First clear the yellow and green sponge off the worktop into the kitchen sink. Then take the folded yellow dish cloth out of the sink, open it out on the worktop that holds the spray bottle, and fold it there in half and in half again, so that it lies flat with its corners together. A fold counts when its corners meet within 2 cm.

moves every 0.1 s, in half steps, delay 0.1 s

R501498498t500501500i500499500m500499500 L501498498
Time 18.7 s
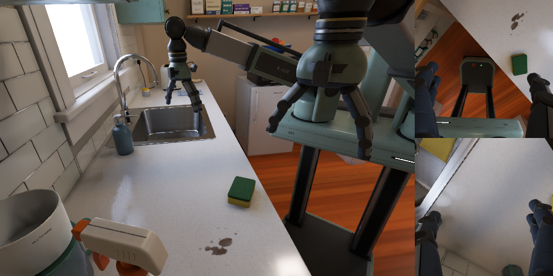C527 R475557432500600500579500438126t500425646i512574647m488574647e499505435 L544541330500600500421500562126t500575645i512426647m488426647e565490340

R516508481500498500500t500512500i500488500m500488500
R538522451500494500500
R559536424500490500500t500510499i500490499m500490499
R570544409500488500500t500507499i500490499m500490499
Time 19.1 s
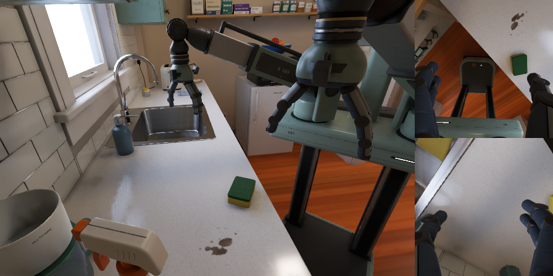C527 R480561426500600500580500440107t500437646i512561647m488561647e503508430 L544541330500600500421500562126t500575645i512426647m488426647e565490340

R574546404500488500500t500506500i500489500m500489500
R574546402500488500500t500506500i500490500m500490500
R574546402500488500500t500506500i500495500m500495500
R576546405500486500500t500507500i500497500m500497500
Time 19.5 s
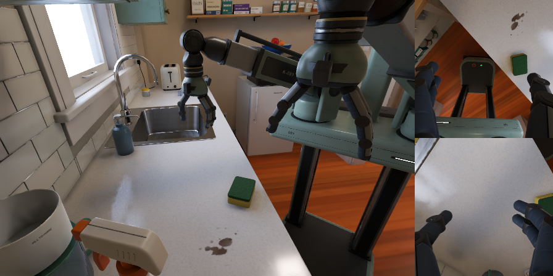C527 R492568411500600501584500446088t500445646i512550647m488550647e515515417 L544541330500600500421500562126t500575645i512426647m488426647e565490340

R574546404498486499500t500500501i500496500m500496500
R574546404498488499500t500512501i500486500m500486500
R574546404498488499500t500503500i500499500m500499500
R574546404500488500500t500509499i500496500m500496500
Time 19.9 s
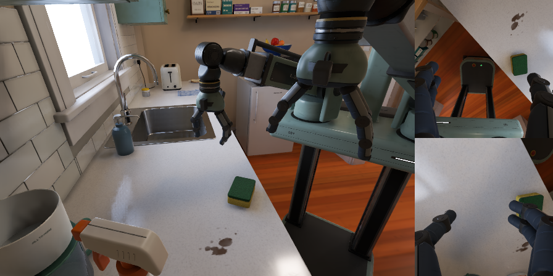C527 R503576395500600500588500452072t500453646i512542647m488542647e525522406 L544541330500600500421500562126t500575645i512426647m488426647e565490340

R576546405500488500500t500498499i500506500m500506500
R574546404500488500500
R576546405498488499500
R574546404498486499500
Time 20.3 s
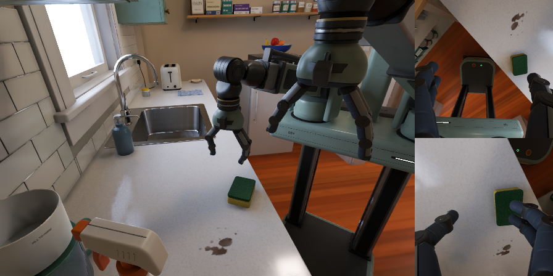C527 R515584379499600501591501458078t500452646i512547647m488547647e535528394 L544541330500600500421500562126t500575645i512426647m488426647e565490340

R559538424
R538522452
hold
hold
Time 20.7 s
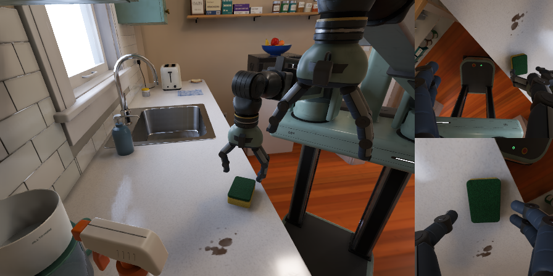C527 R523589370500600500593501462079t500452646i512547647m488547647e541532387 L544541330500600500421500562126t500575645i512426647m488426647e565490340

hold
hold
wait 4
R498536499500498500500
R498572499
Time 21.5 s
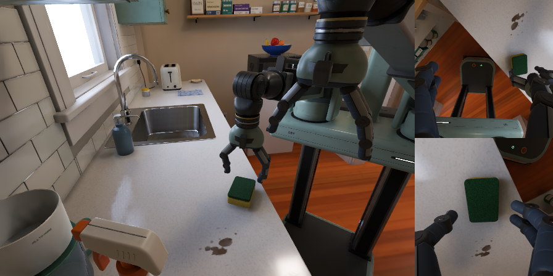C527 R523590369500600500593500462079t500451646i512547647m488547647e541533387 L544541330500600500421500562126t500575645i512426647m488426647e565490340

R497590501
R497580501
R500552500
hold
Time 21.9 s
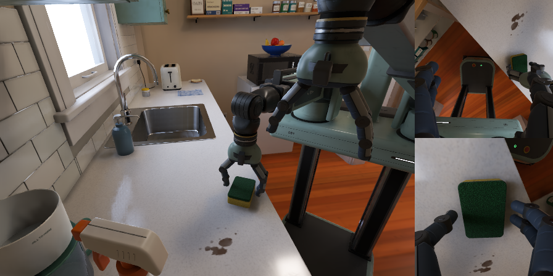C527 R522603370500600500593500463079t500451646i512547647m488547647e541543387 L544541330500600500421500562126t500575645i512426647m488426647e565490340

hold
hold
hold
Rt500507500i500494500m500494500
Rt500513500i500488500m500488500
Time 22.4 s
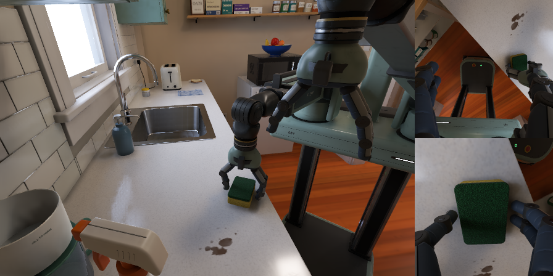C527 R523605370500600500593500463076t500453646i512546647m488546647e541544387 L544541330500600500421500562126t500575645i512426647m488426647e565490340

Ri500488500m500488500
Rt500510500i500489500m500489500
Rt500503500i500497500m500497500
Rt500507499i500495499m500495499
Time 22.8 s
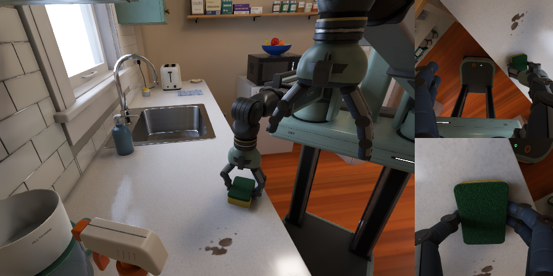C527 R523604370500600500593500463057t500462646i512536647m488536647e541544387 L544541330500600500421500562126t500575645i512426647m488426647e565490340

Rt500511498i500493499m500493499
Ri500492499
Rt500510498i500492499m500492499
Ri500492499m500492499
Rt500508499m500492499
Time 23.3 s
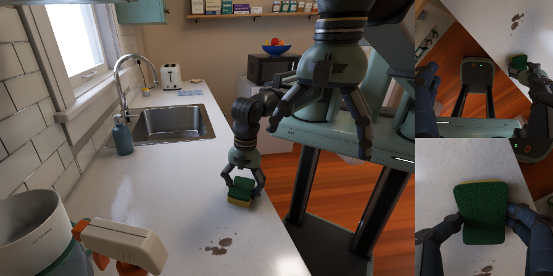C527 R523604370500600500593500463047t500468645i512533646m488533646e541544387 L544541330500600500421500562126t500575645i512426647m488426647e565490340

Rt500508499i500493499
Rt500508499i500493499m500493499
Rt500506499i500494499m500494499
Rt500504499i500496499m500496499
Rt500503500i500497500m500497500
Rt500502500
Ri500498500m500498500
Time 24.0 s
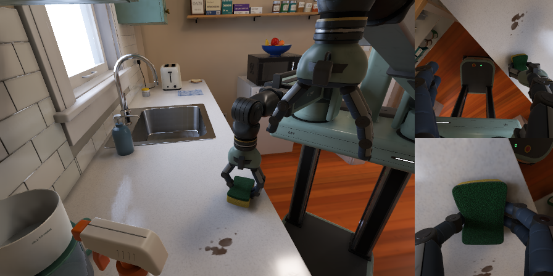C527 R523604370500600500593500463045t500469645i512531647m488531647e541544387 L544541330500600500421500562126t500575645i512426647m488426647e565490340

Rt500503500
R498478506t500503499
R495440513500502500500t500503499m500498499
R485424539500506500500i500498499
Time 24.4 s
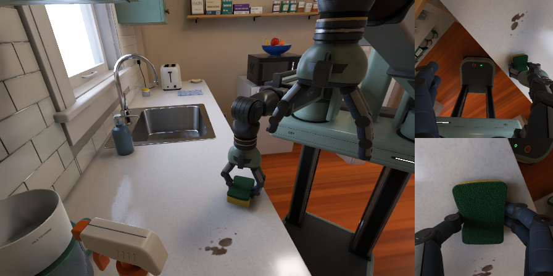C527 R522603370500600500593500463048t500467646i512532647m488532647e541543387 L544541330500600500421500562126t500575645i512426647m488426647e565490340

R470438576503512499500t500505499i500497499m500496499
R458466613504516495500t500508499i500494499m500494499
R449486632507518492500t500512498i500491499m500491499
R445496642508518490500
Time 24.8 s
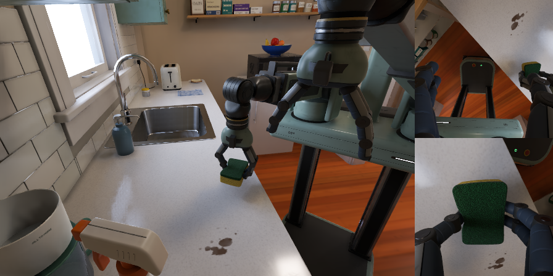C527 R516594385502600501590499456045t500469646i512531647m488531647e536536399 L544541330500600500421500562126t500575645i512426647m488426647e565490340

R444498644507518492500t500508498i500493499m500493499
R446500644505520493500t500506499i500495499m500495499
R446498644501520496500t500504499i500496499m500496499
R446498644500520500500t500503500i500497500m500497500
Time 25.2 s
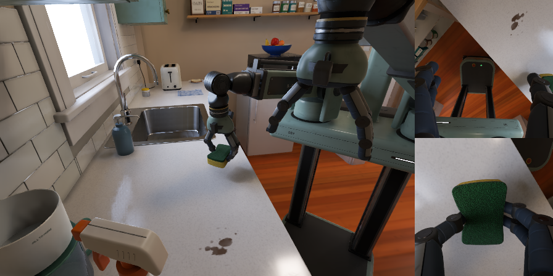C527 R507594409507600503584496446042t500470645i512530647m488530647e527536416 L544541330500600500421500562126t500575645i512426647m488426647e565490340

R446498644500520504500t500503500
R448498645499520508500t500503500i500498500m500498500
R448498645499520514500t500503499
R448498645500520517500
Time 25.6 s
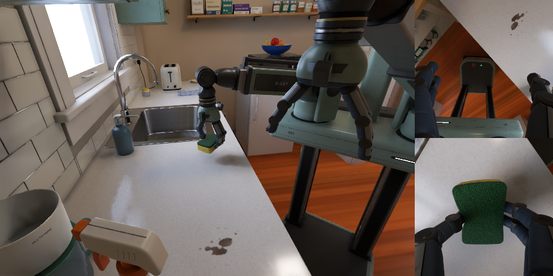C527 R499594433504600501578498437046t500468646i512531647m488531647e521536435 L544541330500600500421500562126t500575645i512426647m488426647e565490340

R449498643501518515500
R449498643503518510500i500497499m500497499
R446498644502520505500t500504499
R446498644502520505500
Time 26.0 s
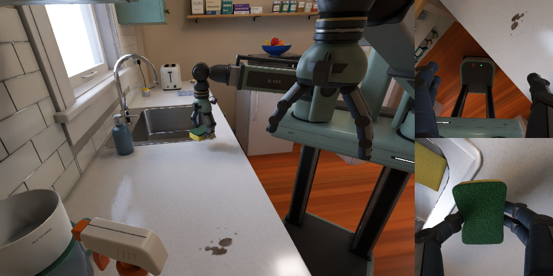C527 R490594456497600501571502429047t500467646i512532647m488531647e516536453 L544541330500600500421500562126t500575645i512426647m488426647e565490340

R446498644503520503500
R447498642503520503500
R446498644501520503500t500507499i500495499m500495499
R446498644501520503500t500508499
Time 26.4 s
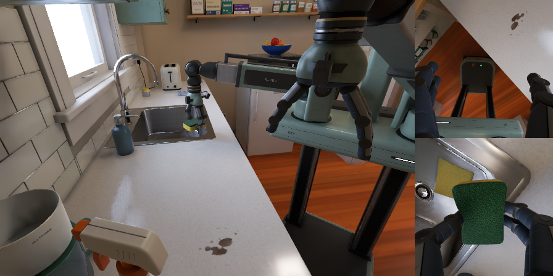C527 R482594477496600502563504423048t500467646i512532647m488532647e510535467 L544541330500600500421500562126t500575645i512426647m488426647e565490340

R446498644501518503500
R447498642501518503500t500506499
R447498642501520503500t500505499
R447498642501520503500t500504499i500496499m500496499
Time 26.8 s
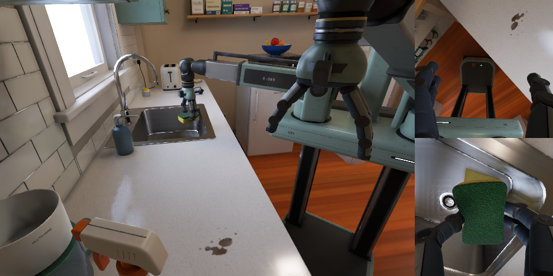C527 R472594504495600502554504416046t500468646i512531647m488531647e498535492 L544541330500600500421500562126t500575645i512426647m488426647e565490340

R447498642504520501500i500497500m500497500
R450506635504520501500
R455520622503520503500t500504500
R463542601501516503500
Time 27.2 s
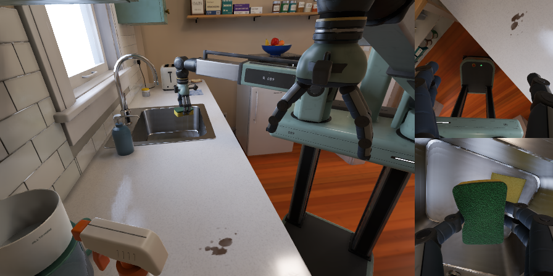C527 R464595526495600503544505410047t500468646i512532647m488532647e488536511 L544541330500600500421500562126t500575645i512426647m488426647e565490340

R470566578
R477594553t500504499
R485618533502502501500
R492636516
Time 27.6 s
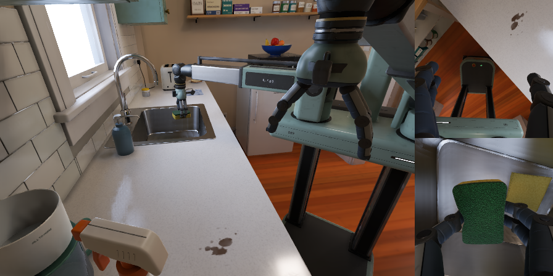C527 R459609537494600503540505408048t500467646i512532647m488532647e484547521 L544541330500600500421500562126t500575645i512426647m488426647e565490340

R495646507
R497642501
R498628499
R498610499t500505499
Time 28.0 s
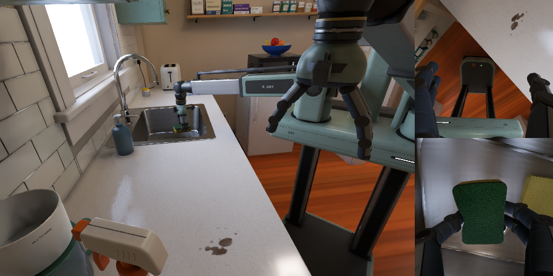C527 R458633538495600504539506408048t500467646i512532647m488532647e482568522 L544541330500600500421500562126t500575645i512426647m488426647e565490340

R498594499
R500570500
hold
hold
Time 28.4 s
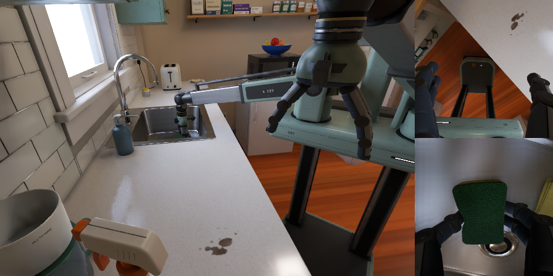C527 R458646539494600504539506408048t500467646i512532647m488532647e482579523 L544541330500600500421500562126t500575645i512426647m488426647e565490340

R501502498 L503500499
hold
hold
hold
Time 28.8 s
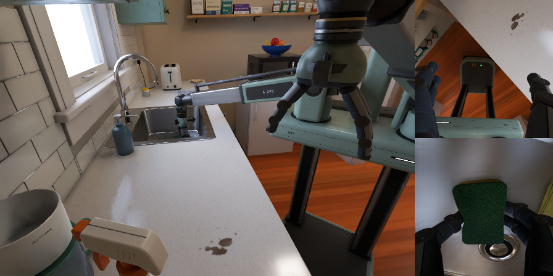C527 R458647539494600504539506408048t500467646i512532647m488532647e482580523 L544541330500600500421500562126t500575645i512426647m488426647e565491340

L501498498
hold
R501494498
hold
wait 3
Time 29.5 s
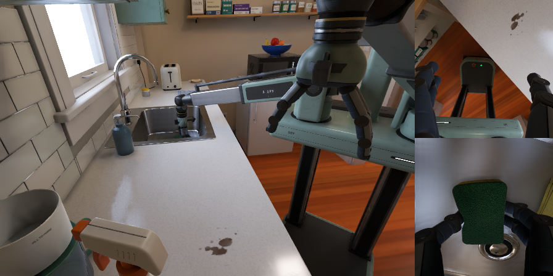C527 R458646539494600504539506408048t500467646i512532647m488532647e482579523 L544541330500600500421500562126t500575645i512426647m488426647e565490340

Rt500503499i500497499m500497499
Rt500498500i500502500m500502500
Rt500492500i500508500m500508500
Rt500492500i500509500m500509500
Rt500494499i500507499m500507499
hold
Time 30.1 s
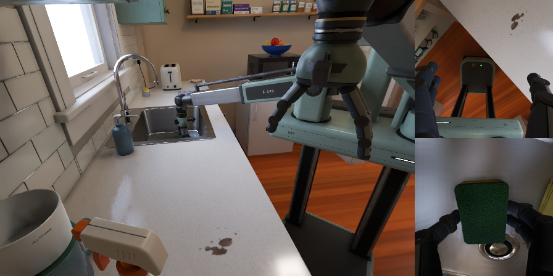C527 R458646539494600504539506408066t500458646i512541647m488541647e482579523 L544541330500600500421500562126t500575645i512426647m488426647e565490340

Rt500499500i500501500m500501500
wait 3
R503484499
R503462497
R506438496
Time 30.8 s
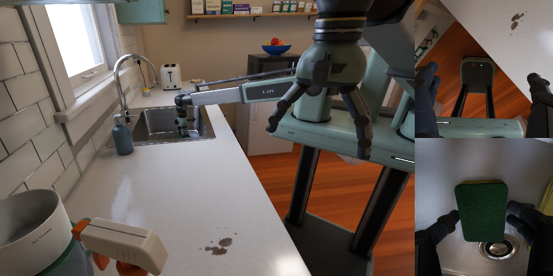C527 R458645539494600504539506408068t500457646i512542647m488542647e482578523 L544541330500600500421500562126t500575645i512426647m488426647e565490340

R506426496
R506434496
R503458497
hold
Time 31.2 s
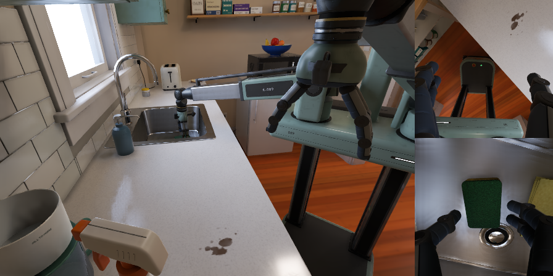C527 R459635538494600504539506408068t500457646i512542647m488542647e483569522 L544541330500600500421500562126t500575645i512426647m488426647e565490340

R501492498
hold
hold
R512496458498504499500t500512500i500488500m500488500
R522496416497510497500
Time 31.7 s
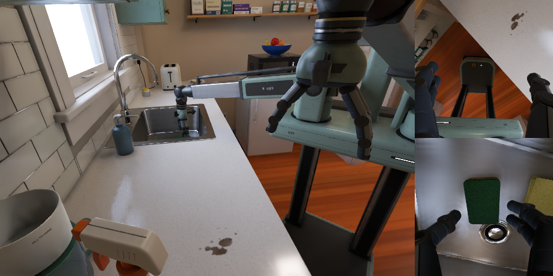C527 R459634538494600504539506408067t500457646i512542647m488542647e483568521 L544541330500600500421500562126t500575645i512426647m488426647e565490340

R531498381495512496500t500512500i500488500m500488500
R533498371494514493500t500504499i500497499m500497499
R534498369494514493500t500503500i500497500m500497500
R534496369494514493500t500504499i500497499m500497499
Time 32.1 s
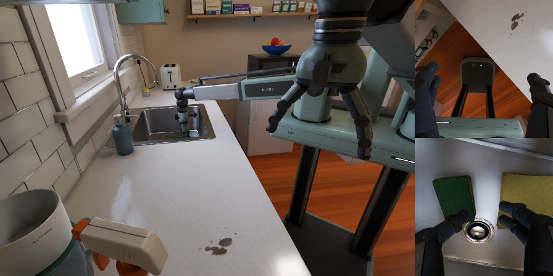C527 R463634520497600502533503406043t500470645i512530647m488530647e487568505 L544541330500600500421500562126t500575645i512426647m488426647e565490340

R534496369493514495500t500500501i500499500m500499500
R531496375493514495500t500499500i500499500m500499500
R524498411495510496500t500499500
R513498449
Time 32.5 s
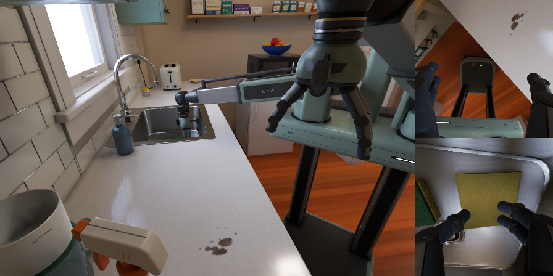C527 R468634499500600499526499403040t500471646i512528647m488528646e492568489 L544541330500600500421500562126t500575645i512426647m488426647e565490340

hold
hold
hold
hold
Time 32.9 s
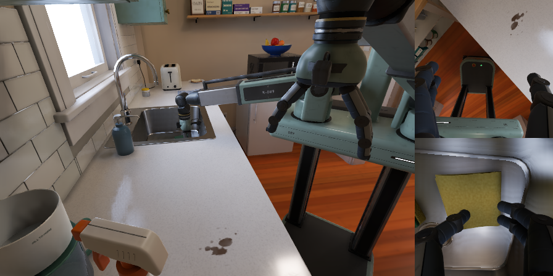C527 R469634495501600498524498403040t500471645i512528647m488528647e492568487 L544541330500600500421500562126t500575645i512426647m488426647e565490340

R497530497
R492558493
R493574491
R494566493
R499550497
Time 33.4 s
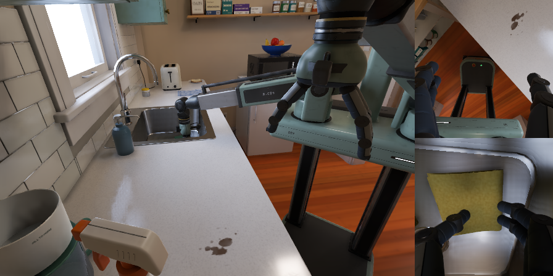C527 R468642494501600498524498403040t500471645i512528647m488528647e490576487 L544541330500600500421500562126t500575645i512426647m488426647e565490340

R501534498
R501520498
hold
hold
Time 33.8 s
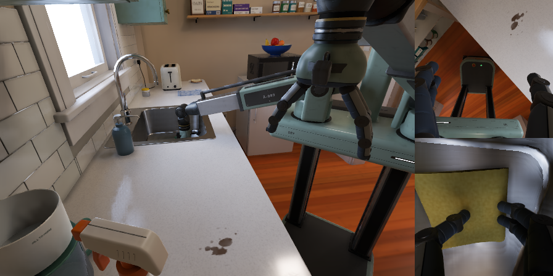C527 R468648494501600498524498403040t500471645i512528647m488528647e490580487 L544541330500600500421500562126t500575645i512426647m488426647e565490340

hold
Rt500505500i500495500m500495500
hold
Rt500505500i500495500m500495500
Rt500505500i500495500m500495500
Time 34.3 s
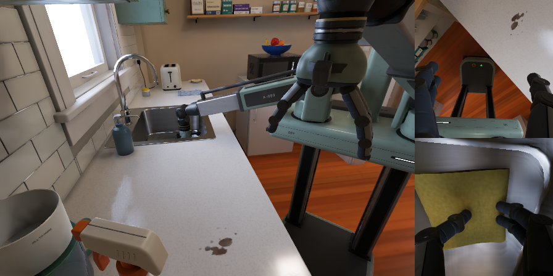C527 R468648494501600498524498403032t500474645i512524646m488524646e490580487 L544541330500600500421500562126t500575645i512426647m488426647e565490340

Rt500505500i500495500m500495500
Rt500505500i500495500m500495500
Rt500505500i500496500m500495500
Rt500505500i500496500m500495500
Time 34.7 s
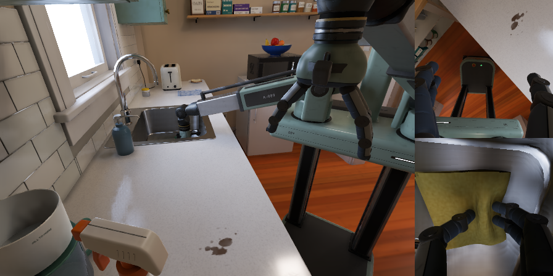C527 R468648494501600498524498403021t500480645i512519646m488519646e490580487 L544541330500600500421500562126t500575645i512426647m488426647e565490340

Rt500505500i500496500m500496500
Rt500505500i500496500m500496500
Rt500505500i500496500m500496500
Rt500505500i500496500m500496500
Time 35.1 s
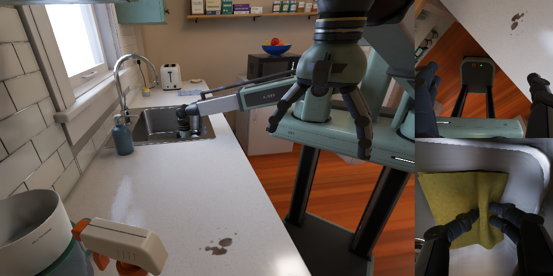C527 R468648494501600498524498403012t500485646i512515646m488514646e490580487 L544541330500600500421500562126t500575645i512426647m488426647e565490340

Rt500505500i500496500m500495500
Rt500505500i500496500m500495500
Rt500506500i500496500m500495500
Rt500506499i500495500m500495500
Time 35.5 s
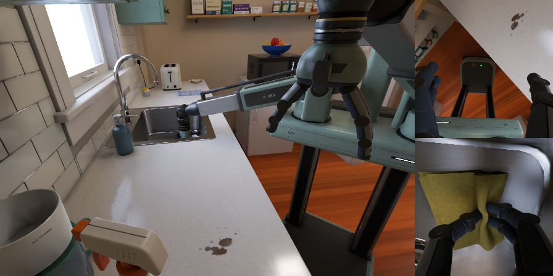C527 R468648494501600498524498403004t500490646i512511646m488510647e490580487 L544541330500600500421500562126t500575645i512426647m488426647e565490340

Rt500502499i500495500m500494500
Ri500494499m500493499
Ri500493499m500497499
Ri500493499
Ri500493499
Rt500505498i500496498m500495498
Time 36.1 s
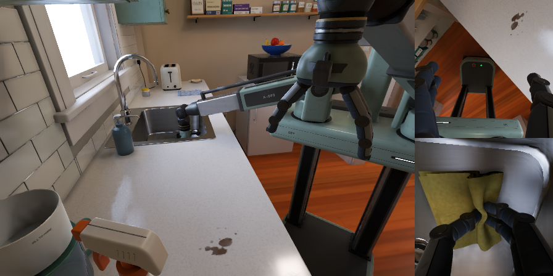C527 R468648494501600498524498403002t500489647i512507648m488508648e490580487 L544541330500600500421500562126t500575645i512426647m488426647e565490340

Rt500510496i500493497m500492497
Rt500514494i500490495m500489495
Rm500489495
Rt500514494
hold
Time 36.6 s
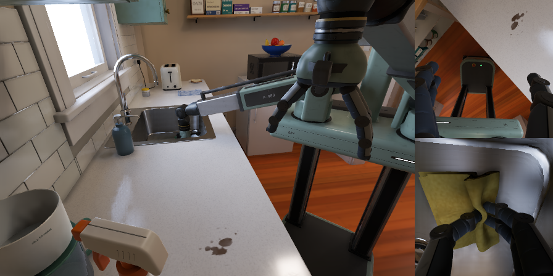C527 R468648494501600498524498403000t500490646i512507647m488507647e490580487 L544541330500600500421500562126t500575645i512426647m488426647e565490340

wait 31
R502468501 L514508497499520504500t500491500i500510500m500510500
R502434501 L525516497496538505500t500488500i500512500m500512500
R502400501 L525516497496538505500t500489500i500511500m500511500
R503384499 Lt500492500i500511500m500511500
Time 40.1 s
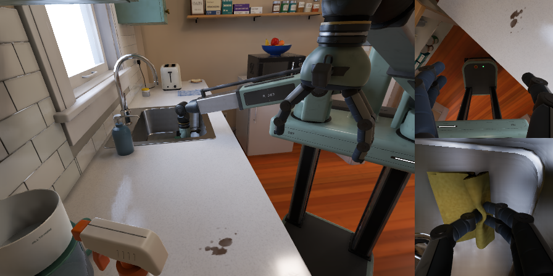C527 R468641494501600498524498403000t500490646i512507647m488507647e491574487 L547543330497600498431499573109t500564646i512438647m488438647e569492341

R506368500 L510506497499516502500t500493500i500511500m500511500
R510356502 L508506497500514500500t500494500i500511500m500511500
R512346502502500501500 L512508496501520498500t500494500i500511500m500511500
R514342501 L516508498501522498500t500493500i500511500m500511500
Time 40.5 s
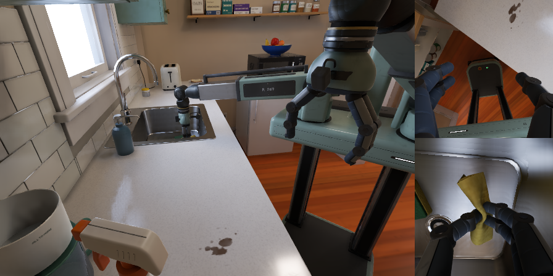C527 R469618495500600498524498403000t500490646i512506647m488507647e492555487 L548544330497600498438500579088t500556646i512451647m488451647e570494341

R514342501 L519510496501526498500t500492500i500511500m500511500
R514342501502500501500 L519512496501526498500t500492500i500511500m500511500
R513344501 L517512496501528498500t500491500i500512500m500512500
R510350495 L516510498501528498500t500491500i500512500m500512500
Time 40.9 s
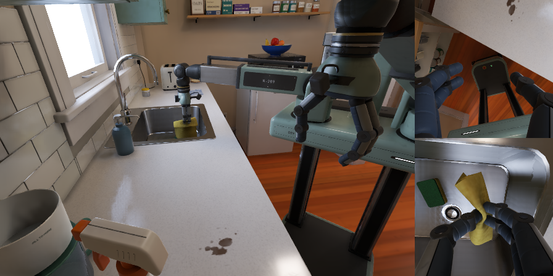C527 R471593495500600499524499403000t500490646i512506647m488507647e495534486 L551546329498600499451500587064t500546646i512465647m488465647e572495340

R501372477503494499500 L516510498500528500500t500491500i500512500m500512500
R488400454503484499500 L518510498500528500500t500489499i500513499m500513499
R469438419501470498500 L519512496500528500500t500488499i500512499m500512499
R456468393500458500500 L517512496501528498500t500488500i500506500m500506500
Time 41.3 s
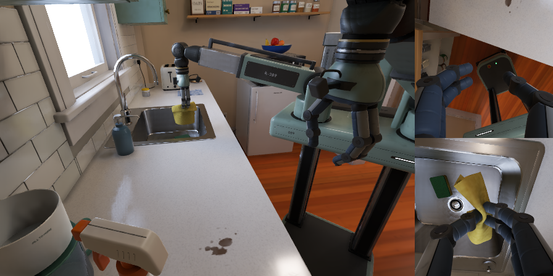C527 R470575489500600500531500405000t500490646i512506647m488507647e493519481 L554548329498600499465500594037t500533645i512479646m488479646e575497340

R444492373500452500500 L517512496501528498500t500488500i500505500m500505500
R440504363500448500500 L517512496501528498500t500488500
R435510357500448500500 L519512496501528498500t500497499i500504499m500504499
R436512355500446500500 L518512498501528498500t500488495i500511496m500511496
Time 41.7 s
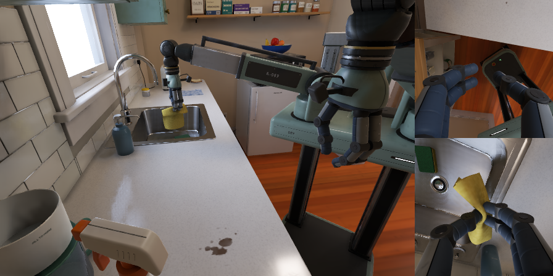C527 R461575471500600501553500415000t500490646i512506647m488507647e487519469 L556550329499600500479500598020t500520646i512484646m488484646e576498340

R438514356499446502500 L516510498501528498500t500496499i500503499m500503499
R443516360497448501500 L516510498501528498500t500488496i500507497m500507497
R466522373497458501500 L517510496500528500500t500502502i500494502m500494502
R493530390498468499500 L519512496500526500500
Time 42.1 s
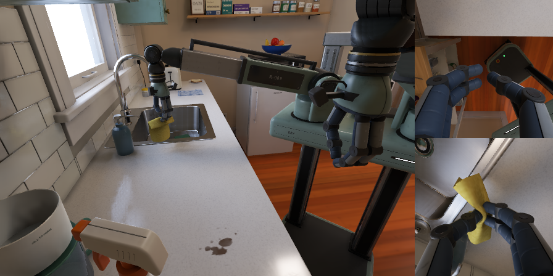C527 R451578446500600500578500437000t500491646i512506647m488507647e475521445 L559552328500600500496500600004t500511642i512490644m488490644e579501340

R528542412500480500500 L518512498500526500500t500505503
R553550429 L518512498500528500500
R571550438 L518510498500528500500t500501501
R580548443 L519510496500528500500
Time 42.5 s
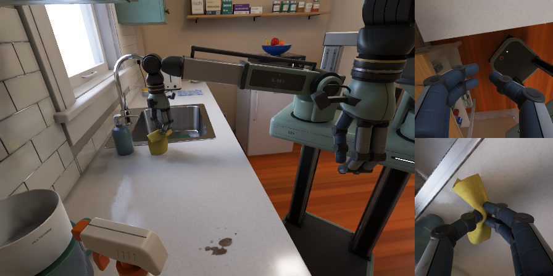C527 R455584434500600501583500444000t500491646i512506647m488507647e478526436 L561554328500600500510500600015t500516645i512484646m488484646e581502340

R582542444 L519510496500528500500
R583538446 L518512498500528500500
R584534445 L518512498500528500500
R581534446 L518510498500528500500
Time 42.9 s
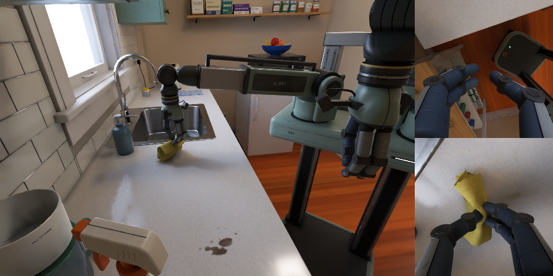C527 R470592423500600501583500444000t500491646i512506647m488507647e494534427 L564556328500600500527500596016t500517646i512484646m488484646e584505340

R575534450 L518510498500528500500
R564536456 L518510498500528500500
R543536472 L516512498500528500500
R522534487 L516512498500528500500
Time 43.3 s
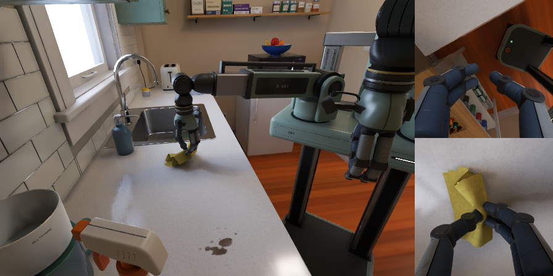C527 R480598417500600501583500444000t500491646i512506647m488507647e503538422 L567558328500600500540500591016t500517646i512484646m488484646e586506340

R503534497 L516512498500528500500
R495534502 L516510498500526500500
R495524502 L511506498500518500500
hold
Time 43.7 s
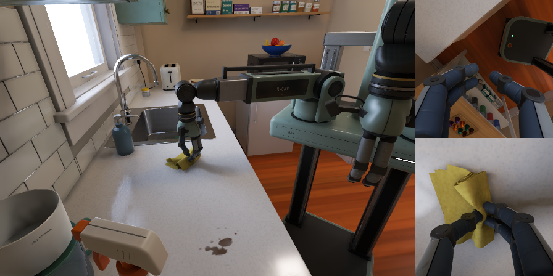C527 R481604416500600500583500444000t500491646i512506647m488507647e505543422 L569560327500600500555500584016t500517646i512484646m488484646e589508340

R500504500
L503500499
hold
hold
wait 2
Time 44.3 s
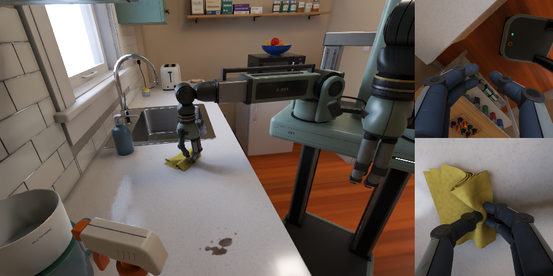C527 R481605416500600500583500444000t500491646i512506647m488507647e505544422 L570560327500600500556500583016t500517646i512484646m488484646e589508340

R500500500 L501498498
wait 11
Rt500511495i500491496m500490496
Rt500503497i500499498m500498498
Rt500493499i500510499m500509499
Rt500488500i500514500m500514500
Rt500487500i500514500m500515500
Rt500493500i500508500m500508500
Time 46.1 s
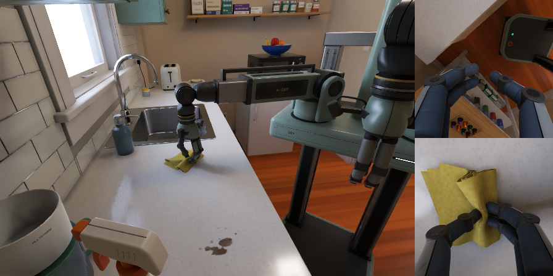C527 R481605416500600500583500444017t500482646i512516647m488516647e505544422 L570560327500600500556500583016t500517646i512484646m488484646e589508340

Ri500503500m500503500
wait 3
R500490500
R500470500
R492452499
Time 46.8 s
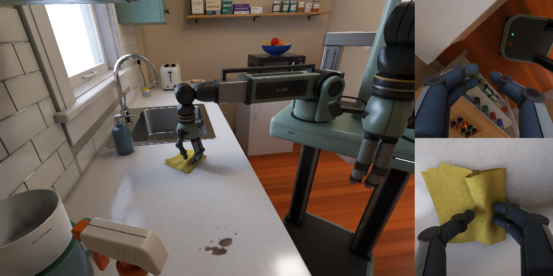C527 R481604416500600500583500444026t500478645i512521646m488521647e505543422 L570560327500600500556500583016t500517646i512484646m488484646e589508340

R472444495498500499500
R443450493497500497500
R408462488496500494500
R399476489496500494500
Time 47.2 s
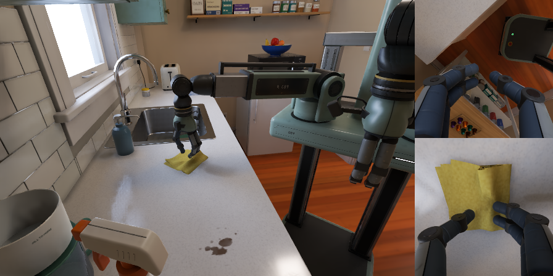C527 R475596416501600499583499444026t500478645i512521646m488521647e496537421 L570560327500600500556500583016t500517646i512484646m488484646e589508340

R425486490
hold
R488496498
hold
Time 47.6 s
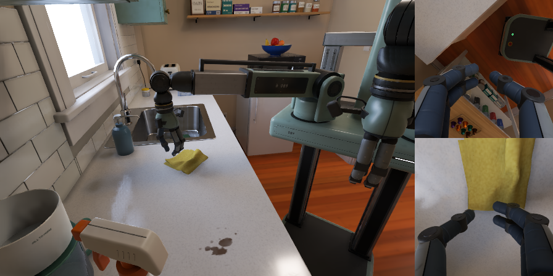C527 R464594414504600498583496444026t500478645i512521646m488521647e486535421 L570560327500600500556500583016t500517646i512484646m488484646e589508340

hold
R500520504500502500500t500503500i500497500m500497500
R501542509500504500500t500505500i500495500m500495500
R499556513500506500500m500495500
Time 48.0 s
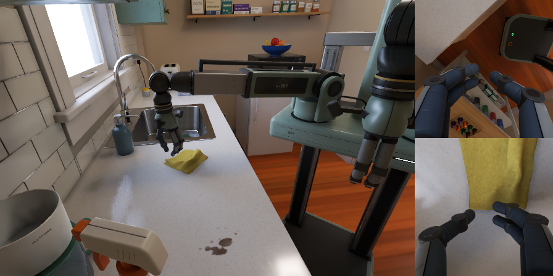C527 R463597415504600498582496443021t500480645i512519647m488519647e486537421 L570560327500600500556500583016t500517646i512484646m488484646e589508340

R498556512500506500500t500502500i500499500m500499500
R499546508t500505499i500496499m500496499
R500536504t500502500i500498500m500498500
Rt500505498i500495499m500495499
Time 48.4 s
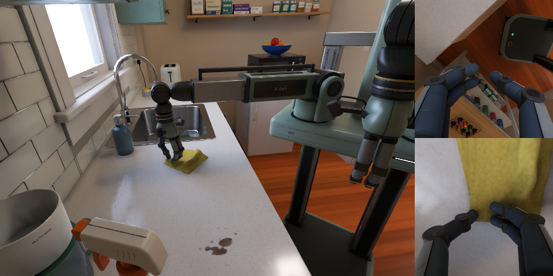C527 R463605416504600498581496441013t500485645i512515646m488515646e485544423 L570560327500600500556500583016t500517646i512484646m488484646e589508340

Rt500501500i500499500m500499500
Rt500504499i500497499m500497499
Rt500504499i500497499m500497499
Rt500502500i500498500
R501502498t500500501m500499500
Rt500498501i500501500m500501500
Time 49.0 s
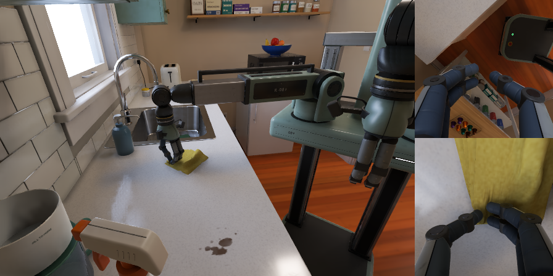C527 R463606417503600498581496441005t500490643i512512646m488512645e486545423 L570560327500600500556500583016t500517646i512484646m488484646e589508340

Rt500501500i500498499m500499500
Rt500505499i500495499m500496499
Rt500506498i500494498m500494498
Rt500505498
Rt500504499i500496499m500496499
hold
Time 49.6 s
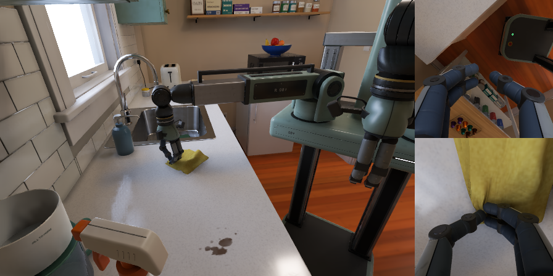C527 R463607417503600498581496441000t500494642i512507644m488507644e486545423 L570560327500600500556500583016t500517646i512484646m488484646e589508340

hold
Rt500504499i500497499m500496499
hold
Ri500496499
Rt500505498m500496499
R503496499
R508472495501500503500
R515444489503500503500m500495498
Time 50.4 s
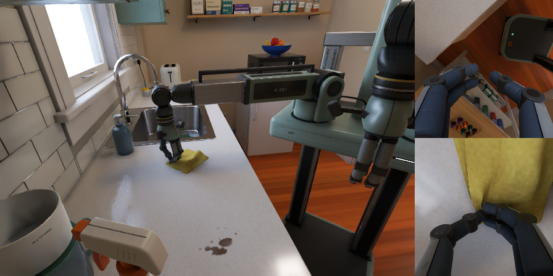C527 R463606416503600498581496441000t500495643i512506645m488507645e486545423 L570560327500600500556500583016t500517646i512484646m488484646e589508340

R524422482504500506500
R536414473506500507500i500496498
R553416463505500508500
R568422451507500509500
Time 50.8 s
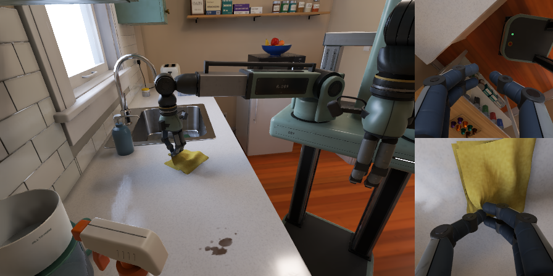C527 R468593413500600500581501441000t500495643i512506645m488506645e493534418 L570560327500600500556500583016t500517646i512484646m488484646e589508340

R583438440507500509500
R592456435507500509500
R598480429505500508500
R598502429505500508500
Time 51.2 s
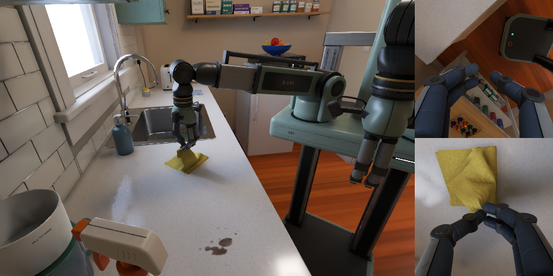C527 R482585403494600504580507441000t500495643i512506645m488506645e509528409 L570560327500600500556500583016t500517646i512484646m488484646e589508340

R596528430507500509500
R590548434507500509500
R586564439507500509500
R577572444505500508500
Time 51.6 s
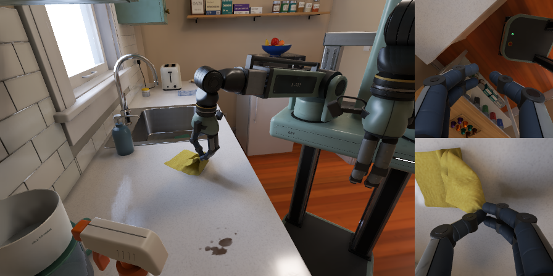C527 R497591392488599508580514442000t500495643i512506645m488506645e525534399 L570560327500600500556500583016t500517646i512484646m488484646e589508340

R563572454504500506500
R545564466
R527542480
hold
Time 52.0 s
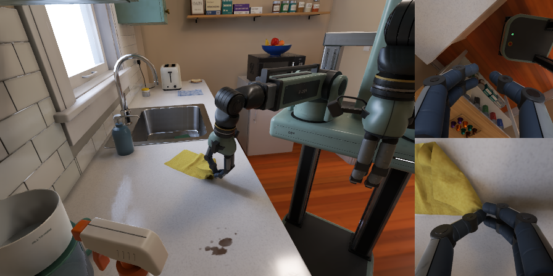C527 R505601386486598511579518442000t500495643i512506645m488506645e533541395 L570560327500600500556500583016t500517646i512484646m488484646e589508340

R505506498
hold
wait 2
Rt500504498i500497499m500497499
Rt500497500i500503500m500503500
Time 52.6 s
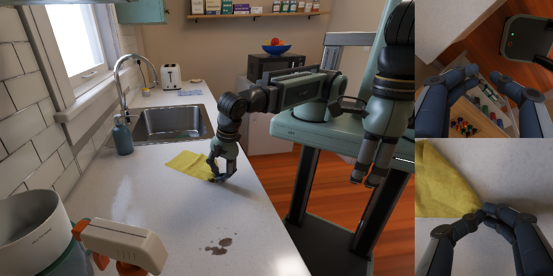C527 R506603385486598510579517442000t500495643i512506645m488507645e535543394 L570560327500600500556500583016t500517646i512484646m488484646e589508340

Rt500489502i500509501m500509501
Rt500486503i500511502m500511502
Ri500509502
Rt500495501
Rm500502500
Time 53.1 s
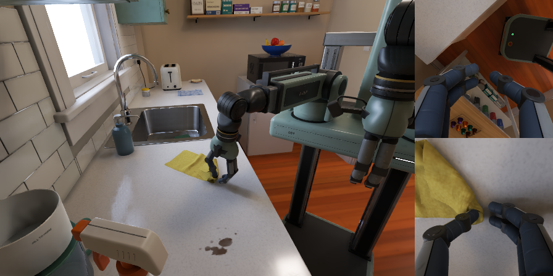C527 R506603385486598510579517442018t500481646i512517647m488517647e535543394 L570560327500600500556500583016t500517646i512484646m488484646e589508340

hold
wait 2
R500486500
R497462503
R479450520499500497500
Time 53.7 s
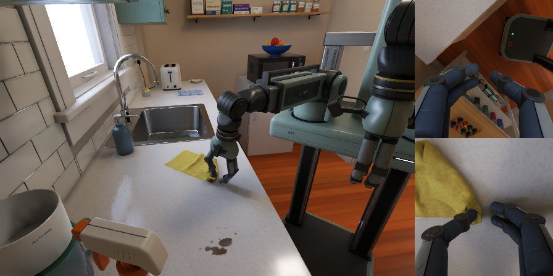C527 R506601385486598510579517442019t500481646i512518647m488518647e534542394 L570560327500600500556500583016t500517646i512484646m488484646e589508340

R450456551496498494500
R421474581494498489500
R400488603491498486500 L500498500
R390496612489498485500
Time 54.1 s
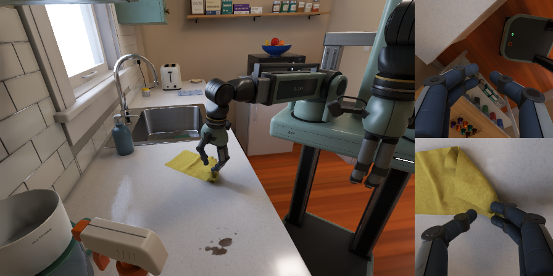C527 R496596396491599507581511442020t500481646i512518647m488518647e523537403 L570560327500600500556500583016t500517646i512484646m488484646e589508340

R386498617489496485500
R387500619491496486500
R387500619491496486500
R406500599492498488500
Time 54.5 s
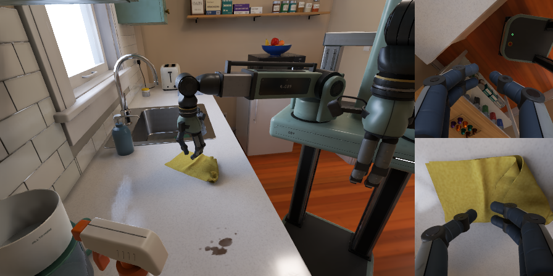C527 R480596412499600501582502443020t500481646i512518647m488518647e507537416 L570560327500600500556500583016t500517646i512484646m488484646e589508340

R441498563
R474498528
hold
hold
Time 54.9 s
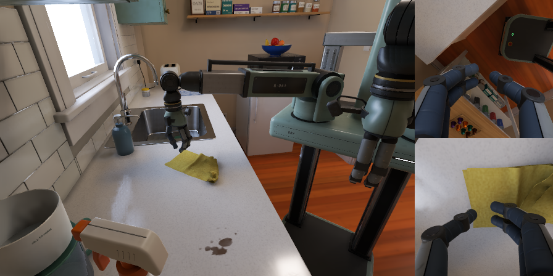C527 R470596423503600498583496444020t500481646i512518647m488518647e493537428 L570560327500600500556500583016t500517646i512484646m488484646e589508340

hold
R501518498
R503538499
R503550497
R505550498
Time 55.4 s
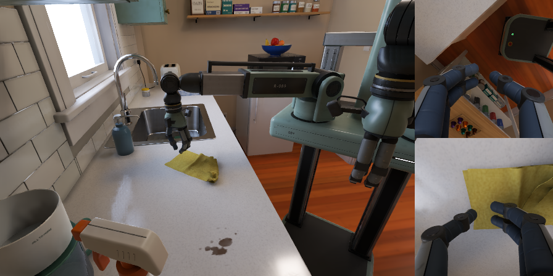C527 R470600423503600498583497444020t500481646i512518647m488518647e493541428 L570560327500600500556500583016t500517646i512484646m488484646e589508340

R503540499
R503530499
R500518500
hold
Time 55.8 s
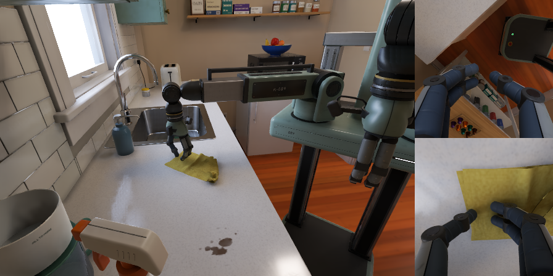C527 R470606423503600498583497444019t500482645i512518647m488518647e493545428 L570560327500600500556500583016t500517646i512484646m488484646e589508340

hold
R503506499
Rt500498501
hold
Rt500503501i500495500m500495500
hold
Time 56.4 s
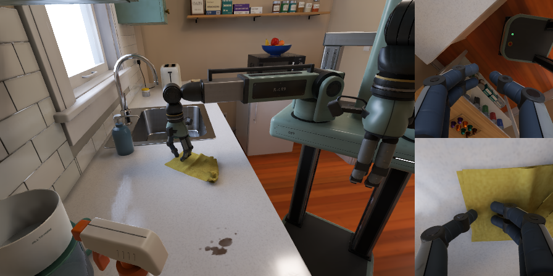C527 R470606423502600498583497444018t500482645i512517647m488517647e494545428 L570560327500600500556500583016t500517646i512484646m488484646e589508340

Rt500504501i500495500m500495500
Rt500504501i500494500m500495500
Rt500504501i500494500m500495500
Rt500504501i500494500m500495500
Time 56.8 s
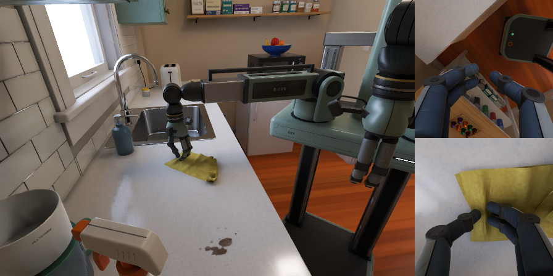C527 R470606423502600498583497444005t500489645i512510647m488511647e494545428 L570560327500600500556500583016t500517646i512484646m488484646e589508340

Rt500504501i500494500m500495500
Rt500499500i500493499m500494500
Ri500492499m500494500
Ri500493499m500493499
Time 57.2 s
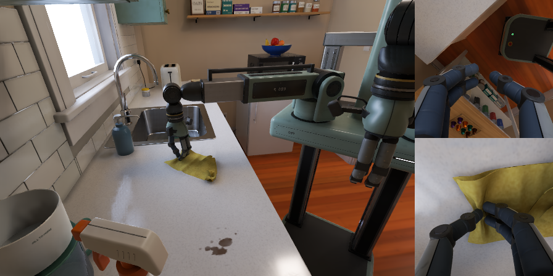C527 R470606423502600498583497444000t500489645i512505647m488507648e494545428 L570560327500600500556500583016t500517646i512484646m488484646e589508340

Rt500503499i500498498m500497498
Rt500508498i500496497m500494497
Rt500511496i500494497m500492496
Rt500511496i500493497m500490496
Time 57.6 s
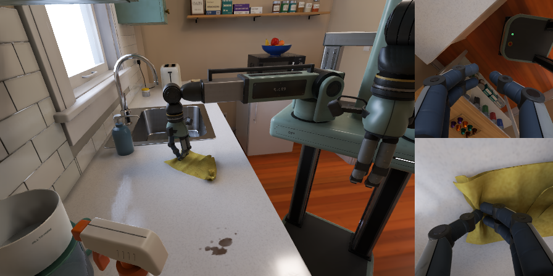C527 R470606423502600498583497444000t500491645i512503646m488505647e494545428 L570560327500600500556500583016t500517646i512484646m488484646e589508340

hold
hold
Rm500492496
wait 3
R515472484500502500500
R529440470500504500500
R539410459501506503500
R545396455501506503500i500493497
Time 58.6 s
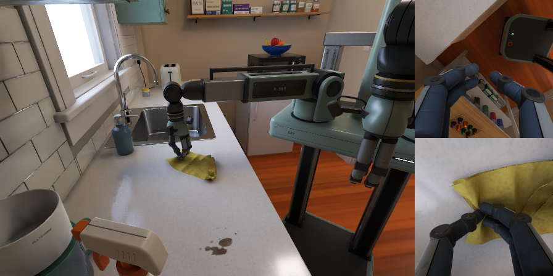C527 R473601420502600498582497443000t500492645i512502646m488505647e497540425 L570560327500600500556500583016t500517646i512484646m488484646e589508340

R547394456501506503500
R547394456502506501500
R547396456502506501500
R550398453502506501500
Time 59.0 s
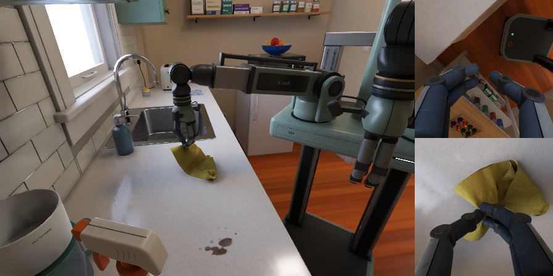C527 R480584413501600499580499440000t500492645i512502646m488505647e505526419 L570560327500600500556500583016t500517646i512484646m488484646e589508340

R556404451
R563408449
R566412446500500500500
R568414447
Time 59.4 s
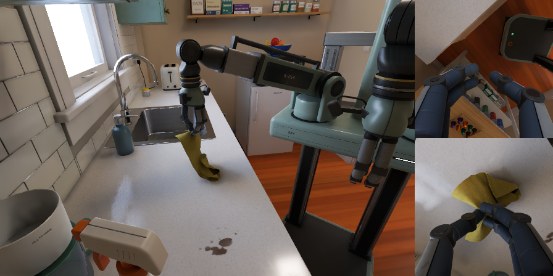C527 R489569405500600500578500438000t500492645i512502646m488505647e513514412 L570560327500600500556500583016t500517646i512484646m488484646e589508340

R570416446498500506500
R570416446494500510500
R572416447490500515500
R569420450490500515500
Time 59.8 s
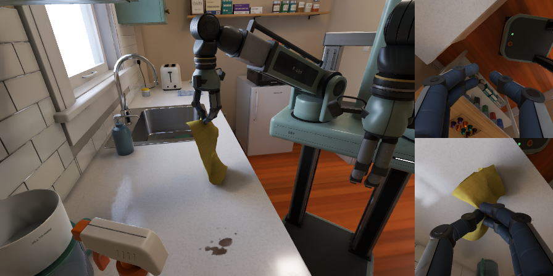C527 R500555396496600499579502438000t500492645i512502646m488505647e525503407 L570560327500600500556500583016t500517646i512484646m488484646e589508340

R551442464491500512500
hold
hold
hold
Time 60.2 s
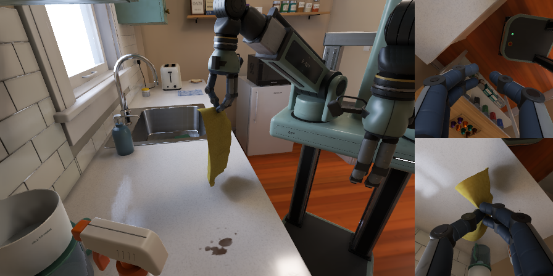C527 R508546391490599494578505438000t500492645i512502646m488505647e533498405 L570560327500600500556500583016t500517646i512484646m488484646e589508340

hold
hold
hold
hold
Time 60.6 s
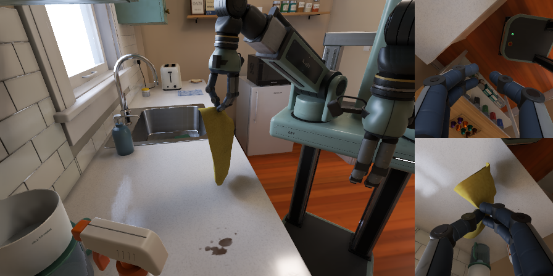C527 R508546391490599494578504438000t500492645i512502646m488505647e533498405 L570560327500600500556500583016t500517646i512484646m488484646e589508340

hold
hold
hold
hold
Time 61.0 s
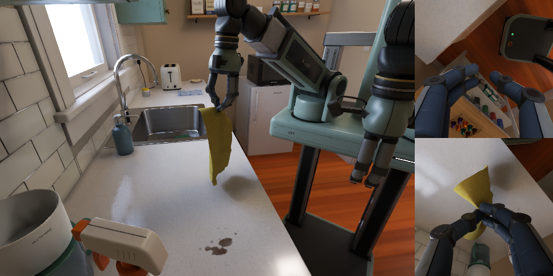C527 R508546391490599494578504438000t500492645i512502646m488505647e533498405 L570560327500600500556500583016t500517646i512484646m488484646e589508340

hold
hold
hold
hold
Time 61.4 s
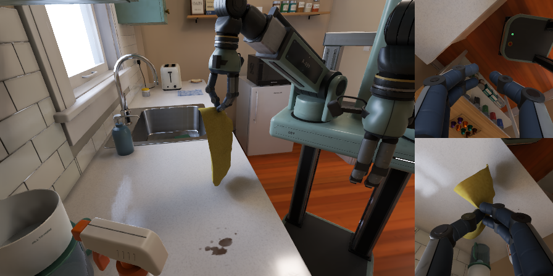C527 R508546391490599494578504438000t500492645i512502646m488505647e533498405 L570560327500600500556500583016t500517646i512484646m488484646e589508340

hold
hold
hold
hold
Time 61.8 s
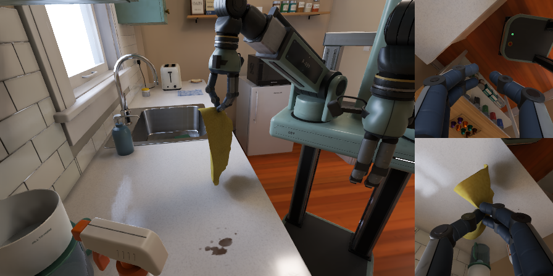C527 R508546391490599494578504438000t500492645i512502646m488505647e533498405 L570560327500600500556500583016t500517646i512484646m488484646e589508340

hold
hold
hold
hold
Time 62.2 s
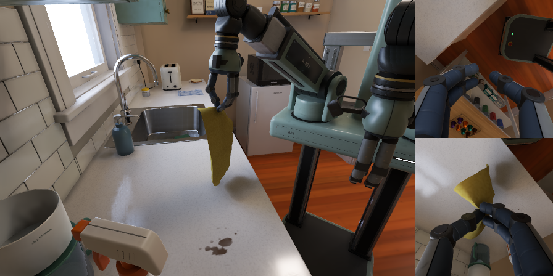C527 R508546391490599494578504438000t500492645i512502646m488505647e533498405 L570560327500600500556500583016t500517646i512484646m488484646e589508340

hold
hold
hold
hold
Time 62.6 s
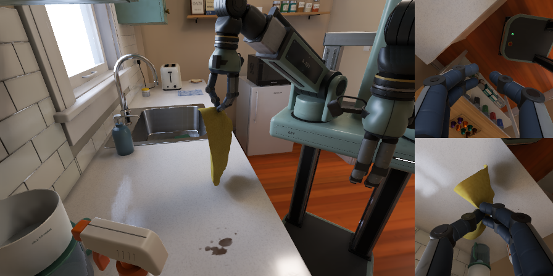C527 R508546391490599494578504438000t500492645i512502646m488505647e533498405 L570560327500600500556500583016t500517646i512484646m488484646e589508340

hold
hold
hold
R497504501
R486536509505506491500
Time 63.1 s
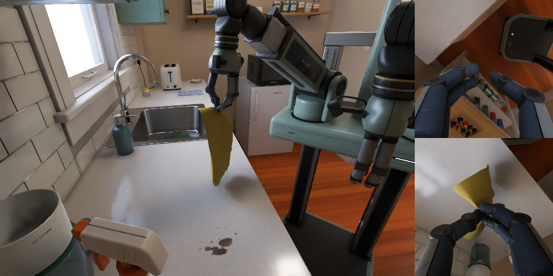C527 R508546391490599494578504438000t500492645i512502646m488505647e533498405 L570560327500600500556500583016t500517646i512484646m488484646e589508340

R471570521508510484500
R453592533511510483500
R440598543508504486500
R435596552505500491500
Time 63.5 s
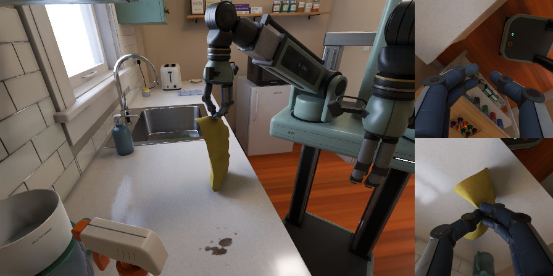C527 R503557394497600498576501435000t500492645i512502646m488505647e523508406 L570560327500600500556500583016t500517646i512484646m488484646e589508340

R431594555
R431592557501498498500
R430592554
R430588554502498501500
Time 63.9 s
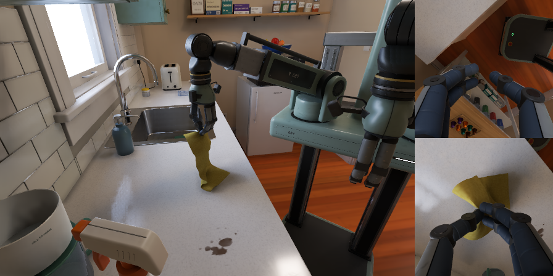C527 R492573403501600500576499435000t500492645i512502646m488505647e512520413 L570560327500600500556500583016t500517646i512484646m488484646e589508340

R429582556502498501500
R429572556
R431564557499496502500
R429558556
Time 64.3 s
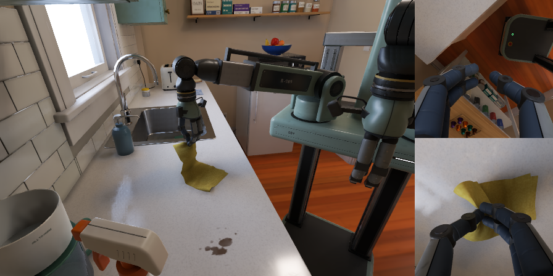C527 R481585411501600500577499436000t500492645i512502646m488505647e505528418 L570560327500600500556500583016t500517646i512484646m488484646e589508340

R429556556
R430554554
R435552552502498501500
R451548539
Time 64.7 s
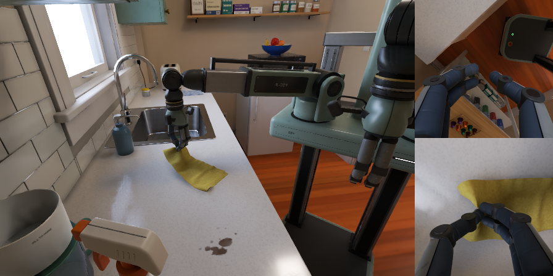C527 R468596421500600500578499437000t500492645i512502646m488505647e491538427 L570560327500600500556500583016t500517646i512484646m488484646e589508340

R472540523
R491532507
R506524496
R513520490
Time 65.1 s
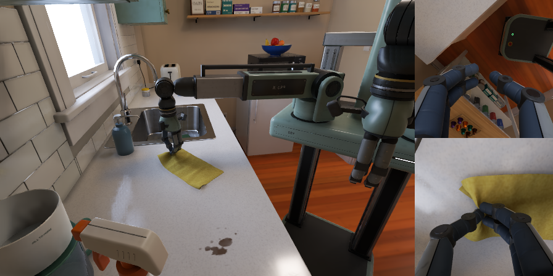C527 R463602425501600500578500438000t500492645i512502646m488505647e488542429 L570560327500600500556500583016t500517646i512484646m488484646e589508340

R516518487
R513512490
hold
hold
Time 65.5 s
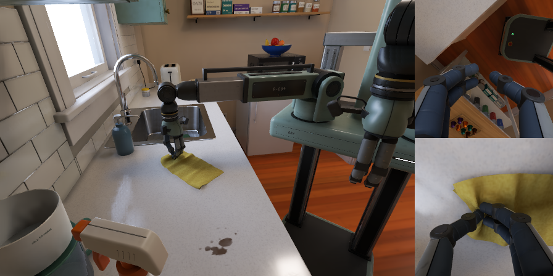C527 R465606424500600500578500438000t500492645i512502646m488505647e490545427 L570560327500600500556500583016t500517646i512484646m488484646e589508340

R503500499
hold
hold
Rt500508496i500495497m500493496 L470516533500502500500
Rt500501498i500502499m500500498 L437534568500504500500
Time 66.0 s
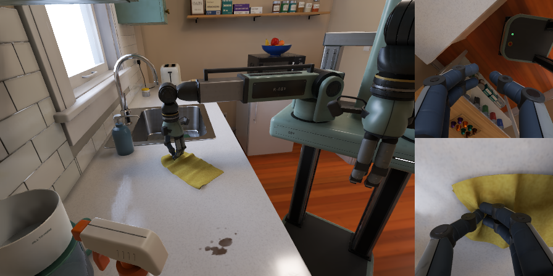C527 R466606424500600500578500438000t500492645i512502646m488505647e490545427 L569561328500600500556500583016t500517646i512484646m488484646e589508341

Rt500494500i500511500m500508500 L411550596499506502500
R500496500t500491501i500513501m500511500 L403554606499506502500
R500476500t500491502i500512501m500510501 L402556610499506504500
R501456503500504500500t500495501i500506501 L402554610
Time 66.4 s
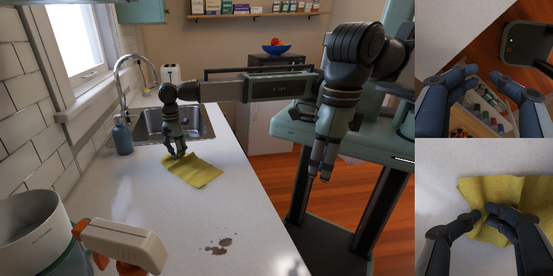C527 R466606424500600500578500438009t500486645i512512646m488512646e490545427 L556568342500600499559501581016t500517646i512484646m488484646e580513350

R499452508498528499500t500499500m500502500 L402554610499506504500
R501462513498560499500 L402554608
R500476517496588499500 L402556608499506502500
R501484520496606499500 L402556608501506503500
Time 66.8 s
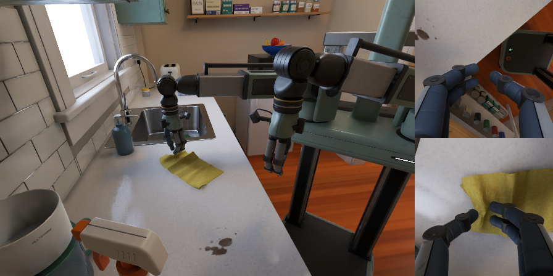C527 R466599426500600499560499420015t500483645i512516647m488516646e490539429 L538578362499600498561502579016t500517646i512484646m488484646e563522369

R500490522496616499500 L402556608500506504500
R499492523496620499500 L402554608500506504500
R499494523496620499500 L402554610499506504500
R499496523496620499500 L402556610
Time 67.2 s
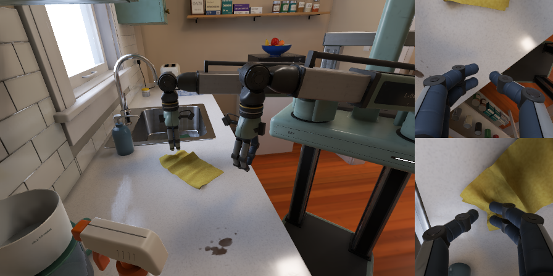C527 R465598429500600497499497400015t500483645i512516647m488516646e490538434 L521588380497600498564504577016t500517646i512484646m488484646e548530383

R501496526496620499500 L402556610499506502500
R501496524496614499500 L406552603
R502494518499584497500 L433536573501504503500
L465518540
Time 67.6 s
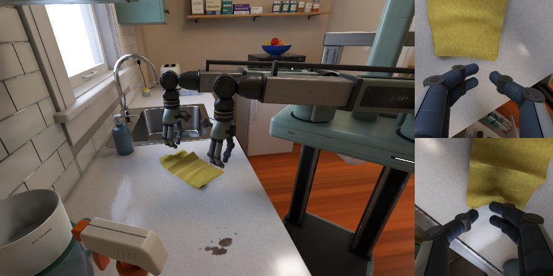C527 R465597433498600495445495417015t500483645i512516647m488516646e491538437 L508596396497600497566504575016t500517646i512484646m488484646e536535395

R501496503 L489506513
hold
hold
hold
R501498498499500502500
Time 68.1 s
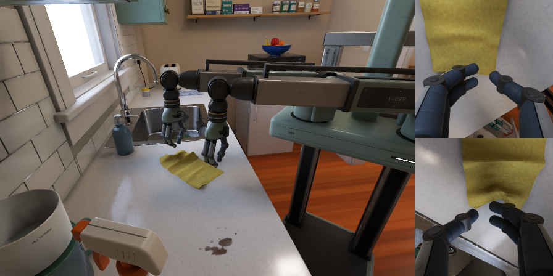C527 R465597434499600496434496425015t500483645i512516647m488516646e491538438 L505597399496600498566504575016t500517646i512484646m488484646e532538399

hold
L503496497
R503498499500500500500
hold
L501498496
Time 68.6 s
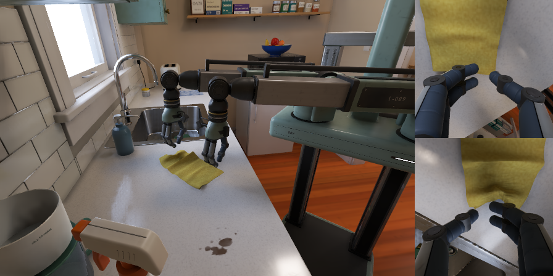C527 R465597434498600495434495425015t500483645i512516647m488516646e491538438 L505597399496600498566504575016t500517646i512484646m488484646e532537399

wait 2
R513514494 L499526497
R525530490 L497550497
R532542489 L497552497
R530542490 L499536497
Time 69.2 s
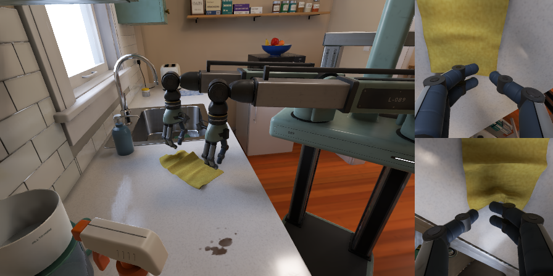C527 R467600433498600495434495425015t500483645i512516647m488516646e494541437 L504602398496600498566504575016t500517646i512484646m488484646e532542398

R520536493 L501522498
R512530496 L501518498
R505518498
L501508498
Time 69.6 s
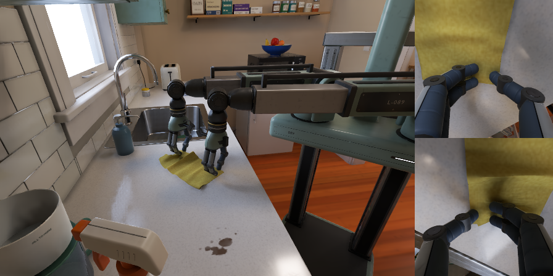C527 R470606432498600495434495425015t500484645i512516647m488516646e497545437 L504606398496600498566504575015t500516645i512484646m488484646e532545398

hold
Rt500498501
Rm500500501
Rt500497502
Rt500502501i500495500m500496500 Lt500496500i500504500m500504500
Rt500503501m500495500
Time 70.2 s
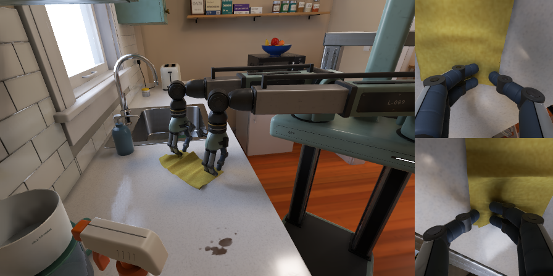C527 R470606432498600495434495425014t500485645i512516647m488516647e497545437 L504606398496600498566504575014t500516645i512484646m488484646e532545398

Rt500504501i500495500m500495500 Li500504500m500504500
Rt500503501i500495500m500495500 Lt500497501i500504500m500504500
Rt500504501i500495500m500495500 Li500504500m500504500
Rt500504501i500494500m500495500 Lt500497501i500504500m500504500
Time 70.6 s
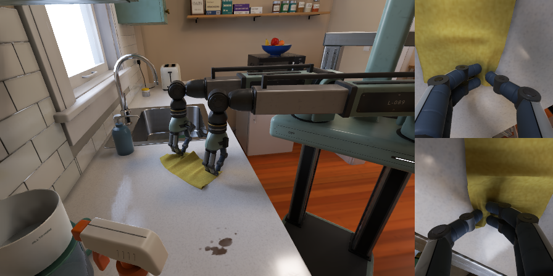C527 R471606432498600495434495425002t500491645i512509647m488509647e497545437 L504606398496600498566504575003t500510645i512490646m488489646e532545398

Rt500504500i500494499m500495500 Lt500497501i500504500m500505500
Rt500499500i500493499m500494500 Lt500497500i500504500
Ri500493499m500493499 Lt500496500i500505500m500505500
Ri500494499m500493499 Li500505500m500505500
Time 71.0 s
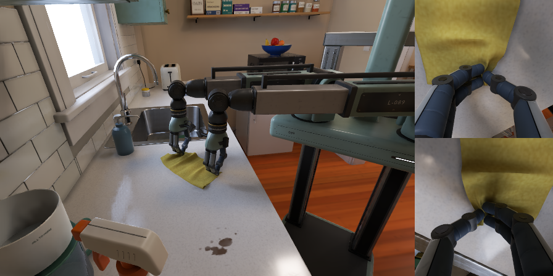C527 R470606432498600495434495425000t500491645i512504647m488505647e497545437 L504606398496600498566504575000t500506645i512494647m488493647e532545398

Rt500504499i500497499m500497499 Lt500501501i500506500m500505500
Rt500509497i500495497m500495497 Lt500499500i500504499m500502499
Rt500513495i500492496m500492496 Lt500494498i500505498m500505498
Lt500490496i500508496m500508496
Ri500491496m500491496 Lt500488494i500510495m500510495
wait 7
R493486491501496498500 L500484496500496500500
R485466483499494497500 L500464496499494502500
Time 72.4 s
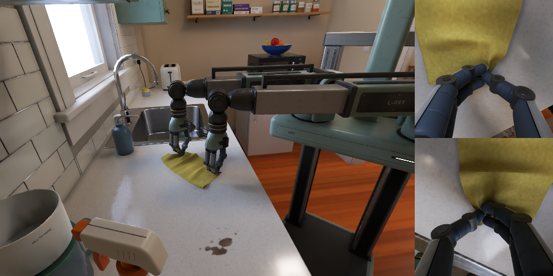C527 R471606432498600495434495425000t500492645i512504647m488505647e496545437 L504606398496600498566505575000t500506645i512496647m488494647e532545398

R479446477498492499500 L500444494501492503500m500510496
R480434475498492499500 L503434493501492503500
R482432476498492499500 L503432493501492503500
R481434478498492499500 L501436492501492503500
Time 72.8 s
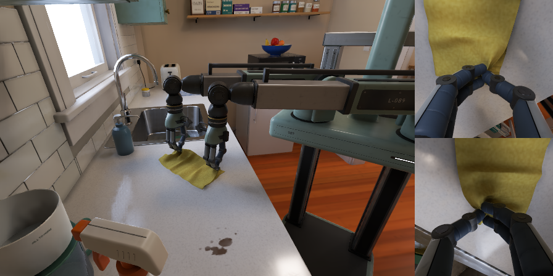C527 R468600429499600494437495423000t500493645i512504647m488505647e493540435 L504599397495600498563505577000t500506645i512496647m488494647e532539398

R487452484 L500454494
hold
hold
hold
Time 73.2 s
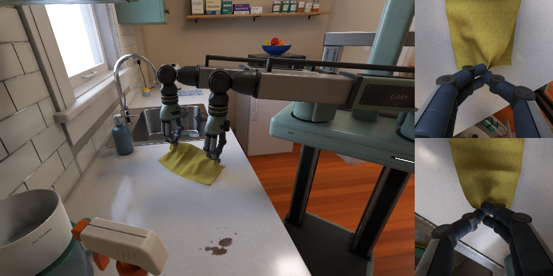C527 R465591427500600494439495421000t500493645i512504647m488505647e490533433 L504591397494600498560505580000t500506645i512496647m488494647e533532397

R501498498
hold
R501498498
hold
L502500501
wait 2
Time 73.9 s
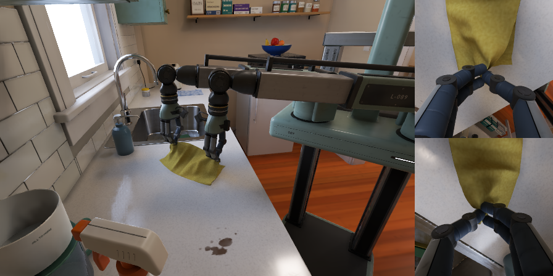C527 R465591426500600494440495421000t500493645i512504647m488505647e490533433 L504591397494600498560505580000t500506645i512496647m488494647e533533397

hold
R508516507500502500500 L502504501
R515536517502504501500 L502512501
R520552525502508501500 L503516503
R521556528502508501500 L503518503
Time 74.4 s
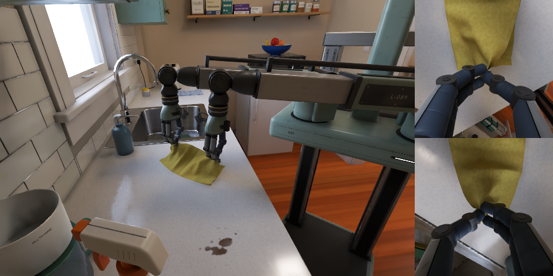C527 R466595428499600494439495421000t500493645i512504647m488505647e492537434 L504593397494600498560505580000t500506645i512496647m488494647e533534397

R521558528502508501500 L503518503
R520554525502508501500 L504518501
R514538518
R509520510
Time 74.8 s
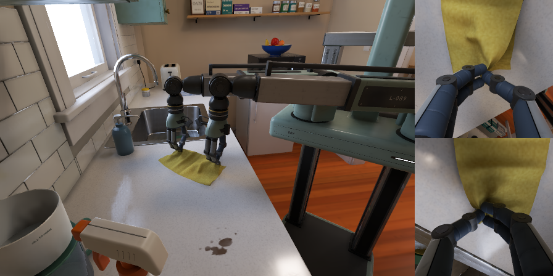C527 R469604433499600495435495424000t500493645i512504647m488505647e495544438 L504596398494600498560505580000t500506645i512496647m488494647e533537398

hold
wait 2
Rt500509495i500493496m500493496
Rt500501498i500501498m500501498
Rt500492500i500510500m500509500
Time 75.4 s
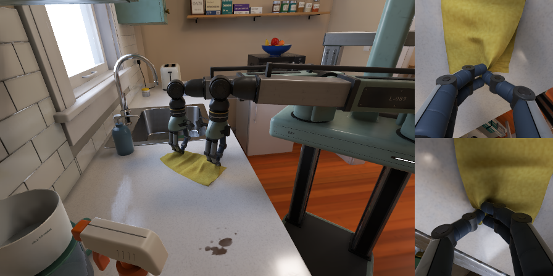C527 R470606434499600495434495425000t500493645i512504646m488505646e496545438 L504596398494600498560505580000t500506645i512496647m488494647e533537398

Rt500489500i500513500m500512500
Rt500490501
hold
hold
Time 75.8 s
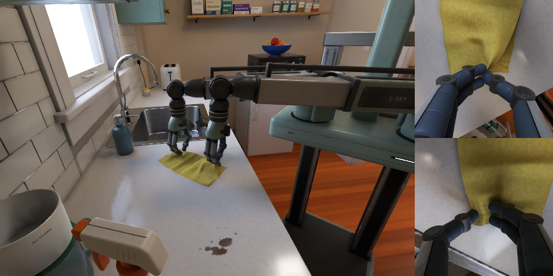C527 R470606434499600495434495425018t500482645i512517646m488517646e496545438 L504596398494600498560505580000t500506645i512496647m488494647e533537398

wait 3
R503488499
R503470497
R507456492
R516450481
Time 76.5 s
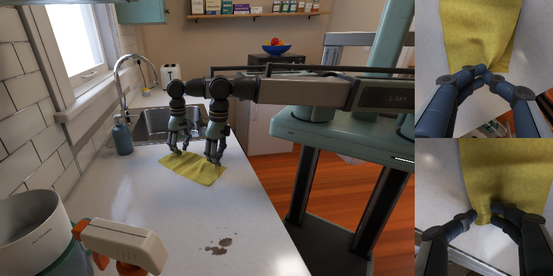C527 R470604433499600495434495425018t500482645i512517646m488517646e496542438 L504596398494600498560505580000t500506645i512496647m488494647e533537398

R521458478
hold
R508488490
hold
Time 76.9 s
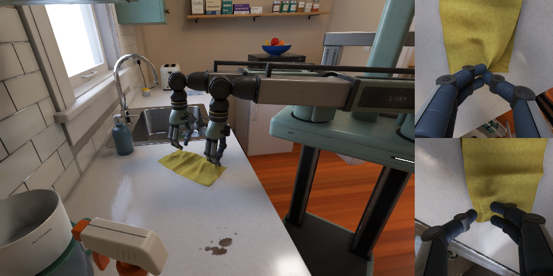C527 R473598431499600495434495425018t500482645i512517646m488517646e498538436 L504596398494600498560505580000t500506645i512496647m488494647e533537398

hold
hold
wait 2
R490512498t500502500i500499500m500499500
R479526498t500505498i500496499m500497499
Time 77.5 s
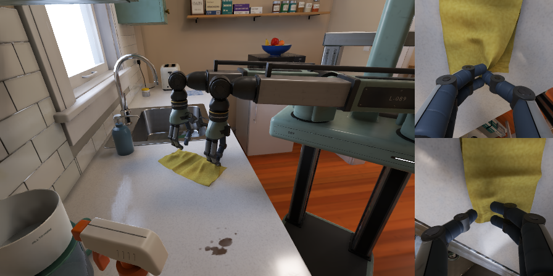C527 R472598430499600495434495425018t500482645i512517646m488517646e498539436 L504596398494600498560505580000t500506645i512496647m488494647e533537398

R472538500t500502500i500499500m500499500
R474540501499500502500t500504499i500496499m500496499
R483534500t500500501i500499500m500500501
R494528500t500504499i500496499m500497499
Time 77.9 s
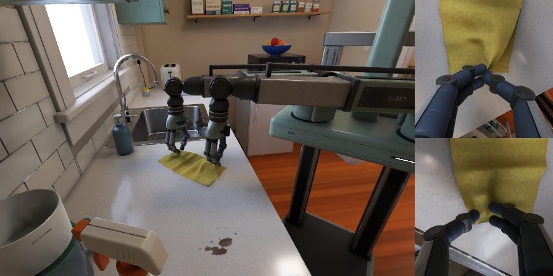C527 R468604431499600495434495425011t500486645i512514646m488514646e494544436 L504596398494600498560505580000t500506645i512496647m488494647e533537398

Rt500498501i500501501m500501501
R501508498
hold
Rt500496501
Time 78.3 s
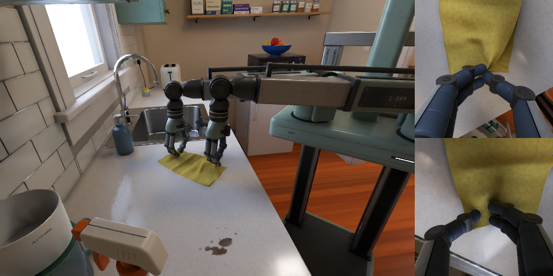C527 R468606431498600495434495425011t500486644i512514647m488515646e494545436 L504596398494600498560505580000t500506645i512496647m488494647e533537398

Rt500496502 L500500500
Rt500495502
Rt500502501i500495500m500495500
hold
Rt500503501i500495500m500495500 L501498498
Rt500503501i500495500m500495500
Rt500503501i500495500m500495500
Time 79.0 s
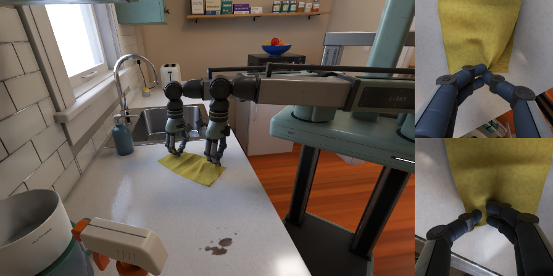C527 R468606431498600495434495425004t500489645i512510647m488511647e494545436 L504596398494600498560505580000t500506645i512496647m488494647e533537398

Rt500503501i500494500m500495500
Rt500504501i500494500m500494500
Rt500504501i500494500m500495500
Rt500505500m500494500
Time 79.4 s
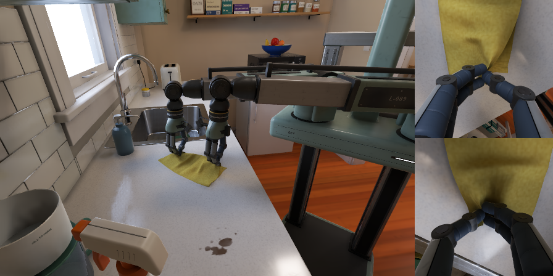C527 R468606431498600495434495425000t500494646i512504648m488505647e494545436 L505596398494600498560505580000t500506645i512496647m488494647e533537398

Rt500503499i500495498m500497499
Rt500508496i500491496m500493497
Rt500512494i500488494m500490495
Rt500512494
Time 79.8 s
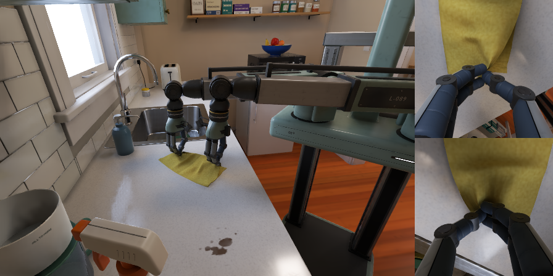C527 R468606431498600495434495425000t500495646i512503648m488503647e494545436 L505596398494600498560505580000t500506645i512496647m488494647e533537398

R503502499
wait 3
Rt500507496i500493496m500494497
Rt500498499i500502499m500502499
Rt500488501i500512500m500512501
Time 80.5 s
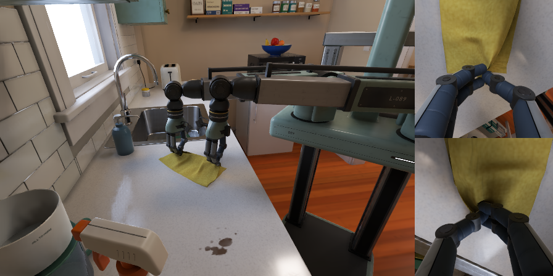C527 R468606431498600495434494425000t500498644i512501646m488501646e494545436 L504596398494600498560505580000t500506645i512496647m488494647e533537398

Rt500486501i500515500m500514501
Rt500485502i500515501m500515502
Rt500488502m500513502
Rt500490502i500503501m500510501
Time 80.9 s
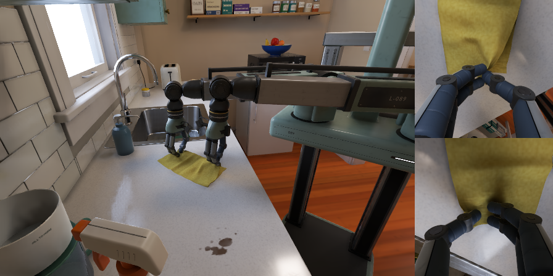C527 R468606431498600495434495425011t500486644i512515646m488513646e494545436 L504596398494600498560505580000t500506645i512496647m488494647e533537398

Rt500492502
Rt500495501i500499500m500503500
Rt500503499i500496498m500495499
Rt500508498i500494497m500491498
Rt500510497i500493497m500490497
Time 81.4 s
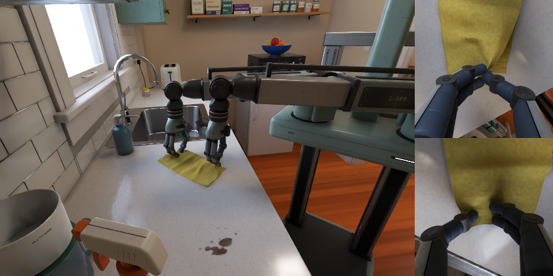C527 R468606431498600495434495425014t500484644i512514646m488517646e494545436 L504596398494600498560505580000t500506645i512496647m488494647e533537398

Rt500507498m500493498
R501500498
Rt500499501i500500501m500500501
Rt500497502i500502502
Rm500502502
Rt500497502i500502501
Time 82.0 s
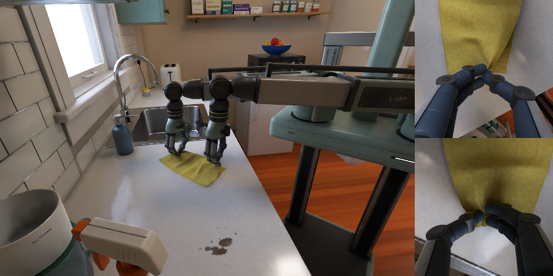C527 R468607431498600495434495425004t500490644i512511645m488510645e494546436 L504596398494600498560505580000t500506645i512496647m488494647e533537398

hold
Rt500497502m500502501
Ri500501501
R503494499
R503486499
R503484499m500501501
R501486498
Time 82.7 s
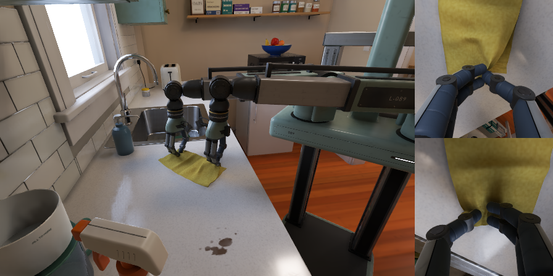C527 R468606431498600495434495425007t500488645i512512646m488512646e494545436 L504596398494600498560505580000t500506645i512496647m488494647e533537398

R501496498
R501504498t500496500i500504500m500504500
R501512498
R503512499
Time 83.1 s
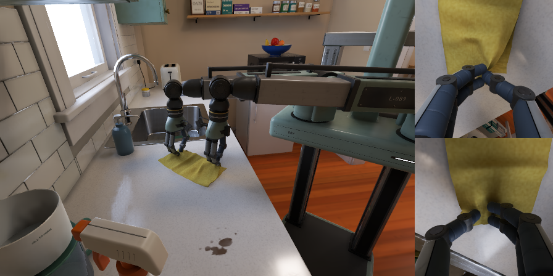C527 R468606431498600495434495425013t500484645i512514646m488515646e494545436 L504596398494600498560505580000t500506645i512496647m488494647e533537398

R503510499
hold
Rt500498501
R501504498
Rt500497502m500500501
hold
Rt500502501i500495500m500496500
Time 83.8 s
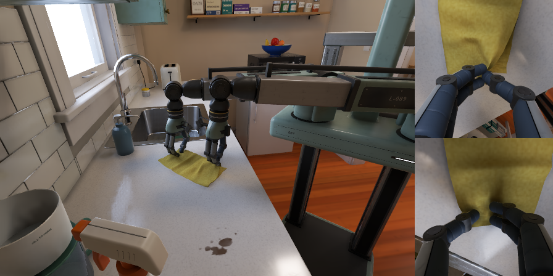C527 R468606431498600495434495425014t500485645i512516646m488515647e494545436 L505596398494600498560505580000t500506645i512496647m488494647e533537398

Rt500503501m500495500
Rt500504500m500495500
Rt500504500i500495500m500495500
Rt500504500i500495500m500495500
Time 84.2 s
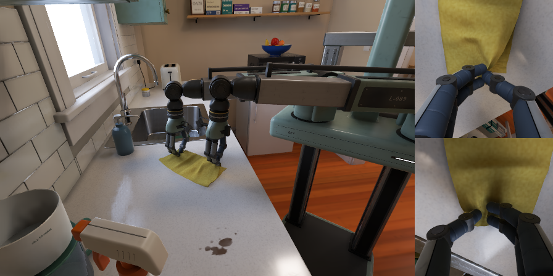C527 R468606431498600495434495425004t500489645i512511647m488510646e494545436 L505596398494600498560505580000t500506645i512496647m488494647e533537398

Rt500503501i500495500
Rt500503501i500495500m500496500
Rt500504500i500495500m500496500
Rt500504500i500495500m500495500
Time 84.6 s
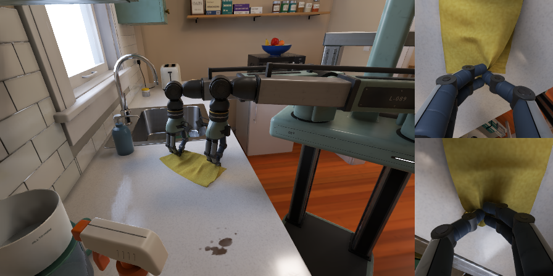C527 R468606431498600495434495425000t500493645i512505647m488507646e494545436 L505596398494600498560505580000t500506645i512496647m488494647e533537398

Rt500505500i500495500m500495500
Rt500501500i500498499m500499500
Rt500505497i500494497m500496498
Rt500510496i500491496m500492497
Rt500512495i500490496m500490496
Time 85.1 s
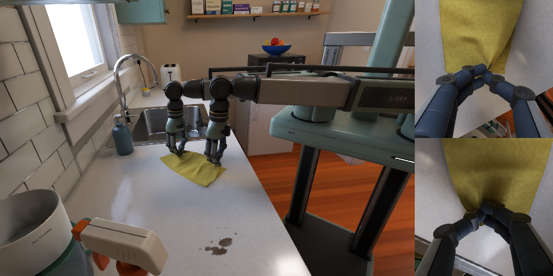C527 R468606431498600495434495425000t500496645i512501646m488504646e494545436 L504596398494600498560505580000t500506645i512496647m488494647e533537398

hold
hold
Rt500509495
hold
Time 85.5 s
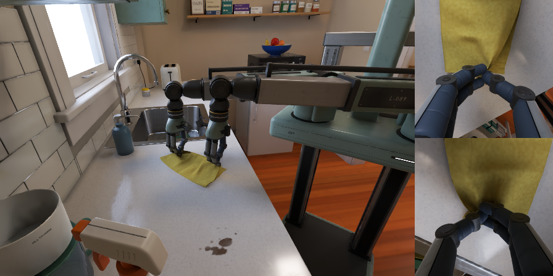C527 R468606431498600495435494425000t500497645i512501647m488503646e494545436 L504596398494600498560505580000t500506645i512496647m488494647e533537398

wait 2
R500500500m500494497
R500496500t500503498i500497498m500499499
R500488500t500492500i500508499m500508500
R503480499t500485501i500515500m500515501
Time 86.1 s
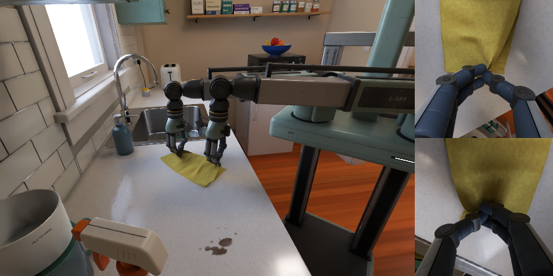C527 R468606431498600495434495425000t500497644i512502646m488502645e494545436 L504596398494600498560505580000t500506645i512496647m488494647e533537398

R503472499t500486501
R505466498m500509501
R511464500
R520468499i500502500
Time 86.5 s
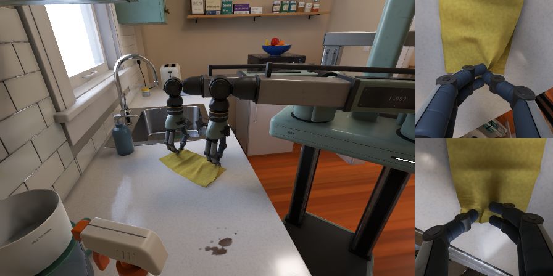C527 R468601431498600495434495425016t500483645i512516647m488516646e494541436 L504596398494600498560505580000t500506645i512496647m488494647e533537398

R519476501
hold
hold
R503498499
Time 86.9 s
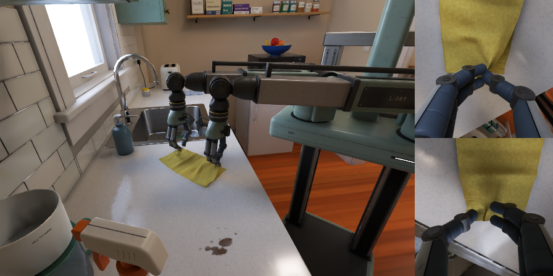C527 R470599431498600495434495425017t500482645i512517647m488517646e497539436 L504596398494600498560505580000t500506645i512496647m488494647e533537398

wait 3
R511520500
R517540500499500497500
R517548500
R511540500
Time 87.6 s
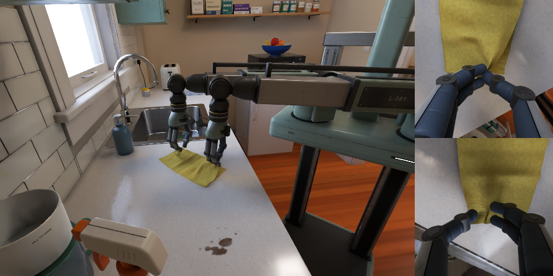C527 R472603431499600494434495425017t500482645i512517647m488517646e498543437 L504596398494600498560505580000t500506645i512496647m488494647e533537398

R505524498
R503512499
Rt500499501
hold
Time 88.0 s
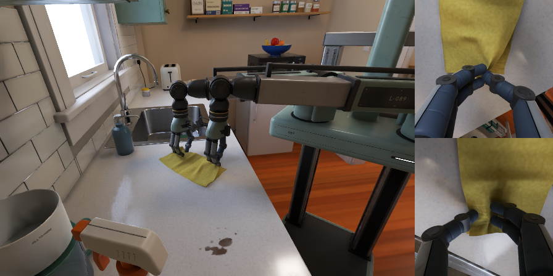C527 R473606431499600494434495425016t500484645i512517647m488517646e498545437 L505596398494600498560505580000t500506645i512496647m488494647e533537398

R501504496t500498501
hold
Rt500502501i500495500m500495500
hold
Rt500503501i500495500
Rt500503501i500495500m500495500
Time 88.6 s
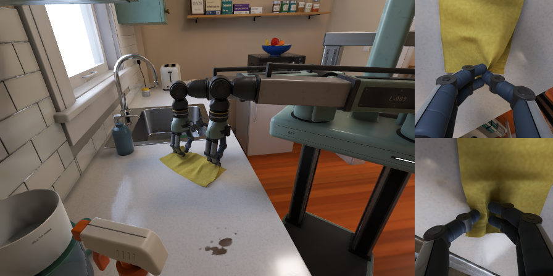C527 R473606431499600494434495425010t500486645i512513647m488513647e498545437 L505596398494600498560505580000t500506645i512496647m488494647e533537398

Rt500503501i500495500m500495500
Rt500503501i500495500m500495500
Rt500504501i500495500m500495500
Rt500504501i500494500m500494500
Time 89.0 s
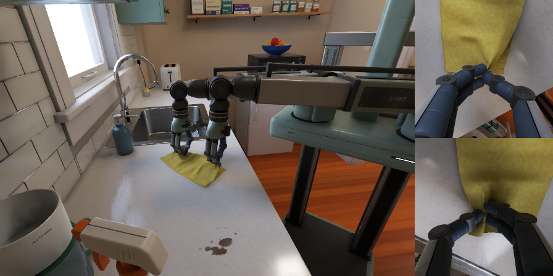C527 R473606431499600494434495425000t500491645i512508647m488508647e498545437 L505596398494600498560505580000t500506645i512496647m488494647e533537398

Rt500504501i500494500m500494500
Rt500499500i500494499m500494499
Rt500502499i500497499m500497499
Rt500507497i500494497m500493497
Rt500512496i500491496m500491496
Rt500514494i500490495m500489495
Rt500513494
hold
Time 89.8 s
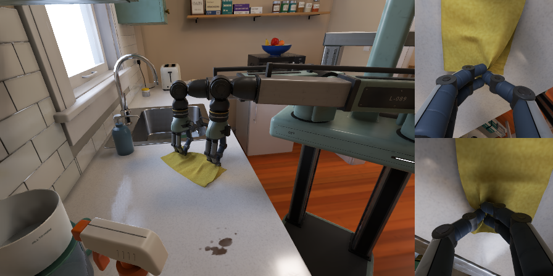C527 R473606431499600494434495425000t500493646i512504647m488506647e498545437 L505596398494600498560505580000t500506645i512496647m488494647e533537398

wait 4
R494482489499498497500 L499490497
R485458479497494497500 L500480496502498501500
R477436470497490497500 L498470493501498503500
R476424469497490497500 L501466492503498503500
R478422468497490497500 L501466492
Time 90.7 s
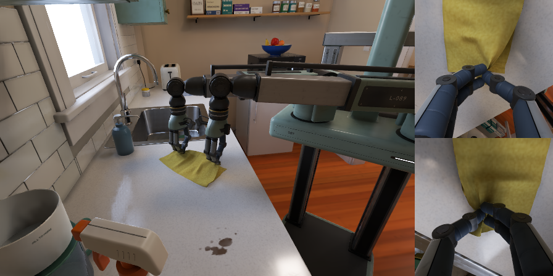C527 R471602429501600493436495423000t500493646i512503647m488506647e496541435 L504594397494600498560505580000t500506645i512496647m488494647e533535397

R479426471497490497500 L500470494503498503500
R485446477 L500478496
hold
R498488495
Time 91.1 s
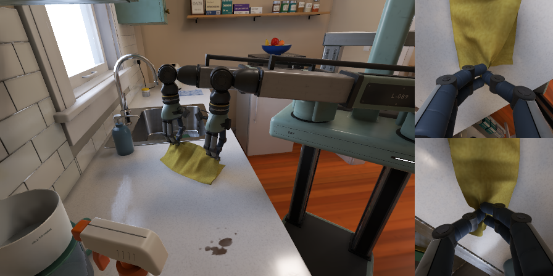C527 R467589424503600492441495420000t500493646i512503647m488506647e490531432 L504589397492600500559505581000t500506645i512496647m488494647e534531396

hold
L501498498
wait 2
R508514507501502503500 L500502500
R512530518501504503500 L497506503
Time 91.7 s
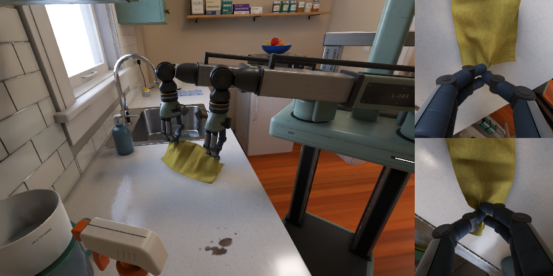C527 R467589424503600491441495420000t500493646i512503647m488506647e490531432 L504589396492600500559505581000t500506645i512496647m488494647e534531396

R516544525501506503500 L496508505
R517548528501508503500 L494510504
R519550529503508503500 L494510504
R519550529503508503500 L494510504
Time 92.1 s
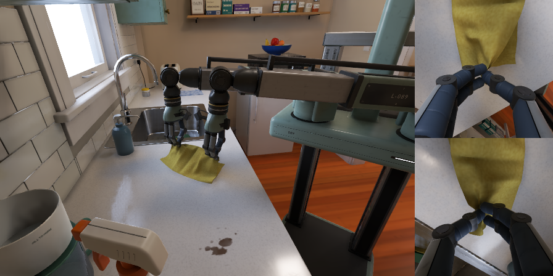C527 R469596428501600492438494422000t500493646i512503647m488506647e494538435 L503590397492600500559505581000t500506645i512496647m488494647e533532396

R519548529503508503500 L496510505
R518546526504508501500 L496510505
R512532518502506501500
R509518510
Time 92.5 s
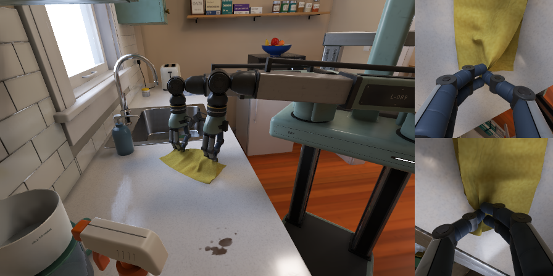C527 R472604432500600494435495424000t500493646i512503647m488506647e497544438 L502592398492600500559505581000t500506645i512496647m488494647e532534397

hold
hold
R501498498
hold
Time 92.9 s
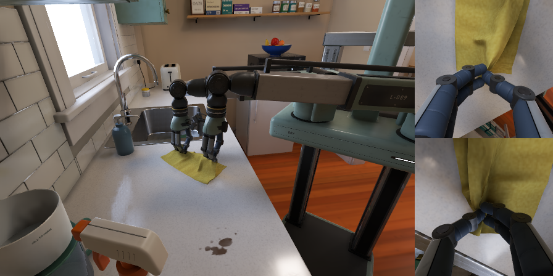C527 R472606433500600494434495425000t500493646i512503647m488506647e498545439 L502593398492600500559505581000t500506645i512496647m488494647e532534397

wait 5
Rt500510495i500493497m500491496
Rt500501498i500502499m500500498
Rt500491500i500512500m500509499
Rt500487500i500515500m500512500
Ri500514501m500512501
Ri500507500m500506500
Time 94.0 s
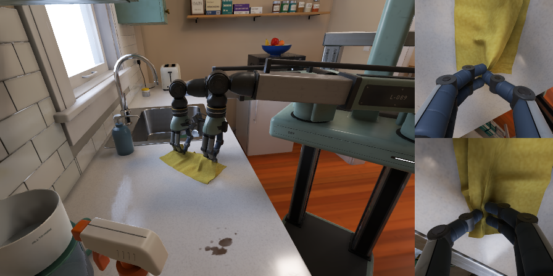C527 R472606433500600494434495425013t500484645i512514646m488514647e498545439 L502593398492600500559505581000t500506645i512496647m488494647e532534397

Rt500498500
hold
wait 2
R501484498
R501460498
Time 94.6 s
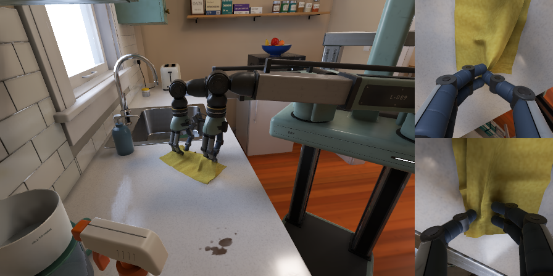C527 R472605433500600494434495425021t500480645i512519646m488518646e498545439 L502593398492600500559505581000t500506645i512496647m488494647e532534397

R497442507 L494486487498502499500
R489438522 L483464466494502500500
R487450529 L470446443490504498500
L465438431486504497500
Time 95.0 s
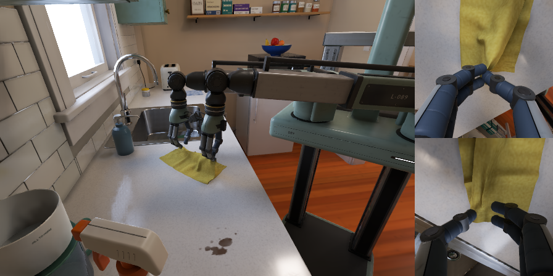C527 R471597436500600494434495425021t500480645i512519646m488518646e496538441 L499589394492600497560507580000t500506645i512496647m488494647e529530395

R496484509 L456448419484504498500
L450468408481502505500
L445490399477502515500
L441508393476500523500
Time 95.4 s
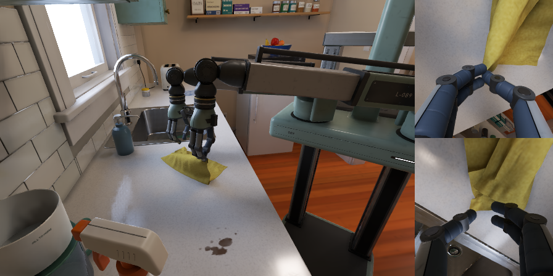C527 R470595437500600494434495425021t500480645i512519646m488518646e496536442 L491582380490599488561516578000t500506645i512496647m488494647e522525388

L442528394473500526500
L447548400473500526500
L454566409471500525500
L459576418472500523500
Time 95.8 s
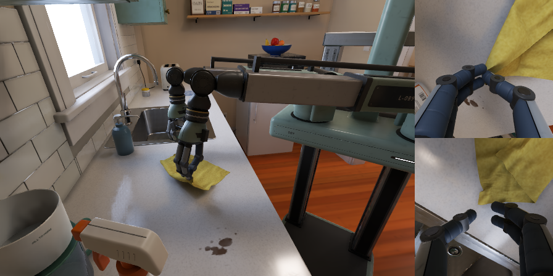C527 R470595437500600494434495425021t500480645i512519646m488518646e496536442 L482589364477594473557535574000t500506645i512496647m488494647e521534381

L468580432475500520500
L477576448479500515500
L485558466486500509500
L492534482
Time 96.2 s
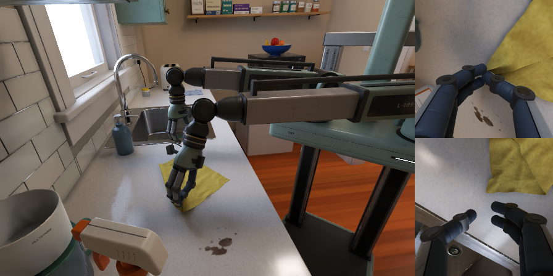C527 R470595437500600494434495425021t500480645i512519646m488518646e496536442 L477600354469587463553549569000t500506645i512496647m488494647e521545379

hold
hold
hold
hold
Lt500491496i500507496m500508496
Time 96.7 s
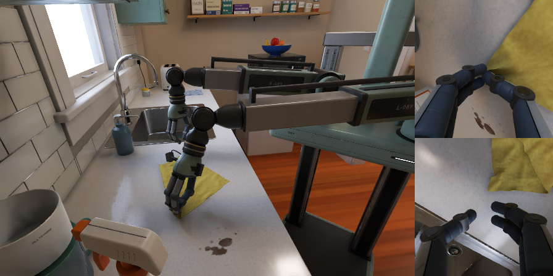C527 R470595437500600494434495425021t500480645i512519646m488518646e496536442 L476603353468586461553551568000t500506645i512496647m488494647e521550379

Lt500500498i500499498m500500498
Lt500510500i500489499m500491499
Lt500513501i500486500m500488500
Lt500512501
hold
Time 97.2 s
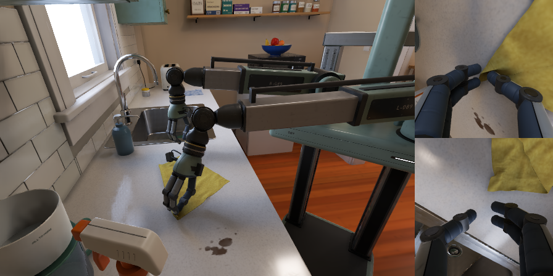C527 R470595437500600494434495425021t500480645i512519646m488518646e496536442 L476603353468586461553551568016t500517646i512484646m488484646e521550379

Lt500502500
hold
R501498498
R502498494
R502500488500502500500 L506486502
R504500480502504501500 L508464507
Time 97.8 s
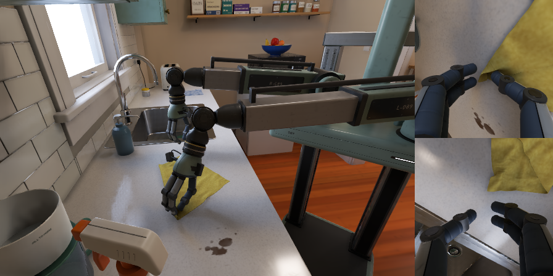C527 R470595437500600494434495425021t500480645i512519646m488518646e496536442 L476603353468586461553551568020t500519645i512482647m488482647e521550379

R505500472502506501500 L520450521503502497500
R504500467502506501500 L535450537509504493500
R505502465502506501500 L557464558517508485500
R505502465502506501500 L575482576526510478500
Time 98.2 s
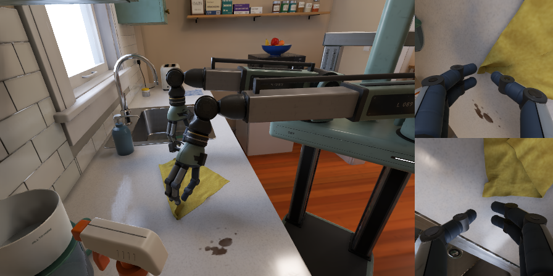C527 R471596432499600495432496427021t500480645i512519646m488518646e496537437 L481596358470589465556546569020t500519646i512482647m488482647e524542382

R505502465502506501500 L589494592532514472500
R505502465500506500500 L596502600536514467500
R504502467500508500500 L599504603537516465500
R505502465499508502500 L599504603539516466500
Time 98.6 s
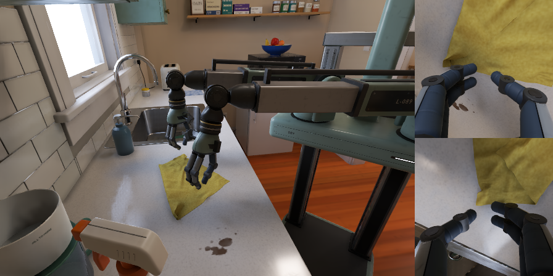C527 R471596427499600495429496430021t500480645i512519646m488518646e497537432 L496596374484597483567523571020t500519646i512482647m488482647e531538385

R505500472501506503500 L583504586532514472500
L554502553
L525500525510504491500
R501498496
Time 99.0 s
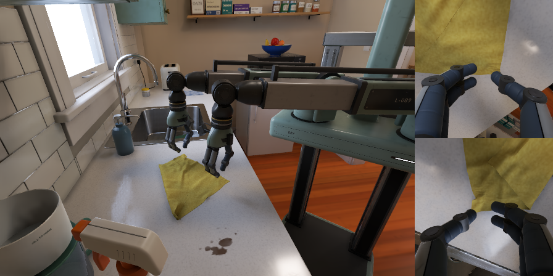C527 R472597424498600496427496432021t500480645i512519646m488518646e498538430 L507597386495600497573505568020t500519646i512482647m488482647e535537388

hold
hold
R500526496 L503528499
R498554493 L503556499
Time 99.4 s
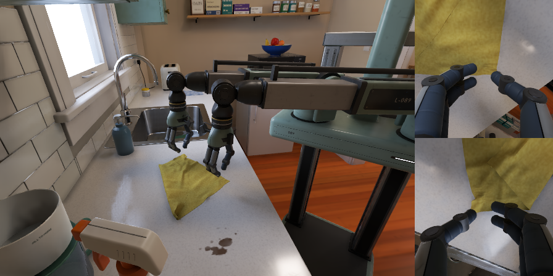C527 R472597423498600496427496432021t500480645i512519646m488518646e498538429 L507597386496600498573504568020t500519646i512482647m488482647e535537388

R498562493 L503564499
R500552496 L500552500
R501530498500500500500 L501530498
hold
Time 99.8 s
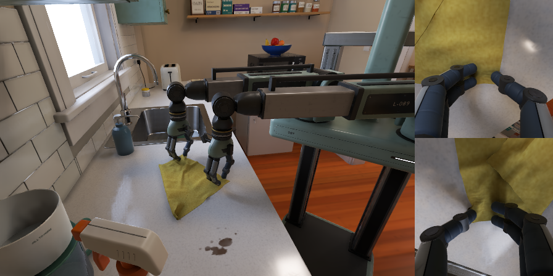C527 R471606423498600496427496432020t500481645i512519646m488518646e497545429 L507606386496600498573504568020t500519645i512482647m488482647e535545388

L501506498
hold
Rt500498501
hold
Rt500503501i500496500m500496500 Lt500497501i500505500m500505500
hold
Rt500503501i500496500m500496500 Lt500496501i500505500m500505500
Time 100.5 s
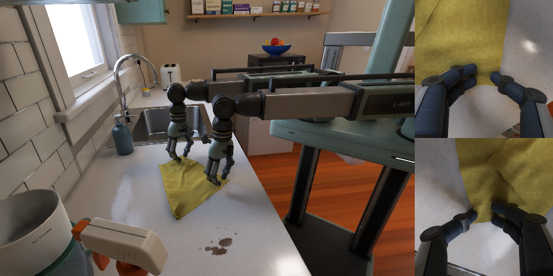C527 R471606423498600496427496432018t500482645i512518646m488518646e497546429 L507607386496600499573504568018t500518645i512483647m488483647e534546388

Rt500503501i500496500m500495500 Lt500496500i500505500m500506500
Rt500503501i500496500 Lt500496500i500505500m500506500
Rt500503501i500496500m500495500 Lt500496501i500505500m500506500
Rt500503501i500496500m500495500 Lt500497501i500505500m500505500
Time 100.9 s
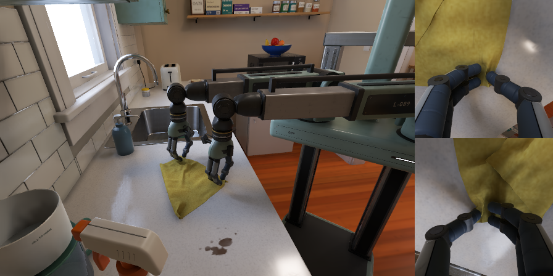C527 R471606423498600496427496432006t500488645i512512646m488512646e497546429 L507607386496600498573504568004t500511645i512490647m488490647e534546388

Rt500503501i500495500m500495500 Lt500496501i500505500m500505500
Rt500504501i500495500m500495500 Lt500496500i500505500m500506500
Rt500504500i500495500m500495500 Lt500495500i500506500m500506500
Rt500504500i500495500m500495500 Lt500495500i500506500m500506500
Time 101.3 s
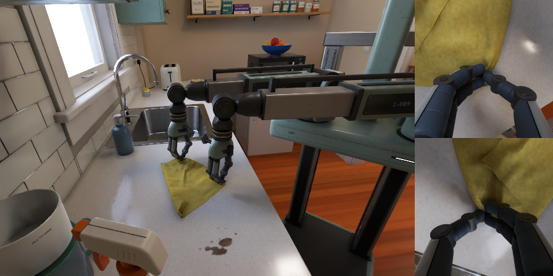C527 R471606423498600496427496432000t500493645i512508647m488507647e497545429 L507606386496600498573505568000t500507646i512495647m488495647e535545388

Rt500499500i500494500m500494500 Lt500496498i500504498m500504498
Ri500493499m500498499 Lt500490496i500508496m500509496
Rt500505498i500495498m500496498 Lt500486493i500511494m500512494
Rt500510496i500494496m500493496
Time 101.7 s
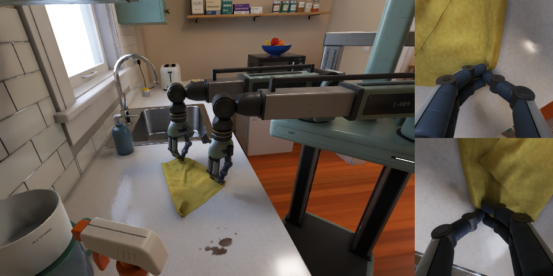C527 R471606422498600496427496432000t500493645i512504648m488505647e497545429 L507606386496600498573505568000t500506646i512496647m488496647e535545388

Rt500513495i500492495m500490496
Li500511495
hold
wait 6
R498482495499498497500 L499484497502498501500
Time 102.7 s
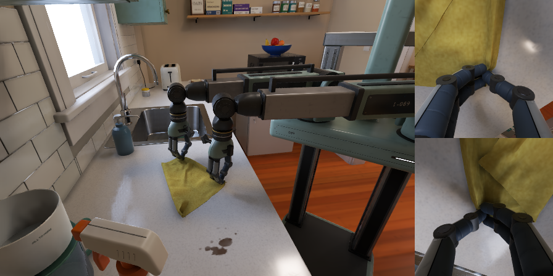C527 R471606423498600496427496432000t500495645i512503646m488505647e497545429 L507606386495600498573505568000t500506646i512496647m488496647e535545388

R495458490499494497500 L495460496502494501500
R491436479497490497500 L497436492501490503500
R491422469496484499500i500494498 L500422489500484504500
R489416451493476502500 L508416484498476506500
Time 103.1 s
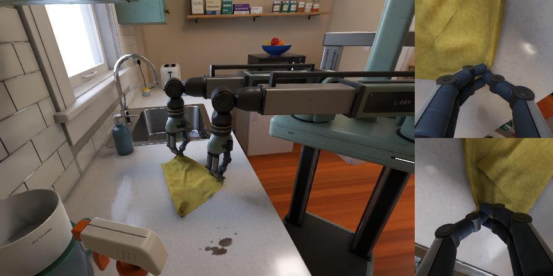C527 R470600421499600495430496429000t500498644i512502645m488501646e496541428 L506600386495600499571505571000t500506646i512496647m488496647e534541387

R487412435489468502500 L514412480495468509500
R483408423486464503500t500508496i500493497 L520410476492464510500
R482406418485462505500 L521408474489462511500
R481408416485460505500t500499500i500501500m500501500 L518408470489462511500
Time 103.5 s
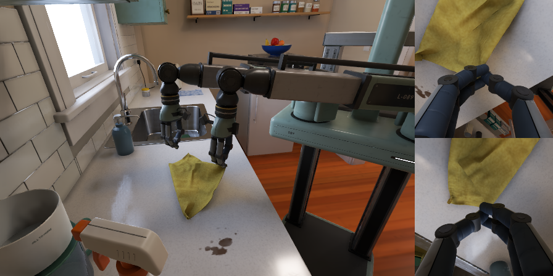C527 R467584409500599488445490417000t500498644i512502646m488501646e492527421 L509584382490599494555511583000t500504645i512499646m488496647e539527387

R481410416484462507500 L513410466487462512500
R477412416477472510500i500499500 L501412453480472514500
R473414414468484516500t500502499m500499499 L489414440470484516500
R471416416461494517500t500500501i500499500m500501500 L479416427463494518500
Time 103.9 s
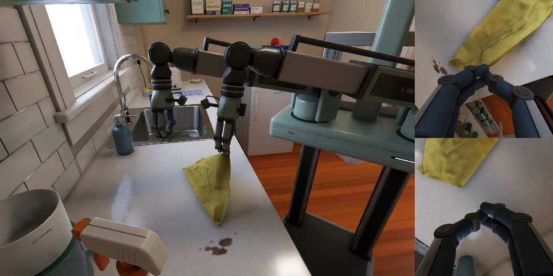C527 R463570395497597476461477411000t500497644i512503646m488502646e489516415 L509570375485597482539523589000t500504645i512499646m488496647e543516387

R468418417459498518500t500499500i500501500 L471418420459500518500
R466418416457500518500t500498500m500502500 L468418417457500518500
R466420416457500518500t500498500i500501500 L467420414457500518500
R466420416457500518500t500499500m500501500 L467420414456500519500
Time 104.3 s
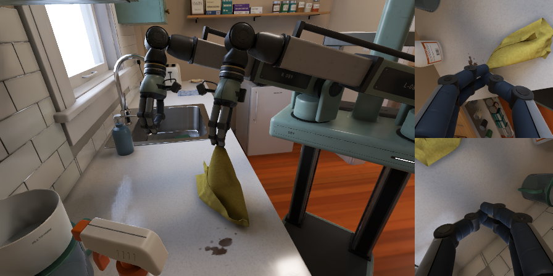C527 R457557381488588455465454419000t500497644i512503646m488503646e488510414 L504557361476588460535547581000t500504645i512499646m488497647e543510387

R467424419459500518500t500500499i500499500m500501500 L467424419459500518500
R478444440469500514500i500499500m500501500 L477446442469500514500
Ri500501500 L487468467
R496488488i500501500
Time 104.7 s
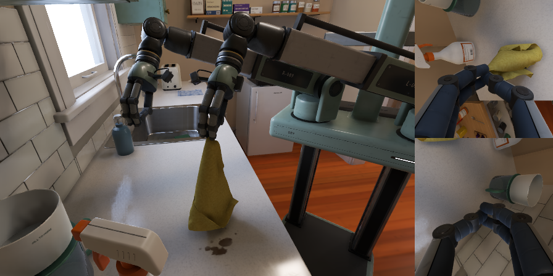C527 R453547370482577439470437429000t500497643i512503646m488503645e487507413 L499547350469577445530563571000t500504645i512499646m488497647e542507385

Rt500499500
L503498499
hold
hold
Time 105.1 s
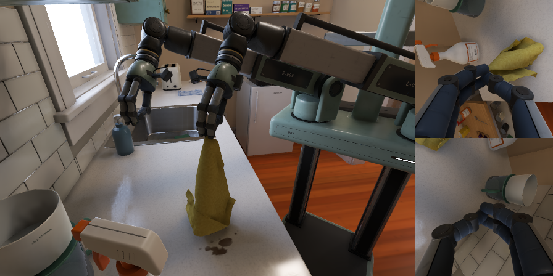C527 R453546370481577438470436429000t500496643i512503645m488503645e487507413 L499546350468576444530564571000t500504645i512499646m488497647e542507385

R503498499
Rm500502501
Ri500501501
R503498499
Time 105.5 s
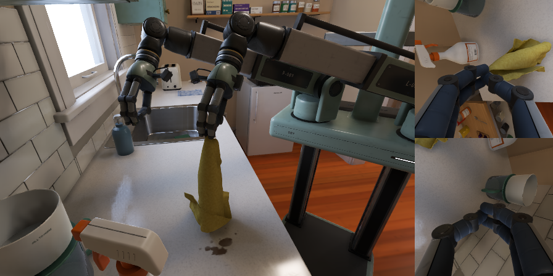C527 R453546370481577438470436429000t500496643i512503646m488503645e487507413 L499546350468576444530564570000t500504645i512499646m488497647e542507385

hold
Rt500499500i500502500
Rt500498500
hold
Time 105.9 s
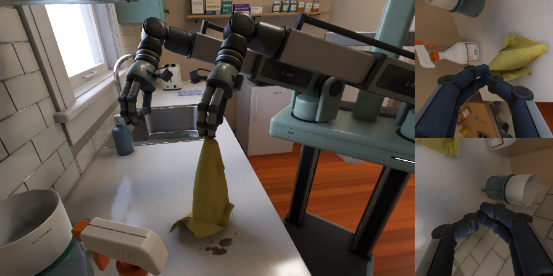C527 R453546370481577438470436429000t500496643i512503645m488503645e487507413 L499546350468576444530564571000t500504645i512499646m488497647e542507385

Rm500502501
hold
Ri500501501
hold
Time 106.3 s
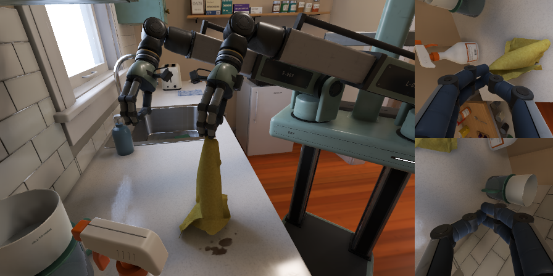C527 R453546370481577438470436429000t500495643i512504646m488504646e487507413 L499546350468576444530564571000t500504645i512499646m488497647e542507385

Rm500501500
Rt500500501
hold
Rt500501500i500499500
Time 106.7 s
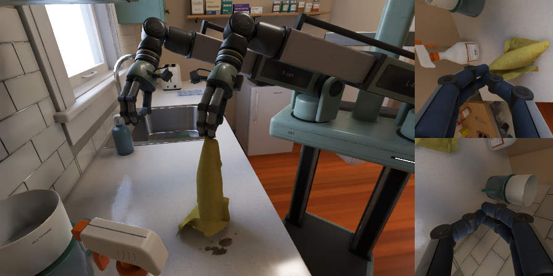C527 R453546370481577438470436429000t500495644i512505646m488505646e487507413 L499546350468576444530564571000t500504645i512499646m488497647e542507385

Rm500499500
hold
hold
Rt500501500
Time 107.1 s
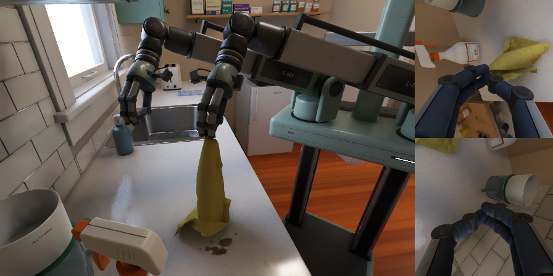C527 R453546370481577438470436429000t500495643i512504646m488505646e487507413 L499546350468576444530564571000t500504645i512499646m488497647e542507385

hold
Ri500499499m500499499
Ri500498499m500498499
Rt500501500
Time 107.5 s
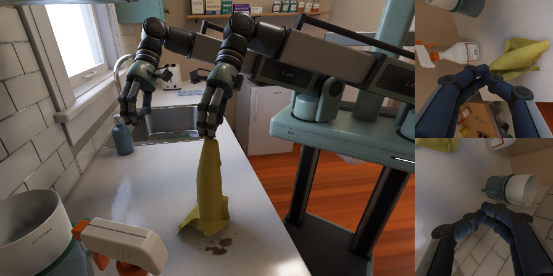C527 R453546370481577438470436429000t500495644i512504646m488504646e487507413 L499546350468576444530564571000t500504645i512499646m488497647e542507385

hold
hold
Rt500502500
hold
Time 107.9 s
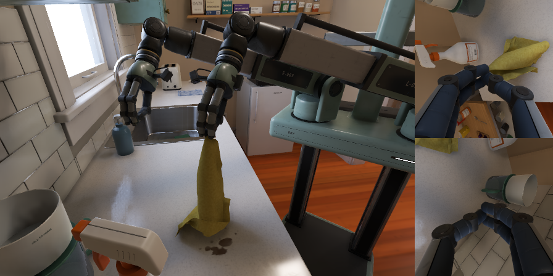C527 R453546370481577438470436429000t500495644i512504646m488504646e487507413 L499546350468576444530564571000t500504645i512499646m488497647e542507385

hold
hold
hold
hold
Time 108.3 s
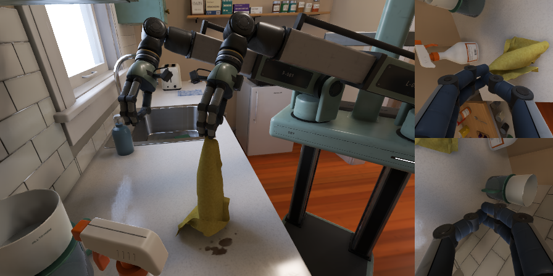C527 R453546370481577438470436429000t500496644i512504646m488505646e487507413 L499546350468576444530564571000t500504645i512499646m488497647e542507385

Rm500497499
hold
hold
hold
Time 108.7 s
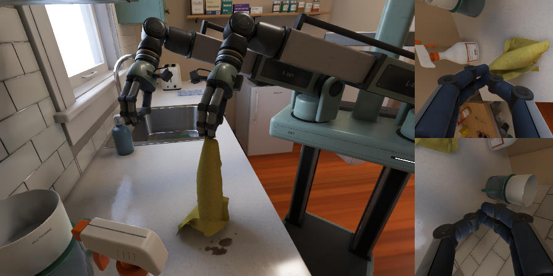C527 R453546370481577438470436429000t500496644i512504646m488504646e487507413 L499546350468576444530564571000t500504645i512499646m488497647e542507385

Ri500497499
hold
hold
hold
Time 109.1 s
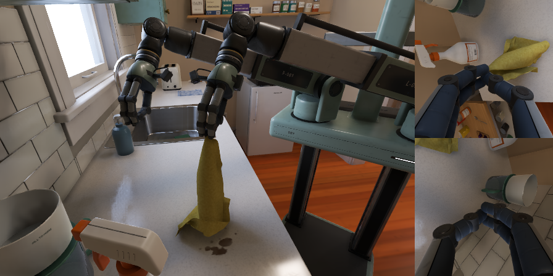C527 R453546370481577438470436429000t500496644i512504646m488504646e487507413 L499546350468576444530564571000t500504645i512499646m488497647e542507385

hold
hold
hold
hold
hold
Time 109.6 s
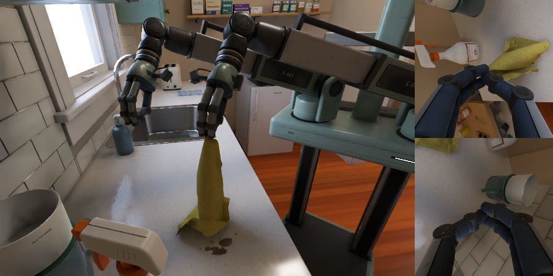C527 R453546370481577438470436429000t500496644i512504646m488504646e487507413 L499546350468576444530564571000t500504645i512499646m488497647e542507385

hold
hold
hold
hold
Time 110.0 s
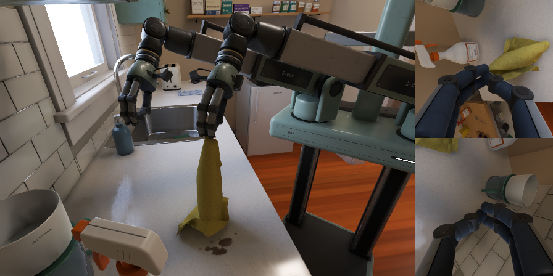C527 R453546370481577438470436429000t500496644i512504646m488504646e487507413 L499546350468576444530564571000t500504645i512499646m488497647e542507385

R506518545514510497500t500501499i500498499 L507506505515494506500
R511536588528518494500t500495500i500504500m500503500 L510516513529488509500
R515548615538524491500t500485501i500513500m500513500 L512522518542482514500
R515548615539524489500t500481501i500518500m500518500 L514524520545482516500
R514548613539524489500t500485501 L512524518547480516500
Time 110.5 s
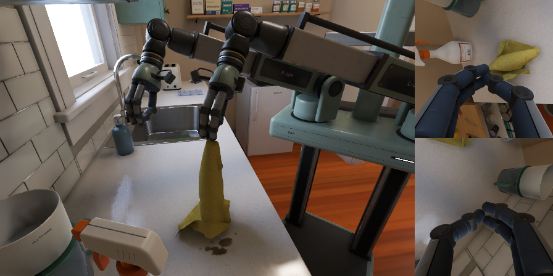C527 R454552383479585452461447424007t500487645i512511646m488511646e491508419 L500549352468583454522554581000t500504645i512499646m488497647e544506381

R515550615537524488500 L512524520547480516500
R516552620536524486500 L508528524544478513500
R516554620533524483500m500502500 L503532531539476509500
R516556620529524481500 L497542542532474502500
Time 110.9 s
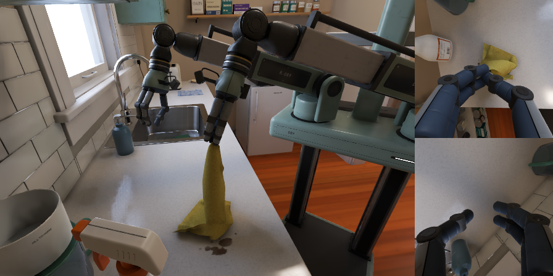C527 R456561402480594472448466422030t500475646i512522646m488522646e492512425 L501554356465589472508533594000t500504645i512499646m488497647e547507376

R518556621525524480500 L489548550526472495500
R518558621523522479500 L483550556523472490500
R518558621522522476500t500501500 L479552559522470487500
R518558621522522476500 L479552559522470487500
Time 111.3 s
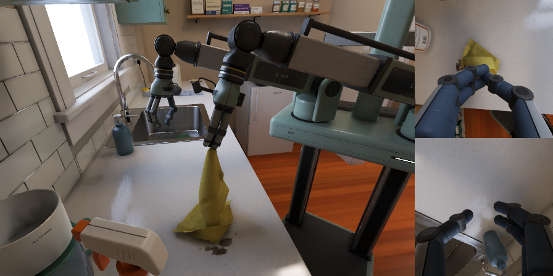C527 R459571423489599488435483426030t500475646i512522646m488523646e490518434 L500562365471594481493518598000t500504645i512499646m488497647e540512379

R516556613521522478500 L480550557520472488500
R512540580517516485500 L487536540514480492500
R509522544 L494518521
hold
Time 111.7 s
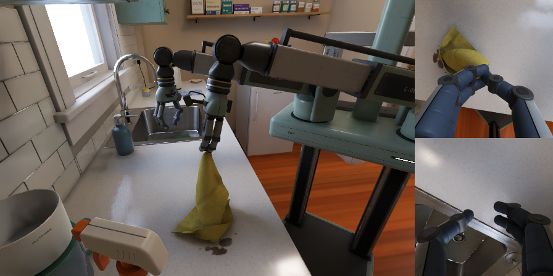C527 R462580440499600498426498433030t500476646i512522646m488523646e487523441 L497570373479597487480509597000t500504645i512499646m488497647e534516383

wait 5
R501496496
hold
hold
R496502522500510500500 L496516520504496500500
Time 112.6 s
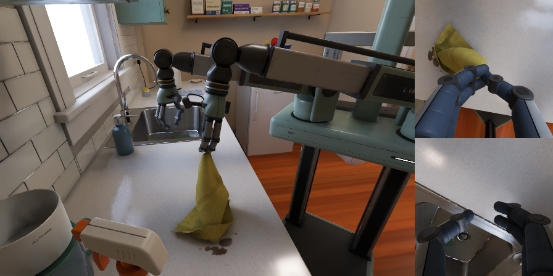C527 R462580441500600500426500433029t500476646i512522646m488523646e487524442 L497570374479597487479508597000t500504645i512499646m488497647e534516383

R491508546500520500500 L492536544510492497500
R488512558500522500500 L485552565513490499500
R489512551500520500500 L485556571514488497500
R490512548500520500500 L485558571514488497500
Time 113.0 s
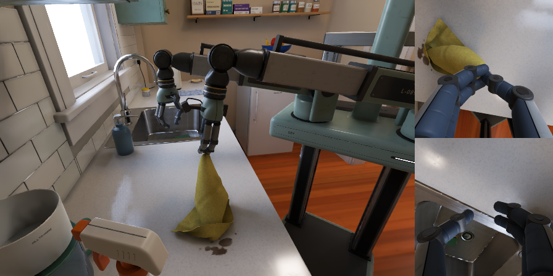C527 R460582447500600499420500440029t500476646i512522646m488523646e485525448 L495576381481598491475504597000t500504645i512499646m488497647e531522388

R491510550502522501500 L485558571514488497500
R489512556502522501500 L484558573513488499500
R490512554502522501500 L485556571513488501500
R494508538500516500500 L486552570509490499500
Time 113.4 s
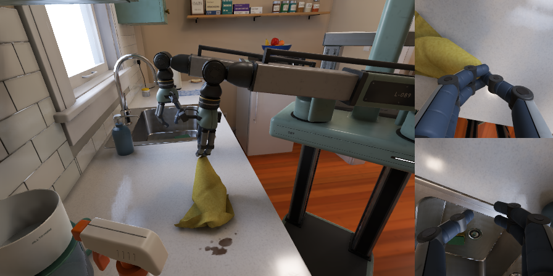C527 R459584456500600500413500450029t500476646i512522646m488523646e483527455 L492586393483598497469497595000t500504645i512499646m488497647e528529395

L487548566506492500500
R500498506 L488544564504492500500
L491544563502492501500
L490540565502492501500
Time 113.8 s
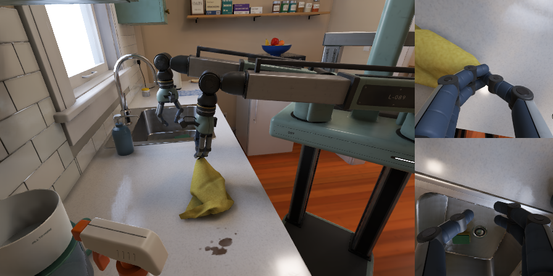C527 R458585460500600500411500455029t500476646i512522646m488523646e483527457 L490594404483599500464494593000t500504645i512499646m488497647e525536404

L491538563502494501500
L490532558501496503500
L492526555
L494522554
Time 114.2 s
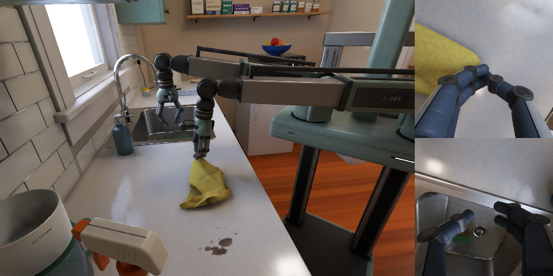C527 R458585460500600500411500455029t500476646i512522646m488523646e483527457 L488600413483598499461494592000t500504645i512499646m488497647e524540410

L496518550501500503500
L495510535
L497504518
hold
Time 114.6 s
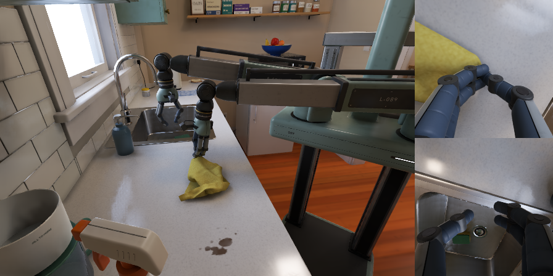C527 R458585460500600500411500455029t500476646i512522646m488523646e483527457 L487603422481598500461493592000t500504645i512499646m488497647e524543417

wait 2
R503498499
Lt500492496i500505497m500507496
Lt500503499i500494500m500496499
Lt500516500i500483500m500484499
Lt500520501i500483500m500483500
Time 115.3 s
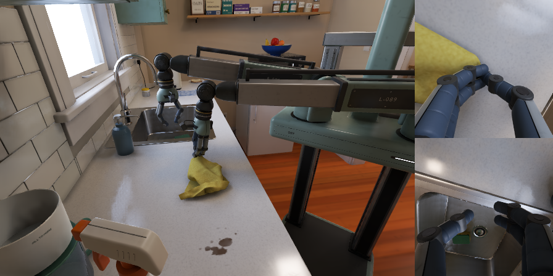C527 R458585460500600500411500455029t500476646i512522646m488523646e483527457 L487604422481598500461493592000t500505644i512496646m488496646e523544418

Li500484501m500484501
hold
hold
hold
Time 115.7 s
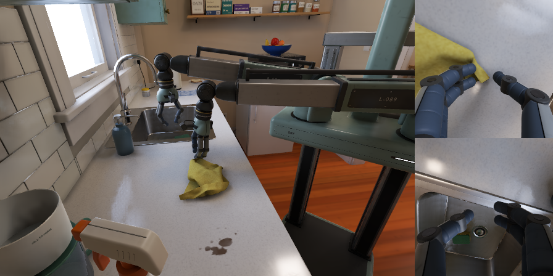C527 R458585460500600500411500455029t500476646i512522646m488523646e483527457 L487604422481598500461493592027t500523646i512479647m488479647e523544418

hold
Li500499500
L503486499
L503462499
L502440488498502499500
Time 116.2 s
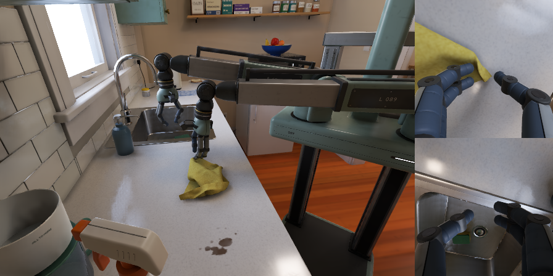C527 R458585460500600500411500455029t500476646i512522646m488523646e483527457 L487602422481598500461493592030t500524646i512477647m488478647e524542418

L505428470500506496500
L508426445498510493500
L513424423499516491500
L517424408499520491500
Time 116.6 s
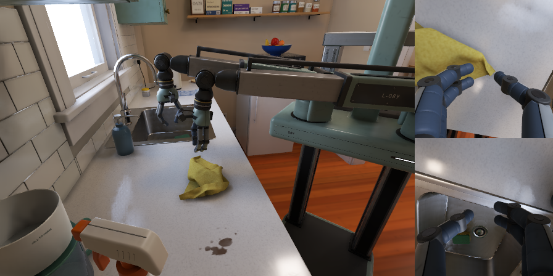C527 R458585460500600500411500455029t500476646i512522646m488523646e483527457 L488590416484599500465494593030t500524646i512477647m488478647e523532412

L518424398499522491500
L519424396498524493500
L519426396498524495500
L519426396495522496500
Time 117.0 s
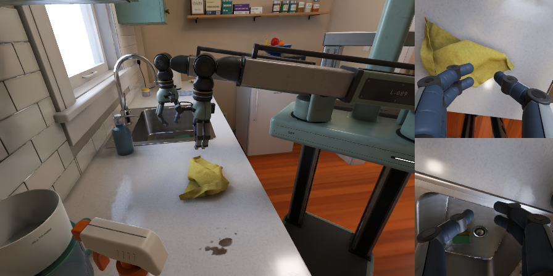C527 R458585460500600500411500455029t500476646i512522646m488523646e483527457 L491578399488599501477496597030t500524646i512477647m488478647e523521398

L520426394495522496500
L517438412494518498500
L511460444
hold
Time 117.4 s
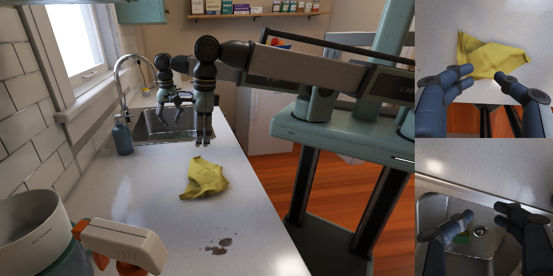C527 R458585460500600500411500455029t500476646i512522646m488523646e483527457 L493568385489599500487499599030t500524646i512477647m488478647e524513386

hold
hold
hold
R523502468500494500500 L535510477499522497500
R544506438500488500500 L565522454498544495500
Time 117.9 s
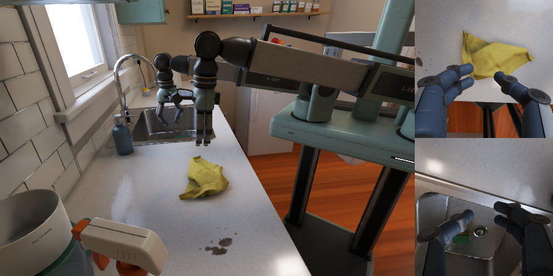C527 R458585460500600500411500455029t500476646i512522646m488523646e483527457 L493568384490599499488500599030t500524646i512477647m488478647e524512385

R563508411500482500500 L592532435498562493500
R567510404500482500500 L600536430499568491500
R570510403500482500500 L602536430497568490500
R567512404500482500500 L602536430495568490500
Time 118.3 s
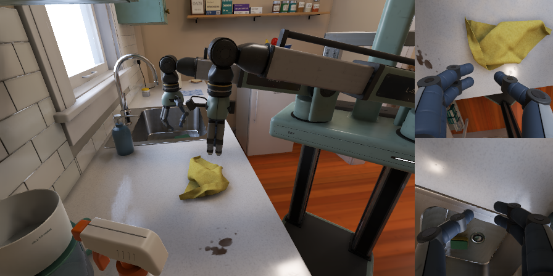C527 R467587446500600500415500447029t500476646i512522646m488523646e493529445 L507573374493600501521500598030t500524646i512477647m488478647e537518375

R568514402500480500500 L602536430495570490500
R568516402500480500500 L597534433497566490500
R566520401497480501500 L570524452498548493500
R565522403497480503500 L541512473
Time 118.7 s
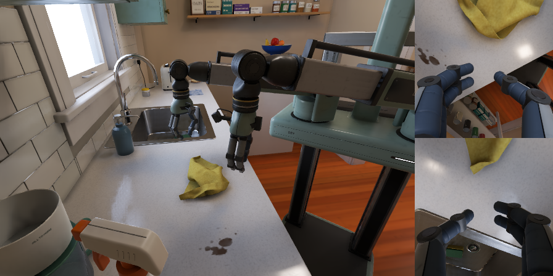C527 R478589431500600500421500438029t500476646i512522646m488523646e504532432 L523579363499600500556500583030t500524646i512477647m488478647e549523367

R565524405497480503500
R561524410497482503500 L503500497
R545518434497486501500
hold
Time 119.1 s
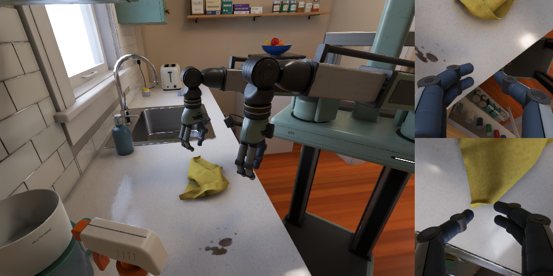C527 R488594415498600499429498430029t500476646i512522646m488523646e514536421 L527580361500600500562500579030t500524646i512477647m488478647e551523366

hold
hold
hold
hold
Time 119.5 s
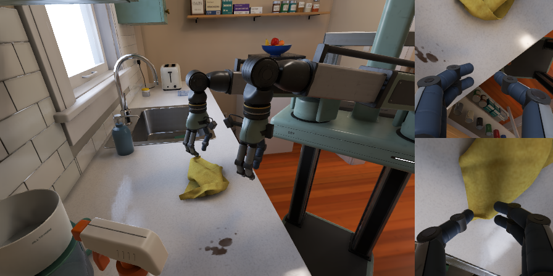C527 R490595412498600498430497428029t500476646i512522646m488523646e515536420 L526580361500600500561500579030t500524646i512477647m488478647e551523366

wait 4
R501520503
R500540504
R500556506
R500556504
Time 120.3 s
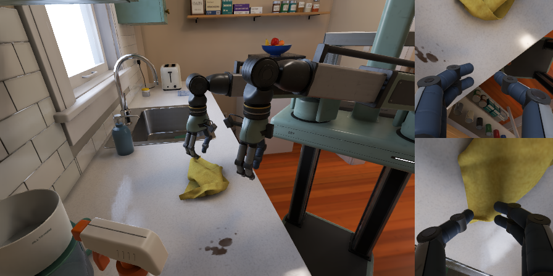C527 R490600413498600498430497428029t500476646i512522646m488523646e515540421 L526580361500600500561500579030t500524646i512477647m488478647e551523366

R501548503
R502536501
R500522500
hold
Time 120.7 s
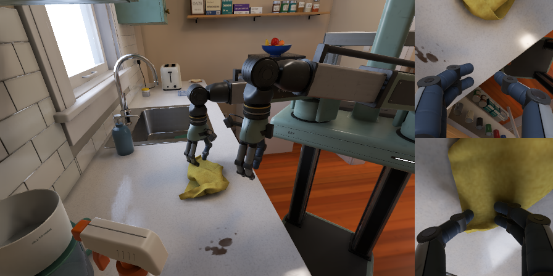C527 R490606414498600498430497428029t500476645i512522646m488523646e515545421 L526580361500600500561500579030t500524646i512477647m488478647e551523366

hold
Rt500499500
hold
Rm500500501
Rt500504501i500496501m500496501
hold
Rt500505500i500495500m500496500
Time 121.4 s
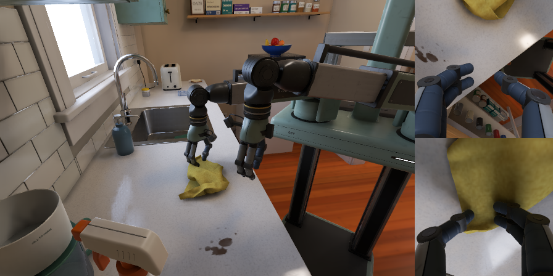C527 R489606414498600498430497428025t500479646i512520647m488521647e515545421 L527580361500600500561500579030t500524646i512477647m488478647e551523366

Rt500505500i500494500m500495500
Rt500505500i500494500m500495500
Rt500505500i500494500
Rt500505500i500494499m500496500
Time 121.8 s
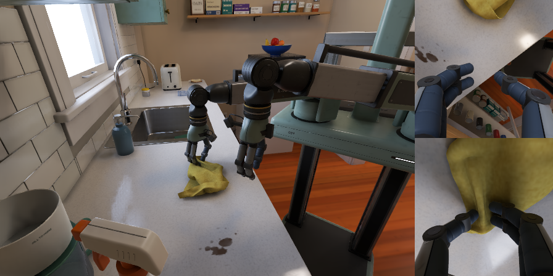C527 R489606414498600498430497428013t500485645i512514647m488516646e515545421 L527580361500600500561500579030t500524646i512477647m488478647e551523366

Rt500504501i500494500m500496501
Rt500504500i500495500
Rt500504500i500495500m500497501
Rt500505500i500495500m500496500
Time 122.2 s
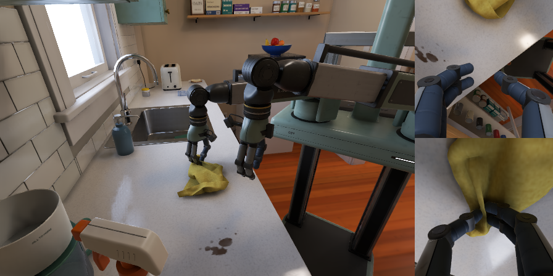C527 R489606414498600498430497428002t500490645i512507647m488511646e515545421 L527580361500600500561500579030t500524646i512477647m488478647e551523366

Rt500504500i500495500m500496500
Rt500504500i500495500m500497501
Rt500503500i500499500m500496501
Rt500500499m500496500
Ri500499499m500495500
Rt500505498i500496498m500498499
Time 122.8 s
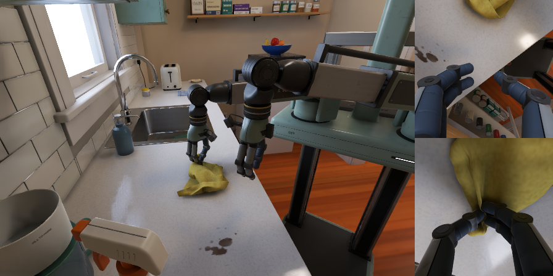C527 R489606414498600498430497428000t500491646i512505647m488505646e515545421 L527580361500600500561500579030t500524646i512477647m488478647e551523366

Rt500509497i500493497m500496498
Rt500513495i500490496m500494497
Rt500513494m500493497
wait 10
R498480495
R493454491
R488432487
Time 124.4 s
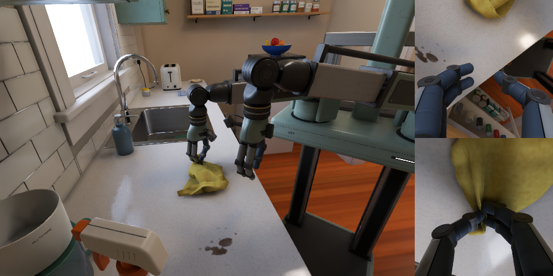C527 R489604413498600498430497428000t500493646i512505647m488506646e514544421 L526580361500600500561500579030t500524646i512477647m488478647e551523366

R487422484
R480422479499500504500
R473424475496500505500
R465426469495500509500
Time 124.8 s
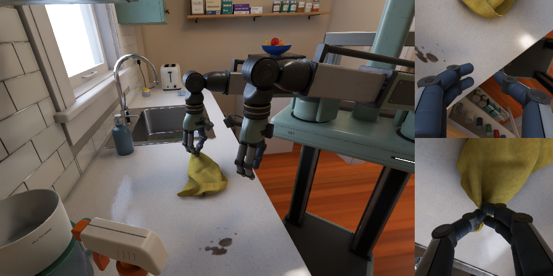C527 R486592410497600497430496428000t500493646i512505647m488506646e512534419 L526580361500600500561500579030t500524646i512477647m488478647e551523366

R460428465494500510500
R455430461493500512500
R457434462493500512500
R468454472
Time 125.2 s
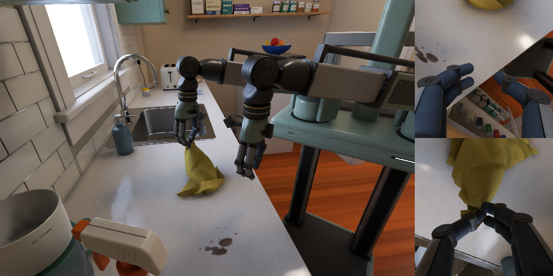C527 R479581404491599494431489429000t500493646i512505647m488506646e508525416 L526580361500600500561500579030t500524646i512477647m488478647e551523366

R482472485498500506500
hold
R501496498
hold
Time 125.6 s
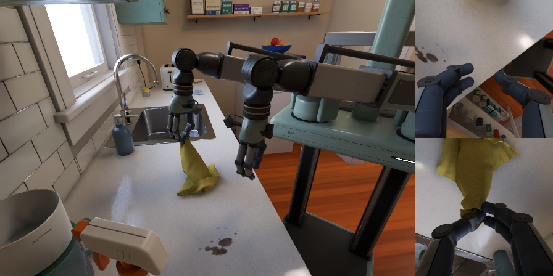C527 R476577403489599493431487429000t500493646i512505647m488506646e507522414 L526580361500600500561500579030t500524646i512477647m488478647e551523366

hold
hold
hold
R487502506493502495500 L487506523500538500500
R476508512487504489500 L472512545500574500500
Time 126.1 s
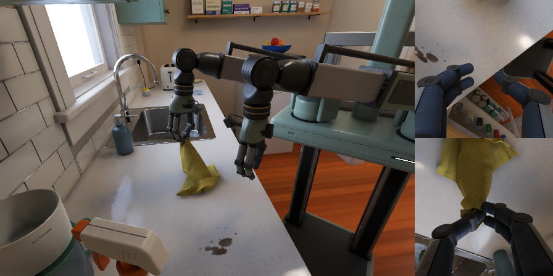C527 R476578403489599492431487429000t500493646i512505647m488506646e506523415 L526580362500600500564500577030t500524646i512477647m488478647e550523367

R470510516484504487500 L459518566500604500500
R472510517484504487500 L455518571500612500500
R475508514485504488500 L455520573500616500500
R473508515485504488500 L453520572500616500500
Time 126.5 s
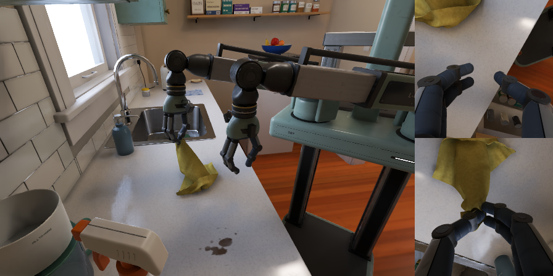C527 R471579405496599483428485432000t500493646i512505647m488506646e498524421 L519583373500600500596500527030t500524646i512477647m488478647e544526376

R471508514484504485500 L453520572499618502500
R471510514484504487500 L453518572500616504500
R480506512489504489500 L455518573500616506500
L455520573500616506500
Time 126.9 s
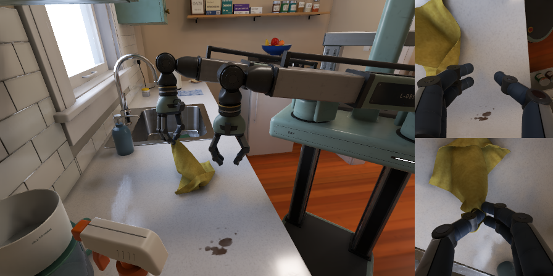C527 R467581408503597475426485435000t500493646i512505647m488506646e490526427 L511587385499600500593501463030t500524646i512477647m488478647e537529386

L457520573499618508500
L457520573499618508500
R501498498 L455518571498616510500
L457518567501610509500
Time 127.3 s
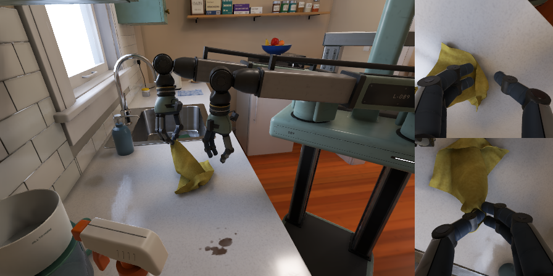C527 R467581408504597474425486435000t500493646i512505647m488506646e489526427 L504590397494600501550504414030t500524646i512477647m488478647e532532395

L470512549500580506500
L484506526500546504500
hold
hold
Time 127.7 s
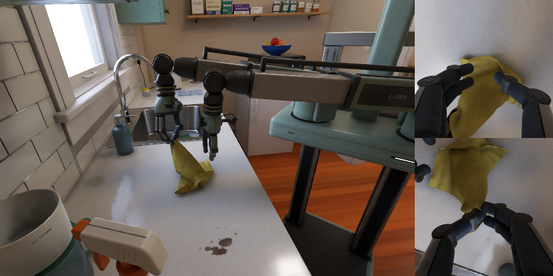C527 R466581408503597475425486435000t500493646i512505647m488506646e489526427 L500592403492600503517505402030t500524646i512477647m488478647e529533400

L503498499
hold
L499508502500494500500
L493526508499488502500
L486542514499484502500
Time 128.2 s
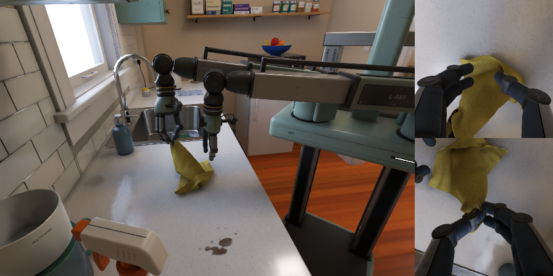C527 R466581408503597475425486435000t500493646i512505647m488506646e489526427 L499593403492600503518505402030t500524646i512477647m488478647e529535400

L483548517500484504500
L481548516501486503500
L482544514
L484540509
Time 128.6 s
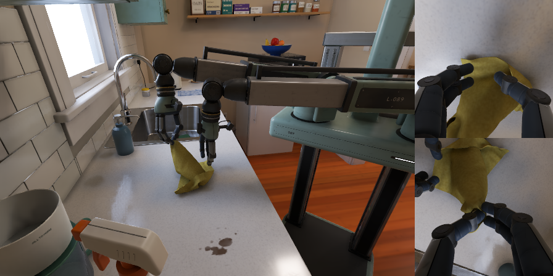C527 R466581408503597475425486435000t500493646i512505647m488506646e489526427 L496601406491600503526505404030t500524646i512477647m488478647e527541403

L490536505
L496526500
L500514500
L503506499
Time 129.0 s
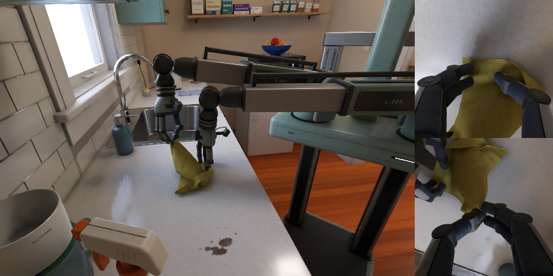C527 R466581408503597475425486435000t500493646i512505647m488506646e489526427 L495606407490600503527505404029t500524645i512477647m488478647e525545403

hold
hold
Lt500496500i500505500m500505500
hold
Lt500496500i500505500m500505500
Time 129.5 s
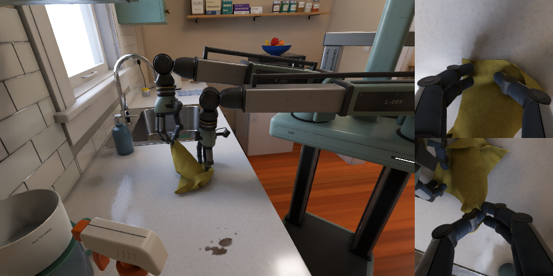C527 R466581408503597475425486435000t500493646i512505647m488506646e489526427 L495606407490599502527505404028t500523645i512478647m488478647e526545404

Lt500496501i500505500m500506500
Li500505500m500506500
Lt500496501i500505500m500506500
Lt500495500i500505500m500506500
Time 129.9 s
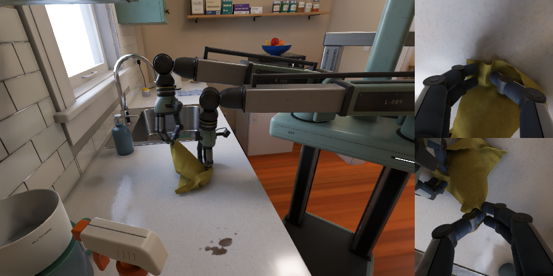C527 R466581408503597475425486435000t500493646i512505647m488506646e489526427 L495606407490599502527505404014t500517645i512485647m488486647e526545404

Lt500495500i500505500m500506500
Lt500495500i500505500m500506500
Lt500496500i500505500m500506499
Lt500496500i500504500m500506499
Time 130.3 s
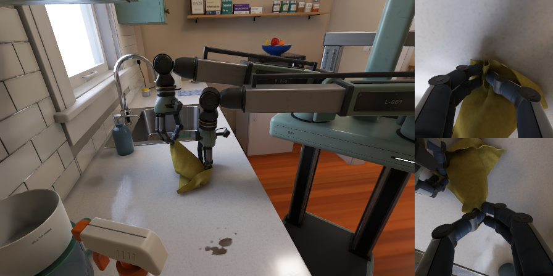C527 R466581408503597475425486435000t500493646i512505647m488506646e489526427 L495606407490599503527505404001t500510645i512491646m488493647e526546404

Lt500496501i500504501m500506500
Lt500496501i500504501
Lt500501500i500505500
Lt500497499i500502499m500504498
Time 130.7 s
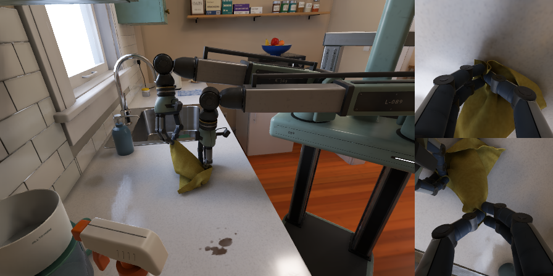C527 R467581408503597475425486435000t500493646i512504647m488506646e489526427 L495606407490599503527505404000t500508647i512495647m488496648e526545404

Lt500492497i500505498m500508497
Lt500488495i500507496m500510495
Lt500486494i500510496m500512495
Lm500512494
Li500509496
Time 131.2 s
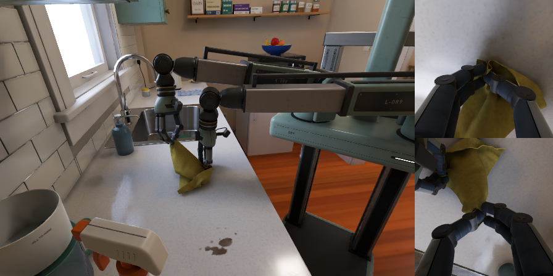C527 R467581408503597475425486435000t500493646i512504647m488506646e489526427 L495606407490599503527505404000t500508646i512496647m488496648e526545403

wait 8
R499494497502496501500 L514486486497512501500
R498488495504490501500 L526470472497522501500
R497484492504486501500 L536452458495532502500
R500482489506484502500 L540440453495534502500
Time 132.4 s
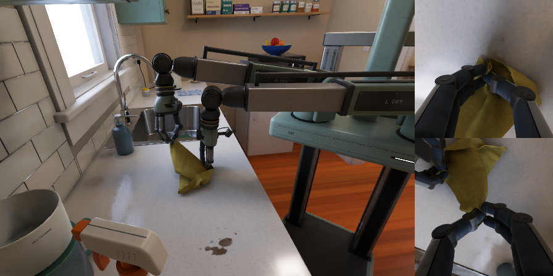C527 R466580407504597476428486432000t500493646i512504647m488506646e488525426 L498603404490599502518504402000t500508646i512496647m488496648e529543401

R505478481506480502500 L538428446491540501500
R509474471505474504500 L537418437489542502500
R513470462504468506500 L535410428486546503500
R514468458503466508500 L536406424484546502500
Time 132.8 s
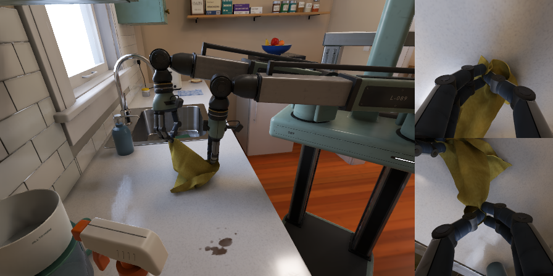C527 R467577404505598479438487423000t500493646i512504647m488506646e488522421 L503591395489599499495498400000t500508646i512496647m488496648e535532395

R517468457503466508500 L535404421484546502500
R516466455503466508500 L531402420482546502500
R511460450498470510500 L523404419480540503500
R503452443489474513500 L512406419474534505500
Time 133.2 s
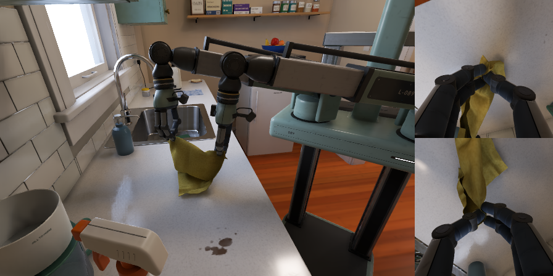C527 R469572398504598482452486413000t500493646i512504647m488506646e489518416 L508577383486599494473490404000t500508646i512496647m488496648e540523389

R491440434476484517500 L497410419466522510500
R481428426465492519500 L484412419458510514500
R473418421456498519500 L474414419452502518500
R470416417453500522500 L468414417450500519500
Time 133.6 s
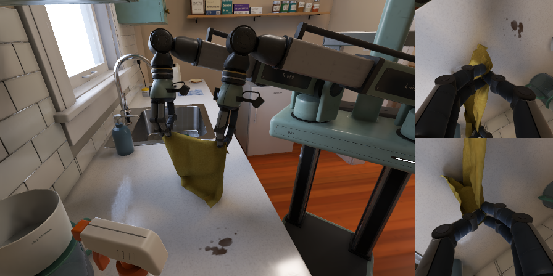C527 R466561385496594466463467413000t500493646i512504647m488506646e491510412 L506561368478594474463467413000t500507646i512496647m488496648e544510385

R466414416451502522500 L465414418450500519500
R468418421453502521500 L468420421452500518500
R477440444466500515500 L479440443465500512500
R488466470481500510500 L489466468
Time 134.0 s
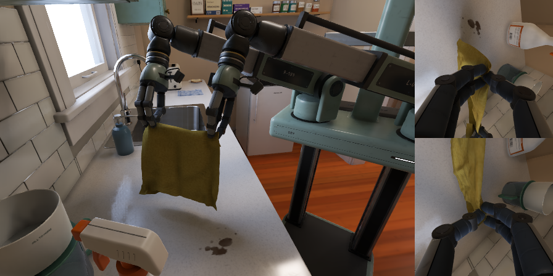C527 R461548372486582444467443425000t500493646i512504647m488506646e492506413 L501548355470582451467443425000t500507646i512496647m488496648e543505386

L496486488492500503500
R501496496
hold
hold
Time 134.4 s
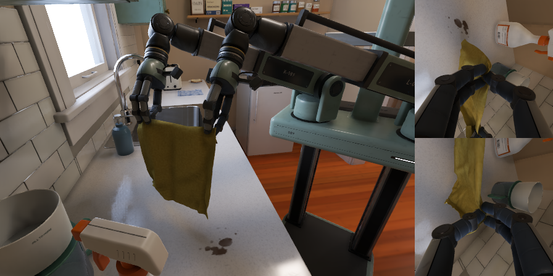C527 R460546371485580442469440426000t500493646i512504647m488506646e492506413 L500546353468580448468440427000t500507646i512496647m488496648e543505386

hold
hold
L503500499
R503498497
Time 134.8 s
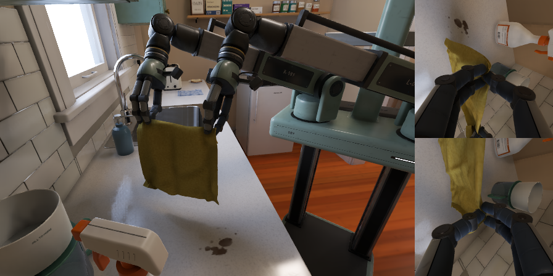C527 R460546371485580442469440426000t500493646i512504647m488506646e492506413 L500546353468580448468440427000t500507646i512496647m488496648e543505386

L503500499
hold
R501498498
hold
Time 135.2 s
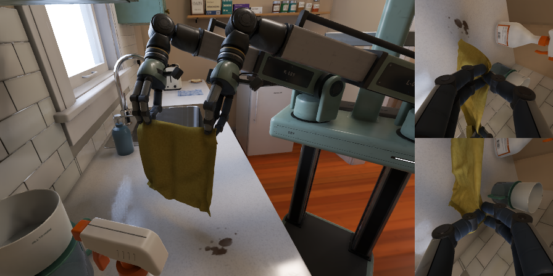C527 R460546370485580442469440426000t500493646i512504647m488506646e492506413 L500547353468580448468440427000t500507646i512496647m488496648e543505386

hold
hold
hold
hold
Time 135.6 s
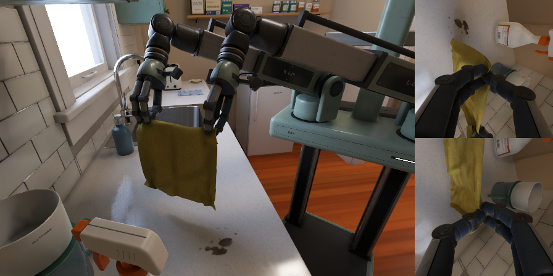C527 R460546370485580442469440426000t500493646i512504647m488506646e492506413 L500547353468580448468440427000t500507646i512496647m488496648e543505386

hold
hold
hold
hold
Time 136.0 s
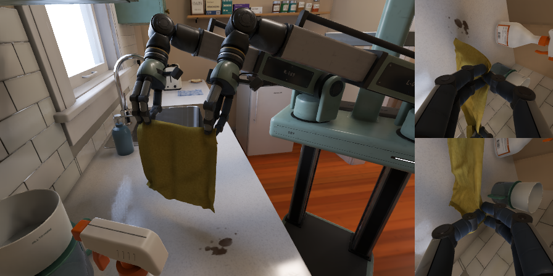C527 R460546370485580442469440426000t500493646i512504647m488506646e492506413 L500547353468580448468440427000t500507646i512496647m488496648e543505386

hold
hold
hold
hold
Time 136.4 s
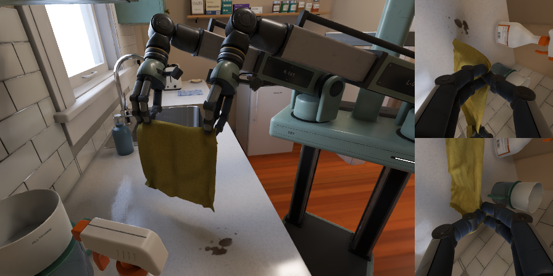C527 R460546370485580442469440426000t500493646i512504647m488506646e492506413 L500547353468580448468440427000t500507646i512496647m488496648e543505386

hold
hold
hold
hold
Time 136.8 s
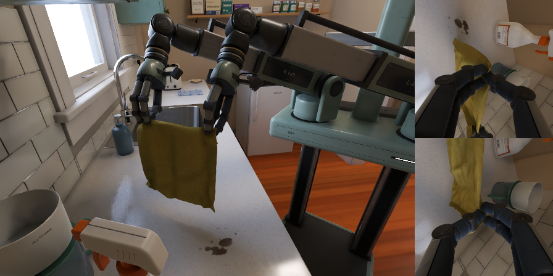C527 R460546370485580442469440426000t500493646i512504647m488506646e492506413 L500547353468580448468440427000t500507646i512496647m488496648e543505386

hold
hold
hold
hold
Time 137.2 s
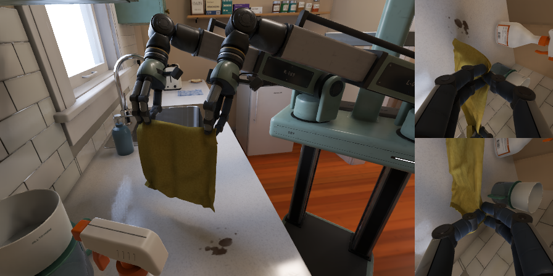C527 R460546370485580442469440426000t500493646i512504647m488506646e492506413 L500547353468580448468440427000t500507646i512496647m488496648e543505386

hold
hold
R502504501503500499500 L500504500503500499500
R496532511521500491500 L495532509520500493500
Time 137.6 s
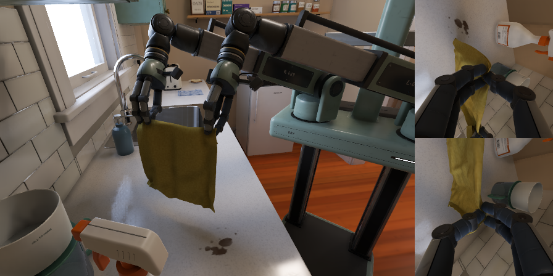C527 R460547371485580442468440426000t500493646i512504647m488506646e492506413 L500547354468580449468440427000t500507646i512496647m488496648e543505386

R491566522539500483500 L492566521539500483500
R495590535546500481500 L497590535547500479500
R508598546543500482500 L506598550544500481500
R524598559536500486500 L524598561536498486500
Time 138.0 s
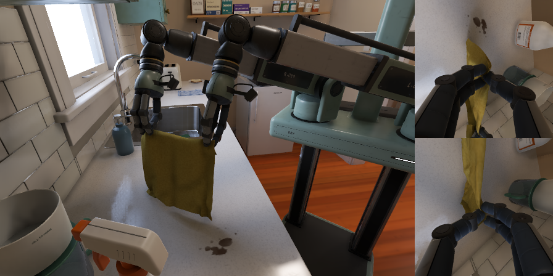C527 R459557375492590457464457417000t500493646i512504647m488506646e488508409 L499557358476590464464457417000t500507646i512496647m488496648e539508382

R536596568530500490500 L536596568528498487500
R541596572526500493500 L541596572524500488500
R543594572524500494500 L541594572521500489500
R543588572522502493500 L543588572521500489500
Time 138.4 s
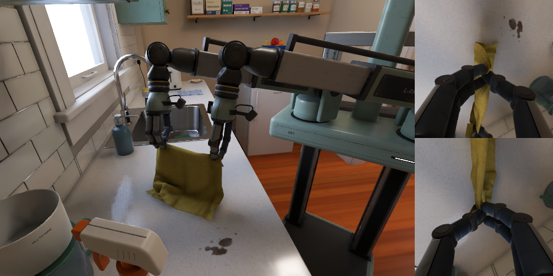C527 R465574386497596473462474411000t500493646i512504647m488506646e489519409 L504574369483596479462474411000t500507646i512496647m488496648e539518383

R545580573522502493500 L545580573521500491500
R544568575522500493500 L544568575519500490500
R546558576520500493500 L544562575519500490500
R545554578520500493500 L543554577517500489500
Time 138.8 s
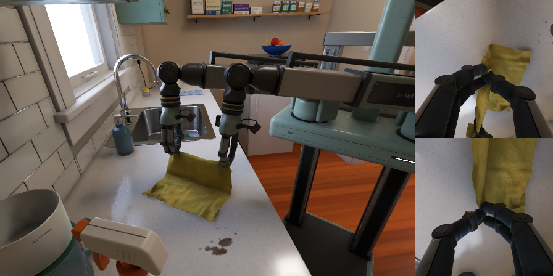C527 R472588400501599486461487409000t500493646i512504647m488506646e496531415 L512588383489599491461487409000t500507646i512496647m488496648e544531389

R544552575519500495500 L545554578517500489500
R540550567517500494500 L542550570516500491500
R536546557515500495500 L536548557514500492500
R522542537 L522542537
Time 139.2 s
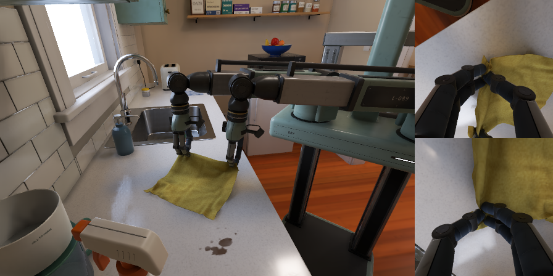C527 R479597412504600495461497408000t500493646i512504647m488506646e501538420 L519597395494600500460497408000t500507646i512496647m488496648e548538394

R511536515 L509536514
R501532496504500501500 L500532496503500499500
R495528485 L495528485501500498500
R493526478 L493526478
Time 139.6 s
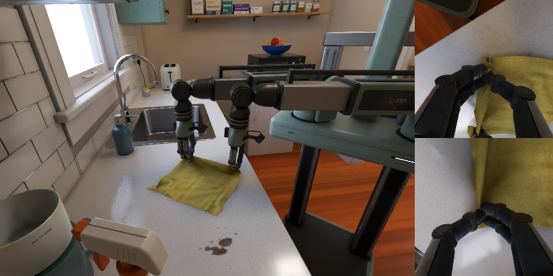C527 R480602414505600498461500408000t500493646i512504647m488506646e502541421 L520602397495600502460500408000t500507646i512496647m488496648e548541395

R493524478501500503500 L493524478499500497500
R496516483 L496516483
hold
hold
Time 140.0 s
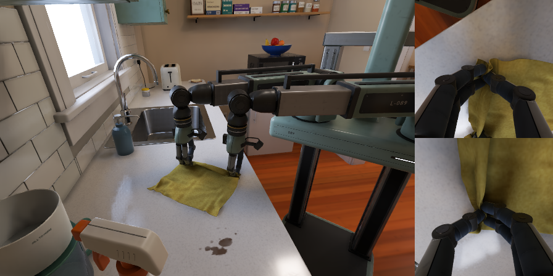C527 R479606411504600499461500408000t500493646i512504647m488506646e501545418 L519606394497600501460500408000t500507646i512496647m488496648e546545393

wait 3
R501500503 L501500503
R502500505t500505497i500497498m500498499 L502500505t500494496i500502498m500504497
R503500508t500492499i500510499m500509500 L503500508t500507499i500490500m500491499
R505500508t500483500i500518500m500516501 L505500508t500516499i500482500m500482499
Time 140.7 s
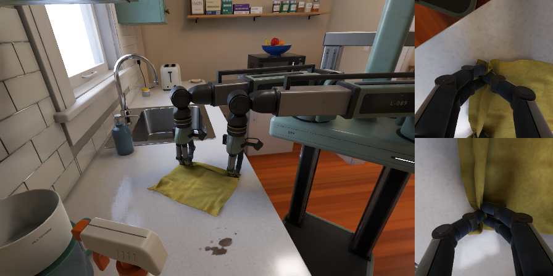C527 R479606411503600498461500408000t500493645i512505647m488506646e501545418 L519606394497600501460500408000t500507646i512495647m488496648e546545393

R505498508t500482501i500519500m500517501 L505500508t500518500i500481500m500480499
R505498508t500489501i500512501m500513501 L505498508t500511500i500485500m500487500
R505498508i500505500m500509500 L505498508i500490500
R505498508t500499500m500506500 L505498508i500493500
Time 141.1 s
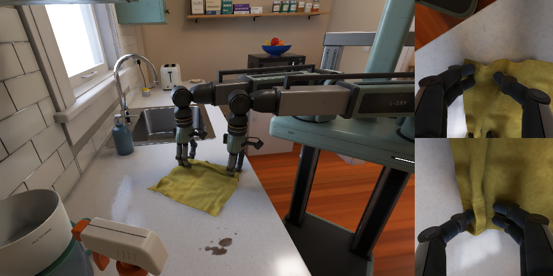C527 R480606413503600498461500408030t500476646i512523647m488522646e502545420 L520606396497600501460500408030t500524645i512476646m488477646e547545395

R505498508m500505500 L505498508
R505494508 L505496508t500497499i500501500m500502499
R502474505m500501500 L504478506t500493498i500507499m500506498
R499450497m500498500 L502456501t500490497i500510499m500508498
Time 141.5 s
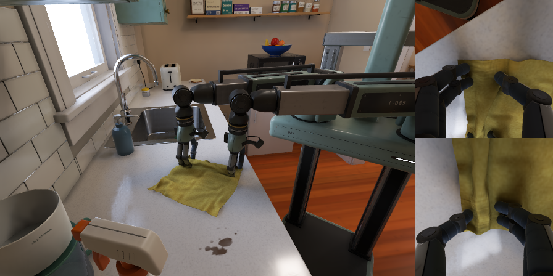C527 R481606414503600498461500408033t500476646i512524647m488528646e503545421 L520606397497600501460500408031t500523645i512473646m488478646e548545396

R485436477499504502500m500496500 L497444486
R468436455499506504500 L490442470501502498500t500506502i500499501m500495501
R451446434496510505500 L482454446503506497500t500509503m500493502
R442456424496510505500 L474462428503508497500
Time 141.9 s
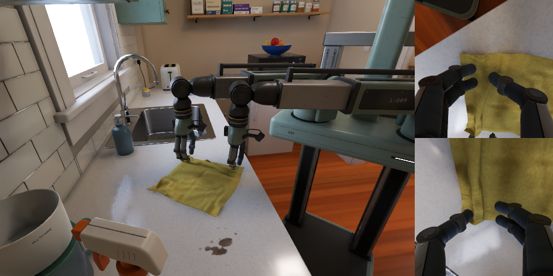C527 R478597411502600498459499409031t500475646i512524647m488524646e499537417 L520598395497600501460500408022t500519644i512479646m488481645e546538393

R455470440497508503500 L469468413504508495500
L469472413503508497500
L478478436501506496500
L490488466501504498500
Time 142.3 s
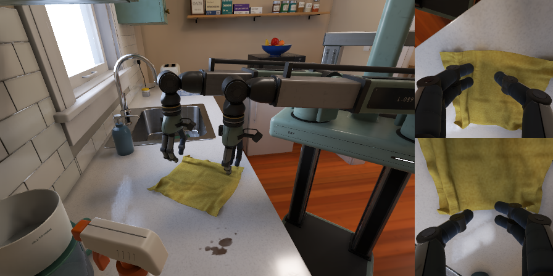C527 R470592402501600496455497411031t500475646i512524647m488524646e494534411 L515593382499600504456503410030t500524645i512477646m488477647e539534381

hold
hold
hold
R519510529502500501500
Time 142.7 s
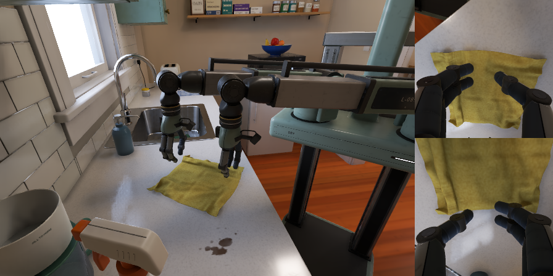C527 R470592402501600496455497411031t500475646i512524647m488524646e494534411 L514592379500600504455503411030t500524645i512477646m488477647e539533379

R538522558501498503500
R552534580503496503500
R554540581503494503500
R541548561
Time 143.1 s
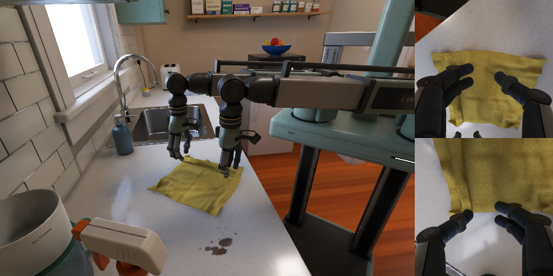C527 R477597412499600497457497410031t500475646i512524647m488524646e502538420 L514592379500600504455503411030t500524645i512477646m488477647e539533379

R523552535
R509550514
R503542503
R502526501
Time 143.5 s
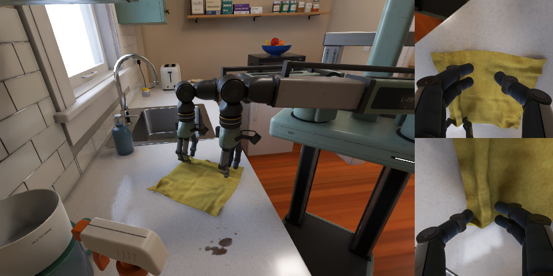C527 R480605417499600498458497410031t500475646i512524647m488524646e505545423 L514592379500600504455503411030t500524645i512477646m488477647e539533379

hold
hold
hold
R502504501t500492500i500506500m500506500
R503504503t500480500i500515500m500518500
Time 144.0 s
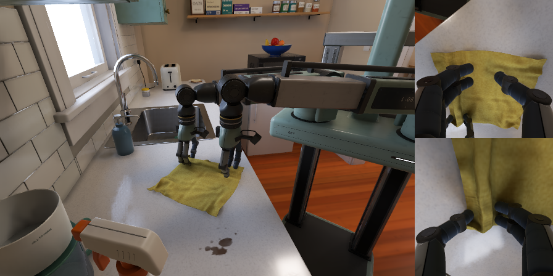C527 R480606417499600498457498410032t500476645i512525647m488525646e505545423 L514592379500600504455503411030t500524645i512477646m488477647e539534379

R504504506t500478500i500514500m500520500
R506502507t500480500m500518500
R506502507t500486500m500512500
R506502507m500509500
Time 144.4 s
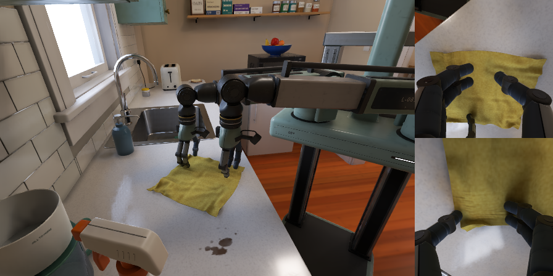C527 R480607418499600498458498409068t500456645i512538647m488543646e506545424 L514592379500600504455503411030t500524645i512477646m488477647e539534379

R505502508t500496500i500499500m500503500
R505502508t500507500i500495499m500494500
R505502508t500513500i500492499m500489500
R504502506t500514500i500492499m500488500
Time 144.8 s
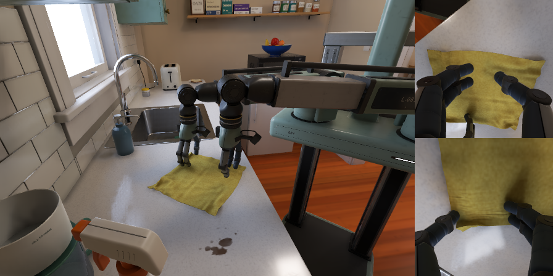C527 R481607419499600498457498410062t500458645i512534646m488541646e506546425 L514592379500600504455503411030t500524645i512477646m488477647e539533379

R503502503t500513499i500493499m500490499
Ri500495500m500493500
Rt500504500i500496500m500495500
Ri500497501
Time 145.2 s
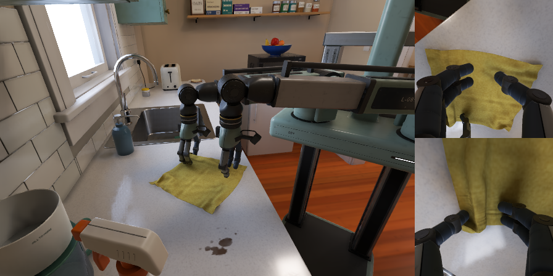C527 R481607420499600498458498410041t500470644i512527645m488531646e507546426 L514592379500600504455503411030t500524645i512477646m488477647e539533379

Rt500500501
hold
Rm500499501
hold
Rt500499501
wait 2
R503502499
R502500501
R504500501
R503500503
R505500504
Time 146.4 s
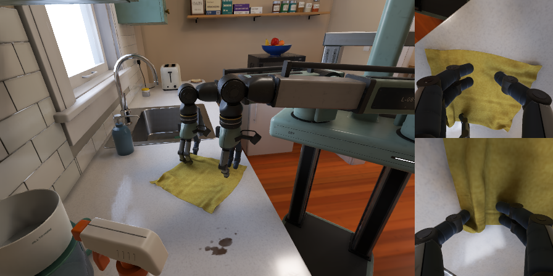C527 R481606420499600498458498409040t500471645i512525646m488530646e507545426 L514592379500600504455503411030t500524645i512477646m488477647e539534379

R504498506
hold
R503500503
hold
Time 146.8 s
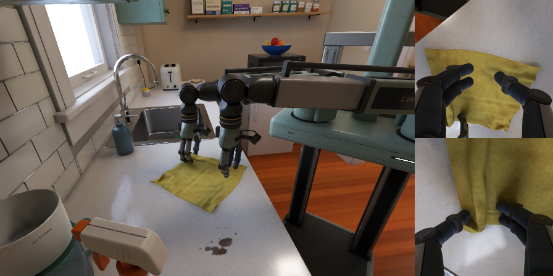C527 R482606421499600498458498410040t500471645i512525646m488530647e507545427 L514592379500600504455503411030t500524645i512477646m488477647e539533379

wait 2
Rt500498500i500502500m500501500
Rt500493501i500508501m500506500
Rt500487501i500516501m500512501
Rt500486500i500516500m500513500
Rt500487500m500511500
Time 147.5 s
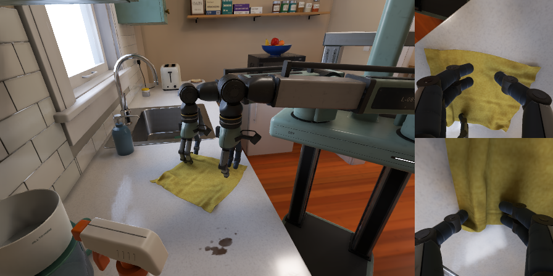C527 R482606421499600498457498410056t500463646i512536647m488537647e507545427 L514592379500600504455503411030t500524645i512477646m488477647e539533379

Rt500490499m500508499
Rt500493500
Ri500501500
hold
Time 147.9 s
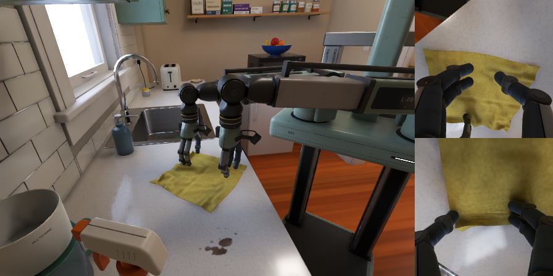C527 R482607421499600498457498410076t500452645i512543647m488546646e507545427 L514592379500600504455503411030t500524645i512477646m488477647e539533379

Rt500504500i500497500m500498500
Rt500510500i500494500m500493500
Rt500514499i500491499m500490500
Ri500492499m500491500
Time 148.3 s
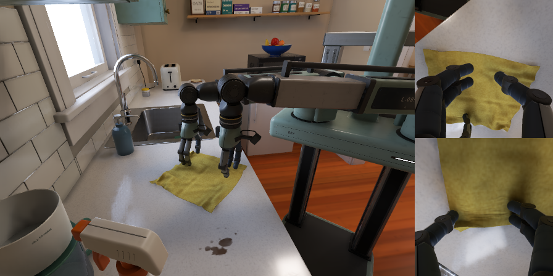C527 R482606421499600498457498410067t500457645i512540647m488543646e507545427 L514592379500600504455503411030t500524645i512477646m488477647e539533379

Rt500507500i500494500m500493500
Rt500504500i500495500m500494500
hold
hold
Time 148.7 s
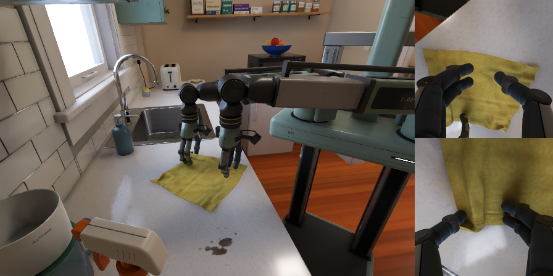C527 R482607421499600498457498410050t500466645i512532646m488535646e507545427 L514592379500600504455503411030t500524645i512477646m488477647e539533379

hold
hold
R503496503490500505500t500500501
R504494506480500507500
R508494514479500509500i500500501
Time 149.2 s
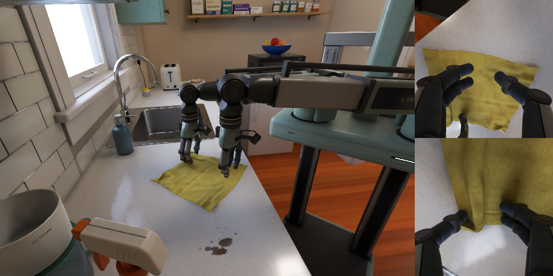C527 R482606422497600494458493410047t500468645i512531646m488533646e509545429 L514592379500600504455503411030t500524645i512477646m488477647e539533379

R508496518484500507500t500493501i500507501m500504501
R510498523t500484500i500513500m500511500
R511500526t500482500
R511502528t500483500i500507500m500507500
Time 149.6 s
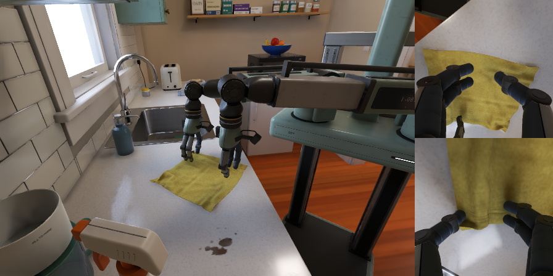C527 R483605425495599488458486410065t500459645i512541646m488541646e512545435 L514592379500600504455503411030t500524645i512477646m488477647e539533379

R511502528t500487500
R511504528
R511504526t500494500
R510504519t500497501
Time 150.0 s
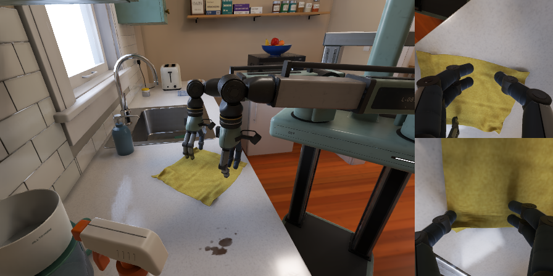C527 R485605429495599488458487410077t500449645i512544647m488544647e513545438 L514592379500600504455503411030t500524645i512477646m488477647e539534379

Rt500499501
Rt500500501
Rt500500501
hold
Rt500500501
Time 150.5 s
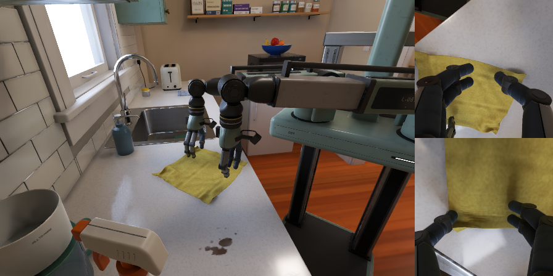C527 R486605431495599488458487410075t500452646i512544647m488544647e514545439 L514592379500600504455503411030t500524645i512477646m488477647e539534379

R498494499t500511500i500488500m500488500 L497506518500508500500
R499476497t500512500 L492520553500522500500
R497466497i500488500m500488500 L491526567500528500500
Rt500512500i500488500m500488500 L493518551
R496482494t500512500i500495500m500495500
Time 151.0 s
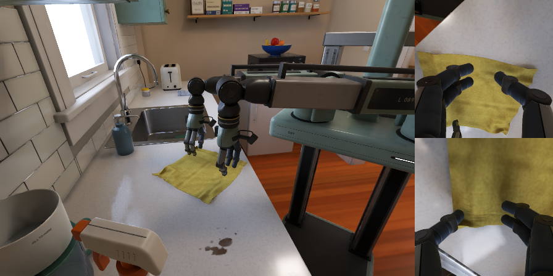C527 R485602431495599487458486410051t500463646i512531647m488531647e514542440 L513595387501600504446503416030t500524645i512477646m488477647e537536387

R492488486500504500500t500511500i500494500m500494500 L500502506
R485488479503506499500i500496500m500496500
R477486472505510498500t500503499i500496499m500496499
R472484468506510496500i500498500m500498500
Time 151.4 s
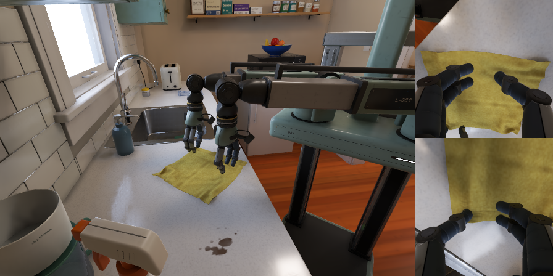C527 R484600429494599488456487411032t500475646i512524647m488524647e512540437 L512596389501600504443503418030t500524645i512477646m488477647e537537387

R469484464507512494500
R468484462507512494500
R467486459507512494500
R465486458508514495500
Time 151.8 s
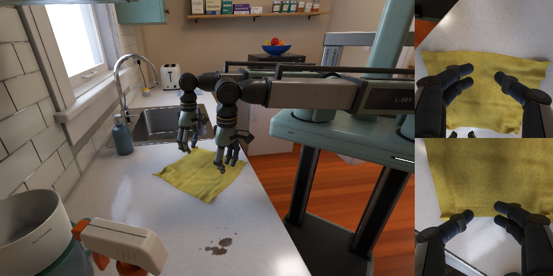C527 R479598423497600492450492414030t500476645i512523647m488523647e504538431 L512596389501600504444503418030t500524645i512477646m488477647e537537387

R463486458508514495500
R471488465506512496500
R481492478
hold
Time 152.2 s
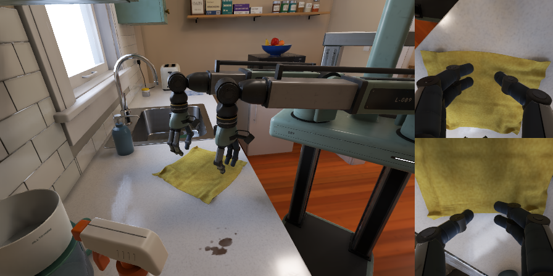C527 R473596418500600496444496417030t500476645i512523647m488523647e498537425 L512596389501600504444503418030t500524645i512477646m488477647e537537387

hold
hold
R503520499 L503518499
R505540498 L503538499
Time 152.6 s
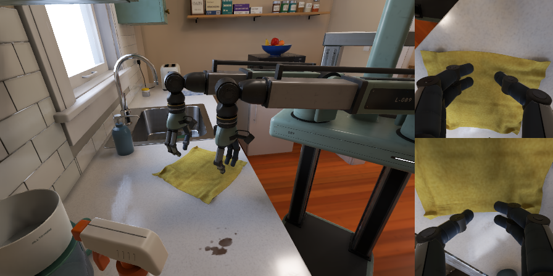C527 R472596417500600496443497418030t500476645i512523647m488523647e497537424 L512597389501600504444503418030t500524645i512477646m488477647e537537387

R505552498 L503552499
R505548498 L502550501
R503540499 L502540501
R503530499 L502530501
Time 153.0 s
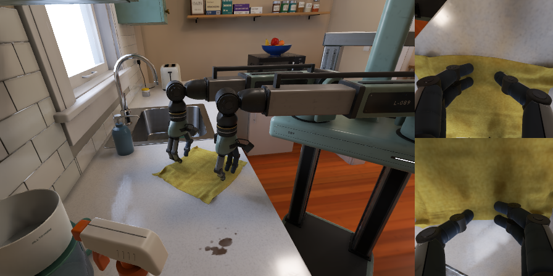C527 R473605416500600496443497418030t500476645i512523647m488523647e498544424 L513605389501600504444503418030t500524645i512477646m488477647e537544388

R501518498 L501518498
hold
Rt500500501
hold
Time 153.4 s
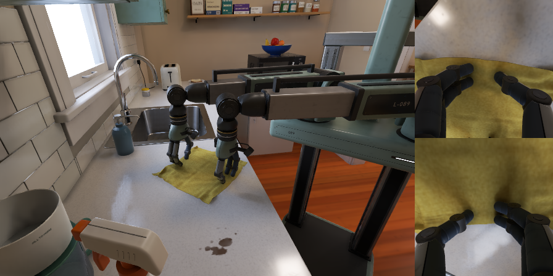C527 R473606416500600496443497418029t500476645i512523647m488523647e498545424 L512607389500600503443503418030t500524645i512477646m488477647e537546388

hold
Rt500504500i500495500m500495500 Lt500496500i500504500m500505500
Rt500505500
Ri500494500m500495500 Li500504500m500505500
Rt500504500i500494500m500495500 Lt500496500i500504500m500505500
Rt500504500i500494499m500495500 Li500504500m500505500
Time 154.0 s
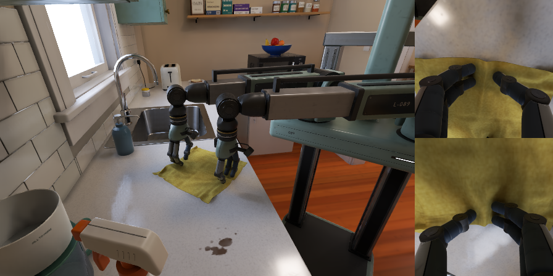C527 R473606416500600496443497418019t500481645i512517647m488518646e498545423 L512607389500600503444503418023t500521645i512481646m488482647e537546388

Ri500494500 Lt500496500i500504500m500505500
Rt500503501i500495500m500496501 Lt500496500i500504500m500505500
Rt500503501i500495500m500496501 L502504501t500496500i500504500m500505500
Rt500503501i500495500m500496501 Lt500496500i500504500m500505500
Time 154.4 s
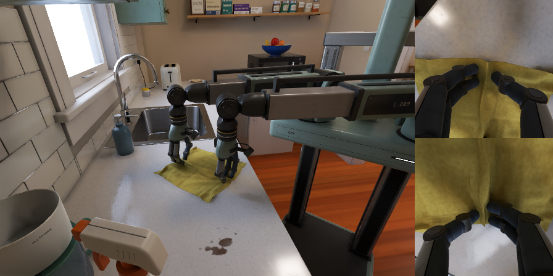C527 R473606416499600496443497418010t500485645i512511647m488513646e498545423 L512607389500600503444503418016t500519645i512485646m488487647e537546388

Rt500504500i500495500m500495500 Lt500496500i500504500m500505500
Rt500505500i500495500m500495500 Lt500496500i500504500m500505500
Rt500505500i500494500m500495500 Lt500501500i500504500m500505500
Rt500504500i500494499m500496500 Li500504500m500505500
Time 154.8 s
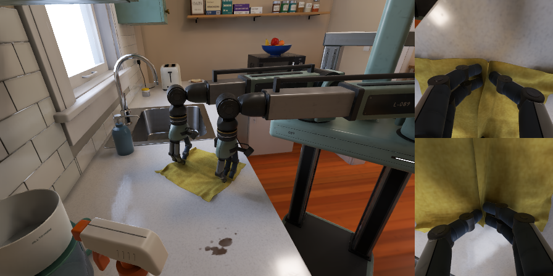C527 R473606416499600496443496418000t500490645i512505647m488507646e498545423 L512607389500600503444503418007t500516645i512490646m488493647e537545388

Rt500505500i500495499m500495500 Li500504500m500505500
Rt500500499m500495500 Li500504501m500505500
Rt500505498i500495498m500497499 Li500504501
Rt500510496i500491496m500494497 Lt500501500i500504500
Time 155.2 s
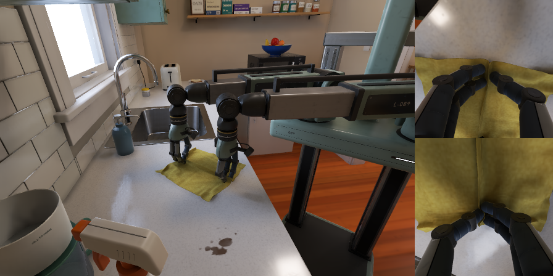C527 R473606416499600496443496418000t500490646i512504648m488505647e498545423 L513607389500600503444503418003t500517645i512495646m488499647e537546388

Rt500514494i500489495m500492496 Lt500499500i500499500
Lt500495499i500502499m500504498
Lt500491497i500504498m500506497
Lt500494498i500503499m500504498
Li500502499
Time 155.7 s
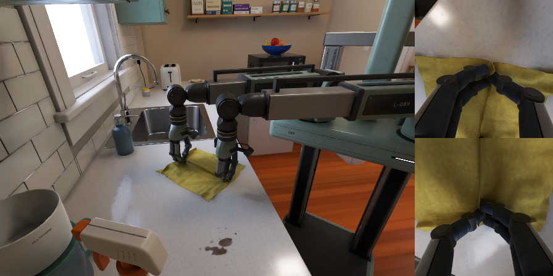C527 R473606416499600496443497418000t500492646i512503647m488505646e498545424 L512607389500600503444503418000t500515644i512500645m488501646e537546388

Lt500495498i500502499m500504498
Lt500494498i500503499m500505498
Lt500493498
Lt500492497i500503498m500506497
Lt500491497i500504498m500507497
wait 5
R494466489498494499500 L500464496497496503500
R488428476496490499500 L499426491493490508500
R487400461494482498500 L503398486489484511500
R495396447494476500500 L514396482489476511500
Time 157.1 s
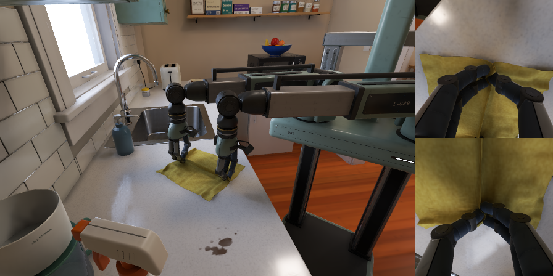C527 R472600414500600495446496416000t500492646i512503647m488505646e496539422 L512600388498600501446500416000t500514645i512500645m488501646e539538388

R506412423492464499500 L523414479493466508500
R516430403492456499500 L534432474496454505500
R524446389490448498500 L541446473499448504500
R528452382490446498500 L546452471499444504500
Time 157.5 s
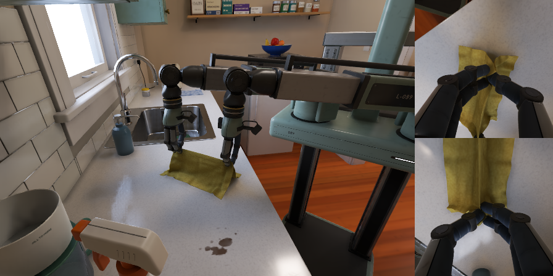C527 R472587402502600491463492407000t500492646i512503647m488505646e495528412 L516587385494600496464494407000t500514645i512500645m488501646e545528388

R531454381488444498500 L548454471499444504500
R531456381488444498500 L548456471500444504500
R528462389489446496500 L544462474500446506500
R524472404491450496500 L539472483500450506500
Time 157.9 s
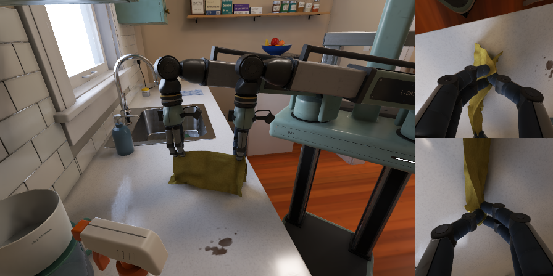C527 R477579383507599486494487401000t500492646i512503647m488505646e496523399 L523579380493600494495493400000t500514645i512501645m488501646e553523385

R515498446492464493500 L527498502503464508500
R505524491493480491500 L513524522507480509500i500504498
R497542535495492490500 L502542546509492510500
R491548561497498490500 L495548562509498510500
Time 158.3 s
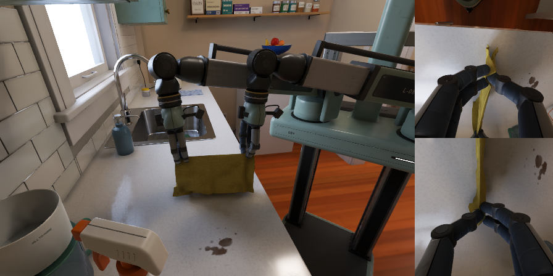C527 R479580374514598484512482402000t500492646i512503647m488505646e493525395 L527580381489599494514496401000t500514645i512501645m488501646e558525386

R488548575497500492500 L493550572507500509500
R489550579495500492500 L492550576507500509500
R489554577492500488500 L492552576508498512500
R490556575489500485500 L493554574508496514500
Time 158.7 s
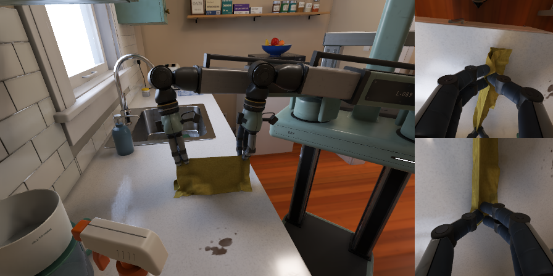C527 R478588386519597482512479403000t500492646i512503647m488505646e489533407 L525588393484599498515501401000t500514645i512501645m488501646e560532394

R489558573488500482500 L493558572507496516500
R489558573487500484500 L494558571507496516500
R489552567486500486500 L494554564506496513500
R492548559487500489500 L495546558502496511500
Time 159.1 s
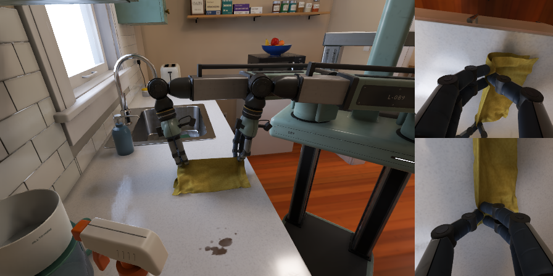C527 R476598398527593475510471405000t500492646i512503647m488505646e483543420 L524598405476597501517506402000t500514645i512501645m488501646e564541402

R492542553488500491500 L495540552499496508500
R495536545490502494500 L496536543
R496524533491502495500 L497524531
R498512516
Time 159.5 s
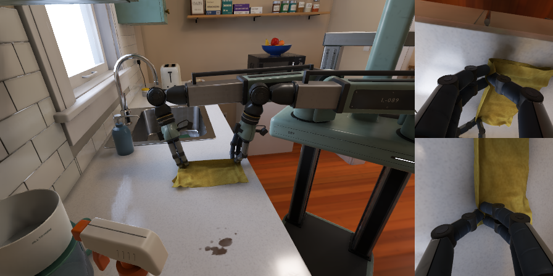C527 R475604407532589468508464407000t500492646i512503647m488505647e480550430 L523605413472596501519506402000t500514645i512501645m488501646e564546409

hold
hold
L503498499
hold
Rt500509495i500493496m500494497 Lt500494497i500502499m500505497
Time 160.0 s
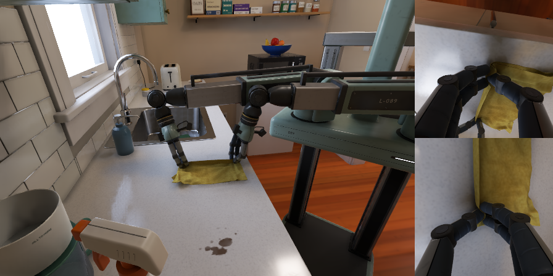C527 R475606408533588467507463408000t500492646i512503647m488505647e479550431 L523606415472596501519506402000t500514645i512501645m488501646e564547410

Rt500498498i500505498m500505499 Lt500501499i500490501m500492499
Rt500486500i500518500m500517500 Lt500510501i500478502m500479500
Rt500481500i500522500m500520500 Lt500514502i500476502m500475501
Rt500484501i500519501m500516501 Li500482501m500480501
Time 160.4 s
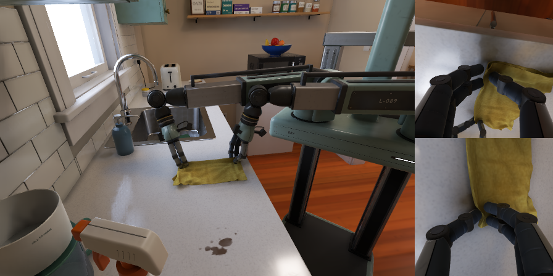C527 R474605408533588467507463408016t500484644i512516647m488518646e479550431 L523606415472596501519506402021t500521645i512483646m488484646e565547410

Rt500486501i500510500 Lt500506500
Rt500487502 Lm500496500
Rt500487502
Rt500487503
Rt500487503
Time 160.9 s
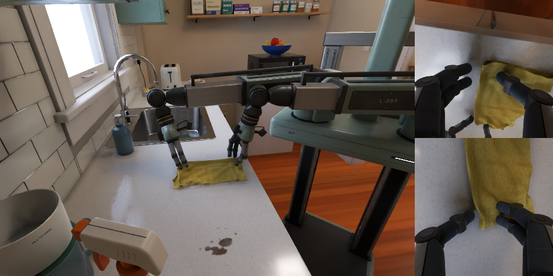C527 R475605408533588467507463407032t500477643i512526647m488526647e479550431 L523606414472596501519506402036t500527645i512474647m488474647e565547410

R502492501t500487503 L501486498
R502468501t500486503 L499462497
R508450501500490504500t500487503 L494446493498508499500
R519444501498472510500t500494502 L487442484496524499500
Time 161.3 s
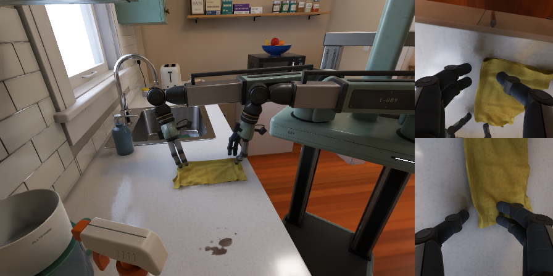C527 R475603408533589467507463407043t500466646i512526647m488526647e480549431 L523603414472596501519506402036t500527645i512474647m488474647e565545410

R532452500499446519500t500506500 L476454469496550494500
R548468499497418529500t500509499 L463470451493580491500
R558482501497396535500 L449484437490604487500
R564490501496384539500t500504499 L443492431490616487500
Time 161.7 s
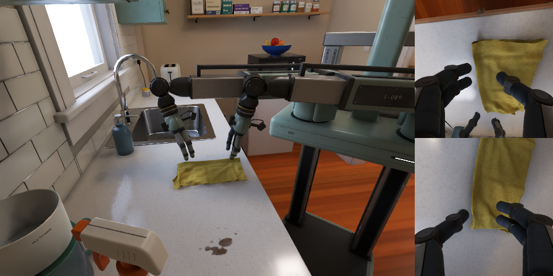C527 R481596409530593478547466419038t500471646i512526647m488526647e487540426 L517596408478597506481502402036t500527645i512474647m488474647e556538402

R568494503497380540500 L442494428491622486500
R569494503497378542500 L442494428491622486500
R571494504497378542500 L441494430489624485500
R571494506497378542500 L441494430488624487500
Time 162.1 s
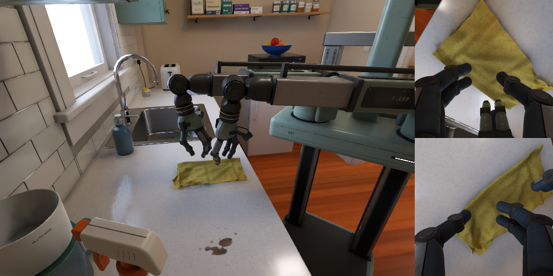C527 R492595410517598493593482469037t500472646i512526647m488526647e505537420 L508595397493599511424501435036t500527645i512474647m488474647e537536390

R559496503498400533500 L450496442492602488500
R538496502498436521500 L470498462494566493500
L488498482
hold
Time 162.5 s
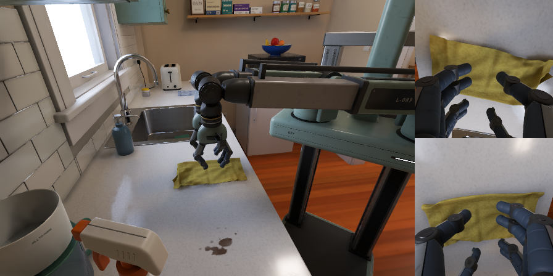C527 R499595410504600497599496512037t500472646i512526647m488526647e520536420 L502595390502600508403504475036t500527645i512474647m488474647e525535386

hold
L501498498500500500500
R497498497t500495500i500506500m500506500 L500500496
R478498489503500499500t500483500i500518500m500518500 L501504481500496500500
R454498480504500495500t500479500i500521500m500521500 L502508462500490500500
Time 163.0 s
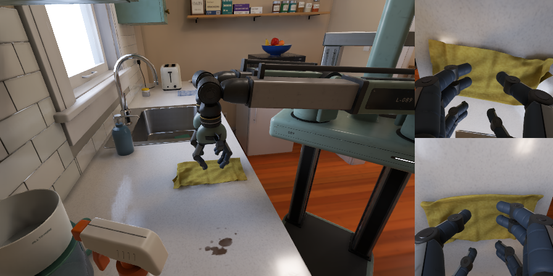C527 R498595410504600497599496513043t500470646i512529647m488529647e519536419 L502595389502600508403504476036t500527645i512474647m488474647e525536385

R436498471505498493500 L502512449500488500500
R427500467505500491500 L501514442500486500500
R428500465505500491500 L501514442500486500500
R428500465505500491500i500501500 L502512441500486500500
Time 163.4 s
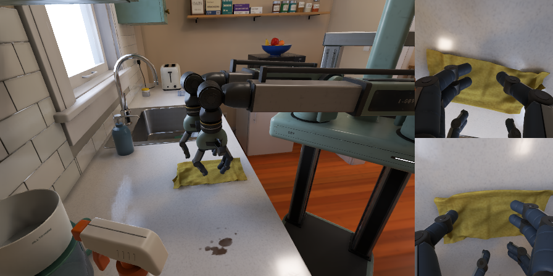C527 R488595406508600500599492514079t500451646i512548647m488547647e505536413 L502597381502600508405504470036t500527645i512474647m488474647e525538378

R431500462504500491500 L503512441500486500500
R430502460502500488500 L503512443500486500500
R434504455502500488500 L503508460
R435504453502500488500 L501504477
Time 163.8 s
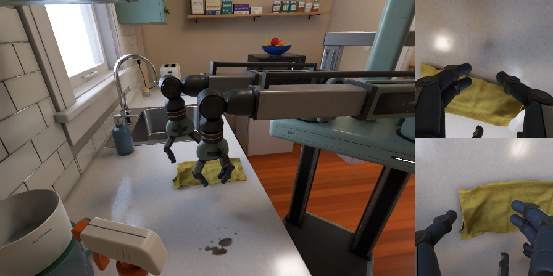C527 R478595401513599502598487513080t500451646i512548647m488548647e494536408 L502599373501600508407504463036t500527645i512474647m488474647e526539372

R436504449502500488500
R438506450502500488500
R438506450501500487500
R441506453500500489500
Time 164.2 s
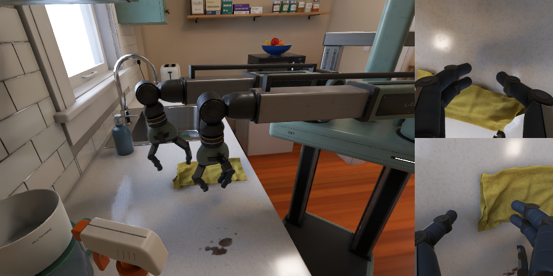C527 R466596392521598503597478513080t500451646i512548647m488548647e475538398 L502600370501600508408504461036t500527645i512474647m488474647e526540369

R457504466501500492500
hold
R493498491
hold
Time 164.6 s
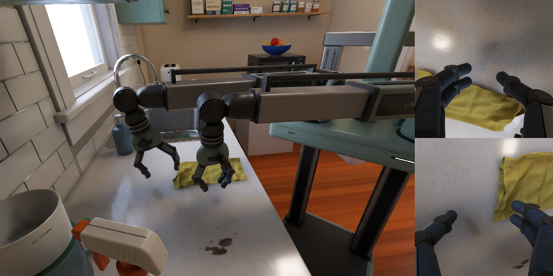C527 R459597387526597504596474513080t500451646i512548647m488548647e467539394 L501600370501600508408504461036t500527645i512474647m488474647e526540369

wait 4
R502496501
hold
hold
R530494501
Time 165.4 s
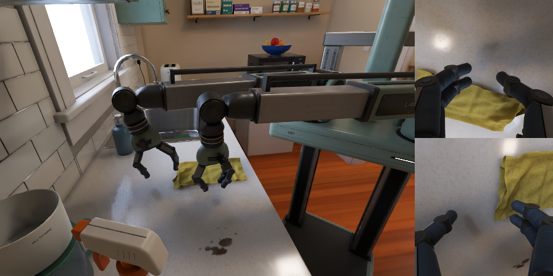C527 R459597387526597504596474513080t500451646i512548647m488548647e467539394 L501600371501600508408504461036t500527645i512474647m488474647e526540369

R557490503
R580488503
R586486505
R586490505
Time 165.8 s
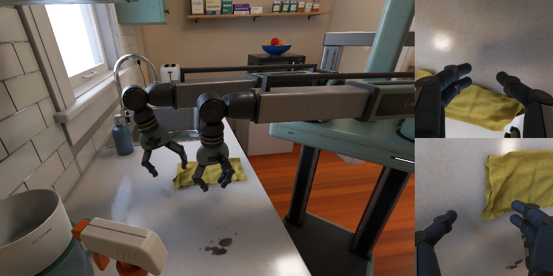C527 R470596388525597504596474513080t500451646i512548647m488548647e477538395 L502600371501600508408504461036t500527645i512474647m488474647e526540369

R581494506
R561506502
R539518500
R515526499
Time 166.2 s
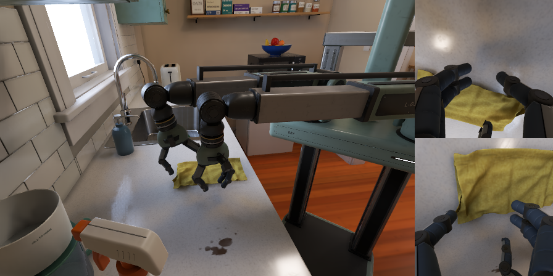C527 R480596388525597504596474513080t500451646i512548647m488548647e488538396 L502600371501600508408504461036t500527645i512474647m488474647e526540369

R501528498
R495526496
R493524495
R495522496
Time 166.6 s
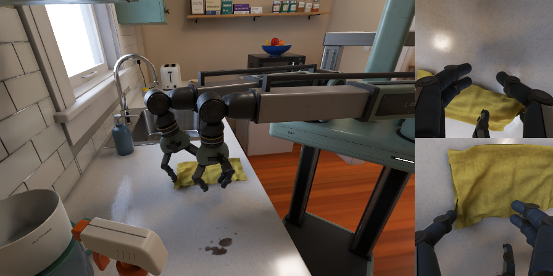C527 R480600388526597504596474513080t500451646i512548647m488548647e488542396 L502600371501600508408504461036t500527645i512474647m488474647e526540369

R497518497
R499512497
hold
hold
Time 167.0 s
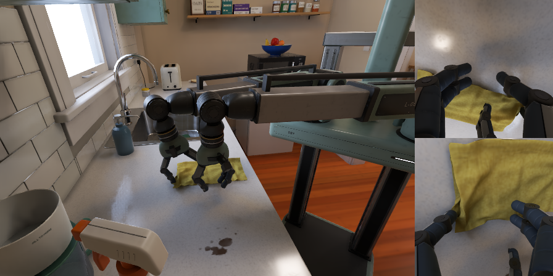C527 R479603388526597504596474513080t500451646i512548647m488548647e487544395 L502600371501600508408504461036t500527645i512474647m488474647e526540369

hold
R501500492
R501500486
R500500478
R501500477
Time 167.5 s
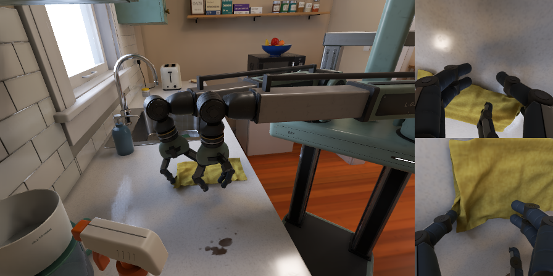C527 R479603386525597504596474513080t500451646i512548647m488548647e487545394 L502600371501600508408504461036t500527645i512474647m488474647e526540369

R501500475
R501500475
R501500475
R502500477
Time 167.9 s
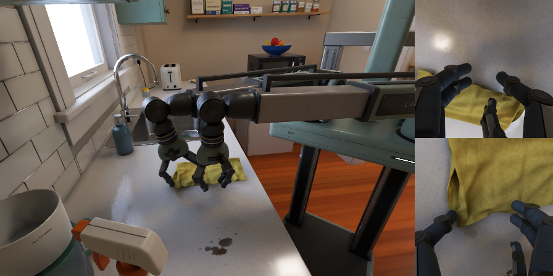C527 R479603382525597504596474513080t500451646i512548647m488548647e487545391 L502600371501600508408504461036t500527645i512474647m488474647e526540369

R502500484
hold
hold
hold
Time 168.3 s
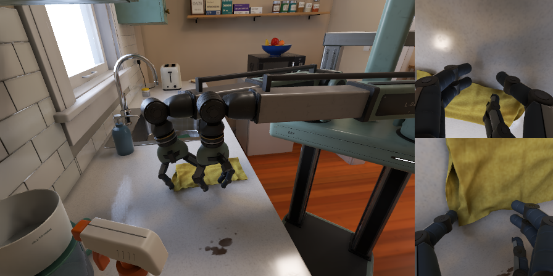C527 R479603381525597504596474513080t500451646i512548647m488548647e487545389 L502600371501600508408504461036t500527645i512474647m488474647e526540369

hold
R498490499
R493478502
R485468505
R475462510
R466462517
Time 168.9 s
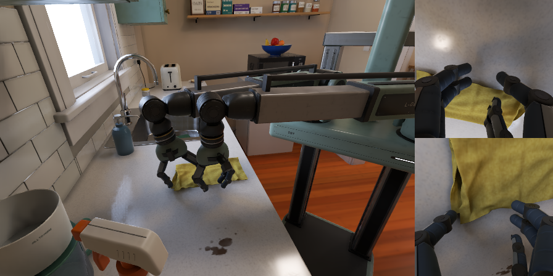C527 R478600381526597504596474513080t500451646i512548647m488548647e484541390 L502600371501600508408504461036t500527645i512474647m488474647e526540369

R459466518
R468474516
hold
hold
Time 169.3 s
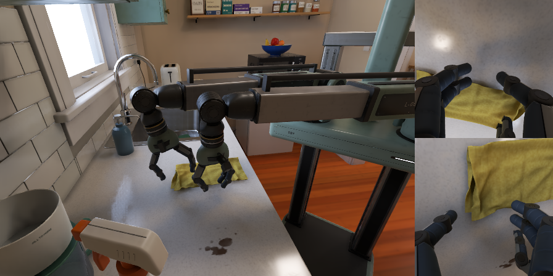C527 R472596384526597504596474513080t500451646i512548647m488548647e479538392 L501600371501600508408504461036t500527645i512474647m488474647e526540369

hold
hold
R521500491
R540500481
R557500475
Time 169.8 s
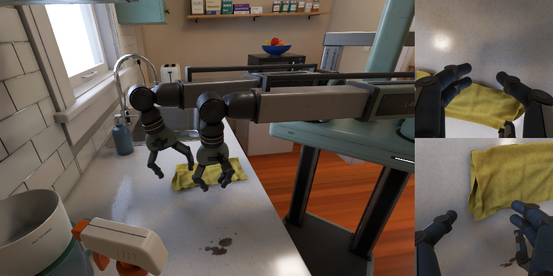C527 R473595383526597504596474513080t500451646i512548647m488548647e481538391 L501600371501600508408504461036t500527645i512474647m488474647e526540369

R560502474
R551510479
R536518484
R523528492
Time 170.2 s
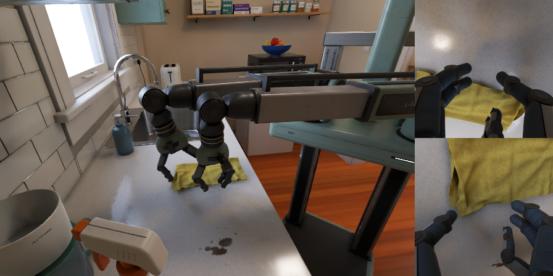C527 R481596380526597504596474513080t500451646i512548647m488548647e489539388 L502600371501600508408504461036t500527645i512474647m488474647e526540369

R510532495
R503532499
R500528500
R496518500
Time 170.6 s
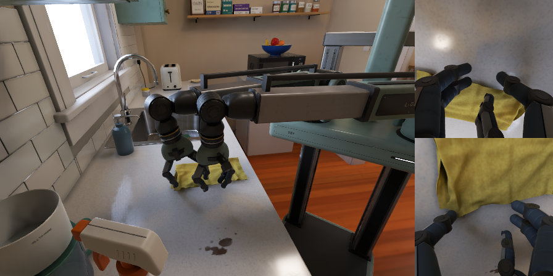C527 R483602379526597504596474513080t500451646i512548647m488548647e490544388 L502600371501600508408504461036t500527645i512474647m488474647e526540369

R489508500
R485502501
R482500502
R485500505
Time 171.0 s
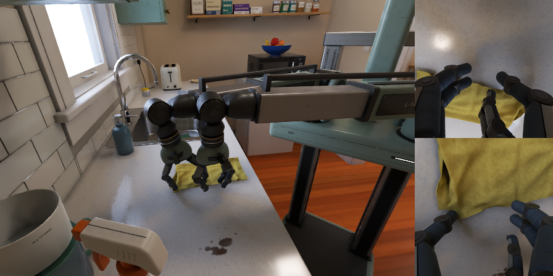C527 R481603379526597504596474513079t500452646i512548647m488548647e488545388 L502600371501600508408504461036t500527645i512474647m488474647e526540369

R488498508
R495498513
R498498516
R499498513
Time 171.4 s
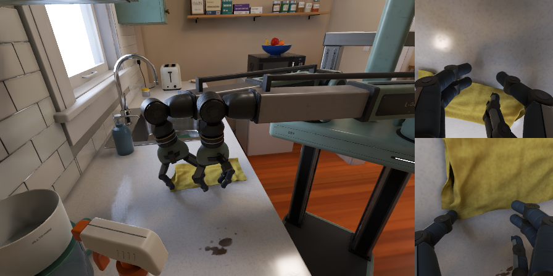C527 R480603381526597504596474513079t500451646i512548647m488548647e487544390 L502600371501600508408504461036t500527645i512474647m488474647e526540369

hold
Rt500499500
hold
hold
R500484500
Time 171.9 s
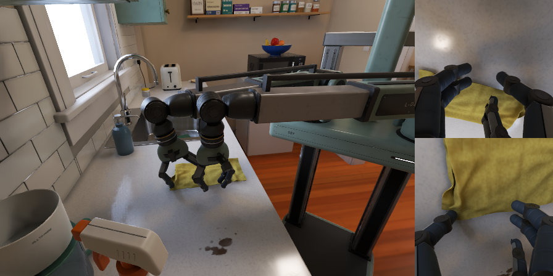C527 R479603382526597504596474513080t500451646i512548647m488548647e487544390 L502600371501600508408504461036t500527645i512474647m488474647e526540369

R497470501
R493462508
R487462516500502500500
R478470534500506500500
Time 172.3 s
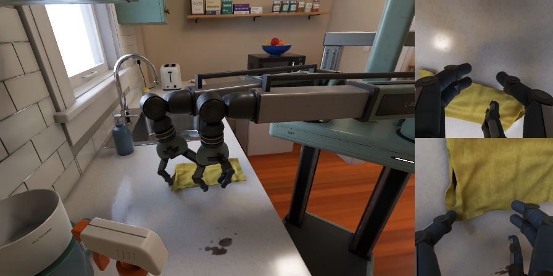C527 R479600382526597504596474513080t500451646i512548647m488548647e486542391 L501600371501600508408504461036t500527645i512474647m488474647e526540369

R470478550500510500500
R465484562500512500500
R463486567500514500500
R462486569500514500500
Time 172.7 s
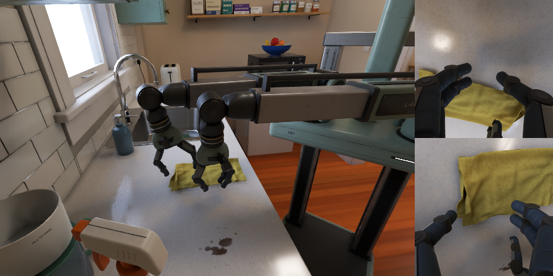C527 R474596391526597502596474508080t500451646i512548647m488548647e481538400 L502600371501600508408504461036t500527645i512474647m488474647e526540369

R464488565500512500500
R475490548
hold
R497496507
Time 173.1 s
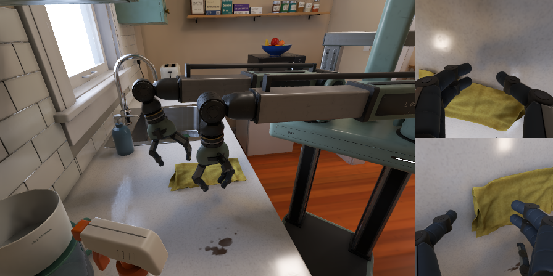C527 R468594400526597500596474502080t500451646i512548647m488548647e476537408 L501600371501600508408504461036t500527645i512474647m488474647e526540369

hold
hold
R501500496505536510500t500505500i500495500m500495500
R502502490510570519500
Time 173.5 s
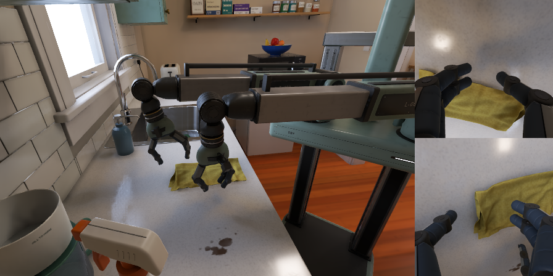C527 R468594401526597500597474501080t500451646i512548647m488548647e476537408 L501600371501600508408504461036t500527645i512474647m488474647e526540369

R502504488514596525500t500501500i500499500m500499500
R503504486513606527500t500504500i500497500m500497500
R502504484513608528500t500499500i500499500m500499500
R502504484513610528500t500504500i500495500m500495500
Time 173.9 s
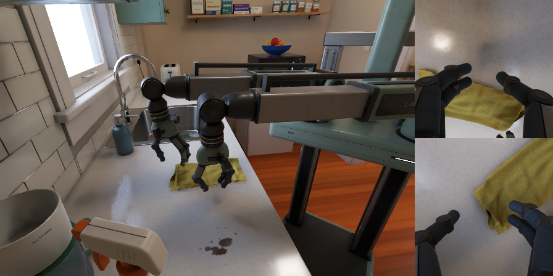C527 R467596399510599498583490445071t500455646i512543647m488543647e485537408 L501600371501600508408504461036t500527645i512474647m488474647e526540369

R502506484512610520500t500501500i500499500m500500499
R499506485508612512500i500501500m500501500
R499506485504612506500t500499500
R499506485504614501500i500501500
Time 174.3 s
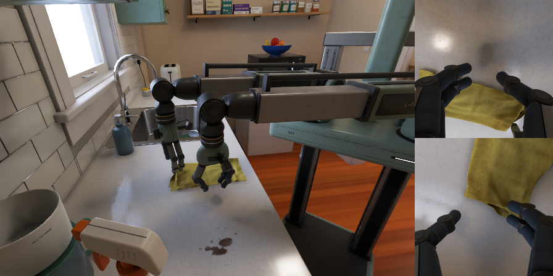C527 R467597396500600500536500407070t500456646i512543647m488543647e491537405 L502600371501600508408504461036t500527645i512474647m488474647e526540369

R499506485502614501500
R499506485502608501500
R500504489502578501500
R500500494502544501500
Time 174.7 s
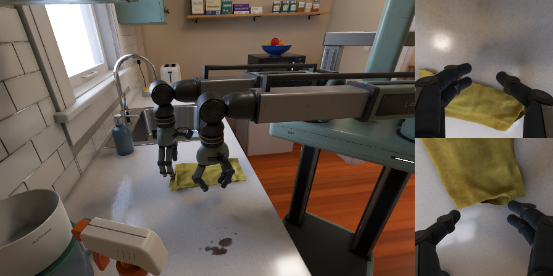C527 R467598395500600501482501402070t500456646i512543647m488543647e490538403 L502600371501600508408504461036t500527645i512474647m488474647e526540369

hold
R501498498500506500500
hold
hold
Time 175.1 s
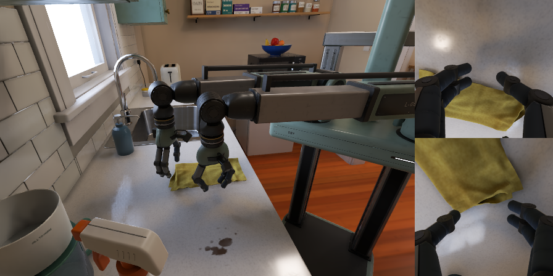C527 R467598394501600502470502405070t500456646i512543647m488543647e490538402 L502600371501600508408504461036t500527645i512474647m488474647e526540369

hold
R502516501
R502530501
R502536501
R500530500
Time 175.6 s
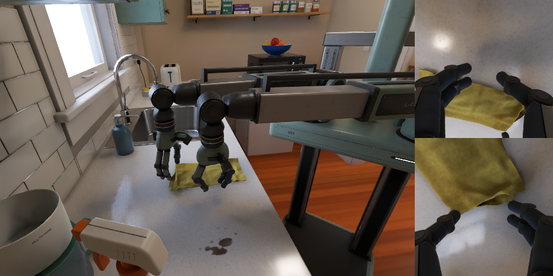C527 R467602394501600502470502405070t500456646i512543647m488543647e490542402 L502600371501600508408504461036t500527645i512474647m488474647e526540369

R500524500
R501520503
R501514503
R502506501
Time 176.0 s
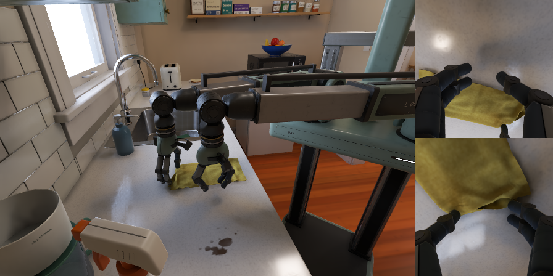C527 R467606395501600502470502405070t500456646i512543647m488543647e490545402 L502600371501600508408504461036t500527645i512474647m488474647e526540369

hold
hold
R501500503500496500500t500488500i500512500m500510500
R500500504500492500500t500486499i500514499
R499500508500490500500t500487499i500513499
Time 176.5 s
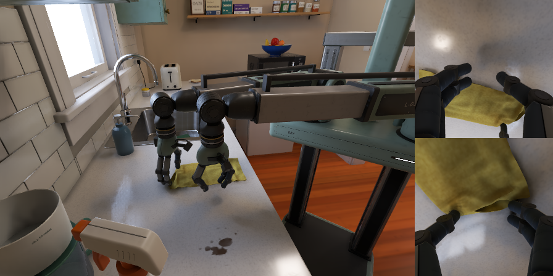C527 R467606395501600502471502404081t500450646i512548647m488548647e490545403 L502600371501600508408504461036t500527645i512474647m488474647e526540369

R499500508500490500500t500492499i500509499
R498498510500490500500t500497500
R498498510500490500500t500503501
Rt500505501i500499500
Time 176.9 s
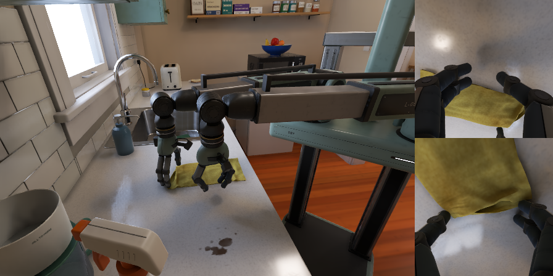C527 R466606396501600501475502403098t500440645i512558646m488553647e489545404 L502600371501600508408504461036t500527645i512474647m488474647e526540369

Rt500505501i500498501m500499500
R502498501t500511500i500491501m500493500
Rt500519499i500485501m500486500
Rt500526498i500478501m500480500
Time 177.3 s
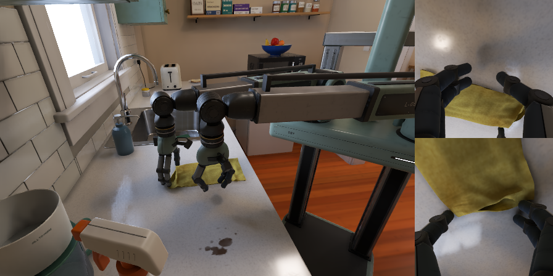C527 R466606397501600501478501402090t500447646i512557646m488551647e489545405 L502600371501600508408504461036t500527645i512474647m488474647e526540369

Rt500517498i500484500m500486499
Rt500505499i500492499m500494499
Rt500507499i500488499m500490499
Rt500504500i500492499m500493500
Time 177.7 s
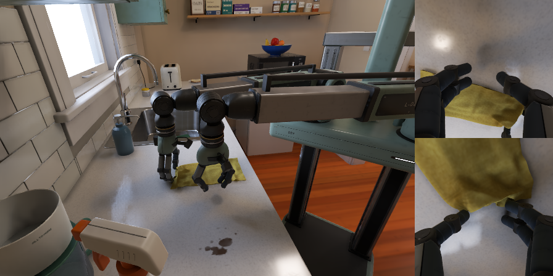C527 R466606397501600501478501402049t500469644i512538646m488533646e489545405 L502600371501600508408504461036t500527645i512474647m488474647e526540369

Rt500503500
Rt500501501i500497500m500497500
hold
Rt500500501
hold
R501496498
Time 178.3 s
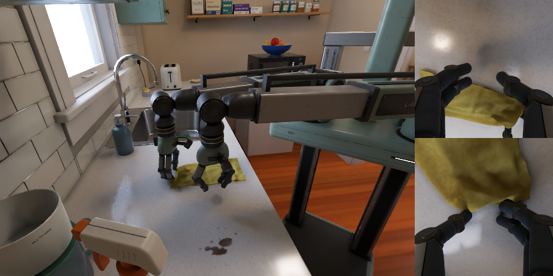C527 R466606397501600502478502402037t500473645i512529646m488526646e489545404 L502600371501600508408504461036t500527645i512474647m488474647e526540369

hold
hold
R503496499
hold
R502496501m500500501
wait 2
Rt500481500i500502501m500505500
Rt500473500
hold
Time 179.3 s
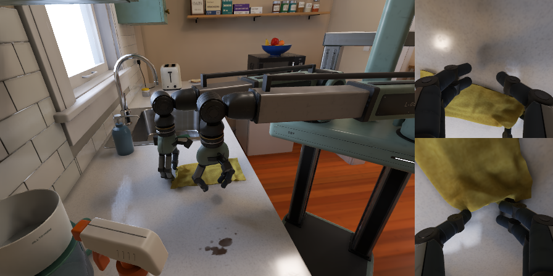C527 R466606397501600502478502402049t500463646i512530647m488528647e489545405 L502600371501600508408504461036t500527645i512474647m488474647e526540369

hold
hold
hold
hold
hold
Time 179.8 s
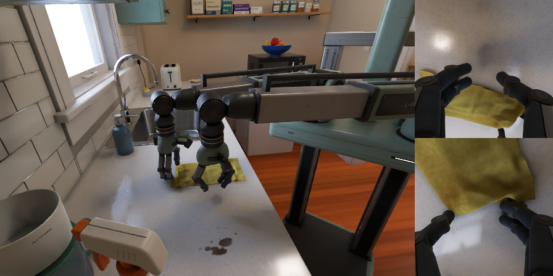C527 R466606397501600502478502402067t500447645i512531647m488531647e489545405 L502600371501600508408504461036t500527645i512474647m488474647e526540369

hold
R498496493511502498500
R496494488524506494500
R495492481533512491500
R494490476535516492500
R496492471526518493500
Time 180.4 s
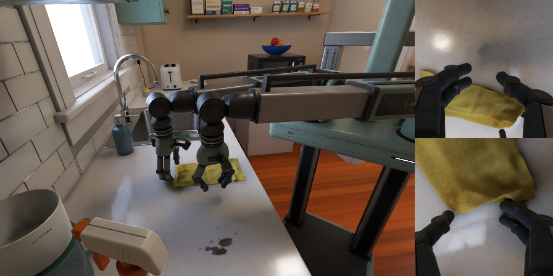C527 R465605396504599514475514404067t500447645i512531647m488531647e485545395 L502600371501600508408504461036t500527645i512474647m488474647e526540369

R502496468514518497500
R503500475495514502500
R506504485480510507500
R505506493470506512500
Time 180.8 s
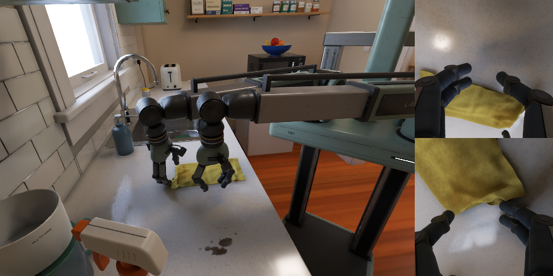C527 R465605391507598519467521408067t500447645i512530647m488531647e484545391 L501600371501600508408504461036t500527645i512474647m488474647e526540369

R504508500467502513500i500501500
R504504500475500510500
R502502501485500505500
hold
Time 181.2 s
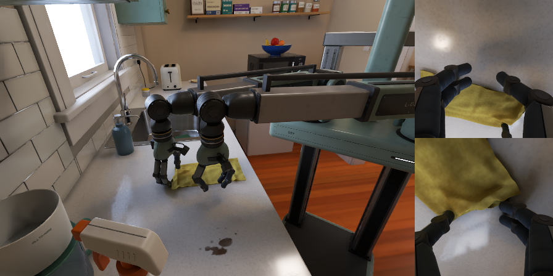C527 R466606391501600503464503407067t500447645i512530646m488531647e488545399 L502600371501600508408504461036t500527645i512474647m488474647e526540369

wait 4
R502500501
hold
hold
Rt500494501i500509500m500508500
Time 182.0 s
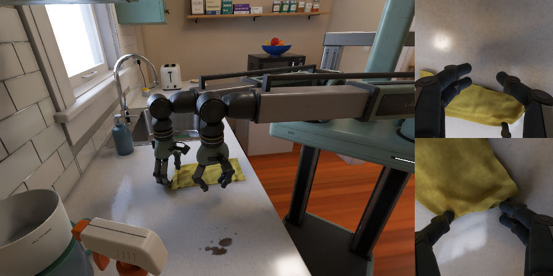C527 R466606391501600502464502407067t500446645i512531646m488531647e488545399 L502600371501600508408504461036t500527645i512474647m488474647e526540369

hold
Rt500493501
Rt500493500
Rt500492500
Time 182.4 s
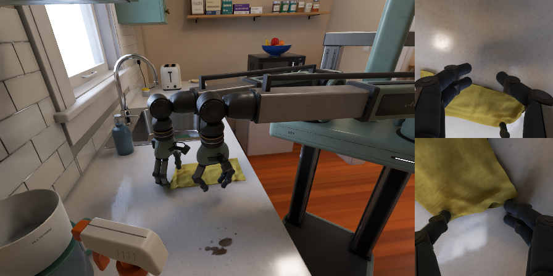C527 R466606391501600502464502407082t500439646i512537646m488538647e488545399 L502600371501600508408504461036t500527645i512474647m488474647e526540369

Rt500492499
Rt500493499
Rt500495499
R501500498
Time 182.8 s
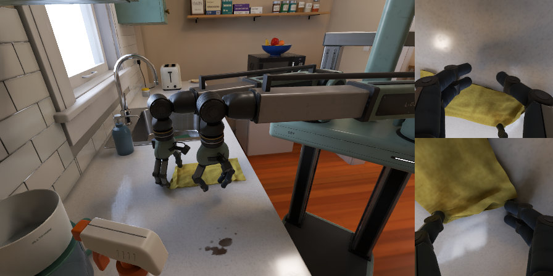C527 R466606391501600502464502407092t500429645i512538646m488539647e488545399 L502600371501600508408504461036t500527645i512474647m488474647e526540369

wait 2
R501492498
R498484499
R501472498
R504462500
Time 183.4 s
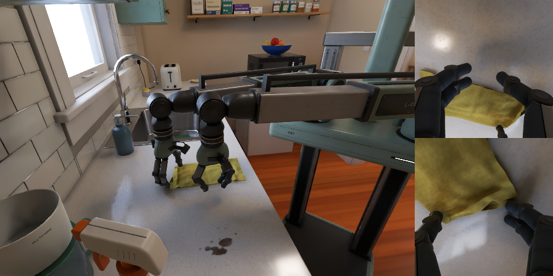C527 R465605391501600502464502407093t500429645i512539646m488539647e488544399 L501600371501600508408504461036t500527645i512474647m488474647e526540369

R513452501
R516450502
R514462501
hold
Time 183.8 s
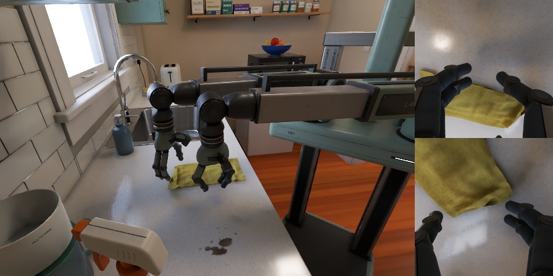C527 R467598391501600502464502407093t500429645i512539646m488539647e490538399 L502600371501600508408504461036t500527645i512474647m488474647e526540369

hold
R503496499
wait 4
R501496498
hold
hold
R518496509500462500500t500520500i500488500m500488500 L490490531502502501500
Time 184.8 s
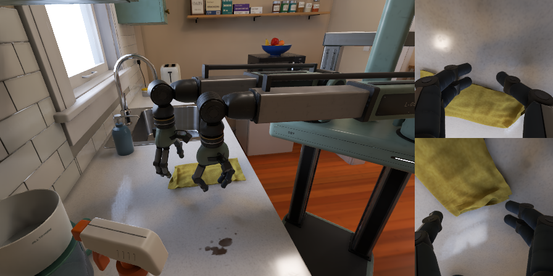C527 R468597391501600502464502407093t500429645i512539646m488539647e490537399 L502600371501600508408504461036t500527645i512474647m488474647e526540369

R533496519497426501500t500523500 L482484557504506501500
R540496524497412501500t500520500i500489500m500490500 L482484557
R538496523498418499500t500513500i500495500
R534498522500422500500t500511500i500497500
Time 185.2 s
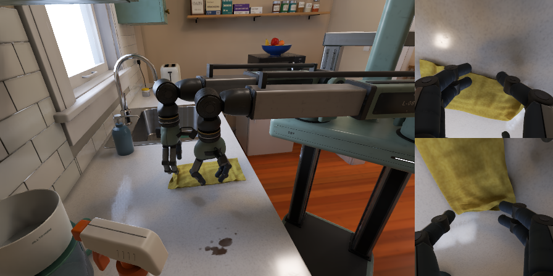C527 R471596393500600501493501400062t500450646i512529647m488528647e494537402 L499598377501600509407504463036t500527645i512474647m488474647e524538374

R536498523500418500500t500510500m500499500
R538498523498412499500t500511500
R540496524498408499500t500512500 L500498500
R541496522498408499500t500503499i500498499m500497499 L497496507
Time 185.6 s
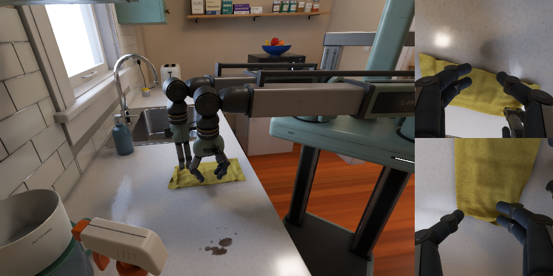C527 R478596398500600500544500410044t500465646i512526647m488526647e502537407 L499598379501600510407504464036t500527645i512474647m488474647e523538375

R541496522499408497500t500512497i500490498m500490498 L496494516502502501500
R540496524499408497500t500505499i500497500m500497500 L494492521
R540498524501408498500t500514497i500493498m500493498 L493492523501502503500
R540498524501408498500t500499501i500506501m500506501 L493492523501502503500
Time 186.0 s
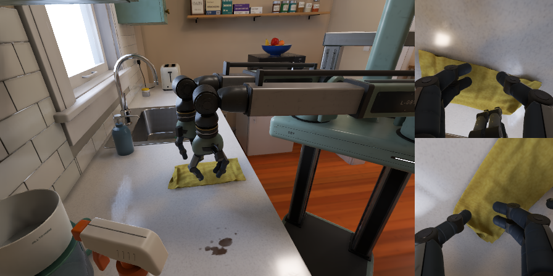C527 R484596401501600500583499444029t500475644i512521646m488521646e508537411 L498597381501599510407504465036t500527645i512474647m488474647e522538378

R540498524501408498500i500506501m500506501 L493492523
R540496524499408497500 L493492523502502501500
R538496523499412497500 L493494523502502501500
R528498515499436497500 L496494516
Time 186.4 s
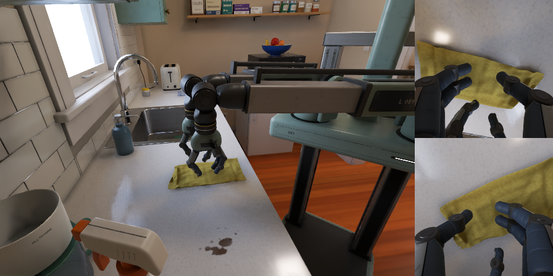C527 R490596406502600500600498492035t500474645i512525646m488525647e514537414 L497596385500599511406504466036t500527645i512474647m488474647e521537381

R516498508 L499496508
hold
hold
hold
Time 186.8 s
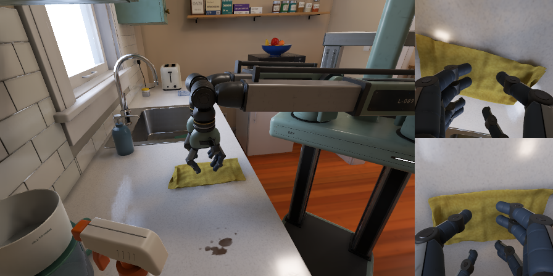C527 R493596407503600500599497514035t500473645i512526646m488526647e515537415 L496596387500599511406504466036t500527645i512474647m488474647e521537382

R503498499
R503510499 L501510498
R503530499 L503530499
R503546499 L503546499501500498500
R503550499 L504550500
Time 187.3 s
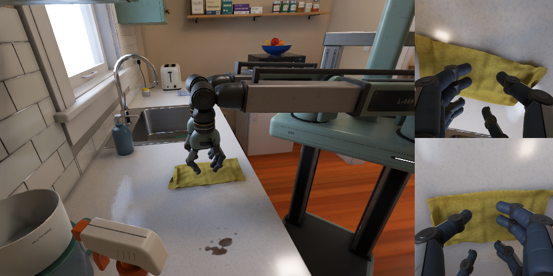C527 R493598407503600500599497514035t500473645i512526646m488526647e515538415 L496598387500599511406504466036t500527645i512474647m488474647e521538382

R503544499 L504544500
R503534499 L503536499
R503524499 L503524499
hold
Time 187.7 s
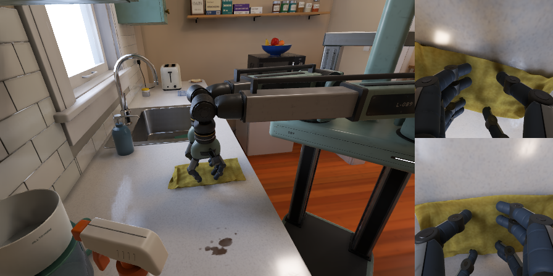C527 R493606407503600500599497513035t500473645i512526646m488526647e515545415 L496606387501599512406505466036t500527645i512474647m488474647e521545382

L503506499
hold
Rt500499501 Lt500500501
hold
Rt500504501i500496500m500495500 Lt500496501i500505500m500505500
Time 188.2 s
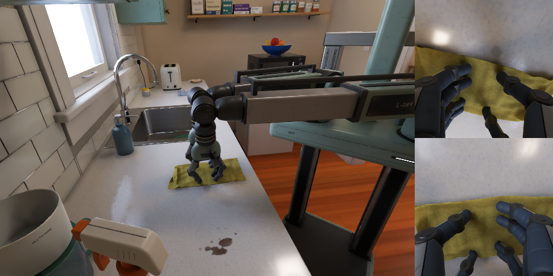C527 R493606407502600500599498513035t500473645i512526646m488526647e516545415 L496606387500599511406504466036t500527645i512474646m488474647e521546382

hold
Rt500505500i500496500m500495500 Lt500495500m500505500
Rt500505500i500496500m500495500 Lt500495500i500505500m500505500
Rt500505500i500496500m500495500 Lt500495500m500505500
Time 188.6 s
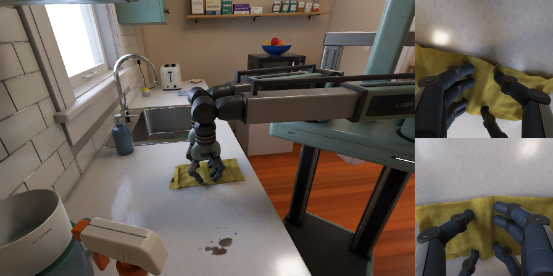C527 R493606407502600500599498513026t500478645i512521646m488521647e516545415 L496606387500599511406504466026t500522645i512479646m488480647e521545382

Rt500505500i500496500m500495500 Lt500495500i500504500m500505500
Rt500504500i500496500m500495500 Lt500496500i500504500m500505500
Rt500504500i500496500m500495500 Lt500496500i500504500m500505500
Rt500504500i500496500m500495500 Lt500496501i500504501m500505500
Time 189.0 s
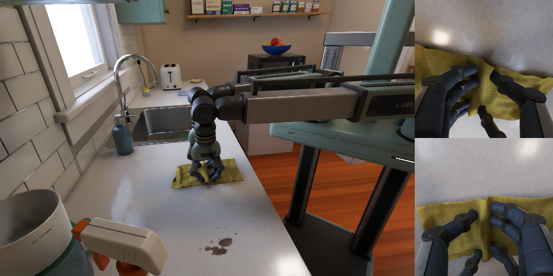C527 R493606407502600500599498513015t500484645i512517646m488515647e516545415 L496606387500599511406504466014t500516645i512484646m488486647e521546382

Ri500496500m500495500 L501506498501500498500t500496501i500504501m500505500
Rt500503501i500496500m500495500 Lt500496501i500504501m500505500
Rt500503501i500496500m500495500 L501506498t500495500i500505500m500506500
Rt500503500i500496500m500495500 Lt500495500i500505500m500506500
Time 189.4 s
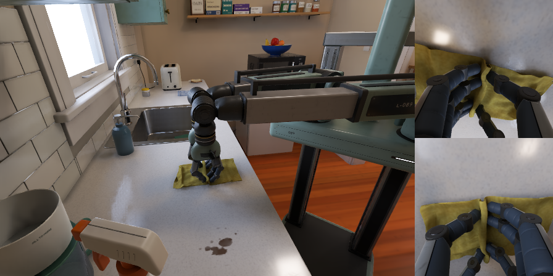C527 R494606407502600500599498513005t500488645i512512646m488509647e516545415 L496606387501599512406504466004t500511646i512488647m488491647e521545382

Rt500504500i500496500m500495500 Lt500495500i500505500m500506499
Rt500504500i500496500m500495500 Lt500499500i500505500m500508499
Ri500495500m500495500 Li500505500
Rt500499500i500495500m500494500 Lt500498499i500501499m500504498
Ri500494499m500499499 Lt500493497i500504498m500507496
Ri500493500 Lt500488495i500507497m500510495
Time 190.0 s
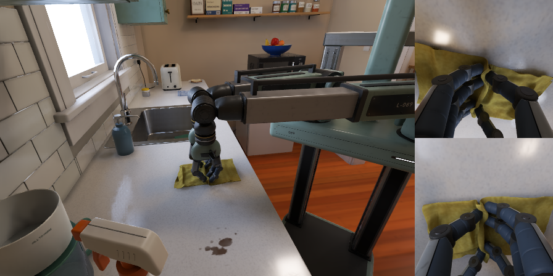C527 R494606407503600500599497514001t500490646i512508647m488506648e516545415 L497606387501599512406505466000t500510646i512492647m488494649e521545382

Ri500493499 Lt500486494i500509496m500511494
Rt500501499i500498499m500498499 Lm500511495
Rt500506498i500496498m500494498 Lt500488495
Rt500510496i500493496m500491497 Li500509497
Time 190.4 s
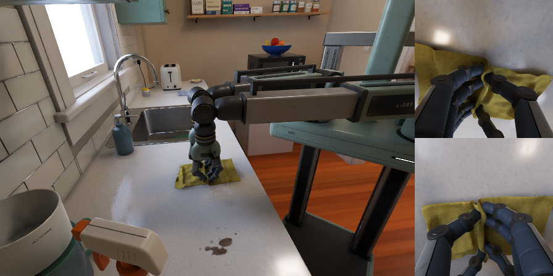C527 R494606407503600500599497514000t500488645i512505647m488506647e516545415 L497606387501599512406505466000t500508645i512492646m488494647e521546382

Rt500512495i500491496m500490496
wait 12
R492466499500500506500 L493468495499500504500
R484428498499500513500 L485430494498500510500
R474394496497500518500 L474396494498500516500
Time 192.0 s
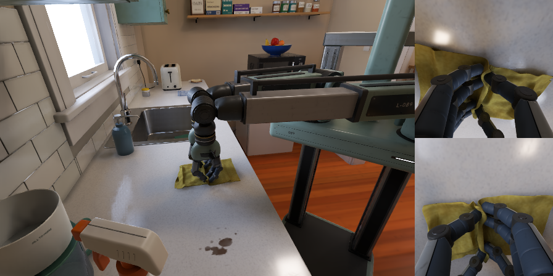C527 R493604407501600500599499514000t500489645i512504647m488505647e516542415 L496605387500599511406504466000t500508646i512492647m488494647e521542382

R467384496498500521500 L468384494498500523500
R457386496496500526500 L456386492496500526500
R447396492497500531500 L448396491497500531500
R451420494495500528500 L452418490495500528500
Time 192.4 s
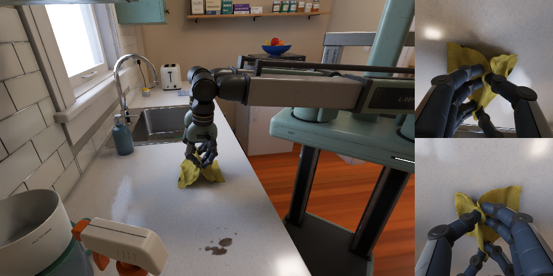C527 R487586406489599498598511514000t500489645i512504647m488505647e517528415 L490587386488599510406492466000t500508646i512492647m488494647e522527382

R465448495498500523500 L467446491497500525500
R496488499 L497488497
R526520504 L525522501
R553540508500500500500 L552542505500500500500
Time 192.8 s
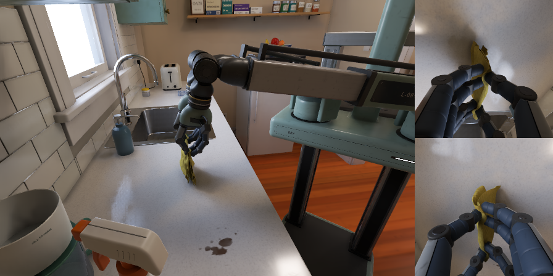C527 R482579405477597497596523513000t500489645i512504647m488505647e520526416 L485579385476597508408480467000t500508646i512492647m488494647e525524382

R567546509502500494500 L568546507
R575548512506500485500 L576548508
R575550510509500476500 L578550509500500500500
R574554509512500468500 L578554509
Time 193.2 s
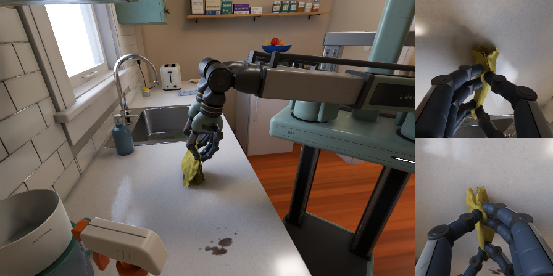C527 R492586407481598498597519514000t500489645i512504647m488505647e527531416 L495586387476597508408480467000t500509646i512492647m488494647e536531383

R570556508514500465500 L574556507499500502500
R569558510514500465500 L574558507499500502500
R567556509515500467500 L572558509499500504500
R563552509513500471500 L567552509500500504500
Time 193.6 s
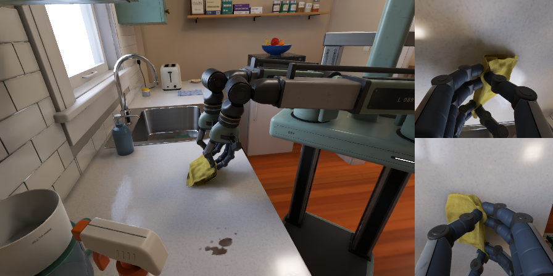C527 R502594408497600504599503515000t500489645i512504647m488505647e527536415 L505594388475596508408479467000t500509646i512492647m488494647e545537385

R557546509514500475500 L560546506500500506500
R551542507513500477500 L554540506
R545536507512500479500 L548536504499500504500
R533524504508500484500 L535524503499500504500
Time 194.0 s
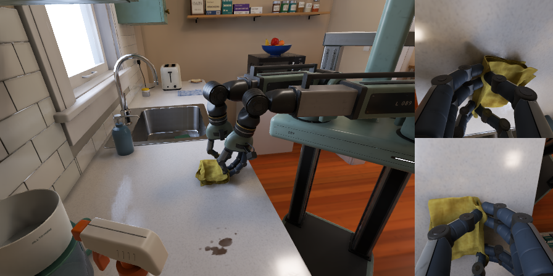C527 R512603410513598512598486514000t500489645i512504647m488505647e528544412 L516603390472596508409476467000t500509646i512492647m488494647e559545386

R520514504
L509506499
hold
hold
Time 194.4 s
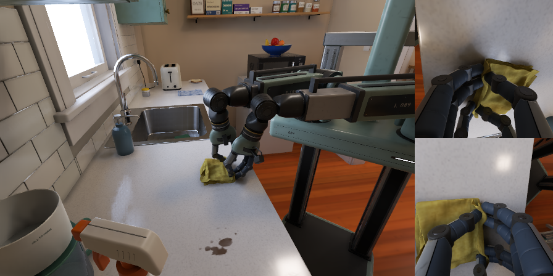C527 R516605410518597515597480514000t500489645i512504647m488505647e528545411 L519605390470595507409474467000t500509646i512492647m488494647e562547387

hold
R502496501t500509496i500494497m500494497 Lt500490495i500506497m500509496
R502492501t500500499i500504499m500503499 Lt500500498i500498499m500499498
R502488501t500491500i500514500m500514500 Lt500511499i500489500m500488499
R502488501t500488500i500517500m500516500 L501498496501500498500t500514500i500487500m500485499
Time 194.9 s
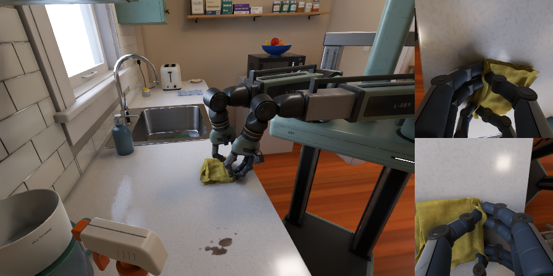C527 R516604410518597515597480514001t500489645i512507646m488507646e528545411 L519605390470595507409474467001t500510645i512491646m488493647e562547387

R504490500499502497500t500489501m500514501 L503496499502500488500t500513500i500489500m500486500
R506490500498502495500m500507500 L504492500504500478500t500506500i500494500m500492500
R507492498496502494500t500498500 L506488502505500470500t500502500m500497500
R506492500494502493500 L506486502504500467500
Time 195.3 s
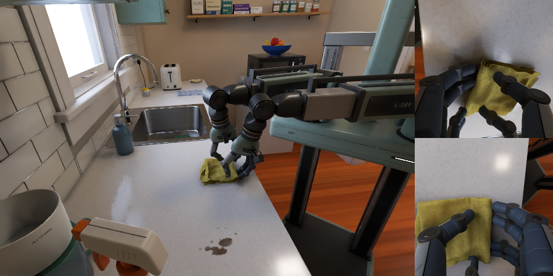C527 R516603410520597514597479513027t500477645i512522646m488521647e527544412 L519605390477597508408481467028t500523645i512479646m488478646e557545386

R508492501494504493500 L506486502505500465500
R510490502495504492500 L506488502504500467500
R514492501497502490500 L510490502504500474500
R517492500499502491500 L516492502503500482500
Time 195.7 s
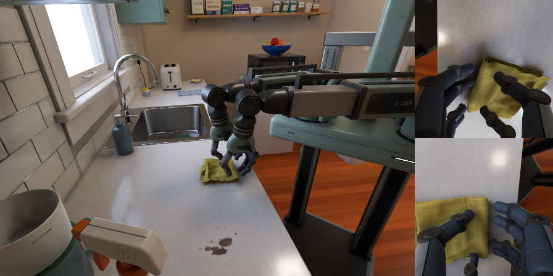C527 R518601411524597510596475512028t500477645i512522646m488522646e526543414 L521603390495599511406499466028t500523645i512478646m488478646e548543385

R520496499502500490500 L521496502
R522500500504500491500 L523500502
R517506500505500491500 L521508502
R514510501 L517512500
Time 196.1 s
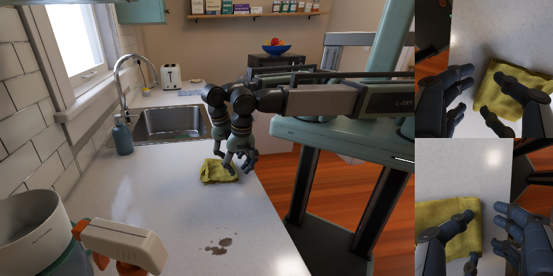C527 R521601411529595511595470512028t500477645i512522646m488522646e526544413 L524603391501599511406505466028t500523645i512478646m488478646e549543385

R511514500504500495500 L513516501
R511514500502500494500 L511514500
L506510500
R504500500 L504502500
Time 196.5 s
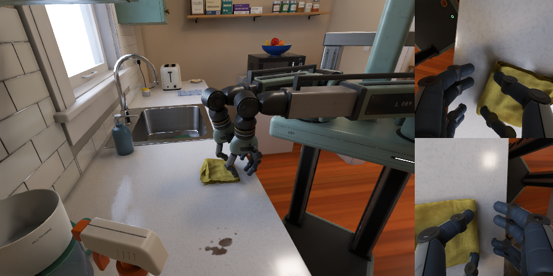C527 R522603411531594513594467511028t500477645i512522646m488522646e526546413 L526605391501599511406505466028t500523645i512478646m488478646e550544385

R503476499 L503478499
R500452500499500502500 L501454498
R491438501498500506500 L494440498
R480440503495502513500 L483440493
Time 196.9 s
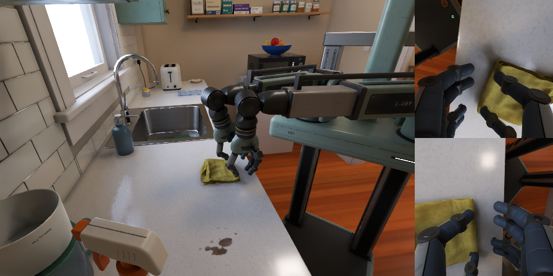C527 R523601411532594513593466511028t500477645i512522646m488522646e526544413 L526603391501599511406505466028t500523645i512478646m488478646e551543385

R453456505491504522500 L459454489500498500500
R428472509488506532500 L434468481
R408486511484506541500 L415480476500496500500
R403492512483508543500 L405486474500496500500
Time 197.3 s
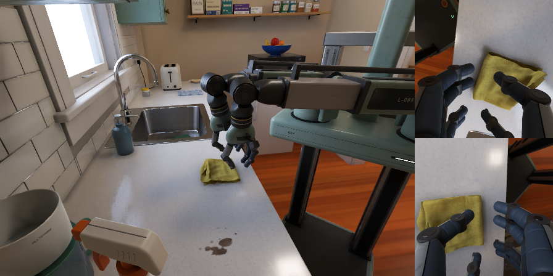C527 R514593412520598507597479510028t500477645i512522646m488522646e525536417 L519594389501599511406505466028t500523645i512478646m488478646e542535383

R428496509487506534500 L401488472500496500500
L405490474500496500500
L431494480
hold
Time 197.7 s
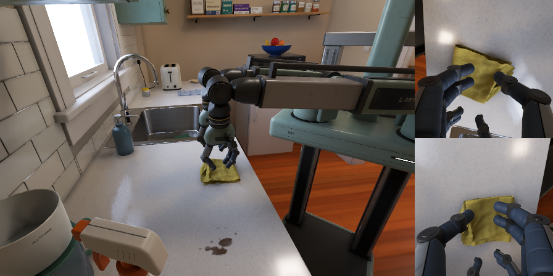C527 R503592413504600500600496508028t500477645i512522646m488522646e525535420 L505593386501599511407506464028t500523645i512478646m488478646e529534381

hold
hold
hold
R500502489500500489500t500493500i500506500m500507500 L491502501504498506500
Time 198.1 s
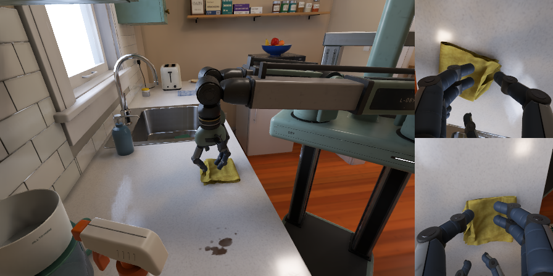C527 R503592413503600500600497508028t500477645i512522646m488522646e525535421 L500593384501599511407505463028t500523645i512478646m488478646e525534380

R497508480499500480500t500481500i500518500m500519500 L477508504508498512500
R496512471498498471500t500481500i500519500m500520500 L468512505511498515500
R495514468500498468500i500514500 L465514508511498515500
R496514471498498467500t500494500 L465514508511498515500
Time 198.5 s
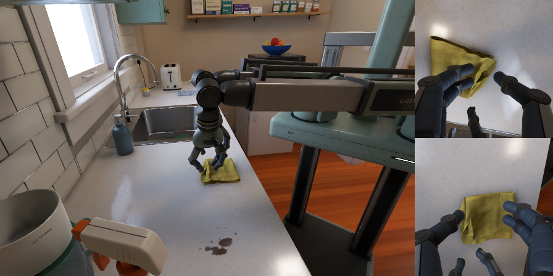C527 R502594410516599500598484509065t500458645i512540647m488541647e517536418 L496595386495599516407501462028t500523645i512478646m488478646e524536378

R497514473498500467500 L465514508513498516500
R499516480499500476500 L465514508513498516500
R499516485499500485500 L466516506513496516500
R501518492 L472516506511496515500
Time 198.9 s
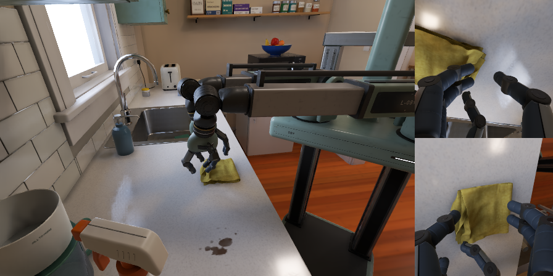C527 R502597406530596499595471509069t500456645i512542647m488543646e509539415 L490597387487597522408497461028t500523645i512478646m488478646e523538376

R501518496 L477516504508498512500
R501520498 L486518503
R501520498 L493518502
R501520498 L498518499501500503500
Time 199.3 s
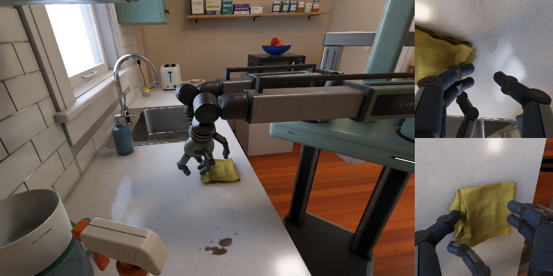C527 R502600406531595499595469510069t500456645i512542647m488543646e507542414 L486600388481595526409493460028t500523645i512478646m488478646e523542375

R501518498 L500518500
R501512498 L501518498
L501518498
hold
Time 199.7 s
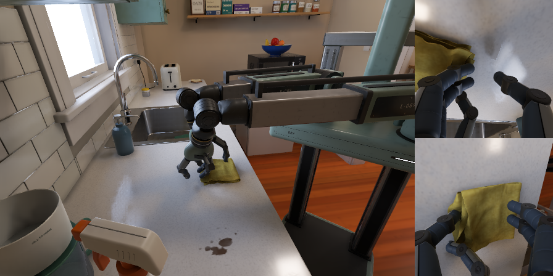C527 R502603406531595499595469510069t500456645i512542647m488543646e507545414 L486604388481594527409492460028t500523645i512478646m488478646e523546375

R502500501 L503506499
hold
hold
hold
L501500498
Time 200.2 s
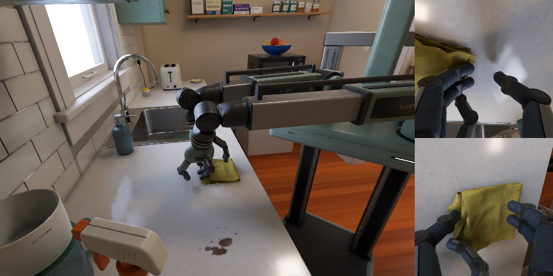C527 R502603406531595499595469510069t500456645i512542647m488543646e507545414 L486605388480594527409492460028t500523645i512478646m488478646e523547375

L501500496
Rt500499500 L502500494
L503498493
L504498491
L504498491
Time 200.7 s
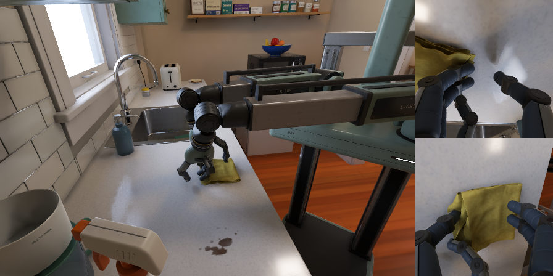C527 R502603406531595499595469510069t500456645i512542647m488543646e507545414 L486605387480594527409492460028t500523645i512478646m488478646e523547374

L504498491
L505498493
L504498495
hold
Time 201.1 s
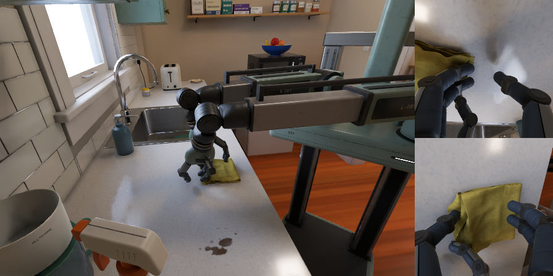C527 R502603406531595499595469510069t500456645i512542647m488543646e507545414 L487605386480594527409492460028t500523645i512478646m488478646e524547373

L501498496
Rt500499501
hold
hold
L500488500
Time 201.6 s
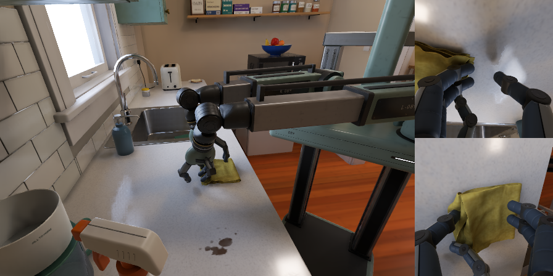C527 R502603406531595499595469510069t500456646i512542647m488543646e507545414 L487605386480594527409492460028t500523645i512478646m488478646e524547373

R501498498 L500480500
R501488498 L503472499
R503478499 L504470500
R502470501t500499499 L510470497496500499500
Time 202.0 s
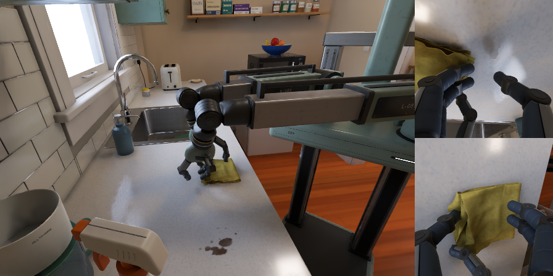C527 R502602406531595499595469510070t500455646i512542647m488543646e507544414 L487601386480594527409492460028t500523645i512478646m488478646e524544373

R501466503t500500499 L518468498490500498500
R503468510501500509500 L529470498482500497500
R505470515501500520500 L537474499475500497500
R507472522501502530500 L543476500474500496500
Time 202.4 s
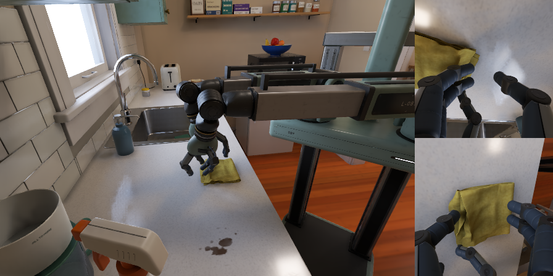C527 R502597407529596499595471509070t500455645i512542647m488543646e508541415 L490597385481596521409491460028t500523645i512478646m488478646e526540375

R507474526501502537500 L546476498472500495500
R507476531503502537500 L548476497472500495500
R507478531503500536500 L546478498472500495500
R504484523503500525500 L533484498479500498500
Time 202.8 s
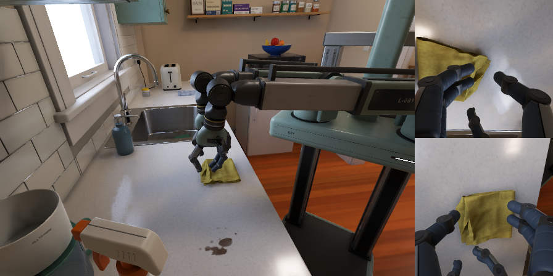C527 R503594411510599500599490508070t500455645i512542647m488543646e519536418 L497594385484599505408487462028t500523645i512478646m488478646e532536382

hold
hold
hold
hold
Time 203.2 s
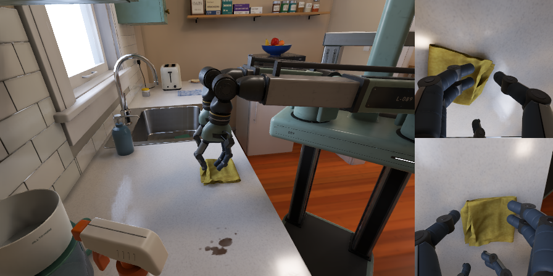C527 R503592413502600501600498508070t500455645i512542647m488543646e525535420 L500593385484599498408484463028t500523645i512478646m488478646e535534387

hold
R497492518500506500500 L510502513500502496500
R493486536499512502500 L517506528501504492500
R489482551499518502500 L521510540501506487500
R486480557499520502500 L522512547501508487500
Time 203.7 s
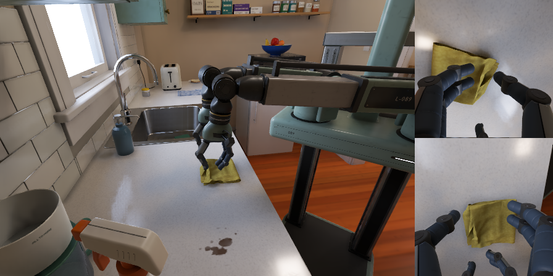C527 R502591417501600500600499505070t500455645i512542647m488543646e525534422 L502593387487599498407487464028t500523645i512478646m488478646e535535388

R486480559500520500500 L522512547501508487500
R484478558502520501500 L523512545501508487500
R484478558501520503500 L524512544501508486500
R485480554501520503500 L521514540502506488500
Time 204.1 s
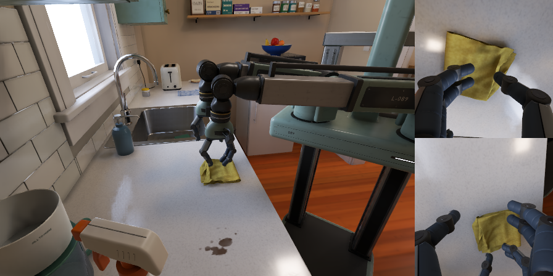C527 R499588428501600500600499492070t500455645i512542647m488543646e523531432 L506596396495600499405495469028t500523645i512478646m488478646e534536396

R491486539 L516516530502504490500
R496492522 L510520519
L505522508
L503524503
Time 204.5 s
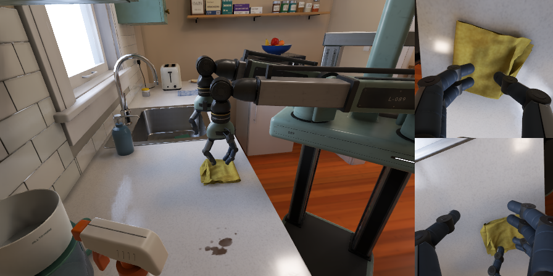C527 R498586433500600500599500486070t500455645i512542647m488543646e522530436 L508599400499600500404499471028t500523645i512478646m488478646e534539399

L502524501
L502524501
L501524498
L501524498
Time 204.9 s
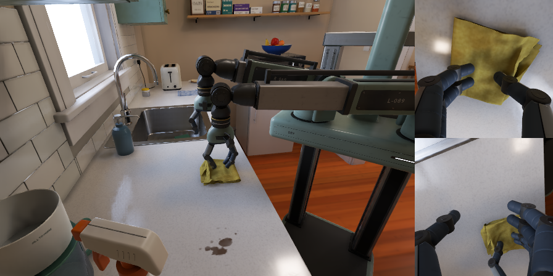C527 R497586433500600500599500486070t500455645i512542647m488543646e522530436 L508603400499600500404499471028t500523645i512478646m488478646e534542399

L501516498
hold
hold
hold
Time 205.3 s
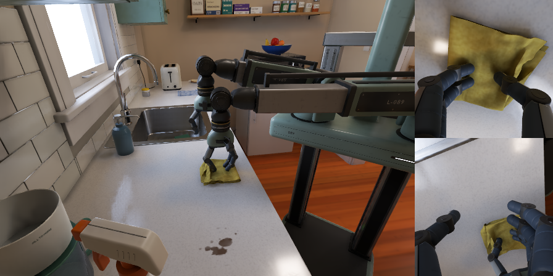C527 R497586433500600500599500486070t500455645i512542647m488543646e522530436 L508606400499600500404499471028t500523645i512478646m488478646e534545399

L503500499499500504500
L503502499498500506500
hold
hold
hold
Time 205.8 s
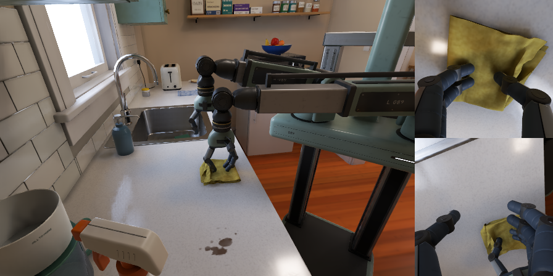C527 R497586433500600500599500486070t500455645i512542647m488543646e522530436 L508606400497600499404497471028t500523645i512478646m488478646e535545399

Lt500508501
Lt500510502
Lt500510502
Lt500510501
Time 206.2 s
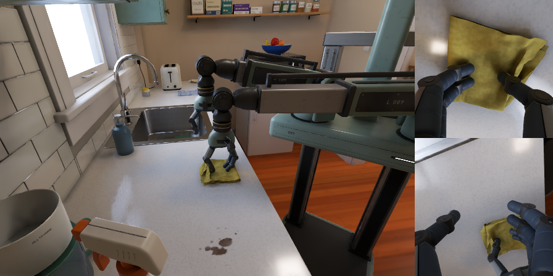C527 R498586433500600500599500486070t500455645i512542647m488543646e522530436 L508606400497600499404497471036t500532647i512478646m488478646e535545400

Lt500510501
Lt500510500
Lt500510500
Lt500510500m500500501
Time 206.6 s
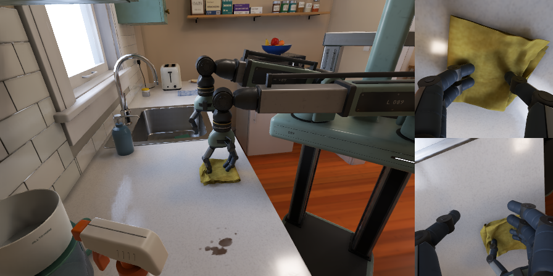C527 R498586433500600500599500486070t500455645i512542647m488543646e522530436 L508606400497600499404497471048t500543647i512478646m488478646e535545400

Lt500510499
Lt500510499
Lt500510499
Lt500509499
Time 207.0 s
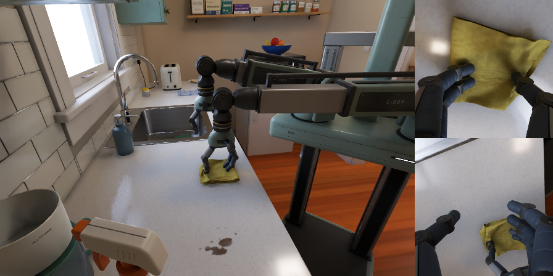C527 R498586433500600500599500486070t500455645i512542647m488543646e522530436 L508606400497600499404497471056t500553647i512479646m488480646e535545399

Lt500508499
Lt500507499
hold
L501494498
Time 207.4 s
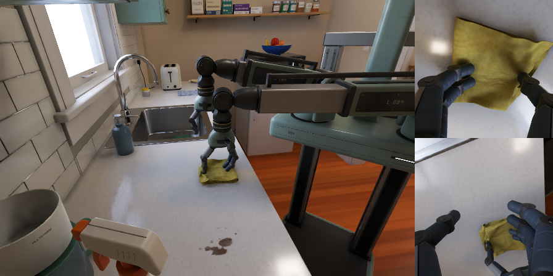C527 R498586433500600500599500486070t500455645i512542647m488543646e522530436 L508606400497600499404497471065t500561646i512478646m488480646e535545399

L501482498t500502500
L501474498
L501466498
L500466494
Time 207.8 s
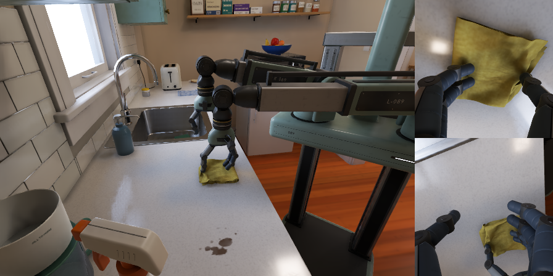C527 R497586433500600500599500486070t500455645i512542647m488543646e522530436 L508604400497600499404497471068t500563646i512478646m488479647e535543399

L498466489501500503500
L497470475
L494470461501498503500
L491472447501496503500
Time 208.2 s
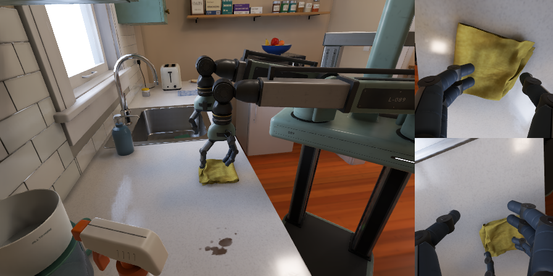C527 R497586433500600500599500486070t500455645i512542647m488543646e522530436 L508598397496600499405496471068t500563646i512478646m488479647e535538397

L489474440501494503500
L488476437500494504500
L486478437500494504500
L489480446
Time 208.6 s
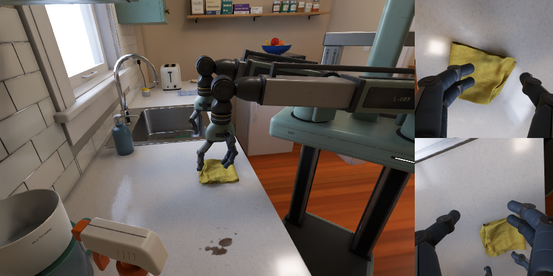C527 R497586433500600500599500486070t500455645i512542647m488543646e522530436 L505594388494600499406494467068t500563646i512478646m488479647e534535388

L494486466499496502500
hold
hold
hold
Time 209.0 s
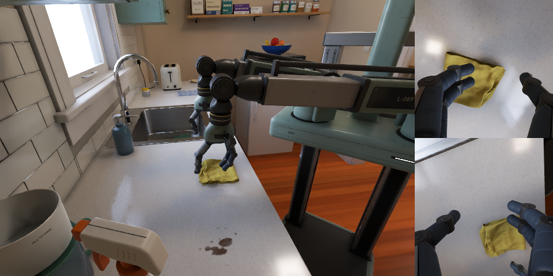C527 R497586433500600500599500486070t500455645i512542647m488543646e522530436 L504593383493600499406493466068t500563646i512478646m488479647e534534385

hold
R506502479500500496500t500512500i500488500m500488500 L502492477
R510508459499498491500 L505484455499498502500
R512512440498496489500t500512500i500488500m500488500 L506478436
R515514435499496487500t500501500i500499500m500499500 L508476430500498504500
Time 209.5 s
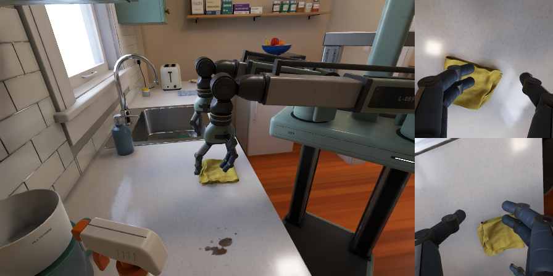C527 R499587428504600500599496487048t500467645i512532647m488532647e521531432 L505591378492600499407493465068t500563646i512478646m488479647e534532381

R515514435499496487500t500505499i500496499m500496499 L508476430500498504500
R515514435499496487500t500505500i500495500m500495500 L508476430500496504500
R515514435499496487500m500495500 L508476430
R515516435499496487500t500501500i500500501m500500501 L506476434
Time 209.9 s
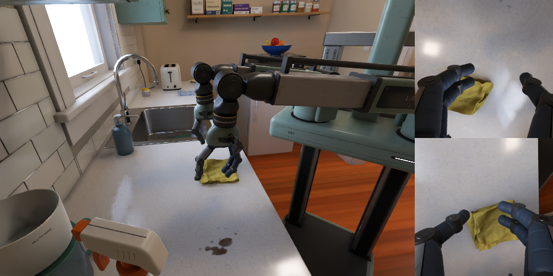C527 R501590418511599500599489489038t500472645i512527647m488527646e518533424 L506587367490600499407491464068t500563646i512478646m488479647e536529371

R515514435499496487500t500504499i500497499m500497499 L505482453499498502500
R514514437499496487500t500500501i500499500m500499500
R515516439497496486500t500504499i500496499m500497499 L502496490
R514520443496496488500t500508498i500493499m500494499
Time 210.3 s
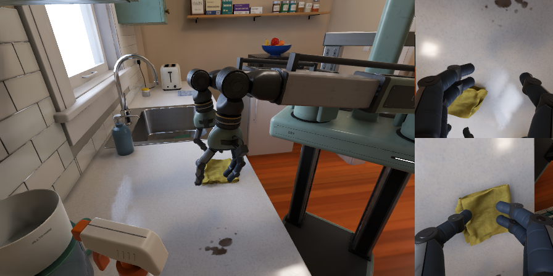C527 R503592408518598499598482491036t500473645i512526646m488526646e516535418 L506585361490599499408490463068t500563646i512478646m488479647e537528367

R508522456t500499500i500501500m500500501 L501498498
R505524472500498496500t500497501i500502501m500501501
R502526484
R499528491
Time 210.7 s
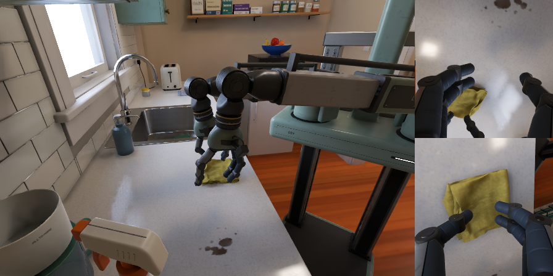C527 R504597401522597499597477493034t500474645i512525647m488525647e514539411 L506585361490599498408490463068t500563646i512478646m488479647e537528366

R497526497i500501500
R496522499
R494518500
R494516500
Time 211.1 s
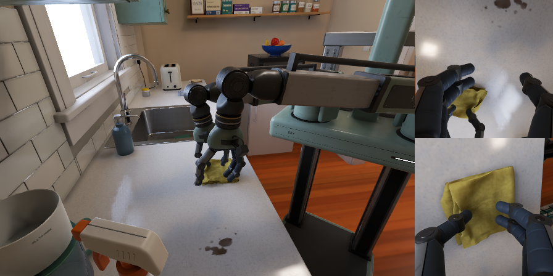C527 R503601401523597499597477493034t500474645i512526647m488525647e513542411 L506585361490599498408490463068t500563646i512478646m488479647e537528366

R493516502
R495516502
hold
hold
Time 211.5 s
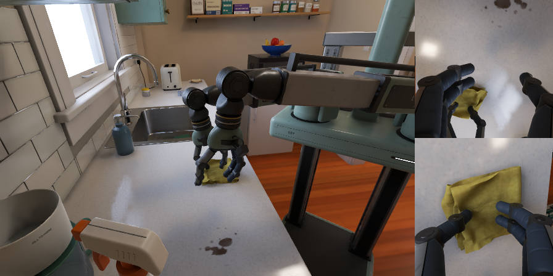C527 R502604401523597499597477493034t500474645i512526647m488525647e512544411 L506585361490599498408490463068t500563646i512478646m488479647e537528366

R500486500
R501470498
R501460496
R505460491499500502500
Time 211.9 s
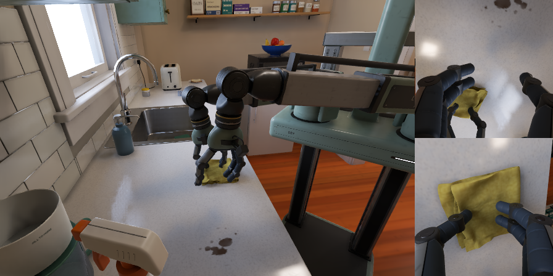C527 R502601401522597499597478493034t500474645i512526647m488525647e512542411 L506585361490599498408490463068t500563646i512478646m488479647e537528366

R513470477500494511500
R522482461500488522500
R529494447499484530500
R532500440500482532500
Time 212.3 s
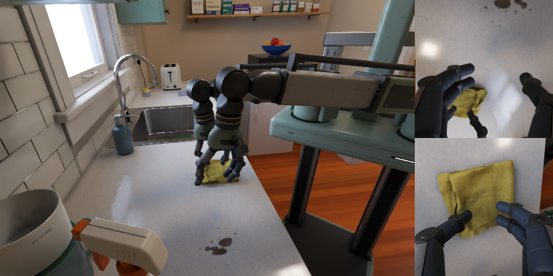C527 R505597396513599500599487498034t500474645i512526647m488525647e519539407 L506585361490599498408490463068t500563646i512478646m488479647e537528366

R532506440498482532500
R529510447499484530500
R521516463498488521500
R513520477499494513500
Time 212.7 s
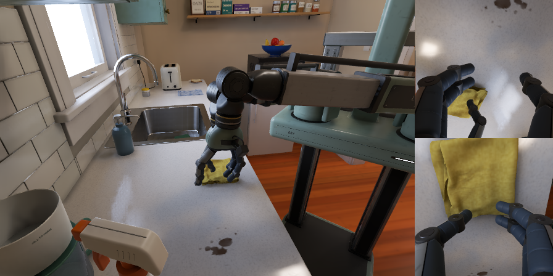C527 R509599388497600500600503507034t500474645i512526647m488525647e532540401 L506585361490599498408490463068t500563646i512478646m488479647e537528366

R506522490
R502526494
R501528498
R501526498
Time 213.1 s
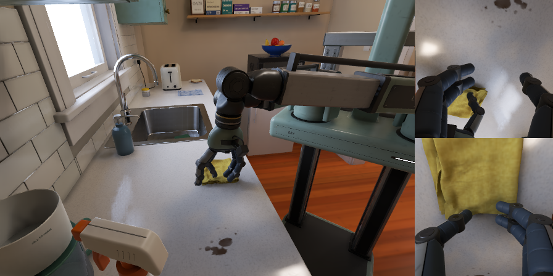C527 R509603386495600500600505508034t500474645i512526647m488525647e534543400 L506585361490599498408490463068t500563646i512478646m488479647e537528366

R502518501
hold
hold
Rm500501500
hold
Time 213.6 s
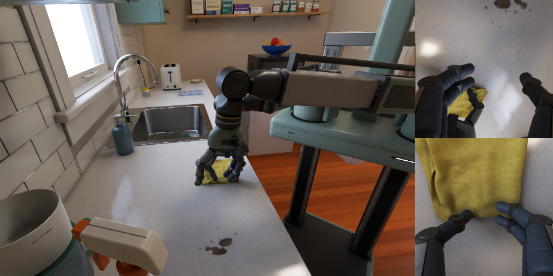C527 R509606386495600500600505508034t500474645i512525647m488525646e534545400 L506585361490599498408490463068t500563646i512478646m488479647e537528366

hold
R501502498
R501502498501500503500
hold
Rm500502501
R500502500499500502500
hold
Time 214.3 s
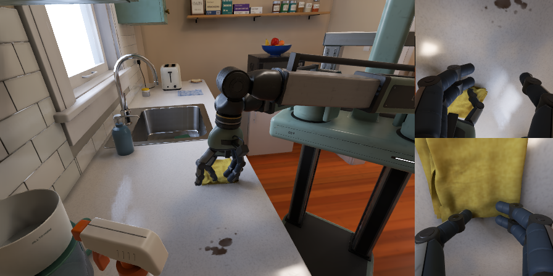C527 R509606386494600500599506508034t500474645i512525646m488525646e534545400 L506585361490599498408490463068t500563646i512478646m488479647e537528366

hold
Ri500501500
Rt500489502
Rt500490501
Rt500490501
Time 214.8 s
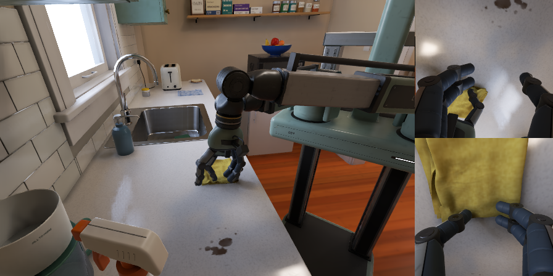C527 R509606386494600500599506508040t500469646i512526646m488525646e534545400 L506585361490599498408490463068t500563646i512478646m488479647e537528366

Rt500490501
Rt500490500
Rt500490500
Rt500490500
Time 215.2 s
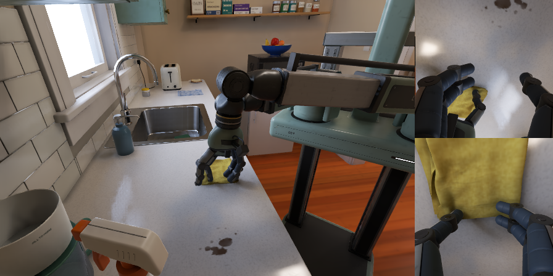C527 R509606386494600500599506508052t500457647i512526646m488525646e534545400 L506585361490599498408490463068t500563646i512478646m488479647e537528366

Rt500490499
Rt500491499
hold
hold
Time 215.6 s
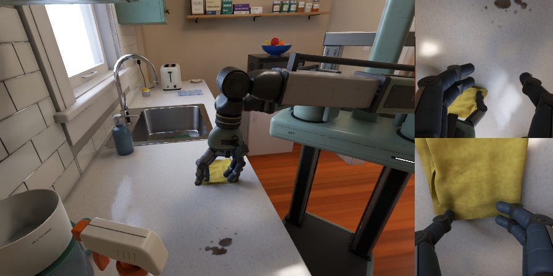C527 R509606386494600500599506508062t500446646i512526646m488525646e534545400 L506585361490599498408490463068t500563646i512478646m488479647e537528366

hold
R500504500500498494500
R498504499501498487500
R498504499501500487500
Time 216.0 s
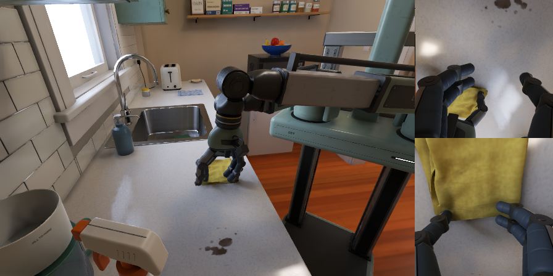C527 R509606386497600499600503509064t500444646i512525646m488525646e532545400 L506585361490599498408490463068t500563646i512478646m488479647e537528366

R498500499
R500492500
R503482499
R502472501
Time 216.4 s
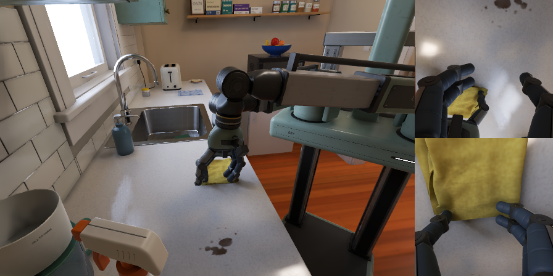C527 R509605386500600500600500508065t500443646i512526646m488526647e530544400 L506585361490599498408490463068t500563646i512478646m488479647e537528366

R502468501
R500468504m500501500
R496470511
R492470527
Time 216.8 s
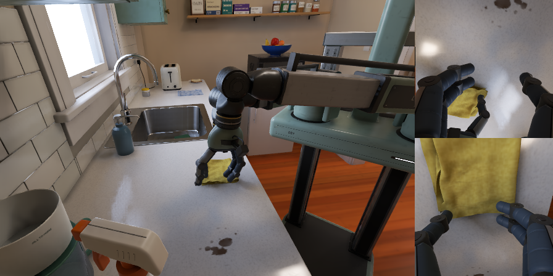C527 R509601387500600500600500508066t500443646i512526646m488527647e531542400 L506585361490599498408490463068t500563646i512478646m488479647e537528366

R487472544500502500500
R483472556500504500500
R480474563
R480474567502506501500
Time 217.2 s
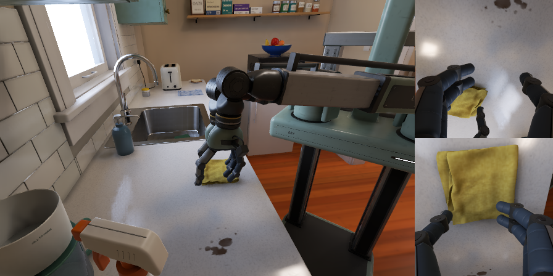C527 R507596394500600499600500507066t500443646i512526646m488527647e529538405 L506585361490599498408490463068t500563646i512478646m488479647e537528366

R480476567
R480476567502506501500
R482478564
R486482546
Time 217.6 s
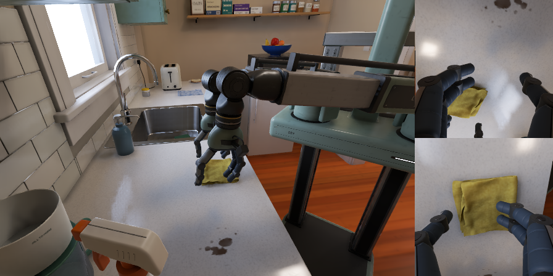C527 R503592406500600500600500504066t500443646i512526646m488527647e526535415 L506585361490599498408490463068t500563646i512478646m488479647e537528366

hold
hold
hold
hold
R484502519500506500500t500511499i500518500m500517499 L499506525t500486500i500499501m500498500
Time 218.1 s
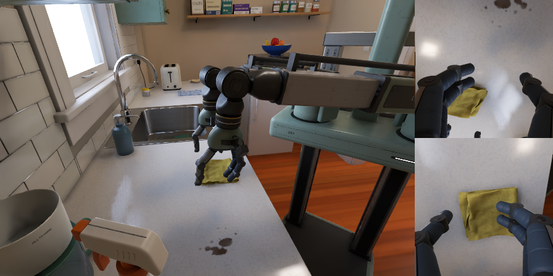C527 R502591410500600500600500503066t500443646i512526646m488527647e526534418 L506585361490599498408490463068t500563646i512478646m488479647e537528366

R467504541500510500500t500499499i500530500m500529499 L495514552501502498500t500479500
R453506559500514500500t500484500i500537500m500533500 L492520576t500481499i500499500
R449506564500516500500t500483500m500525500 L492520583499504497500t500486500
R449506564500516500500i500515499m500515499 L491520584499504497500t500489500
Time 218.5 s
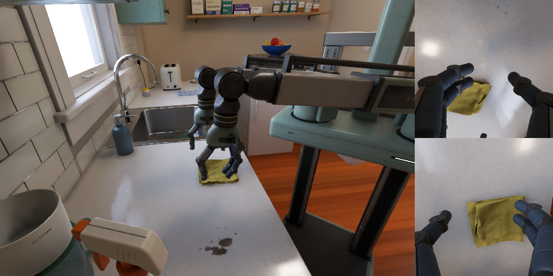C527 R497592416500600500600500498104t500437646i512559648m488557648e522534422 L505587369490600499407491464049t500543646i512477647m488477647e536529372

R449504564500516500500t500497499m500507499 L492520583t500488500
R449504566500514500500 L492522583499504497500t500488500
R452504563502514501500 L493522583t500499500i500501500m500501500
R466504545502510501500t500499500 L493522583t500497499i500504499m500504499
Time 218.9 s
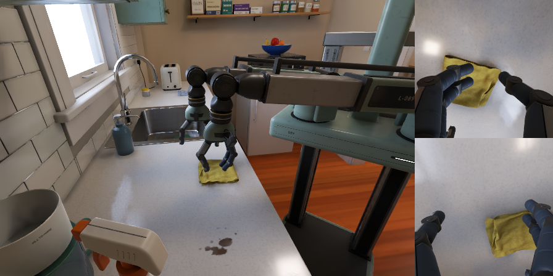C527 R487593428500600500599500488119t500431645i512568647m488567647e512535432 L504592384492600498406492466036t500530646i512477646m488477647e534533387

L492522583501502498500t500498499i500501500m500501499
L492524576501504498500t500492499i500503500m500503499
L492526564t500490498i500505499m500505499
L496526543t500497500i500498500m500498500
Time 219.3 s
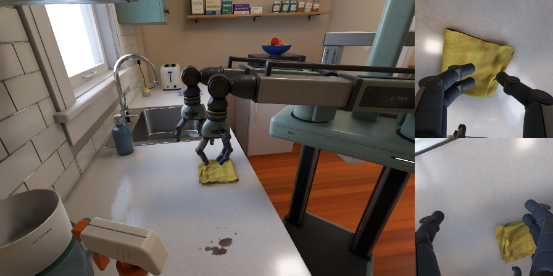C527 R485594431500600500599500486120t500431645i512568647m488567647e510535434 L502595396493600498406493467029t500525645i512480646m488480646e532535395

L498524527
L501524513m500496501
L502524505t500501501
L502524501
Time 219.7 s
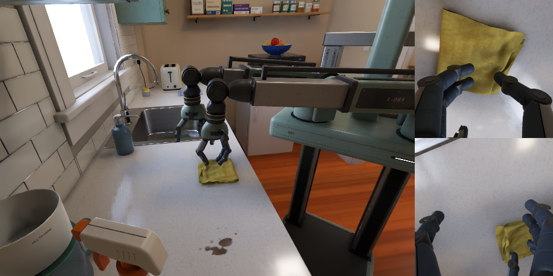C527 R485594431500600500599500486120t500431645i512568647m488567647e510535434 L502600401493600498406493468029t500524645i512478646m488477647e531540401

L501526498
L501526498
L501526498
L501518498
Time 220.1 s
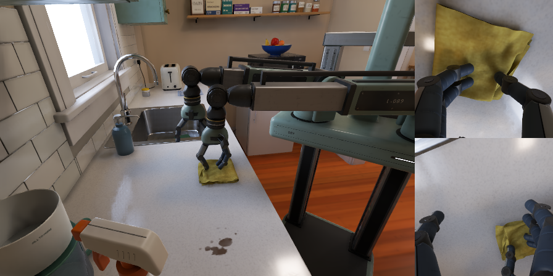C527 R485594431500600500599500486120t500431645i512568647m488567647e510535434 L502605401493600498406493468030t500524646i512477646m488477647e531544401

hold
hold
hold
Lt500510501
Lt500511502
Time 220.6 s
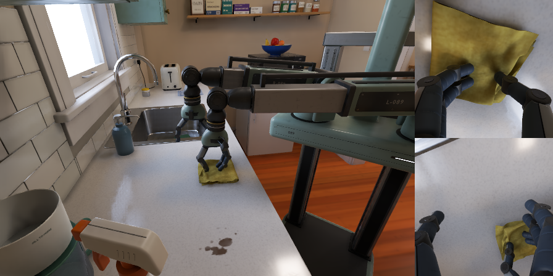C527 R485594431500600500599500486120t500431645i512568647m488567647e510535434 L502606401493600498406493468032t500526646i512478646m488477647e531545400

Lt500511501
Lt500510500
Lt500509500
Lt500509500
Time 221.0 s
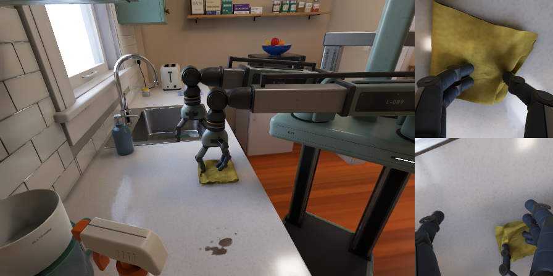C527 R485594431500600500599500486120t500431645i512568647m488567647e510535434 L502606401493600498406493468045t500540647i512478646m488477647e531545400

Lt500508499
Lt500507499
Lt500506499
hold
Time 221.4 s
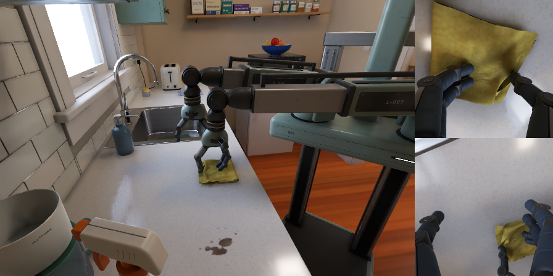C527 R485594431500600500599500486120t500431645i512568647m488567647e510535434 L502606401493600498406493468054t500549646i512478646m488477647e531545400

hold
L501490498
L503478499
L502470501
L501466503500504500500
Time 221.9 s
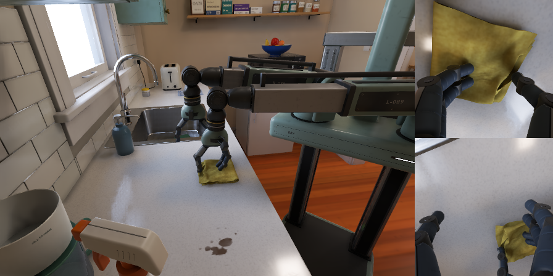C527 R485594431500600500599500486120t500431645i512568647m488567647e510535434 L502604401493600498406493468056t500550646i512477646m488477647e531543401

L502472507501514498500
L503480510501524498500
L501486513501530498500
L501488513500532500500
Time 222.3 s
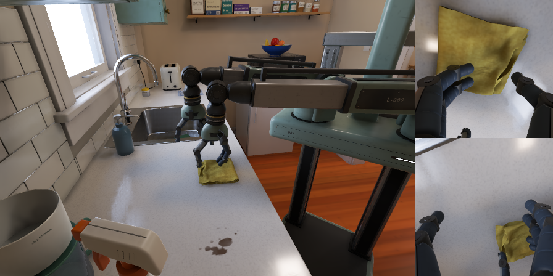C527 R485594431500600500599500486120t500431645i512568647m488567647e510535434 L502600402494600499403493476056t500550646i512477646m488477647e531540401

L502490511500524500500
L502494505
hold
hold
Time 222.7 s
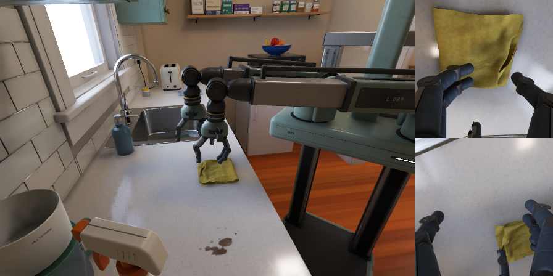C527 R485594431500600500599500486120t500431645i512568647m488567647e510535434 L502599404494600499401494488056t500550646i512477646m488477647e531539402

hold
Lt500488500
hold
Lt500488500
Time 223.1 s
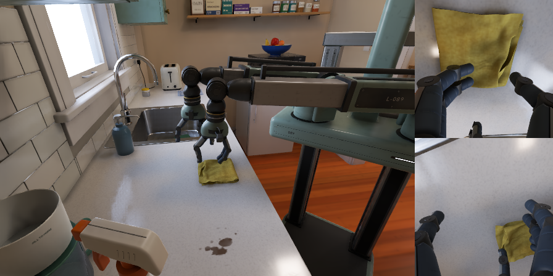C527 R485594431500600500599500486120t500431645i512568647m488567647e510535434 L502599404494600500401494488048t500542646i512477646m488477647e531539402

Lt500490500
Lt500491500
Lt500492500
Lt500492500
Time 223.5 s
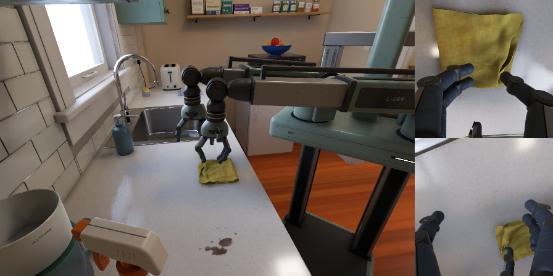C527 R485594431500600500599500486120t500431645i512568647m488567647e510535434 L502599404494600500401494488037t500531646i512477646m488477647e531539402

Lt500493500
hold
hold
hold
L501504498
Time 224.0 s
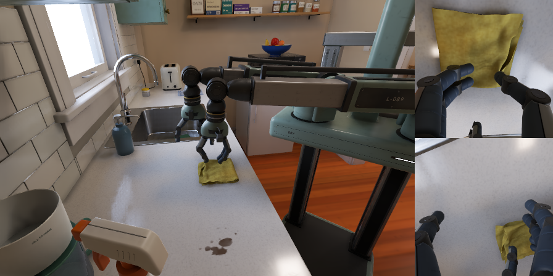C527 R485594431500600500599500486120t500431645i512568647m488567647e510535434 L502599404494600500401494488030t500524646i512477646m488477647e531539402

L501512498
L501518498
L501520498
L503520499
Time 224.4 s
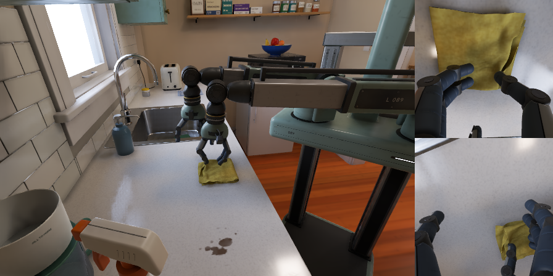C527 R485594431500600500599500486120t500431645i512568647m488567647e510535434 L502602404494600500401494488030t500524646i512477646m488477647e531541402

L503520499
L503520499
L501518498
hold
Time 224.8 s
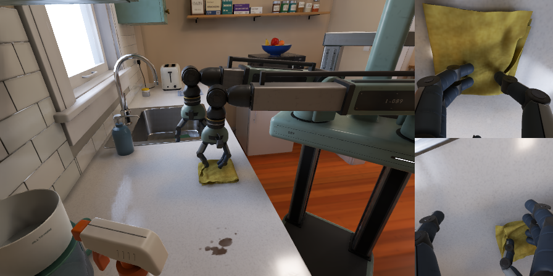C527 R485594431500600500599500486120t500431645i512568647m488567647e510535434 L502605404494600500401494488030t500524646i512477646m488477647e531544402

hold
hold
Lt500506500
Lt500510502
Lt500510501
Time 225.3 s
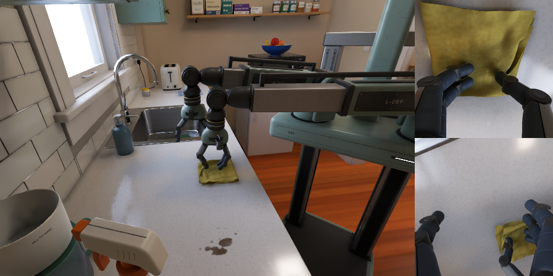C527 R485594431500600500599500486120t500431645i512568647m488567647e510535434 L502606404494600500401494488034t500529646i512477646m488477647e531545402

Lt500510501
Lt500508500
Lt500508500
Lt500507499
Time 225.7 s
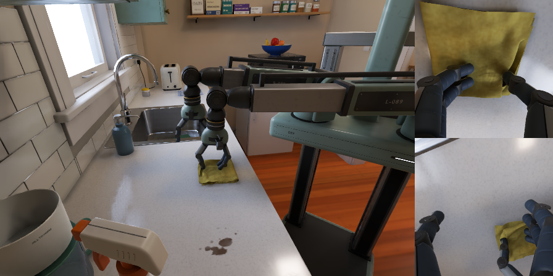C527 R485594431500600500599500486120t500431645i512568647m488567647e510535434 L502606404494600500401494488045t500539647i512477646m488477647e531545402

Lt500507499
Lt500507499
Lt500505499
hold
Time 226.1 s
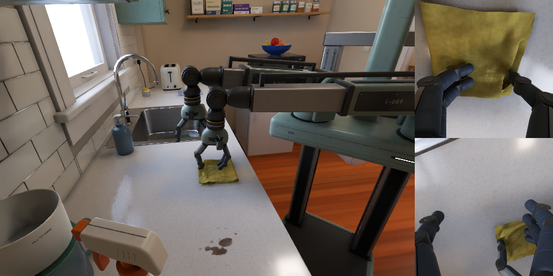C527 R485594431500600500599500486120t500431645i512568647m488567647e510535434 L502606404494600500401494488053t500548646i512477646m488477647e531545402

hold
Rt500513500i500488500m500488500 L500488500
L501474498
Rt500510500i500489500m500489500 L501464496
R503498497500502500500t500505500i500489500m500489500 L502460490
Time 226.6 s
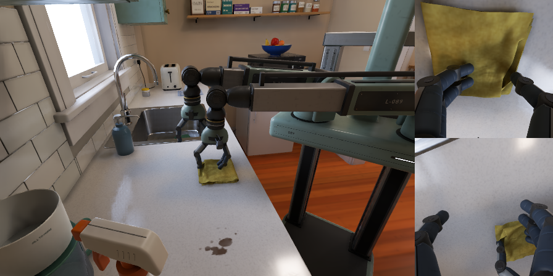C527 R485594431500600500599500486098t500442646i512557647m488557647e510535434 L502604404494600500401494488054t500549646i512477646m488477647e531542402

R511500483500506500500t500504500i500489500m500488500 L499462474499496502500
R522502466499512502500t500505500i500489500m500489500 L497466454500490504500
R530504451501514503500t500507500i500489500m500489500 L496472434502484507500
R534504447501516503500t500508500i500495500m500495500 L495476419501482509500
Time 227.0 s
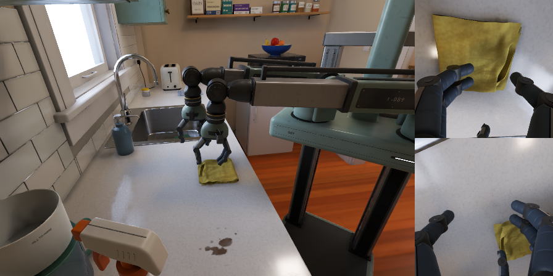C527 R487594428500600500598500482080t500448646i512545647m488544647e513536431 L502598400492600499401492485054t500549646i512477646m488477647e532538397

R534506445501518503500t500509500i500495500m500495500 L495478412501482509500
R534506445499518502500t500509500 L494480410500482511500
R534506445499518502500t500499500 L494480412500482511500
R534504445500518500500t500503499i500494499m500495499 L494480410500480511500
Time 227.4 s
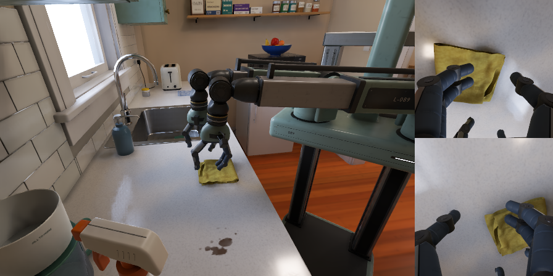C527 R492595419498600501596502473064t500458646i512539647m488538647e518537424 L500595386487599499404487475054t500549646i512477646m488477647e533536386

R534504445502518501500t500502500i500499500m500499500 L494480410501480509500
R534506447501518503500t500507500i500497500m500497500 L495482414501482509500
R534506447501516503500t500502500i500502500m500502500 L496486438502488507500
R534506447499516502500t500501500
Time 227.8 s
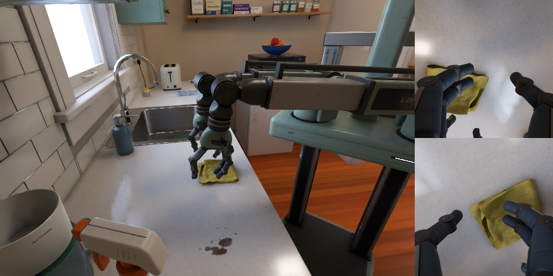C527 R497596411497600502593503463058t500461646i512536647m488536647e523538417 L499592372482598498408483465054t500549646i512477646m488477647e535534375

R534506445499516502500
R533506448499516502500 L501498496
R523504462500512500500
R512500479500508500500
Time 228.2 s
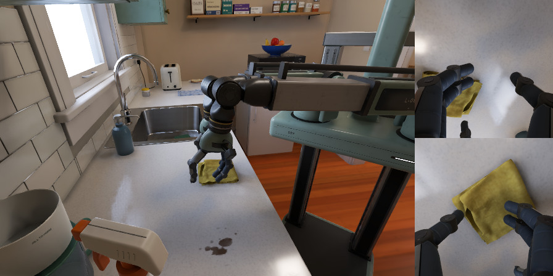C527 R502598403497600502590504456060t500461646i512538646m488538646e527539412 L499591369481598498409482463054t500549646i512477646m488477647e535533374

R505498491
hold
hold
hold
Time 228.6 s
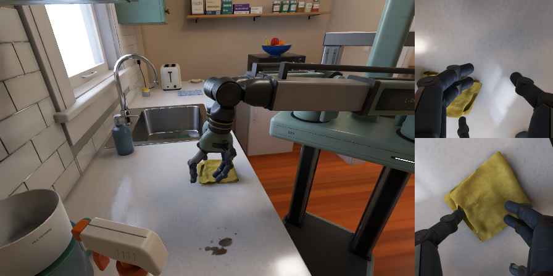C527 R504598400497600502588504453060t500461646i512538646m488538646e528539410 L499591369481598498409482463054t500549646i512477646m488477647e535534374

R501504498
R501512498
R501516498
R503518497
R503518497
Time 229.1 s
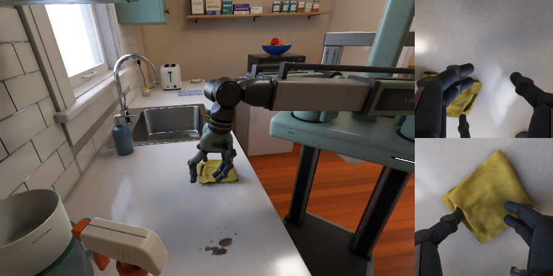C527 R504600400497600502588504453060t500461646i512538646m488538646e528540410 L499591369481598498409482463054t500549646i512477646m488477647e535534374

R503518497
R503518497
R503518497
R503518497
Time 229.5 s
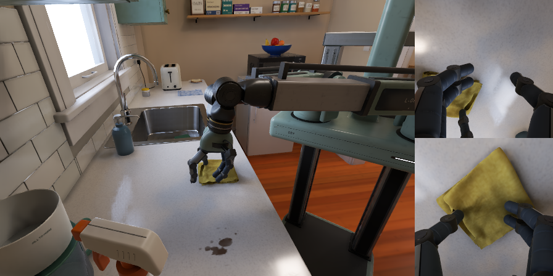C527 R504603400497600502588504453060t500461646i512538646m488538646e529543409 L499591369481598498409482463054t500549646i512477646m488477647e535534374

R503516499
R501512498
hold
hold
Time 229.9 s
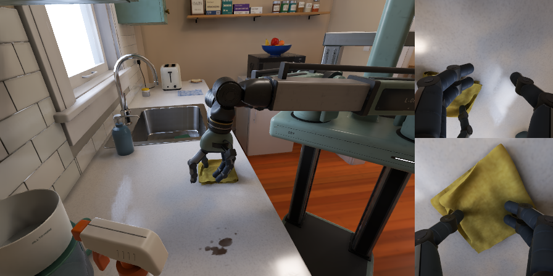C527 R504606400497600502588504453060t500461646i512538646m488538646e529545409 L499591369481598498409482463054t500549646i512477646m488477647e535534374

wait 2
Rt500490500
hold
Rt500490500
Rt500492500
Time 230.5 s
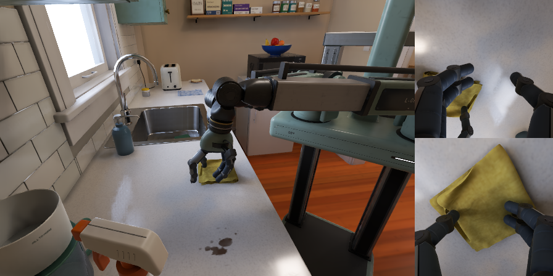C527 R504606400497600502588504453068t500453646i512538646m488538646e529545409 L499591369481598498409482463054t500549646i512477646m488477647e535534374

Rt500493500
Rt500494500
Rt500495500
Rt500496500
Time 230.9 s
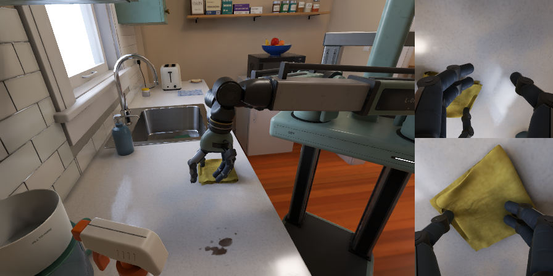C527 R504606400497600502588504453077t500443646i512538646m488538646e529545409 L499591369481598498409482463054t500549646i512477646m488477647e535534374

Rt500496500
Rt500496500
hold
Rt500496500
hold
Rt500497500
Rt500497500
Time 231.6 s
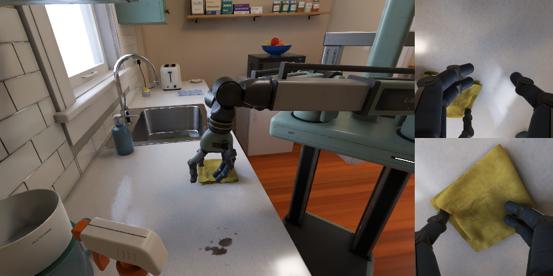C527 R504606400497600502588503453084t500437646i512538646m488538646e529545409 L499591369481598498409482463054t500549646i512477646m488477647e535534374

R501500498504500501500t500497500
R501500498507500503500t500496500
R501498496510500502500t500496500
Rt500496499
R501500498
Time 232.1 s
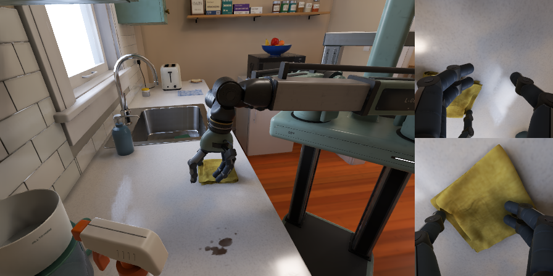C527 R504606399497600505588505453089t500432646i512538646m488537646e529545407 L499591369481598498409482463054t500549646i512477646m488477647e535534374

hold
Rm500501501
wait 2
R500488500 L495498485500498500500
R500476500 L487498472500496500500
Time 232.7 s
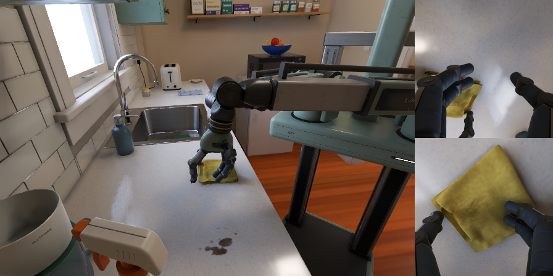C527 R504605399497600506588506453091t500430645i512538646m488537647e529545407 L499591369481598498409482463054t500549646i512477646m488477647e535534374

R498466499 L484498459
R497464497500506500500 L482498457500496500500
R491472495499520502500 L483498455500496500500
R488482493497534501500 L482498457
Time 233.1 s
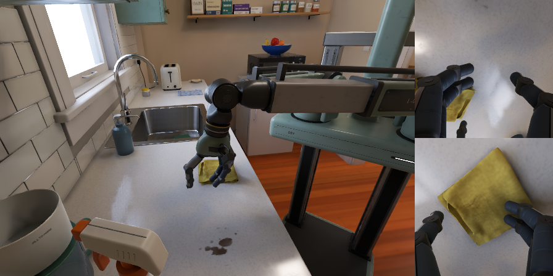C527 R504600399496600506586506450091t500430645i512538646m488538647e528541407 L496591362481598497410482461054t500549646i512477646m488477647e532533368

R484490492497544501500 L487500467
R482494491497548501500
R480494490497550501500
R480496490497552501500
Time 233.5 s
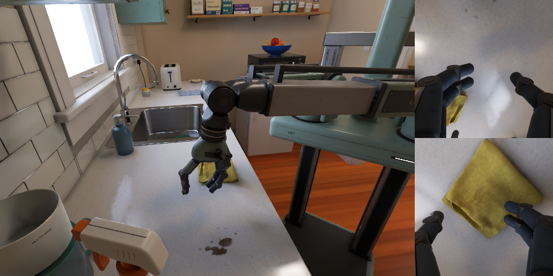C527 R501599398497600506571506430091t500430645i512538646m488538647e525540406 L494592358481598497410482460054t500549646i512477646m488477647e530534365

R480496490496552500500
R480496490496548500500
R486498492497534501500
R493498495
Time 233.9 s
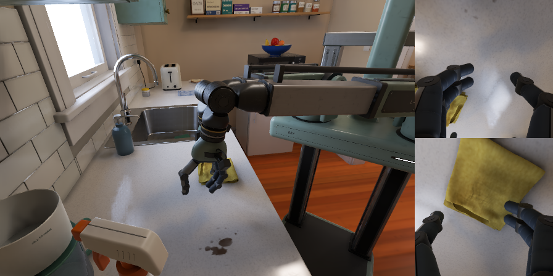C527 R497599396498600504549504413091t500430645i512538646m488538647e521539405 L494592358481598497410482460054t500549646i512477646m488477647e530534365

hold
hold
hold
Rt500507501
Rt500512503
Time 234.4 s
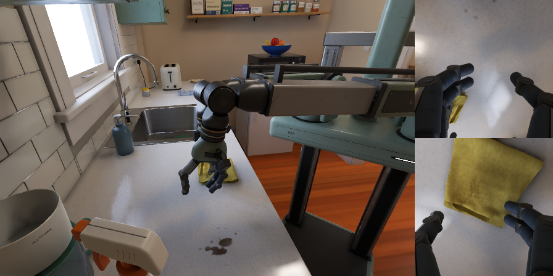C527 R497599396498600504547504412089t500432645i512538646m488538647e521539405 L494592358481598497410482460054t500549646i512477646m488477647e530534365

Rt500512503
Rt500512502
Rt500509501
Rt500507500
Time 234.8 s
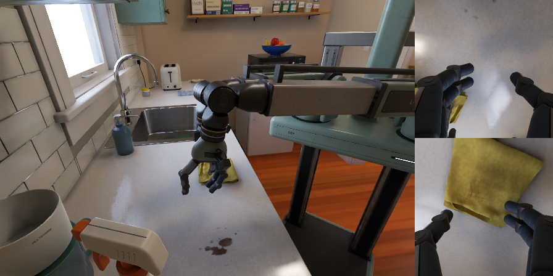C527 R497599396498600504547504412074t500447648i512538646m488538647e521539405 L494592358481598497410482460054t500549646i512477646m488477647e530534365

Rt500506500
Rt500505500
Rt500505499
Rt500504499
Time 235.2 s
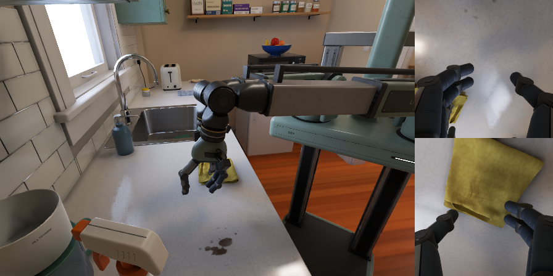C527 R497599396498600504547504412068t500453648i512538646m488538647e521539405 L494592358481598497410482460054t500549646i512477646m488477647e530534365

Rt500504499
Rt500504499
Rt500504499
Rt500504499
R503500497500502500500t500503499
R505506491500506500500
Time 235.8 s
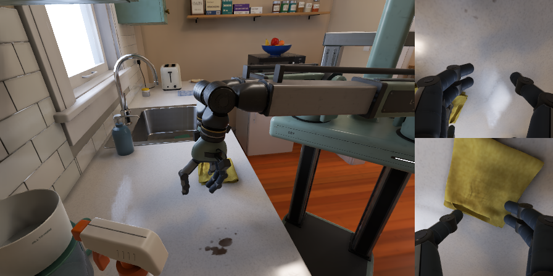C527 R497599396498600504547504412061t500461646i512538646m488538647e521539405 L494592358481598497410482460054t500549646i512477646m488477647e530534365

R506510490
R506514490500506500500
R505516491
R504518495
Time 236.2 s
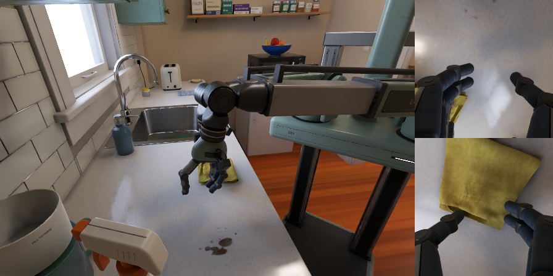C527 R498601395498600504544504410060t500461646i512538646m488538647e521541404 L494592358481598497410482460054t500549646i512477646m488477647e530534365

R501520496
R501520498
R500516500
hold
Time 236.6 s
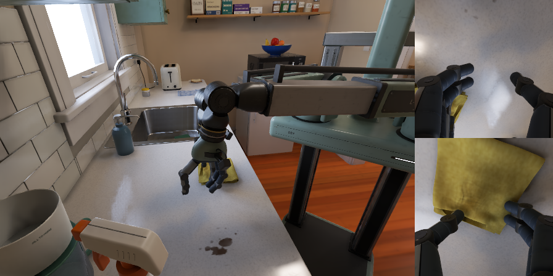C527 R498605394498600504544504410060t500461646i512538646m488538647e521544403 L494592358481598497410482460054t500549646i512477646m488477647e530534365

R502502501
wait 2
R501502498500496500500
R499504497502492501500
R499504497502492501500
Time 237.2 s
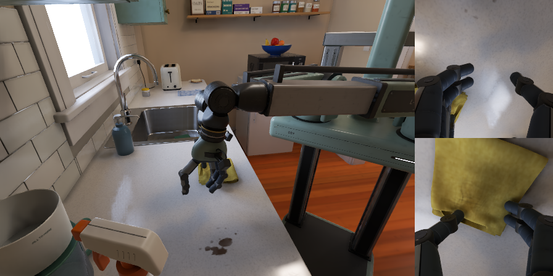C527 R498605394498600504545504411060t500461646i512538646m488538647e521545403 L494592358481598497410482460054t500549646i512477646m488477647e530534365

hold
hold
hold
Rt500490500
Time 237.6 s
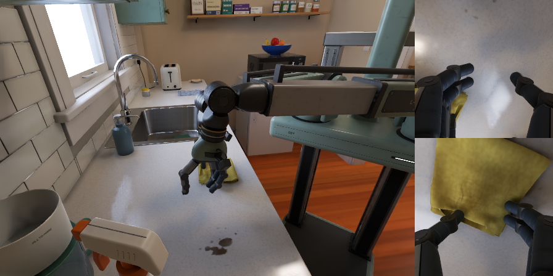C527 R498605394498600504547504412059t500461646i512538646m488538647e521545403 L494592358481598497410482460054t500549646i512477646m488477647e530534365

hold
Rt500494500
Rt500497500
Rt500498501
hold
Rt500498501
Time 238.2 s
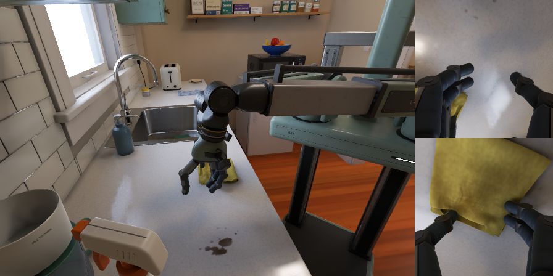C527 R498605394498600504547504412071t500449647i512538646m488538647e521545403 L494592358481598497410482460054t500549646i512477646m488477647e530534365

Rt500497500
Rt500496500
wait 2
Rt500498500
hold
R502500501506504502500t500498500
R503500499505506504500
Rt500498500
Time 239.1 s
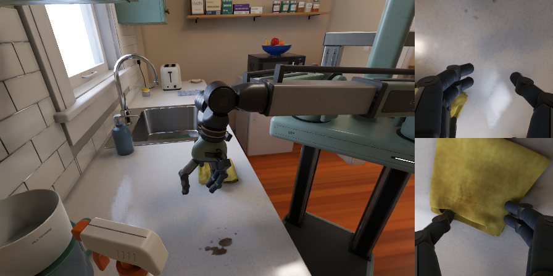C527 R498605394498600505546505412075t500446647i512538646m488538647e521545403 L494592358481598497410482460054t500549646i512477646m488477647e530534365

hold
R500502500502500501500
Rt500498500
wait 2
Rt500495499
Rt500497500
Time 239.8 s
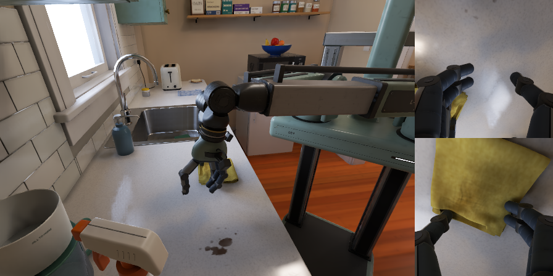C527 R498605394497600506545506411079t500442647i512538646m488538647e522545402 L494591358481598497410482460054t500549646i512477646m488477647e530534365

Rt500497500
hold
Rt500498500
Rt500498500
Rt500498500
Rt500498500
Rt500498500
Rt500498500
Rt500497500
hold
Rt500497500
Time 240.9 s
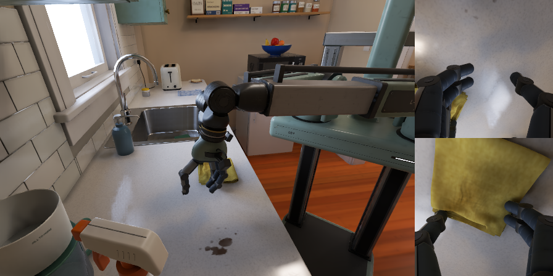C527 R498605394497600506545506411087t500434646i512538646m488538647e522545402 L494591358481598497410482460054t500549646i512477646m488477647e530534365

Rt500497499
R501502498500500500500t500496499
R500504500494500498500
R500504500493500495500
Rt500498500
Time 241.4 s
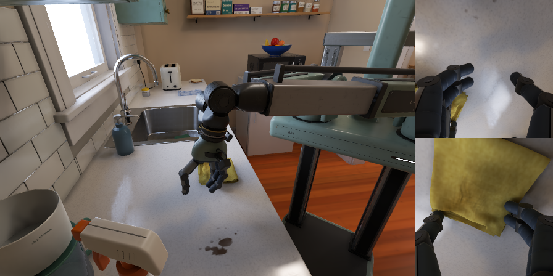C527 R498606394498600503545504411092t500429646i512538646m488538647e521545404 L494591358481598497410482460054t500549646i512477646m488477647e530534365

Rt500498500
Rt500497499
Rt500497499
Rt500497499
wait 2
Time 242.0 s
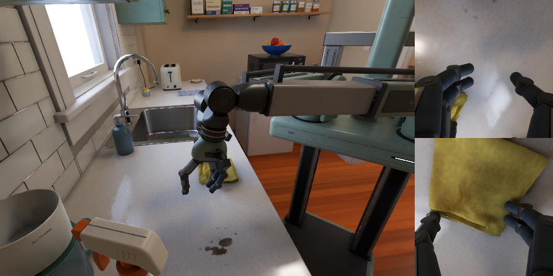C527 R498606394499600502545502411097t500424644i512538646m488538647e521545404 L494591358481598497410482460054t500549646i512477646m488477647e530534365

hold
R500488500
R500476500
R500464500
R500460500
R496464500498494499500
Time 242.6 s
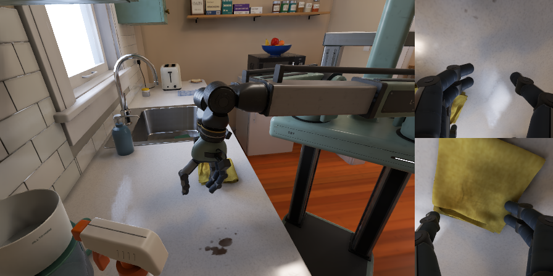C527 R498602394499600503545503411097t500424644i512538646m488538647e521541404 L494592358481598497410482460054t500549646i512477646m488477647e530534365

R489470502495486496500
R479480505492472493500
R472488506490462492500
R467494509489456489500
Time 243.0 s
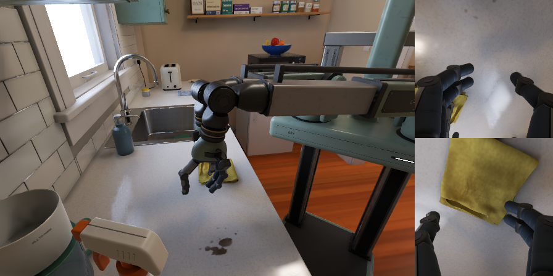C527 R496598395501600500551500414097t500424644i512538646m488538647e518539405 L494591358481598497410482460054t500549646i512477646m488477647e530534365

R464496510487454489500
R462498509487452489500
R462498509487452489500
R462498509487452489500
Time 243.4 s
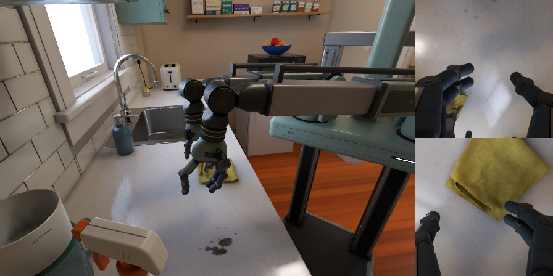C527 R490597396509599494573490433097t500424644i512538646m488538647e507538409 L494592358481598497410482460054t500549646i512477646m488477647e530534365

R462498509487452489500
R461498511487452489500
R462498509487452489500
R462500509487452489500
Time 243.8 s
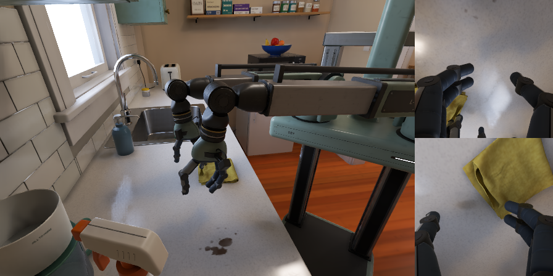C527 R484597398517598490587480456097t500424644i512538646m488538647e496539412 L494592358481598497410482460054t500549646i512477646m488477647e530534365

R462500509487452489500
R462498509487452489500
R462498509487454489500
R463498507487454489500
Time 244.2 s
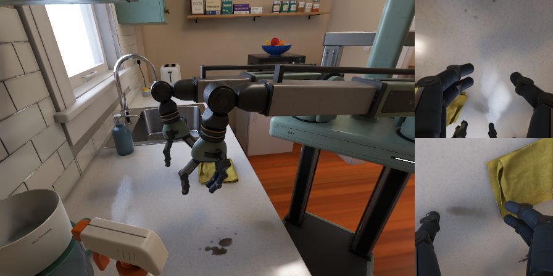C527 R477597400527596489594472483097t500424644i512538646m488538647e484540413 L494592358481598497410482460054t500549646i512477646m488477647e530534365

R463498507489456489500
R474498505492468493500
R486498503495482496500
hold
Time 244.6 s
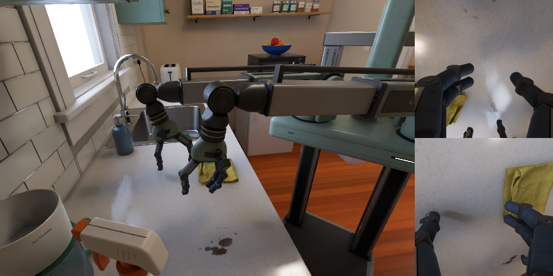C527 R472597401534594490594466504097t500424644i512538646m488538647e476541413 L494592358481598497410482460054t500549646i512477646m488477647e530534365

hold
hold
hold
R512498502502502505500t500520501i500488500m500488499
R523498507503504508500t500523501m500488500
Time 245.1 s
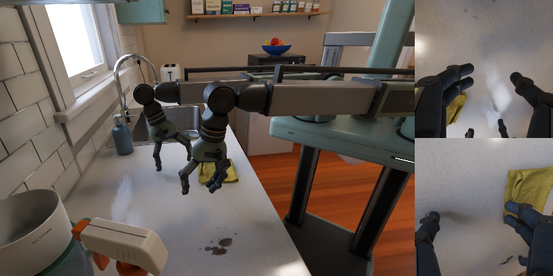C527 R472598401534593491594466507089t500429646i512536646m488536647e475541413 L494592358481598497410482460054t500549646i512477646m488477647e530534365

R533496509504504512500t500520500i500488500m500488500
R537496510504506512500t500515499i500495500m500495500
R537496510506506513500t500514500i500495500m500495500
R536498512506506513500t500513500i500496500m500495500
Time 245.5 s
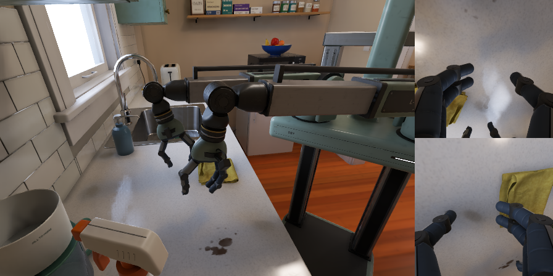C527 R477598403528596492596472504054t500454645i512525646m488525647e485540414 L494592358481598497410482460054t500549646i512477646m488477647e530534365

R537498510505506515500t500512500i500496500
R537498510505506515500t500512500
R537496510504506512500t500512500
R537496510504506512500t500512500
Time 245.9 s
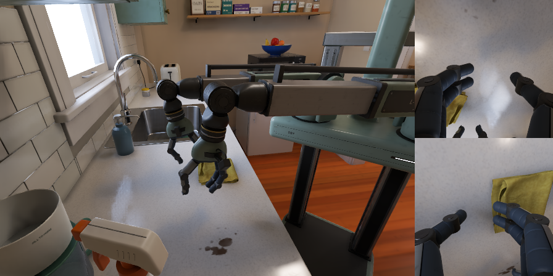C527 R483597405520598494598480500035t500469646i512521646m488521647e495539415 L494592358481598497410482460054t500549646i512477646m488477647e530534365

R536498512504506512500t500503499i500497499m500497499
R536498512506506513500t500511496i500490497m500490497
R536498512506504513500t500504499i500498499m500498499
R535498509505506515500t500512497i500494498m500494498
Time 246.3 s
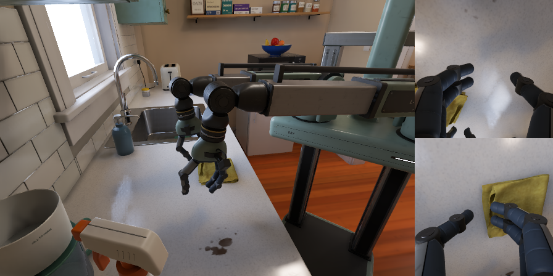C527 R488597407513599496599487496018t500480643i512515645m488515645e505539416 L494592358481598497410482460054t500549646i512477646m488477647e530534365

R535498509503506514500t500498502i500506502m500506502
R537498510503506514500
R537498510504506512500
R536498512506506513500
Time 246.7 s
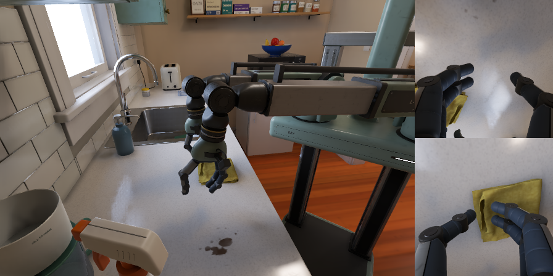C527 R494598408505600497600495492025t500478645i512520646m488520647e515538417 L494592358481598497410482460054t500549646i512477646m488477647e530534365

R537498510506506513500m500501500
R534498511504506512500
R525498508503504510500
hold
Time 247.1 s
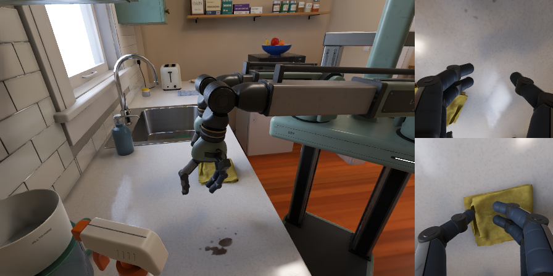C527 R498598410499600500599501490026t500478645i512521647m488521647e522538418 L494592358481598497410482460054t500549646i512477646m488477647e530534365

hold
hold
R501504498
R501512498
R498518499
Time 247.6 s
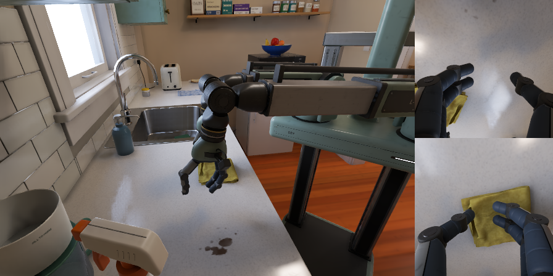C527 R499598410497600500599503489026t500478645i512521647m488521647e525539418 L494592358481598497410482460054t500549646i512477646m488477647e530534365

R498518499
R498518499
R500518500
R500520500
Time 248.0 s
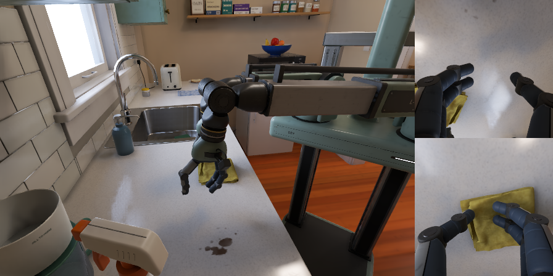C527 R499601410497600500599503489026t500478645i512521647m488521647e524542418 L494592358481598497410482460054t500549646i512477646m488477647e530534365

R500518500
R498518499
R498518499
hold
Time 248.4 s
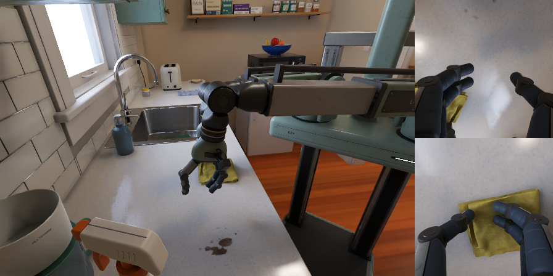C527 R499605410497600500599503489026t500478645i512521647m488521647e524544418 L494592358481598497410482460054t500549646i512477646m488477647e530534365

hold
R501502498
hold
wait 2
Rt500480500
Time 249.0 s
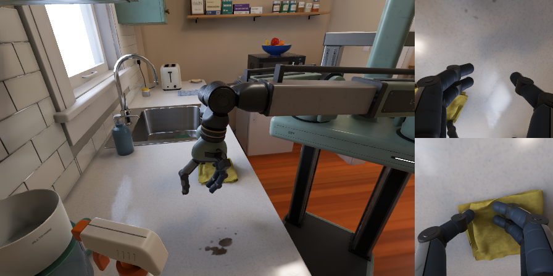C527 R498606410497600500599503489026t500478645i512520646m488521647e524545418 L494592358481598497410482460054t500549646i512477646m488477647e530534365

hold
hold
hold
hold
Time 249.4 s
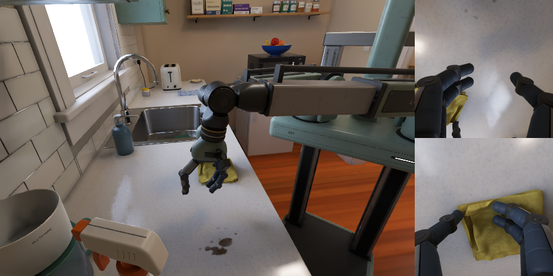C527 R498606410497600500599503489045t500458645i512520646m488521647e524545418 L494592358481598497410482460054t500549646i512477646m488477647e530534365

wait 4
R500488500 L504502519509498499500
R501476498 L504506538518498498500
R501466498 L506512556527500497500
R497462497502500501500 L506514562529500498500
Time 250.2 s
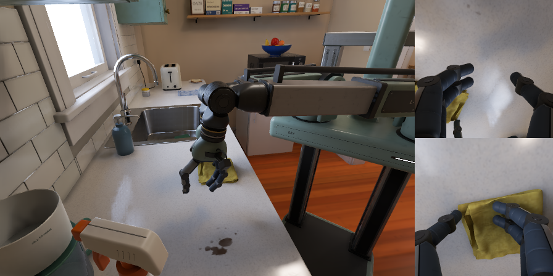C527 R498604410497600500599503489045t500458645i512521647m488521647e524543418 L494592362482598502410484459054t500549646i512477646m488477647e530534365

R488466493506500500500 L508514563529500498500
R475472488511500500500 L508514563529500498500
R462480481516500502500 L508514563529500498500
R459484480518500503500 L506514562529500498500
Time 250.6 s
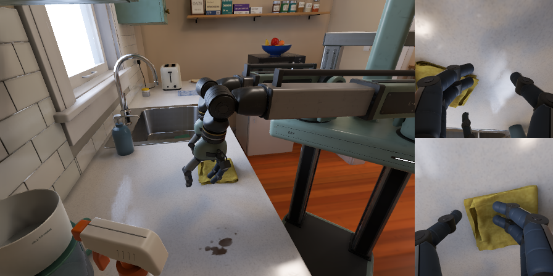C527 R497599410497600503599503489045t500458645i512521647m488521647e522540416 L495594371483597516410491457054t500549646i512477646m488477647e530537366

R467488485 L506514562529500498500
R482492491 L507512559527500497500
L505508543520500497500
L504504523
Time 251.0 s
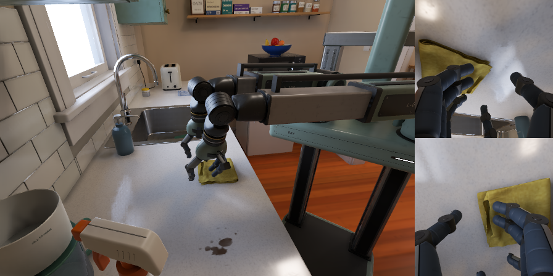C527 R491597407496599511599505489045t500458645i512521647m488521647e516539410 L496597383484593532410500456054t500549646i512477646m488477647e531541368

L502502507504500500500
hold
hold
hold
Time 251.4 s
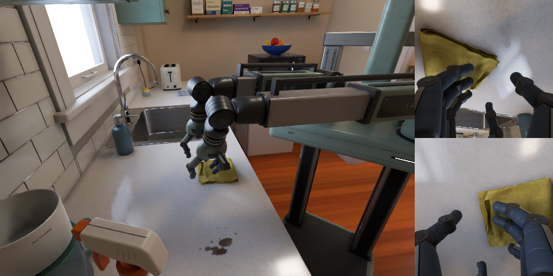C527 R491597407496599511599505489045t500458645i512521647m488521647e516539410 L496598385485592536410502456054t500549646i512477646m488477647e531542368

Ri500512500m500516500
Rm500522503
Rm500522502
Rm500523500
Rm500521497
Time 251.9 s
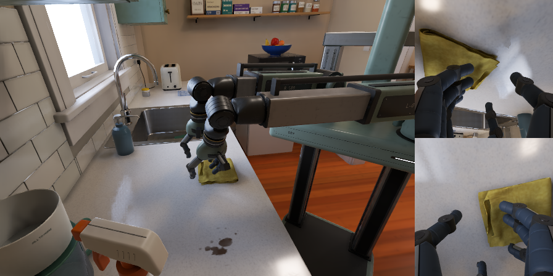C527 R491597407496599511599505489062t500458645i512532647m488543649e516539410 L496598385485592535410502456054t500549646i512477646m488477647e531542368

Rm500515498
hold
hold
hold
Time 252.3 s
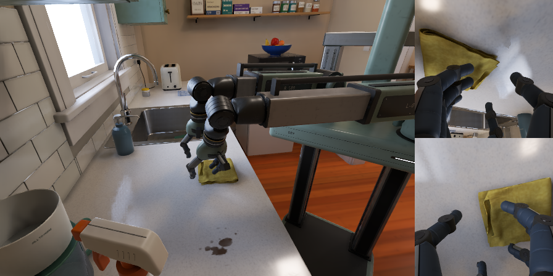C527 R491597407496599511599505489071t500458645i512533647m488561647e516539410 L496598385485592535410502456054t500549646i512477646m488477647e531542368

R501506498 L503504499
R500514500 L503512499
R500520500 L501518498
R502520501 L501520498
R503520499 L500522500
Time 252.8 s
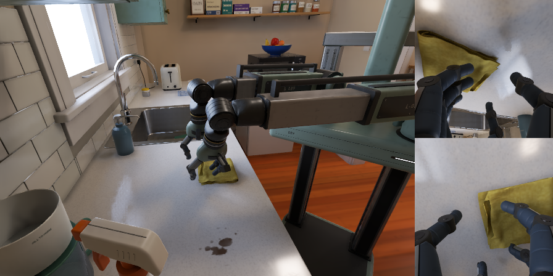C527 R491600407496599511599505489071t500458645i512533647m488561647e516541410 L497600385485592535410502456054t500549646i512477646m488477647e531544368

R503520499 L502522501
R501522498 L502522501
R501520498 L503520499
R501514498 L501514498
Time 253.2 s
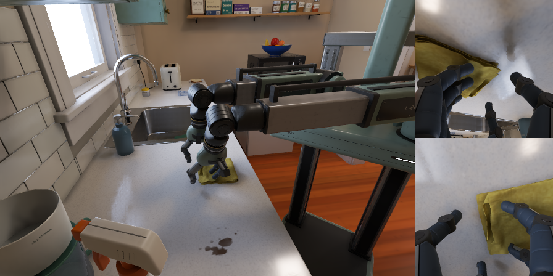C527 R491604407496599511599505489071t500458645i512533647m488561647e516544410 L497604385485592535410502456054t500549646i512477646m488477647e531547368

L501506498
hold
hold
Ri500487501
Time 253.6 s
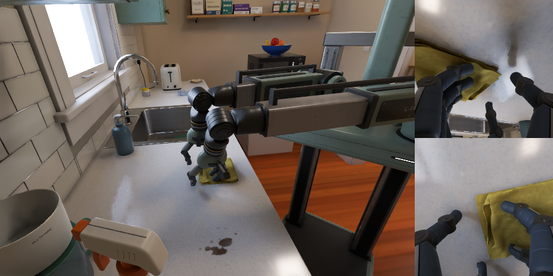C527 R491605407496599511599505489071t500458645i512533647m488561647e516544410 L497605385485592536410502456054t500549646i512477646m488477647e531548368

Ri500484499
Ri500483498
Ri500483496
Ri500484496
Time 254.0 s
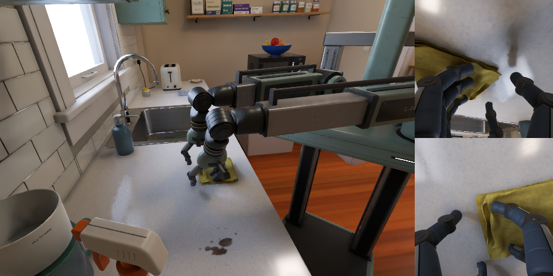C527 R491605407496599511599505489063t500458645i512515646m488561647e516544410 L497605385485592535410502456054t500549646i512477646m488477647e531548368

Ri500486496
hold
hold
hold
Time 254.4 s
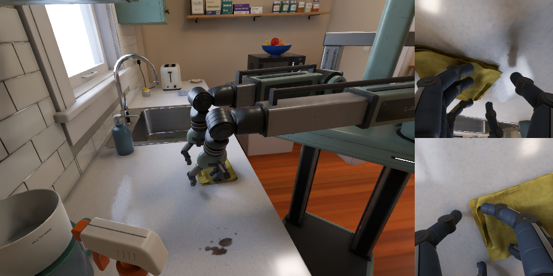C527 R491605407496599511599505489056t500458645i512502642m488561647e516544410 L497605385485592535410502456054t500549646i512477646m488477647e531548368

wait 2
R501490498
R501482496 L500500500497500501500
R500476496494498498500 L501500503485502501500
R498476495487496495500 L500498504470504501500
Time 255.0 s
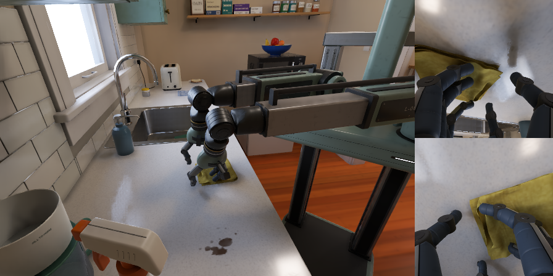C527 R491603407496599511599505489056t500458645i512501642m488561647e516543410 L497605385485592535410502456054t500549646i512477646m488477647e531548369

R491478496472492489500 L501498509459506501500
R486482497459488484500 L501498509452506501500
R484484498452488481500 L501500509451504500500
R484488498450488480500 L501500509452504501500
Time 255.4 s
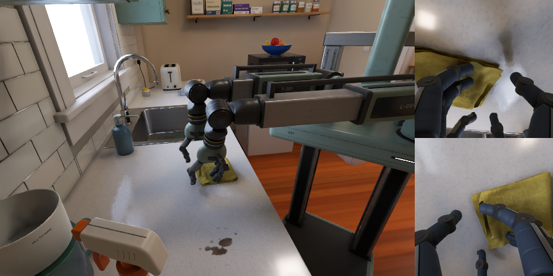C527 R489600406502600495600498494056t500458645i512501642m488561647e511541418 L497605386485598515409492460054t500549646i512478646m488477647e531545381

R487490499462490487500 L500500506465504501500i500499501
R492494499
hold
R501498498498500499500 L501500498497500501500
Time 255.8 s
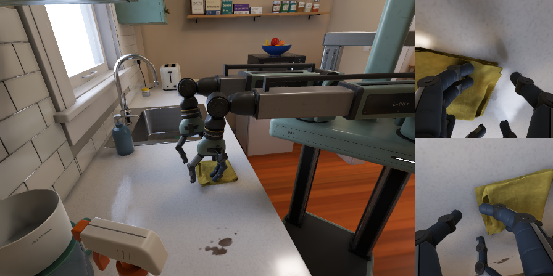C527 R487599406510596475599490500056t500458645i512501642m488561647e506541426 L497605387485599497408485463054t500549646i512478646m488477647e531545389

R501498498
L502500501
R501502498
R502510501
R504518501
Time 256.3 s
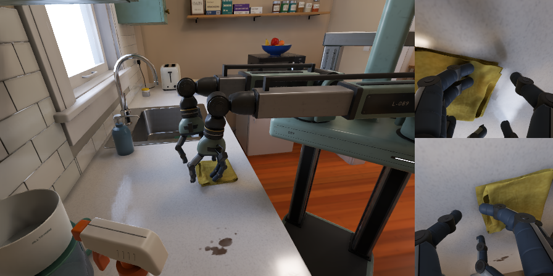C527 R487599406510596475599490500056t500458645i512501642m488561647e506542426 L497605387485599496408484463054t500549646i512478646m488477647e531545389

R505524504
R506520502
R504512501
hold
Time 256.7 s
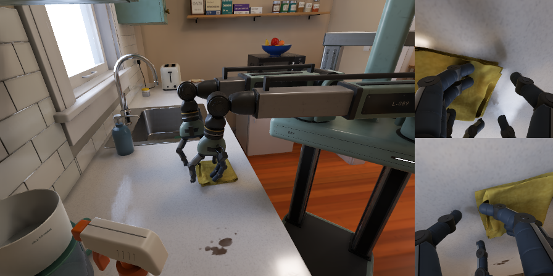C527 R488603406510596475599490500056t500458645i512501642m488561647e507545426 L497605387485599496408484463054t500549646i512478646m488477647e531545389

hold
hold
Ri500517505
hold
hold
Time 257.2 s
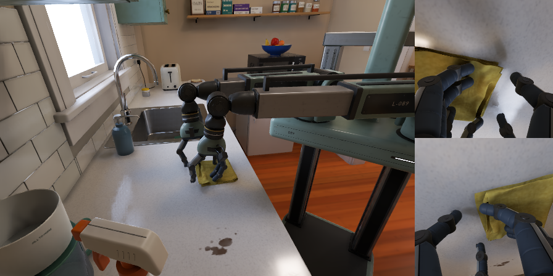C527 R488603406510596475599490500058t500458645i512505643m488561647e507545426 L497605387485599496408484463054t500549646i512478646m488477647e531545389

hold
hold
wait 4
R500500504
R498500510
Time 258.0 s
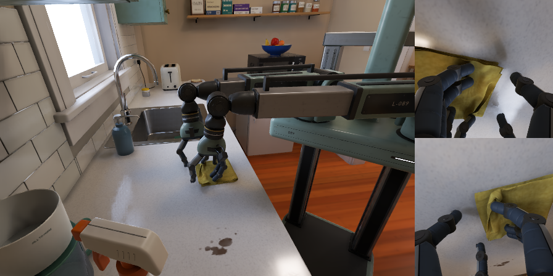C527 R488603406510596475599490500064t500458645i512518647m488561647e507545426 L497605387485599496408484463054t500549646i512478646m488477647e531545389

R497500514
R494500515
R490500513
R489500511
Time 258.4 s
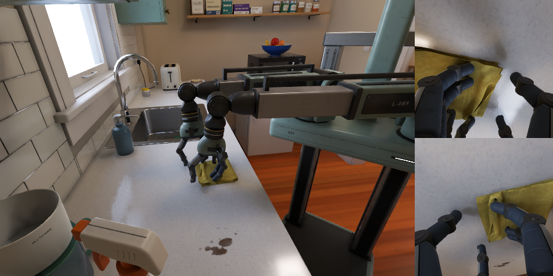C527 R487604409510596475599490500064t500458645i512518647m488561647e506545428 L497605387485599496408484463054t500549646i512478646m488477647e531545389

hold
R497498503
hold
hold
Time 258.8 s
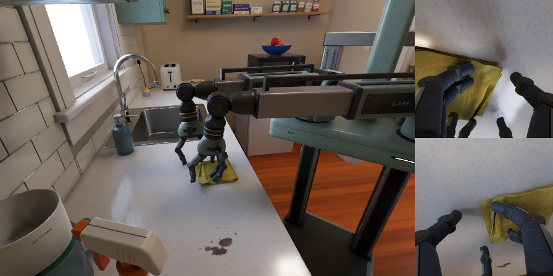C527 R486604410510596475599490500064t500458645i512518647m488561647e505545429 L497605387485599496408484463054t500549646i512478646m488477647e531545389

hold
R496498499
R490498498
R484500498
R483500500
R483500500
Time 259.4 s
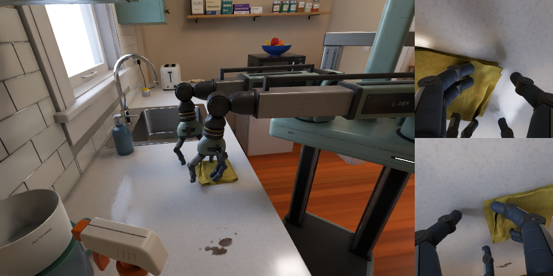C527 R484604410510596475599490500064t500458645i512518647m488561647e502545429 L497605387485599496408484463054t500549646i512478646m488477647e531545389

R484498498
R488498498
hold
hold
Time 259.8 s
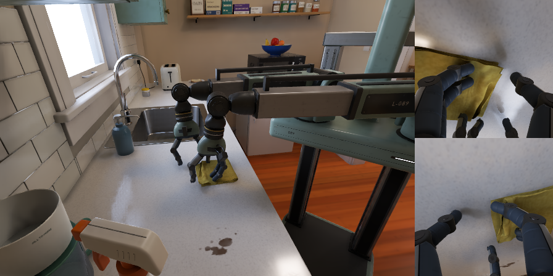C527 R482604410510596475599490500064t500458645i512518647m488561647e500545429 L497605387485599496408484463054t500549646i512478646m488477647e531545389

hold
R501488498
R500478494
R501472487504500501500
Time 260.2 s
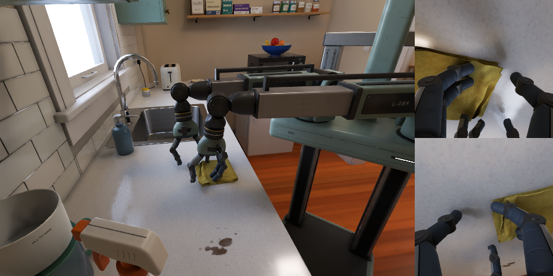C527 R481603410510596475599490500064t500458645i512518647m488561647e500544429 L497605387485599496408484463054t500549646i512478646m488477647e531545389

R505470482509500504500
R509472476513498505500
R514472469517498507500
R516472465519498507500
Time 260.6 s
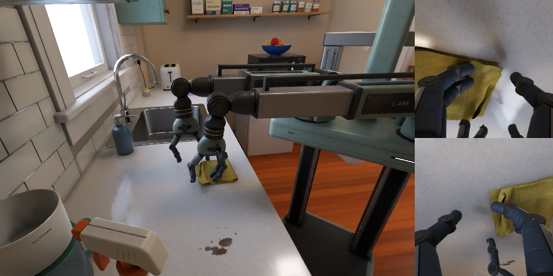C527 R482599407508598480600492500064t500458645i512518647m488561647e501541425 L497605387485599496408484463054t500549646i512478646m488477647e531545389

R516474465519500507500
R511482476515500506500
hold
hold
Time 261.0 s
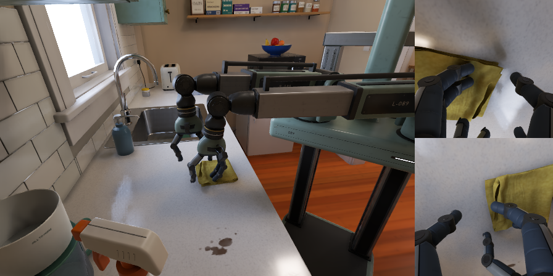C527 R484595403504599490600495500064t500458645i512518647m488561647e505537416 L497605387485599496408484463054t500549646i512478646m488477647e531545389

R501498498
hold
hold
Rt500519500i500482494m500486501
Rt500520501i500480492m500477502
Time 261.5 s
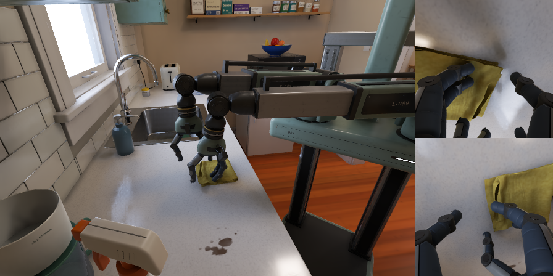C527 R484595402504599490600496500063t500459645i512517646m488560647e505537416 L497605387485599496408484463054t500549646i512478646m488477647e531545389

Rt500520500i500480491m500477501
Ri500485491m500477499
Ri500489491m500478497
Ri500493492m500478495
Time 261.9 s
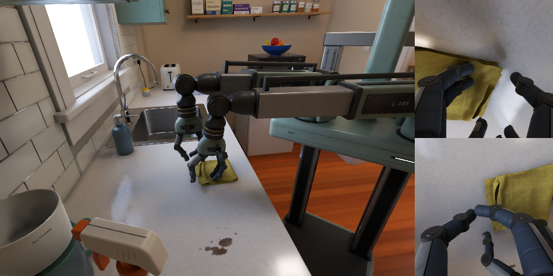C527 R484595402504599490600496500011t500482646i512492634m488528647e505537416 L497605387485599496408484463054t500549646i512478646m488477647e531545389

Rt500501500i500495493m500479494
Ri500497495m500480492
Rm500481491
Rm500482489
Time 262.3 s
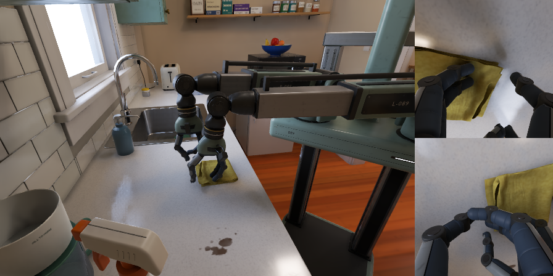C527 R484595402504599490600496500000t500482646i512488628m488503639e505537416 L497605387485599496408484463054t500549646i512478646m488477647e531545389

Rm500485489
Rm500490491
hold
hold
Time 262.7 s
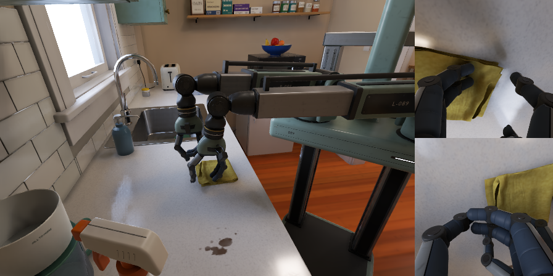C527 R484595402504599490600496500000t500482646i512487627m488488627e505537416 L497605387485599496408484463054t500549646i512478646m488477647e531545389

R515504499494500500500
R530510501486500499500t500501499
R542514503480500501500t500502499
R545516505478500500500t500503498
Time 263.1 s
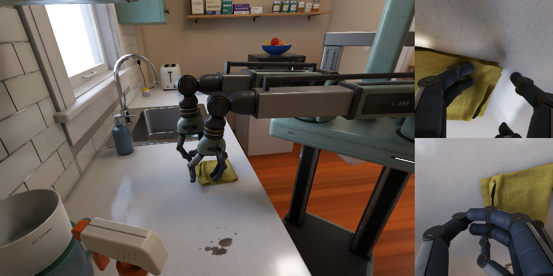C527 R487597403505599484600495500000t500483645i512487627m488488627e509538419 L497605387485599496408484463054t500549646i512478646m488477647e531545389

R546516503478500502500t500503498
R544516502478500500500t500503498
R533520502485500501500t500503498m500499500
R520522499491500501500t500503498
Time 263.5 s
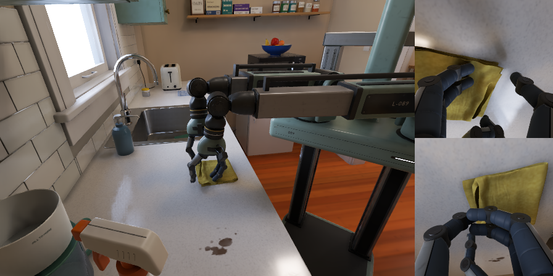C527 R494600403504596473600496501000t500486643i512487627m488487626e516542425 L497605387485599496408484463054t500549646i512478646m488477647e531545389

R507524498t500503498
R501524498500500500500t500503498
R496520499504500500500
R493516502506500500500
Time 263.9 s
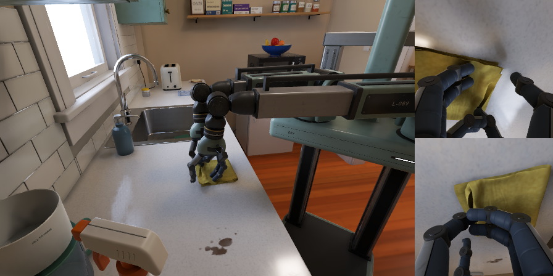C527 R495604403504596472600496500000t500487642i512487626m488487626e517545425 L497605387485599496408484463054t500549646i512478646m488477647e531545389

R494510504511500500500
R497506507513500501500
R500502511515500499500
R501500513516500498500
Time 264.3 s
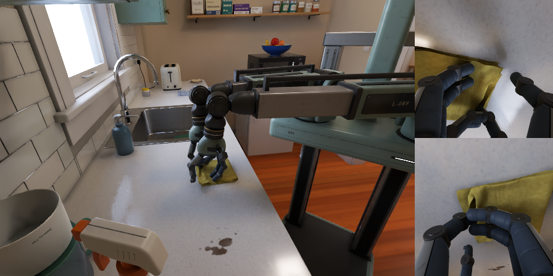C527 R494606404504598478600496500000t500487642i512487626m488487626e516546423 L497605387485599496408484463054t500549646i512478646m488477647e531545389

R501498515515500495500
R499498514515500495500
R498498510510500495500
hold
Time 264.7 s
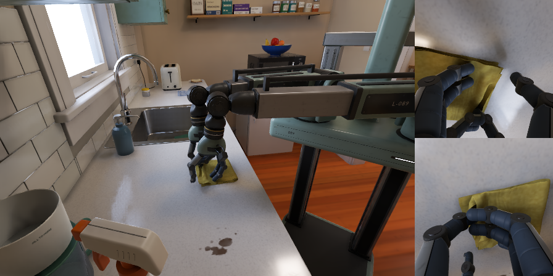C527 R494606407506599486600493500000t500487642i512487626m488487626e514545422 L497605387485599496408484463054t500549646i512478646m488477647e531545389

hold
hold
R496496499506500485500
R493494497511500472500
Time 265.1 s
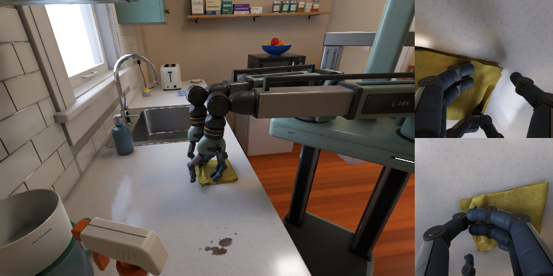C527 R494606407508599487600491500000t500487642i512487626m488487626e513545421 L497605387485599496408484463054t500549646i512478646m488477647e531545389

R491494496510500474500
R495494496508498484500
R499496497
hold
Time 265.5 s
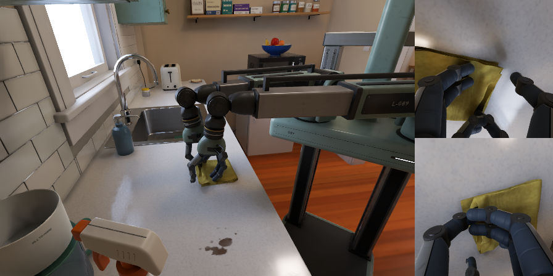C527 R493605407520598492598480499000t500487642i512487626m488487626e506545419 L497605387485599496408484463054t500549646i512478646m488477647e531545389

hold
Ri500507508
Ri500510509
Ri500509509
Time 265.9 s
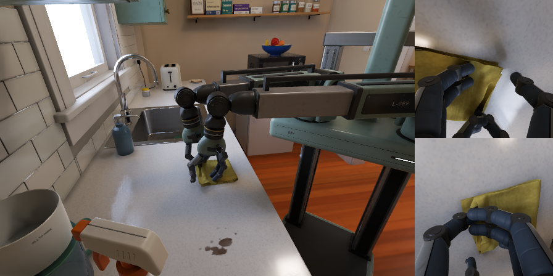C527 R493605407520598493598480500000t500487642i512489629m488487626e505545418 L497605387485599496408484463054t500549646i512478646m488477647e531545389

Ri500509508
Ri500508508
Ri500508508
Ri500508508
Ri500509508
Ri500510508
hold
Ri500510508
Ri500510508
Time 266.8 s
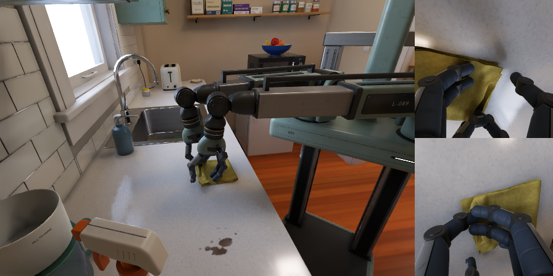C527 R493605407520598493598480500000t500487642i512494637m488487626e505545418 L497605387485599496408484463054t500549646i512478646m488477647e531545389

Ri500507505
hold
hold
hold
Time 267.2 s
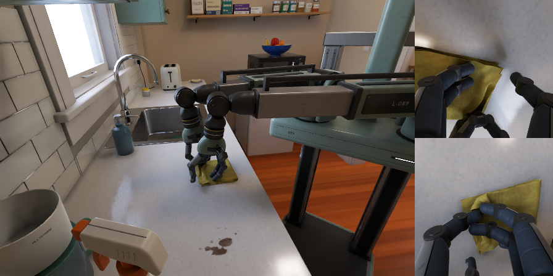C527 R493605407520598493598480500000t500487641i512503644m488487626e505545418 L497605387485599496408484463054t500549646i512478646m488477647e531545389

Ri500513503
hold
Rt500501500
hold
Rt500500501
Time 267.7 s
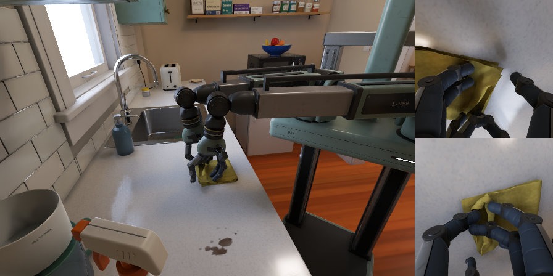C527 R493605407520598493598480500000t500487642i512515646m488487626e505545418 L497605387485599496408484463054t500549646i512478646m488477647e531545389

Rt500499501
Rt500498502
Rt500498502
hold
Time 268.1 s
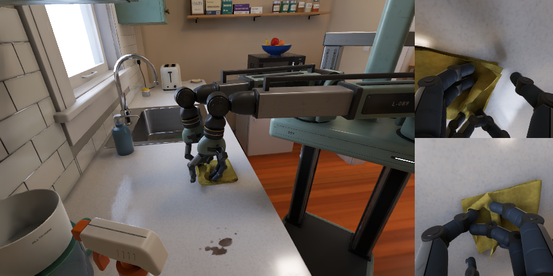C527 R493605407520598493598480500002t500483645i512516647m488487627e505545418 L497605387485599496408484463054t500549646i512478646m488477647e531545389

hold
hold
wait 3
Ri500495500
hold
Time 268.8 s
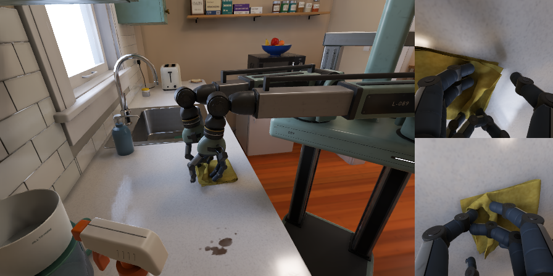C527 R493605407520598493598480500002t500483646i512516647m488487627e505545418 L497605387485599496408484463054t500549646i512478646m488477647e531545389

hold
hold
hold
hold
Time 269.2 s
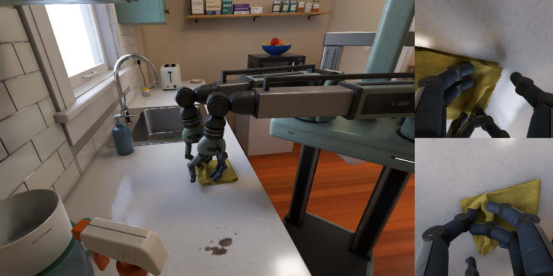C527 R493605407520598493598480500000t500483646i512511647m488487627e505545418 L497605387485599496408484463054t500549646i512478646m488477647e531545389

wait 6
R504498500500504500500
R507500503500506500500
R509500504501508498500
R509500505503510499500
R505498508503514499500
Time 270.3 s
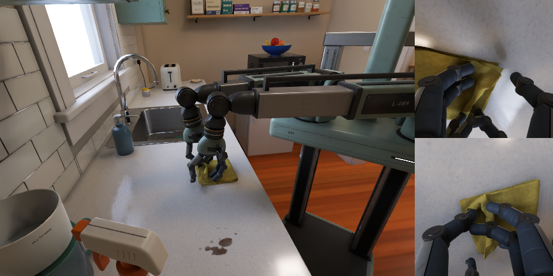C527 R494605407520598492598479496000t500482646i512511647m488487627e506545419 L497605387485599496408484463054t500549646i512478646m488477647e531545389

R503498510504516500500
R500496511503516499500
R498496510503516499500
R499498508503512499500
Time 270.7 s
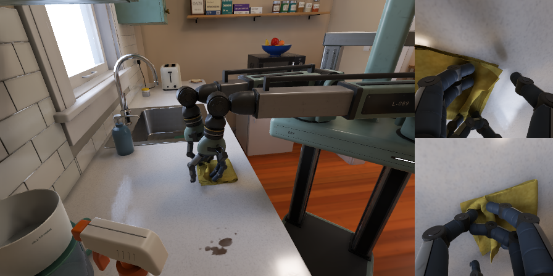C527 R494605409520598492597479487000t500482646i512511647m488487627e506545420 L497605387485599496408484463054t500549646i512478646m488477647e531545389

hold
hold
R501498498
hold
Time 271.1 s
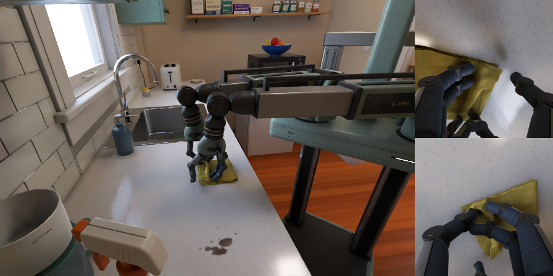C527 R494605410520598492596479484000t500482646i512511647m488487627e506545421 L497605387485599496408484463054t500549646i512478646m488477647e531545389

hold
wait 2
Rt500512498i500488494
hold
hold
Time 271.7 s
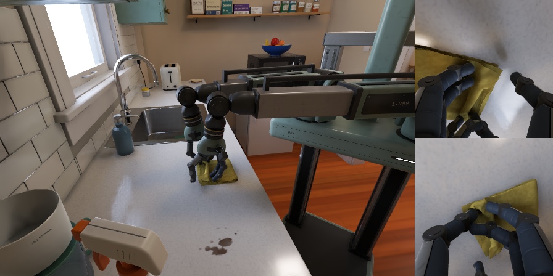C527 R494605410520598492596479484000t500484646i512508645m488487627e506545421 L497605387485599496408484463054t500549646i512478646m488477647e531545389

hold
hold
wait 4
R498494499
R494492500
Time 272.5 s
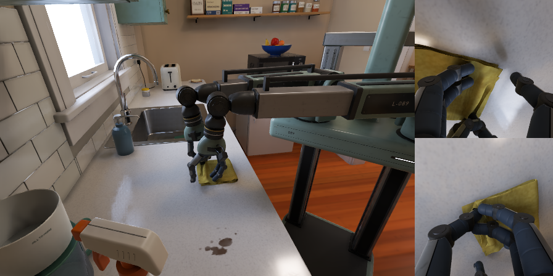C527 R494605410520598492596479484000t500489646i512500641m488489628e506545421 L497605387485599496408484463054t500549646i512478646m488477647e531545389

R489490500
R487490501
R485492501
R485494501
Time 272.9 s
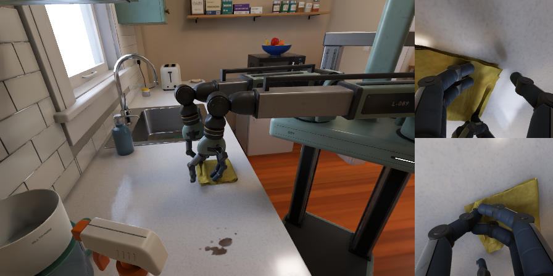C527 R492604410520598492596479484000t500489646i512500641m488489628e505544421 L497605387485599496408484463054t500549646i512478646m488477647e531545389

R485496501
R485496501
hold
hold
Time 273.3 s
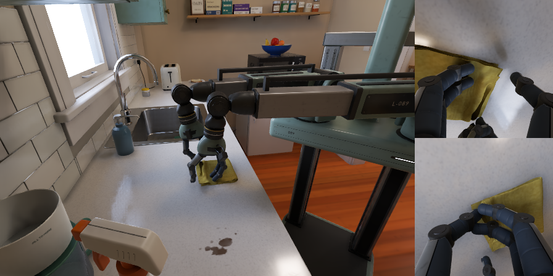C527 R490603410520598492596479484000t500489646i512500641m488489628e502544421 L497605387485599496408484463054t500549646i512478646m488477647e531545389

hold
hold
R502490490499496504500
R505480482498490510500
R506472474497488514500
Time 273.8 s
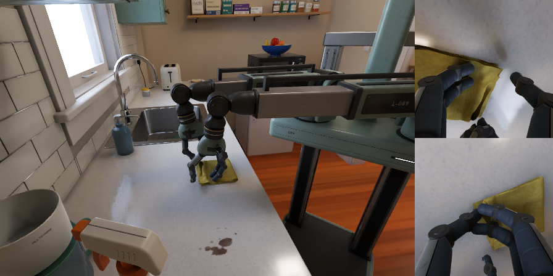C527 R489602409519598492597480486000t500489646i512500641m488489628e502543420 L497605387485599496408484463054t500549646i512478646m488477647e531545389

R507470471496486516500
R507470471496486516500
R506472472496486516500
R505480481
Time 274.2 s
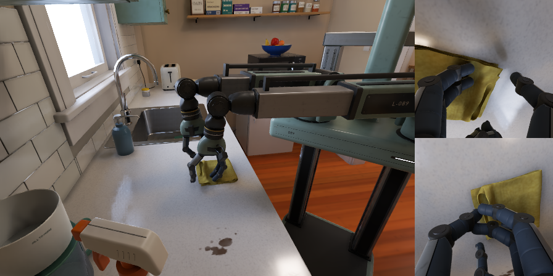C527 R490597405510599491599489494000t500489646i512500641m488489628e508539417 L497605387485599496408484463054t500549646i512478646m488477647e531545389

hold
R501494496499498502500
hold
R501498498
hold
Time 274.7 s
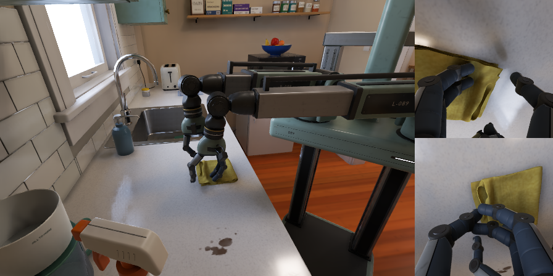C527 R490596404508599491600491496000t500489646i512500641m488489628e509538417 L497605387485599496408484463054t500549646i512478646m488477647e531545389

Rt500492500i500491492
hold
Ri500492492
Ri500494493
Ri500495493
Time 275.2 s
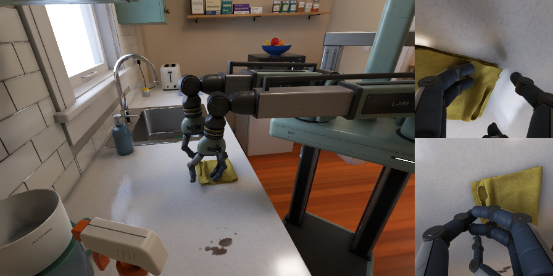C527 R490596404508599491600491496000t500482646i512492633m488487627e509538416 L497605387485599496408484463054t500549646i512478646m488477647e531545389

hold
Rt500500499
Rt500502499
Rt500503499
Rt500503498
Rt500503498
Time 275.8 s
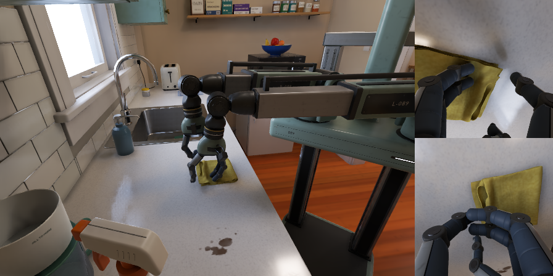C527 R490596404508599491600491496000t500485642i512487626m488487626e509538416 L497605387485599496408484463054t500549646i512478646m488477647e531545389

Rt500502498
Rt500502498
Rt500502498
R502500501t500502498
R510506508499496502500t500502498
R517516517499490504500
R523522524499486504500t500502499
R523526524499486504500
R517524517501488503500
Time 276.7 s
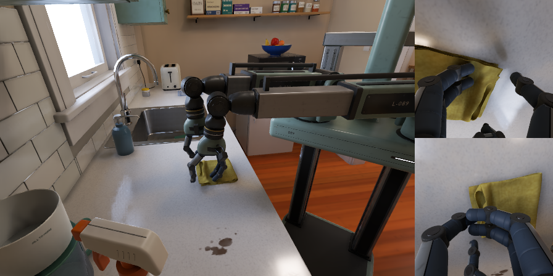C527 R493599406507599490600493501000t500485641i512487626m488486626e513540420 L497605387485599496408484463054t500549646i512478646m488477647e531545389

R509524510502492501500
R503522503503496499500
R502520501503498499500
R498518499503498497500
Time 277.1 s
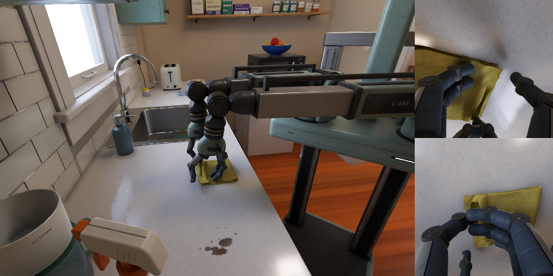C527 R494603408507599491600493506000t500485641i512487626m488486626e514543420 L497605387485599496408484463054t500549646i512478646m488477647e531545389

R494514498
R491510496501498496500
R491508496
R493504497
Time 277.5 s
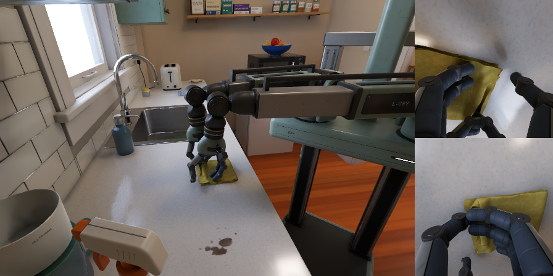C527 R493605408509599493599492507000t500485641i512487626m488486626e512545419 L497605387485599496408484463054t500549646i512478646m488477647e531545389

hold
hold
hold
Rm500507508
Rm500517512
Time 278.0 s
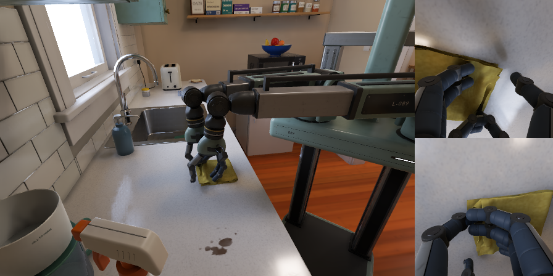C527 R492606408509599493599491507000t500485641i512487626m488487626e511546419 L497605387485599496408484463054t500549646i512478646m488477647e531545389

Rm500517512
Rm500518511
Rm500517509
Rm500514507
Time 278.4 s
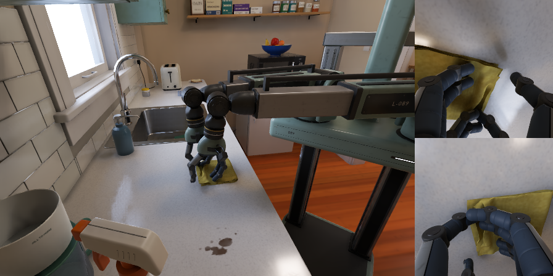C527 R492606408509599493599491507000t500486641i512487626m488503639e511546419 L497605387485599496408484463054t500549646i512478646m488477647e531545389

Rm500511505
Rm500506503
hold
hold
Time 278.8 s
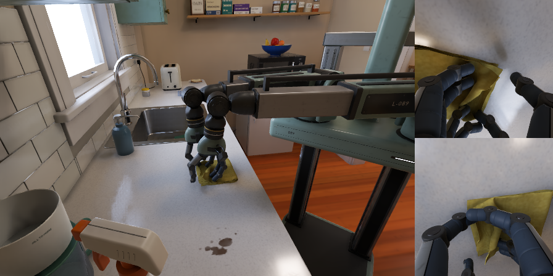C527 R492606408509599493599491507000t500486641i512487626m488517646e511545419 L497605387485599496408484463054t500549646i512478646m488477647e531545389

Rt500501500
Rt500500501i500510509
Rt500499502
Rt500498502i500509508
Rt500497502i500507507
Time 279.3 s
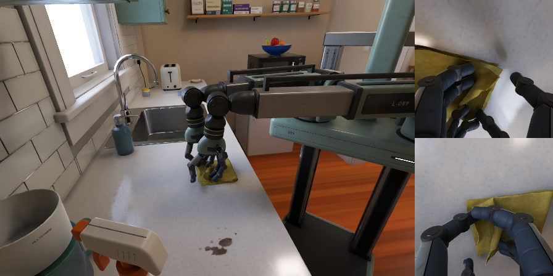C527 R492606408509599493599491507004t500485643i512495634m488518646e511545419 L497605387485599496408484463054t500549646i512478646m488477647e531545389

Rt500496502i500505506
Ri500505506
R501500498i500505505
Ri500505504
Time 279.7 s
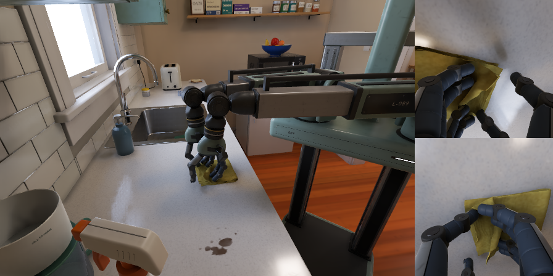C527 R492606408509599493599491507009t500483644i512501641m488518646e511545419 L497605387485599496408484463054t500549646i512478646m488477647e531545389

Ri500503503
hold
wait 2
R499498497497500503500
R496496499495502509500
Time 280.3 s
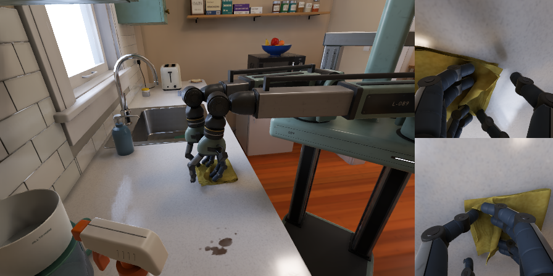C527 R492606408509599492599491507010t500483644i512504644m488518646e511545419 L497605387485599496408484463054t500549646i512478646m488477647e531545389

R494494498491502512500
R493494497493500512500
R491496496494500510500
R491496496495500509500
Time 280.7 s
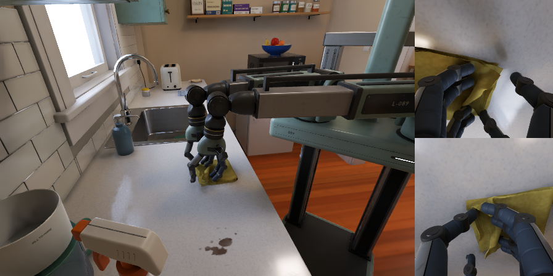C527 R491605408503599488600498507012t500481645i512504644m488518646e513545421 L497605387485599496408484463054t500549646i512478646m488477647e531545389

R491498496495500507500
R491498496497500507500
hold
R496498499
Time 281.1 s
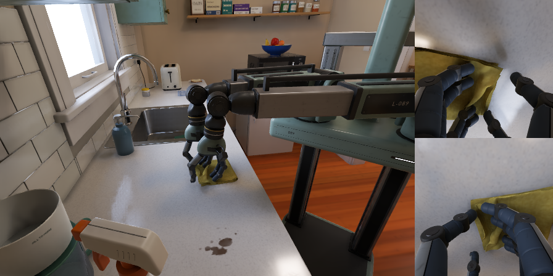C527 R489605407499599486600502507013t500481645i512504644m488518646e514545422 L497605387485599496408484463054t500549646i512478646m488477647e531545389

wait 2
R498498499
R494498500
R492498499
R491498501
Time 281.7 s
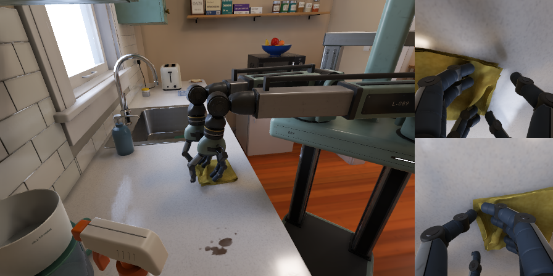C527 R488605407499599486600502507013t500481645i512504644m488518646e513545422 L497605387485599496408484463054t500549646i512478646m488477647e531545389

R491498501
R491498501
hold
R496498499
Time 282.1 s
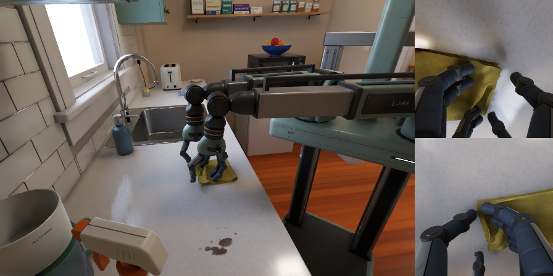C527 R487605408499599486600502507013t500481645i512504644m488518646e512545422 L497605387485599496408484463054t500549646i512478646m488477647e531545389

hold
hold
hold
R501502498
R501504498
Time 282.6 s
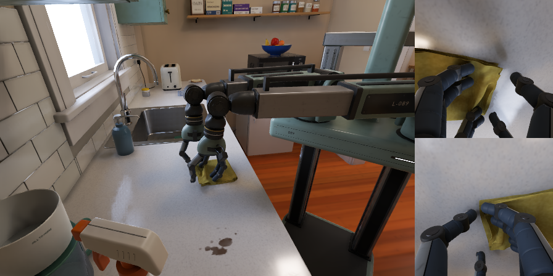C527 R486605407499599486600502507013t500481645i512504644m488518646e512545422 L497605387485599496408484463054t500549646i512478646m488477647e531545389

hold
R503500499
R503488499
R503476499
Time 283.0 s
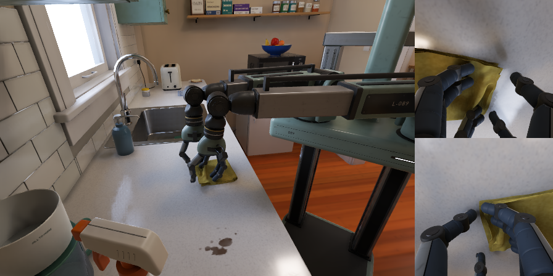C527 R486606407499599486600502507013t500481645i512504644m488518646e512545422 L497605387485599496408484463054t500549646i512478646m488477647e531545389

R501468498
R503466497
R509466493501504496500
R518464488505508493500
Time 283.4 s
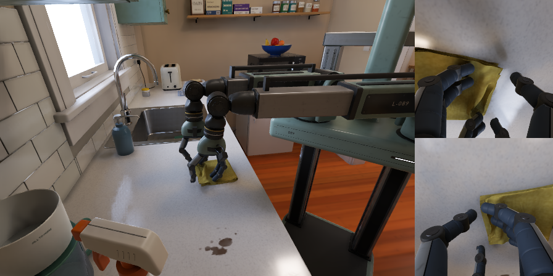C527 R487601407499599486600502506013t500481645i512504644m488518646e512541422 L497605387485599496408484463054t500549646i512478646m488477647e531545389

R524462483506510490500
R526464482507510488500
R518474486506508490500
hold
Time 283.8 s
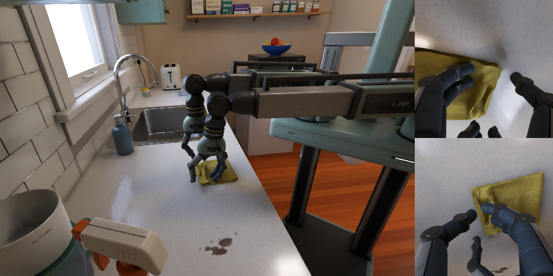C527 R490596405503599489600497501013t500481645i512504644m488518646e512538419 L497605387485599496408484463054t500549646i512478646m488477647e531545389

hold
R503498499
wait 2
Rt500479500i500505502m500481493
Rm500480491
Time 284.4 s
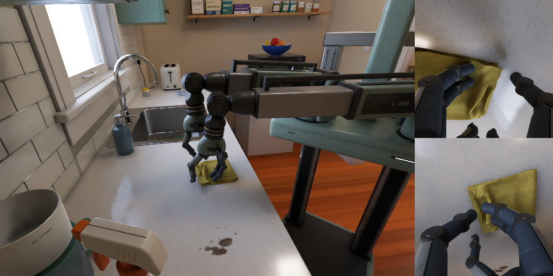C527 R491595405505599490600495500013t500481645i512504644m488518646e512536418 L497605387485599496408484463054t500549646i512478646m488477647e531545389

Rt500482500m500480491
Ri500502501m500485490
Rt500496500m500489491
Rm500493492
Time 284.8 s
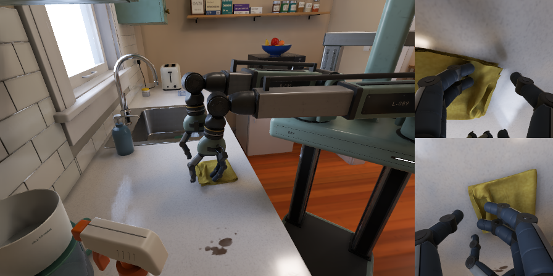C527 R491595405505599490600495500025t500460646i512509646m488495636e512536418 L497605387485599496408484463054t500549646i512478646m488477647e531545389

Rm500496494
Rm500498496
hold
hold
R497508497497502501500
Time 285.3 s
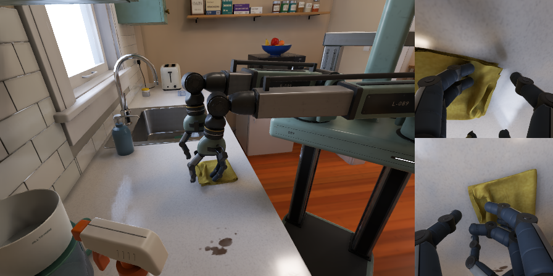C527 R491595405505599490600495500023t500458646i512509647m488487626e512536418 L497605387485599496408484463054t500549646i512478646m488477647e531545389

R494520493497504503500
R492530493494506504500
R493532491494506504500
R496528494
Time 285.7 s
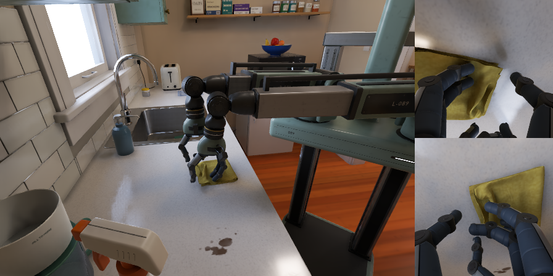C527 R490599404503599488600496497023t500458646i512509647m488487626e512540418 L497605387485599496408484463054t500549646i512478646m488477647e531545389

R501522496497502503500
R507518498
R509516499
R511516500
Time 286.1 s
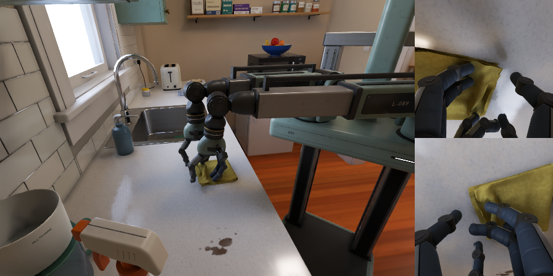C527 R490602403502599486600498496023t500458646i512509647m488487626e513543419 L497605387485599496408484463054t500549646i512478646m488477647e531545389

R508514501
R506510500
hold
hold
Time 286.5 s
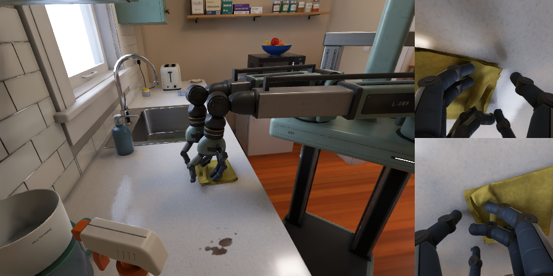C527 R491605403502599486600498496023t500458646i512509647m488487626e514544419 L497605387485599496408484463054t500549646i512478646m488477647e531545389

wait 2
R498498499
R493498502
R489498502
R488498504
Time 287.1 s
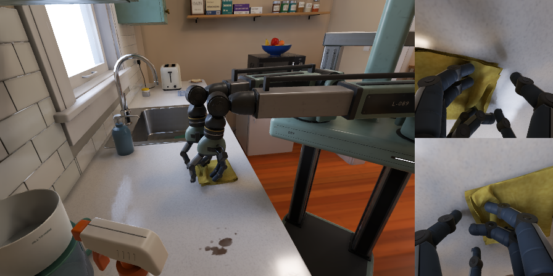C527 R490605404502599486600498496023t500458646i512509647m488487626e513544419 L497605387485599496408484463054t500549646i512478646m488477647e531545389

R489498502
R489498502
R489498502
R489500502
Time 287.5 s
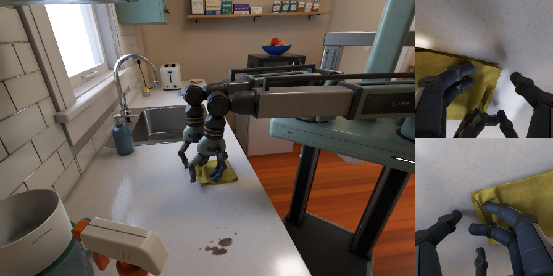C527 R488605404502599486600498497023t500458646i512509647m488487626e511544419 L497605387485599496408484463054t500549646i512478646m488477647e531545389

R491500501
hold
R498498499
hold
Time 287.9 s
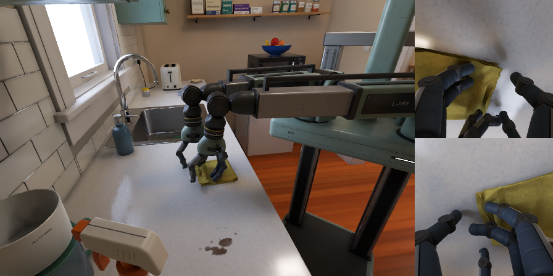C527 R487605405502599486600498497023t500458646i512509647m488487626e510545420 L497605387485599496408484463054t500549646i512478646m488477647e531545389

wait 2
R498498499 L501498498
R498492499 L501486498
R498482499 L501474498
R501472498 L501462498
R501468498 L501458498
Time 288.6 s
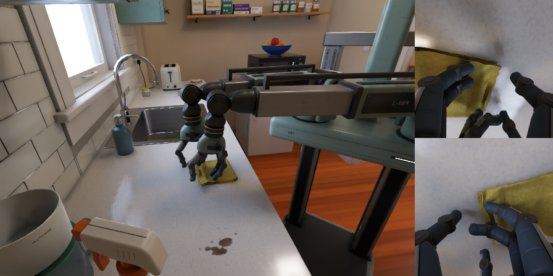C527 R486603405502599486600498496023t500458646i512509647m488487626e510543420 L497602387485599496408484463054t500549646i512477647m488477647e531542389

R501468498 L501468498
R501470498
R501478498
hold
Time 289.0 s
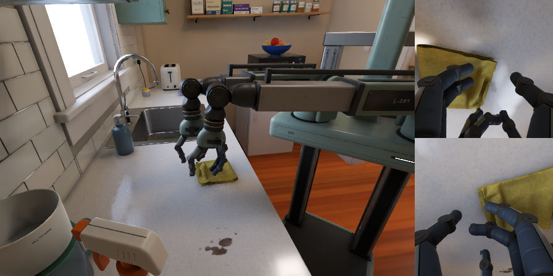C527 R486598405502599486600498496023t500458646i512509647m488487626e509539420 L496599387485599496408484463055t500549646i512477647m488477647e531539389

hold
hold
hold
R517492507504498501500t500503500i500529500m500547520 L506490496t500499500i500476500m500476500
R530486516508496501500t500491500i500541500m500552520 L510482491t500505500i500470500m500470500
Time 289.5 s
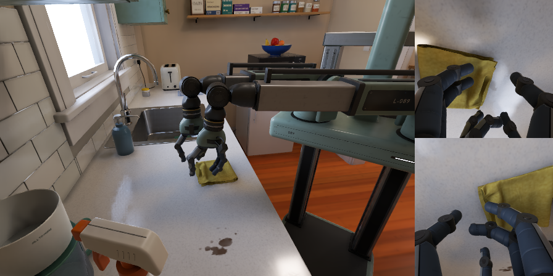C527 R486598405502599486600498497024t500458646i512510647m488488628e510539420 L496598387485599496408484463055t500549646i512476647m488476647e531539389

R541482520510494502500t500487500i500537500m500557513 L511476487502500501500
R544482524512494502500i500522499 L512476485t500505500
R544482524512494502500 L512476485
R546482524513494501500 L512478485503500499500
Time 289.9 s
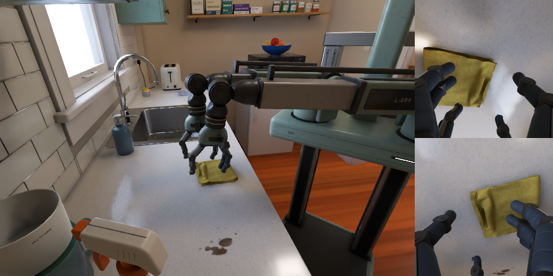C527 R492596408501600492600499499086t500447646i512551647m488549647e517537420 L498595385484599497408484463088t500553646i512448647m488448647e533536387

R546482524513494501500 L511482489
R543482523512494502500
R532486517m500501500 L503494497
hold
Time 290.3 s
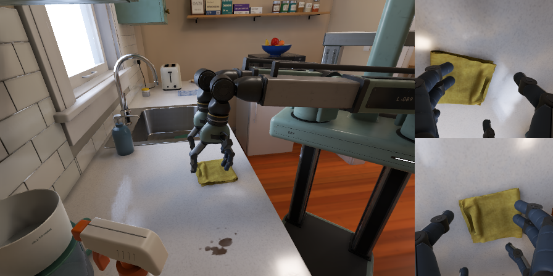C527 R500593412500600498600500503090t500446646i512553647m488552646e524535421 L499593383485599498408485463089t500554646i512447647m488448647e534534386

hold
hold
hold
R498504489498502493500 L489502502507500505500t500485500i500511500m500512500
R495508479494504487500 L476506506512500507500
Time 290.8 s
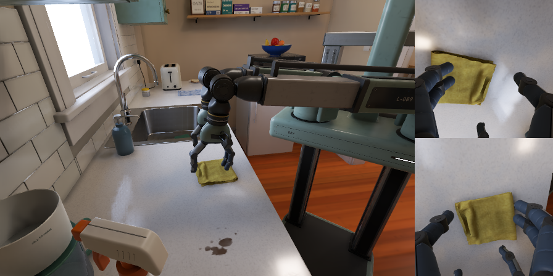C527 R501592413500600500600500503090t500446646i512553647m488553647e524535421 L499593383485599498408485463089t500553646i512448647m488448647e534534386

R495510474492504486500 L469508507516500508500i500511500m500511500
R495508479494502489500 L469508507514502508500t500496500i500512500m500512500
R498508482494502489500 L469508507514502508500i500512500m500511500
R496508481492502488500 L469508507514502508500t500497500i500505500m500505500
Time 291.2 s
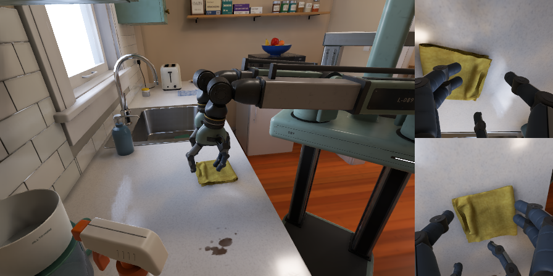C527 R500594410506600496600494502090t500446646i512553647m488553647e520536419 L495594385481598505409484462062t500540646i512461647m488461647e532536383

R497508480492504486500 L469510507516500508500t500495500i500505500m500504500
R496508477492504486500 L469510507517500507500t500495500
R496508477492504486500 L469510507519502507500t500495500
R496510477492502486500 L467508507516502508500t500497499i500503499m500503499
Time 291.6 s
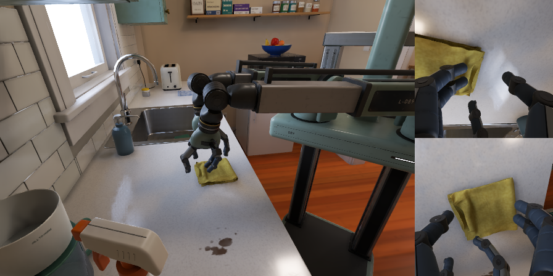C527 R500596406514599492599486500090t500446646i512553647m488553647e514538418 L489596387477596514409484461049t500535646i512469647m488469647e528539379

R496510477491502486500 L467508507516502508500t500493499i500505499m500505499
R495508479492502488500 L469508507516500508500t500498500i500499500m500499500
R498504484493502491500 L479506505i500498500m500498500
R499502491 Lt500502500
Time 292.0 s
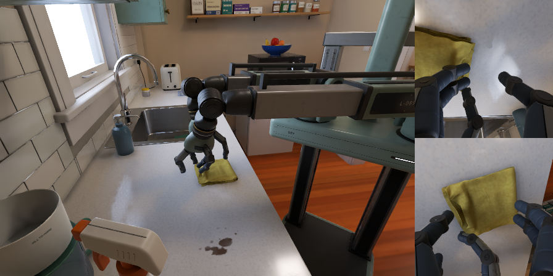C527 R499597403521597487598478500090t500446646i512553647m488553647e510540418 L484597388473594523410484461042t500530645i512471646m488471646e525541376

Li500499500
hold
hold
R501506498 L502504501
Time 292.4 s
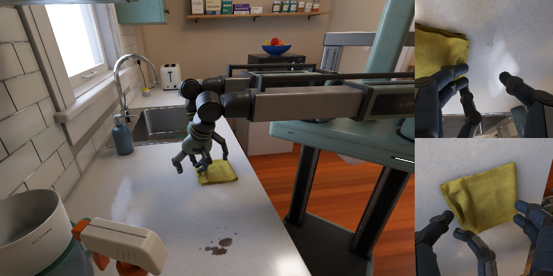C527 R499598402523596485597477500090t500446646i512553647m488553647e509540418 L483598388472593525410484460045t500532645i512470646m488469646e525542376

R501514498 L502510501
R501520498 L502514501
R501522498 L502516501
R503522499 L502516501
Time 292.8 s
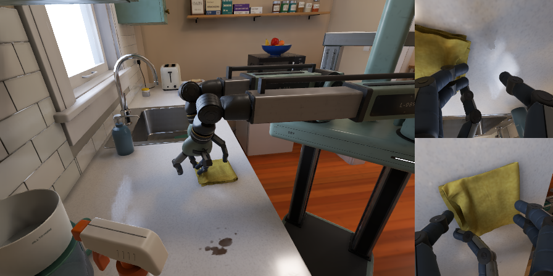C527 R499601402523596485597477500090t500446646i512553647m488553647e509543418 L483600389472593525410484460045t500532645i512470646m488469646e525544376

R503520499 L502516501
R502514501 L500516500
L500516500
hold
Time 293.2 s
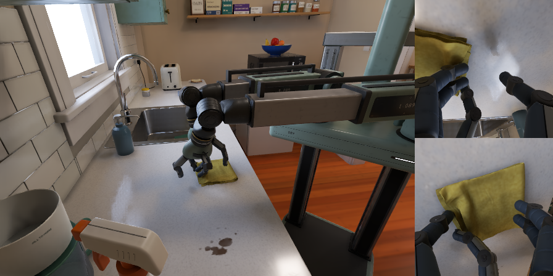C527 R499603402523596485597477500090t500446646i512553647m488553647e509545418 L483603389472593525410484460045t500532645i512470646m488469646e525546376

L503506499
L501500496
L503500493
L504498491
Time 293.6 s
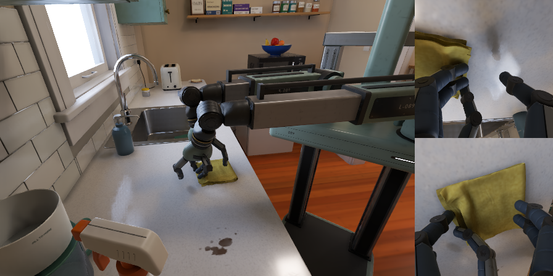C527 R499604402522596485597477500090t500446646i512553647m488553647e509545418 L483604389472593525410484460045t500532645i512470646m488469646e525547376

R501500498 L504498491
L504498491
L502498490
L502498490
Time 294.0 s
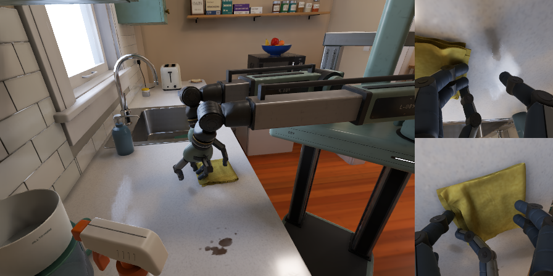C527 R499604402522596485597477500089t500446646i512553647m488553647e509545418 L483604387472593525410484460045t500532645i512470646m488469646e525547375

L502498490
L503498493
hold
hold
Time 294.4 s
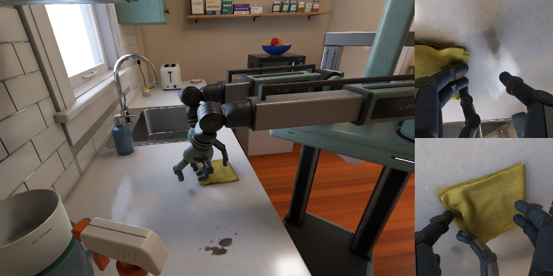C527 R499604402522596485597477500089t500446646i512553647m488553647e509545418 L483604386472593525410484460045t500532645i512470646m488469646e525547374

Li500499501
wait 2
Rt500499500 L501488498
R503498499 L501476498
R503488499 L503468499
R503478499 L505466498i500500499
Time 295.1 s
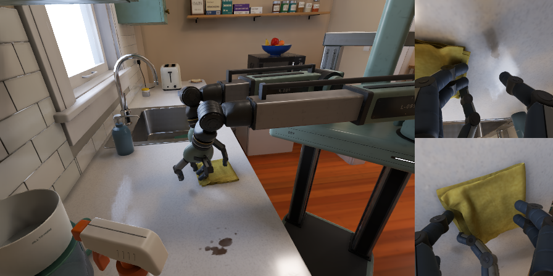C527 R499603402522596485597477500090t500446645i512553647m488553647e509545418 L483602386472593525410484460046t500532645i512469647m488469646e525544374

R500470500 L516466498491500496500
R501466503502500501500 L528468494482500491500
R503468510504498506500 L539470494475498488500
R505468521509498514500 L547474490469498486500
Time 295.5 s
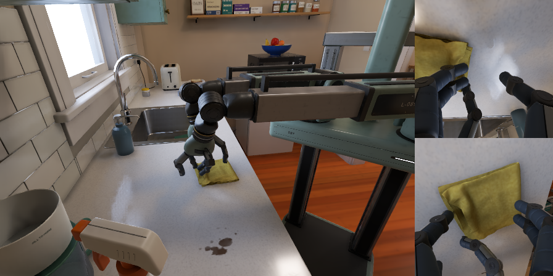C527 R499599402523596486597477500090t500446646i512553647m488553647e510541418 L486597385475595519409484461046t500532645i512469646m488469646e527539377

R507470531513496522500 L550474487467498485500
R508472540515494527500 L549476489467498485500
R510474545517492528500 L535484492476498489500
R509476544517494528500 L521490495
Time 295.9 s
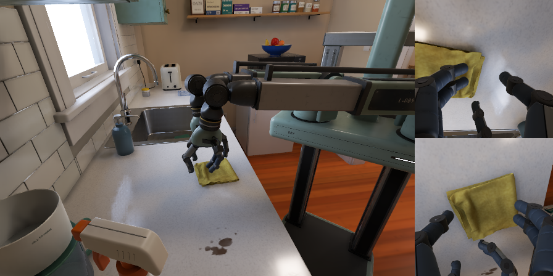C527 R499595407513599492599487500090t500446646i512553647m488553647e515537419 L493594383481598504409484463046t500532645i512469646m488469646e530535383

R507482531514496520500
R504490517
L501498498
hold
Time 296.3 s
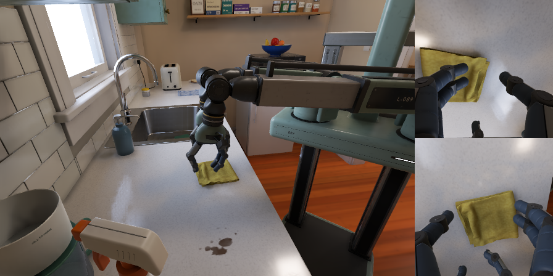C527 R500592413501600500600499503090t500446646i512553647m488553647e523535420 L496593383484599498408484463046t500532645i512469646m488469646e531534385

hold
hold
R502474507t500490500i500510500m500510500 L506474490t500512500i500488500m500488500
R501448515 L512448481t500524500i500476500m500476500
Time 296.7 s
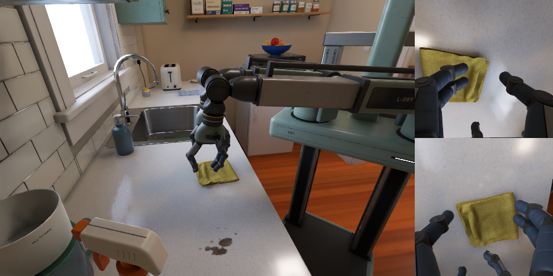C527 R500592413500600500600500503095t500443646i512555647m488555647e524534420 L496592383484599498408485463051t500534645i512467646m488467646e530534385

R498426523t500493500 L516426474t500529500i500470500m500470500
R497420525 L517420472t500521500
R496420526 L517420472
R498420527 L517420472t500504500
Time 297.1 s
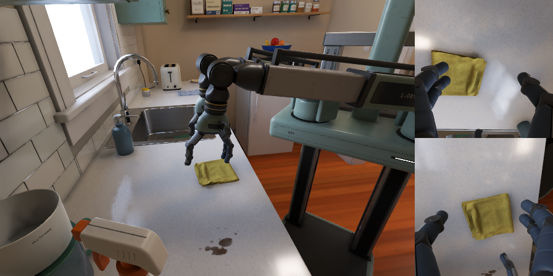C527 R499580417500600500600500503109t500436646i512562647m488562647e523525424 L498580379484599498408484463108t500563646i512438647m488438647e533524381

R498420527 L518420470i500499500
R498418527 L518418470
R498418527501500503500 L517418472
R497422525500500504500 L516422474
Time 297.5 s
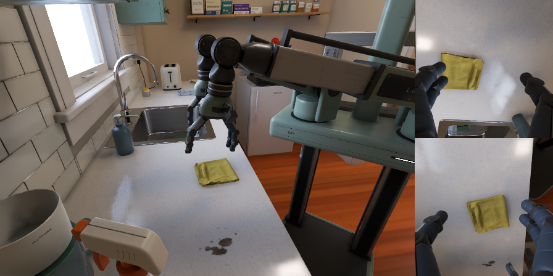C527 R499567422500600500600500503109t500436646i512562647m488562647e522514427 L501567374484599498408484463110t500564646i512437647m488437646e535513378

R500444517 L512444479
hold
L504488495
hold
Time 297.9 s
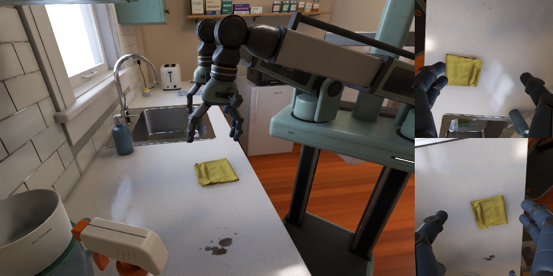C527 R499560424498600500600502503109t500436646i512562647m488562647e522509429 L502560372484599498408484463110t500564646i512437647m488437646e536507376

hold
hold
hold
hold
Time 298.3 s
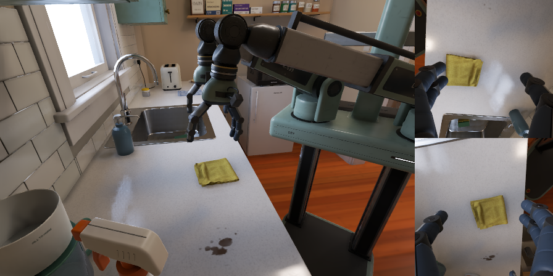C527 R499560424498600500600502503109t500436646i512562647m488562647e522509429 L502560372484599498408484463110t500564646i512437647m488437646e536507376

hold
hold
hold
hold
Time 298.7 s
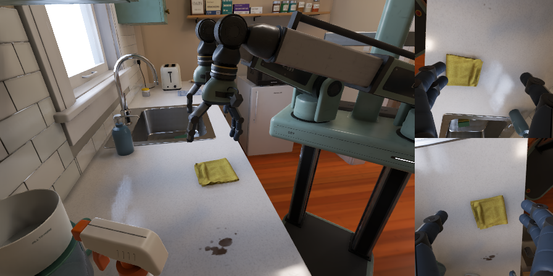C527 R499560424498600500600502503109t500436646i512562647m488562647e522509429 L502560372484599498408484463110t500564646i512437647m488437646e536507376

done
